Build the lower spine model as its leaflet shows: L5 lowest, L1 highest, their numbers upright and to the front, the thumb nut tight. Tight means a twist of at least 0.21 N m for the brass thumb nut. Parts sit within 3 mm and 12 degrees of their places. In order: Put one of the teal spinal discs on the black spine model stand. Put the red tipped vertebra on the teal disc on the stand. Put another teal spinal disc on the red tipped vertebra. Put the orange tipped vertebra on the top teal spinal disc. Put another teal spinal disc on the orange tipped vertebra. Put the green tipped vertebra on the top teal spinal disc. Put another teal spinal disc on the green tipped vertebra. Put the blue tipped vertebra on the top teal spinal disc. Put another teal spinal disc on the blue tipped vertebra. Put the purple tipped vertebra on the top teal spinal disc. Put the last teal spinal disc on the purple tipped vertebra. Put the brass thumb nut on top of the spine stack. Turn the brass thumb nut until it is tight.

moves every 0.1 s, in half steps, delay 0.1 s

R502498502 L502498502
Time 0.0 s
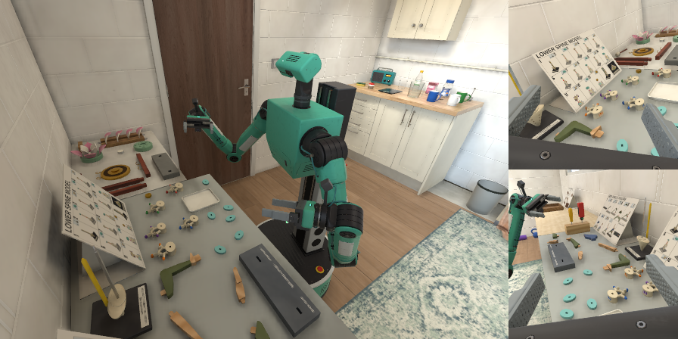C531 R438606510522507403403488477110e473676594 L512610383405507531531540586110e591686406

R502496502 L502496502
R502486502e500488498 L502486502e500488500
R502474500e500476498 L502474502e498474502
R502464502e502464500 L502464502e500464502
R502456502e498458500 L502456500e500458496
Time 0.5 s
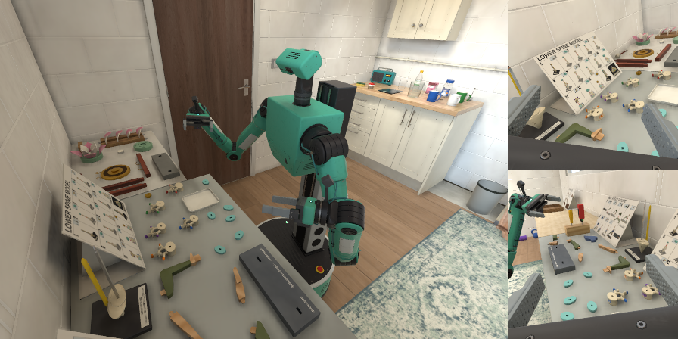C531 R438601510522507403403488477110e472671594 L512605383405507531531540586110e591681406

R502446502e490452500 L502446500e500452488
R502450500e494454500 L502450502e498454492
R502454502e498456500 L502452502e498456496
R502456502e500458498 L502454502e500458498
R502456502e498458498 L502456502e500458498
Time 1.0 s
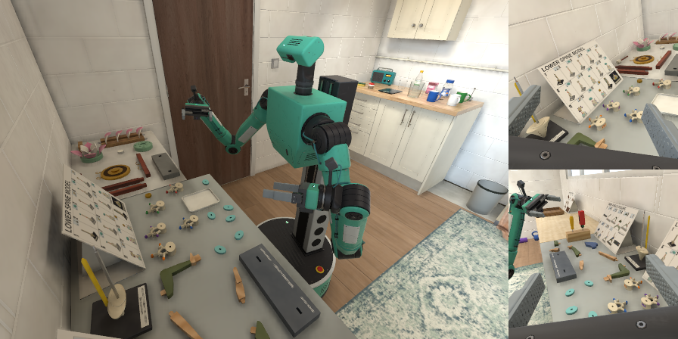C531 R438589511522507403403488477110e471661594 L512593383405507531531540586110e591671404

R502460502e500460500 L502460502e500460502
R502458502e500460500 L500460502e498460502
R502458502e500458498 L502458502e498460500
R502458502e500458498 L502456502e500458500
R502458500e500458500 L502458500e500458502
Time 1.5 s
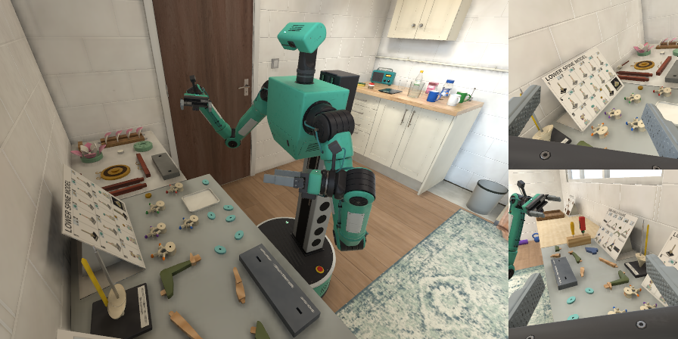C531 R438577511522507403403488477110e471648594 L512581383405507531531540586110e591657404

R502456500e500458500 L502458500e500458500
R502458502e500458498 L502458502e500458500
R502458502e500460498 L502456502e500458500
R502458502e500460500 L502458502e498460502
R502462502e502460500 L502462502e498462504
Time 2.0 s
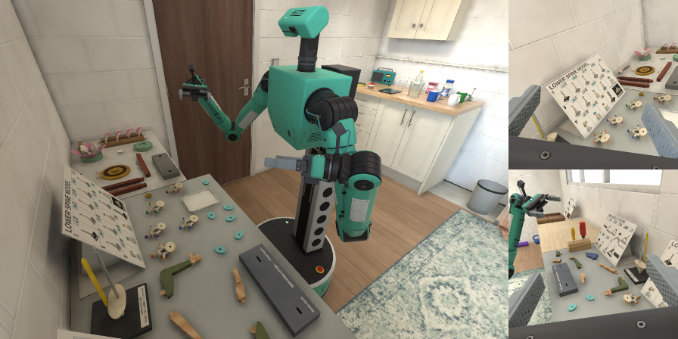C531 R438566510522507403403488477110e471638594 L512571383405507531531540586110e591648404

R502470502e508466500 L502470502e500466512
R502480502e508476500 L502480502e500476510
hold
hold
hold
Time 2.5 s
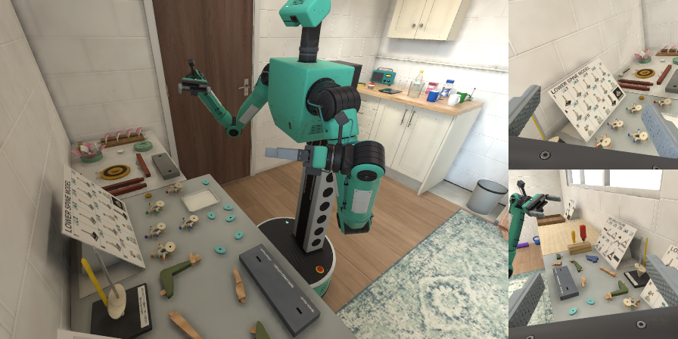C531 R438561511522507403403488477110e473631594 L512566383405507531531540586110e591641406

hold
hold
B499500498
B495501489
B488501473
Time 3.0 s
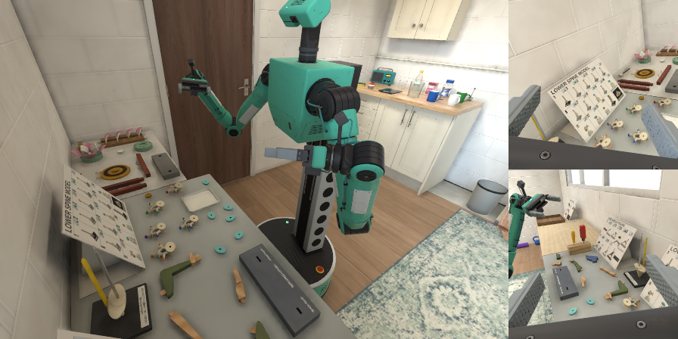C531 R438561512521507402403488478110e475631596 L511566384406507532532540586110e590641406

B481502457
B475504445
B471505437
B469505433
B469504433
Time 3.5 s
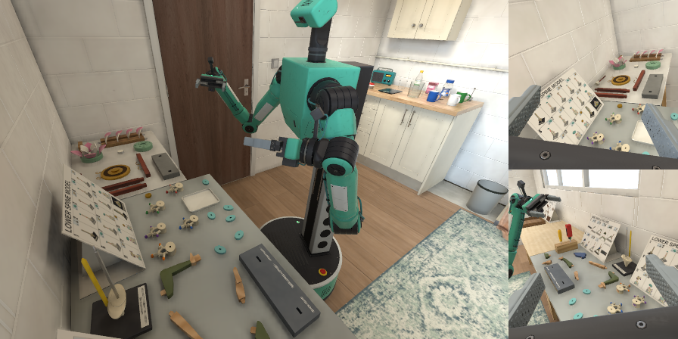C531 R453561538503507400401488496110e499631611 L501566399413507549547540578110e583641405

B472504438
B477503448
B483502462
B490501478
hold
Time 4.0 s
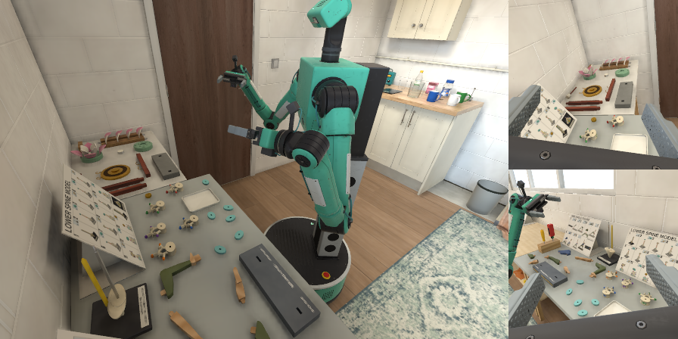C531 R472561561484507402402488515110e534631625 L493566415424507564561540568110e574641406

hold
hold
hold
hold
R506494498496500500460 L500488506502502504460
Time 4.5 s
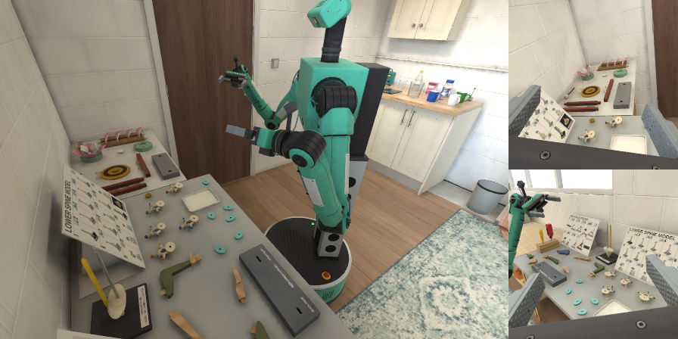C531 R472561561483507402402488516110e536631626 L492566416424507565562540568110e573641406

R504488494488500500460 L492478514506504508460
R506478488478500501460 L487462526512508514460
R509470484470500501477 L483442537519512521474
R511460486460500501500 L484420547525516529500
R512450490450500500500 L484406553531518533500
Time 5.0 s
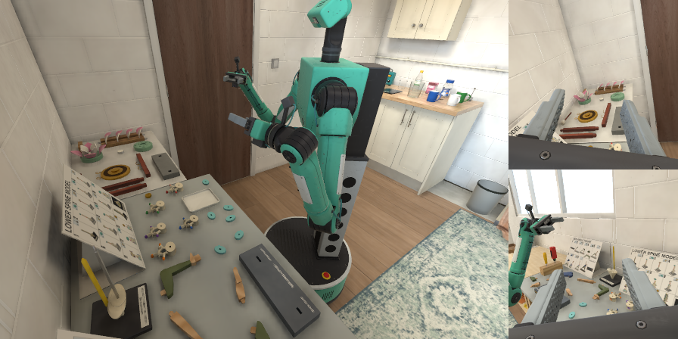C531 R473556558483489402402491518062e537635619 L489556422429490570562540568061e566642409

R510446498446502498500 L490398552537520533500
R508446508446506496500e518536397 L498396548539522531500
R507450522444506496500 L505396540541524531500
R503454534444508494500 L511398534543524529500e403492573
R500462544446510492500 L515404525545524524500e409488579
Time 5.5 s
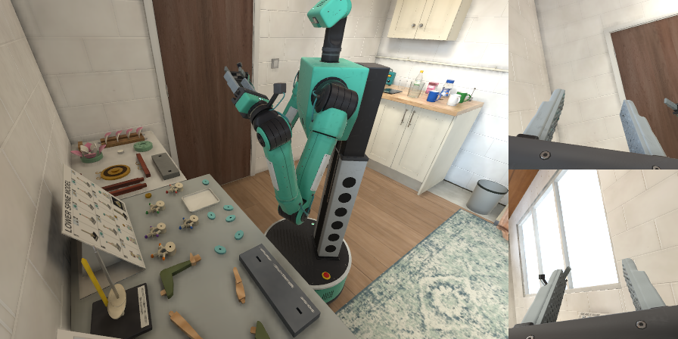C531 R475542560479444420403504523062e542645594 L487529434453448571564534569061e541642421

R498468552448510490500 L517408519545526520500e417484579
R496474558448510488500 L518414509545526518500
R494480564448512488500 L518420501547526516500
R492486570448512488500 L518430495546528512500
R493492578447512486500e522498443 L516436489546528510500
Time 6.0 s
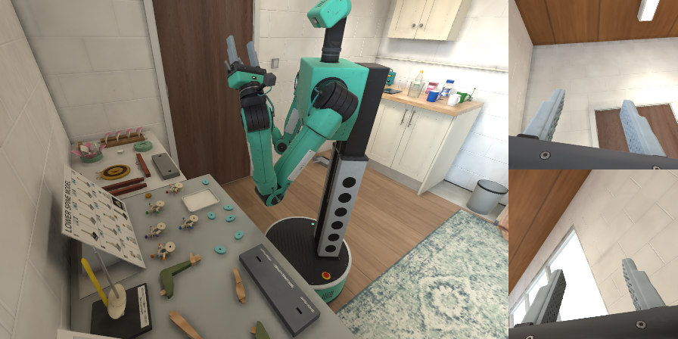C531 R473535575464416458407527526062e548649570 L490506437479416549576518563061e520637441

R493500582447512484500e529504477 L511444482546528508500
R493508584447510482500e532508497 L507452478546530506500
R491518582449510482500e526506497 L501462474546530502500
R489526576451508480500e524504499 L495472470546530500500
R480540549455500474500 L489484468546530498500
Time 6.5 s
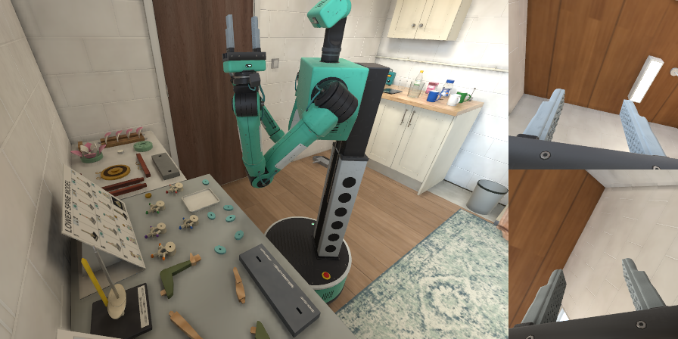C531 R470538597448415505416552516062e556650564 L491493432493401513590499544061e509631461

R473556519463496469500 L483492469546530496500e502492546
R468574495485502463500 L479502471546530494500e513506520
R465582481508512456500 L469514471544530492500e520516501
R467584477522516455500 L451530484541528485500e533530465
R471584479528516455500 L434546498539522475500e540540433
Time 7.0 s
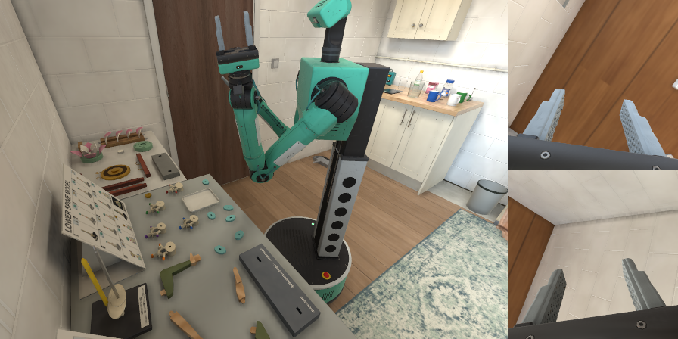C531 R461556599424438520439578511062e571652589 L484494424485405474598482512061e511630470

R475586475530514455500 L417558517529512463500e541538415
R481588475532510455500 L401566536516506451500
R487590474533506457500 L401576541506500446500
R491594476533504457500 L407582543502496444500
R497596476534504457500 L416586545498496446500
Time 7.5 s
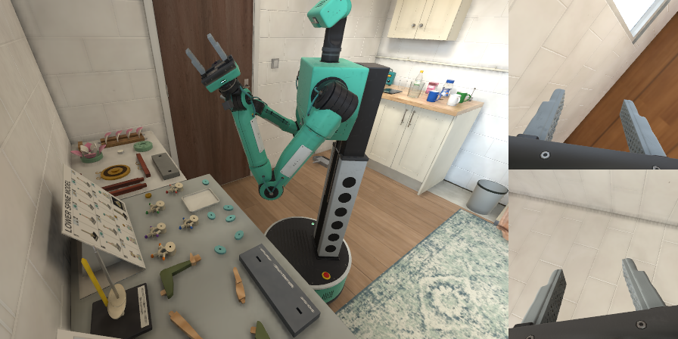C531 R456583592405472515480588543062e580641624 L457514433445428458580439501061e522639450

R501598476534502457500 L420590547494496446500
R507598476534498457500 L428594549492498448500
R515600475536496457500 L434596552492500450500
R521600475537494459500 L440598558490500452500
R527600477537492459500 L444598562488502452500
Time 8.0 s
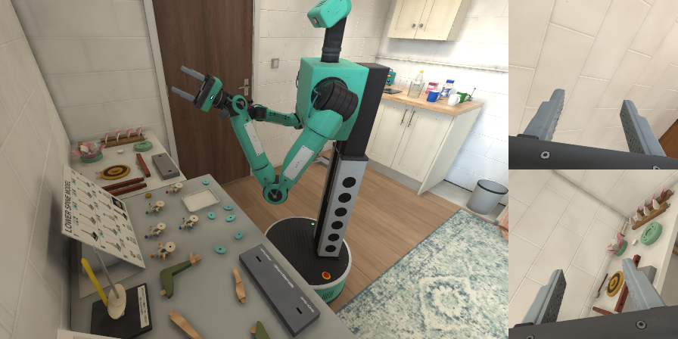C531 R458611586401507510511569571062e581632639 L437540447418458461543410508061e527642449

R533602479535488459500 L450598568486506454500
R537602479535486461500 L456598572486508456500
R543600480537486461500 L465598573486508456500
R549598480535484461500 L469598575486508456500
R555594480533480461500 L475598577485510459500
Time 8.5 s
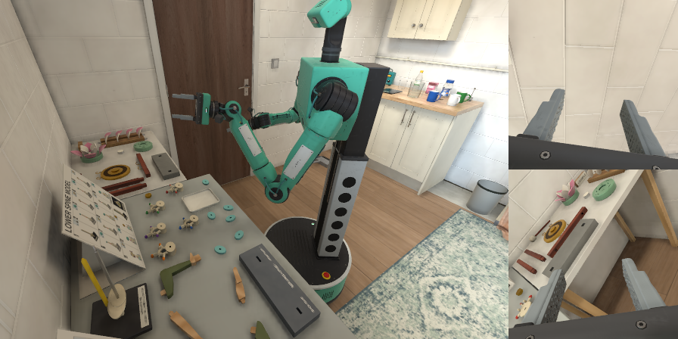C531 R469639581409540506521535591062e580624648 L426568467405490469504402519061e530643453

R559590482533478463500 L481598579485512459500
R559580484531478465500 L489600578485512461500
R557570484525480469500 L495598578483512461500
R548554486519482475500 L499598578481512461500
R538540489515486479500 L503596580481512463500
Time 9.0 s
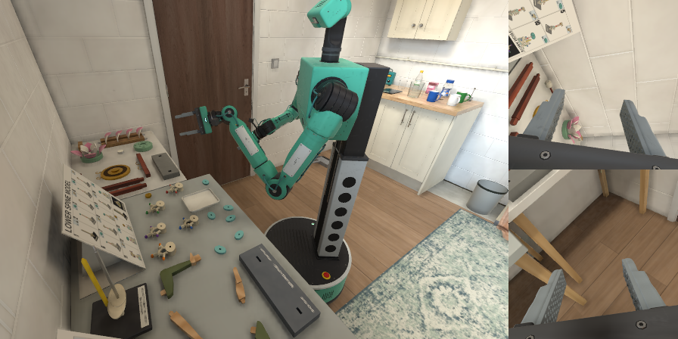C531 R483659577422563503510507599062e578621652 L422592487404519478474410534061e531644458

R526526493510490486500 L511598580481514463500
R518516493506494492500 L517600577479514463500
R510506496 L523600573477514463500e494496514
L528600569477512463500e495496516
L534602561473512463500
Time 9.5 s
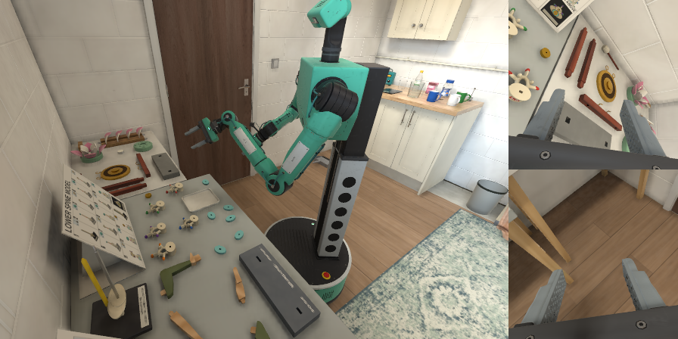C531 R488664576428569503504500600062e577620652 L426620509413547482452432556061e532644465

L542604557471512463500
L550604546467510463500
L553600536465510463500
L551590518465506465500
L546578500467502471500e496498504
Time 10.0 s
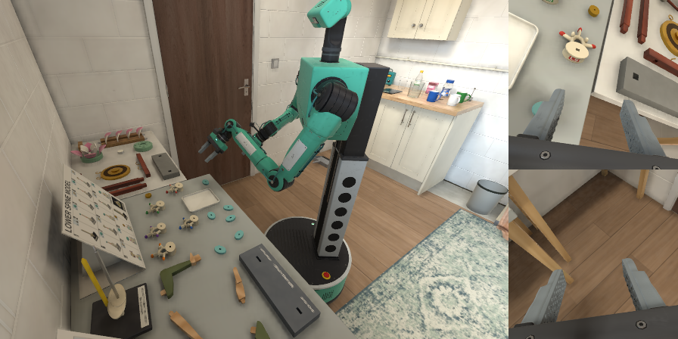C531 R488664576428569503504500600062e577620652 L438648522431567471441472576061e534643471

L538560491473502479500
L530544487479502483500
L524528491486500489500
L516516495492500492500
L508506498496500496500
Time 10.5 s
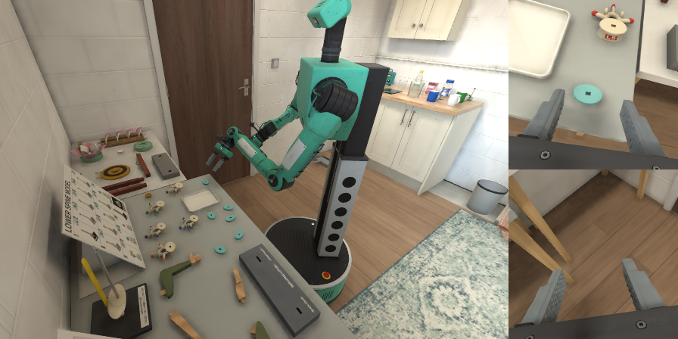C531 R488664576428569503504500600062e577620652 L447662520442570457439499580061e534643472

hold
hold
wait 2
R504496498
L502496498
hold
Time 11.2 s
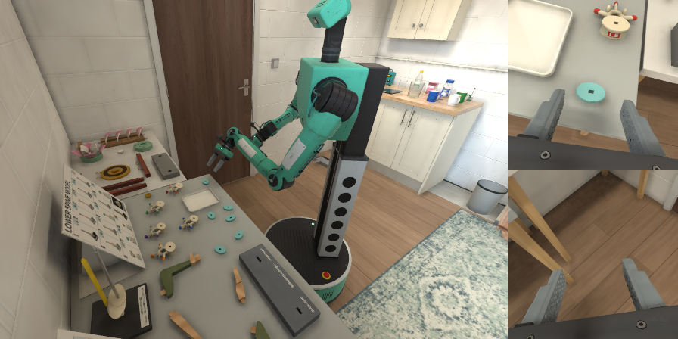C531 R488664576428569503504500600062e577620652 L447662520443570456439500580061e534643472

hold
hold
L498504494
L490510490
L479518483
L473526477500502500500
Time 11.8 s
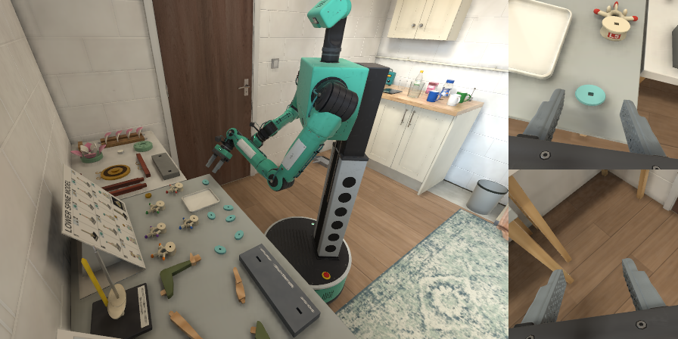C531 R488664576428569503504500600062e577620652 L444664518443569456439500580061e533643471

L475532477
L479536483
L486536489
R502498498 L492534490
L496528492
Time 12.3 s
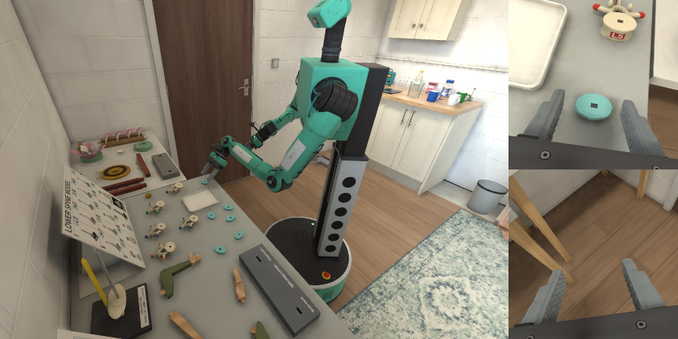C531 R488664576428569503504500600062e577620652 L439673514443569457440500580061e532643469

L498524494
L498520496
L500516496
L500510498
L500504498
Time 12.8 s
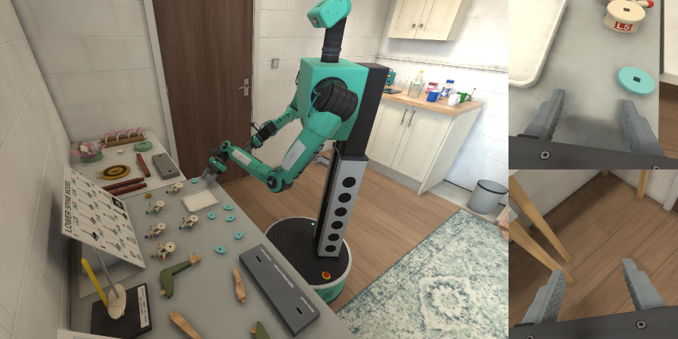C531 R488664576428569503504500600062e577620652 L438679513443569457440500580061e532643468

hold
hold
L502490498
L502478498
L500458502500504500500
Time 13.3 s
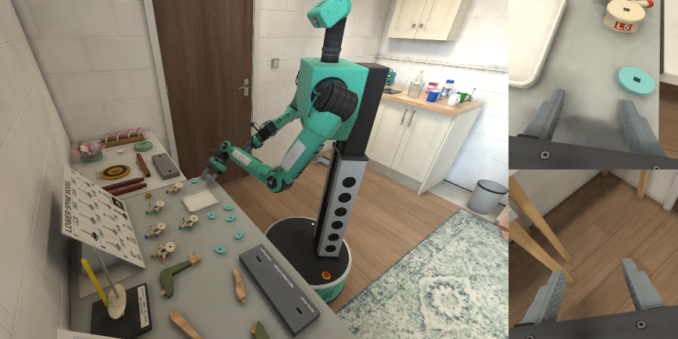C531 R488664576428569503504500600062e577620652 L438678513443570457440500580061e532643468

L494444506500508500500
L485446515500518500500
L477458523500528500500
L477474523500530500500
L483486519500524500500
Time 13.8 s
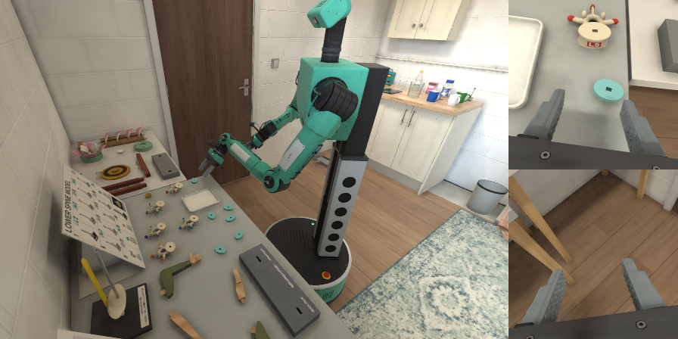C531 R488664576428569503504500600062e577620652 L434667517437570467454500589061e529642466

L488492512502518502500
L492492508502510502500
L498496502500504500500
L500498500500502500500
hold
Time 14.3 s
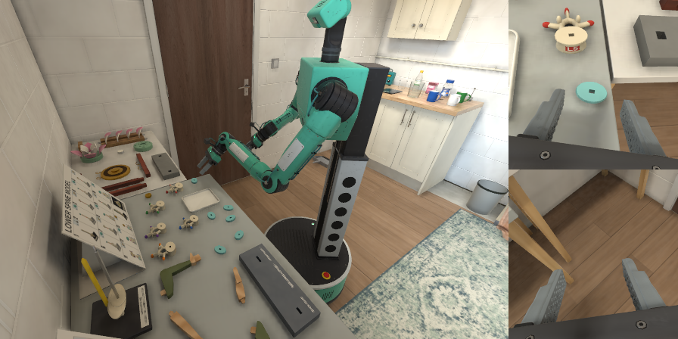C531 R488664576428569503504500600062e577620652 L431665520433570474464500593061e526641463

hold
L496502494500500500496
L486508490
L473516485
L467524483
L471530485
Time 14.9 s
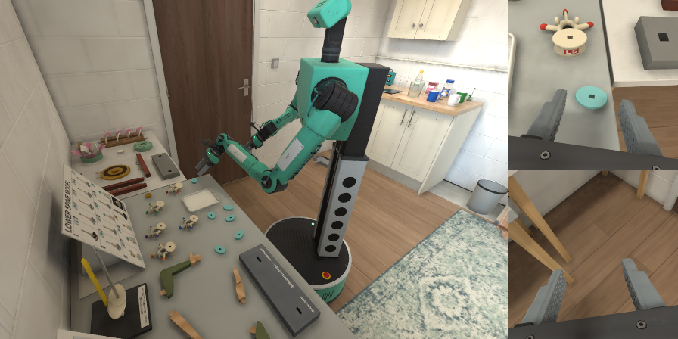C531 R488664576428569503504500600062e577620652 L427668518433570474464500593057e524640463

L482534491
L490534494
L494528496
L498522496
L498516496
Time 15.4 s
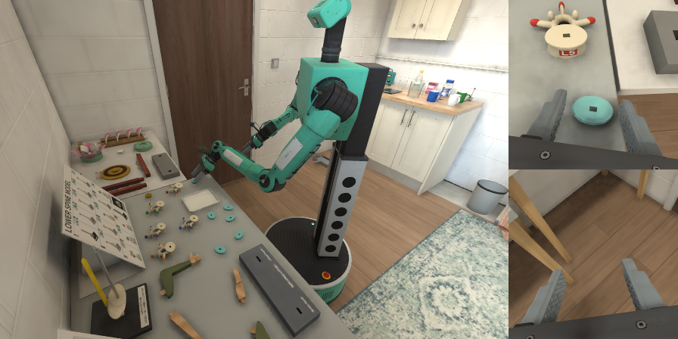C531 R488664576428569503504500600062e577620652 L422677516433570474464500593057e523640463

L500512496
L500506498
hold
hold
hold
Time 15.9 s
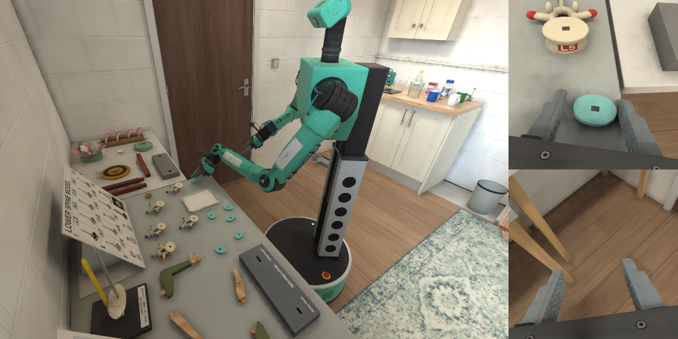C531 R488664576428569503504500600062e577620652 L422680516433570474464500593057e523640463

L502498498500498500474
hold
hold
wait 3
L502494498
L502486498
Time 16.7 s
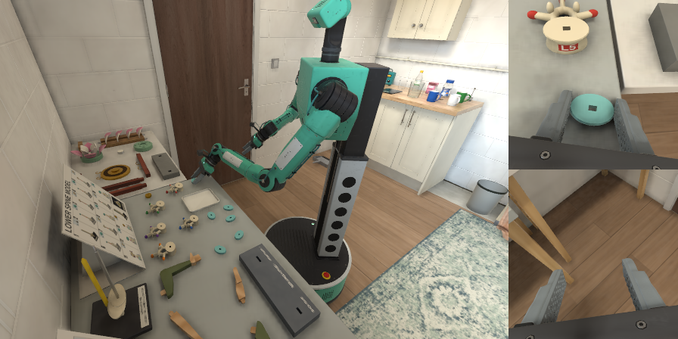C531 R488664576428569503504500600062e577620652 L422680516433570474464500593046e523640463

L502474498
L502458496
L501444480
L500438456
L500436432e502504456
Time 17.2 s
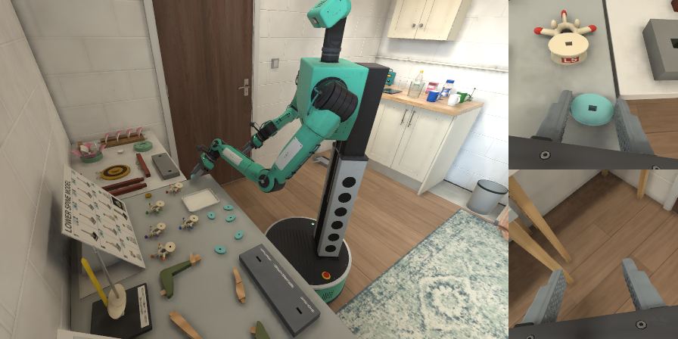C531 R488664576428569503504500600062e577620652 L422672515433570474464500593046e522639461

L499436412500498500500
L498438400
L498440394500498500500
L498442390
L498442390500496500500
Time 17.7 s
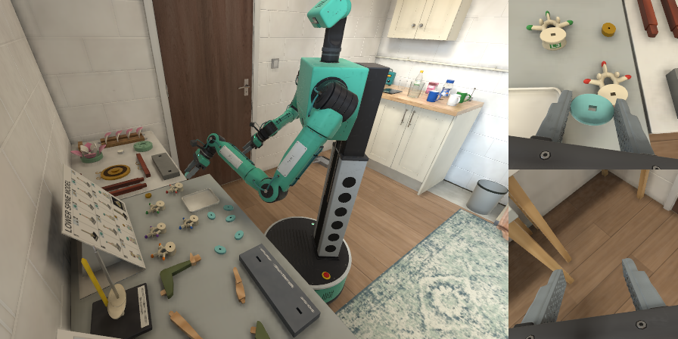C531 R488664576428569503504500600062e577620652 L421655491434570474463500593046e523640444

L498442390e506488434
L498444390e506486434
L498444390e506482432
L498444390500496502500
L498444390
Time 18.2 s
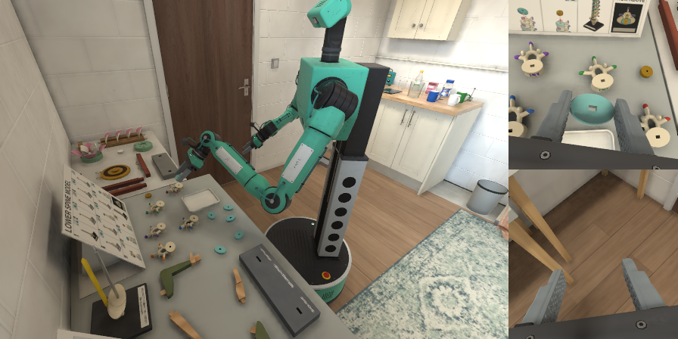C531 R488664576428569503504500600062e577620652 L420638459434570472461500592046e525635421

L498444390498498500500
L498442392e504472438
L498442392500498500500e504472444
L498444392500496500500e506468444
L498442392e506464444
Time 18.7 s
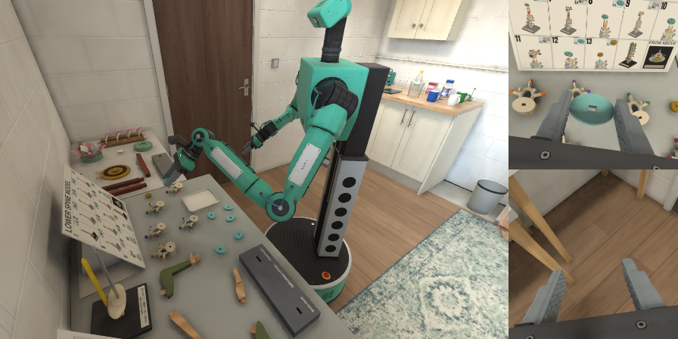C531 R488664576428569503504500600062e577620652 L419625432434570471460500591046e527629407

L500444390e508464446
L500446390500498500500e508464446
L498450390e508464450
L498454386500496500500e510464454
L500460384e514464455
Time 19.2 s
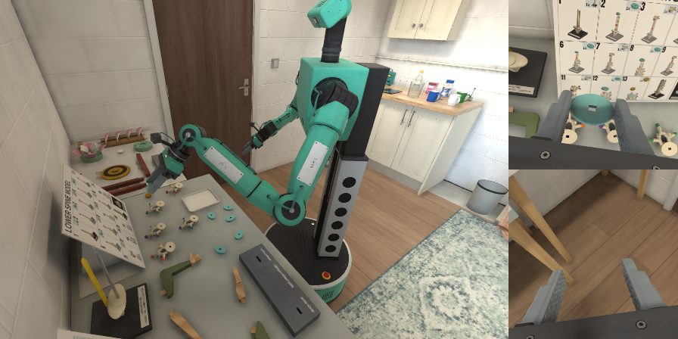C531 R488664576428569503504500600062e577620652 L418610402435570470458500591046e529619392

L500466384e517464457
L500476382498498502500e517468461
L498484380e515470465
L498490386500498500500e511472472
L500494398500498500500e507474478
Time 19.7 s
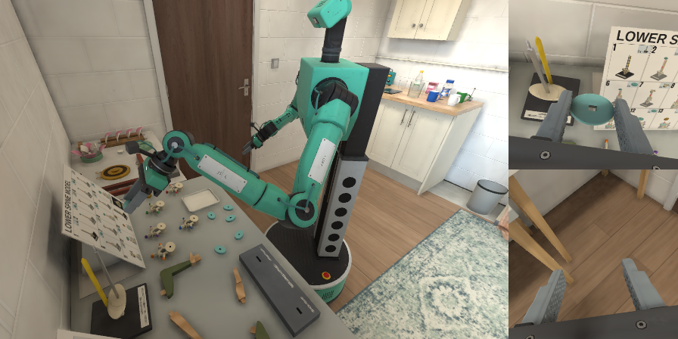C531 R488664576428569503504500600062e577620652 L417603370435570468456500590046e534610380

L501496414e505480484
L502496432498498500500e505476482
L500496452e507472478
L501496468e507474480
L503498484e506484488
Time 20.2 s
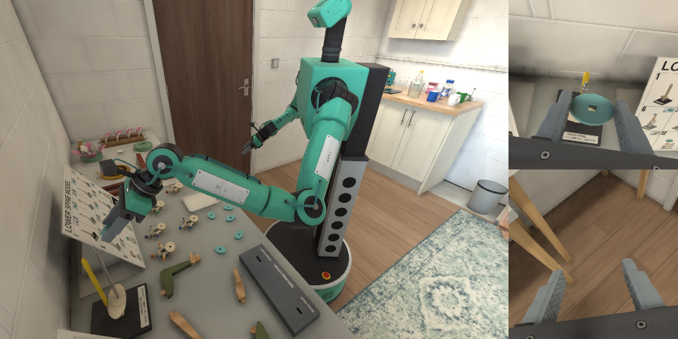C531 R488664576428569503504500600062e577620652 L417603348436570467455500589046e536603374

hold
hold
hold
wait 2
L502496504
hold
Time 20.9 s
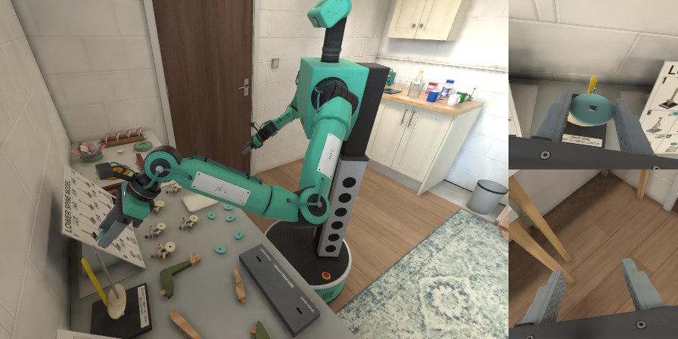C531 R488664576428569503504500600062e577620652 L417603346436570467455500589046e537601373

L502496504
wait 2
L502498502
L500498502
L496498498
L494500496
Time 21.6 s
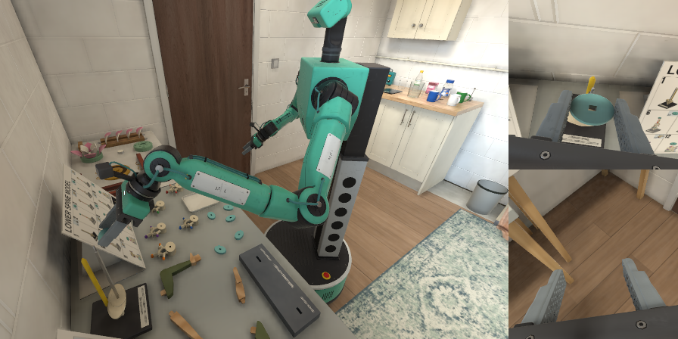C531 R488664576428569503504500600062e577620652 L416603346436570467455500589046e536601373

L492500496
L492498498
L492498498
L494500496
L492500496
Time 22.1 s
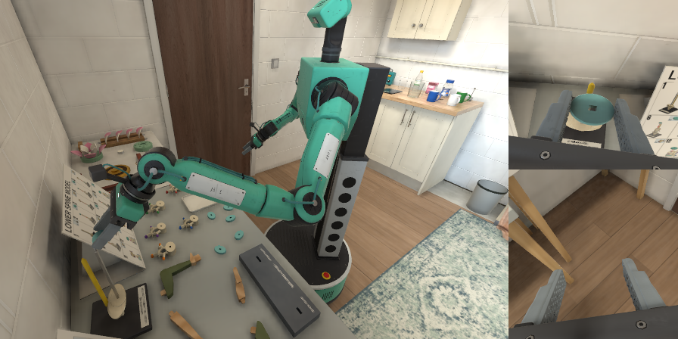C531 R488664576428569503504500600062e577620652 L414604345436570467455500589046e534600374

L492498496
L492498496
L494498496
L494498496
L494498496
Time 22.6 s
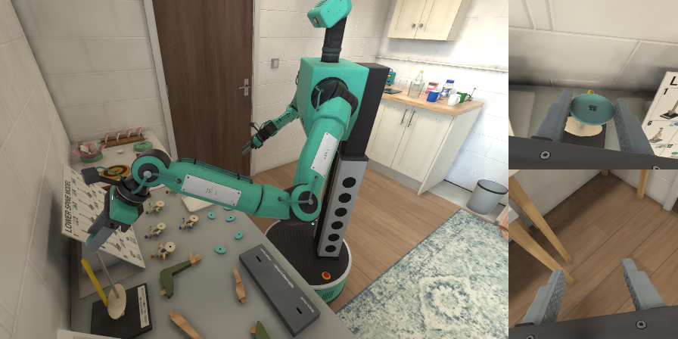C531 R488664576428569503504500600062e577620652 L411604343436570467455500589046e531600375

L496502498
L500506500
L502508502
L502510502
L502510502
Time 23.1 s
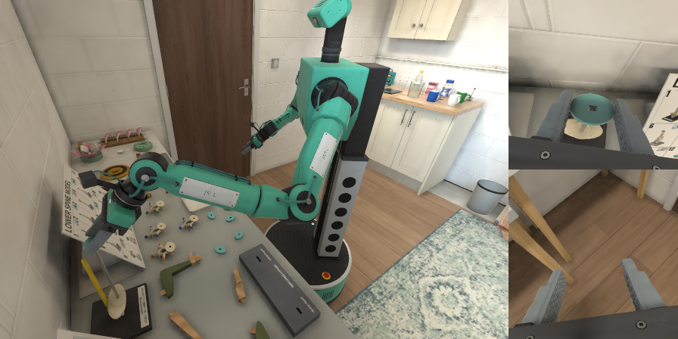C531 R488664576428569503504500600062e577620652 L410606343436570467455500589046e531600375

L502508502
L502508502
L502508502
L502508502
L502508502
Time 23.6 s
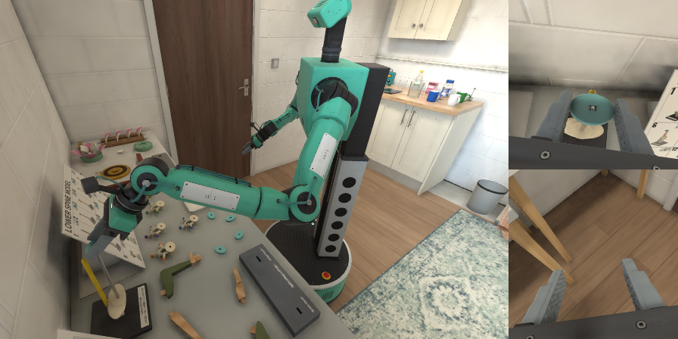C531 R488664576428569503504500600062e577620652 L410609343436570467455500589046e532601375

L502508502
L504508502
L504510502
L502506502
L502502502
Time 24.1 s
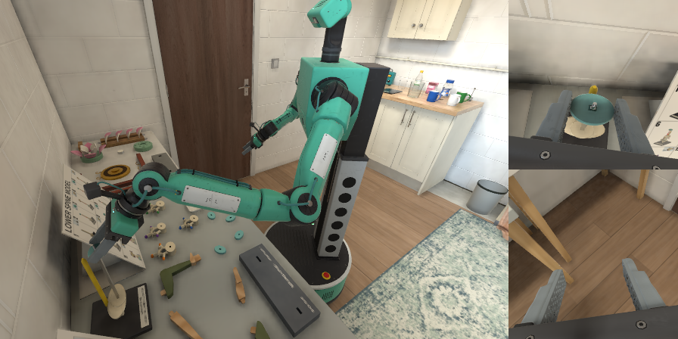C531 R488664576428569503504500600062e577620652 L410613343436570467455500589046e532602376

hold
hold
L502502502
L502510502
L502526502
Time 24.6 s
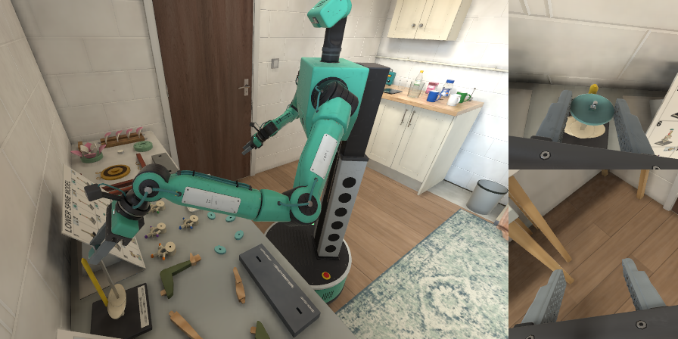C531 R488664576428569503504500600062e577620652 L410614343436570467455500589046e533602376

L502540502
L502554502e512504498
L502564500
L502566500
L502566502
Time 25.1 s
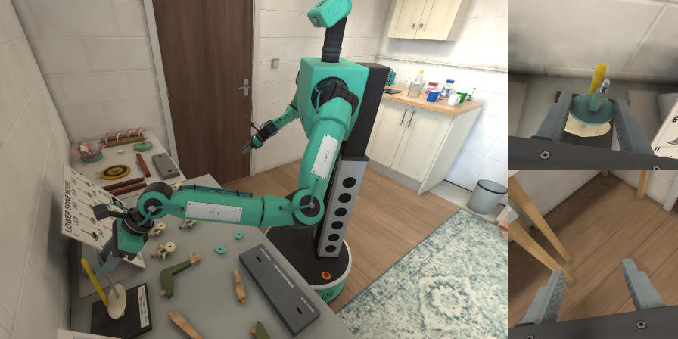C531 R488664576428569503504500600062e577620652 L410630343436570468455500589046e535606377

L502560502
L502558502
L502552502
L502544502
L502538502
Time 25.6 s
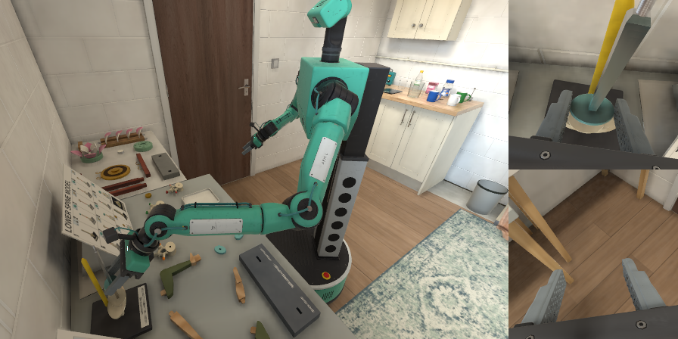C531 R488664576428569503504500600062e577620652 L410644343436570467455500589046e536609379

L502536502e495518516
L502530502
L502524502
L502518502
L502514502e498496498
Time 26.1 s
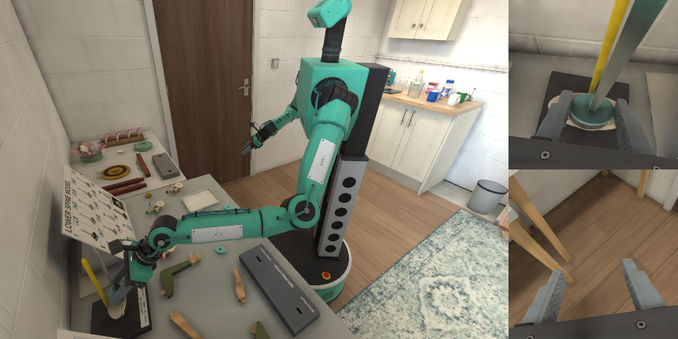C531 R488664576428569503504500600062e577620652 L410653343436570467455500589046e536613382

L502508502e500490492
L502502502e500488492
L502500502
hold
hold
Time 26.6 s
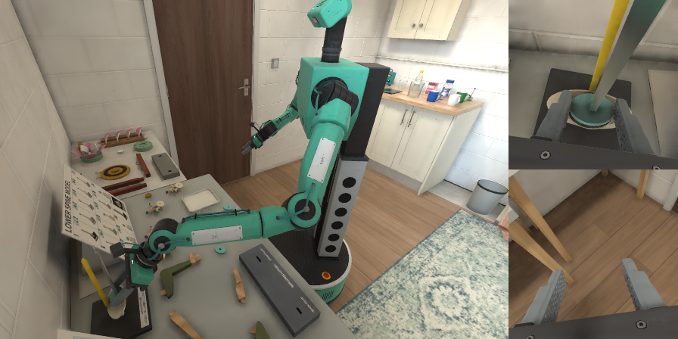C531 R488664576428569503504500600062e577620652 L410655343436570467455500589046e536611380

hold
L502500502
L502504502
L502508502
L502508502
L502508502
L502498502
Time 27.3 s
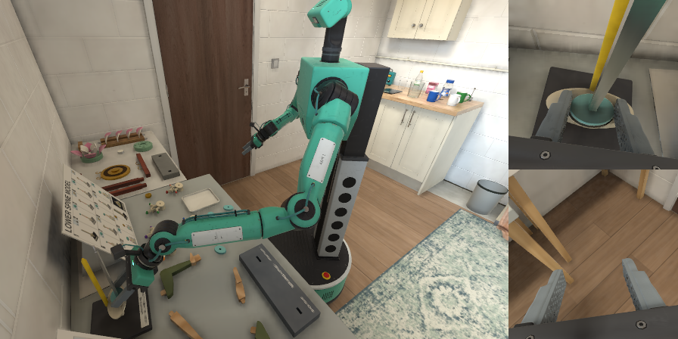C531 R488664576428569503504500600062e577620652 L410657343436569467455500589046e536612381

hold
hold
hold
hold
hold
L500498502500500500521
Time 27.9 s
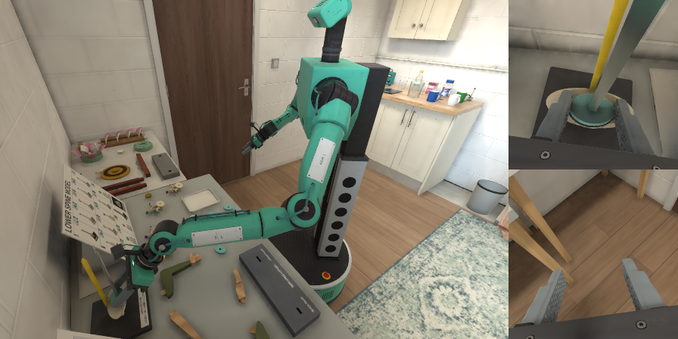C531 R488664576428569503504500600062e577620652 L410657343436570467455500589046e536611381

hold
hold
hold
hold
L508490504
L516484509
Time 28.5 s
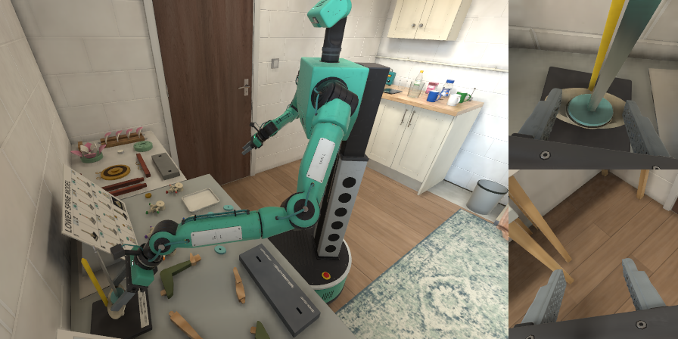C531 R488664576428569503504500600062e577620652 L410657343436570467455500589067e535611381

L531474517
L541466529
L542468557
L533476587502498500500e534518503
L520488607502494500500e515534521
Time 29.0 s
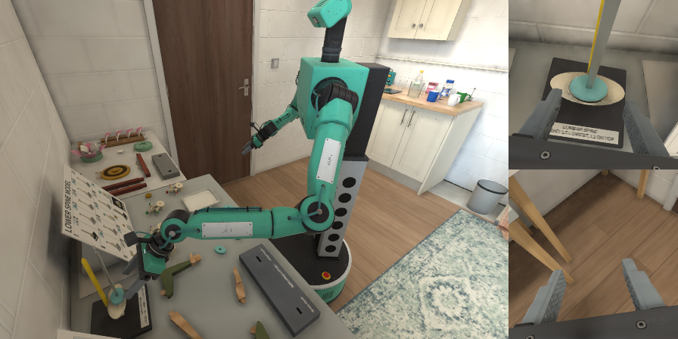C531 R488664576428569503504500600062e577620652 L417651350436570467455500589067e545611376

L506498616500494500500e497542536
L498506620500494500500e484544545
L496510618500494500500e478544551
L494510618500496500500e474542557
L494510618500496500500e470540561
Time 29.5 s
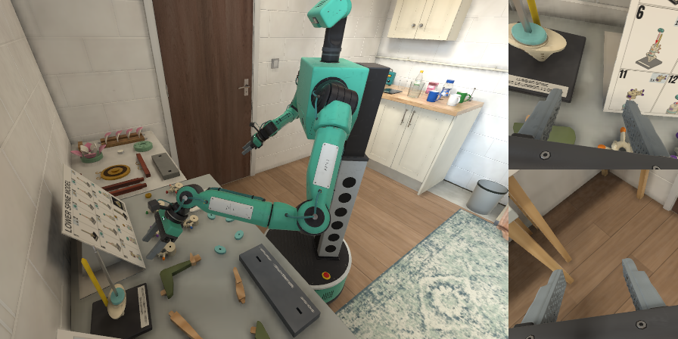C531 R488664576428569503504500600062e577620652 L419652383438570464450500586067e544624389

L494512616500494500500e468540563
L494512616500494500500e466538567
L492510616500494500500e464534569
L492512616500494500500e465530573
L494512616500496500500e465526575
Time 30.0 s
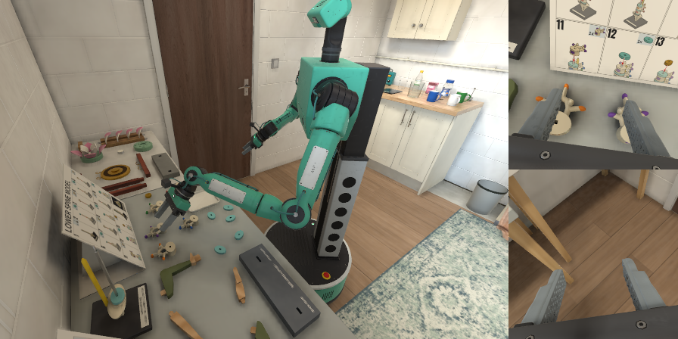C531 R488664576428569503504500600062e577620652 L417655415440570461445500584067e535633407

L494512614500496500500e467522577
L494512614500494500500e465520581
L494512616500494500500e465516583
L494512616500494500500e467510583
L494512616e469506585
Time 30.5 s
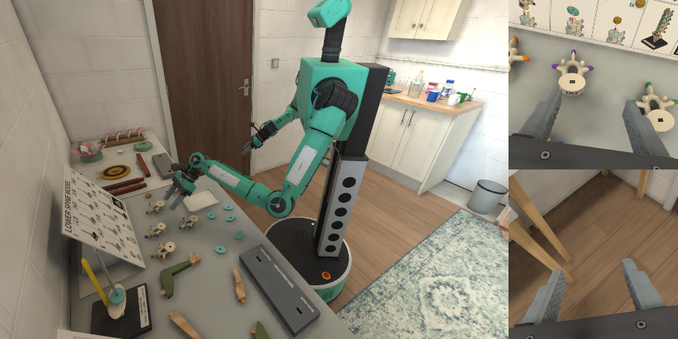C531 R488664576428569503504500600062e577620652 L415659447442570458441500581067e526638429

L494510614500496502500
L494512614502494502500
L494512614502494500500
L494512612500494500500
L494510604500496500500
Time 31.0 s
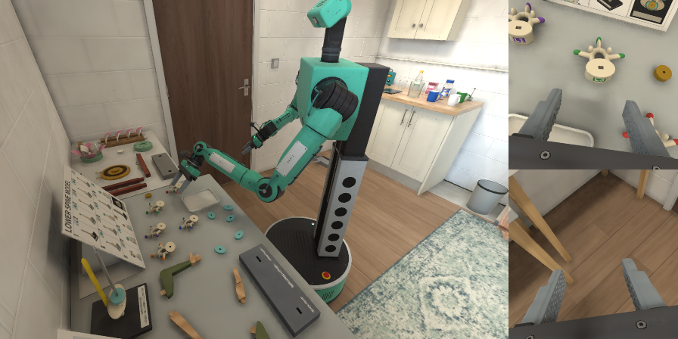C531 R488664576428569503504500600062e577620652 L413663478444570455437500578067e518637453

L495508592500496500500
L499506574
L498504558502498500500
L499504538
L499500524
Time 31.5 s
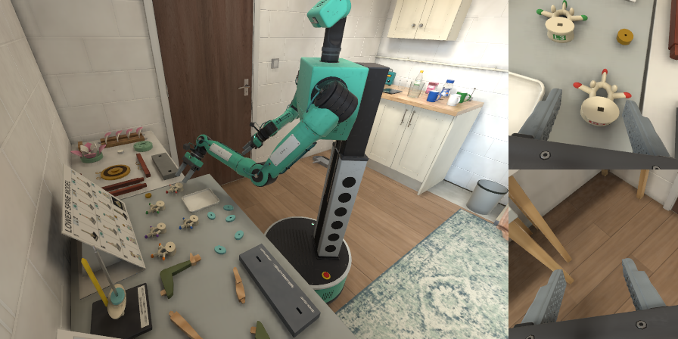C531 R488664576428569503504500600062e577620652 L411665499446570453435500576067e514633466

L500500512500500500500
hold
hold
hold
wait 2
L502498494
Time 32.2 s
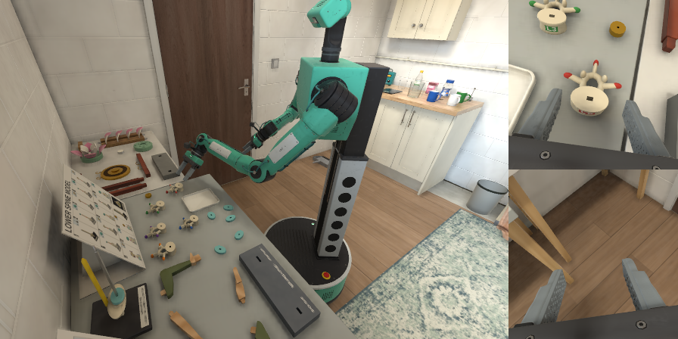C531 R488664576428569503504500600062e577620652 L411665502446570453434500576067e513632469

L502500492
hold
hold
hold
L500504496
L498512494500502500500
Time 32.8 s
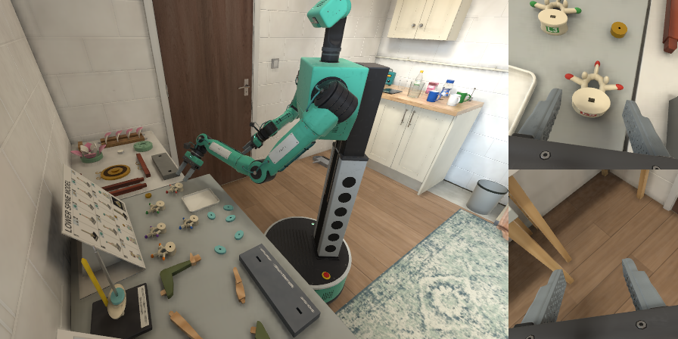C531 R488664576428569503504500600062e577620652 L411666501446570453434500576067e513632469

L494522490500504500500
L490528488500504500500
L490530490500504500500
L492528492502504502500
L494524492
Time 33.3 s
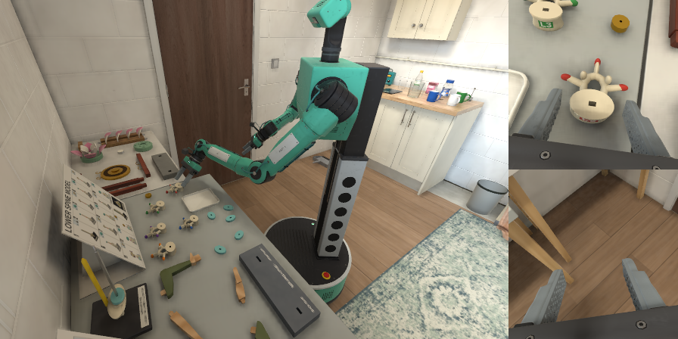C531 R488664576428569503504500600062e577620652 L408673499445570454437501578067e513632468

L496520492500502500500
L496516496
L498512496
L500506498
L502502498
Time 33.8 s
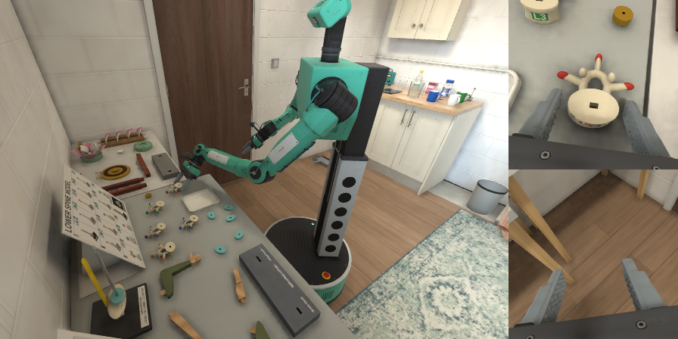C531 R488664576428569503504500600062e577620652 L407678498444570455438500578067e512632467

L502500498
hold
hold
L502498498500500500469
hold
hold
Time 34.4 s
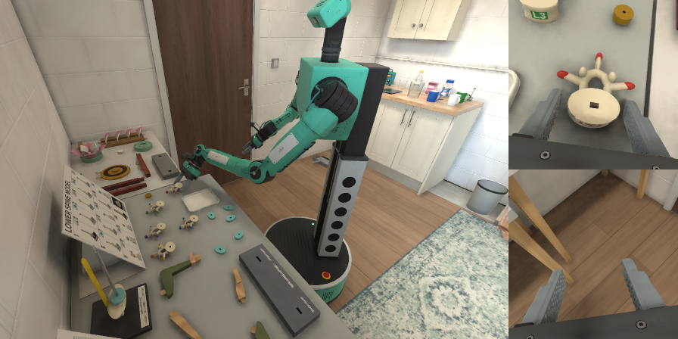C531 R488664576428569503504500600062e577620652 L407679498444570455438500578065e512632467

hold
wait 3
L502490498
L502480498
L502464496
L502448490
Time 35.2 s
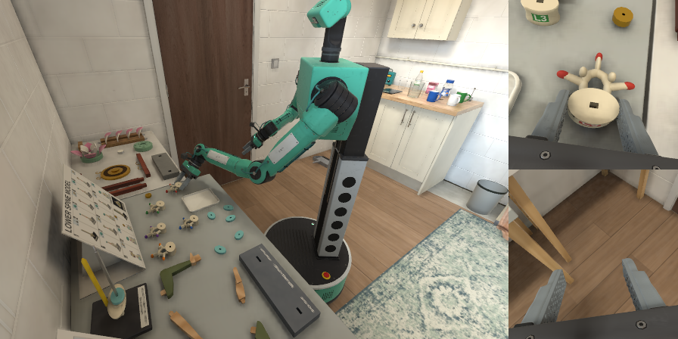C531 R488664576428569503504500600062e577620652 L407677498444570455438500578051e512632467

L503436470500502500500
L504430446
L507428422500502500500e510512444
L507428408500504500500
L506428398
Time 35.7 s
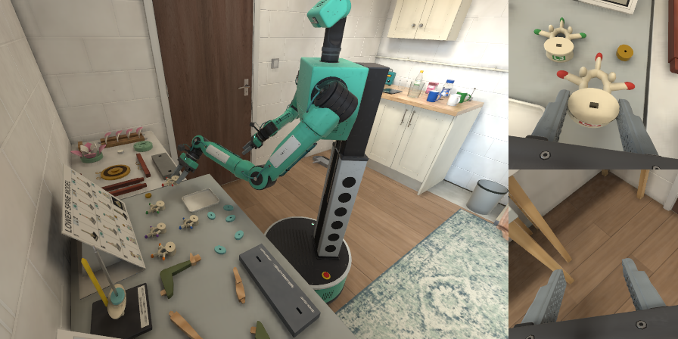C531 R488664576428569503504500600062e577620652 L408660488443570456439500579051e513634457

L506430396500502500500
L506432396500504500500
L506432394500504502500
L508432394500504502500
L508432394498504500500e506484432
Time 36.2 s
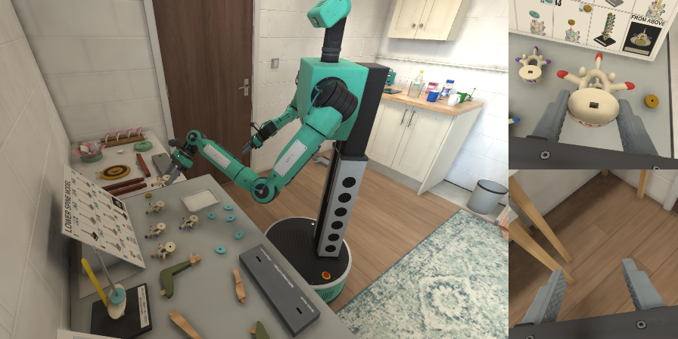C531 R488664576428569503504500600062e577620652 L409642460441570459442500582051e516634436

L506432394498504500500e504482436
L506434396500504500500e504478436
L506432396e504474434
L508432396500502500500e504470436
L508432396500504500500e504470436
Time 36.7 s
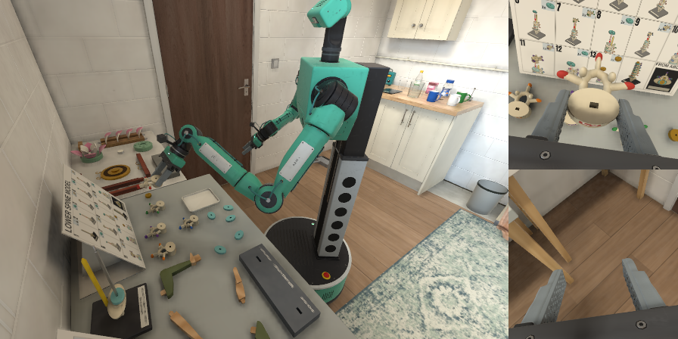C531 R488664576428569503504500600062e577620652 L410624431440570461445500584051e517628417

L508432396500504500500e506468438
L506432394498504500500e506464442
L506434394498504500500e506462444
L508440392500504500500e510464444
L510446390500504502500e514464445
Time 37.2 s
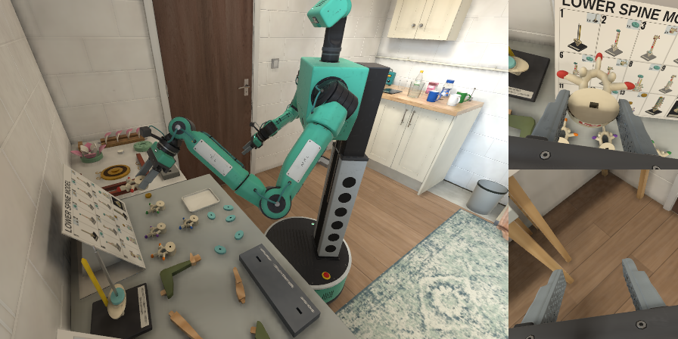C531 R488664576428569503504500600062e577619652 L412606403439570463449500586051e519619400

L508458386500504502500e518466447
L508472382500504500500e522468451
L510488380500504500500e527472457
L510500382498504500500e533474457
L508512392e538464447
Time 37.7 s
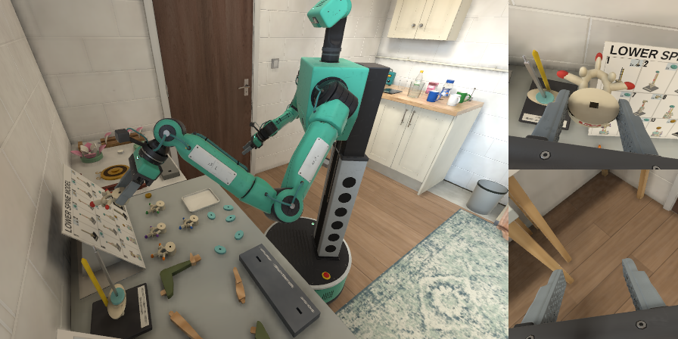C531 R488664576428569503504500600062e577619652 L414597368437570466453500588051e527609384

L509516404500502502500e536464451
L507516422e533464457
L506512440500502500500e523468467
L505508460
L505504478
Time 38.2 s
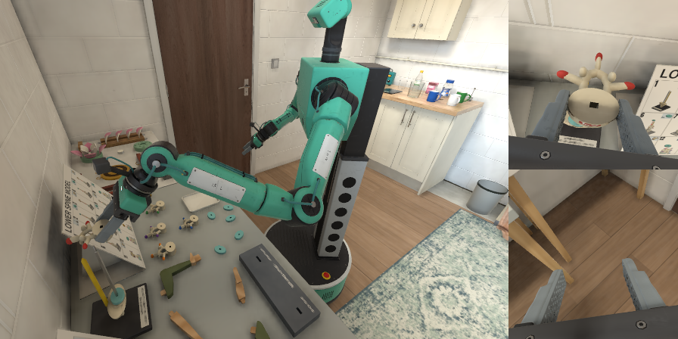C531 R488664576428569503504500600062e577620652 L415601347436570467454500589051e534601374

L504500492
hold
hold
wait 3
L502496506500502500500
hold
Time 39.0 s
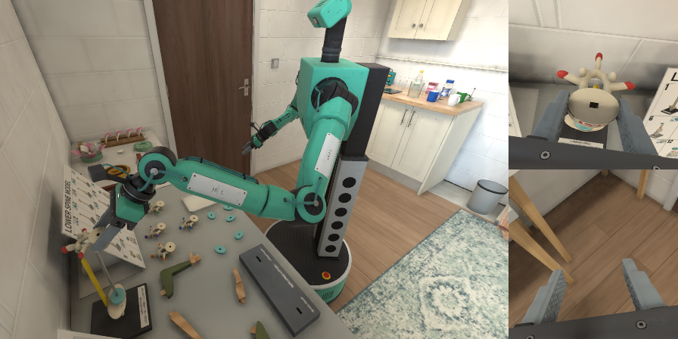C531 R488664576428569503504500600062e577620652 L415602343436570468455500589051e535600373

L504496504
hold
hold
L502496502
L498496500
L494498500
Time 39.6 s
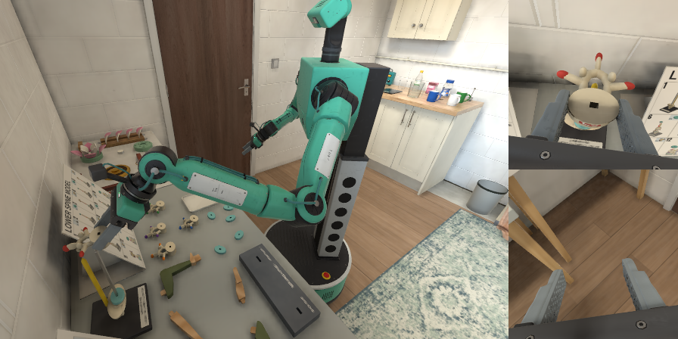C531 R488664576428569503504500600062e577620652 L415602344436570468455500589051e535600373

L492500500
L492498500
L492498498
L492500498
L492500500
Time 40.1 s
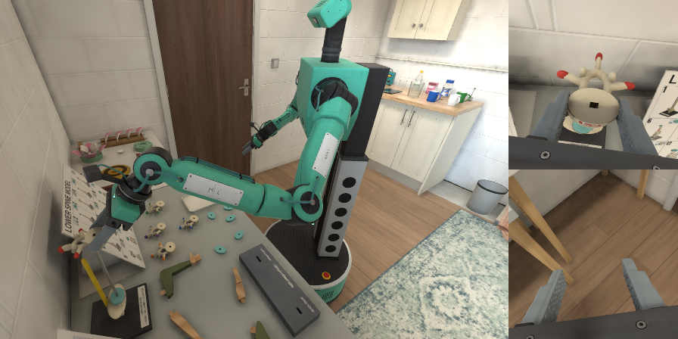C531 R488664576428569503504500600062e577620652 L412603343436570468455500589051e532600374

L492498500
L494500498
L498504500
L500506502
L502508502
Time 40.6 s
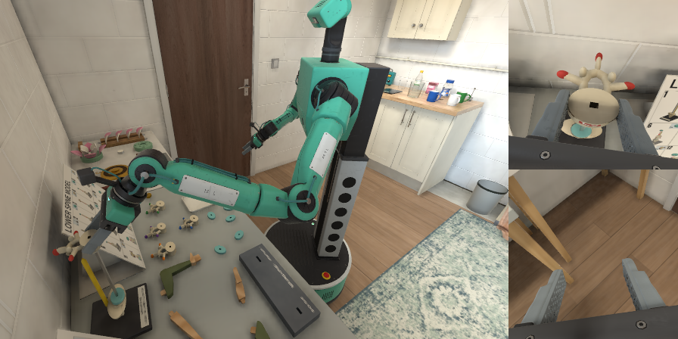C531 R488664576428569503504500600062e577620652 L410604343436570468455500589051e530600375

L502508502
L502508502
L502508502
L504508502
L504508502
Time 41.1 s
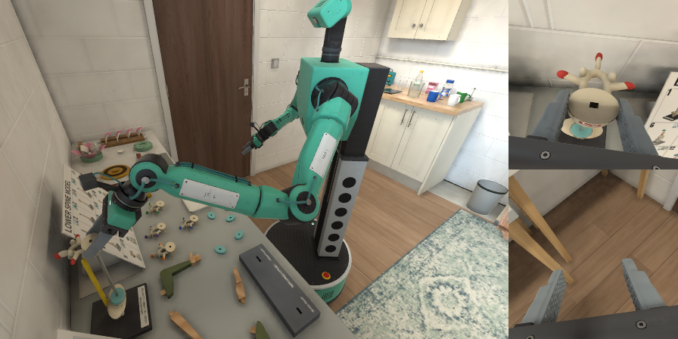C531 R488664576428569503504500600062e577620652 L410607343436570468455500589051e531601375

L502508502
L502508502
L502508502e504498498
Le504496496
hold
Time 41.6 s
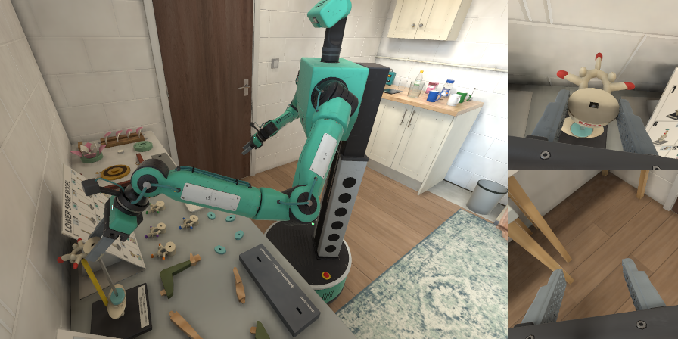C531 R488664576428569503504500600062e577620652 L410610343436570468455500589051e532601375

hold
hold
hold
L502504502
L502512502
L502526502
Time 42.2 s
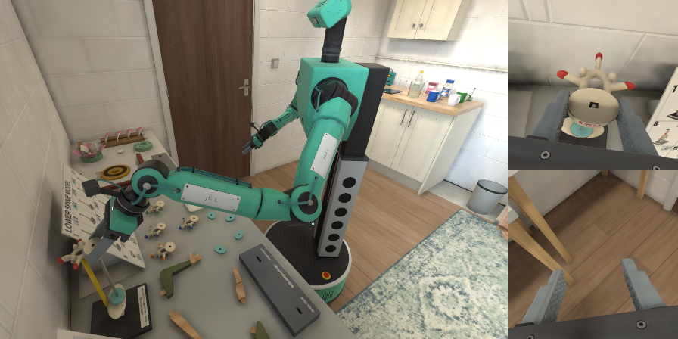C531 R488664576428569503504500600062e577620652 L410611343436570468455500589051e532601375

L502538502
L502554502
L502564502
L502568502
L502564502
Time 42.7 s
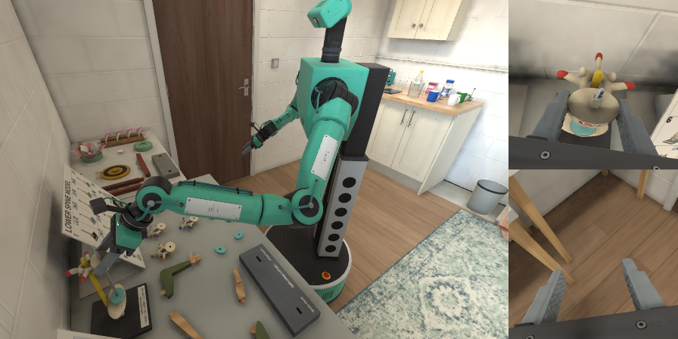C531 R488664576428569503504500600062e577620652 L410626343436570468455500590051e535606377

L502560502e506510506
L502556502e506504502
L502550500
L502546502
L502540502
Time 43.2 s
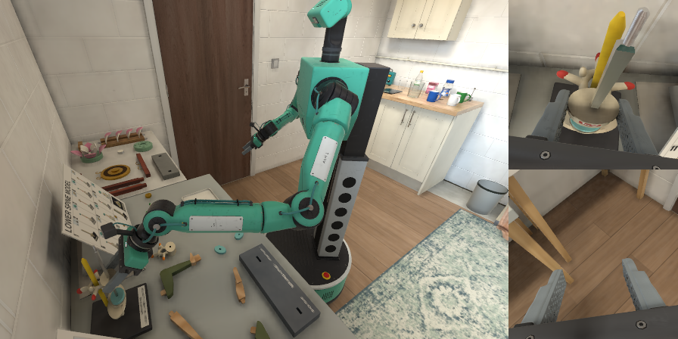C531 R488664576428569503504500600062e577620652 L410640343436570468455500589051e536608378

L502534502
L502528502
L502524502
L502518502
L502514502
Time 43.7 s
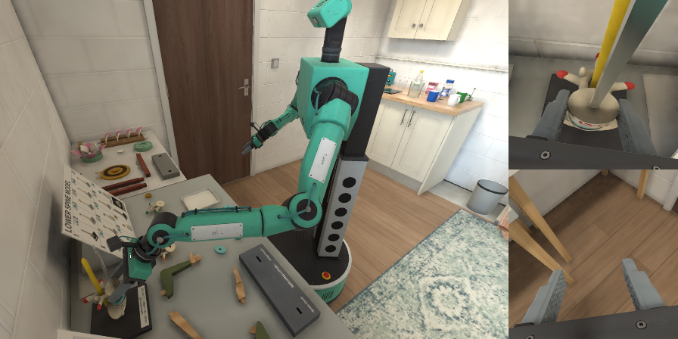C531 R488664576428569503504500600062e577620652 L410650343436570468455500590051e536611380

L502508500
L502504500
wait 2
L502502502
L502506502
L502510502
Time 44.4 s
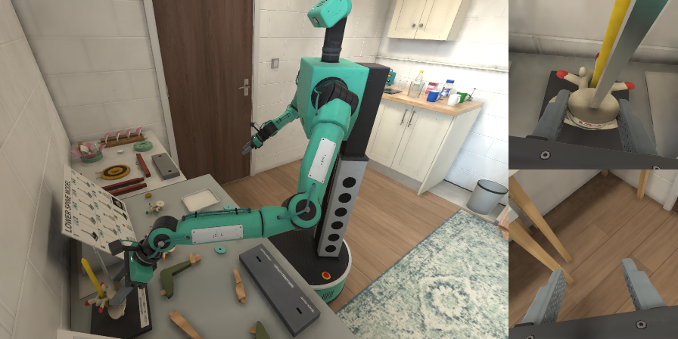C531 R488664576428569503504500600062e577620652 L410653343436570468455500590051e536611381

L502498500500500500500
hold
hold
hold
hold
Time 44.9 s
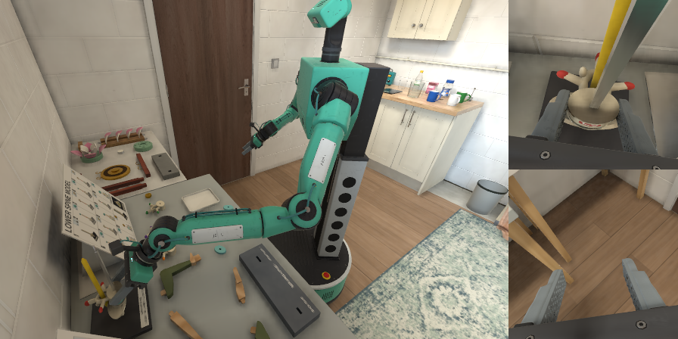C531 R488664576428569503504500600062e577620652 L410653343436570468455500590051e536611380

hold
R496498494500498500500 L502498502500500500520
R490496486500494500500
R479494475500490500500
R471492463500486500500 L502494502
R462490451500482500500 L510490506
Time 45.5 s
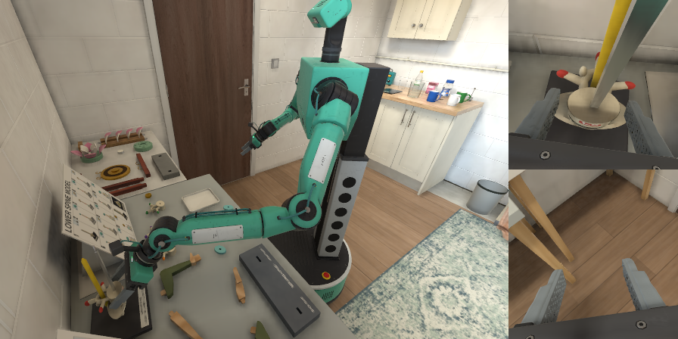C531 R485663573428570500500500600062e575621651 L410653343436570468455500590071e536611380

R458490449500480500500 L520482509
R464490455500482500500 L535470517500498500500
R473492465498486500500 L547456528502494498500
R483494477498490500500 L556440542506480492500
R490496486500492500500 L556428552510466488500e506500498
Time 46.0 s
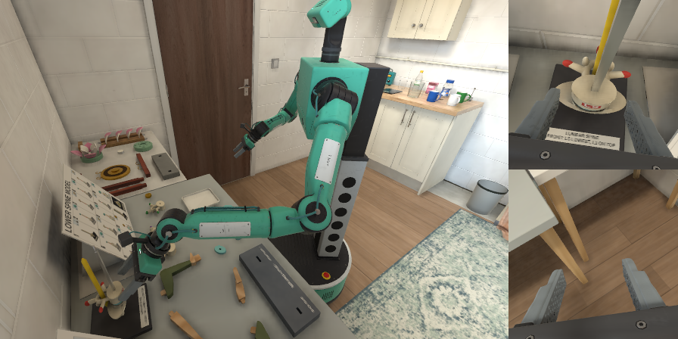C531 R475661560429570489484500599062e563625646 L417647346437570467454500589071e544611377

L548426556511456484500e476504511
L540432557513452482500e453502520
R502498502 L536436555515450483500e441502526
L534436555517450485500e433500532
L532436555520450487500
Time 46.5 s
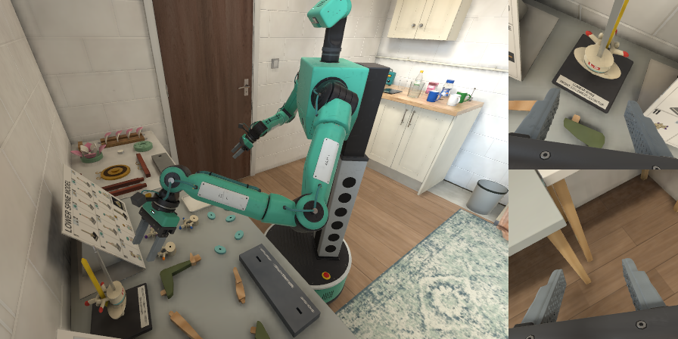C531 R473661558430570486481500598062e561625645 L429630360462581456423500564071e539611379

L530438555520450487500
L526444551520454489500e437486528
L520446549518460493500e459446483
L520448549518462495500e484386433
L528444549520456495500e493352418
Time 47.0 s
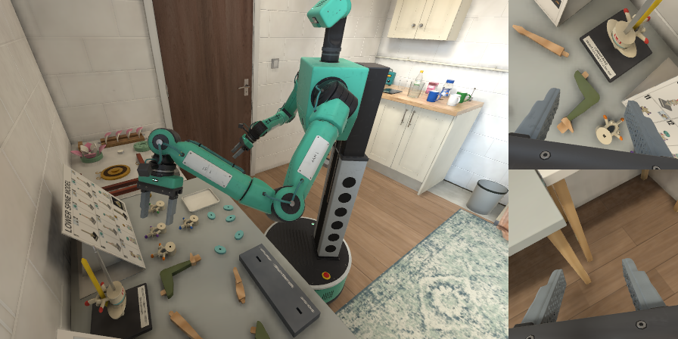C531 R473661558430570486481500598062e561625645 L435615374488591460404499527071e524606383

L534442555524450497500e492358438
L534442563524448499500e491386462
L533444571522448501500e491410478
L535450579520448501500e492432488
L537456587516448503500e490450496
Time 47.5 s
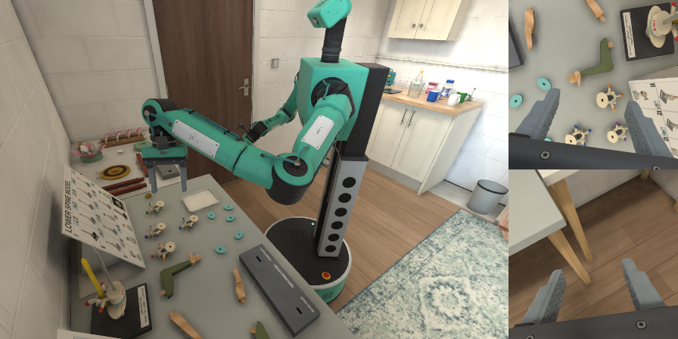C531 R474661558430570486481500598062e561625645 L443600390504597475402499482071e523573368

L539464597512446504500e488462500
L542474607510446504500e486462502
L544482615506446502500e482456505
L546488616504448502500e474446511
L548492618504450500500e471448515
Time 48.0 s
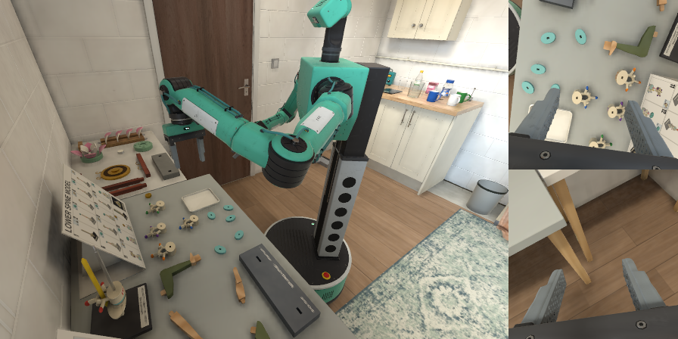C531 R474661558430570486481500598062e561625645 L453592416509599488422499438071e520561368

L548496618502450500500e461460523
L548498618502450500500e453480532
L548498618502450500500
L548496616502450500500
L546496618502452500500
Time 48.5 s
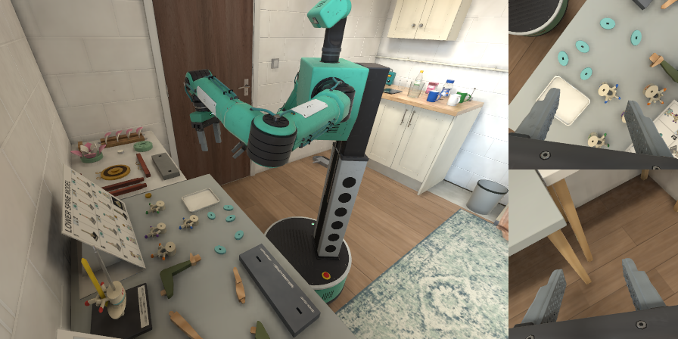C531 R474661558430570486481500598062e561626645 L465592447512599494458499409071e510553374

L546496618502452498500
L546498618502450498500e438496562
L548498618502450500500e440492568
L548498616502452500500e443488574
L546498616502452500500e443490580
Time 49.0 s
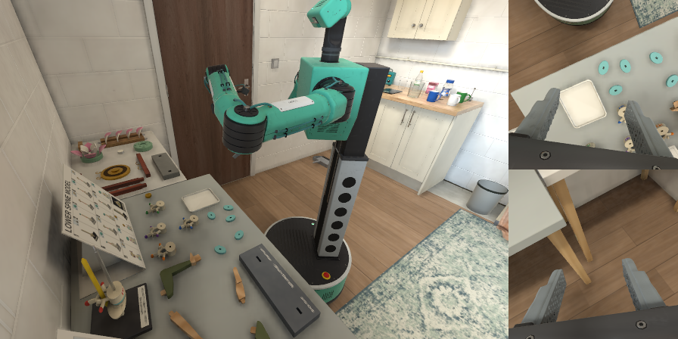C531 R473661559430570486481500598062e561625645 L477592478514599500503500400071e494552390

L546496616500450500500
L546496616502450500500
L546500616502452500500
L546500616502450498500
L544504613506448496500
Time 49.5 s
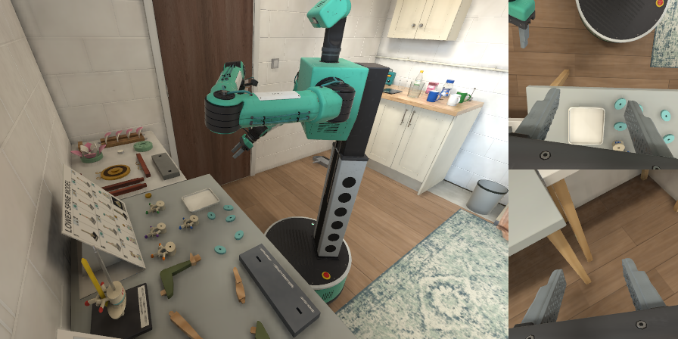C531 R473661559430570486481500598062e561625645 L489592509513599506546499411071e480549414

L542510605512450492500
L537516587517454485500
L524520557521462481500
L513522530525472481500
L506520512525480485500
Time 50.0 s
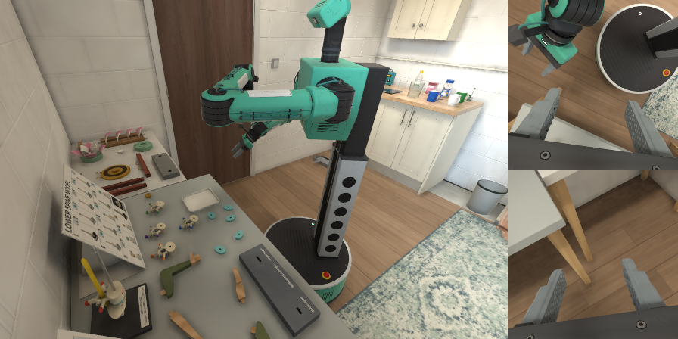C531 R474661559430570486481500598062e561625645 L499595534518596522579499439071e474554431

L504516504520488489500
L502510502514492494500
L502504502508496496500
hold
L502500500
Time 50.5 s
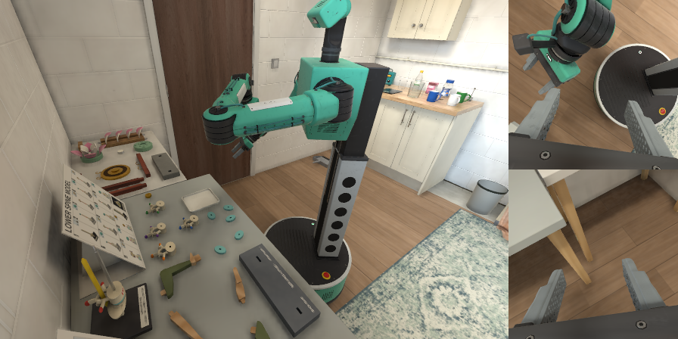C531 R474661559430570486481500598062e561625645 L500599536523589539586500449071e477564424

hold
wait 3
L504498496
hold
L502500496
hold
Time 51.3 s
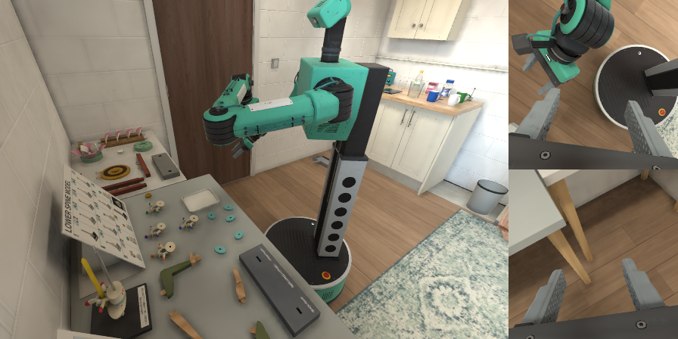C531 R474661559430570486481500598062e561625645 L500600536523589539586500449071e477564424

hold
hold
B500499503
B500497509
B500493517
B500490526
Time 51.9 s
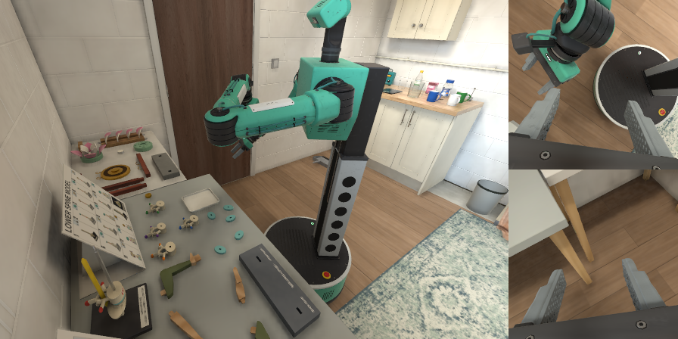C531 R473661557430570485479500598062e559625645 L499600535523589539587500450071e478564423

B500487534
B501485541
B501482549
B501479556
B501477561
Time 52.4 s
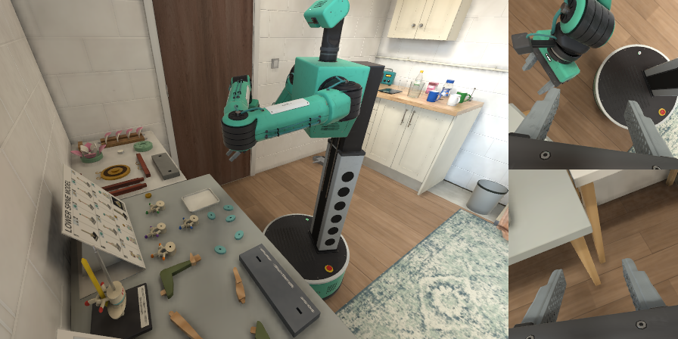C531 R467661547433570475464500593062e541625647 L497600529517589542593500464071e492564415

B502475567
B502473572
B502472576
B502471578
B502470581
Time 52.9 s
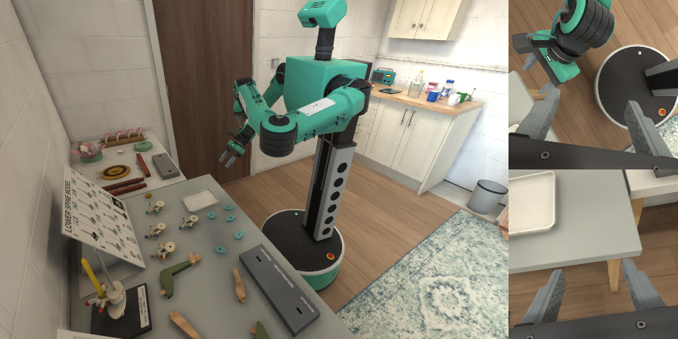C531 R462661527442570458441500581062e508625644 L495600518505589545599500490071e519564407

B502469582
B503469583
B503470583
B502470581
B502470579
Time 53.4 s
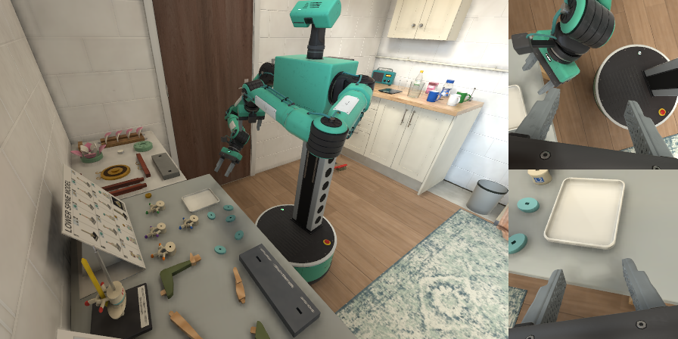C531 R462661501460570441417500556062e464625624 L497600503489589544597500524071e560564407

B502472576
B502474572
B501475568
B501476563
B501479556
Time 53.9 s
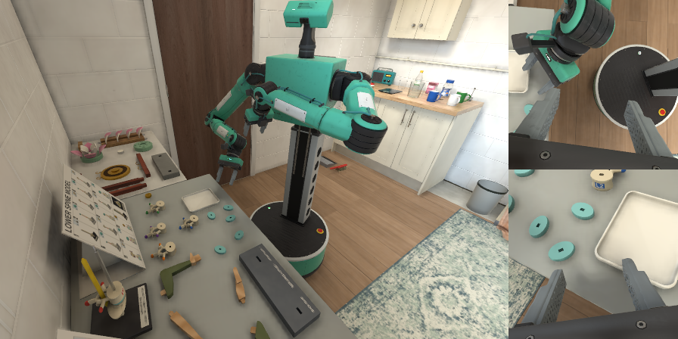C531 R469661483475570433406500534062e442625605 L502600494479589540589500547071e584564415

B501481550
B501484543
B501487535
B500490527
B500493519
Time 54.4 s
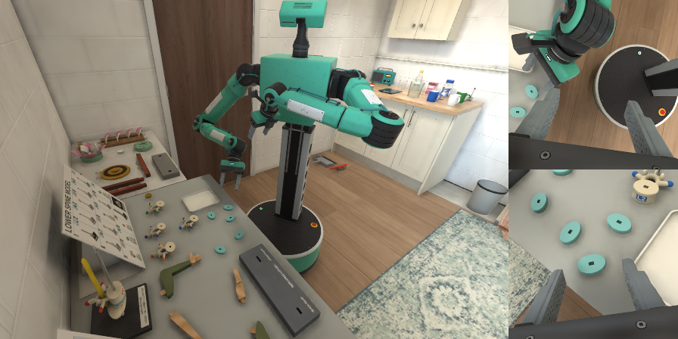C531 R475661472487570430402500519062e428625587 L506600488473589536580500560071e601564425

B500496510
hold
hold
hold
R500504496500500500495
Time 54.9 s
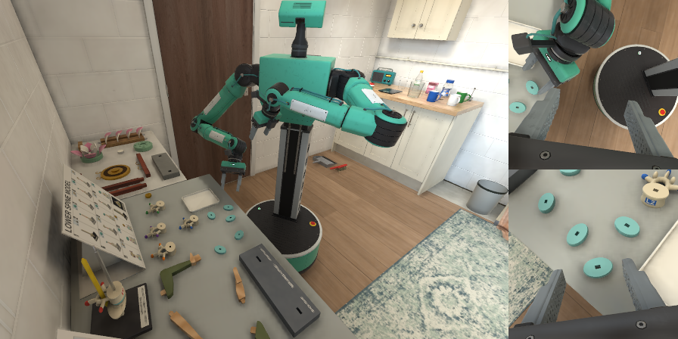C531 R476661471489570429401500516062e425625583 L507600487472589535578500563071e604564427

R498512490
R495522482500498500500
R495530476500496500500
R495536476
R497538480500498500500
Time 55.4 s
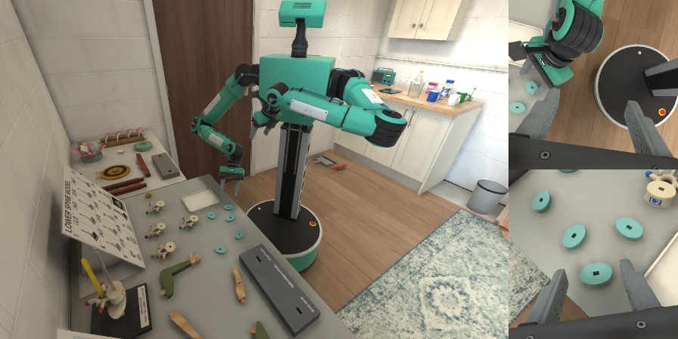C531 R475667466490570429401500514057e426626581 L507600487472589535578500562071e604564427

R500536488
R500532492
R500528494
R500522496
R500518498
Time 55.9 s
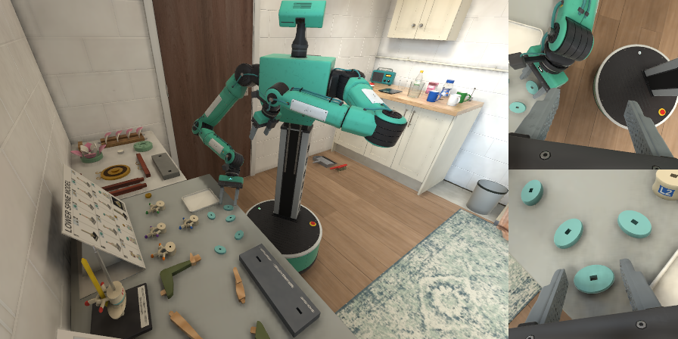C531 R474677463490570429401500514057e429629579 L507600487472589535578500562071e604564427

R502514498
R502510498
hold
R500500500
hold
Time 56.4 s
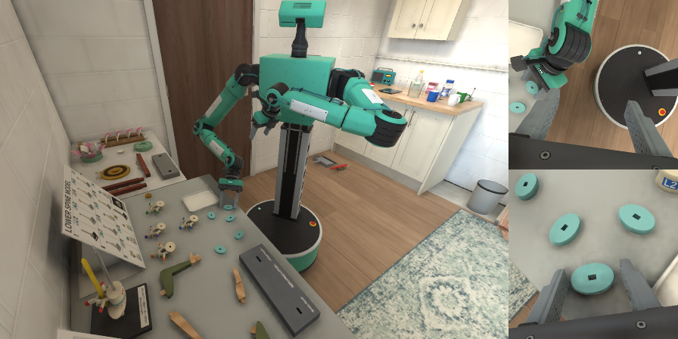C531 R474679462490570429401500514057e429629579 L507600487472589536578500562071e604564427

hold
R502498502
R502498502500500500474
hold
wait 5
R502490502
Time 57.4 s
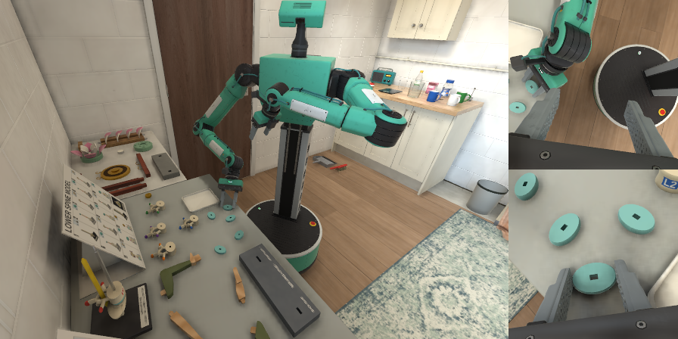C531 R474680462490570429401500514045e429629579 L507600487472589536578500562071e604564427

R502480502
R500464500
R500452494
R493438478500504500500e495496476
R485428461500510500500
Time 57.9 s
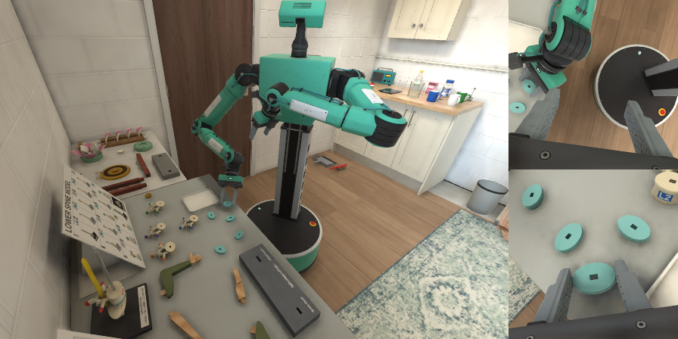C531 R474673462490570429401500514045e427628577 L507600488472589536578500562071e604564427

R476420443500514500500
R469416429498516502500
R467418421500518500500
R463420417500520500500
R463420415500522500500
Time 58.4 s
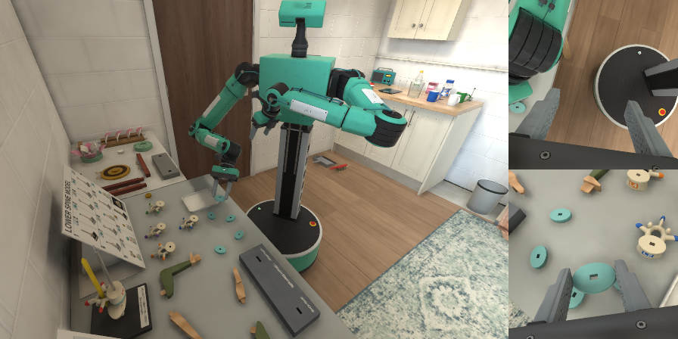C531 R466652445481570431404500526045e428627561 L507600487472589535578500562071e604564427

R463420417500526502500e527490401
R463418419500528502500e532488397
R463418419498532500500
R463420417498536500500
R461420419500540500500
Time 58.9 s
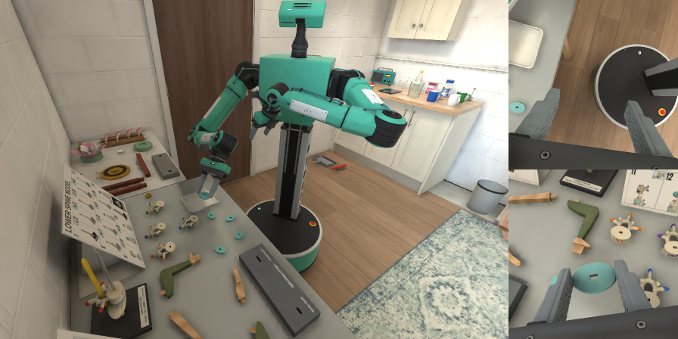C531 R456631422465570438413500549045e434623534 L507600487472589535578500562071e604564427

R461420421500542500500
R463422423500544502500
R467428429498542502500
R472436439498538502500
R474446451498530502500
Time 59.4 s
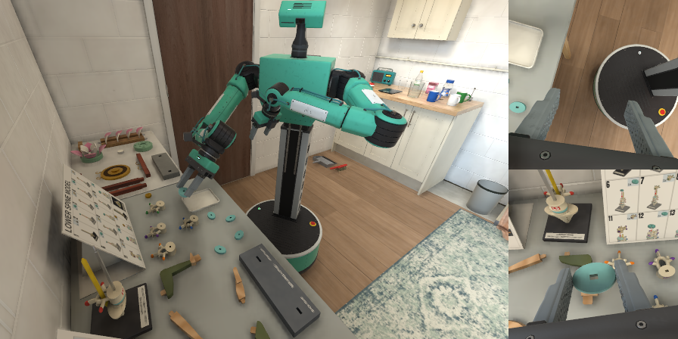C531 R445611400444570456438499579045e445607505 L507600487472589536578500562071e604564427

R481458463500522500500
R487472476500516500500
R492482488498510500500
R496490496
hold
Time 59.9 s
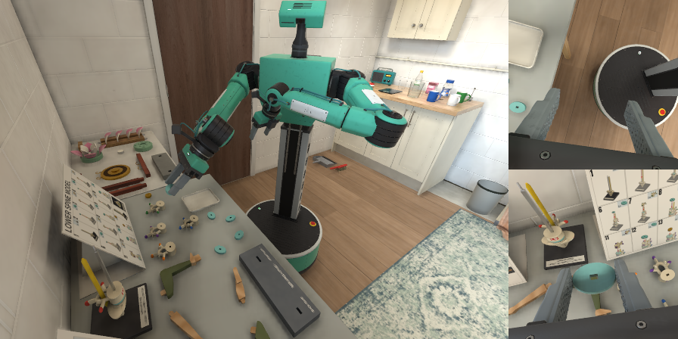C531 R440601391436570468456500590045e453595493 L507600487472589536578500562071e604564427

hold
hold
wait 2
B505499500
B514498500
B524497501
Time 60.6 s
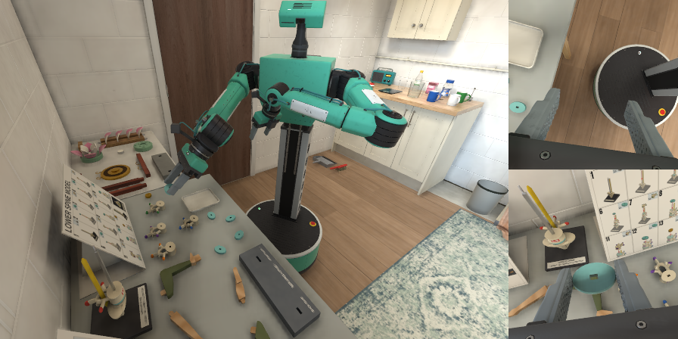C531 R440601390436570468455500589045e452595492 L507600487472589535578500562071e604564426

B533495500
B541494500
B546494500
B548493500
B548493500
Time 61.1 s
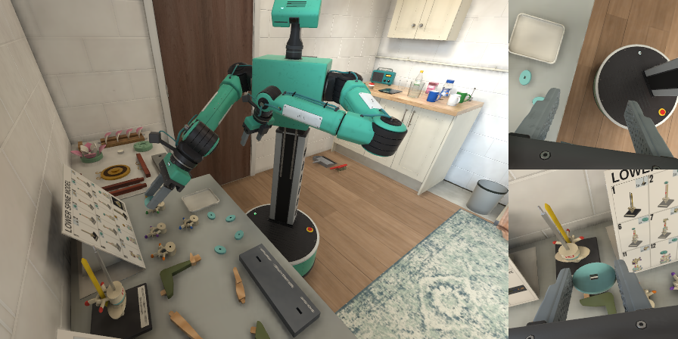C531 R430601373436570468455500589045e443595475 L497600470472589536578500563071e595564410

B547493500
B544494500
B538495501
B530496500
B521497500
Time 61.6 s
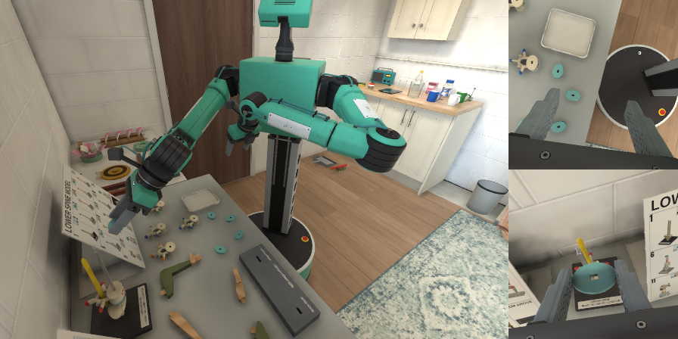C531 R417601350436570468455500589045e429595452 L484600447472589536578500563071e581564387

B511499500
hold
hold
hold
hold
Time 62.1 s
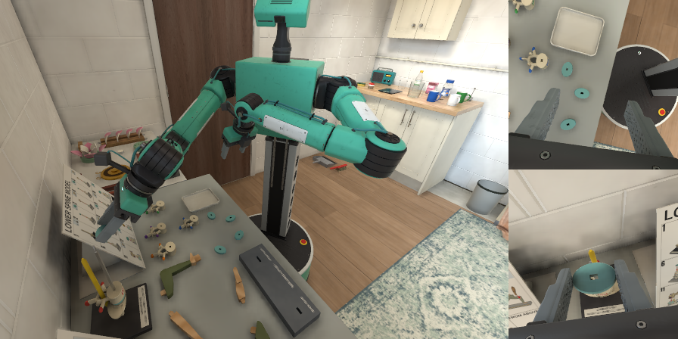C531 R416601348436570468455500589045e428595450 L482600445472589535578500563071e579564384

hold
R498500500
R496500500
R494500498
R492502496500502500500
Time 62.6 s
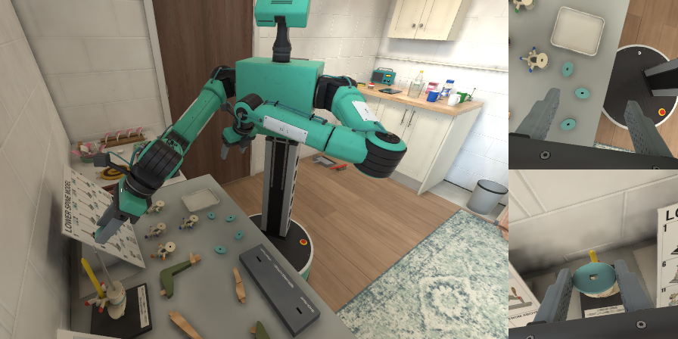C531 R415601347436570468455500589045e428595449 L482600444472589536578500563071e579564384

R492502496
R494502496
R494502496
R494502496498502500500
R492502496
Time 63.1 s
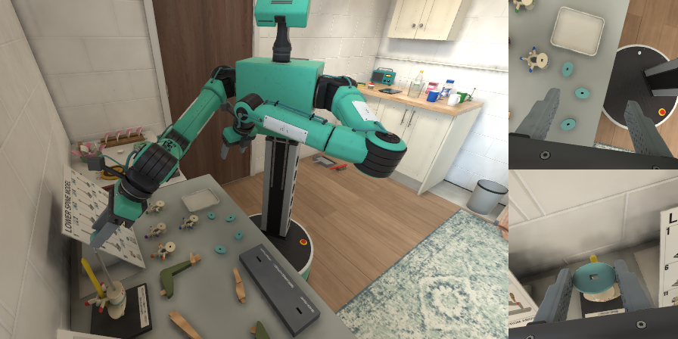C531 R413603345436570469456500590045e428594449 L482600444472589535578500563071e580564384

R492502496
R494502496500500500500
R494502496
R492502496500502500500
R494504498
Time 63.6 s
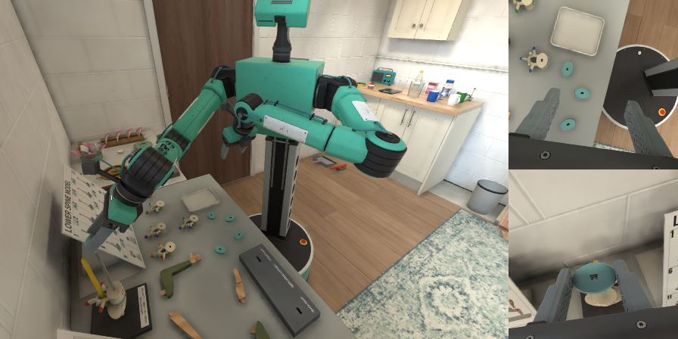C531 R410604344435570469457500590045e429593448 L482600444472589535578500563071e580564384

R500508500
R502510502
R500508502
R500508504
R500510504
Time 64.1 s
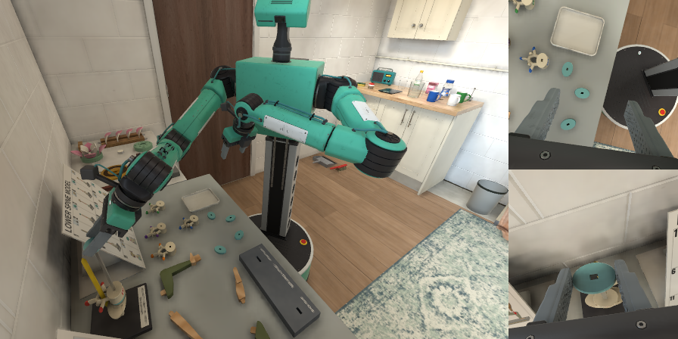C531 R410607343435570470458500591045e429594448 L482600444472589535578500563071e580564384

R500510502
R500508502
R502508502
R502510502
R502510504
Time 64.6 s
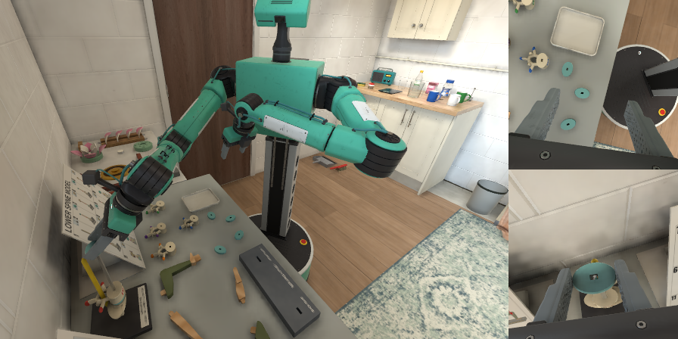C531 R410609343435570470458500591045e429594449 L482600444472589535578500563071e580564384

R500514504
R500498502500500500500
hold
hold
hold
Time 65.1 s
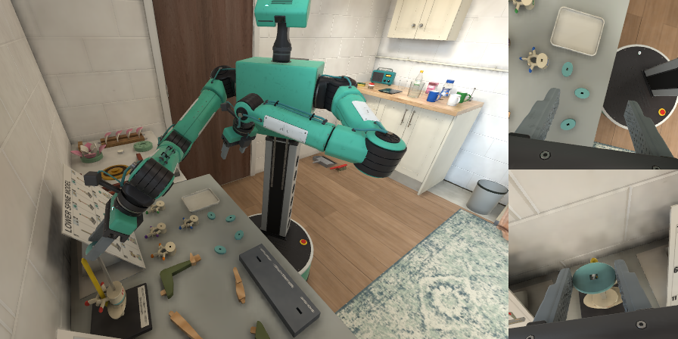C531 R410610343435569469458500591045e429595449 L482600444472589536578500563071e580564384

hold
hold
R502496502502500498500
R502494502
R502494502500500500500
R502496500
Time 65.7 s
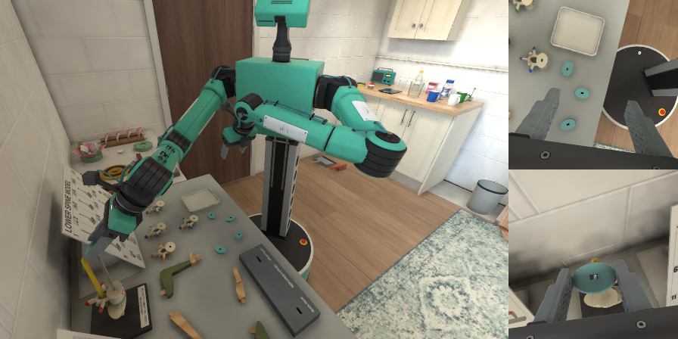C531 R410609343435570470458500591045e430594448 L482600444472589535578500563071e580564384

hold
hold
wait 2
R502502500
R502506500
R502510500
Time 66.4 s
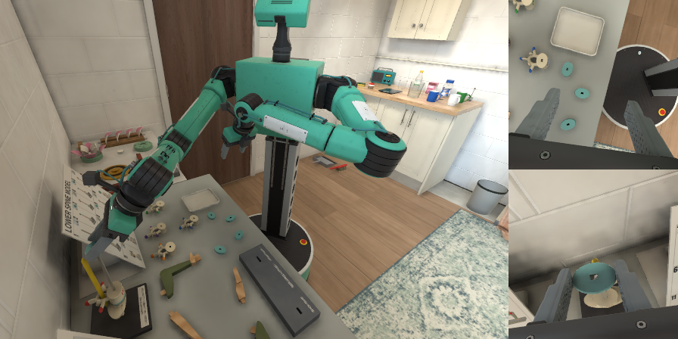C531 R410609343435570470458500591045e430594448 L482600444472589535578500563071e579564384

R502512500
R502516500
R502500500
hold
hold
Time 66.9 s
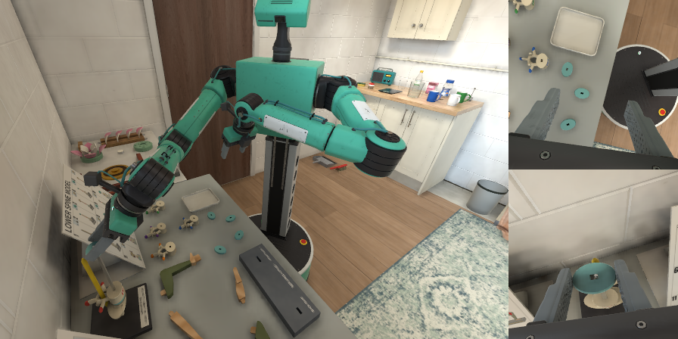C531 R410610343434569470458499591045e430594448 L482600444472589535578500563071e580564384

hold
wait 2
R502496502
R500494502
R500494504
R500494506
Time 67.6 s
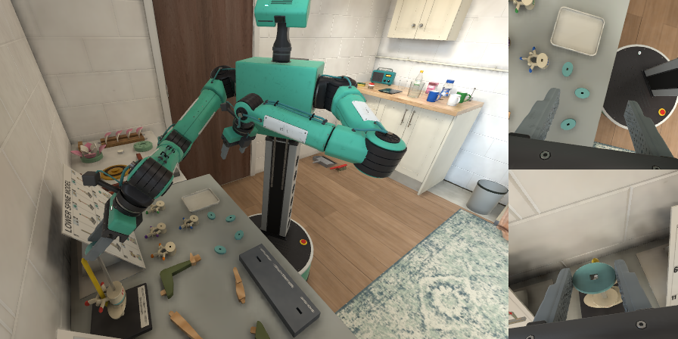C531 R410609343435570470458500591045e430594448 L482600444472589536578500563071e580564384

hold
hold
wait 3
R500498504
hold
R498498504
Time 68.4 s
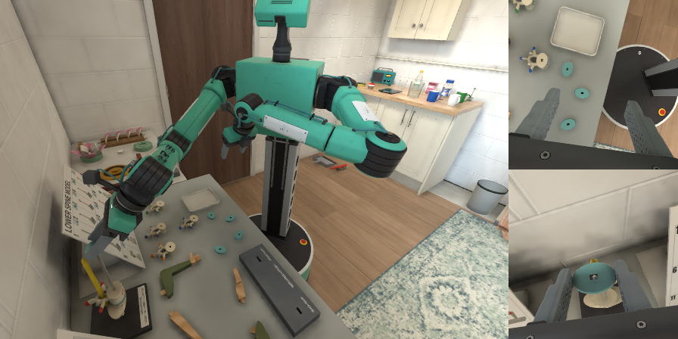C531 R410609343435570470458500591045e429594449 L482600444472589535578500563071e580564384

hold
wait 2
R500502504
R500508504
R500510502
R500510502
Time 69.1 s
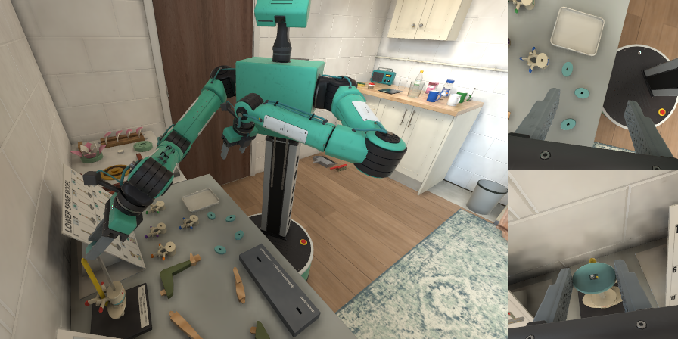C531 R410610343435570470458500591045e429595449 L482600444472589535578500563071e580564384

R500512504
R500506504
hold
hold
R500504504
R500512504
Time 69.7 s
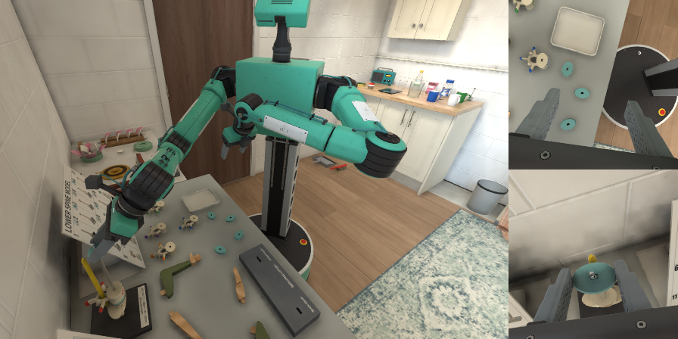C531 R410612343435570470458500591045e429596450 L482600444472589536578500563071e580564384

R498526504
R498540502
R500554502
R500560502
R500560504
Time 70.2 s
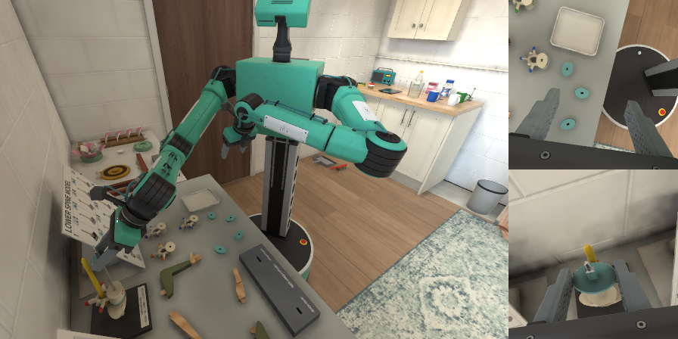C531 R410621343435570470458500591045e430599451 L482600444472589535578500563071e580564384

R500558504
R500552504
R500544502
R500540502
R500536504
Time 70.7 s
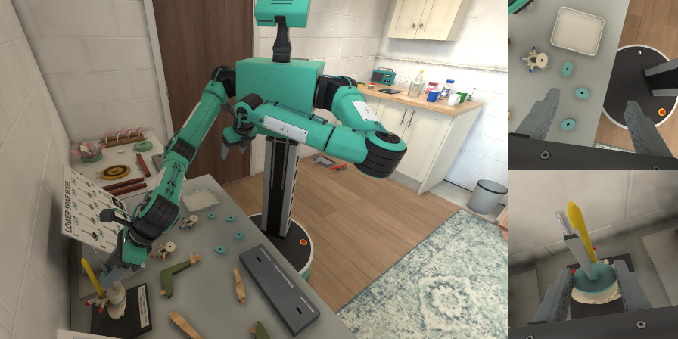C531 R410637343435570470458500591045e433605453 L482600444472589535578500563071e580564384

R500530502
R500524502
R500518504
R500514502
R500510502
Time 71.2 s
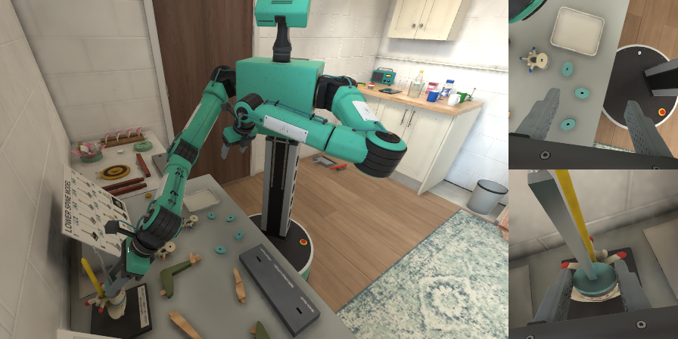C531 R410644344435570470458500591045e434606453 L482600444472589535578500563071e580564384

R500506502
hold
hold
hold
R500500502
R500504502
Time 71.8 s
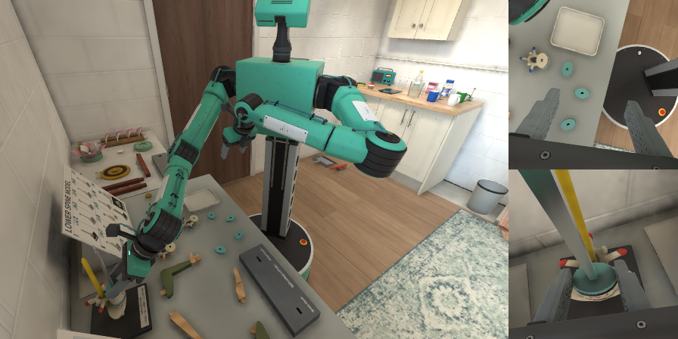C531 R410646344435570470458500591045e435606453 L482600444472589535578500563071e580564384

R500508504
R500510504
R500498502
hold
hold
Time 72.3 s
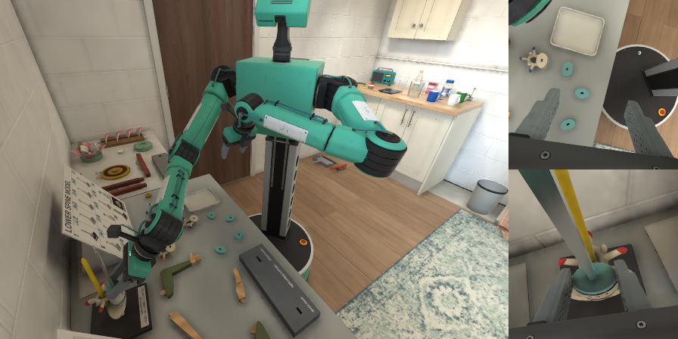C531 R410648344435570470458500591045e435606453 L482600444472589535578500563071e580564384

hold
hold
hold
R500498504500500500521
hold
hold
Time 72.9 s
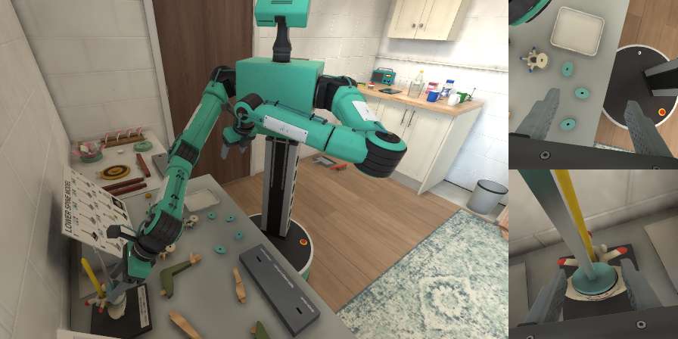C531 R410648344435570470458500591066e435607453 L482600444472589536578500563071e580564384

R500496502
hold
R504494504
R510488508
R525478515
R537470523
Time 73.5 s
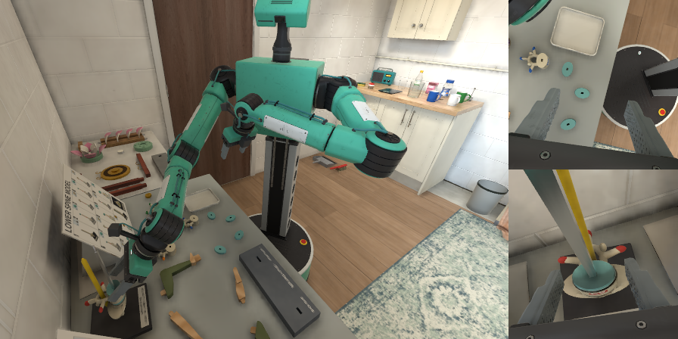C531 R411646344435570470458500591066e435607454 L482600444472589536578500563071e580564384

R546474544
R545492572500498500500
R535514593
R526530601500498500500
R520540603500498500500
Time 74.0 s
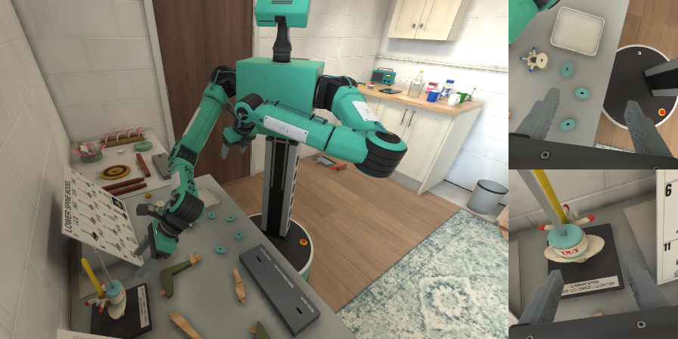C531 R423645364436570468456500590066e428620469 L482600444472589536578500563071e580564384

R516546606500496500500
R514550604
R512550602502498500500
R509546594502498500500
R509540584500498502500
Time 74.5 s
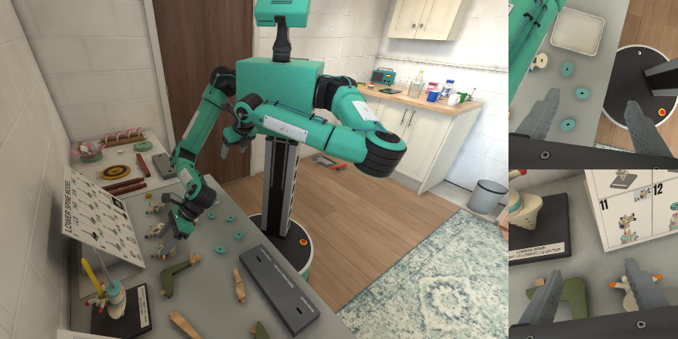C531 R426657388437570466453500588066e422631488 L482600444472589536578500563071e580564384

R508534570500498502500
R506526556
R505518540
R503512526
R502504514500498500500
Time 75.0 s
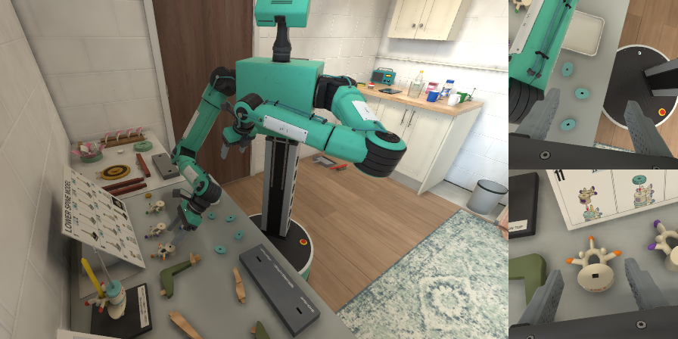C531 R428665404437569465452500588066e418635503 L482600444472589535578500563071e580564384

hold
hold
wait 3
R502500500
hold
R500498500
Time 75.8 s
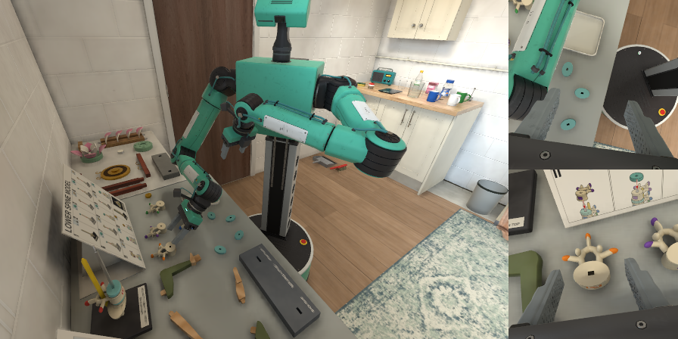C531 R428665404437569465451500587066e418635505 L482600444472589535578500563071e580564384

hold
hold
R500504500
R498512496
R496524494
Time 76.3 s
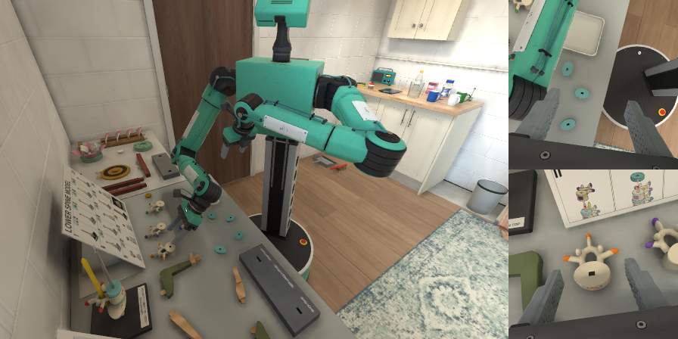C531 R428666404437569465451500587066e418635505 L482600444472589535578500563071e580564384

R494530492500502500500
R494532492
R496528492
R496524494
R496522496
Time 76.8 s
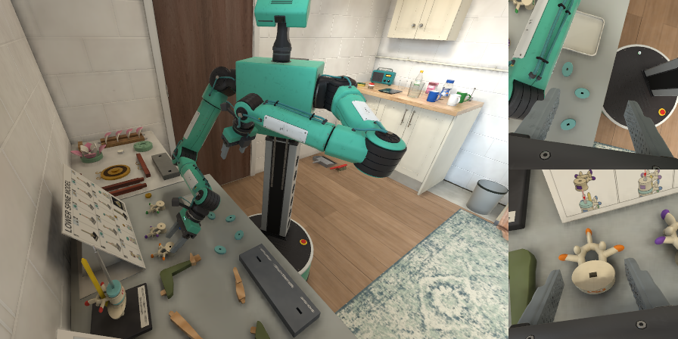C531 R426674402437569466452500588066e420636504 L482600444472589535578500563071e580564384

R498518498
R498512500
R498506500
R500504500
hold
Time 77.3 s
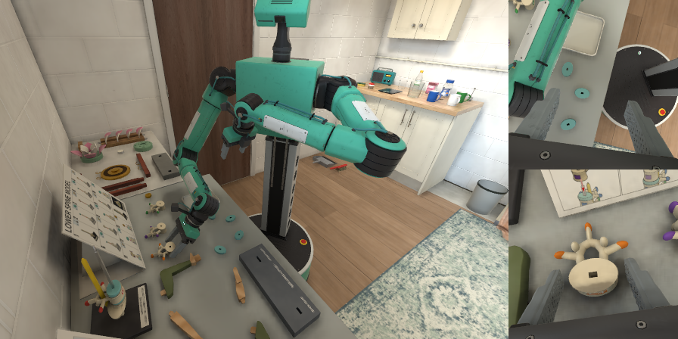C531 R425678401437569466452500588066e420636504 L482600444472589535578500563071e580564384

hold
R500498502
hold
R500498502500500500468
hold
hold
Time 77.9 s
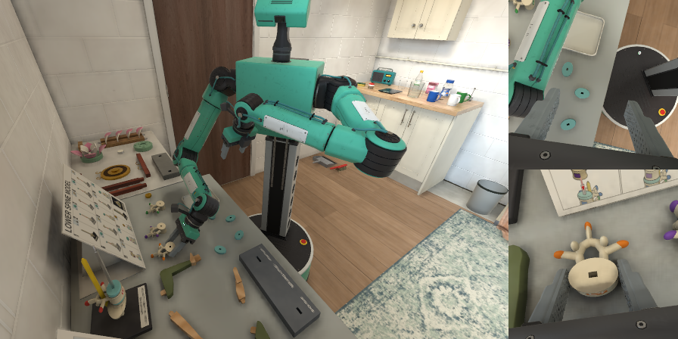C531 R425679401437570466452500588049e420636504 L482600444472589535578500563071e580564384

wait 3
R502496502
R502490502
R500482502
R500466500
R500450498
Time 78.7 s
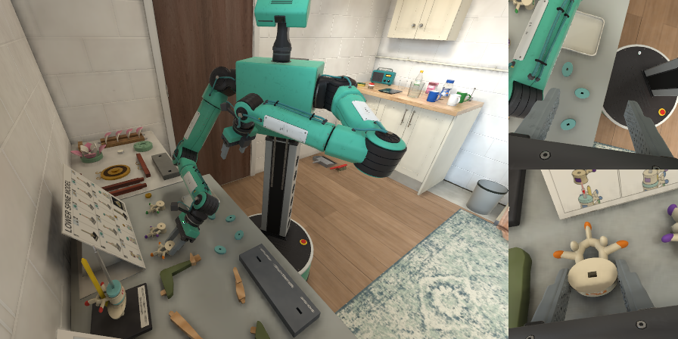C531 R425676401437570466452500588048e420636504 L482600444472589535578500563071e580564384

R494434490
R485424481
R479412469
R473402459500502500500e490474452
R470398455
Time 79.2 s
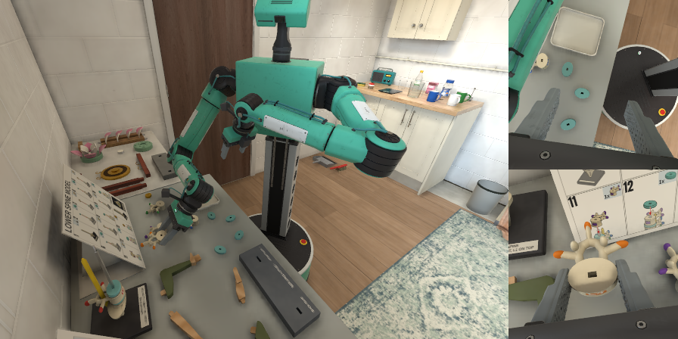C531 R420654394437570466452500588048e416630496 L482600444472589535578500563071e580564384

R468396451
R464396451
R464398451
R466398449
R466398449498502500500
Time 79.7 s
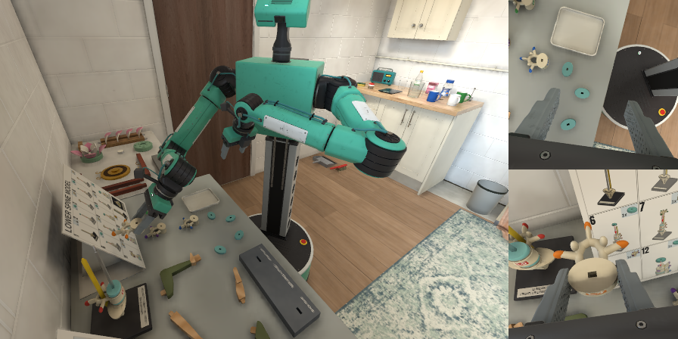C531 R412629381437570466453500588048e413621483 L482600444472589535578500563071e580564384

R468396447
R472398443
R484406435
R497420426
R519452425500502502500
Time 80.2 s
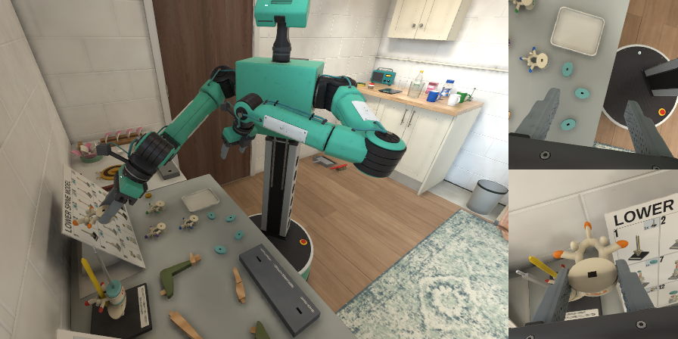C531 R404604365437570467454500589048e413604466 L482600444472589535578500563071e580564384

R538482431
R544502442
R539510459
R527510475
R516506487
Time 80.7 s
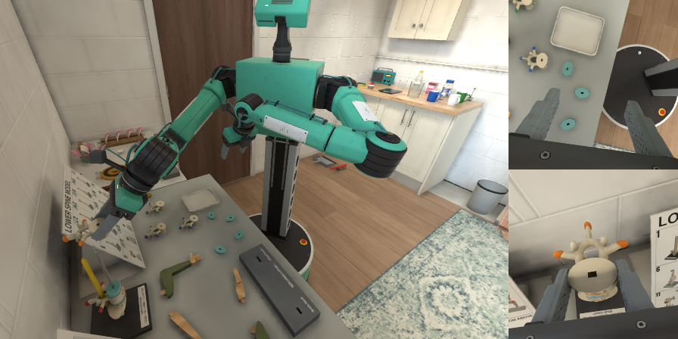C531 R413601349436570468455500589048e424594451 L482600444472589535578500563071e579564384

R508502496
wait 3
R500498502
hold
R498498500
R494500496
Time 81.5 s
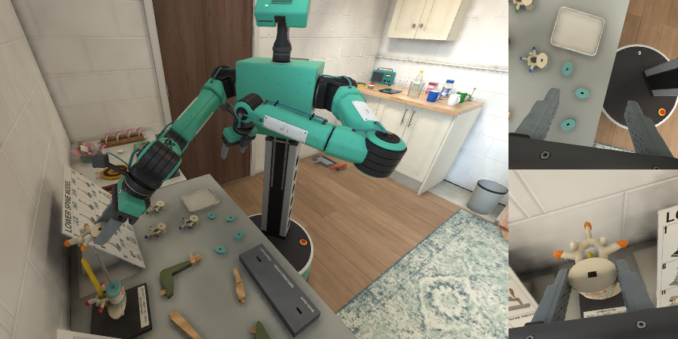C531 R414602347436569467455500589048e426594450 L482600444472589535578500563071e580564384

R492500494
R494500496
R494500496
R492500494
R492500494
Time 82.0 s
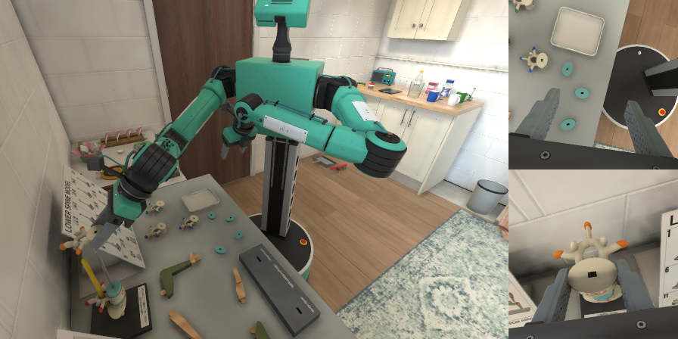C531 R412603345436570468455500589048e426593449 L482600444472589535578500563071e580564384

R494500496
R494502496
R494502496
R498506500
R500508502
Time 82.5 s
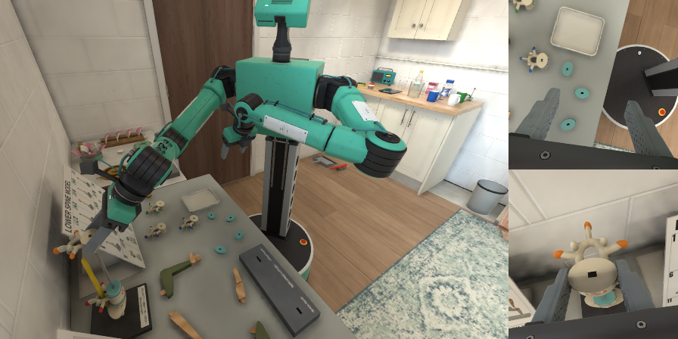C531 R410604343436569467455500589048e426592449 L482600444472589535578500563071e580564384

R500510504
R500508504
R502508502
R502508502
R502510502
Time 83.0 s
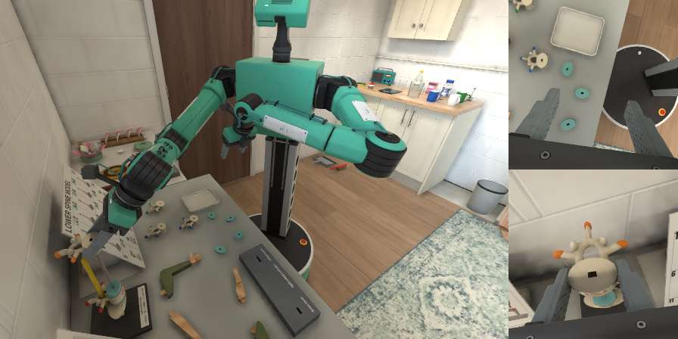C531 R410607343436569467455500589048e427593449 L482600444472589535578500563071e580564384

R500508502
R500508502
R500508504
R502508504
hold
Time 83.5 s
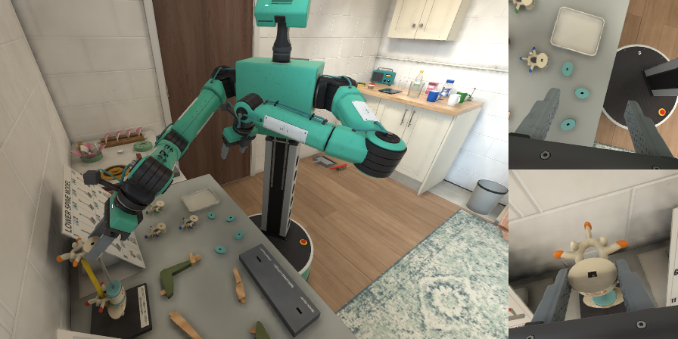C531 R410610343436569467455500589048e427595450 L482600444472589535578500563071e580564384

hold
hold
hold
R502502504
R502512502
R502526502
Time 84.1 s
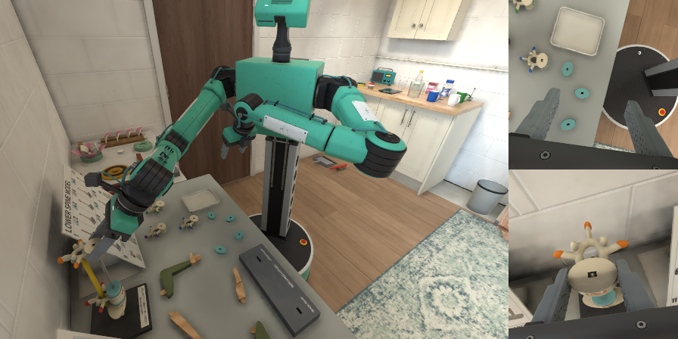C531 R410611343436569467455500589048e427595450 L482600444472589535578500563071e579564384

R502538502
R502550504
R502558504
R502558502
R502554502
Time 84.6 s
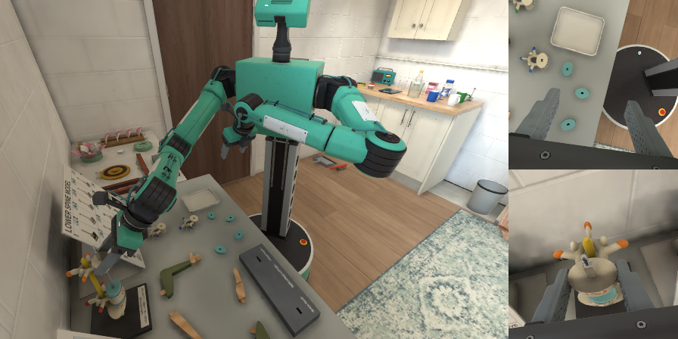C531 R410626343436569468455500589048e429601452 L482600444472589535578500563071e580564384

R502550504
R502546504
R502538502
R502534502
R502528502
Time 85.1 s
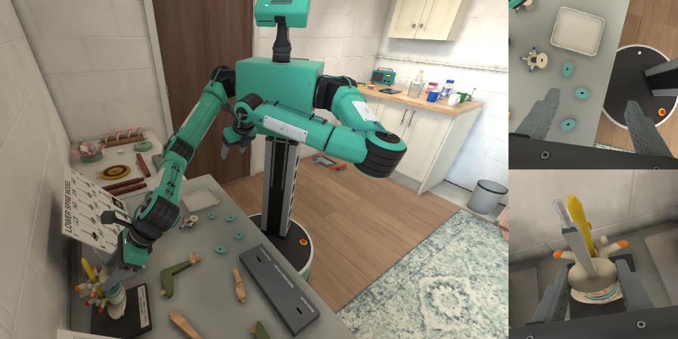C531 R410638343436569467455500589048e431604454 L482600444472589535578500563071e580564384

R502524502
R502518502
R502514502
R502508502
R502504502
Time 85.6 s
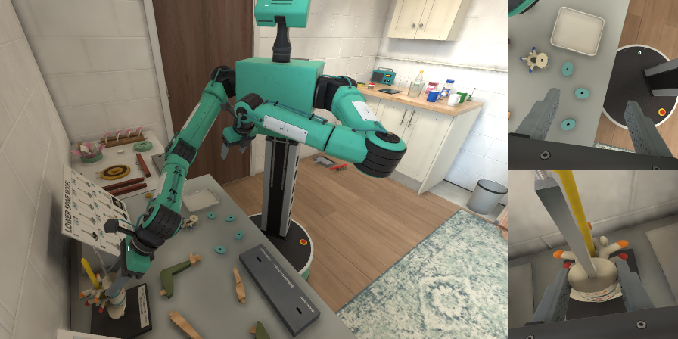C531 R410644343436569467455500589048e432606454 L482600444472589535578500563071e579564384

hold
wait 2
R502500502
R502506502
R502506502
R502498502
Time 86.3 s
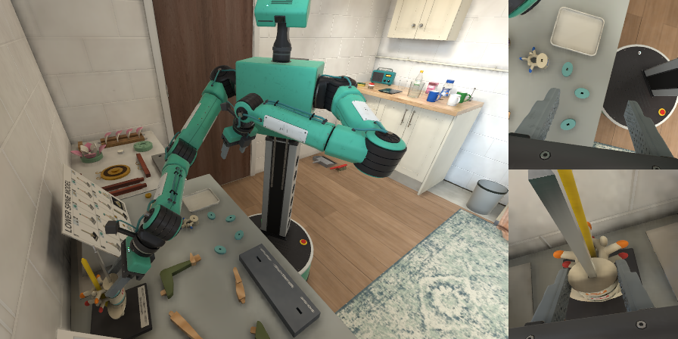C531 R410644343436569467455500589048e432606454 L482600445472589535578500563071e579564384

hold
hold
hold
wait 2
R502498502500500500521 L502496502496502498491
L504494500492506494500
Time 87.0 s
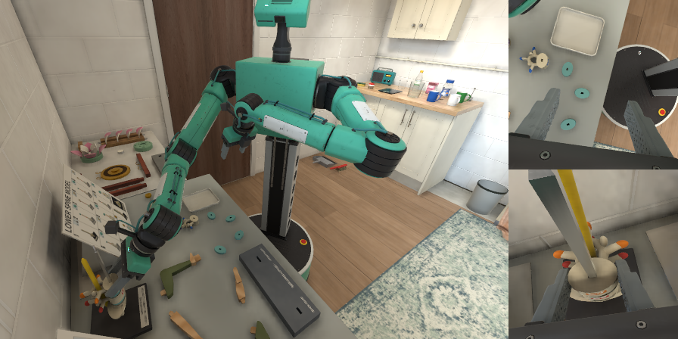C531 R410644343436569467455500589048e432606454 L482600444472589535578500563067e579564384

L504490498486510489500
R500496504 L506484498479514485500
R506490508 L512480498475524483500
R516484513 L522480495473534485500
R533474521500498498500 L534484493478544489500
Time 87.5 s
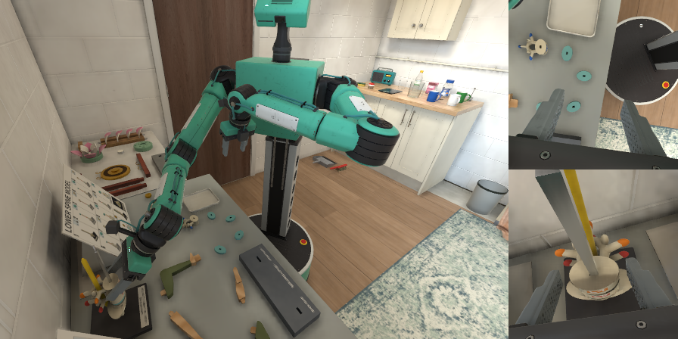C531 R411644344436569468455500589069e432606454 L484597443485596524585500552062e571555384

R549470532500496498500 L542488493484550493500
R568480552502490496500 L546494492490552496500
R578500569506484494500 L548496492496554500500
R583518579508478492500 L548498494498554500500
R581532583508476490500 L550498494500554498500
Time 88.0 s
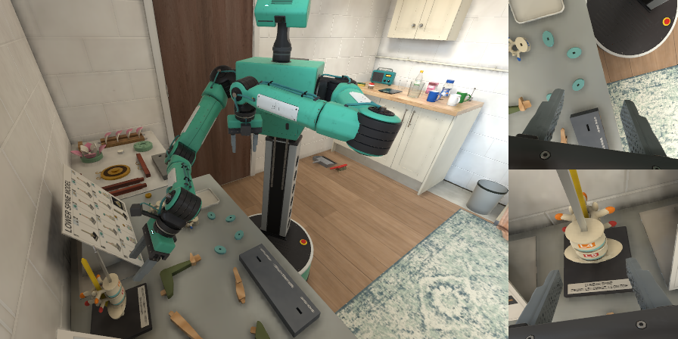C531 R425639354441572464448500585069e429614462 L494594441498599514600500509062e573550384

R579542587508474488500 L548498494500554498500
R577546587510472488500 L548500492500552500500
R575546587512472490500 L550500492500552500500
R577546587512472490500 L550498492500554500500
R577548587512472490500 L548498492500554498500
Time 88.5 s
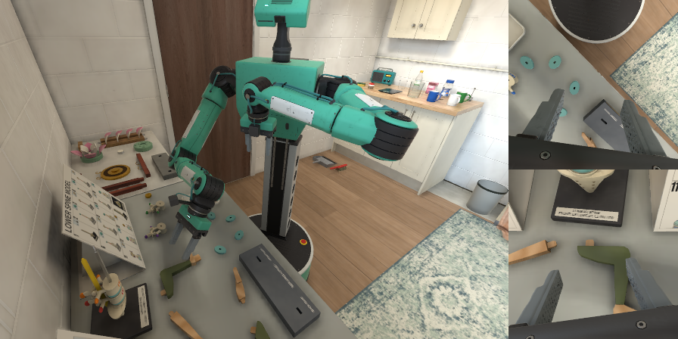C531 R447650377458580457428500570069e425627479 L507594438505599513591501460062e583553383

R575548587512472492500e500532556 L548498492500554498500
R569544580512474494500e504528550 L548500492500554500500e540490503
R561538572510476494500 L548500492500554500500e542470505
R550530558508482494500 L548502492500554498500e538480505
R540524547508486496500 L544510494500554498500e534498505
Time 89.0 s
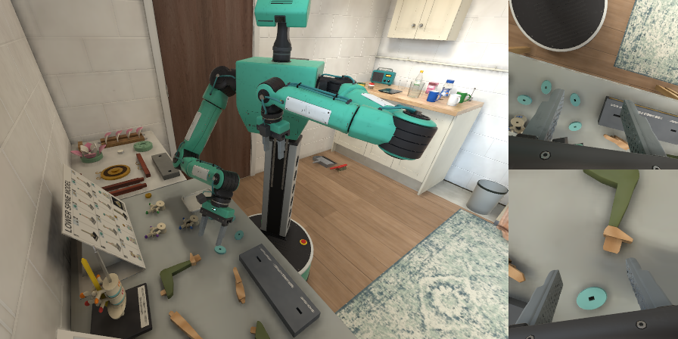C531 R466662399475587457413500550069e424634494 L520594436511599509560500420062e593550384

R525516531506490498500 L538522493500554498500e534506503
R515508517504494498500 L534532493500554496500e526494503
R506502510 L530550495502554494500e514506504
L524564497502552492500e506528500
L518580497500552492500
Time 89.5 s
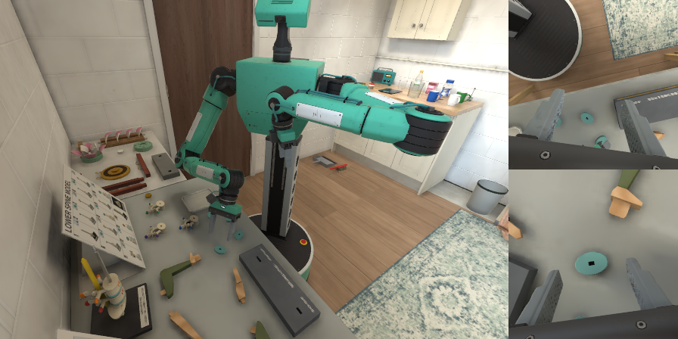C531 R472666406481589459410500543069e424636498 L531602433516599502513500401062e601550385

L512592498498554492500
R500498500 L506602498498552490500
L504612498496552488500
L502616498494552490500e464552503
L500616498494550490500
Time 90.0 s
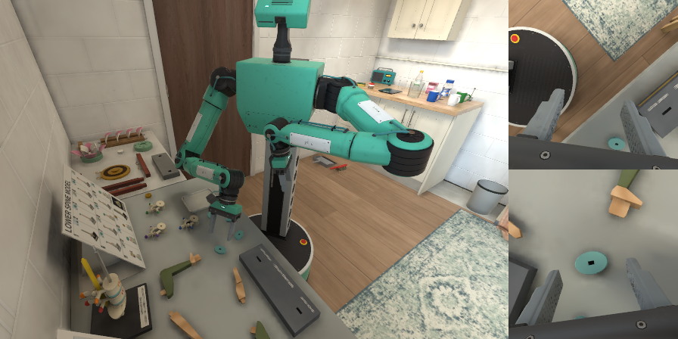C531 R472666406481589459410500543069e424637498 L534629432524597491464500407062e596565385

L500616498494550490500
L500618498492552492500
L498616496492552492500e467562515
L498614496490550492500
L498606496490546494500
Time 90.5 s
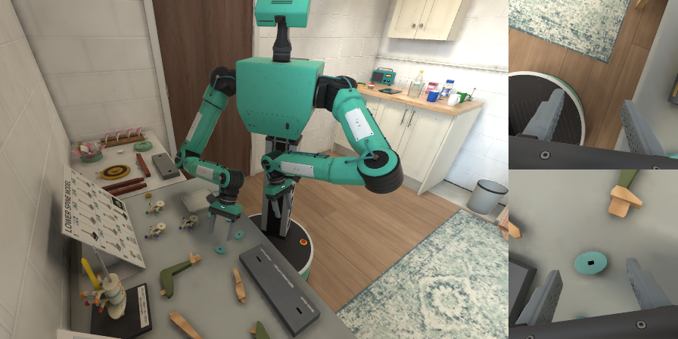C531 R472666406481589459410500543069e424637498 L534662431524593473424501435062e585581387

L498592498492540496500
L498574500494532498500
L498558500494526500500e492534514
L498538500496518500500e506530512
L500522500498510500500e510522510
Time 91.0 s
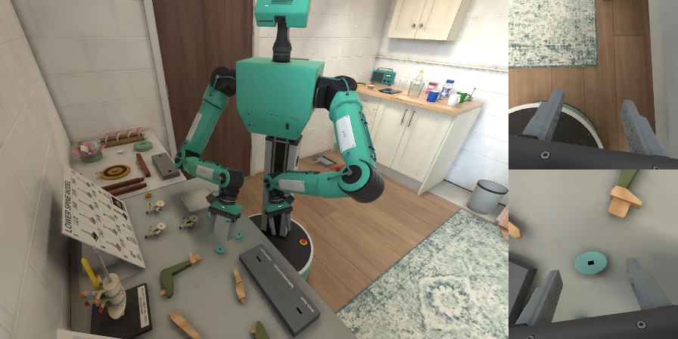C531 R472666406481589459410500543069e424637498 L533686430515589458406500467062e579594392

L500508500e508510506
L500502500500502500500e504504502
L500498502
hold
hold
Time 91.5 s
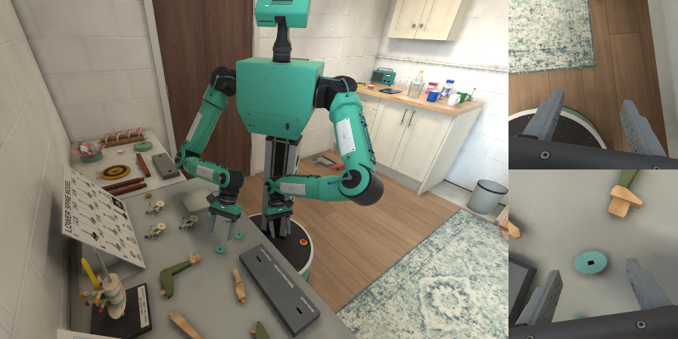C531 R472666406481589459410500543069e424637498 L533688430514589457405500470062e580595393

hold
L498500502
hold
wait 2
R500506500500500500492
R500514496
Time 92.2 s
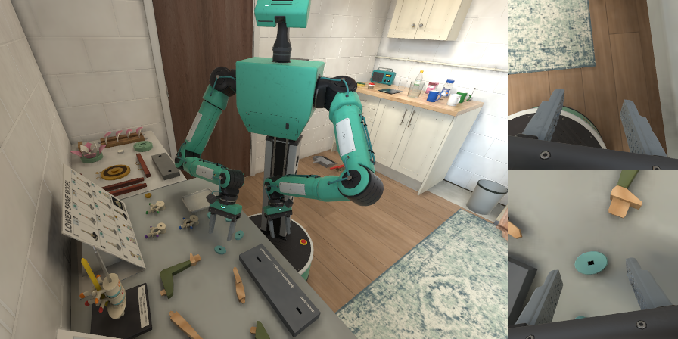C531 R472666406481589459410500543069e424637498 L533689430514589457405500470062e580595393

R502526492
R502534490500498500500
R500536490
R500532490
R502526492
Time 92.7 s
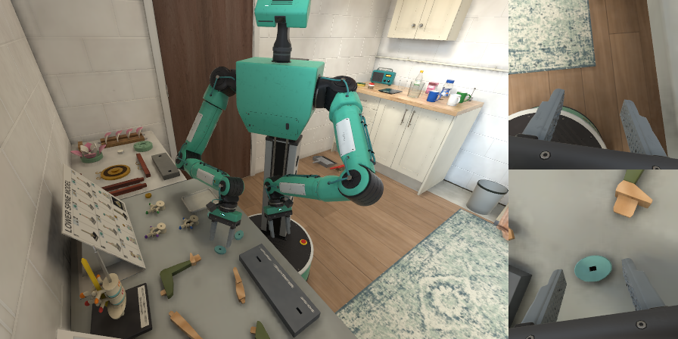C531 R472674404481589459409500542061e425637498 L533689430514589457405500470062e580595393

R502522496
R500518498
R500514498
R500510500
hold
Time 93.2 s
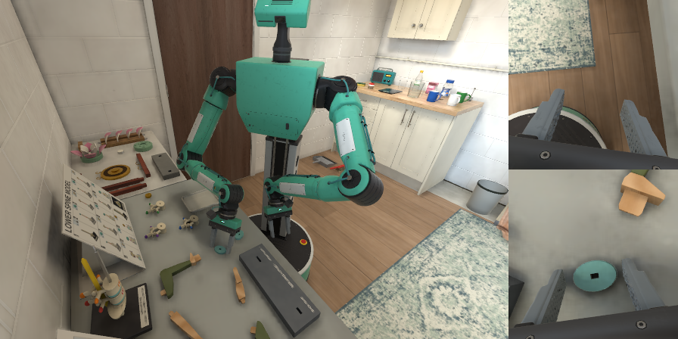C531 R472680402481589459409500542061e427638498 L533689430514589457405500470062e580595393

R500500502
hold
hold
R500498500498500500470
hold
hold
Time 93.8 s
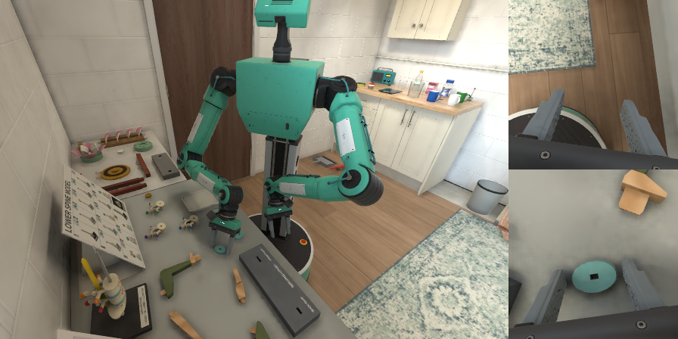C531 R472681402481589459409500542055e427638498 L533689430514589457405500470062e580595393

hold
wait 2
R500494502
R500488502
R500476502
R500462500
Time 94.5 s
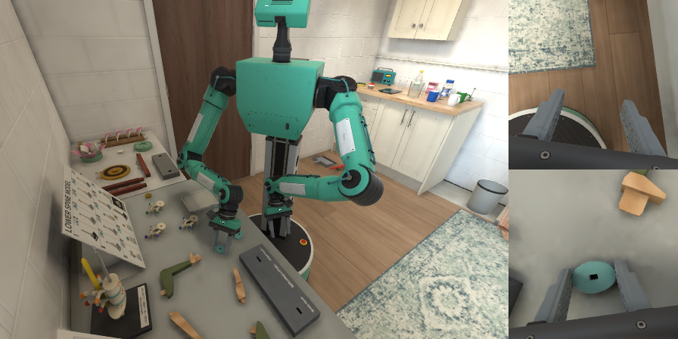C531 R472680402481589459409501542045e426638498 L533689430514589457405500470062e580595393

R492446494500502500500
R481434485500506500500e497486474
R469424473500510502500e499482464
R459418461502514502500
R450412452500516500500
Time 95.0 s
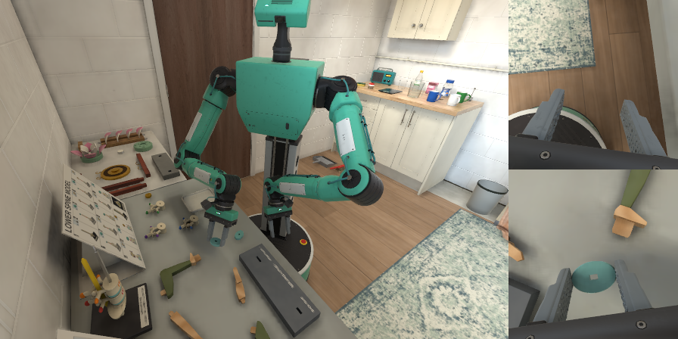C531 R468665398479589459411500546045e425635493 L533688430514589457405500470062e580595393

R444412448500518500500
R440414448500520500500
R442414446500520500500
R442414446500520500500e502456440
R442414446500520502500e502454442
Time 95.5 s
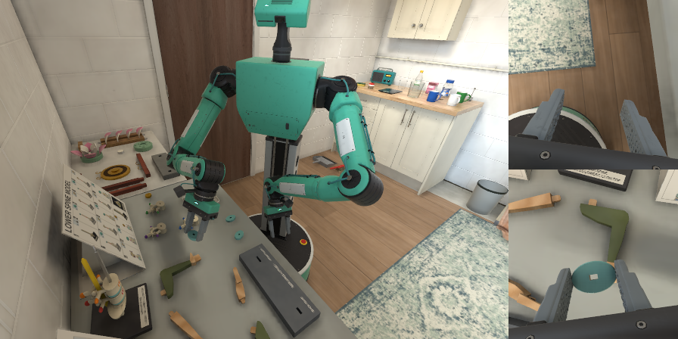C531 R451640382472589465421500562045e423622475 L533689430514589457405500470062e579595393

R442414446498520502500
R440414446498520500500
R440416446500520500500
R438418444500520500500
R436424440498520500500
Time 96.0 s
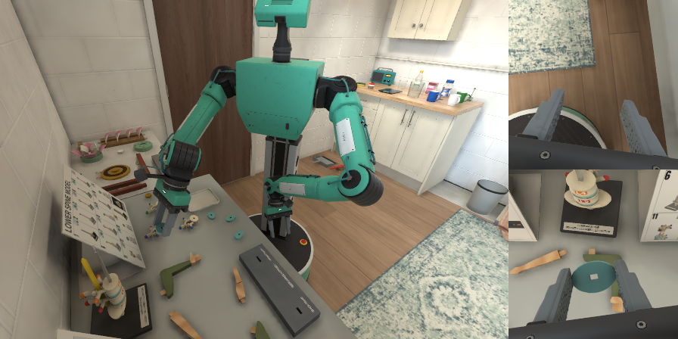C531 R436619368467589470433500574045e422610462 L533689430514589457405500470062e579595393

R432432436498520502500
R434450436498520502500
R436470440498518500500
R444486448498514500500
R455496460498510502500
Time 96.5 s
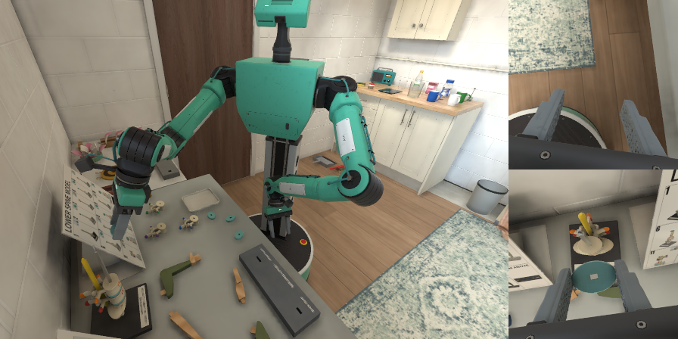C531 R419605351462590477448500586045e424590449 L533689430514589457405500470062e579595393

R467502471498508502500
R479502481
R490500490500502500500
hold
R500498502
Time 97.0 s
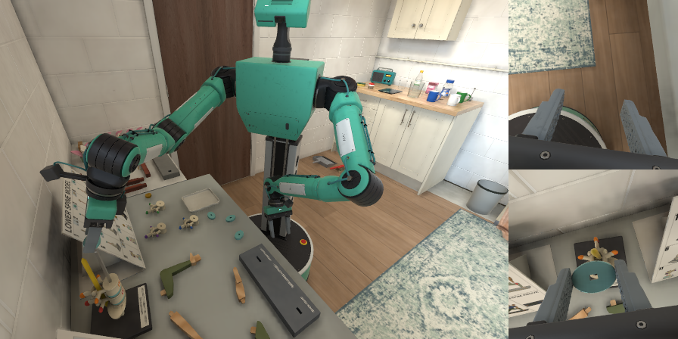C531 R410605343460589480454500589045e427582444 L533689430514589457405500470062e579595393

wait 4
R500498504
hold
hold
hold
R500500504498502500500
R500504506498506500500
R500508506500506500500
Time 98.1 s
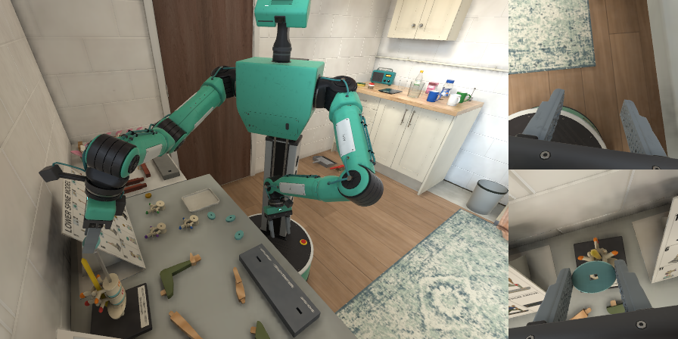C531 R410605343460589479455500589045e427582444 L533689430514589457405500470062e579595393

R502510504
R502510502
R502510502
R500510504
R500510504
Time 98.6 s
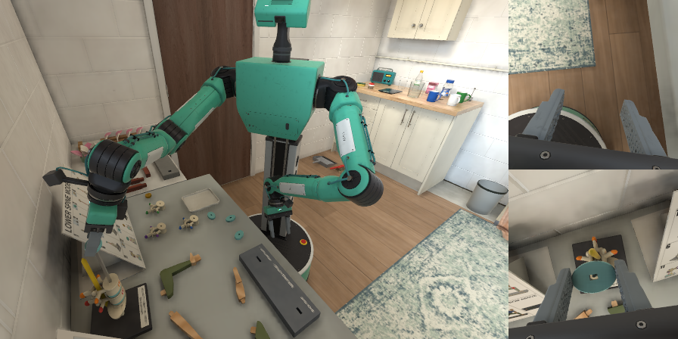C531 R410608344459589481457500590045e428583444 L533689430514589457405500470062e579595393

R500508504
R502508502
R502508502
R502508504
R500510504
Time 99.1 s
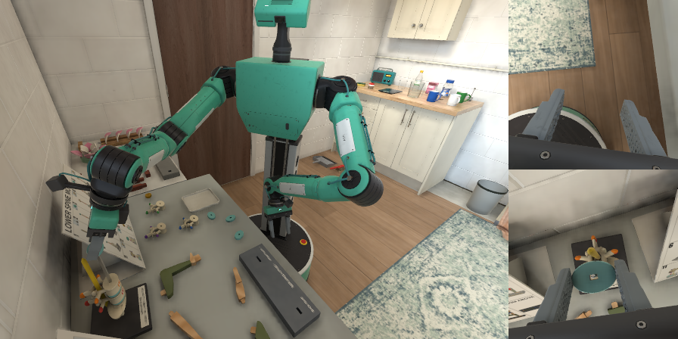C531 R410611344459589480457500590045e428585445 L533689430514589457405500470062e579595393

R500510504
hold
R502500504
R502498504
hold
R502500504
R502506504
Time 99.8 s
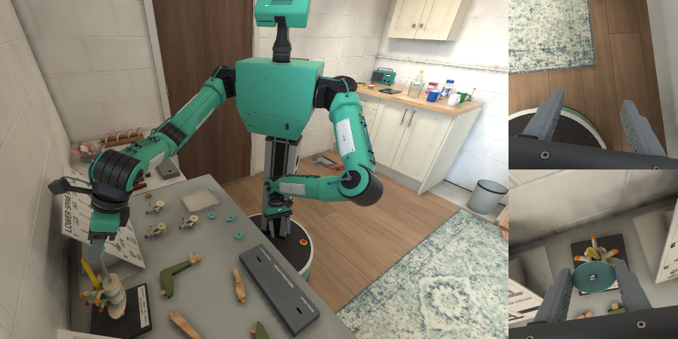C531 R410613344459589480457500590045e428586445 L533689430514589457405500470062e579595393

R502518504
R502534504
R502546504
R502552504
R502554504
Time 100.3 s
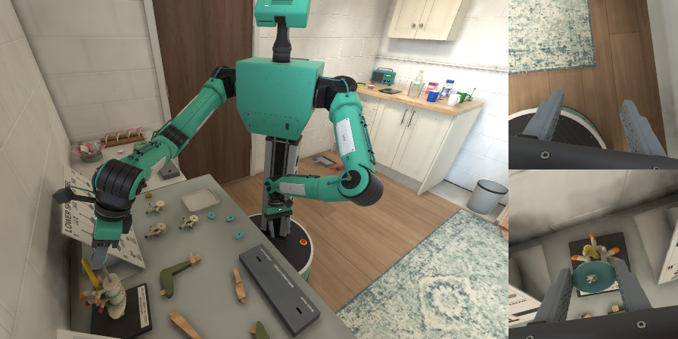C531 R410621344459589481457500590045e429590446 L533689430514589457405500470062e579595393

R502550504
R502544504
R502540504
R502534504
R502530504
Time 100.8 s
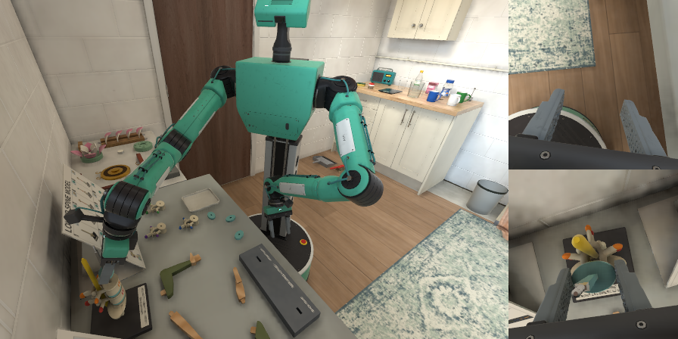C531 R410633344459589480457500590045e430593448 L533689430514589457405500470062e579595393

R502522504
R502518504
R502512504
R502508504
hold
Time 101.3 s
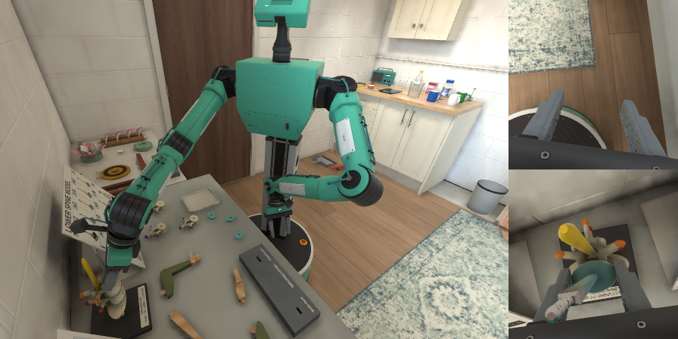C531 R410640344459589480457500590045e431595448 L533689430514589457405500470062e579595393

hold
R500498502500500500500
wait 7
R500498502500500500521
hold
hold
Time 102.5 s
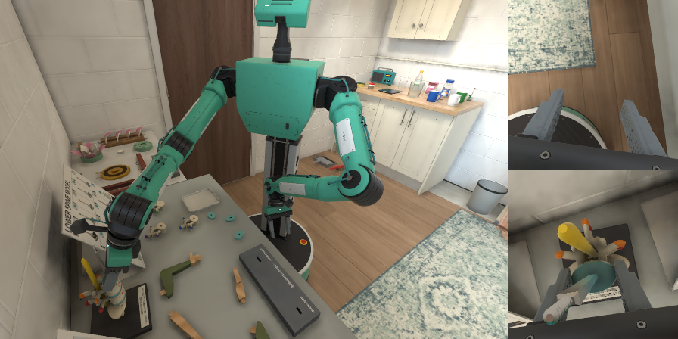C531 R410640344459589480457500590045e432595448 L533688430514589457405500470062e579595393

hold
R502494504
R510492508
R518488513
R531476525
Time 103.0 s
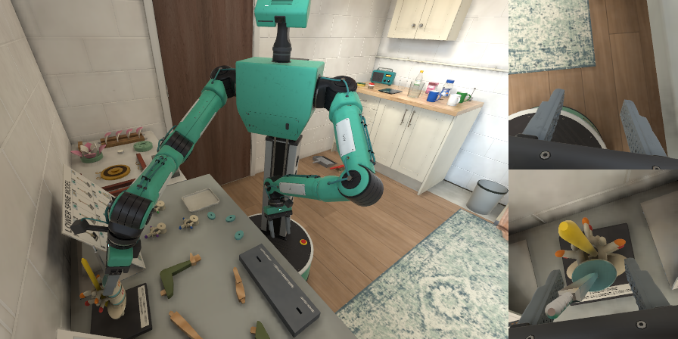C531 R411639344459589480457500590066e431596448 L533688430514589457405500470062e580595393

R539468539
R530480569500496500500
R516496600500492500500
R494516616502490500500
R482526619502490500500
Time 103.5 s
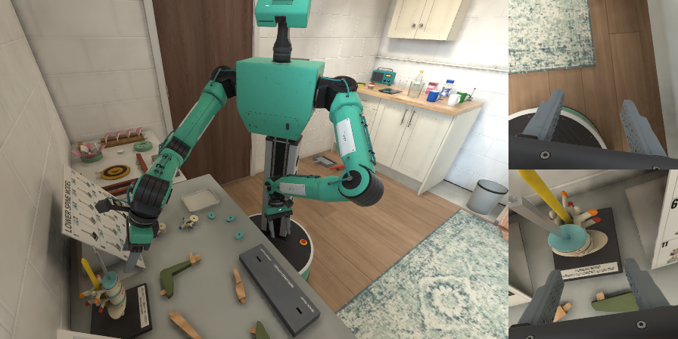C531 R418635358459589479454500589066e424607460 L533689430514589457405500470062e580595393

R476532617502490500500
R474534617502490498500
R474536617500490498500
R474536615500490500500
R474536615502490500500e460522615
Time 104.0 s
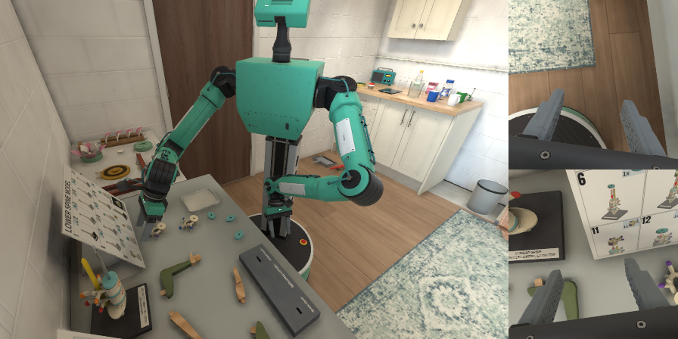C531 R413643389462589475445501584066e408621489 L533689430514589457405500470062e580595393

R472536615502490500500
R474536615500490500500
R474536615500490500500
R474536615502490500500
R474534613502490502500
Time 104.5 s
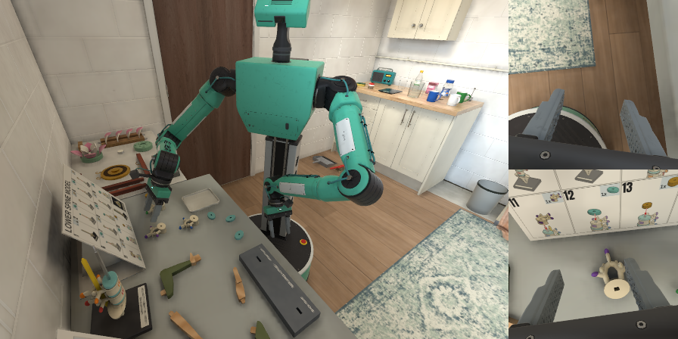C531 R406653420465589471437501578066e397622523 L533688430514589457405500470062e580595393

R476534613500490500500e470452623
R478534611500490500500e474440619
R480530603502492500500
R481526591502492500500
R485522573500494500500
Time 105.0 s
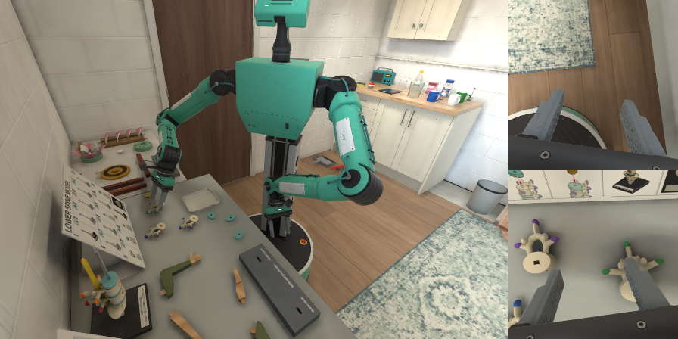C531 R399663450468589468431500572066e388607555 L532688430514589457405500470062e580595393

R488518558500494500500
R493510538
R497504524
R500500512
hold
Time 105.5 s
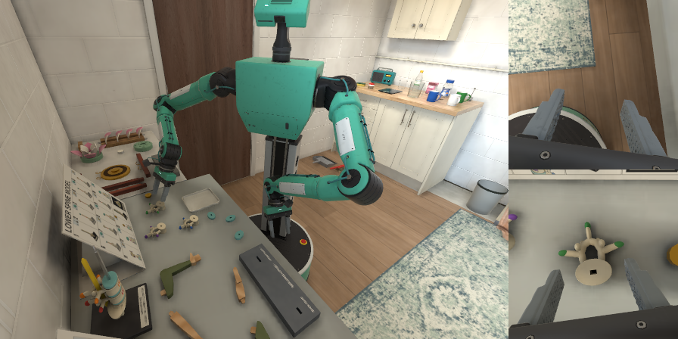C531 R396667464469589467428500569066e384592567 L532688430514589457405500470062e580595393

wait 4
R502498500
hold
hold
R504508500500500500496
R504518498
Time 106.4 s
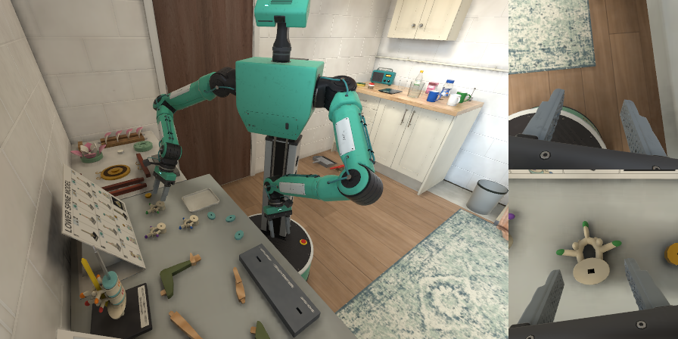C531 R396667464469589467428500569066e384592567 L532688430514589457405500470062e580595393

R504526496
R504530496500502502500
R504532496
R504528498
R502522498
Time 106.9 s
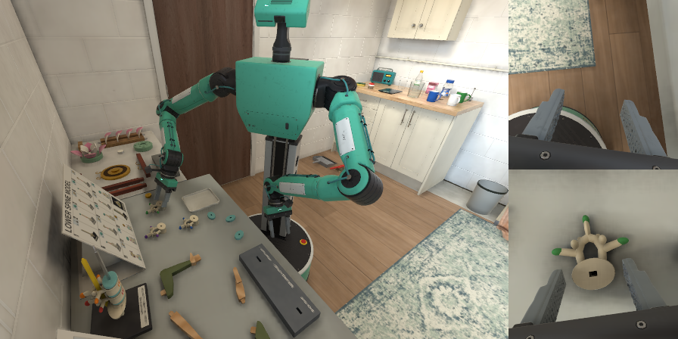C531 R396676463468589468428500570062e387599566 L532688430514589457405500470062e580595393

R502514500e510518500
R502510500
hold
R500500500
hold
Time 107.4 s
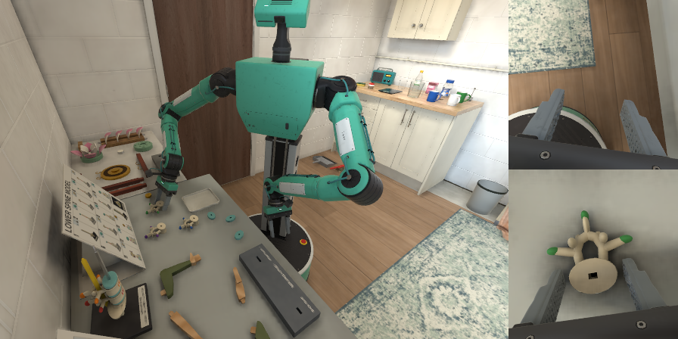C531 R396679462468589468428500570062e389603565 L532688430514589457405500470062e580595393

hold
hold
R502496500500500500470
hold
R502498502
hold
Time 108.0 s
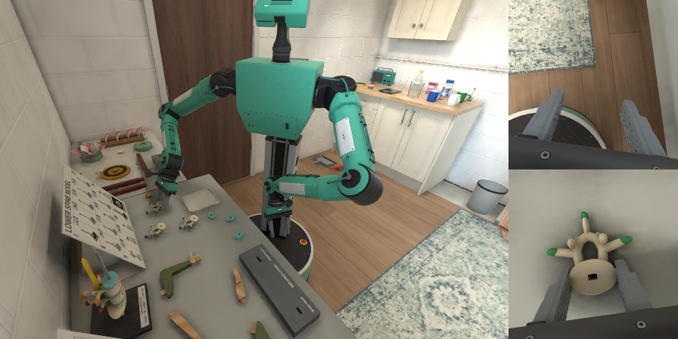C531 R396679462468589468428500570046e389603565 L532688430514589457405500470062e580595393

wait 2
R502494500
R502486500
R502472500
R502456498
R502440486500502500500
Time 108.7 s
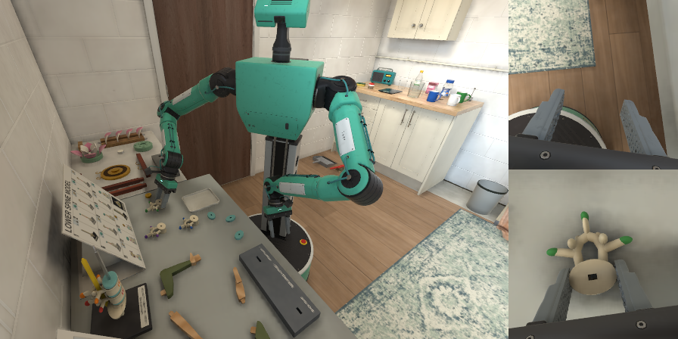C531 R396675462469589468428500570046e388601565 L532688430514589457405500470062e580595393

R499430466500504500500
R498422444500504500500
R497418426500506500500
R495416414500508500500e507550418
R495418408500508500500e511552404
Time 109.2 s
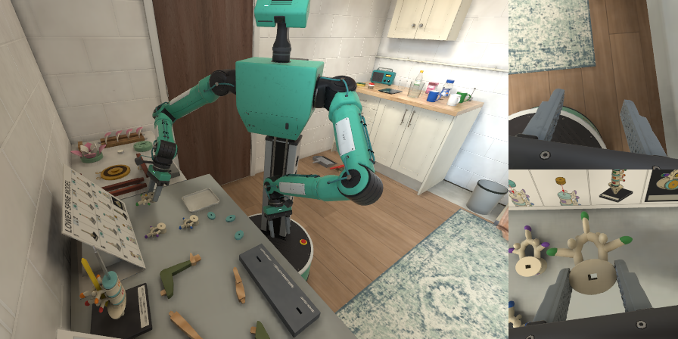C531 R395654446467589470432500573046e386605551 L532688430514589457405500470062e580595393

R497418406498508500500e508542392
R497420406498508502500e508530384
R497420406500508502500e510518380
R497420406500506500500e512506378
R497420406498506500500e514494379
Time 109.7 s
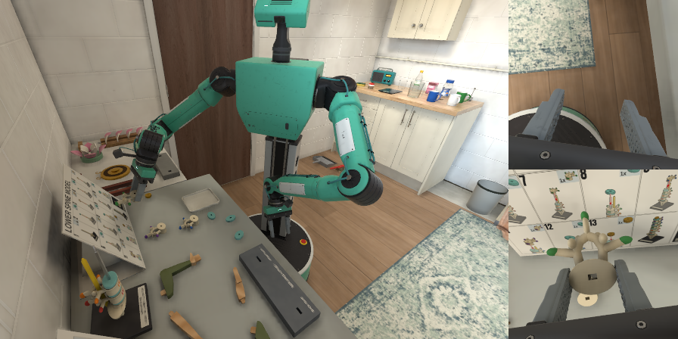C531 R393634422465589472437500578046e388612527 L532688430514589457405500470062e580595393

R497420408498508500500e516484379
R497418408500508502500e520474381
R497420406500508502500
R497420404498508500500
R501422404498508500500
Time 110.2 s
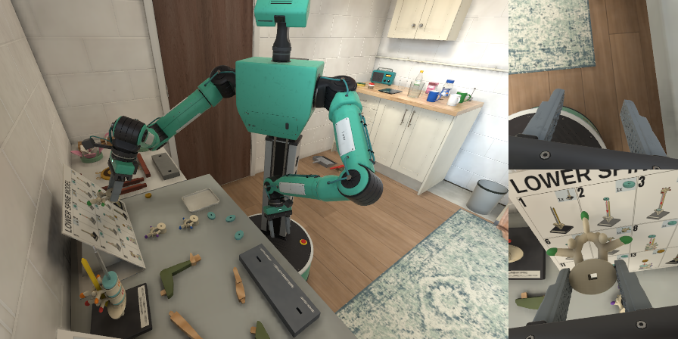C531 R391614396463589475443500582046e392606495 L532688430514589457405500470062e579595393

R507430402498508502500
R516440397498508502500
R530456393498508500500
R546476392498508500500
R555496402498508502500
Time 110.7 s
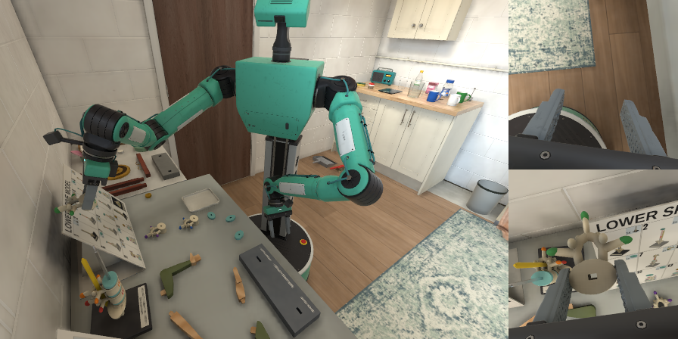C531 R395598368462590478449500586046e402591466 L533689430514589457405500470062e579595393

R559512416498506502500
R556518432498504500500
R544518446498504500500
R533514463498504500500
R521512477
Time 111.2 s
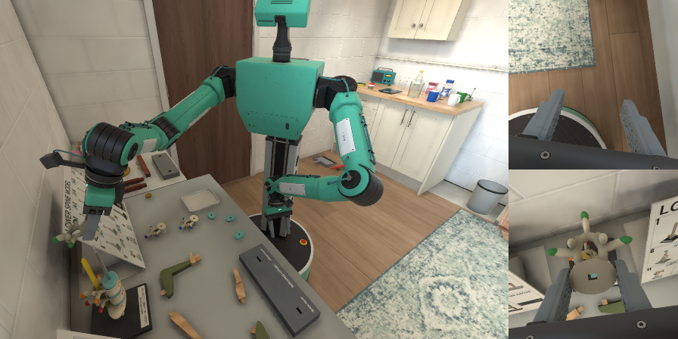C531 R409601348460589480454499589046e420582448 L533689430514589457405500470062e579595393

R512504490
hold
R500500502
hold
hold
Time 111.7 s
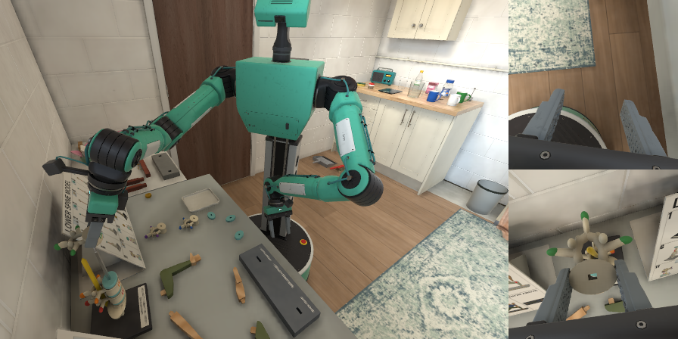C531 R411603345460589479455500589046e424580446 L533689430514589457405500470062e579595393

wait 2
R500500500
R500504498
R500506496
R500508496
R500508500
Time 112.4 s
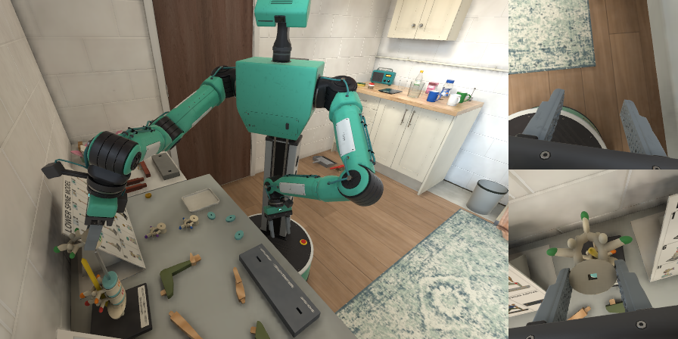C531 R410604344460589479455500589046e424580445 L533689430514589457405500470062e579595393

R500508502
R500508502
R502510504
R502510504
R502510504
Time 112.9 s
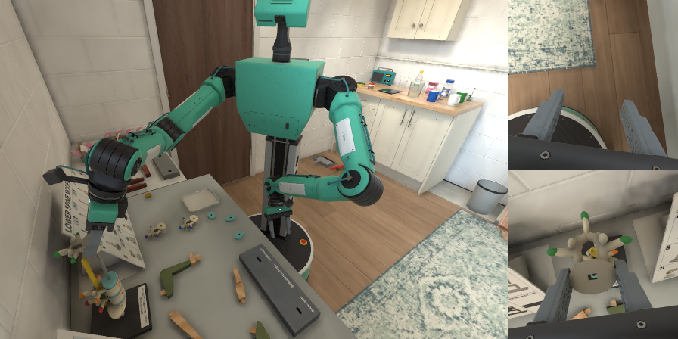C531 R410607344460589479455500589046e425582445 L533689430514589457405500470062e579595393

R502508504
R502508504
R502508502
R502510502
R502508504
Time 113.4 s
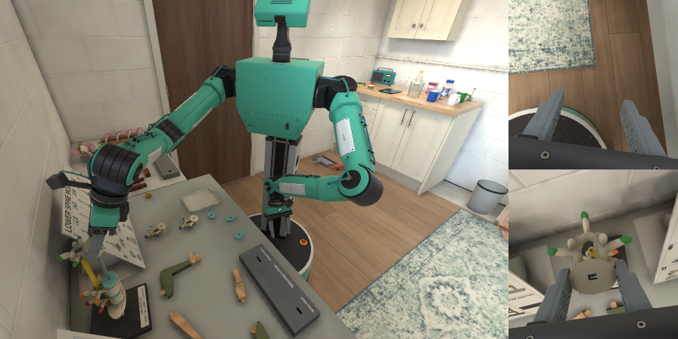C531 R410610344460589479455500589046e425583446 L533688430514589457405500470062e579595393

hold
R502498504
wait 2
R504506504
R504516504
R504532504
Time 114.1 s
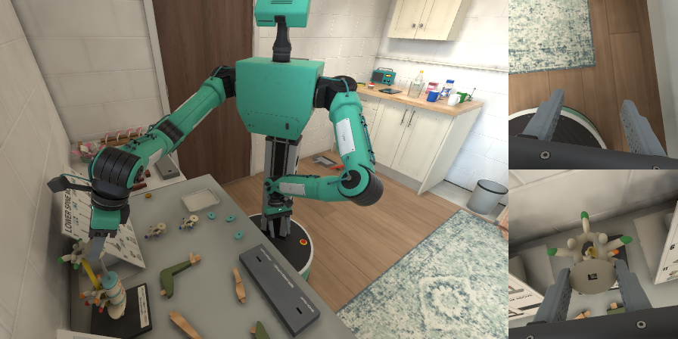C531 R410612344460589479454500589046e425584446 L533689430514589457405500470062e579595393

R502544504
R502552504
R504554504
R504550504
R504544504
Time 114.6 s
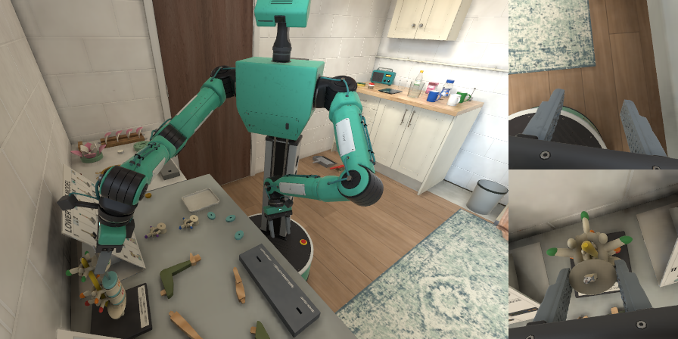C531 R410624344459589479454500589046e426589447 L533689430514589457405500470062e579595393

R504538502
R502530504
R502524504
R502520504
R504512504
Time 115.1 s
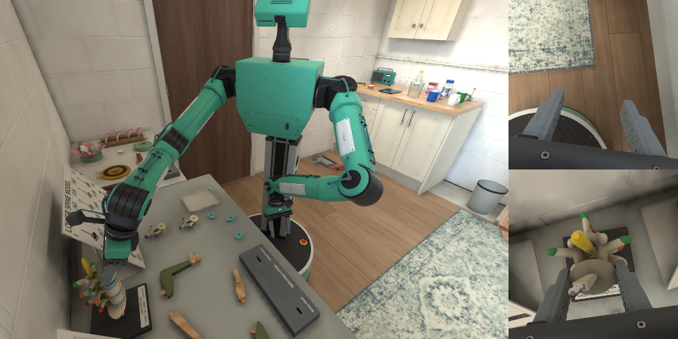C531 R410634344460589479454500589046e428592448 L533689430514589457405500470062e579595393

R504506504
hold
hold
R502498502500500500500
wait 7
R500498502500500500521 L502496502500496500500
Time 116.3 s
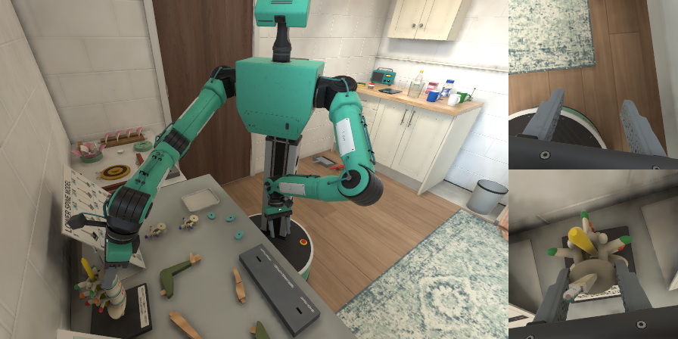C531 R410636344459589479454500589046e428593448 L533688430514589457405500470062e579595393

L502492502502490502500
L502488504504480502500
R502496504 L502484504506470504500
R508494508 L502480506508462504500
R518488513 L504474506508454506500
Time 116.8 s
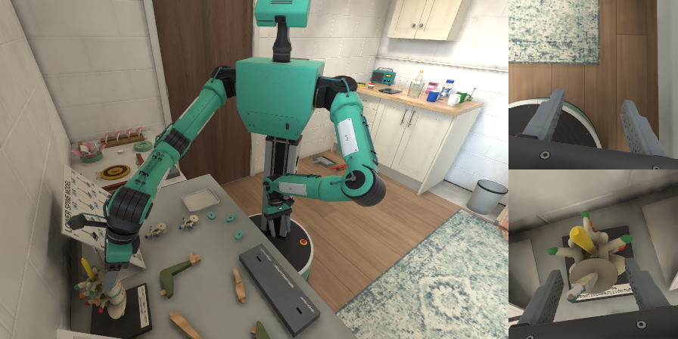C531 R411636344459589479454500589067e428593448 L533686430519591464412500453062e584596393

R533476521 L502472506508450508500
R545464532500498500500 L502472506508448508500
R554462554500488498500 L502472508508448508500
R561466578500480498500 L500472508508448510500e536498503
R559474594502472500500 L498470508506448512500
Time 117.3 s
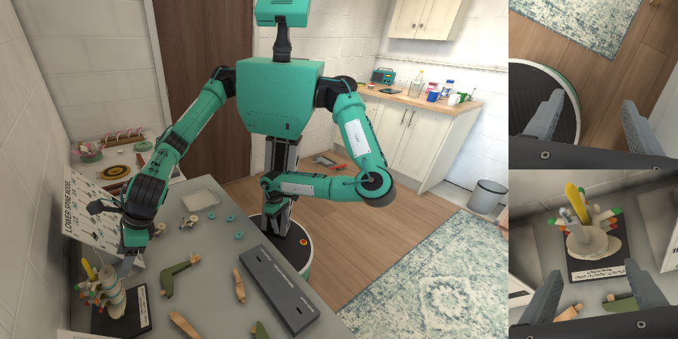C531 R420629351461589477451500587067e425598453 L534679431526595480439500421062e593597394

R558480600502466500500 L498470506504448512500
R554486606502464500500 L498474506504448510500
R554488608502464500500 L494474506502448510500
R554490606502462500500 L490476506500448510500
R552490604500462500500 L486480506500448510500
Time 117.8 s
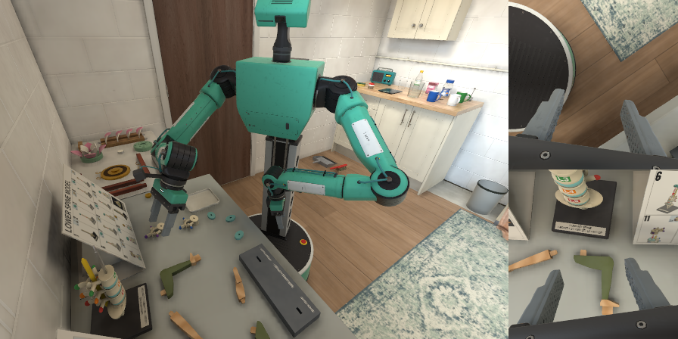C531 R437624380470589465425500566067e410612475 L532671433520598498489500401062e604598397

R545492596502466498500e472522557 L480482507500448508500
R541492587502470498500e480518547 L474486507498448506500
R534494569502476500500e485512537 L468490507498448504500e486516506
R526496555502480500500 L462492509500448502500e480518507
R519496537502486500500 L458494509500446502500e474524509
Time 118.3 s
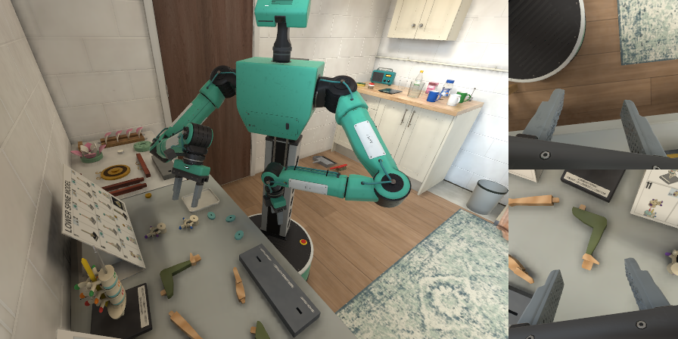C531 R448622401480589459410500544067e405615486 L527668434514599505534500406062e605602399

R511498524500492500500 L454498512498446502500
R506498512 L454498512498446500500
L452498510500448500500
L452500512500448500500
L452500512500446502500
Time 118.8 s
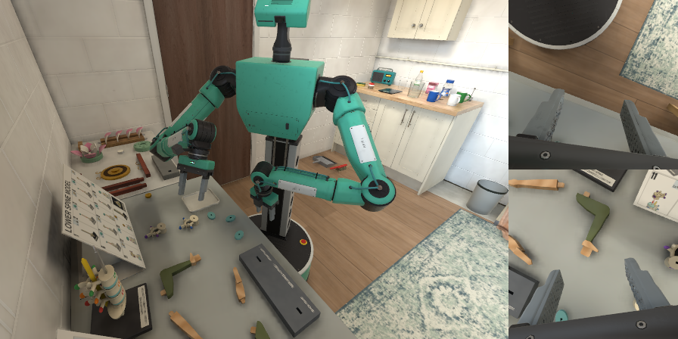C531 R450621407483589458407500537067e403616489 L514667437510599511575500434062e597609402

L452498512500446502500
L452498510498446500500
L452498510498446500500e467522517
L452498510500448500500e469520517
L452500508500448502500e469524519
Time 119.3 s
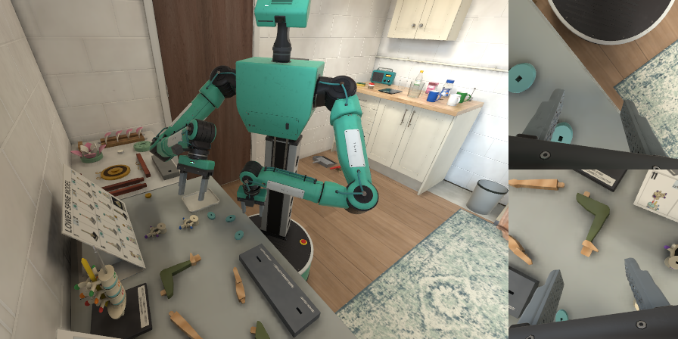C531 R450621407483589458407500538067e403616489 L501667439503599514598500479062e588617407

L452500510500446502500
L454498510502446502500
L454496510504448502500
L458498511510450504500
L462498511516452507500
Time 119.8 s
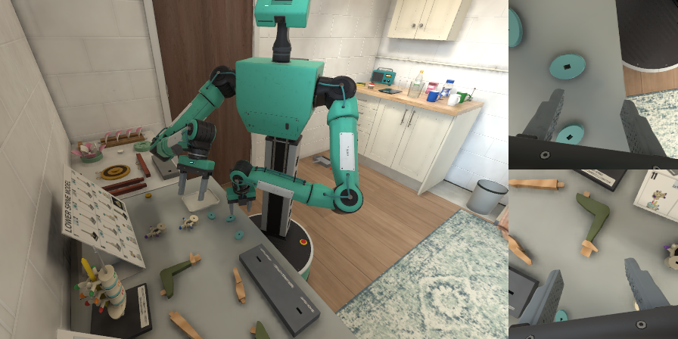C531 R450621407483589458407500538067e403616489 L488667442496599515596500529062e580625414

L474498509522462513500
L484496509525472517500
L494496506523480515500e535514517
L498496504518486513500
L498496504512492512500
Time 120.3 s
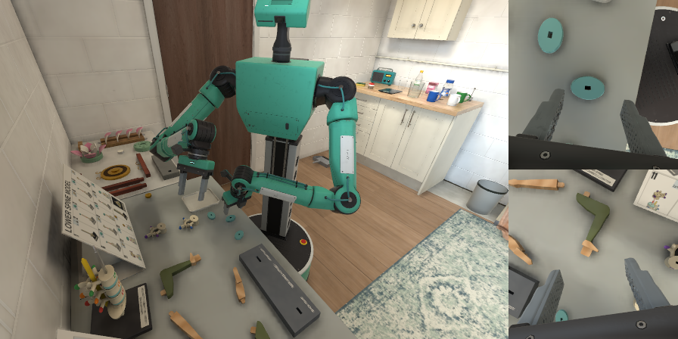C531 R450621407483589458407500538067e403616489 L481667444479593531581499559062e585631421

L498498504506496508500
L500498502504498504500
hold
hold
hold
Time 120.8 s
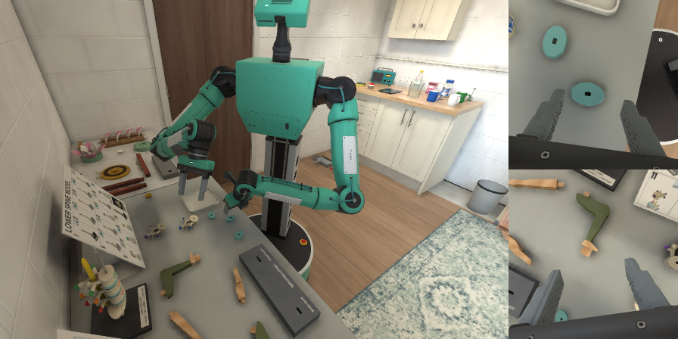C531 R450621407483589458407500538067e403616489 L481666444472589536578500562062e588632423

L498506502
L496514504498498500500
L494526506
L492534508500498500500
L492536508
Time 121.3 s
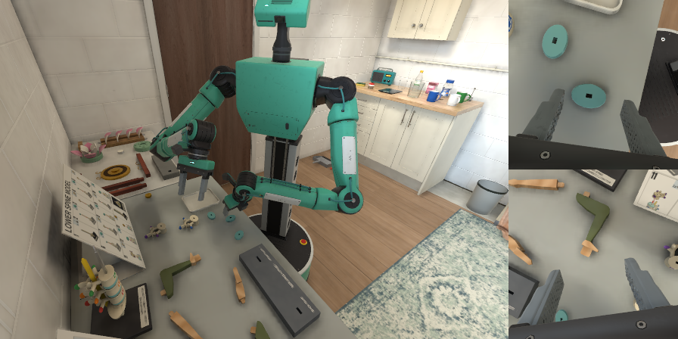C531 R450621407483589458407500538067e403616489 L480670445472589535578500563062e588633424

L494532506
L494526506500498500500
L496522506
L498518504
L500514502
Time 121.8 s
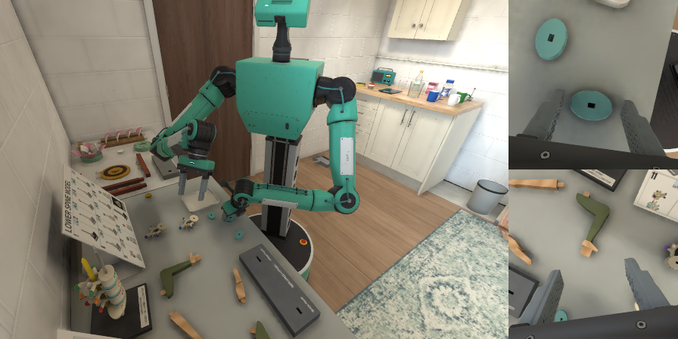C531 R450621407483589458407500538067e403616489 L478678446471589535577500564062e586636427

L500510502
hold
L500500502
hold
hold
L502500502500500500470
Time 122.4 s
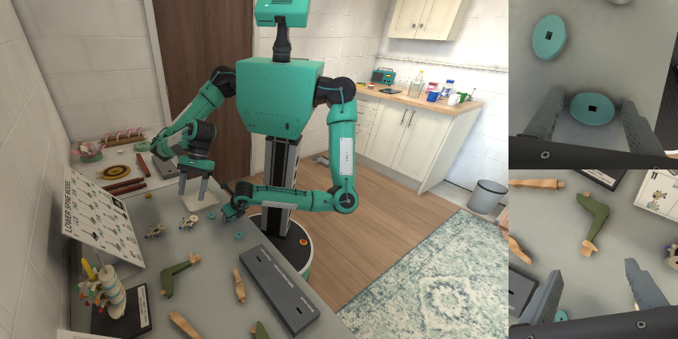C531 R450621407483589458407500538067e403616489 L478681446471589535577500564062e586636428

hold
hold
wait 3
L502496502
L502488502
L502474500
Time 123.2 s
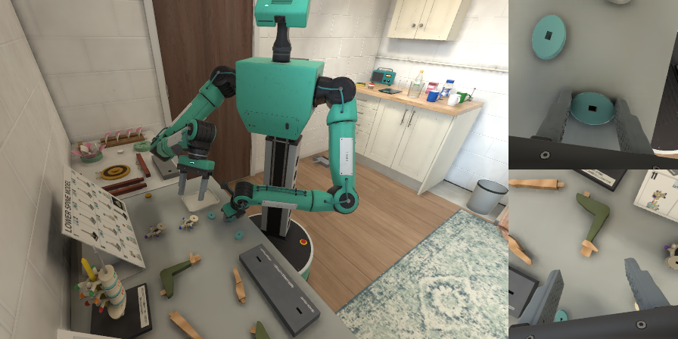C531 R450622407483589458407500538067e403616489 L478681447471589535577500564046e586636428

L504458498500502500500
L514452490500512500500e501478470
L529458477500526500500
L543468464500540500500
L552480454500548500500
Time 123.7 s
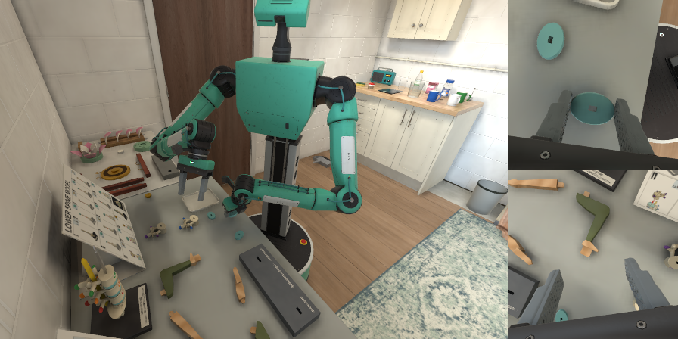C531 R450621407483589458407500538067e403616489 L482670443476589538585500553046e588630420

L558488450500552500500
L562494450500554500500
L562498448500554500500
L560500446500554498500
L560498446500554498500
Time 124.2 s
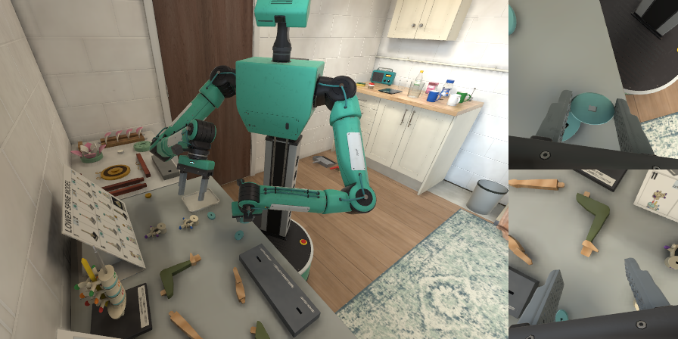C531 R450621407483589458407500538067e403616489 L496668430494589545599501511046e592623412

L562498446500554500500
L562500446500554500500
L560498444500554500500
L558498444500554498500e507460470
L560498444500554498500e509446464
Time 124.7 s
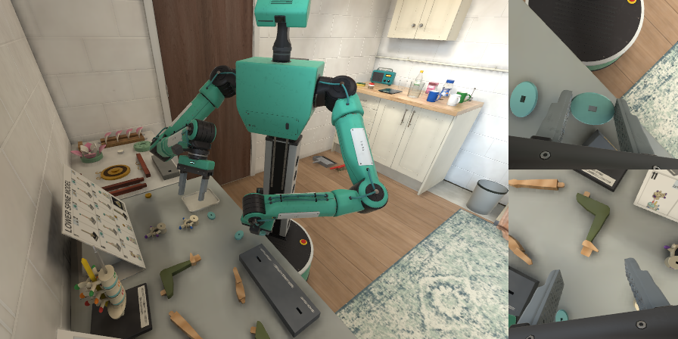C531 R450621407483589458407500538067e403616489 L512668415517589542592501461046e595613405

L558498442500554500500e509442464
L554494442500554500500e509452472
L548490442498554500500e505452474
L540484443498554500500e501442470
L532478441500554500500e495444472
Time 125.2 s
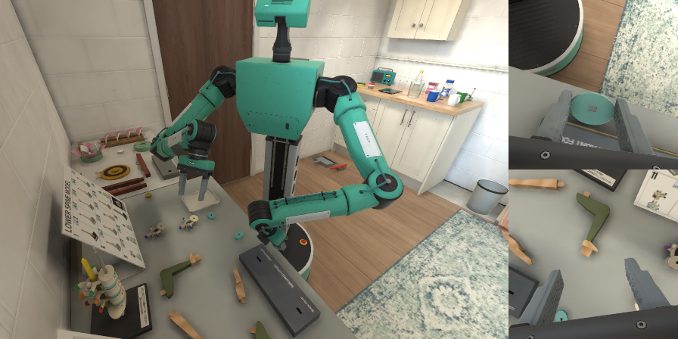C531 R450621406483589458407500538067e403616489 L527667399536589528562500421046e598600396

L524472441500554500500
L514466441500554500500
L504460442498554500500
L496454442498554500500
L490448442500554500500
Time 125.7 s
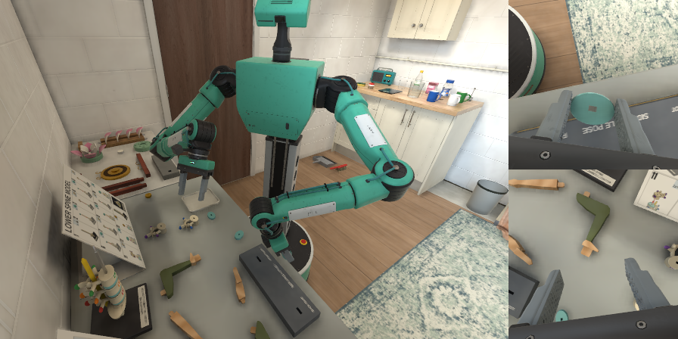C531 R450621406483589458407500538067e403616489 L533660382545589507515500401046e597587390

L486446440500554500500
L484446441498554500500
L484446443498554500500
L484444443500554500500e496450488
L482446443500554500500e498450490
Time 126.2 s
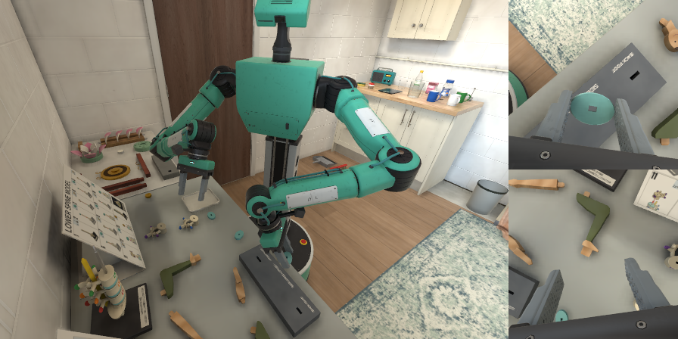C531 R450621406483589458407500538067e403616489 L528645364542589482460500408046e595572386

L482446443500554500500
L482446443498554500500
L482444443498554500500
L482444445500554500500
L480444445500554500500
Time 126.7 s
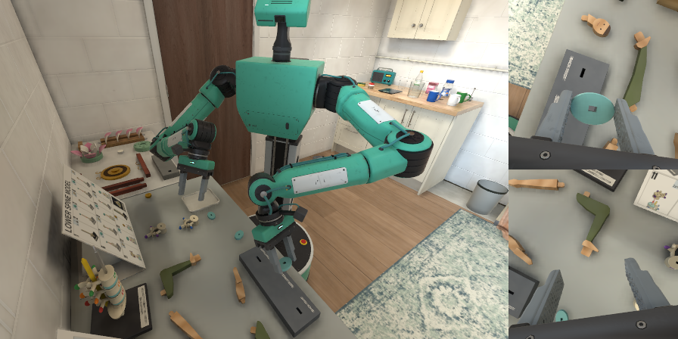C531 R450621406483589458407500538067e403616489 L523630348528589464420500440046e598561385

L478446445500554502500
L480446447500554502500
L480446447500554500500
L480444447498554500500
L478444449498554502500
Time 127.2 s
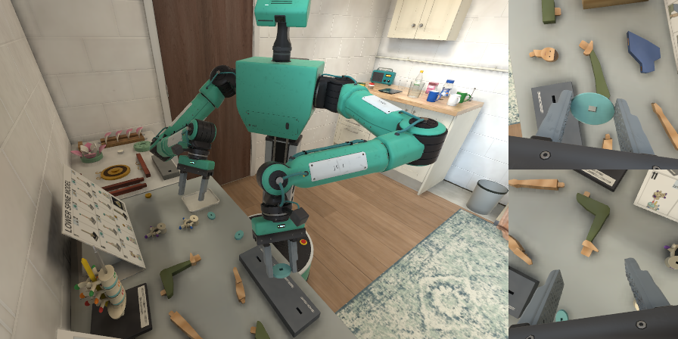C531 R451621406483589458407500538067e403616489 L518617334509589456402501481046e602555385

L478444449500554502500
L480448453500552500500
L482452457498546500500
L485460465498540500500
L487466472500532500500
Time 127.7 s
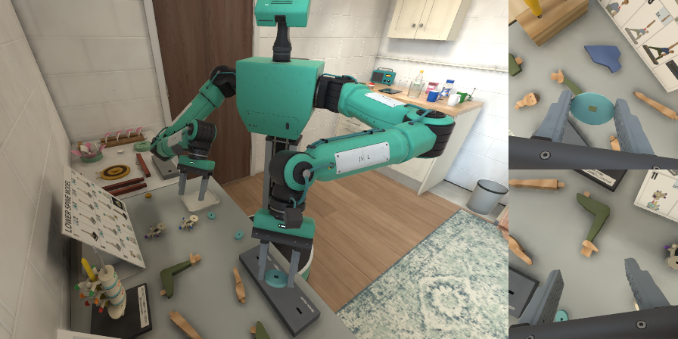C531 R451621406483589458407500538067e403616489 L512604320487589457404500529046e603551385

L491476482500522500500
L494484488500514502500
L498490494498508502500
hold
hold
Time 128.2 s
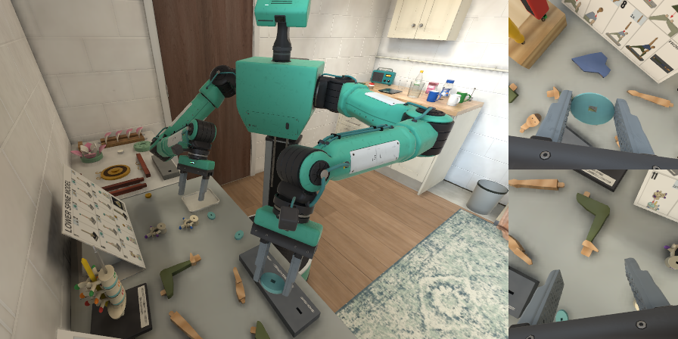C531 R450621406483589458407500538067e403616489 L510598315478589460412500547046e602550385

hold
B500501497
B501503488
B503507475
B504511462
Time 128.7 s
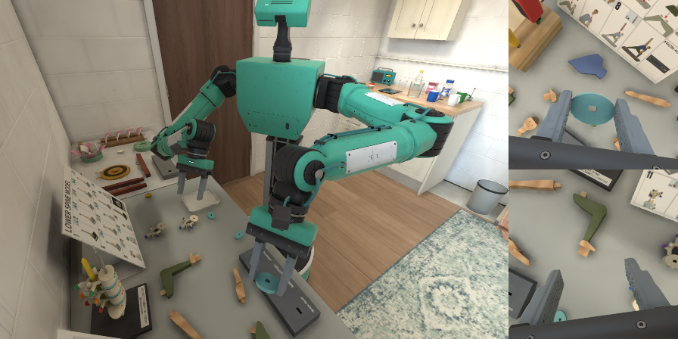C531 R447621409481589458409500541067e403616493 L503598315477589460414500550046e598550382

B505514450
L500498502500500498500 B506516440
L500496504 B507518433
B508519428
B508520425
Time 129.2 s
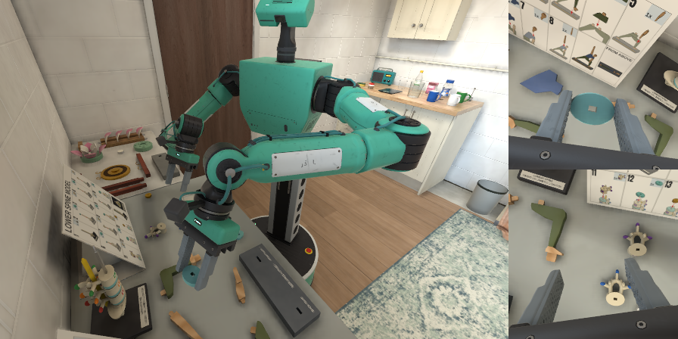C531 R432621422474589463419500558067e405616511 L468598319470589466425500567046e577550367

B508520425
B508520428
B507518433
B506516440
B505513450
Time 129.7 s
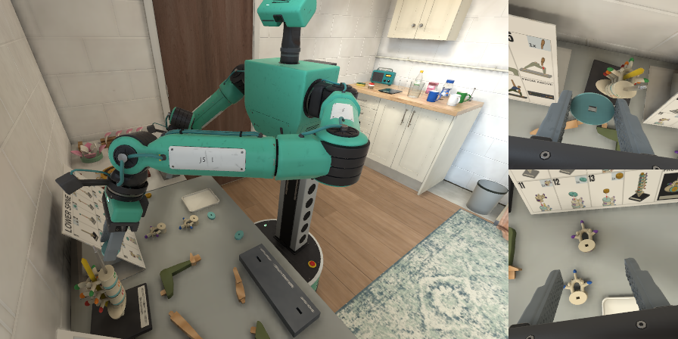C531 R416622444465589471437500578067e414616537 L424598335462589475446500584046e541550353

B504511462
B502507475
B501503488
hold
hold
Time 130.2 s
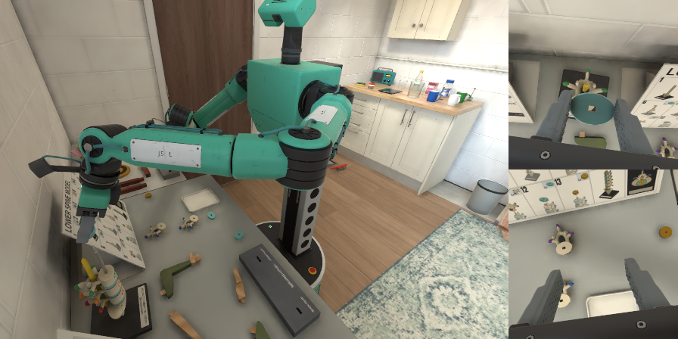C531 R412621454462589475446500584067e420616549 L408598344460589479455500589046e524550350

hold
hold
L502504502
L502510502
L502518504
L500524504500502500500
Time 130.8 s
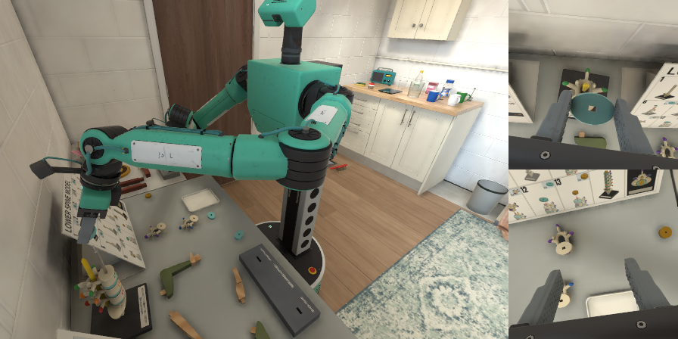C531 R412621454462589475445500584067e420616549 L408599344460589479455500589046e524550350

L500520504
L500512502
L502504502
hold
hold
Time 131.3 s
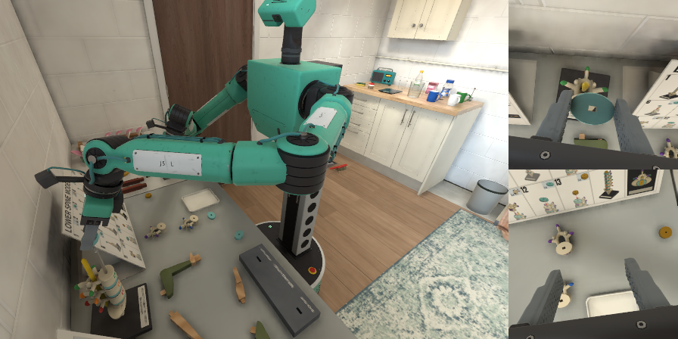C531 R412621454462589475445500584067e420616548 L408604345460589479455500589046e524553350

hold
hold
hold
L500496504
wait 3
L504498500
L506502498500498500500
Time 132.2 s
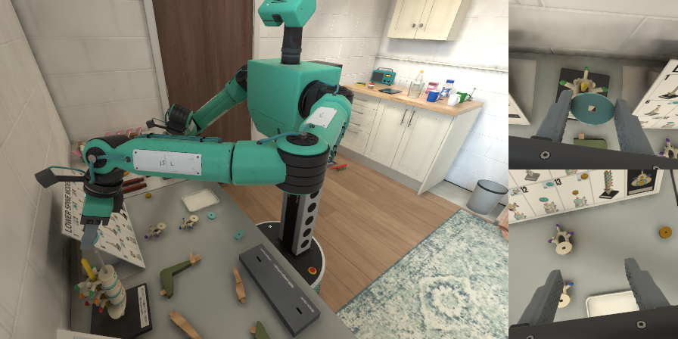C531 R412621454462589475445500584067e420616548 L408604345460589479455500589046e523553350

L508504494
L510504494500498500500
L510502494500496500500
L508504496
L504506498
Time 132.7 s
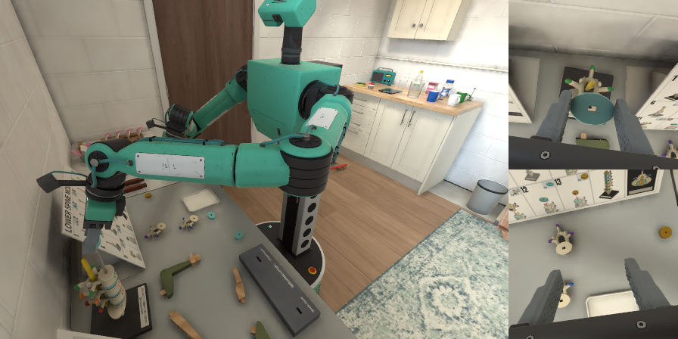C531 R412621454462589475445500584067e420616548 L410605343460589479453500588046e525553349

L502508500
L500510502
L502510504
L502508502
L502508502
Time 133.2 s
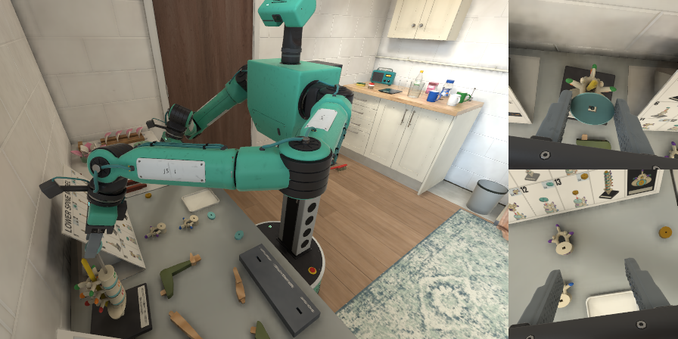C531 R412621454462589475445500584067e420616548 L410609343460589478453500588046e525555349

L502510502
L502510502
L502508502
L502508502
L502508502
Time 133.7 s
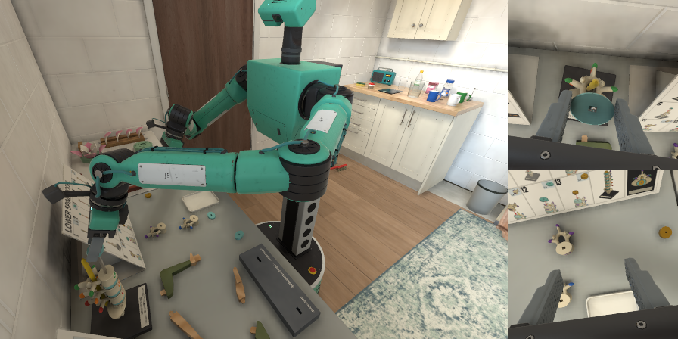C531 R412621454462589475445500584067e420616548 L410611343460589479453500588046e525556349

hold
hold
hold
L502504502
L502512502
L502524502
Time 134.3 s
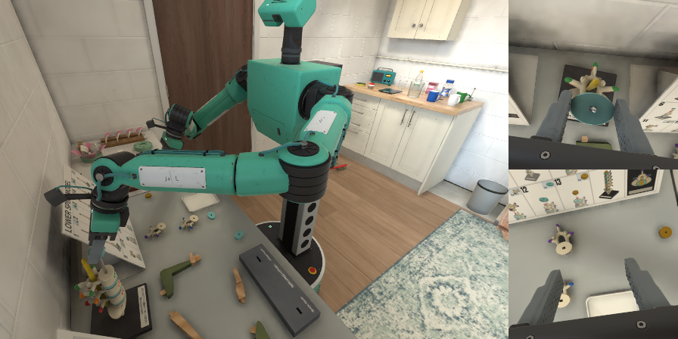C531 R412621454462589475445500584067e420616548 L410614343460589479453500588046e525558349

L502532502
L502538502e494512504
L502538502
L502534502
L502532502
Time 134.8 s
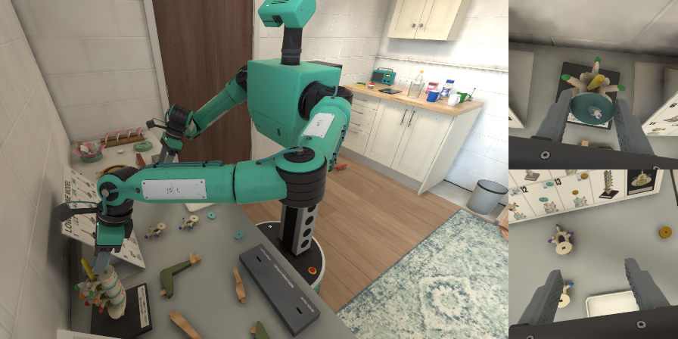C531 R412621454462589475445500584067e420616548 L410623343460589479453500588046e524560350

L502528502
L502522502
L502516502
L502514502
L502508502
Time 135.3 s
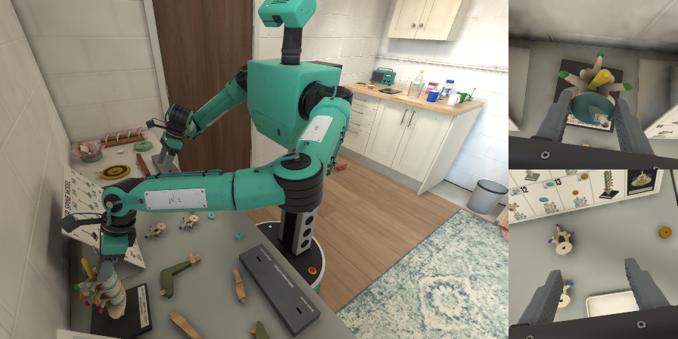C531 R412621454462589475445500584067e420616548 L410630343460589478453500588046e524564350

L502504502
hold
hold
L502498502500500500500
hold
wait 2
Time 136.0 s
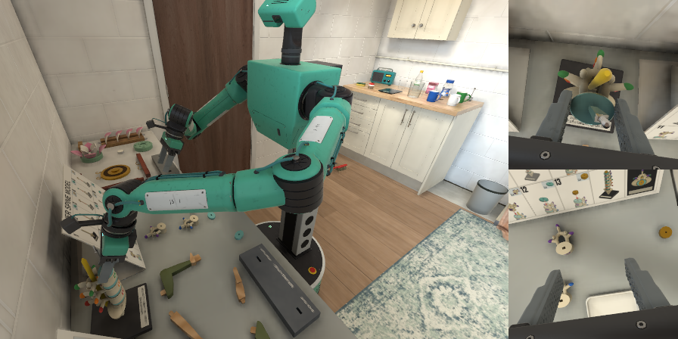C531 R412621454462589475445500584067e420616548 L410630343460589478453500588046e524565350

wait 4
L502498502500500500521
hold
hold
hold
L502496502
L508494506
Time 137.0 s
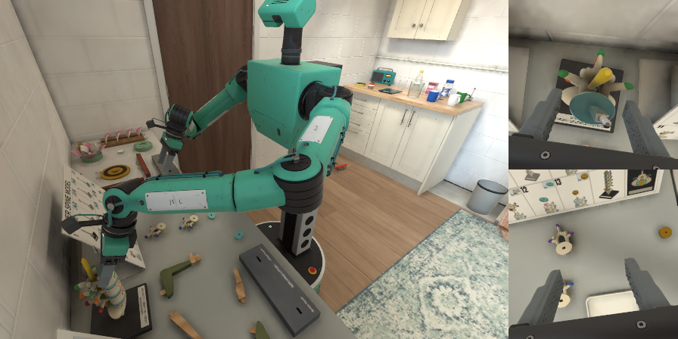C531 R412621454462589475445500584067e420616548 L410630343460589478453500588067e524565350

L518488511
L533476521
L545470534
L552484562500498500500
L551506588500496500500
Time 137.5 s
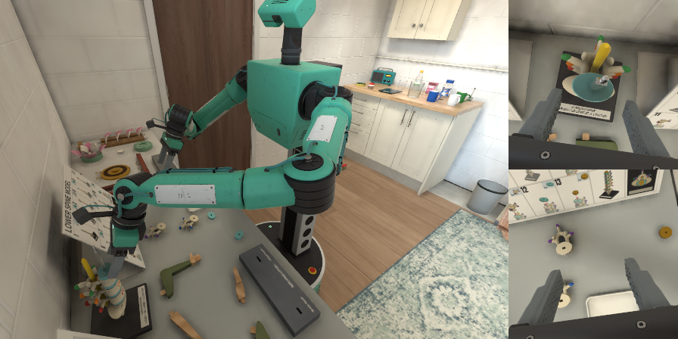C531 R412621454462589475445500584067e420616548 L418626349460589478453500588067e532562347

L542528603500494500500
L534540607500494498500
L528546605500496498500e472522513
L526548605500496500500
L526550605500494500500
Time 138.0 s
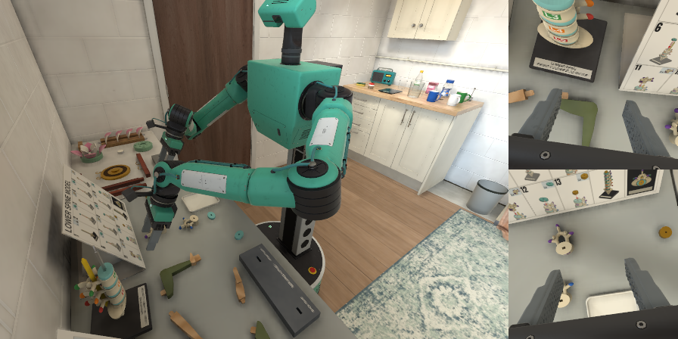C531 R412621454462589475445500584067e420616548 L427634373461589476449501586067e531566347

L526550605500494500500
L526552605500494500500
L526552603500494500500
L526550603500496500500
L526550603500496500500
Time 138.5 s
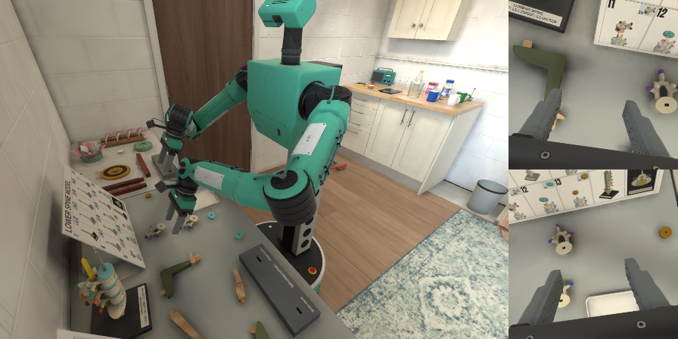C531 R412621454462589475445500584067e420616548 L433648401462589474444501583067e521577354

L526550603500494500500
L526548601500494500500
L523544591500496500500
L519538579502496500500
L516530563
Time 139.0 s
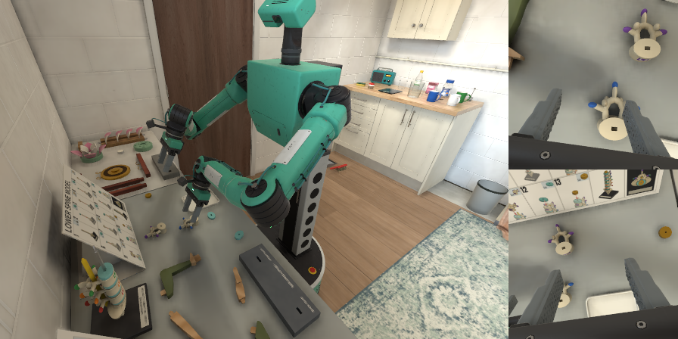C531 R412621454462589475445500584067e420616548 L439661428463589472441501580067e509592367

L514522548500498500500
L509514532
L507508520
L504504508
hold
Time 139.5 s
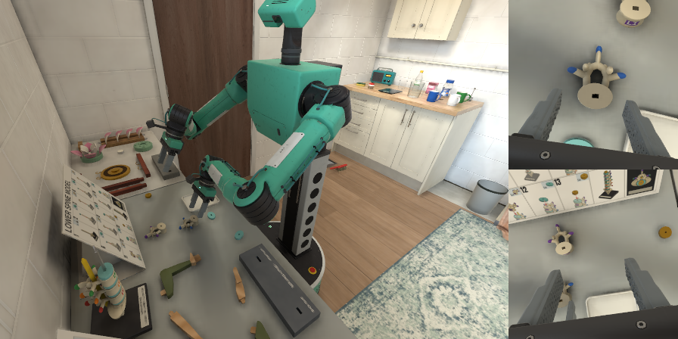C531 R412621454462589475445500584067e420616548 L442668440464589472439500579067e504598376

hold
hold
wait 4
L500508498500498500493
L498516496500496500500
L494526496500494500500
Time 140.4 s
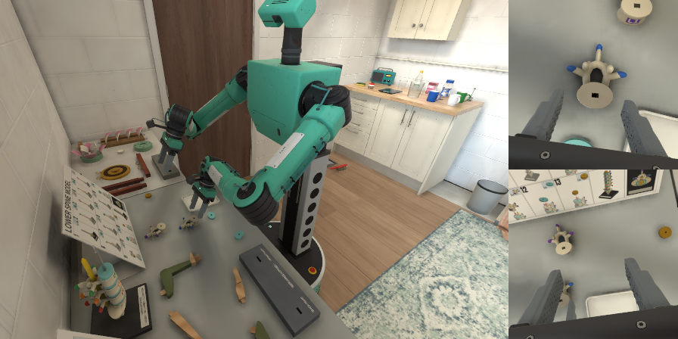C531 R412621454462589475445500584067e420616548 L442670440465589471438500578060e505599376

L490532494500494500500
L492532494500496500500
L494526496500496500500
L496520498
L500516498
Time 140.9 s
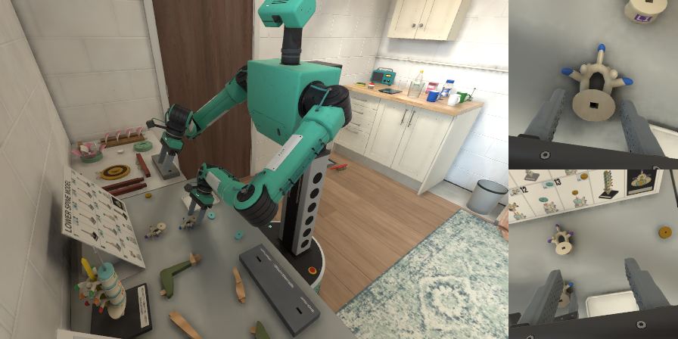C531 R412621454462589475445500584067e420616548 L439677439466589470435501576060e505603379

L502510498
L502506498
L500502500
hold
hold
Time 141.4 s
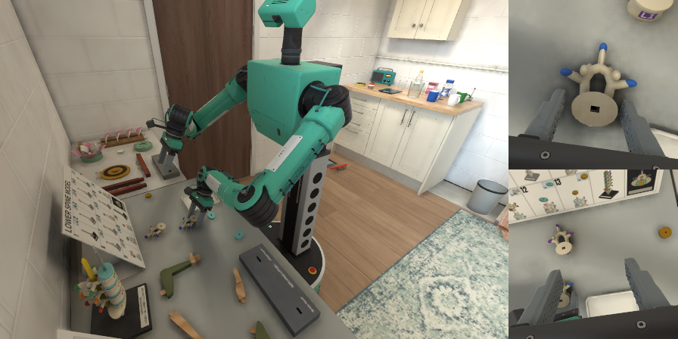C531 R412621454462589475445500584067e420616548 L439679438466589470435501576060e505604379

hold
L502498500500500500471
hold
hold
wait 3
L502494500
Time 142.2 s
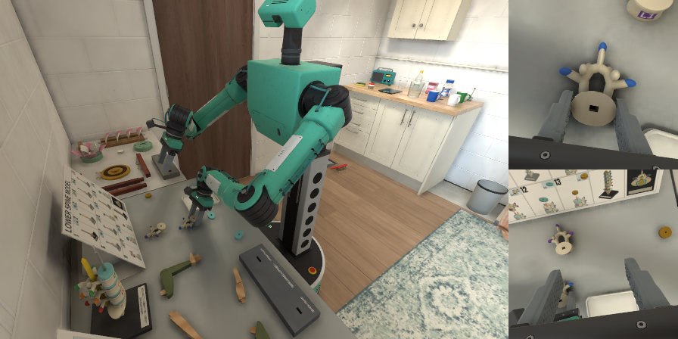C531 R412621454462589475445500584067e420616548 L439679438466589470435501576043e505604379

L502486500e496490496
L502472500e494482492
L502456498
L502442486
L501430468500502500500
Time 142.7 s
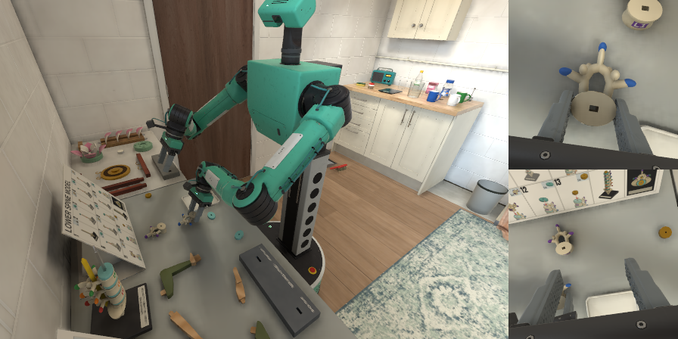C531 R412621454462589475445500584067e420616548 L439672438466589470435500576043e504600378

L500420448500504500500
L500412432500504500500
L497410422500506500500
L497412416500506500500
L497412412500506500500
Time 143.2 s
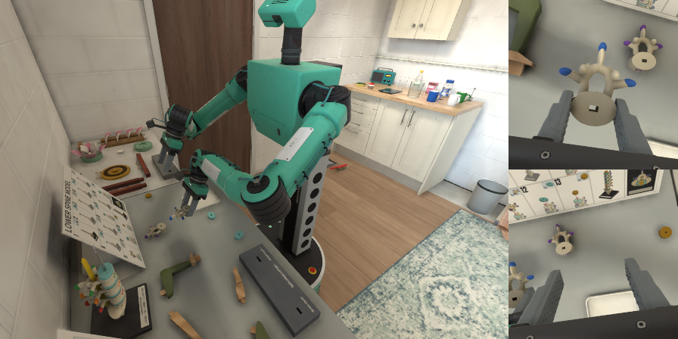C531 R412622454462589475445500584067e420616548 L438648419464589472439500579043e513583361

L497414412498506500500
L497414412498506500500
L497414414500506500500
L497412414500506500500
L497412412500506500500
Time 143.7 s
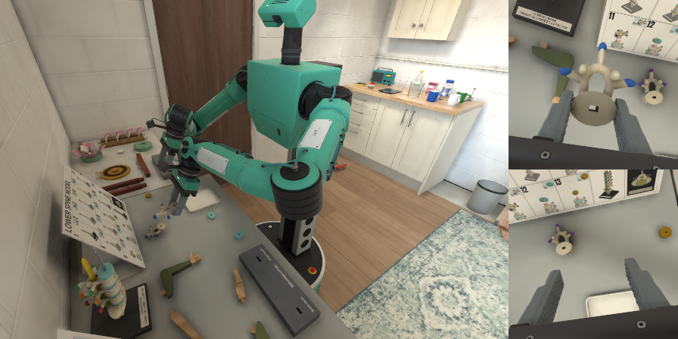C531 R412621454462589475445500584067e420616548 L437627397463589474443500582043e525569351

L495414412500506500500
L495416412500506500500
L489418410500506500500e539454485
L481426407498506502500
L465440405498508502500
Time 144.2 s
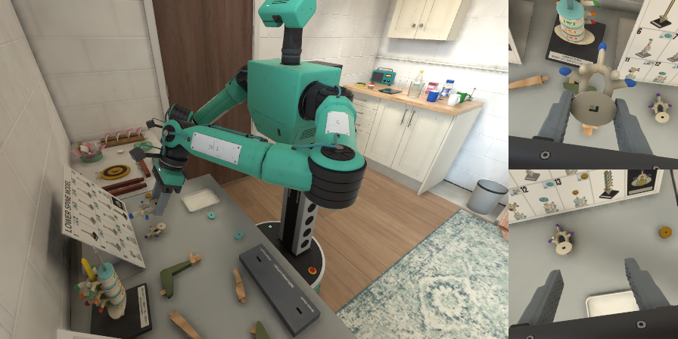C531 R412621454462589475445500584067e420616548 L434605372462589476448500585043e538556344

L449460404500508500500
L437484412500506500500
L431506428498506500500
L436518446
L447518460498502502500
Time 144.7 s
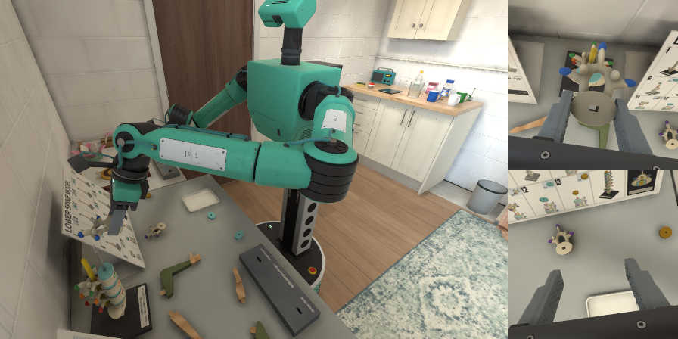C531 R412622454462589475445500584067e420616548 L417600347461589479454500589043e532554346

L463514471498502502500
L477510483
L490506492
Le488500504
L500498502500502500500
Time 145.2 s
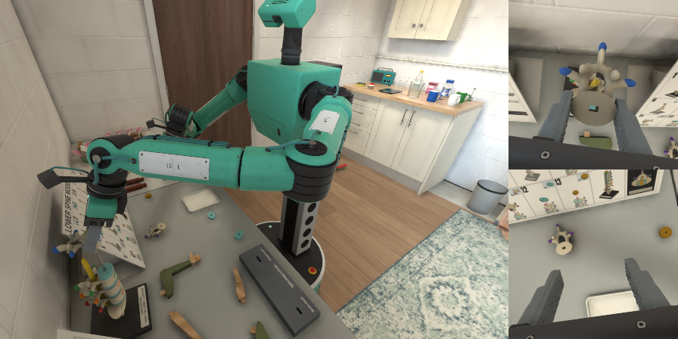C531 R412621454462589475445500584067e420616548 L411603342460589479455501589043e527556348

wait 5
L502496504
hold
hold
hold
L500500502
L498504504
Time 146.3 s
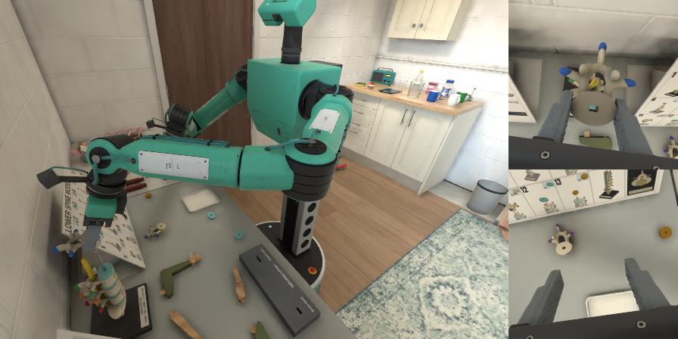C531 R412621454462589475445500584067e420616549 L411603343460589479455501590043e527555348

L498506504
L498508502500498500500
L498510502
L500510504
L502508504
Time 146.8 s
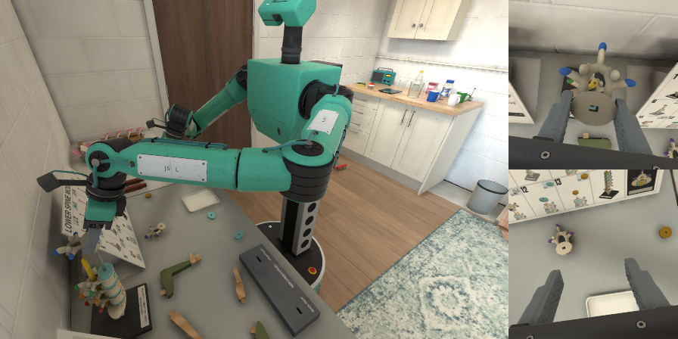C531 R412621454462589475445500584067e420616549 L410605343460589479455501589043e526556349

L502508502
L502508502
L502510502
L502508502
L502508502
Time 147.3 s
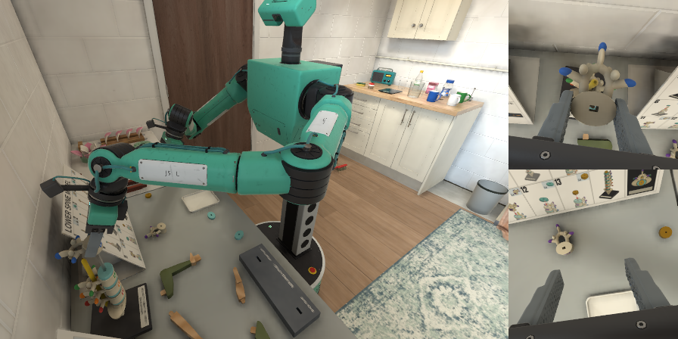C531 R412621454462589475445500584067e420616549 L410609343460589479455501589043e526558349

L502508502
L502510502
L502510502
L502506502
L502500502
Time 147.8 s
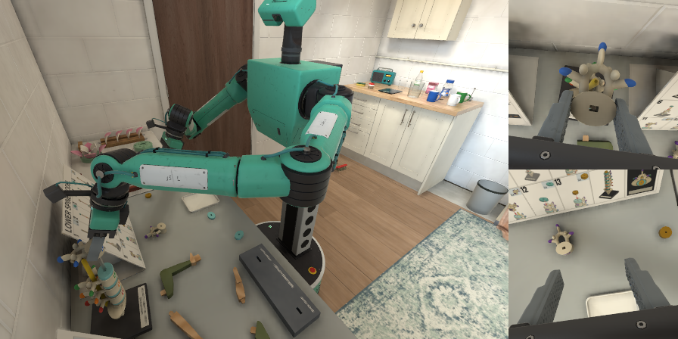C531 R412621454462589475445500584067e421616549 L410611343460589479455501589043e526560349

hold
hold
L502504502
L502512502
L502526502
L502536502e492512504
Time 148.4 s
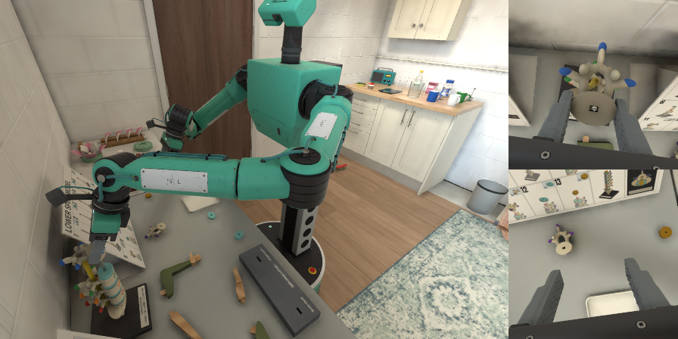C531 R412621454462589475445500584067e421616549 L410614343460589479455501589043e526560349

L502538502
L502534502
L502532502
L502526502
L502518502
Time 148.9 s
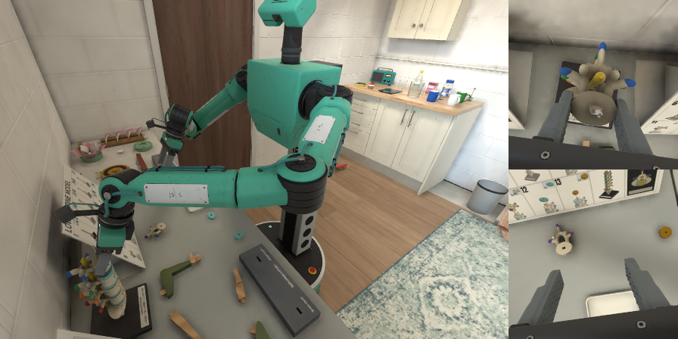C531 R412621454462589475445500584067e420616548 L410624343460589479455501589043e525564350

L502514502
L502510502
L502504502
L502504500
hold
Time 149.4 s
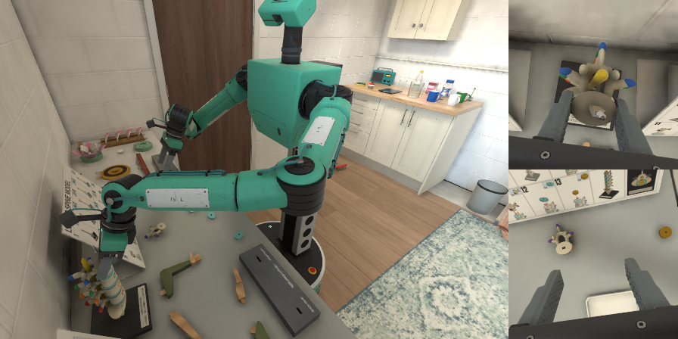C531 R412621454462589475445500584067e420616548 L410627343460589479455501589043e525566350

hold
L502498500
hold
hold
hold
L502498502
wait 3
L502498502500500500522
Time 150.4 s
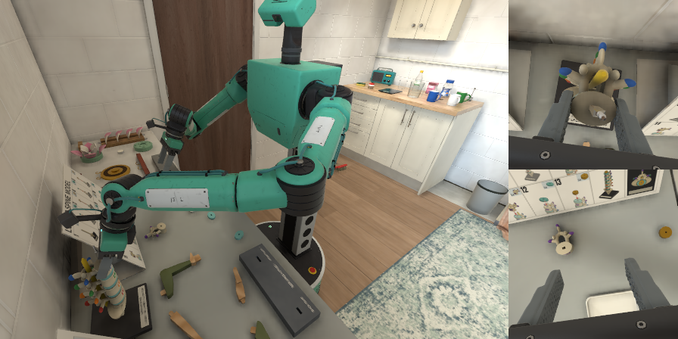C531 R412621454462589475445500584067e420616548 L410627343460589479455501589043e525566350

hold
hold
hold
L502496502
L510494506
L520488511
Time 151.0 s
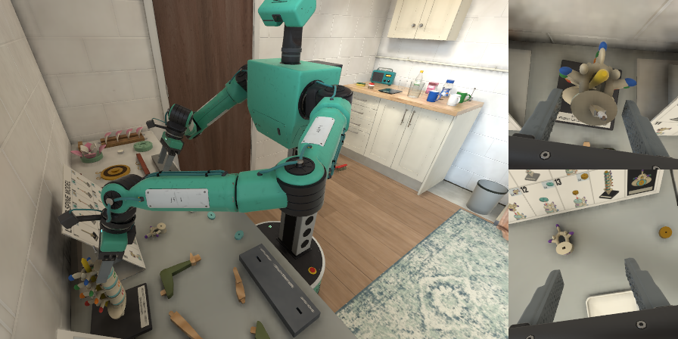C531 R412621454462589475445500584067e420616548 L410627343460589479455501589065e525566350

L535476521
L547470536
L558484562
L561506586500498500500
L556526600
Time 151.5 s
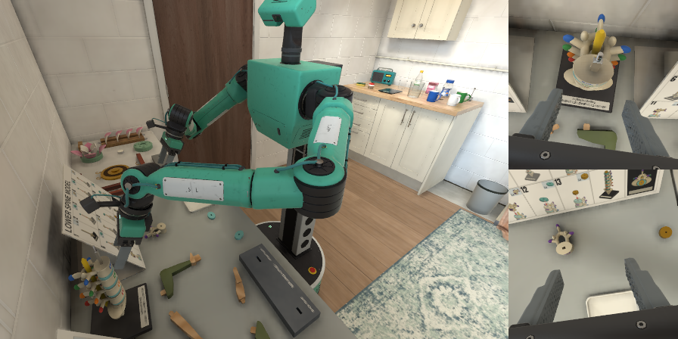C531 R412621454462589475445500584067e420616549 L420622351460589479455501589065e534564346

L550538604500498500500
L546544604e496520504
L542548605
L540548605500498500500
L542550605
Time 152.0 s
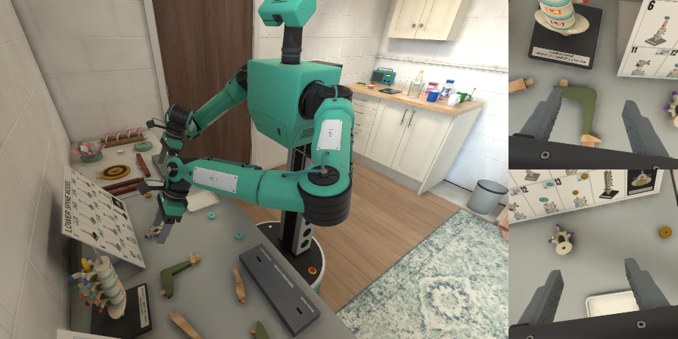C531 R412621454462589475445500584067e420616548 L433632378459589478453501588065e536569346

L542548605500498498500
L542548603500498498500
L542548603502498500500
L542548603502498500500
L540548605500498500500
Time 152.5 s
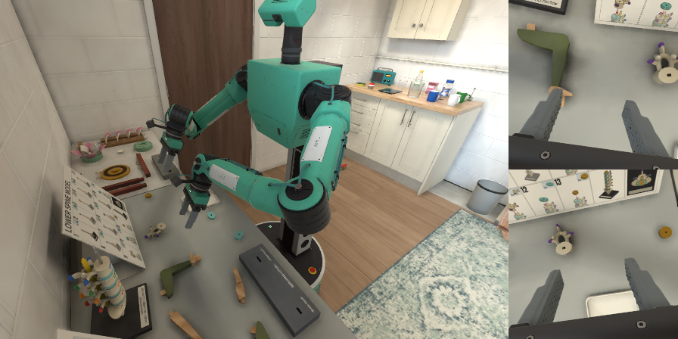C531 R412621454462589475445500584067e420616548 L445647409460589478451500587065e527584354

L540548605500498500500
L542548603500498500500
L541546599500498500500
L537542591500498500500
L533536579500498500500
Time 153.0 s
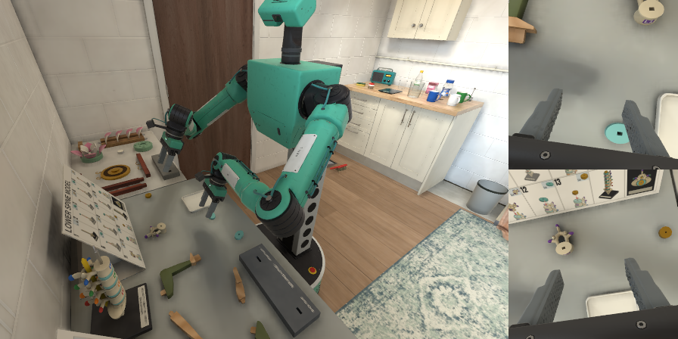C531 R412621454462589475445500584067e420616548 L456661436461589477449500586065e516600368

L526528565
L520522549
L513514534
L509508520
L506504508
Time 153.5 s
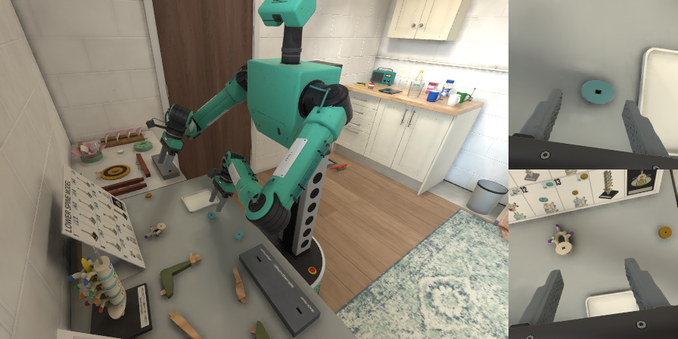C531 R412621454462589475445500584067e420616548 L461667450461589476449500586065e512608376

hold
hold
hold
L502498502500498500500
L500500500500498500496
L496504498
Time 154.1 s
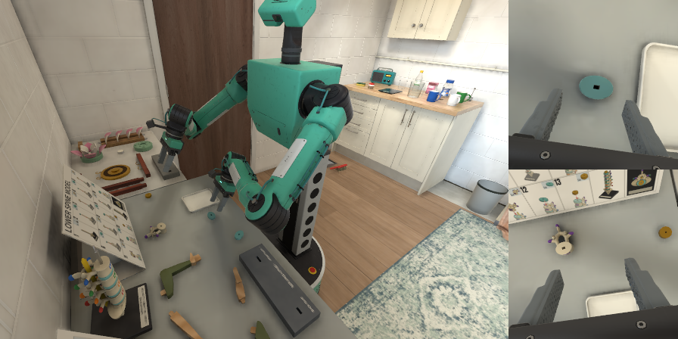C531 R412621454462589475445500584067e420616548 L461667451461589476448500586065e512608377

L490510496
L482518495
L478524493500498500500
L482528495
L490530496
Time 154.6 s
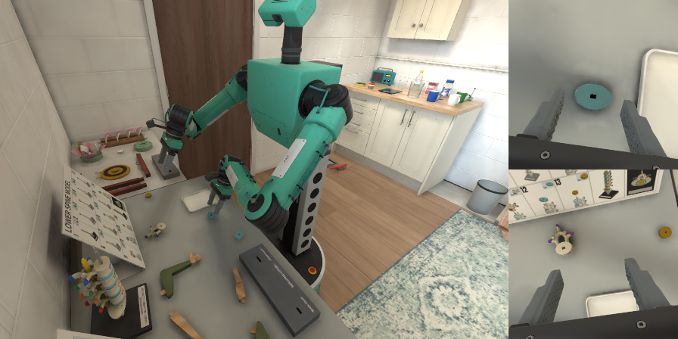C531 R412621454462589475445500584067e420616548 L457672449462589476447501585061e512609378

L496528496
L498522498
L500518498
L500514500
L500508498
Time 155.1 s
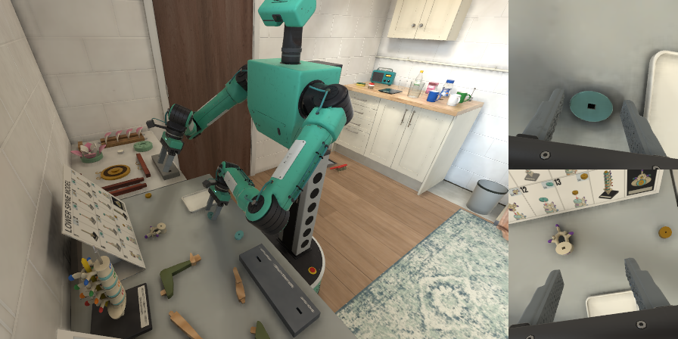C531 R412621454462589475445500584067e420616548 L455679449462589476447500585061e513611379

L500504500
hold
hold
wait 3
L502498498
hold
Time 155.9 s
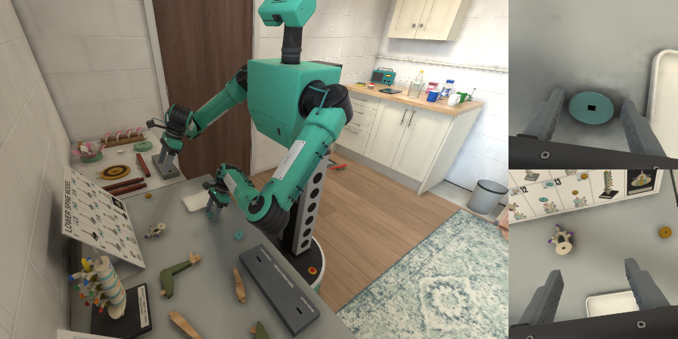C531 R412621454462589475445500584067e420616548 L455680449462589476447500585061e513611379

hold
L502500500500500500470
hold
hold
hold
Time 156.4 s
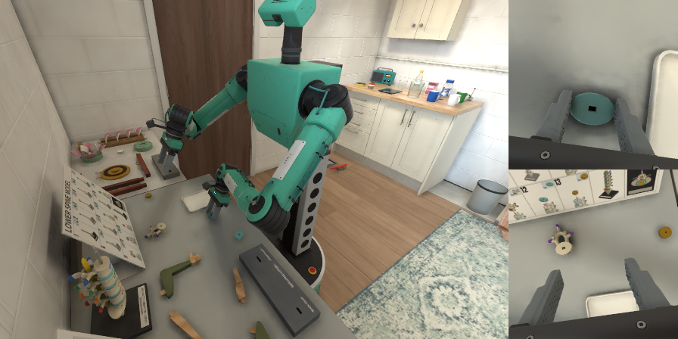C531 R412621454462589475445500584067e420616548 L455680448462589476447500585046e513611379

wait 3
L502494500
L502486500
L502474500
L502460500
L496446488
L489436472
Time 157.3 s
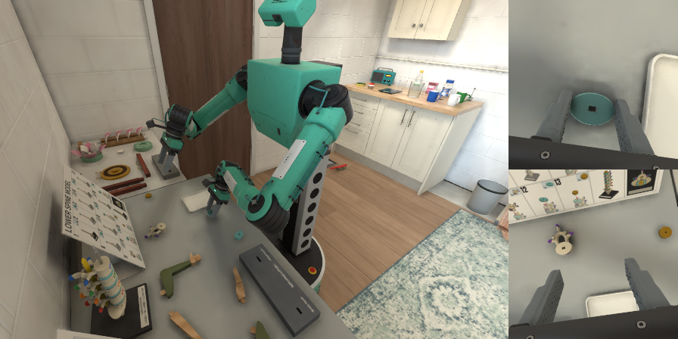C531 R412621454462589475445500584067e420616548 L455675448462589476447500585046e512609378

L482430453500502500500
L474426437
L469426425500502500500
L467426419
L465426417500502500500
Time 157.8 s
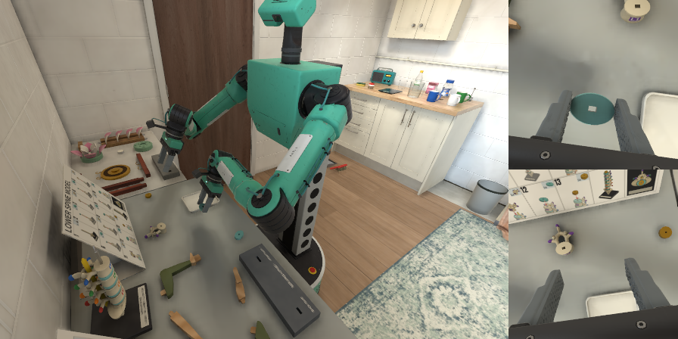C531 R412622454462589475445500584067e420616548 L449657434461589476448500586046e514596366

L465426417
L465428417498502500500
L465428415
L465428415500502502500
L465428417
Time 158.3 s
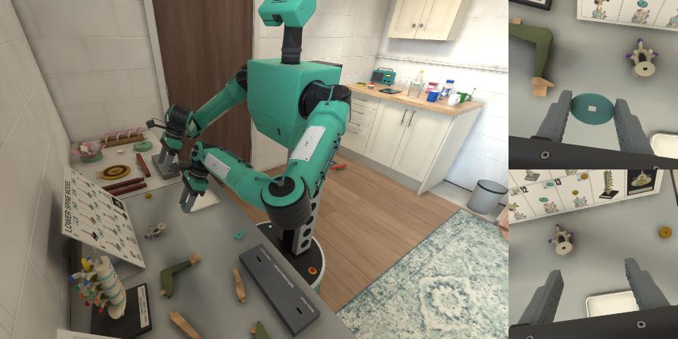C531 R412621454462589475445500584067e420616548 L438635409461589477450501587046e523577353

L465428417500502500500
L465428417500504500500
L465428415e515452485
L465430415498502500500
L463434413
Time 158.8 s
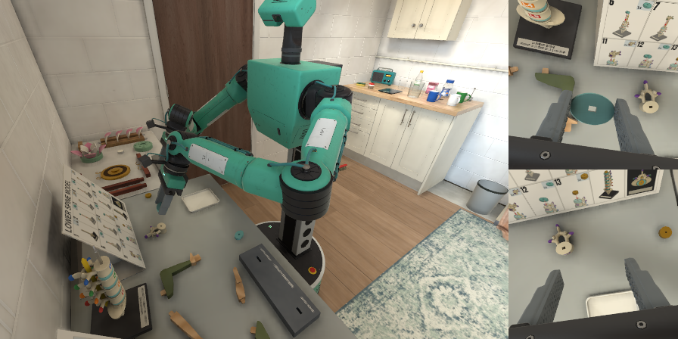C531 R412621454462589475445500584067e420616548 L428616386460589478452500588046e529564348

L461442409500502500500
L459450405500502502500
L459462401500502502500
L461476405
L465490417498502500500
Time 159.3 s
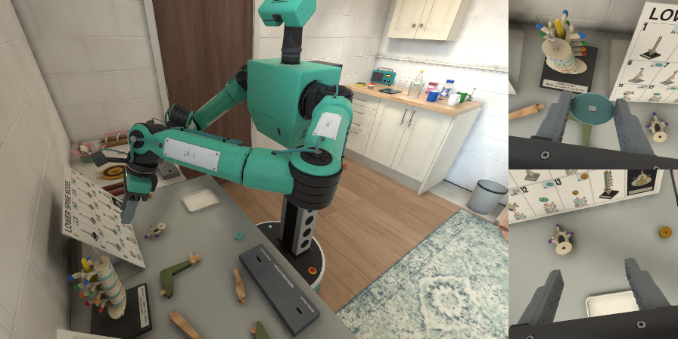C531 R412621454462589475445500584067e420616548 L418604363460589479454500589046e529559347

L472498431498502500500
L476500445
L485500461
L491500478
L496498490
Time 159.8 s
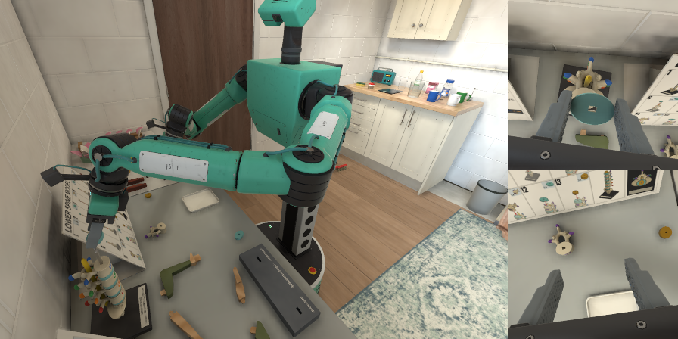C531 R412621454462589475445500584067e420616548 L410603344460589479455500589046e526559349

hold
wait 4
L502498504
L502498504500502500500
hold
hold
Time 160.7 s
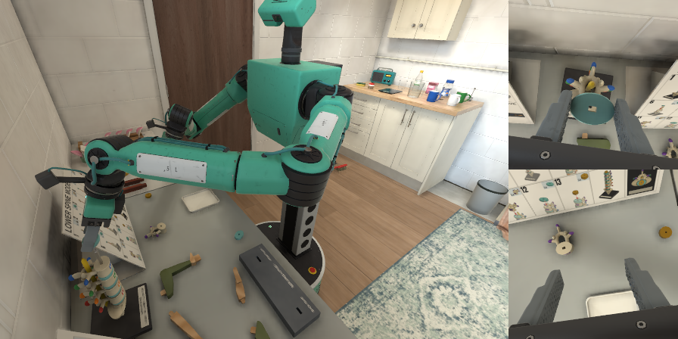C531 R412621454462589475445500584067e420616549 L410603343460589479455501589046e525559349

hold
L502502500500498500500
L502508500500496500500
L502510500
L502508500
L502508500e494498502
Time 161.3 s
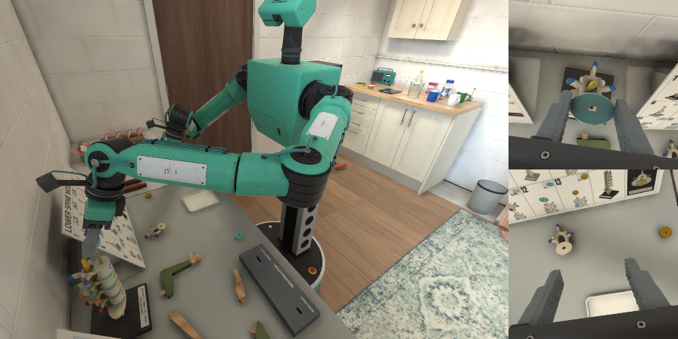C531 R412621454462589475445500584067e420616548 L410605343460589479454500589046e525560349

L502508502
L502508502
L502510502
L502510502
L502508502
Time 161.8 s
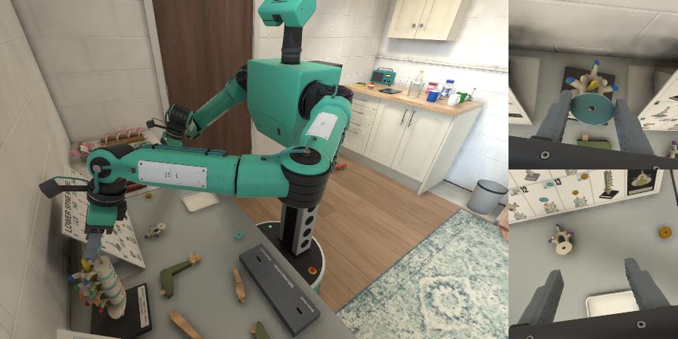C531 R412621454462589475445500584067e420616548 L410608342460589479454500589046e525560349

L502508502
L502508502
L502510502
L500510502
L502510500
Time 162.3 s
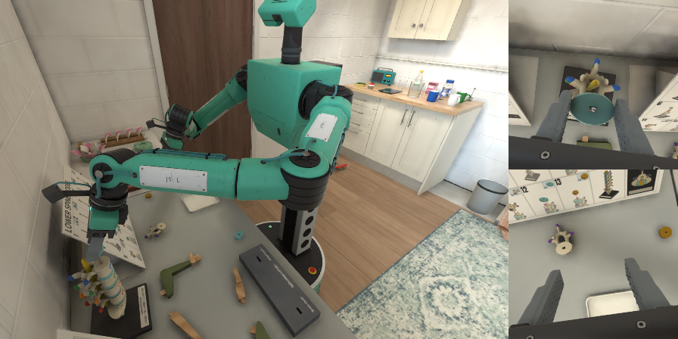C531 R412621454462589475445500584067e420616548 L410611343460589479454500589046e525562349

L502510500
L502508500
L502508500
L502508502
L502510500
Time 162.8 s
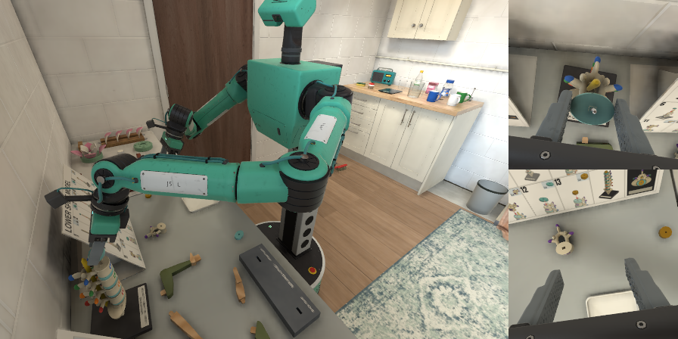C531 R412621454462589475445500584067e420616549 L410614343460589479454500589046e525563350

L502510500
L502510500
L502512500
L502512500
L502510500
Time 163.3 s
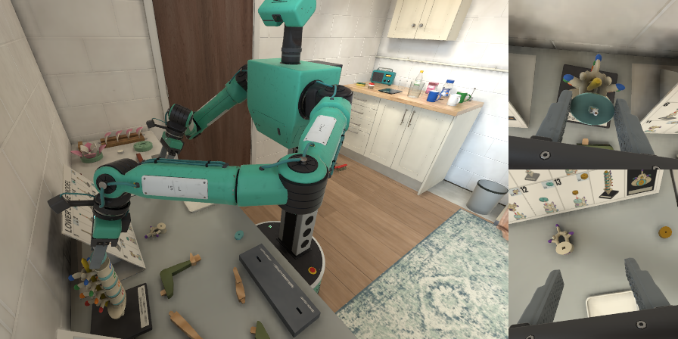C531 R412621454462589475445500584067e420616548 L410618343460589479454500589046e525565350

L502508500
L502510500
L502510500
L502510500
L502510500
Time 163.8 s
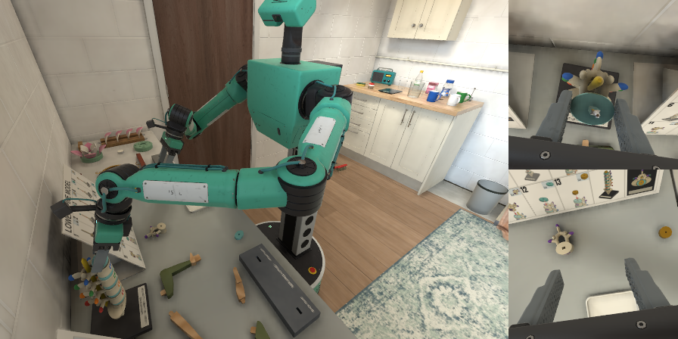C531 R412621454462589475445500584067e420616548 L410621343460589479454500589046e525566350

L502508500
hold
hold
L502498500
hold
hold
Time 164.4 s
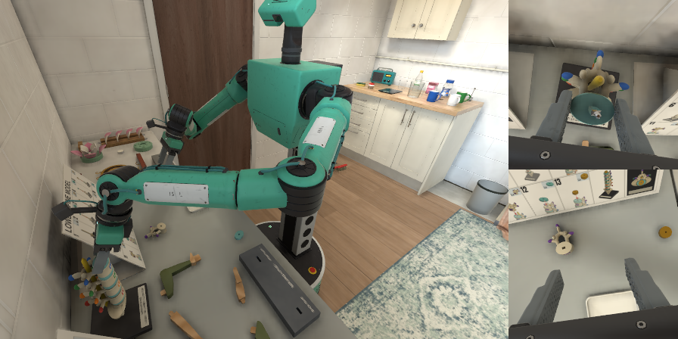C531 R412621454462589475445500584067e420616548 L410621343460589479454500589046e525567350

hold
L502498502
hold
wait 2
R502506498500498500491 L502498502500500500521
R500518490
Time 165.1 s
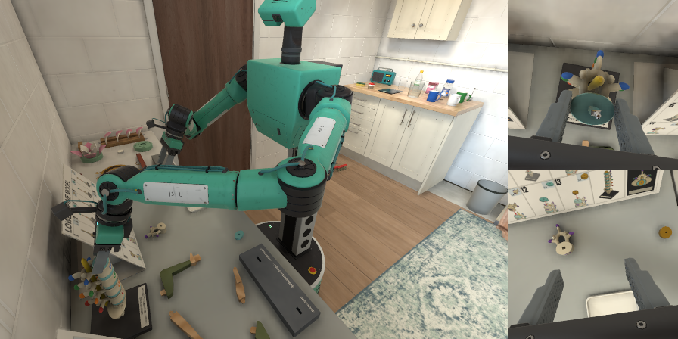C531 R412622454462589475445500584065e420616548 L410621343460589479454500589046e525567350

R499536480500496500500
R499552470500492500500 L502496502
R499570458500490500500 L508496506
R498586448498490500500 L518492509
R498594444498488500500e525528479 L535482519
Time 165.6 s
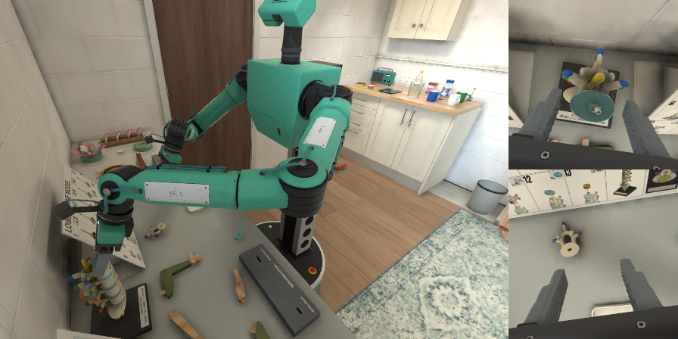C531 R411636445464589473440500580058e423618547 L411621343460589479454500589067e526567350

R498596444500486502500e525526473 L547470532
R498588448500488502500e521520473 L562480554500498500500
R498576454498490500500e517516473 L573498573500496500500
R499560464498492500500 L573518587500496500500
R499548474498494500500 L569532592
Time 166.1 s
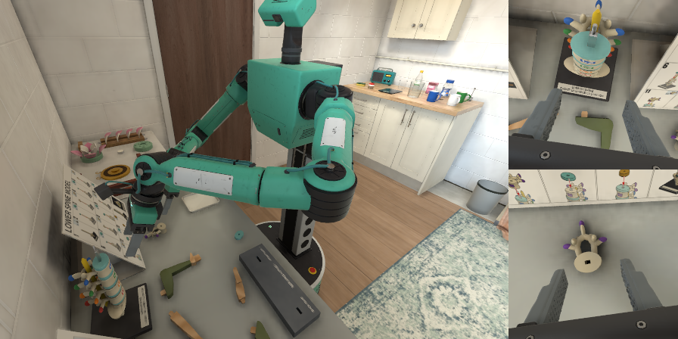C531 R410660431467589470432500573058e428624540 L426618356460589478452501588067e537565345

R499532482498494500500 L567542594500496498500
R500518490 L565544594
R500506496 L563546594500496500500
L563548594502496500500
L563546592502496500500
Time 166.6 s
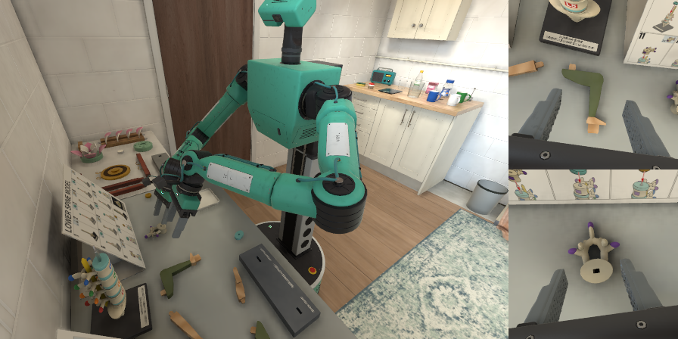C531 R410666427468589468430500571058e430626537 L445631383461589476449500586067e544574345

L561544590
L555542584500498498500
L549536572500496498500e482530513
L540528559e484524511
L532522547500498500500
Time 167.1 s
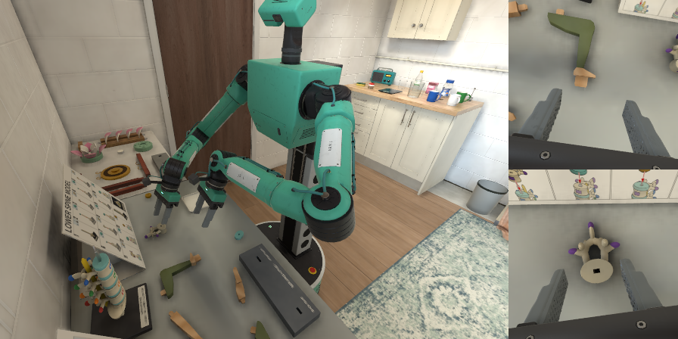C531 R410666427468589468430500571058e430626537 L459642403462589475446500584067e541583348

L523514531
L515508519
L506504510
hold
hold
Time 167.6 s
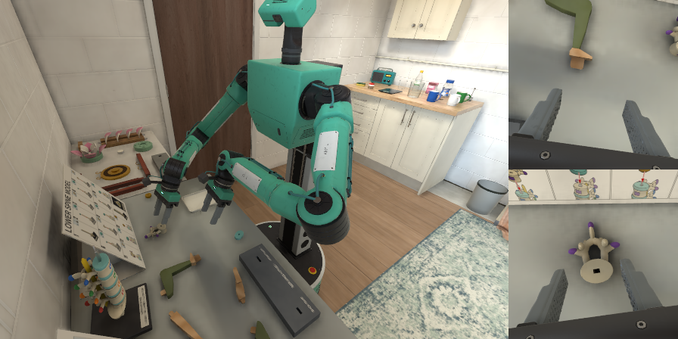C531 R410666427468589468430500571058e430626537 L462644408462589475446500584067e540585349

hold
hold
hold
R500498504
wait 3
R500508500
R500520500
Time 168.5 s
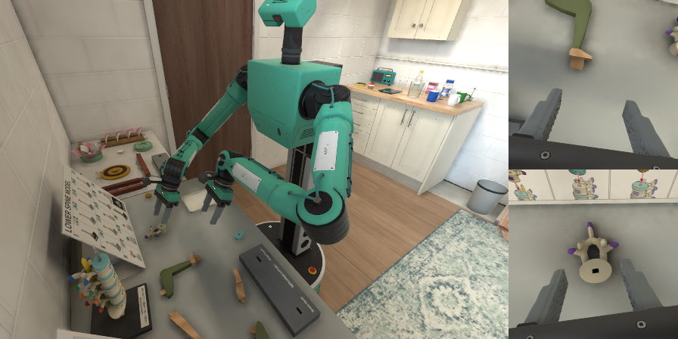C531 R410666428468589468430500571058e430626538 L462644408462589475446500584067e540585349

R500530500500502500500
R500536500
R500534500
R500528500500502500500
R500522500
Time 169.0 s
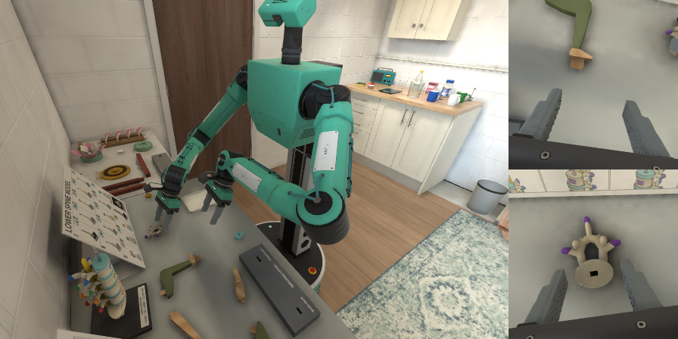C531 R409674427468589468430500572058e432628537 L462644408462589475446500584067e540585349

R500518500
R500512500
R500506502
R500502502
hold
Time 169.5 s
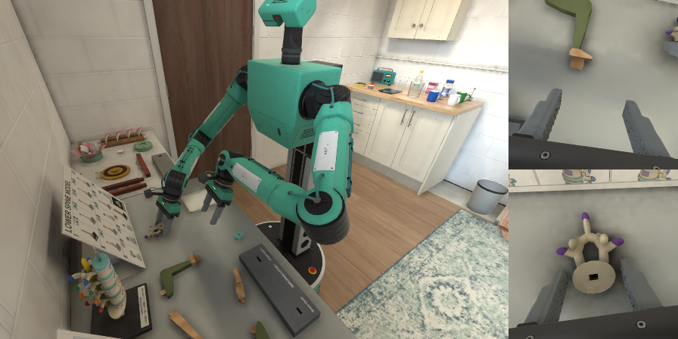C531 R409679427467589469431500572058e433628537 L462644408462589475446500584067e540585349

hold
hold
R502498502500500500470
hold
hold
hold
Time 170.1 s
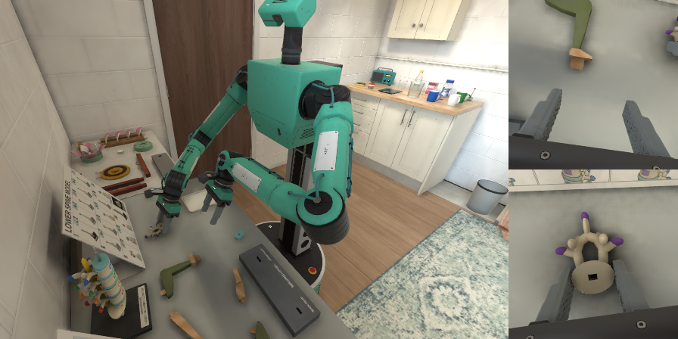C531 R409679427467589469431500572041e433629537 L462644408462589475446500584067e540585349

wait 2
R500494502
R500488502
R500474502
R500460502
R496446498e492490492
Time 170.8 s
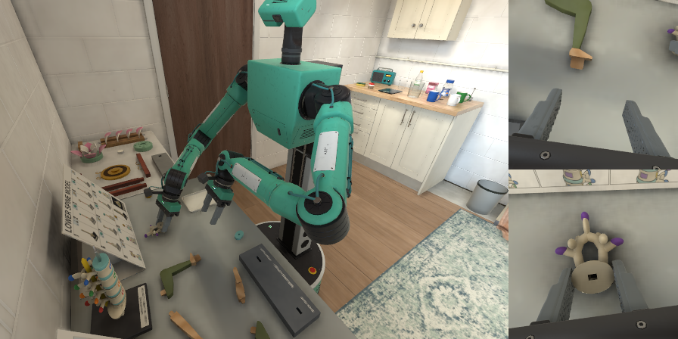C531 R409676427467589469431500572041e432627537 L462644408462589475446500584067e540585349

R488432492500504500500
R476420487500506500500
R465408481500508500500 L502498502
R457402477500510500500
R453400476500510500500
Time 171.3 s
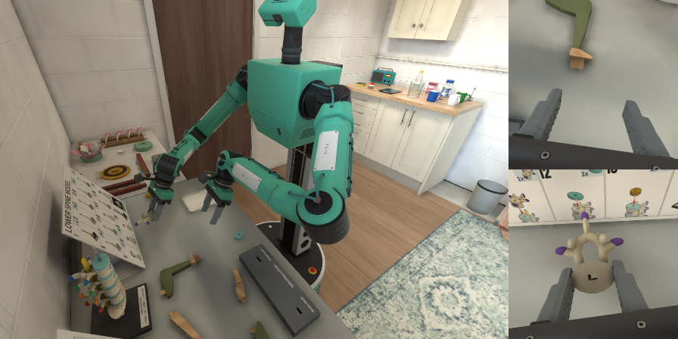C531 R404658424466589470434500575041e427622532 L462644408462589475446500584067e540585349

R451398474500510500500
R451398474500510502500e476452447
R449398474500512502500e478450445
R451400474500512500500e478444445
R449398474498512500500e478438447
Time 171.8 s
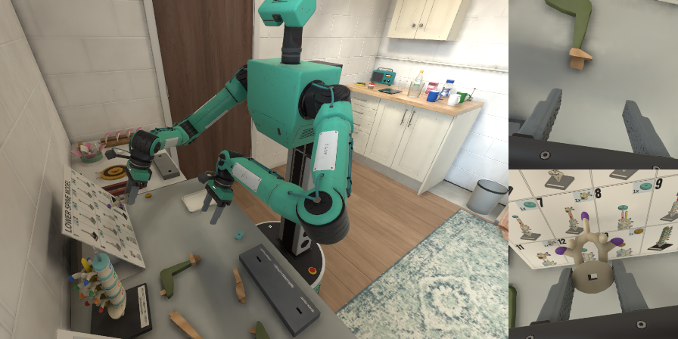C531 R390631416463589474442500581041e420609519 L462644408462589475446500584067e540585349

R449400476498512502500e480434449
R455406478500510502500e486436448
R459416479500508500500
R467430483500508500500
R474444487
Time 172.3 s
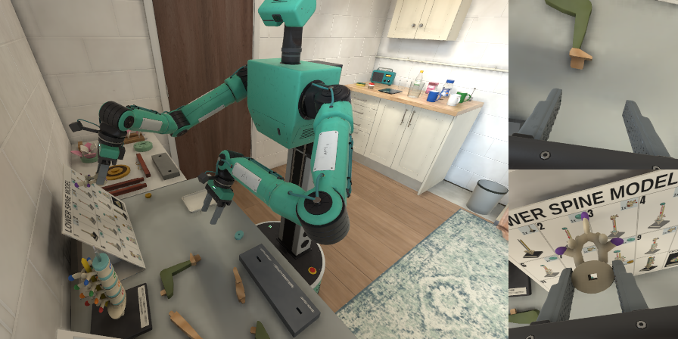C531 R377606409461589477450500587041e415593506 L462644408462589475446500584067e540585349

R480458491498504502500
R486472496498504500500
R494484500500502500500
R500492502
R502496502
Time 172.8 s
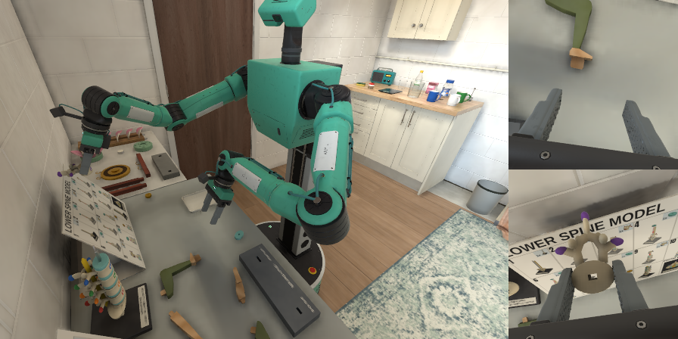C531 R372596406460589479454500589041e414584501 L462644408462589475446500584067e540585349

hold
hold
B500503500
B500511500
B500522500
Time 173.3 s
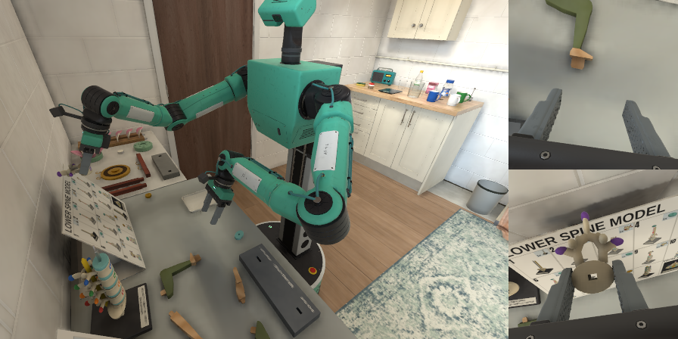C531 R372596406460589479454500589041e414584501 L463644408462589475446501584067e541585349

B500534500
B500544500
B500552500
B500559501
B500564501
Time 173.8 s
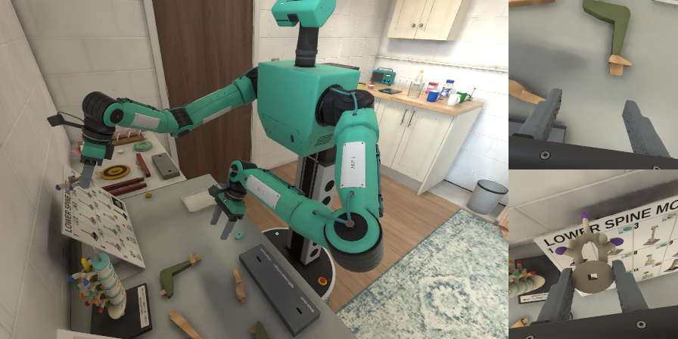C531 R384596387460589479454500589041e425584484 L475644389462589475446501584067e551585333

B501566500
B501565500
B500563501
B500559501
B500552500
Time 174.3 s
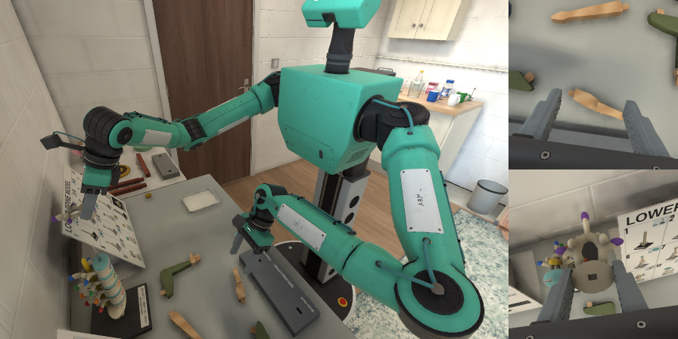C531 R405596354460589479453500588041e447584449 L496644356462589475446500584067e574585298

B500543500
B500533500
B500522500
B500511500
hold
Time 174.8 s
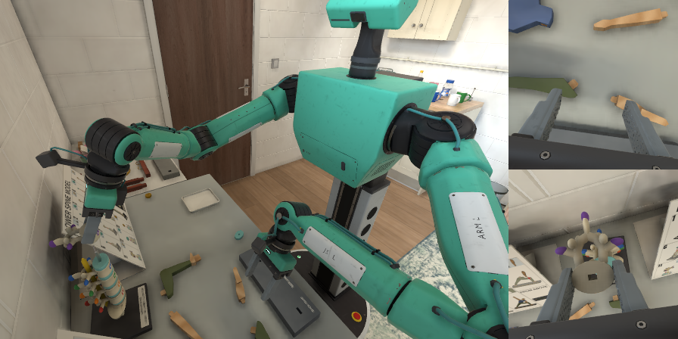C531 R414596341460589479454500589041e455585437 L504644343462589475446500584067e581585286

hold
hold
hold
hold
hold
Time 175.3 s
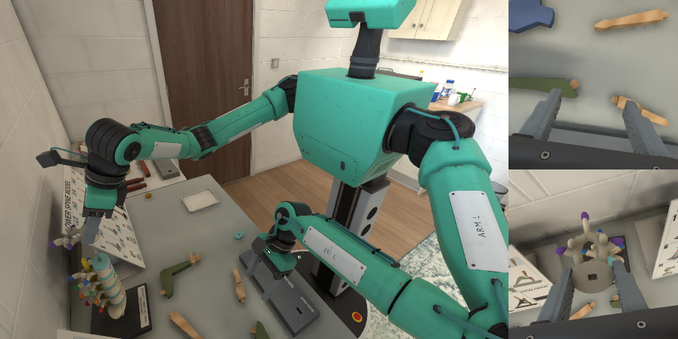C531 R414596341460589479453500588041e456584436 L504644343462589475446500584067e582585285

L500498504
hold
hold
R500504506
R496512510
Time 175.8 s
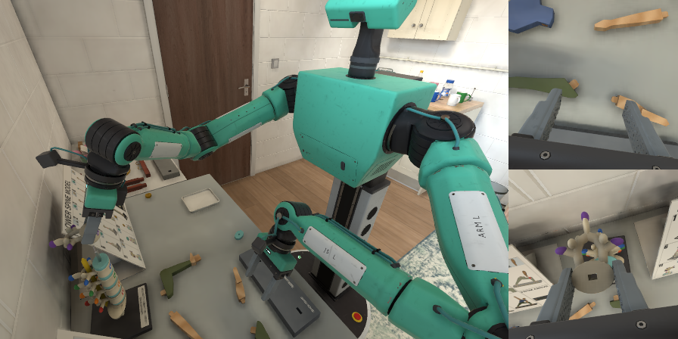C531 R414596342460589479453500589041e456584436 L504644343462589475446500584067e582585285

R492520514500502500500
R491526516
R492522514
R494512510
R498504506
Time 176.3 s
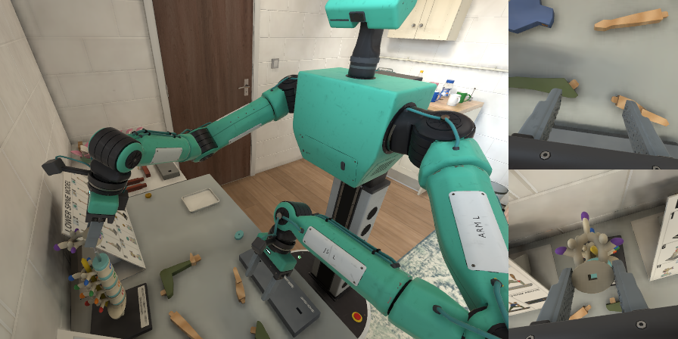C531 R411602345460589479454500589041e455588440 L504644343462589475446500584067e582585285

hold
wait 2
R502500502
R500502500500502500500
R496506498
R496506496
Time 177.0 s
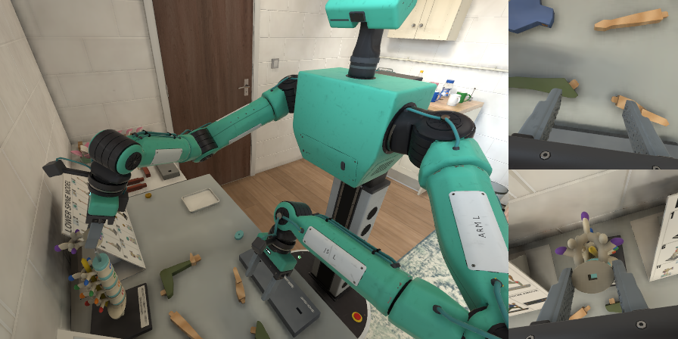C531 R411603344460589480455500589041e455588439 L504644343462589475446500584067e582585285

R498506500
R500508502
R502510504
R502510504
R502510504
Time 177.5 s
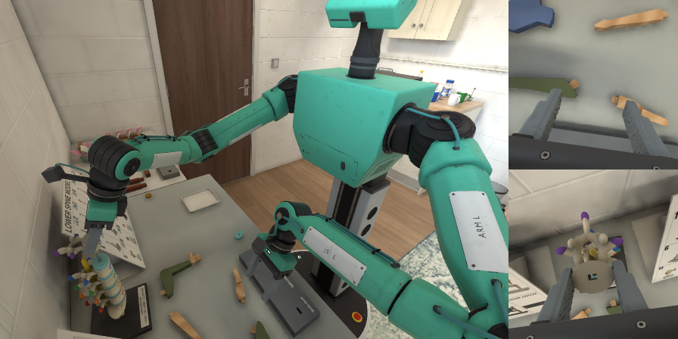C531 R410606344459589480455500589041e456589439 L504644343462589475446500584067e582585285

R502508502
R502508502
R502508502
R502510504
R502510504
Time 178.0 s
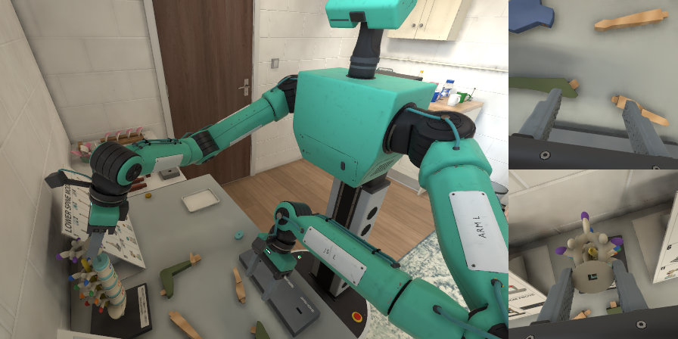C531 R410609344459589480455500589041e456591440 L504644343462589475446500584067e582585285

R502510502
R502512504
R502510504
R502508504
R502508504
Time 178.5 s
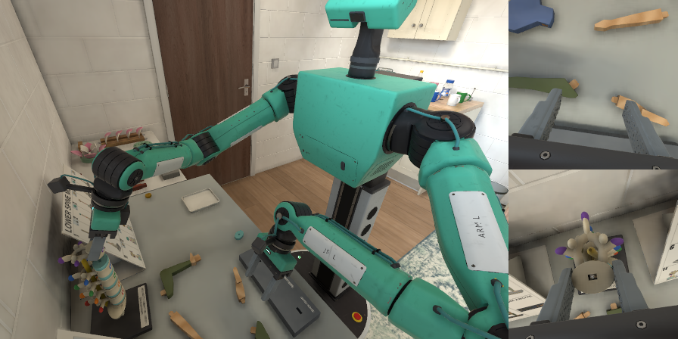C531 R410612344459589480455500589041e457592440 L504644343462589475446500584067e582585285

R502510502
R502510502
R502508502
R502508504
R502508504
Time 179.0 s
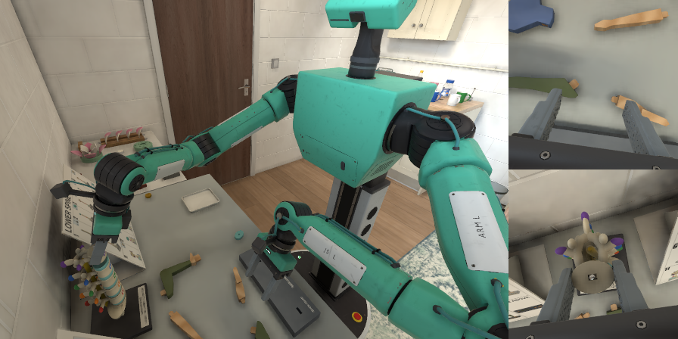C531 R410616344459589480455500589041e457594441 L504644343462589475446500584067e582585285

R502508504
R502510504
R502510504
R502506502
hold
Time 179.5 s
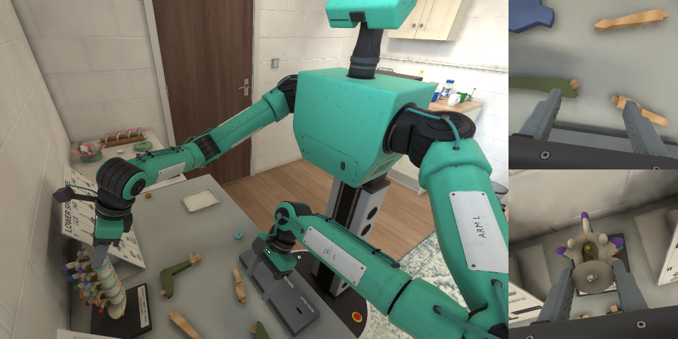C531 R410618344459589480455500589041e458594441 L504644343462589475446500584067e582585285

R502506502
hold
hold
R500498502
hold
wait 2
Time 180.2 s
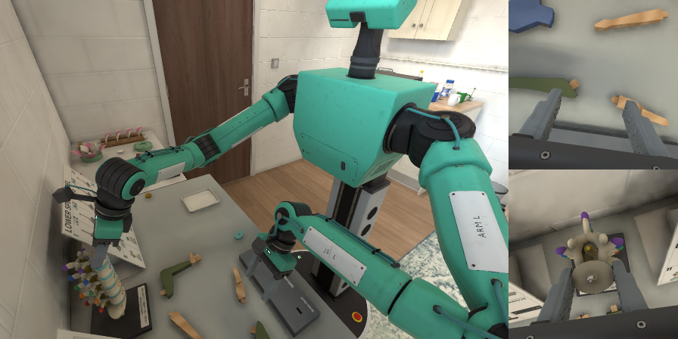C531 R410618344460589480455500589041e458594441 L504644343462589475446500584067e582585285

R502498502500500500522 L500500512500504500495
L499504524500508500500
L494510544500514500500
R502498504 L490516564500522500500
R508496508 L487524589500530500500
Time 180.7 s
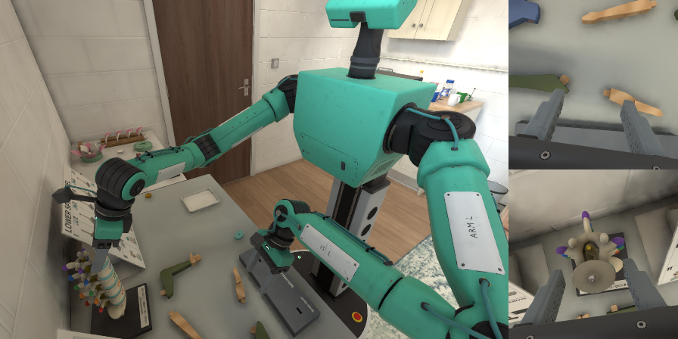C531 R410618343460589480455500589063e458594441 L503647352460589479455500589062e577588287

R518492513 L486528605500534500500
R533478521 L484530615500538500500
R539464535 L484532619500540500500
R528462565500502500500 L484532619500542500500
R511468594500504498500 L484530619500540500500
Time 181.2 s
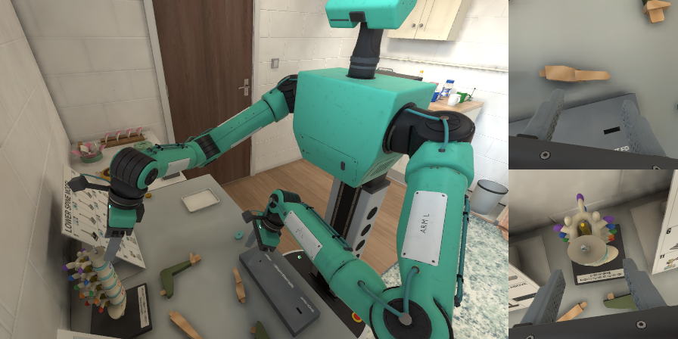C531 R417613349459589480455500589063e457596445 L499655379456589493485501599062e562595297

R488482608502506496500 L484530619500540500500
R468494613502508496500 L486530617500540500500
R460510615502512494500 L488528604502536500500
R460520613504516494500e497518582 L491524590502532500500
R462530609504518492500e503518574 L493520572502526500500
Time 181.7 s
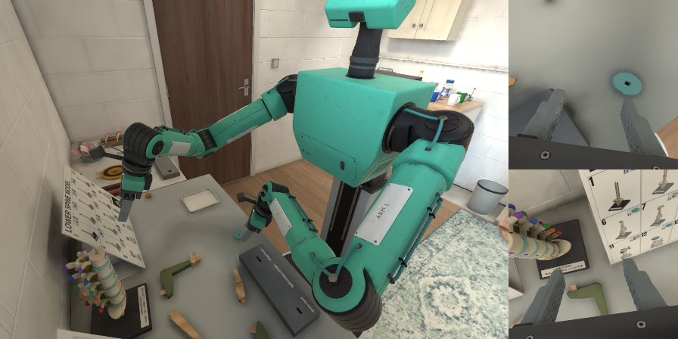C531 R411611379461591484463501593063e452600467 L494663409456589509521501598062e545601315

R462538605504520490500e505516572 L496514556502520500500
R464544605504522490500e508514570 L497508538500514502500
R466548603504526490500 L499504522500508502500
R467552599504526490500 L502502510
R467554597504526488500
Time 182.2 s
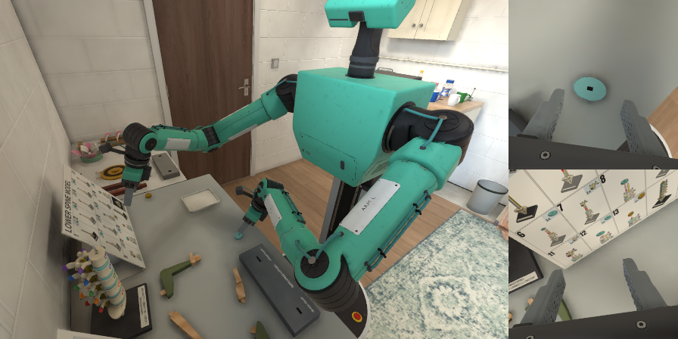C531 R401623407467594494483501598063e454604488 L493666421457589515535501594062e538602324

R467554599502528488500
R467554599502528488500
R467554599500526488500
R467554597500526488500
R467554597500528488500e515508533
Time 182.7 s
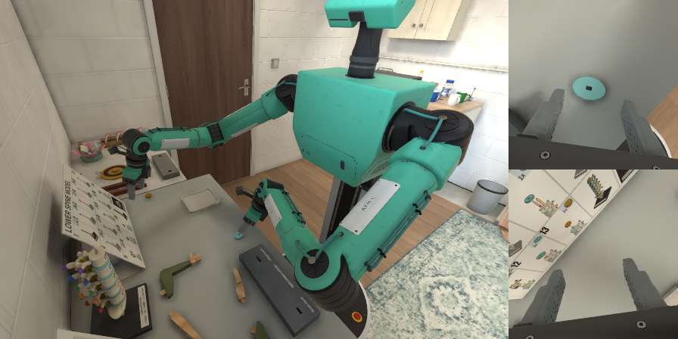C531 R390640437479598502510500599063e459606506 L493666421457589515535501594062e539602324

R469554597500528488500
R469554595498526488500
R467552595498526490500
R467552595498526490500 L502498500
R469552593496526490500
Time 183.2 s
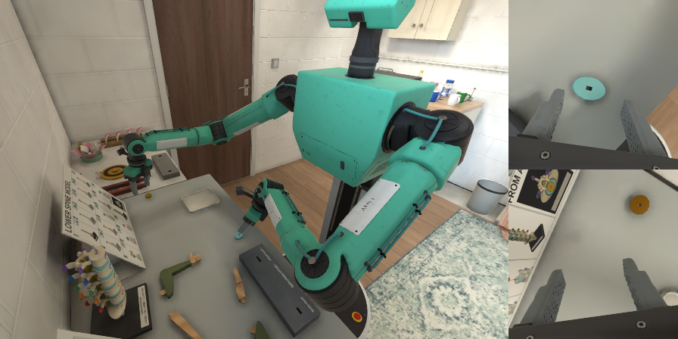C531 R381656463492600503535500594063e462607514 L493666421457589515535501594062e539602324

R471548585496524490500
R475540575496522492500
R482530559498516494500
R486524547498512496500
R491514530498510498500
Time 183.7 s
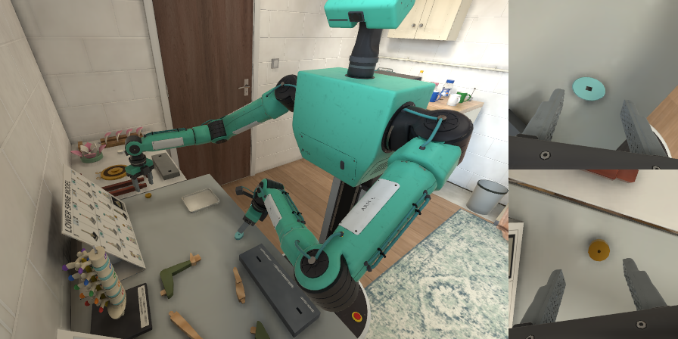C531 R374667482500600500551500586063e462606514 L493666421457589515535501594062e539602324

R497508518
R500502508
hold
hold
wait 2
L502498498
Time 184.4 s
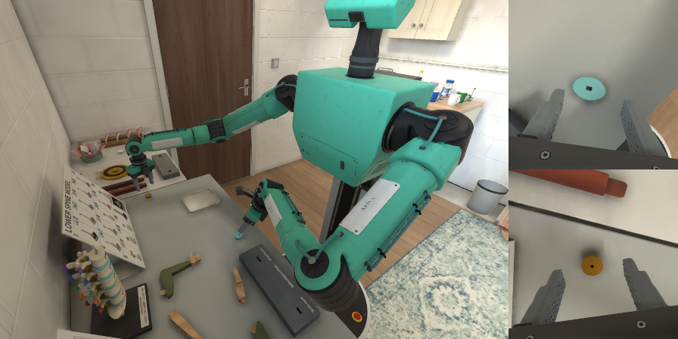C531 R373668485500600500553500585063e461605514 L493666421457589515535501594062e539602324

R504496498
L502498498
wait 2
L498504500500504500500
L492510500500508500500
L484522501500512500500
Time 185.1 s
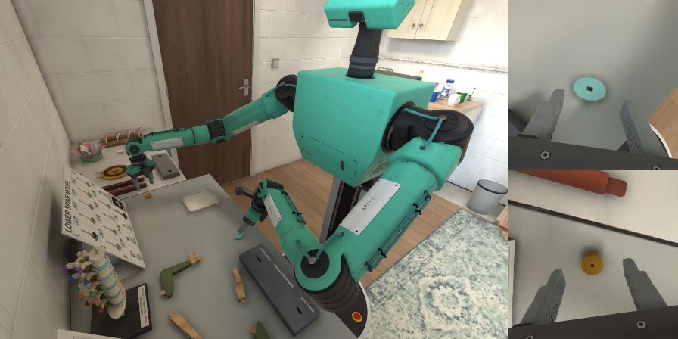C531 R373668485500600500553500585063e462605514 L492667421458589516536501593062e538602323

L480532503500512500500
L486534502500508500500
L494534504
L498530502500502500500
L498526502
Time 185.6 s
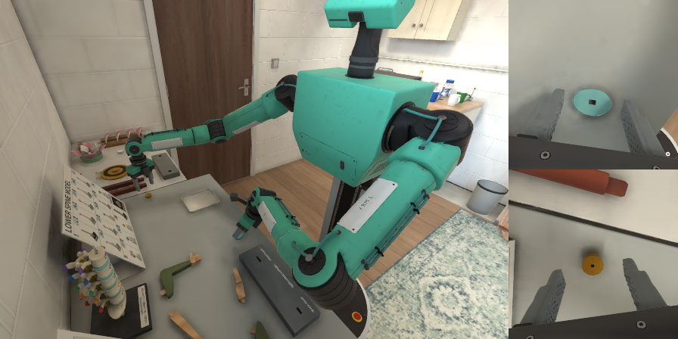C531 R373668485500600500553500585063e462605514 L488675422459589519543501590062e538603325

L498520500
L500516500
L502510500
L502506500
hold
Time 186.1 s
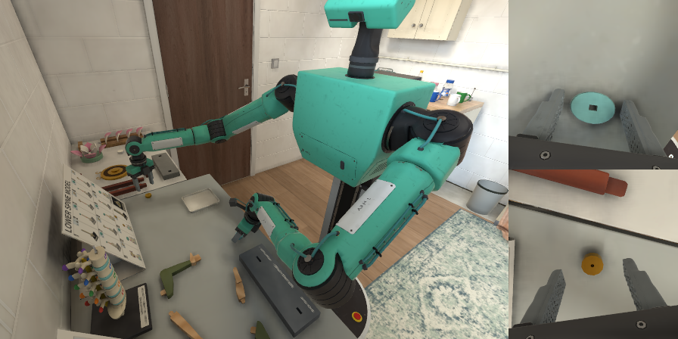C531 R373668485500600500553500585063e462605514 L488680422459589519543501590061e538605327

hold
L502504500500500500470
R502496500
hold
hold
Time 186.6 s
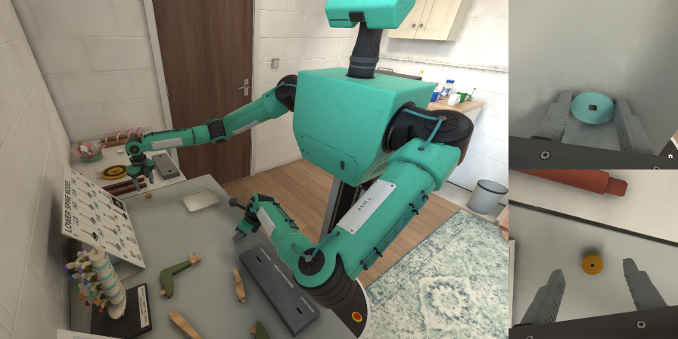C531 R373668485500600500553500585063e461605514 L488680422459589520544500590046e539605327

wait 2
L502502500
L502496500
L502486500
L500466498
L498450494500498500500
L485436483500494500500
L471428469500488500500e493466478
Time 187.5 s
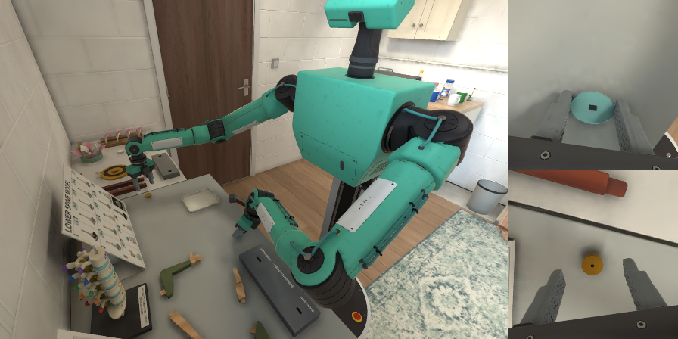C531 R373668485500600500553500585063e461605514 L487673421459589519542500591046e536600324

L454422456500484500500
L444420444500480500500
L438420436500478502500
L436422434500476502500
L434422432500476500500
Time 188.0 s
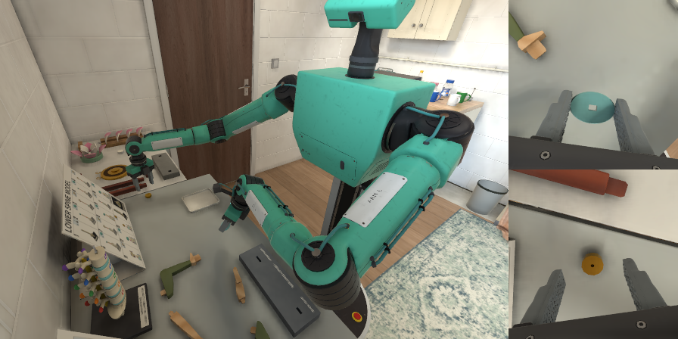C531 R373668485500600500553500585063e461605514 L474654409457589513528500596046e535590318

L434422430498476500500
L434422432498476500500
L434422432500476500500
L436422432500476502500
L436422432500476502500
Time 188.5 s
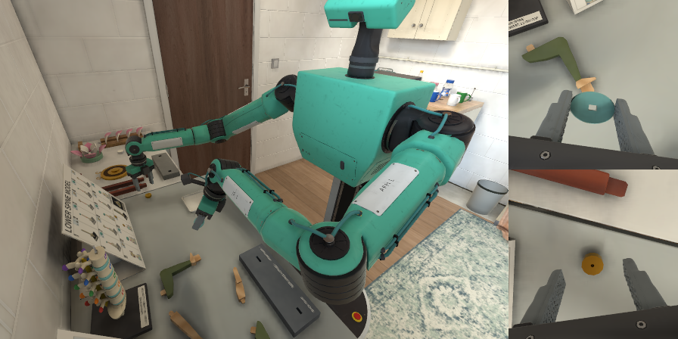C531 R373668485500600500553500585063e462605514 L455633390455589502506500600046e533576313

L434422430500474502500
L434424430498474500500
L432430430498476500500
L429434428500476502500
L427444423500474502500
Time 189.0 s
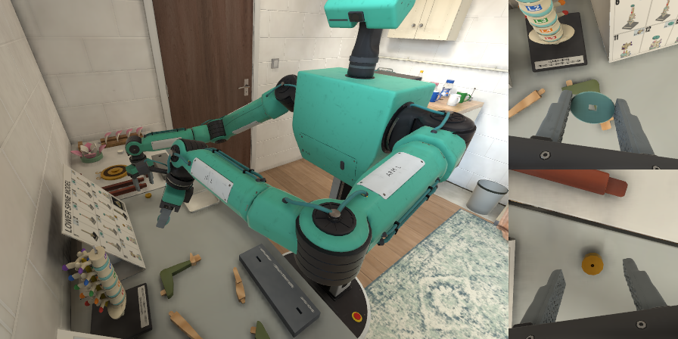C531 R373668485500600500553500585063e462605515 L434612370456589491481500598046e529563315

L425456421500474502500
L427472427498478502500
L436486432498480502500
L448494444498484502500
L460498455500488502500
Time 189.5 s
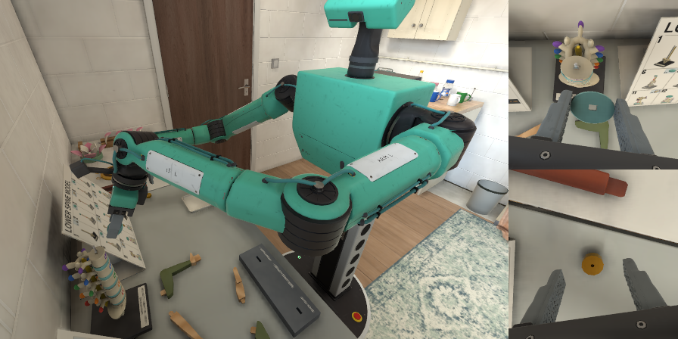C531 R373668485500600500553500585063e462605515 L416604352459589482461500592046e524559322

L473500471500492502500
L485498481498496502500
L496498492498498502500
hold
hold
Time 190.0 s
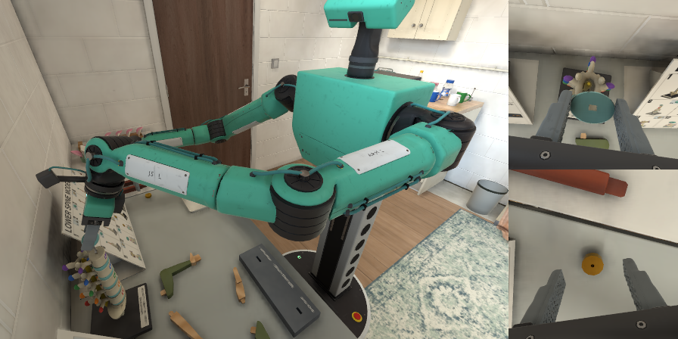C531 R373668485500600500553500585063e462605515 L409604344459589479455500589046e521558327

hold
L506498496
L510496494
L510494494
L510496496
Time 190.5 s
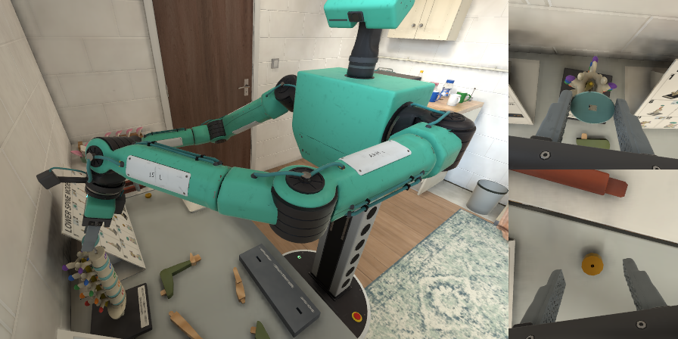C531 R373668485500600500553500585063e462605515 L410604343459589479455500589046e521558326

hold
hold
hold
L504500500
L504504498500502500500
L504508498
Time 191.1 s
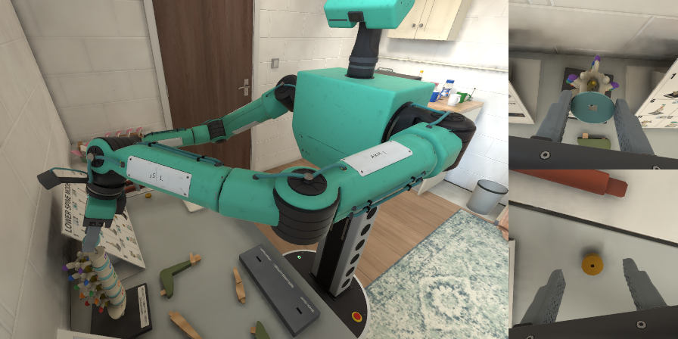C531 R373668485500600500553500585063e462605515 L410604343459589479455500589046e522558325

L504508500
L504508500
L504508500
L504510500
L504510500
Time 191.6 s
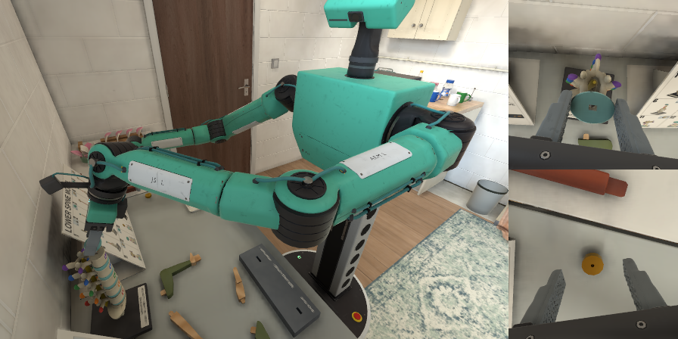C531 R373668485500600500553500585063e462605515 L410607343459589479456501590046e522560325

L504510500
L504510500
L504508500
L504508500
L504508500
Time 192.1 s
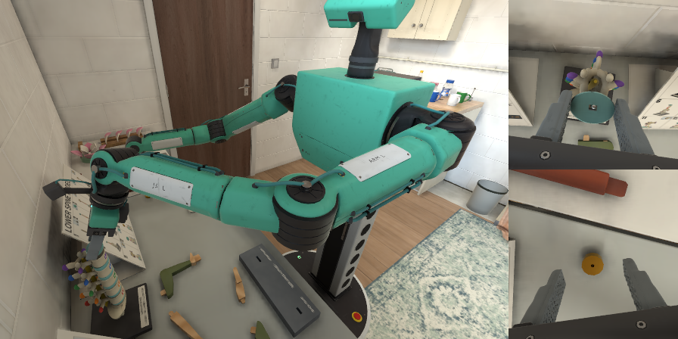C531 R373668485500600500553500585063e462605515 L410610343459589479456501590046e522562325

L504508500
L504510500
L506512500
hold
L506502500
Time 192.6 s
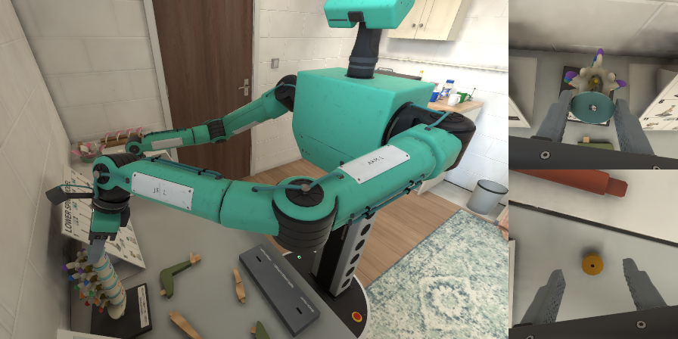C531 R373668485500600500553500585063e462605515 L410613343459589479456501590046e522563325

hold
hold
L504498500500500500500
hold
hold
hold
L504498500500500500521
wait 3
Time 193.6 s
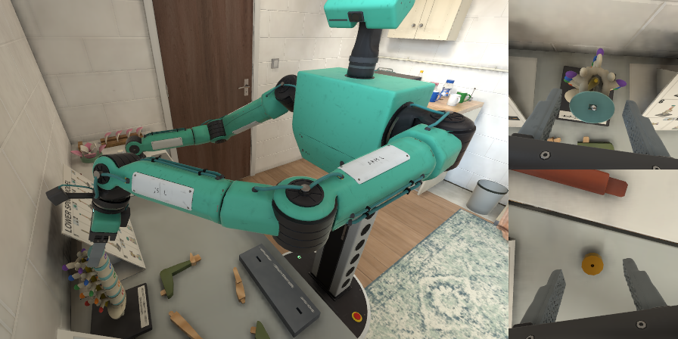C531 R373668485500600500553500585063e462605515 L410613343459589479456501590067e522563325

L506496500
L514492504
L526484509
L543472515
L563462516500500502500
L588460509496498506500
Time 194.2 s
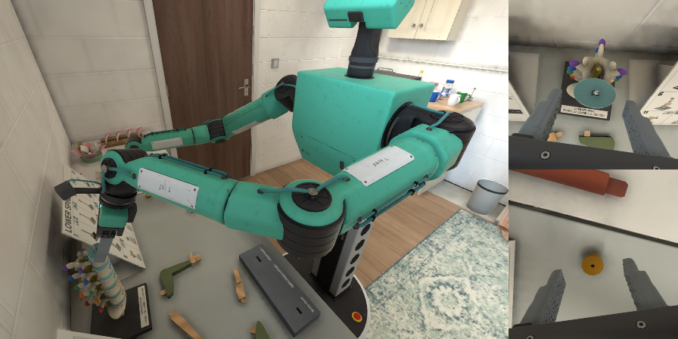C531 R373668485500600500553500585063e462605515 L416609345459589479456501590067e527562318

L608466496494496510500
L618474484492494514500
L621480478493494516500
L621484476491494516500
L621486472491494516500
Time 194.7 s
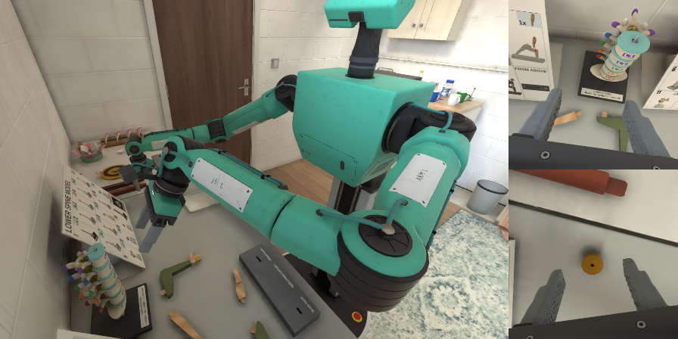C531 R373668485500600500553500585063e462605515 L442601344450582473453500588067e543561300

L621486472491494516500
L617486472491494516500
L607488474490494514500
L595490477490494512500
L577492481492496510500
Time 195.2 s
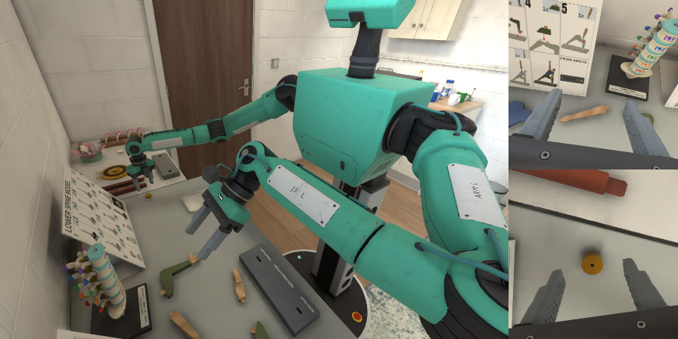C531 R373668485500600500553500585063e461605514 L475597336439569462448500585067e569562284

L560494486494496508500e543494482
L540496491e528492489
L524496493498498502500e518500493
L512498496
hold
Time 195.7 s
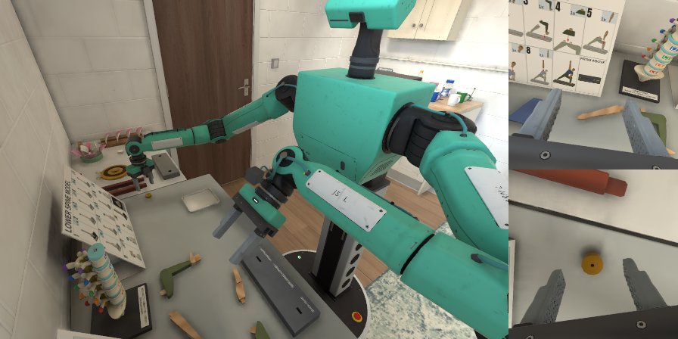C531 R373668485500600500553500585063e461605514 L487596333436564458446500584067e577562281

hold
hold
R506506498500502500481
R508516496 L504498500
R510526492500500500500
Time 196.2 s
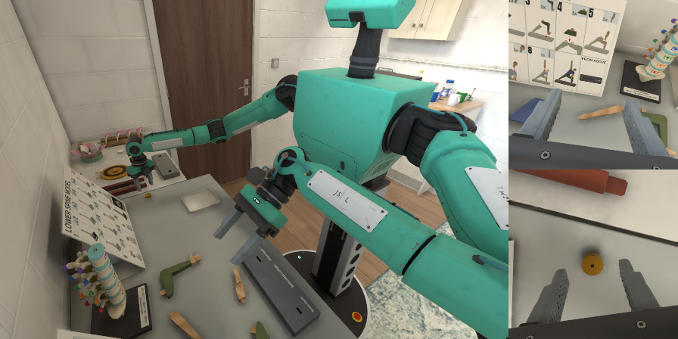C531 R373669484500600500554500584045e462606514 L487596333436564458446501584067e577562281

R510532490
R510534492
R510528494
R506522496
R504516498
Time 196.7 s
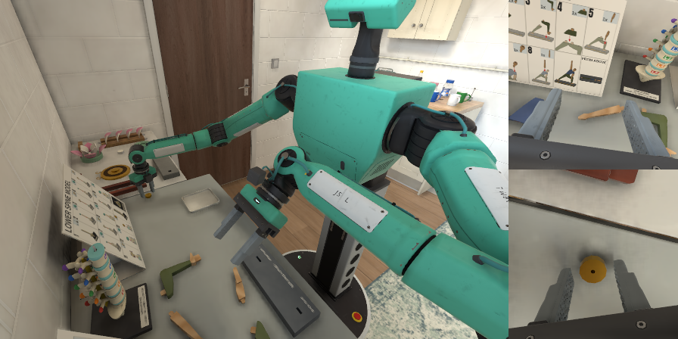C531 R375679482500600500554500584044e463609511 L487596333436564458446501584067e577562281

R504510498
R504504498
hold
R502498500
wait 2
R504498500500500500470
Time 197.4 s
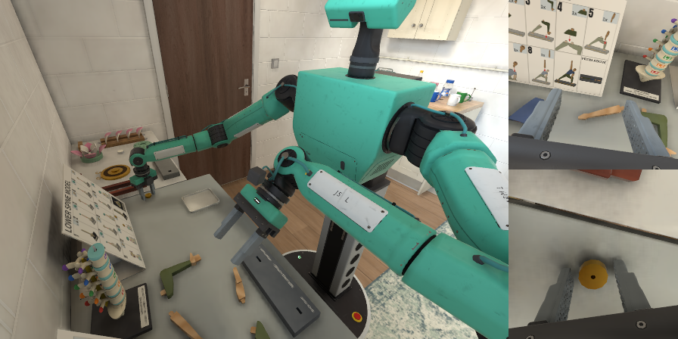C531 R375681482500600500554500584044e463610511 L487596333436564458446501584067e577562281

hold
hold
R502496500
hold
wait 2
R504488500
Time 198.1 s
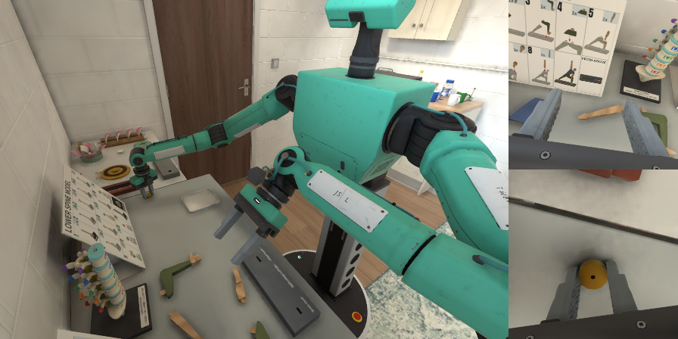C531 R375681482500600500554500584028e463610511 L487596333436564458446501584067e577562281

R504478500
R502464500
R504452494
R509440476500498500500
R516436453500494500500
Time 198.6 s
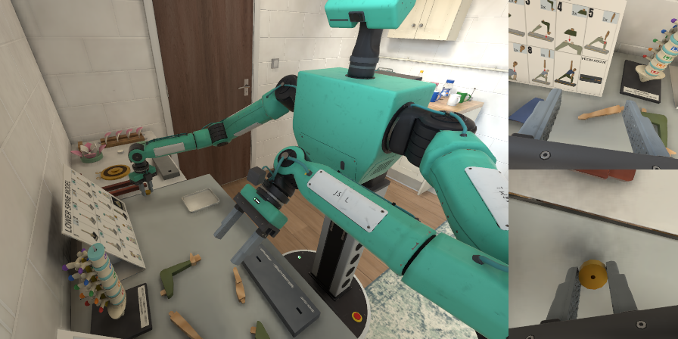C531 R375674482500600500554500584028e463608513 L487596333436564458446501584067e577562281

R524434431500492500500
R529436415500492500500
R531438403500490500500
R532440399500490500500
R532442399500490500500
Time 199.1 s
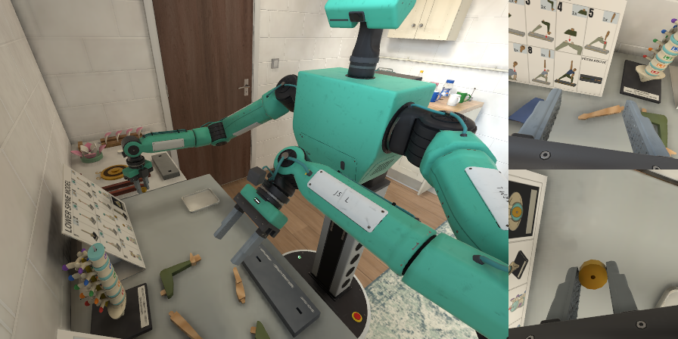C531 R381658462499600500548500588028e461607510 L487596333436564458446501584067e577562281

R532442399500490498500
R533444401500488498500
R533444401500488500500
R532444399500490500500
R532442399500490500500
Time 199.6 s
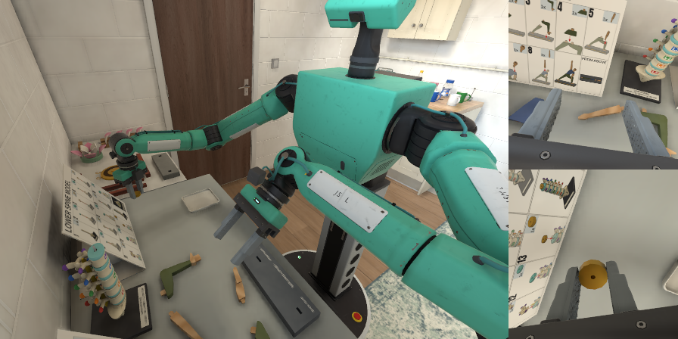C531 R389643435500600500538500592028e457606497 L487596333436564458446501584067e577562281

R532442399500490500500
R532442399498490500500e472458439
R532444399498490500500e466438447
R533444401500490500500e470436441
R533444401500488500500e476438431
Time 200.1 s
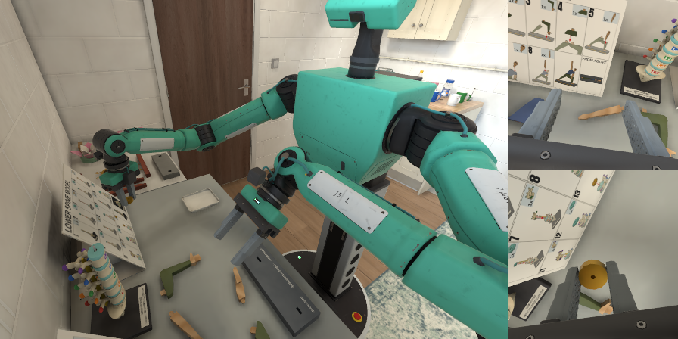C531 R397628407500600500530500595028e450598480 L487596333436564458446501584067e577562281

R533444401498490500500e483446423
R532442399498490500500e495454412
R533442401500490500500
R533442401500490500500
R533444401498490500500
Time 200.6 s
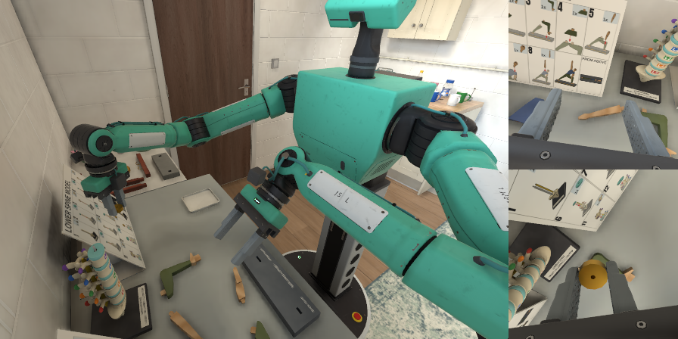C531 R405614380500600501520499598028e447584459 L487596333436564458446501584067e577562281

R533446401498488500500
R533448403500488502500
R531456409500490502500
R527468421498490502500
R518494443498492500500
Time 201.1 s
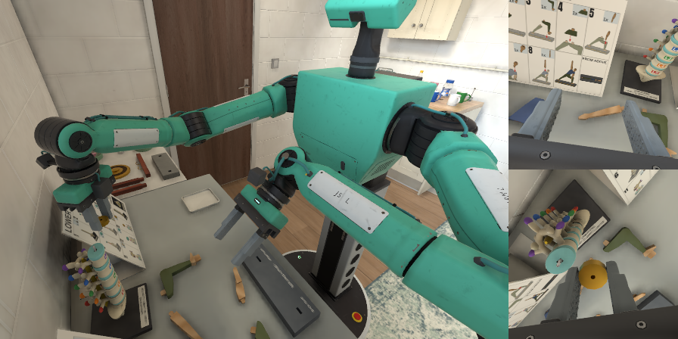C531 R413600353500600501510499599028e453570433 L487596333436564458446501584067e577562281

R511514468500494500500
R506522488498496500500
R502516500
R500508506500498500500
R502502504
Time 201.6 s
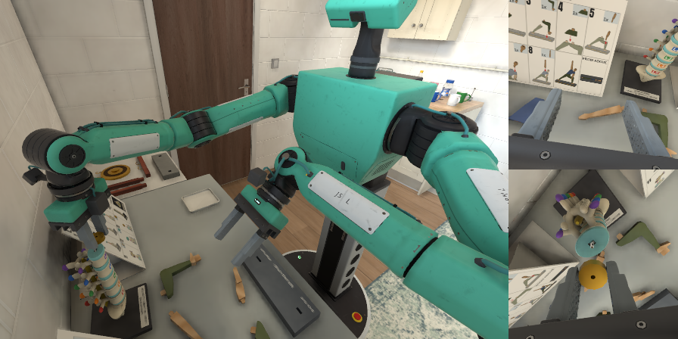C531 R416603343500600500505500600028e458568425 L487596333436564458446500584067e577562281

hold
hold
hold
hold
R500498506
R500498510
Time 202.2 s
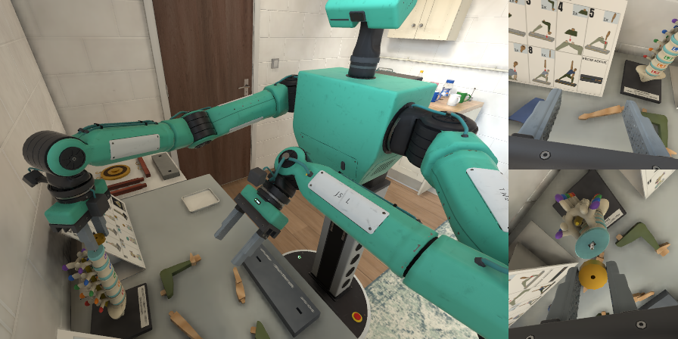C531 R416603343500600500504500600028e458567425 L487596333436564458446500584067e577562281

hold
hold
hold
hold
R500498502
R494500502
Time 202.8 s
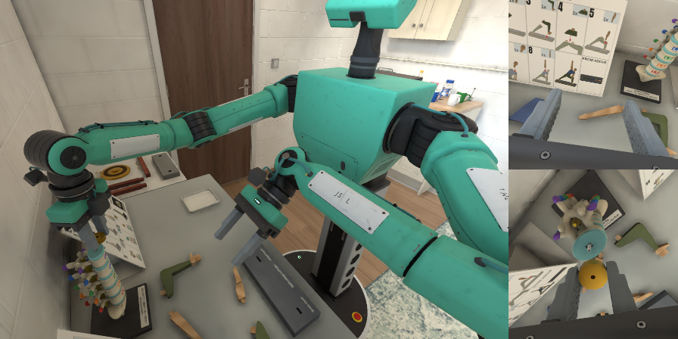C531 R416604344500600500504500600028e457568426 L487596333436564458446500584067e577562281

R492502504
R492502504
R490502504
R490500504
R492500504
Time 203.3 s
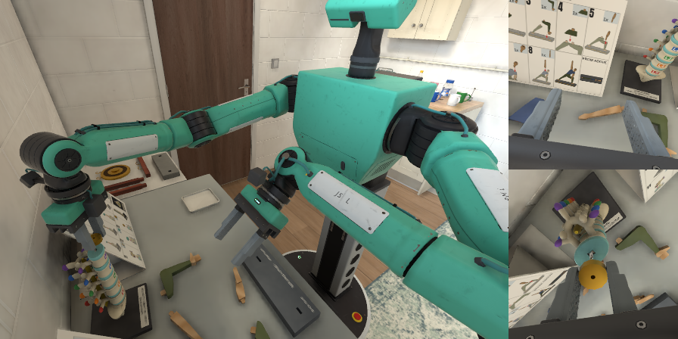C531 R413605344500600500504500600028e458567424 L487596333436564458446500584067e577562281

R492500502
R494504502
R500506504
R502510504
R502510504
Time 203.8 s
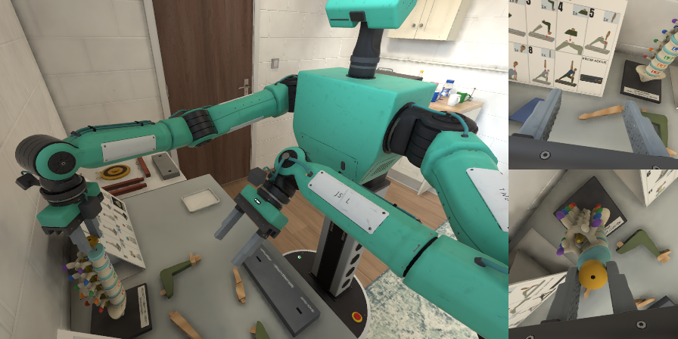C531 R411606344500600500504500600028e459566423 L487596333436564458446500584067e577562281

R504508504
R502508504
R502510504
R502510504
R502506504
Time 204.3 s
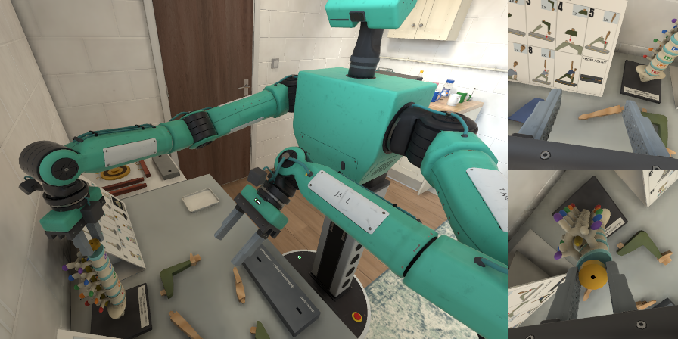C531 R411610344500600500504499600028e459568423 L487596333436564458446500584067e577562281

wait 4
R504498502
hold
hold
R504500502
R504504502
R504508502
R502498504
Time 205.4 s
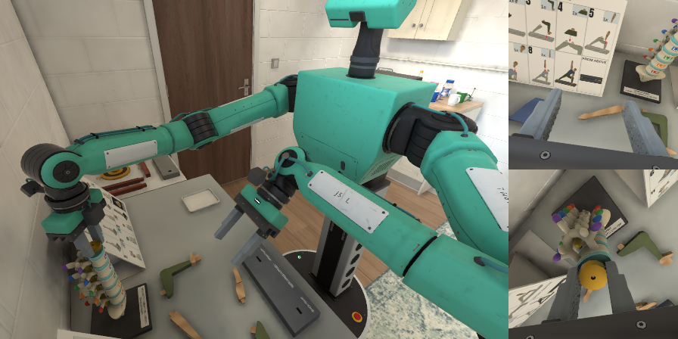C531 R411610344500600500504500600027e459568423 L487596333436564458446500584067e577562281

R504498502
hold
hold
hold
hold
R504498502498546500500
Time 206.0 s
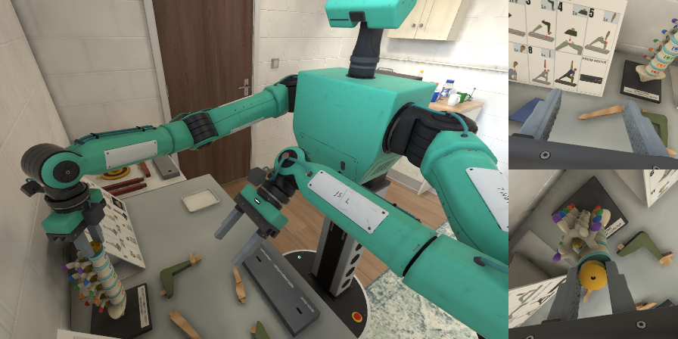C531 R411610344500600500504500600027e459568423 L487596333436564458446500584067e577562281

R504498502498590500500
R504498502500608500500
R504498502500610500500
R504498500498608500500
R504498502498608500500
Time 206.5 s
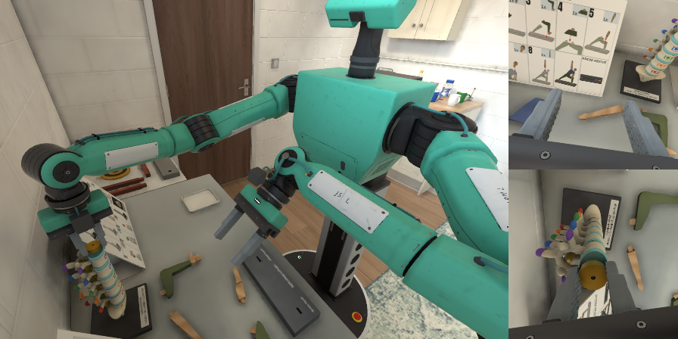C531 R411610344500600500577500564027e460570423 L487596333436564458446501584067e577562281

R504498502500610500500
R504498502500610500500
R504498502498610500500
R504498502498610500500e504498492
R504498502500610500500
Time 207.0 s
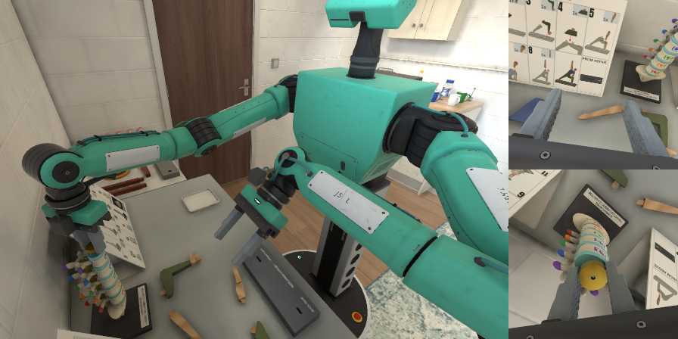C531 R411610344500600500595500468027e461572421 L487596333436564458446500584067e577562281

R504498502500608500500
R504498502500608500500
R504498502498610500500
R504498502498610500500
R504498502498608500500
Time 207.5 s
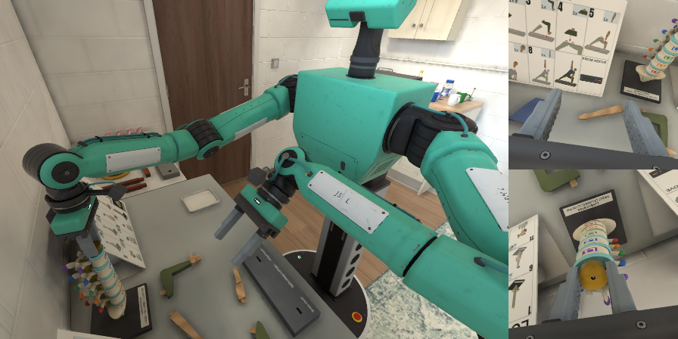C531 R411610344500600500522500403027e463574420 L487596333436564458446500584067e577562281

R504498502498608500500
R504498502498610500500
R504498502498610500500
R504498502498608500500e506496490
R504498502498608500500
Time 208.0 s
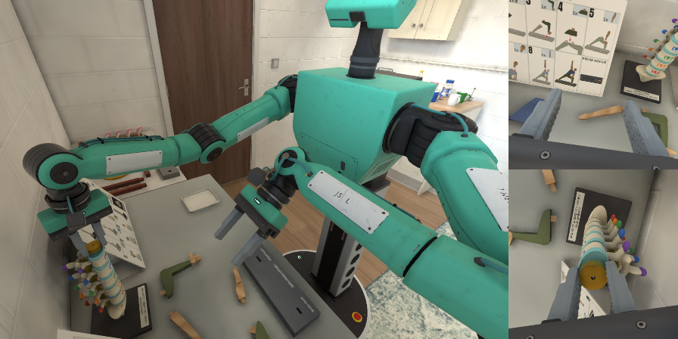C531 R411610344500600501429500430027e465576418 L487596333436564458446500584067e577562281

R504498502498610500500
R504498502498610500500
R504498502498602500500
R504498502498564500500
hold
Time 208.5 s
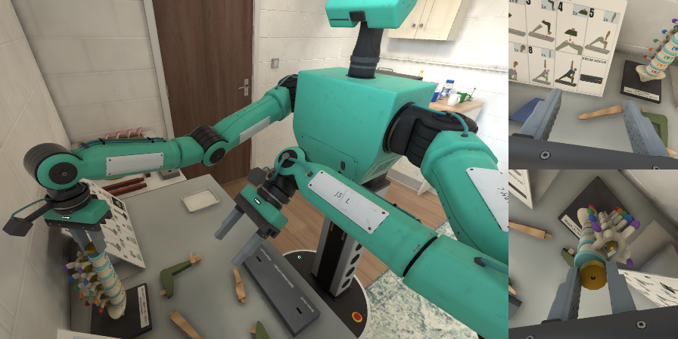C531 R411610344500600500402500518027e467577416 L487596333436564458446500584067e577562281

hold
R504498502500500500500
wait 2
R504498502500498500511
R502498504500492500500
R502498504500456500500
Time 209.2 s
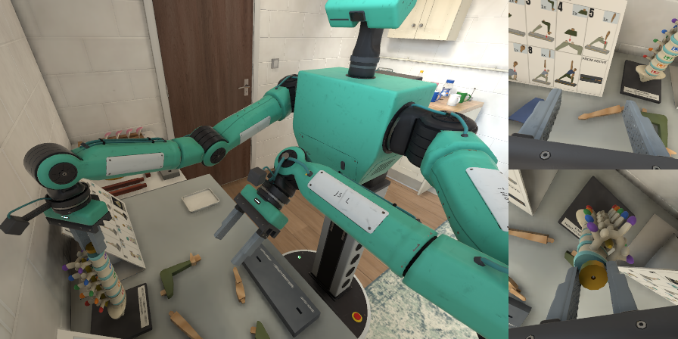C531 R411610344500600500402500521038e468577415 L487596333436564458446500584067e577562281

R502498504500418500500
R502498504500398500500e488484508
R500496506500396500500
R498496506498396500500
R502498504498396500500
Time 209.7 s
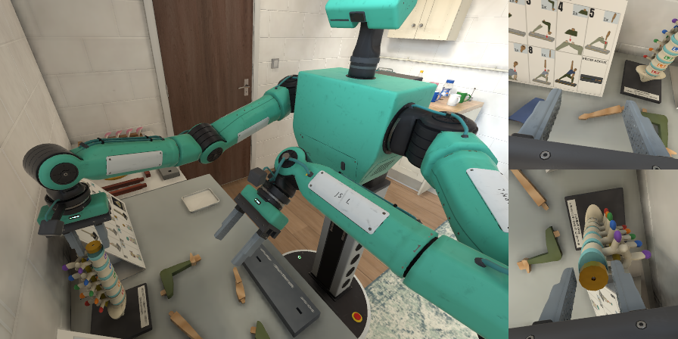C531 R411610344500600500423500436038e465575418 L487596333436564458446500584067e577562281

R504498504500396500500
R502498504500396500500
R502498504500396500500
R502498504500396500500
R502498504500396500500
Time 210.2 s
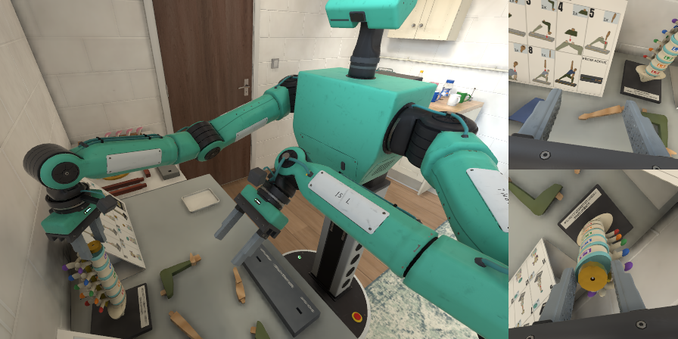C531 R411610344500600500500500400038e464575419 L487596333436564458446500584067e577562281

R502498504500394500500
R502496504500394500500
R502496504500396500500
R502498504500396500500e496482502
R502498504500396500500
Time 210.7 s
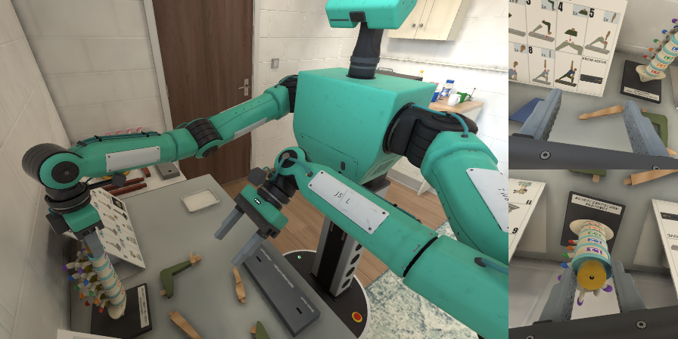C531 R411610344500600500583500445038e462573420 L487596333436564458446500584067e577562281

R500498506500396500500
R502498504500396500500
R502498504498396500500
R504498504498396500500
R502498504500396502500
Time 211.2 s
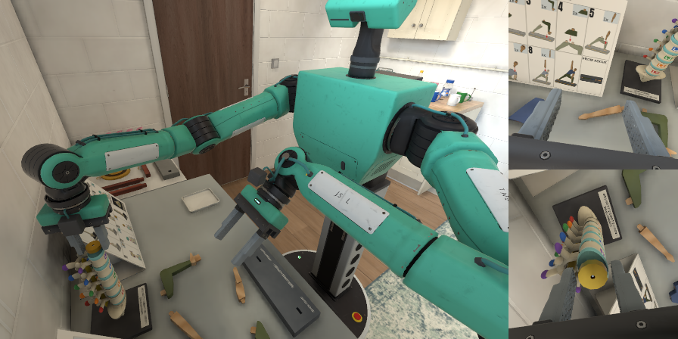C531 R411610344500600500592500539038e460571422 L487596333436564458446500584067e577562281

R502496504500396502500
R502498504500396500500
R502498504500402500500
R502498504500438500500
hold
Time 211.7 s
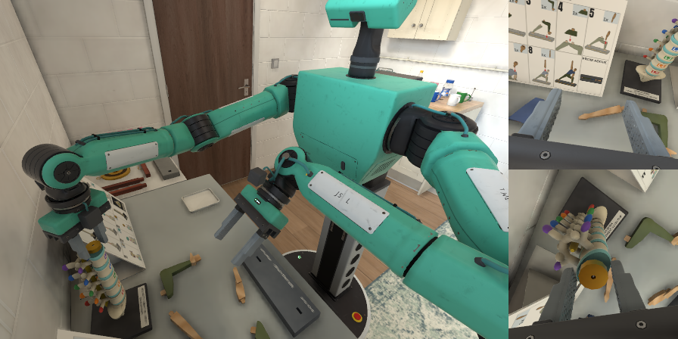C531 R411610344500600500525500597038e459570423 L487596333436564458446500584067e577562281

hold
hold
R502498504500500500474
hold
hold
hold
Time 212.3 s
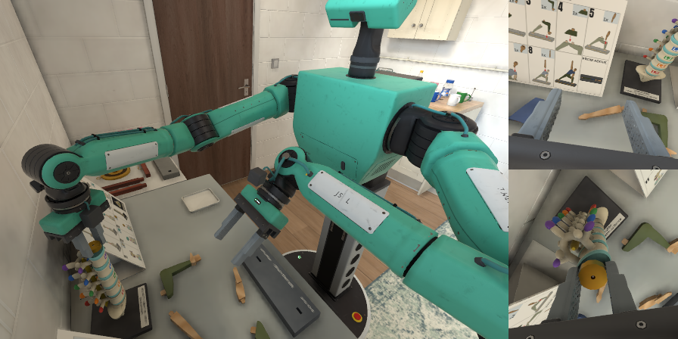C531 R411610344500600501521499598027e459569423 L487596333436564458446500584067e577562281

R502496502498524500500
R502496502498566500500e502492494
R502498504500594500500
R502498504500604500500
R502498504500604500500
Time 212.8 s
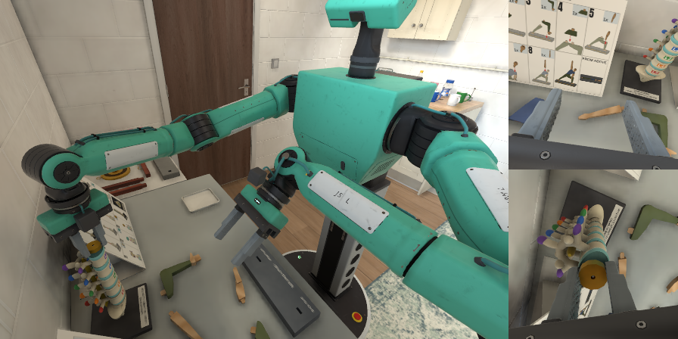C531 R411610344500600500559500581027e459569423 L487596333436564458446500584067e577562281

R502498504500604500500
R502498504500604500500
R502498504500606500500
R502498504500606500500
R504498504500604500500
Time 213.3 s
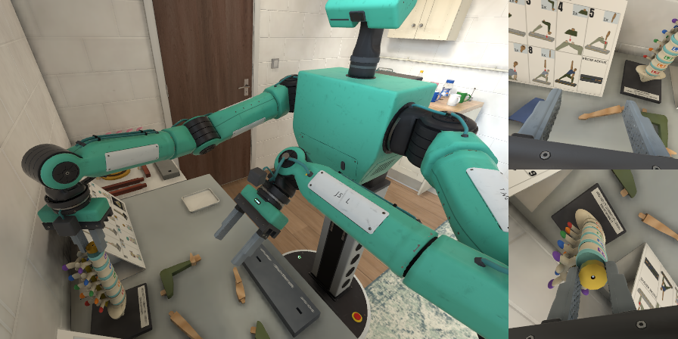C531 R411611344500600500599500486027e461572421 L487596333436564458446500584067e577562281

R504498504500604500500
R504498504500604500500
R504498504500604500500
R504498504500606500500e506494490
R504498504500606500500
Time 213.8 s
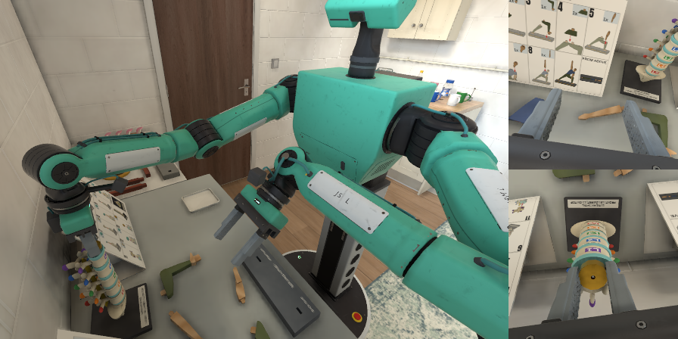C531 R411611344500600500543500410027e463574420 L487596333436564458446500584067e577562281

R504498504500604500500
R504498504500604500500
R504498502500604500500
R504498502498604500500
R504498502498604500500
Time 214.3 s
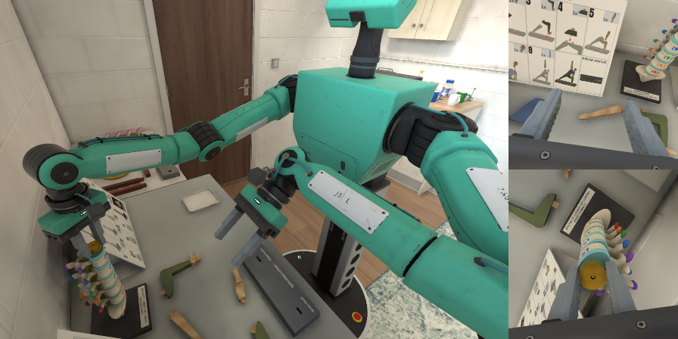C531 R411611344500600500457500409027e464575419 L487596333436564458446500584067e577562281

R504498502500604500500
R504498502498604500500
R504498502498606500500e504496492
R504498502500606500500
R502498502498580500500
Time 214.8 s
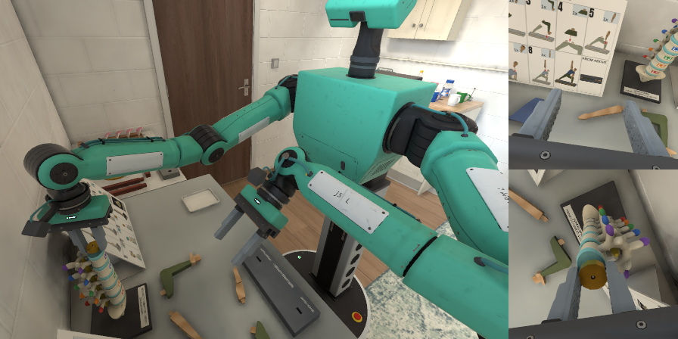C531 R411611344500600500401500485027e466576417 L487596333436564458446500584067e577562281

R502498502498538500500
hold
hold
R502498502500500500511
hold
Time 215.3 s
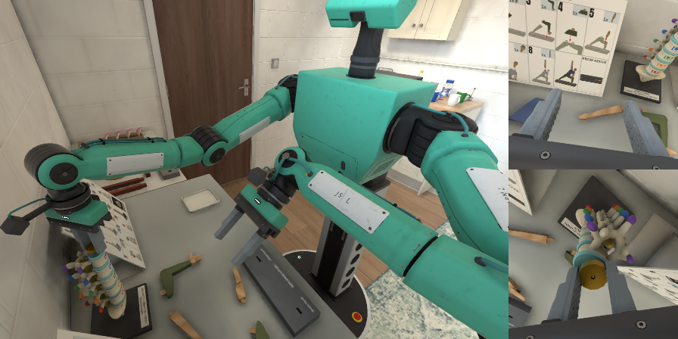C531 R411611344500600500402500522027e467577416 L487596333436564458446500584067e577562281

R502498504
hold
R502496506498492500500
R502496504498456500500
R502498504500418500500
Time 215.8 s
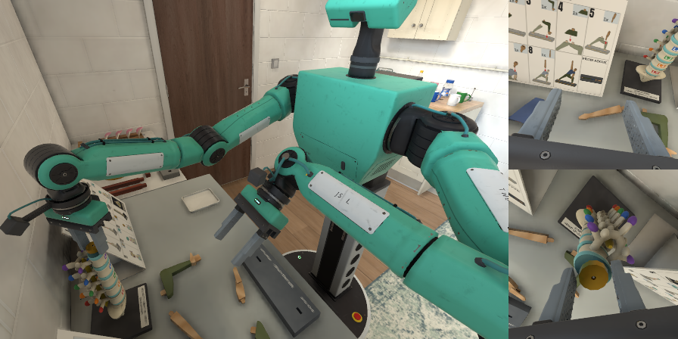C531 R411610344500600500402500520038e467577416 L487596333436564458446500584067e577562281

R502498504500400500500
R502498504500396500500
R500498506500396500500
R500498506500396500500
R502498504500396500500
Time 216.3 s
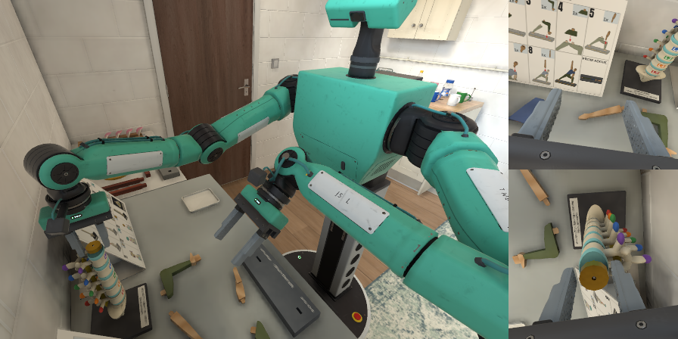C531 R411611344500600500422500437038e465576418 L487596333436564458446500584067e577562281

R504498504500396500500
R502498504500396500500e492484506
R502498504500394500500
R500498504500396500500
R502496504500396500500
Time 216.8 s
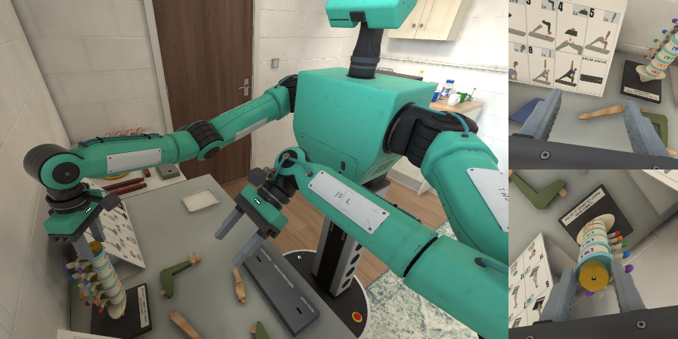C531 R411611344500600501510501400038e463574420 L487596333436564458446500584067e577562281

R502496504500396500500
R502498504500396500500
R502498504500396500500
R502498504500396500500
R502498504500396500500
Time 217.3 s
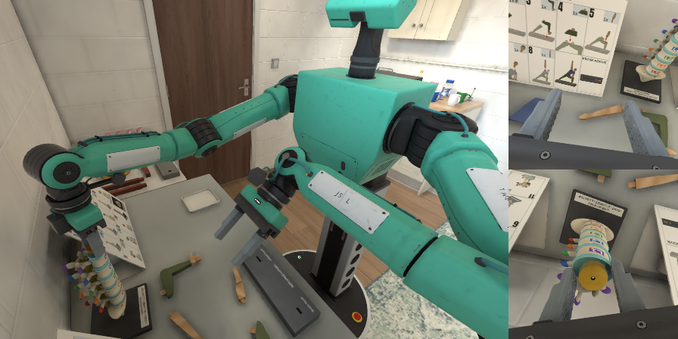C531 R411610344500600500588501452038e461573421 L487596333436564458446500584067e577562281

R502498504500394500500
R502498504500394500500
R502498504500396500500
R502496504500396500500e496480500
R502496504500396500500
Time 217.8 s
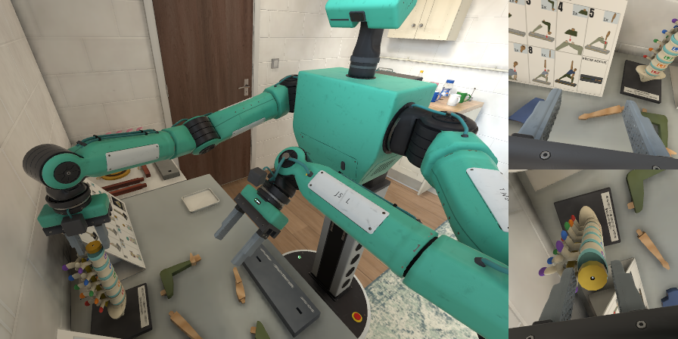C531 R411611344500600500583500555038e460570423 L487596333436564458446500584067e577562281

R502498504500396500500
R502498504498404500500
R502496504498440500500
R502498504500478500500
hold
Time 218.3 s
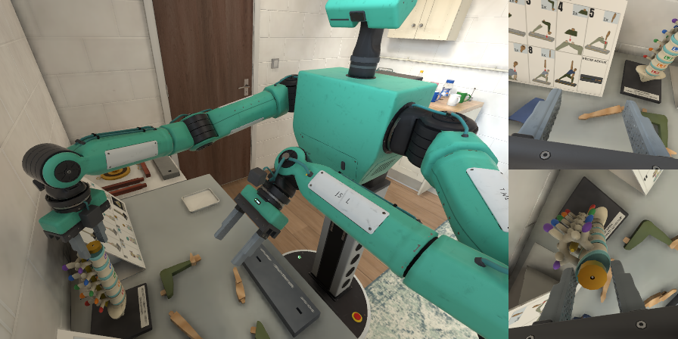C531 R411610344500600500524500597038e459569424 L487596333436564458446500584067e577562281

hold
R504498502500500500474
R504498502500508500500
R502498502500544500500
R502498504498582500500
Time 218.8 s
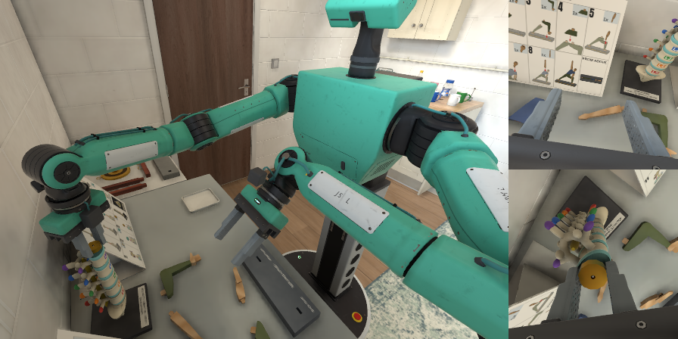C531 R411611344500600500524499597027e459569423 L487596333436564458446500584067e577562281

R502498504498600500500
R502498504500606500500
R502498504500606500500
R504498504500604500500
R504498504500604500500
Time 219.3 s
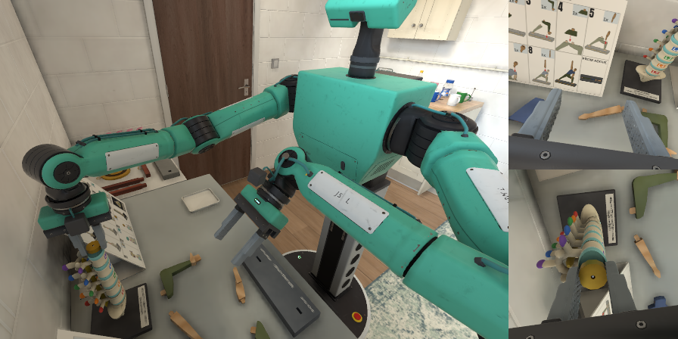C531 R411611344500600500590500543027e460571422 L487596333436564458446500584067e577562281

R504498504500604500500e506494490
R504498504500604500500
R504498504500604500500
R504498504500604500500
R504498504500604500500
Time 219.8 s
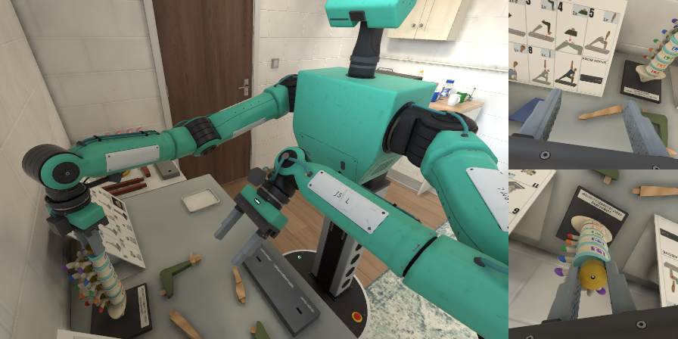C531 R411611344500600500586500449027e461572421 L487596333436564458446500584067e577561281

R506498504500604500500
R506498504500604500500
R506498504498604498500
R506498504498604500500
R506498504498604500500
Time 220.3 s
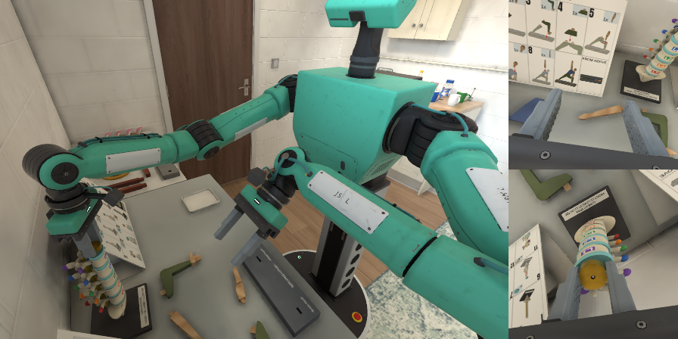C531 R411611344500600500506500400027e463574420 L487596333436564458446500584067e577561281

R506498502498604500500e506498492
R506498502498606498500
R506498502498606500500
R506498502498604500500
R504498502498604500500
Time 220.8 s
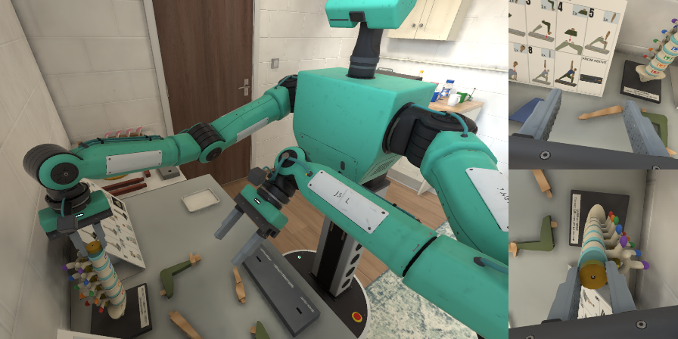C531 R411611344500600501420500440027e465576418 L487596333436564458446500584067e577562281

R504498502498604500500
R504498502498596500500
R504498502498560500500
R504498502498522500500
hold
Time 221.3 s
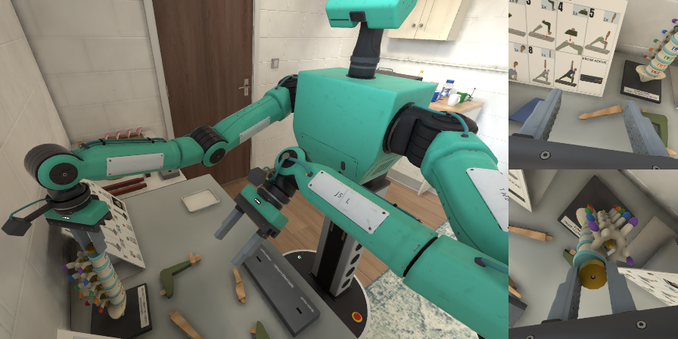C531 R411611344500600501402500520027e467577416 L487596333436564458446500584067e577562281

hold
R504498502498500500511
hold
R502498502
hold
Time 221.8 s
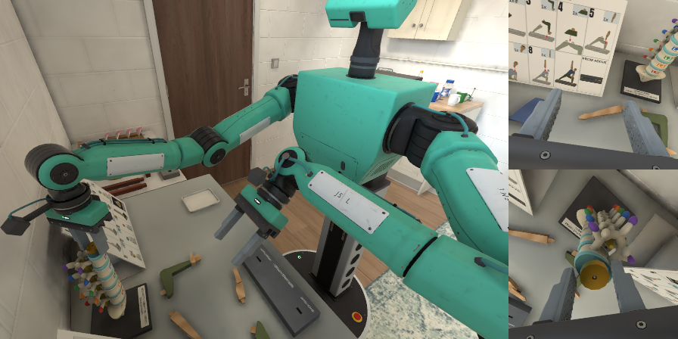C531 R411611344500600500402500522038e467577416 L487596333436564458446500584067e577562281

R500498506500492500500
R502498506500456500500
R502496504500418500500
R502496504500400500500e490482506
R500498504500396500500
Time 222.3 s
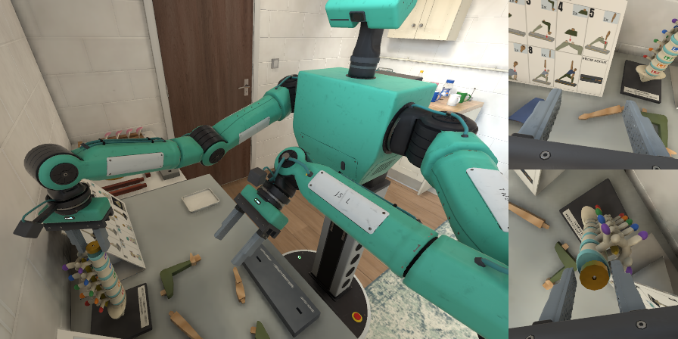C531 R411611344500600500402500480038e467577416 L487596333436564458446500584067e577562281

R500498504500394500500
R502498504498396500500
R502498504498396500500
R502498504500396500500
R502498504500396500500
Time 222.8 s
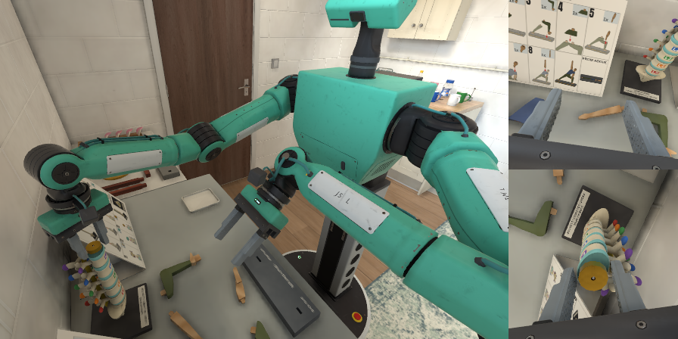C531 R411611344500600500462500407038e464575419 L487596333436564458446500584067e577562281

R502498506500396500500
R502496504500396500500
R502496504500396500500e492480502
R502498504500396500500
R502498504500396500500
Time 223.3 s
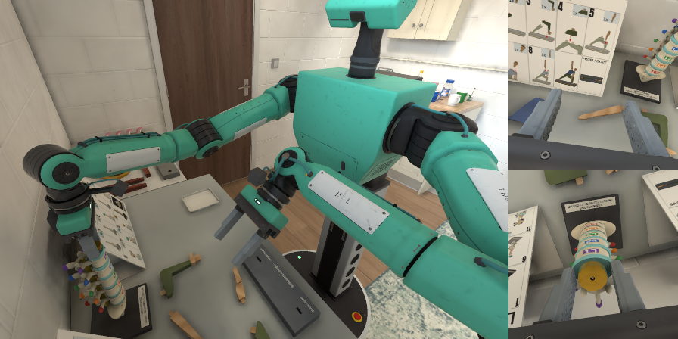C531 R411611344500600500556500417038e462573420 L487596333436564458446500584067e577562281

R502498504500396500500
R502498504500394500500
R502498504500394500500
R502496504498396500500
R502496504498396500500
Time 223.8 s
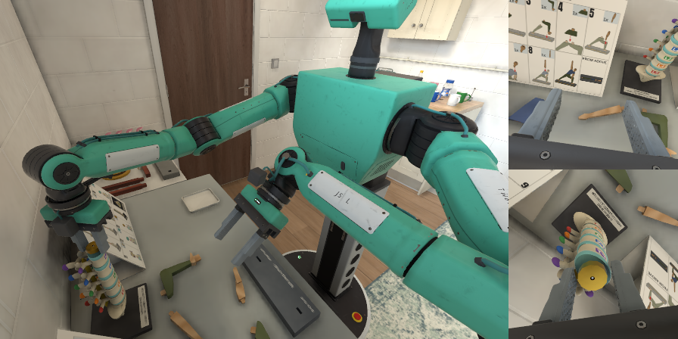C531 R411611344500600500599500510038e460571422 L487596333436564458446500584067e577562281

R502498504500396500500
R502498504500396500500
R502498504500396502500
R502498504500396502500
R502498504500402500500e500484498
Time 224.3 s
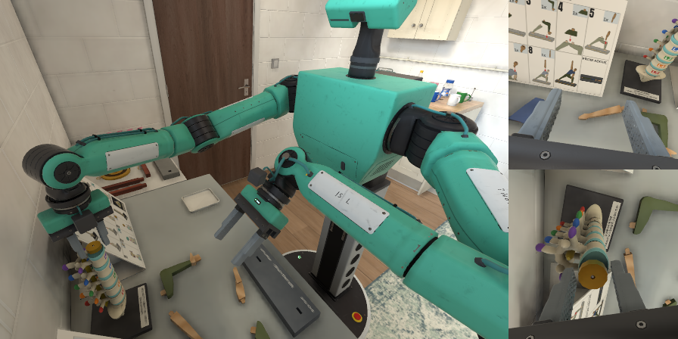C531 R411611344500600500555500583038e460570423 L487596333436564458446500584067e577562281

R502498504500438500500
hold
hold
hold
R502498504500500500474
hold
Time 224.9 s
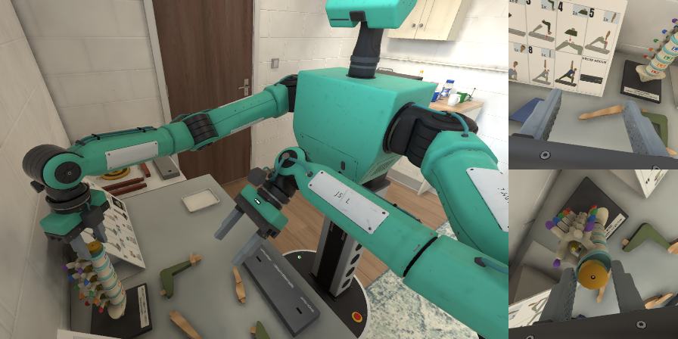C531 R411611344500600500521500598038e459569424 L487596333436564458446500584067e577562281

hold
hold
R502496504498524500500
R502496504498566500500
R502496504500594500500
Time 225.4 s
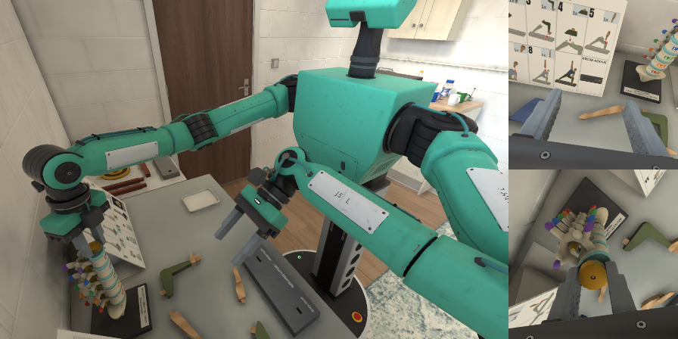C531 R411611344500600500528500596027e459569424 L487596333436564458446500584067e577562281

R502498504500602500500
R502498504498604500500
R502498504498606500500
R502498504500606500500
R502498504500604500500e506494492
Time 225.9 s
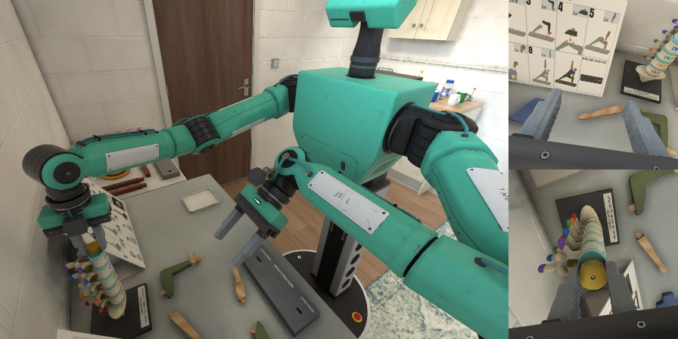C531 R411611344500600500594500534027e460571422 L487596333436564458446500584067e577561281

R504498504498604500500
R504498506498604500500
R504498506500604500500
R504498504500604498500
R504498504500606500500
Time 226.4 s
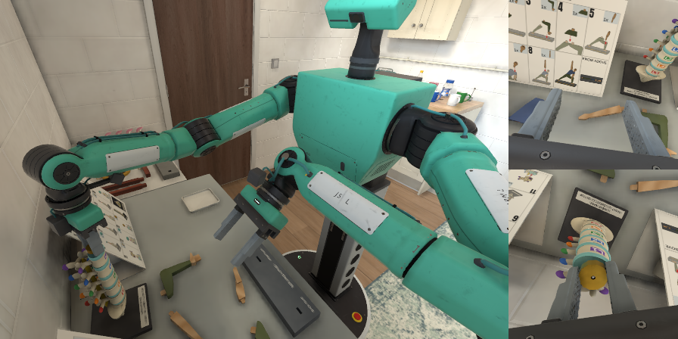C531 R411611344500600500581501441027e461573422 L487596333436564458446500584067e577562281

R504498504498606500500
R504498504498604500500
R504498504498604498500
R504498504498604498500
R504498504498606500500
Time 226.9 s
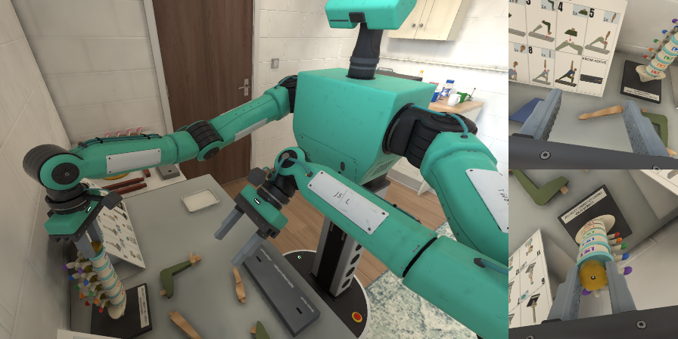C531 R411611344500600500496500400027e463575420 L487596333436564458446500584067e577562281

R504498504498606500500e504496492
R504498504498604500500
R504498504498604500500
R504498504498606500500
R504498504498606500500
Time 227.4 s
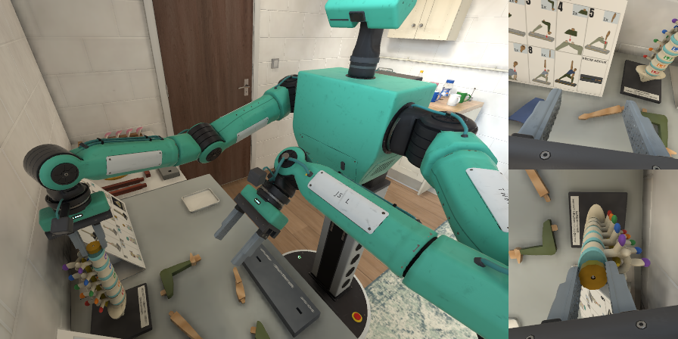C531 R411611344500600500410500456027e465576418 L487596333436564458446500584067e577562281

R504498504498604500500
R504498504498580500500
R502498504500540500500
hold
hold
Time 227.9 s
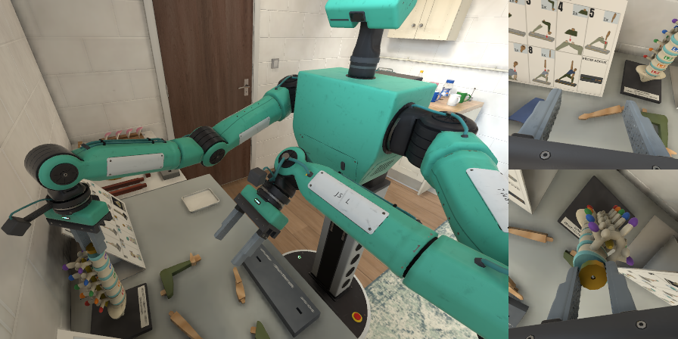C531 R411611344500600500402500521027e467577416 L487596333436564458446500584067e577562281

hold
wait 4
R502496504500500500511
hold
hold
hold
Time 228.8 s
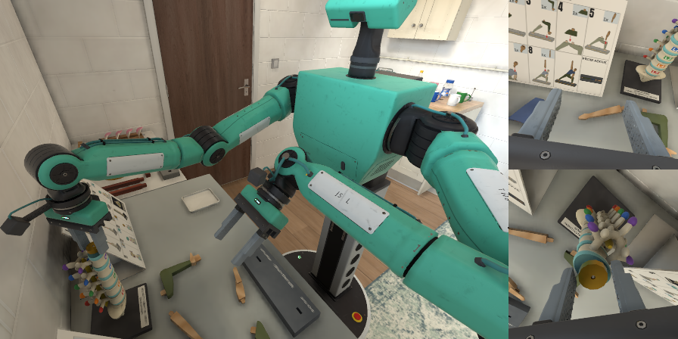C531 R411611344500600500402500521038e467577416 L487596333436564458446500584067e577562281

R502498504500478500500
R502498504500436500500
R502498504500406500500
R500498504498396500500
R500498506498396500500e486486508
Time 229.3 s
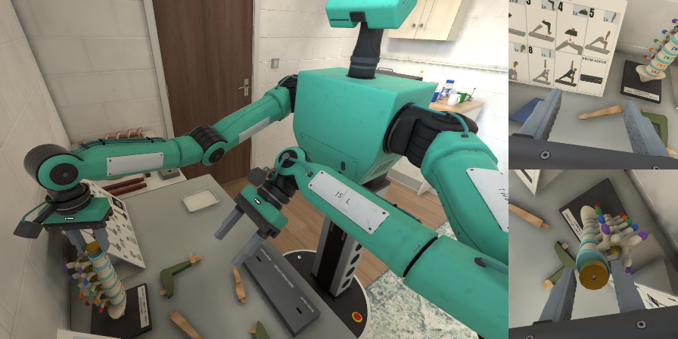C531 R411611344500600501404500470038e466576417 L487596333436564458446500584067e577562281

R502498506500396500500
R502498504500396500500
R502498504500396500500
R502498504500396500500
R502498504500394500500
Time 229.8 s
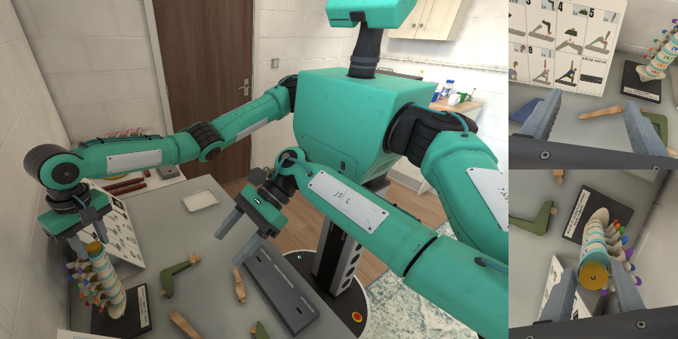C531 R411611344500600500471500404038e463575420 L487596333436564458446500584067e577562281

R502498504500394500500
R502496504500396500500
R502496504500396500500
R502498504500396500500
R502498504500396500500
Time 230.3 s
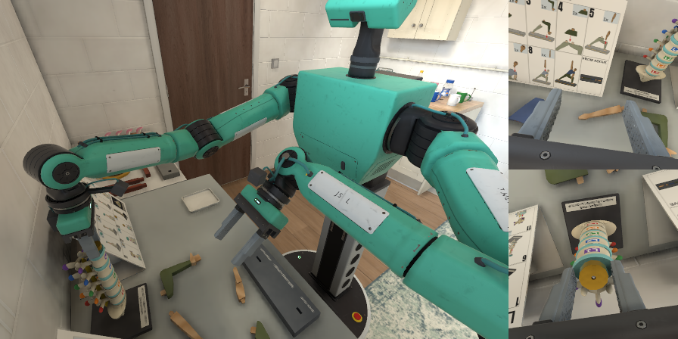C531 R411611344500600500556500417038e462573421 L487596333436564458446500584067e577562281

R502498504500396500500e494482502
R502498504500396500500
R502498506500396500500
R502496504500396500500
R502498504500396500500
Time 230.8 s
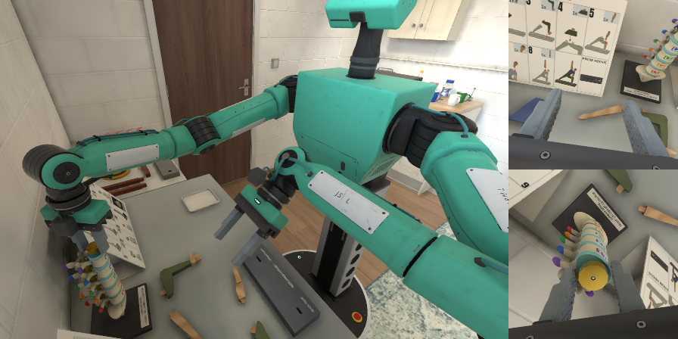C531 R411611344500600500599500510038e460571422 L487596333436564458446500584067e577562281

R502498504500396500500
R502498504498396500500
R502498504498396500500
R502498504500394500500
R502498504500418500500
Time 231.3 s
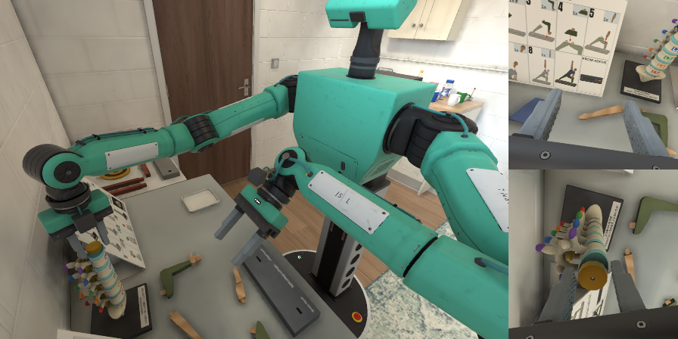C531 R411611344500600500547500588038e459570423 L487596333436564458446500584067e577562281

R502496502500460500500
hold
hold
hold
R504498504498502500474
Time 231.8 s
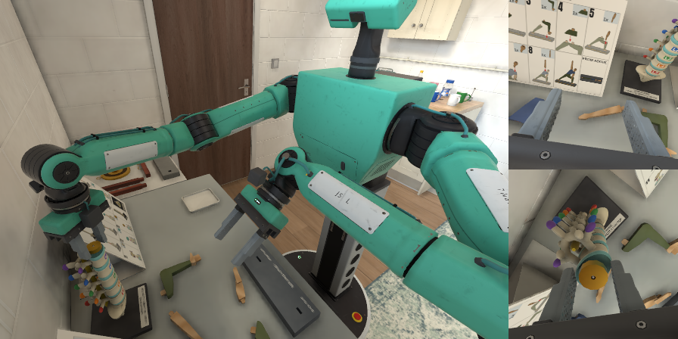C531 R411611344500600500521499598038e459569423 L487596333436564458446500584067e577562281

hold
R504498504500500500500
hold
R504498504500524500500
R504498504500566500500
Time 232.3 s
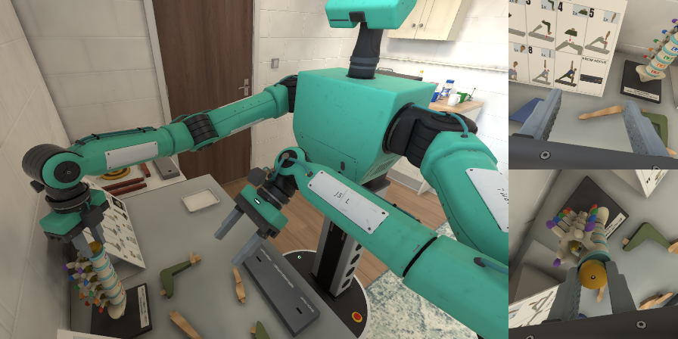C531 R411611344500600500523500597027e459569424 L487596333436564458446500584067e577562281

R502498504500594500500e506494490
R502498504500604500500
R504498504500606500500
R504498504500606500500
R504498504500606500500
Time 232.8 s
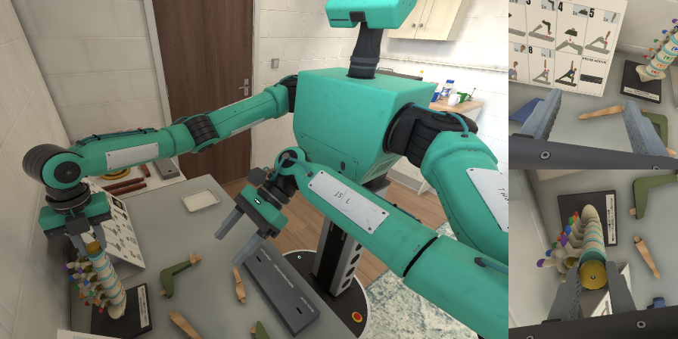C531 R411611344500600500590500544027e459570423 L487596333436564458446500584067e577562281

R504498504500606500500
R504498504500606500500
R504498504500606498500
R504498504500606498500
R504498504498606500500
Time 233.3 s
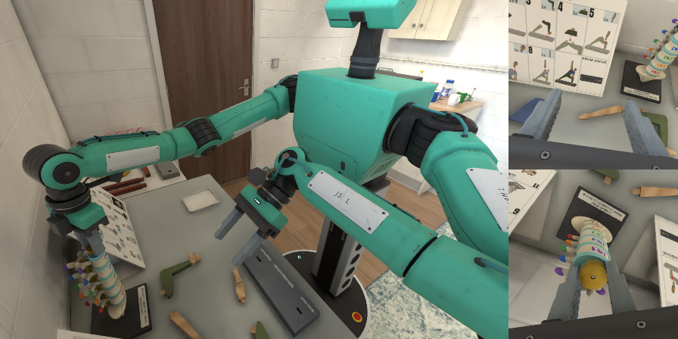C531 R411611344500600500581501441027e462573421 L487596333436564458446500584067e577562281

R504498504498604500500e504498492
R504498504498606498500
R504500504498606498500
R504500504498606498500
R504500504498606498500
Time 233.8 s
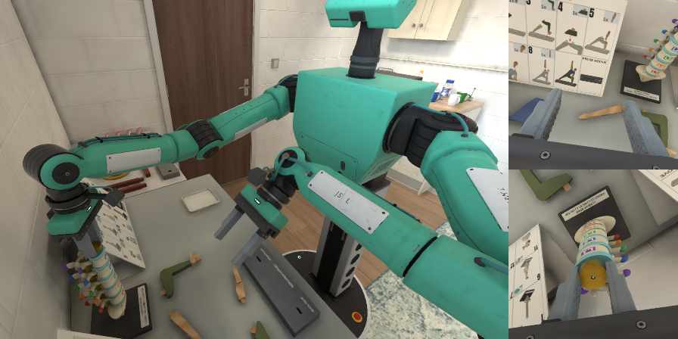C531 R411611344500600500496500400027e463574420 L487596333436564458446500584067e577562281

R504500504498606500500
R504498504498606500500
R504498504498606500500
R504498504498590500500
R504498504498562500500
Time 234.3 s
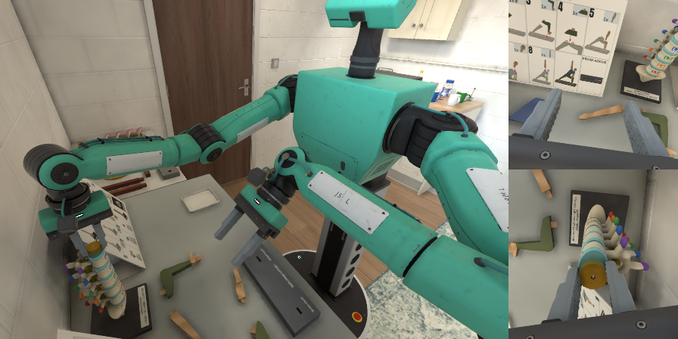C531 R411611344500600501417500445027e465576418 L487596333436564458446500584067e577562281

R504498504498542500500e500494494
R504498504498536500500
R504500504500536500500
R504500504500536500500
R504500504500552500500
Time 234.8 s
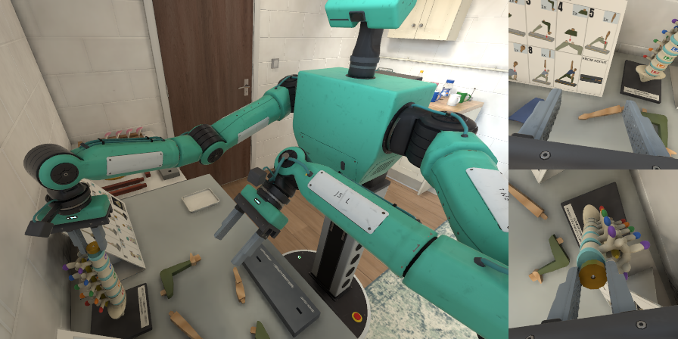C531 R411611344500600500403500474027e466576417 L487596333436564458446500584067e577562281

R504500504500580500500
R504500504500576500500
R504500504498540500500
hold
hold
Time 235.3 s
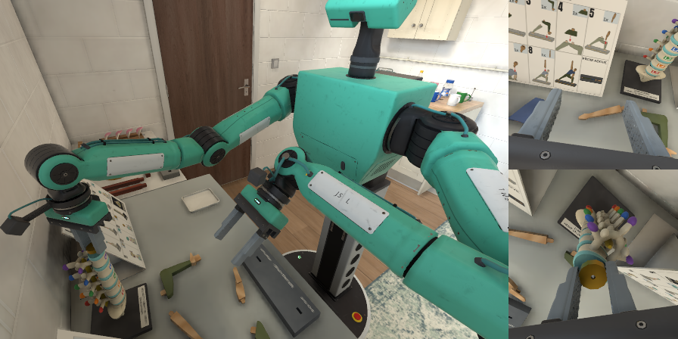C531 R411611344499600500403499522027e467577416 L487596333436564458446500584067e577562281

R502498504500500500511
hold
hold
hold
R500498504500494500500
R502498504500456500500
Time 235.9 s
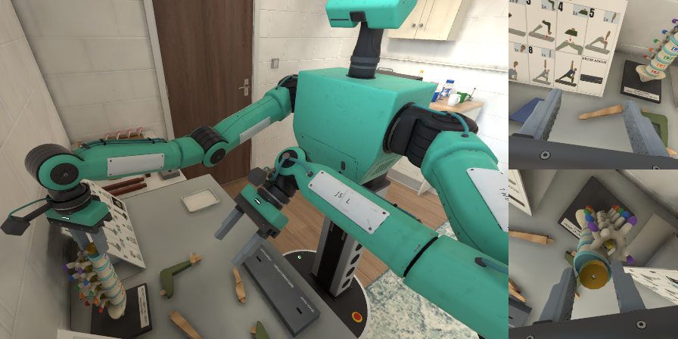C531 R411611344499600500403499522038e467577416 L487596333436564458446500584067e577562281

R502498504500418500500
R502498504500400500500e488484508
R502498504500396500500
R500496506500396500500
R502498504500396498500
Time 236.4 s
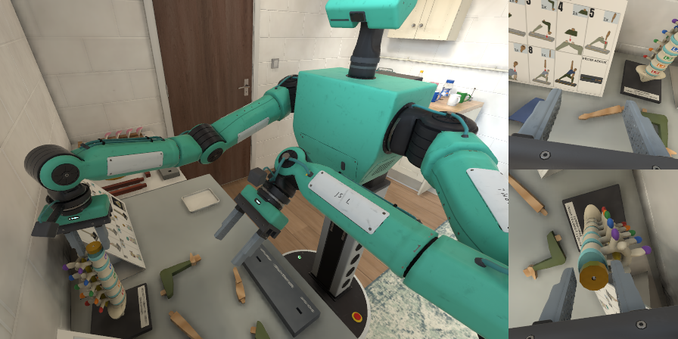C531 R411611344499600501416500445038e465576418 L487596333436564458446500584067e577562281

R502498504500396498500
R502498504500396500500
R502498504498394500500
R502498504498394500500
R502496504500396500500
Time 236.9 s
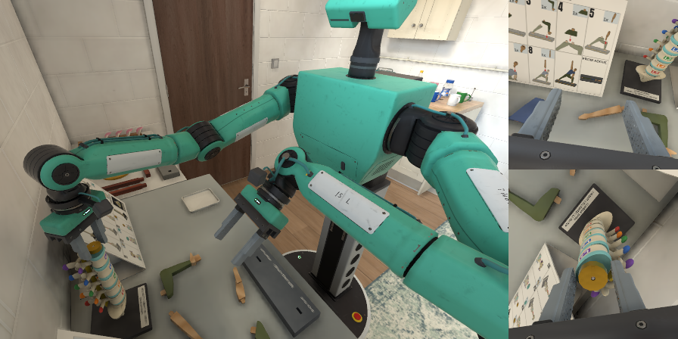C531 R411611344500600500499500400038e463575420 L487596333436564458446500584067e577562281

R502496504500396500500
R502498504500396500500
R502498504500396500500e496482502
R502498504500396500500
R500498506500404500500
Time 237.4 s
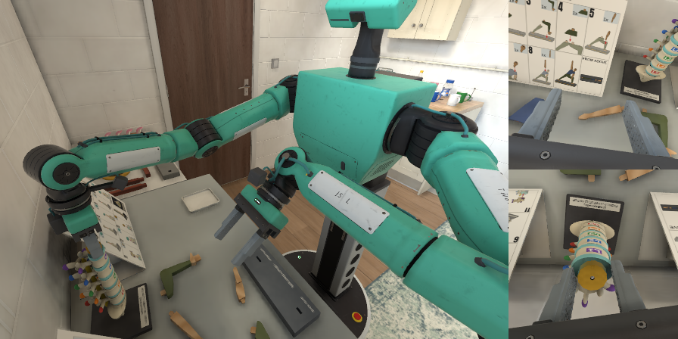C531 R411611344500600500577500436038e462573421 L487596333436564458446500584067e577562281

R502498504500440500500
R502496504500478500500
hold
R502498504
R502498504498500500474
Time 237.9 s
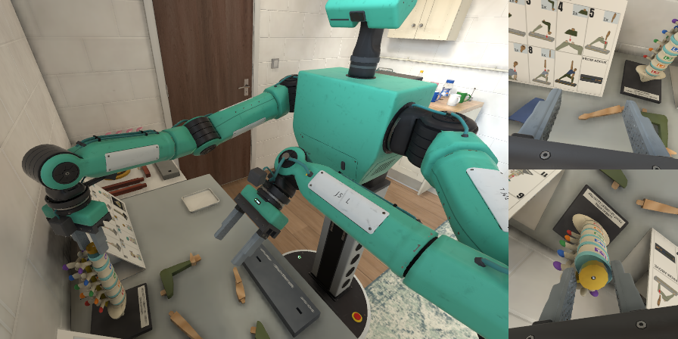C531 R411611344500600501597500478038e461572422 L487596333436564458446500584067e577562281

hold
R502496504
hold
R502496504500506500500
R502496504500538500500
R502496504500574500500
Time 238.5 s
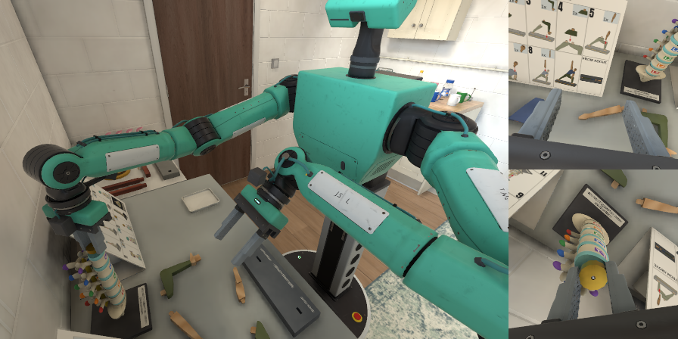C531 R411611344500600500597500477027e461572422 L487596333436564458446500584067e577562281

R502496504500590500500
R502496504500588500500
R502496504500566500500
R502496504500544500500
R502496504500534500500
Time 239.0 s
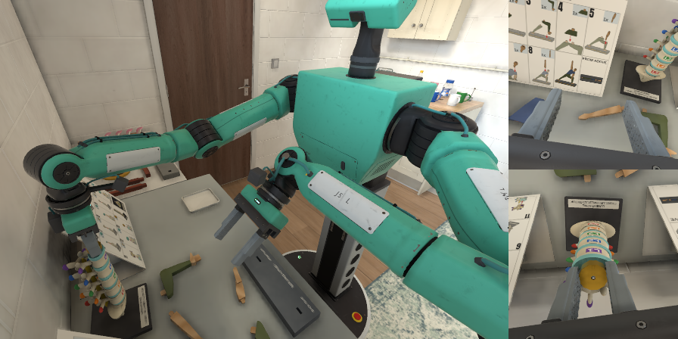C531 R411611344500600500560500420027e462574421 L487596333436564458446500584067e577562281

R502496504500532500500
R502496504500532500500
R502496504500530500500
R502496504500522500500
R502496504500516500500
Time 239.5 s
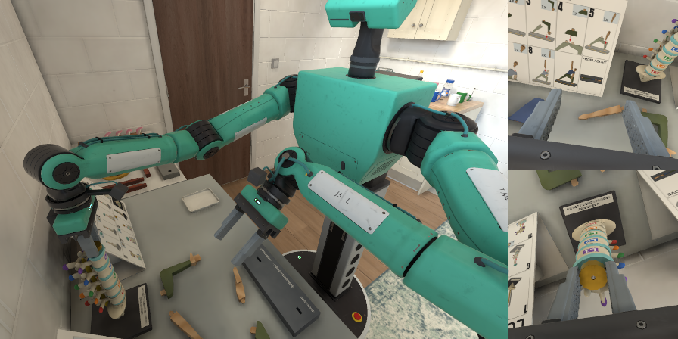C531 R411611344500600500534500406027e463574420 L487596333436564458446500584067e577562281

R502496504500514500500e500486496
R502496504500512500500
R502496504500512500500
R502496504500512500500
R502496504500512500500
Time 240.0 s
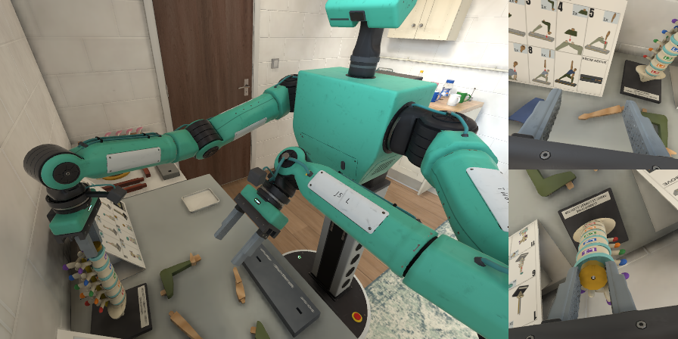C531 R411611344500600500523500403027e462574420 L487596333436564458446500584067e577561281

R502496504500512500500
R502496504500514500500
R502496504500514500500
R502496504500512500500
R502496504500514500500
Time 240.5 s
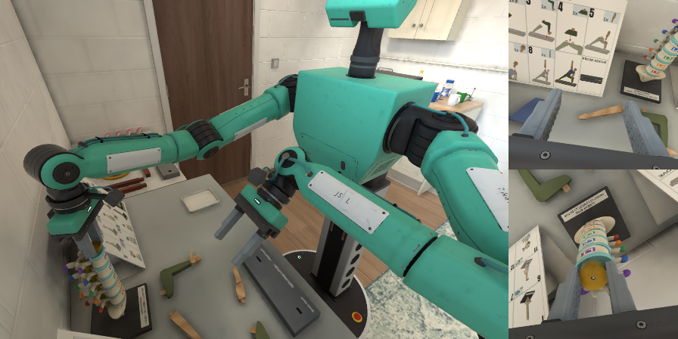C531 R411611344500600500512500401027e463574420 L487596333436564458446500584067e577561281

R502496504500522500500
R502496504500530500500
R502496504500532500500
R502496504500534500500
R502498504500492500500
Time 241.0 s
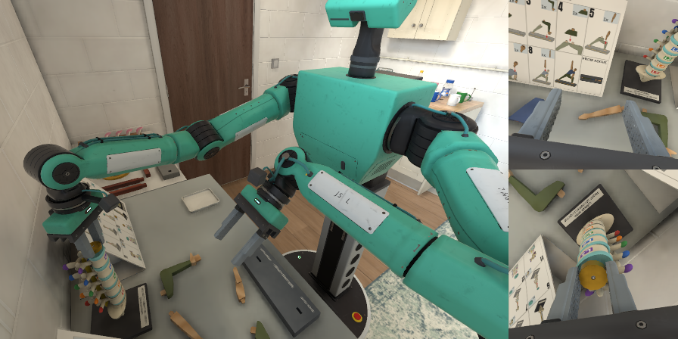C531 R411611344500600500494500400028e463574420 L487596333436564458446500584067e577561281

hold
hold
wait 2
R502498504500504500500
R502498504500508500500
R502498504500510500500
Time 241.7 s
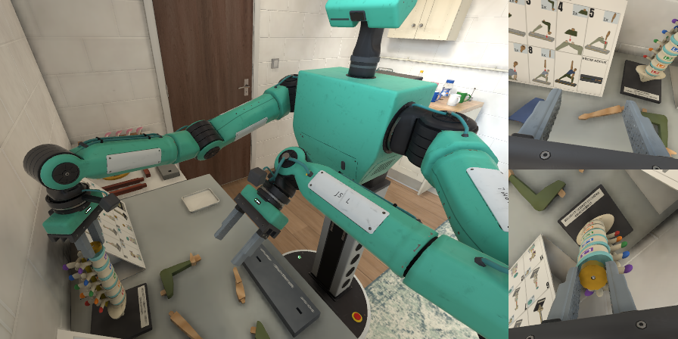C531 R411611344500600500497500400027e463574420 L487596333436564458446500584067e577561281

R502498504500512500500
R502498504498512500500
R502498504498512500500
R502498504500510500500
hold
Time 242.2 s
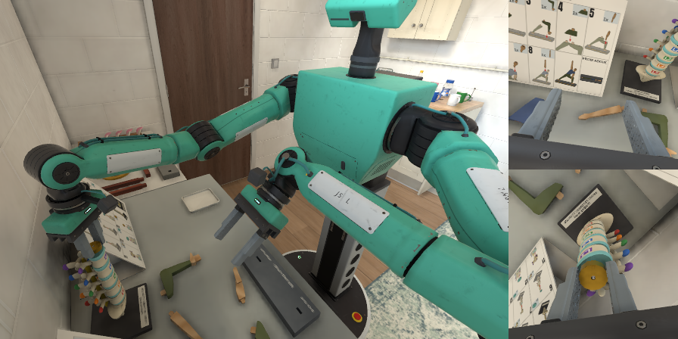C531 R411611344500600500491500400028e463575420 L487596333436564458446500584067e577561281

hold
R502498504500504500514
hold
hold
hold
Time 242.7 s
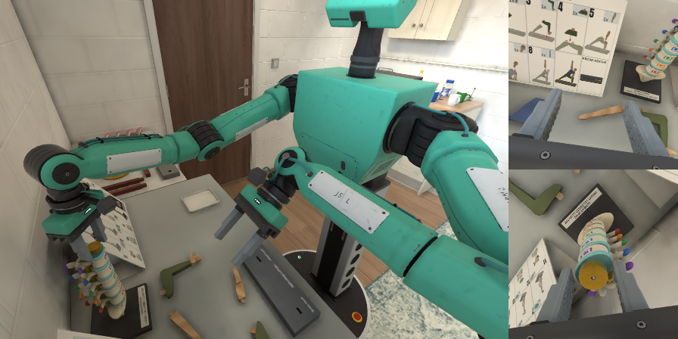C531 R411611344500600500489500401042e463575420 L487596333436564458446500584067e577561281

R502496504
R502488504
R502478506498500500500
R502462510494500504500
R501450522490500510500
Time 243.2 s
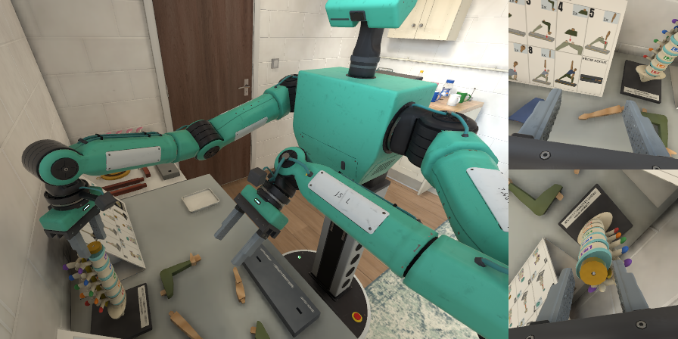C531 R411608344499600499488499401042e463574420 L487596333436564458446500584067e577561281

R500454550485500515500
R501468578483500517500
R501480588481500517500
R501484580483500517500e483562589
R502486566485500515500
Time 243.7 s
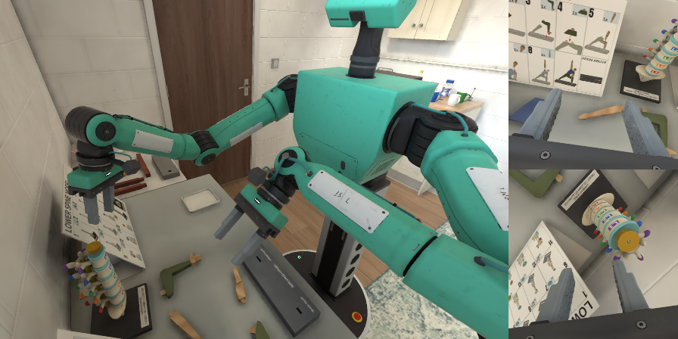C531 R411598360484597484490482402042e457590438 L487596333436564458446500584067e577561281

R504488550488500510500
R503492534492500506500
R501496522496500504500
hold
R500498504
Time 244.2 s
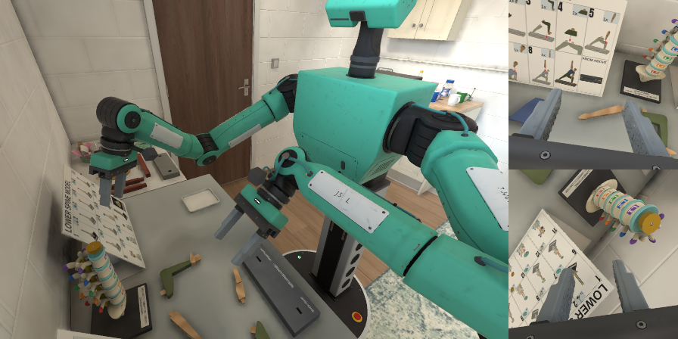C531 R412596370477594476492473404042e456599452 L487596333436564458446500584067e577562281

hold
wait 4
R502498500
hold
hold
hold
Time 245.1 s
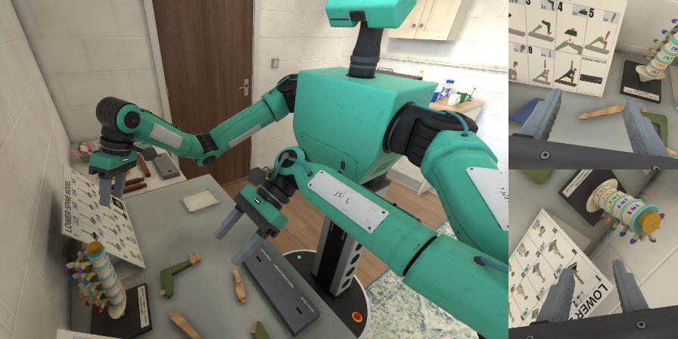C531 R411596370477594476492474404042e456598452 L487596333436564458446500584067e577562281

hold
hold
hold
hold
hold
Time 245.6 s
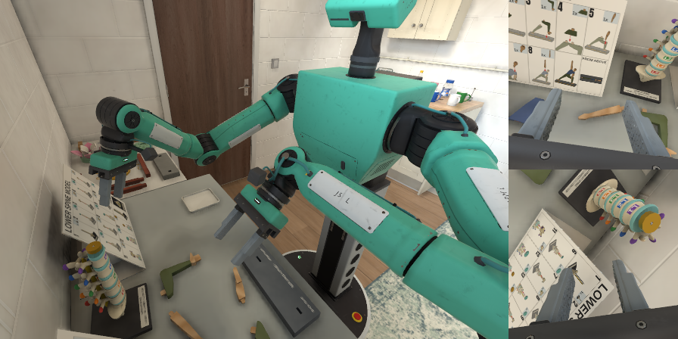C531 R411596370477594476492474404042e456598452 L487596333436564458446500584067e577562281

hold
hold
hold
hold
hold
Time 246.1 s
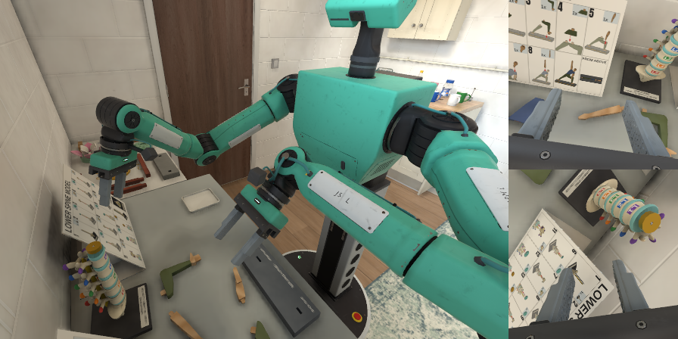C531 R411596370477594476492474404042e456598452 L487596333436564458446500584067e577562281

done
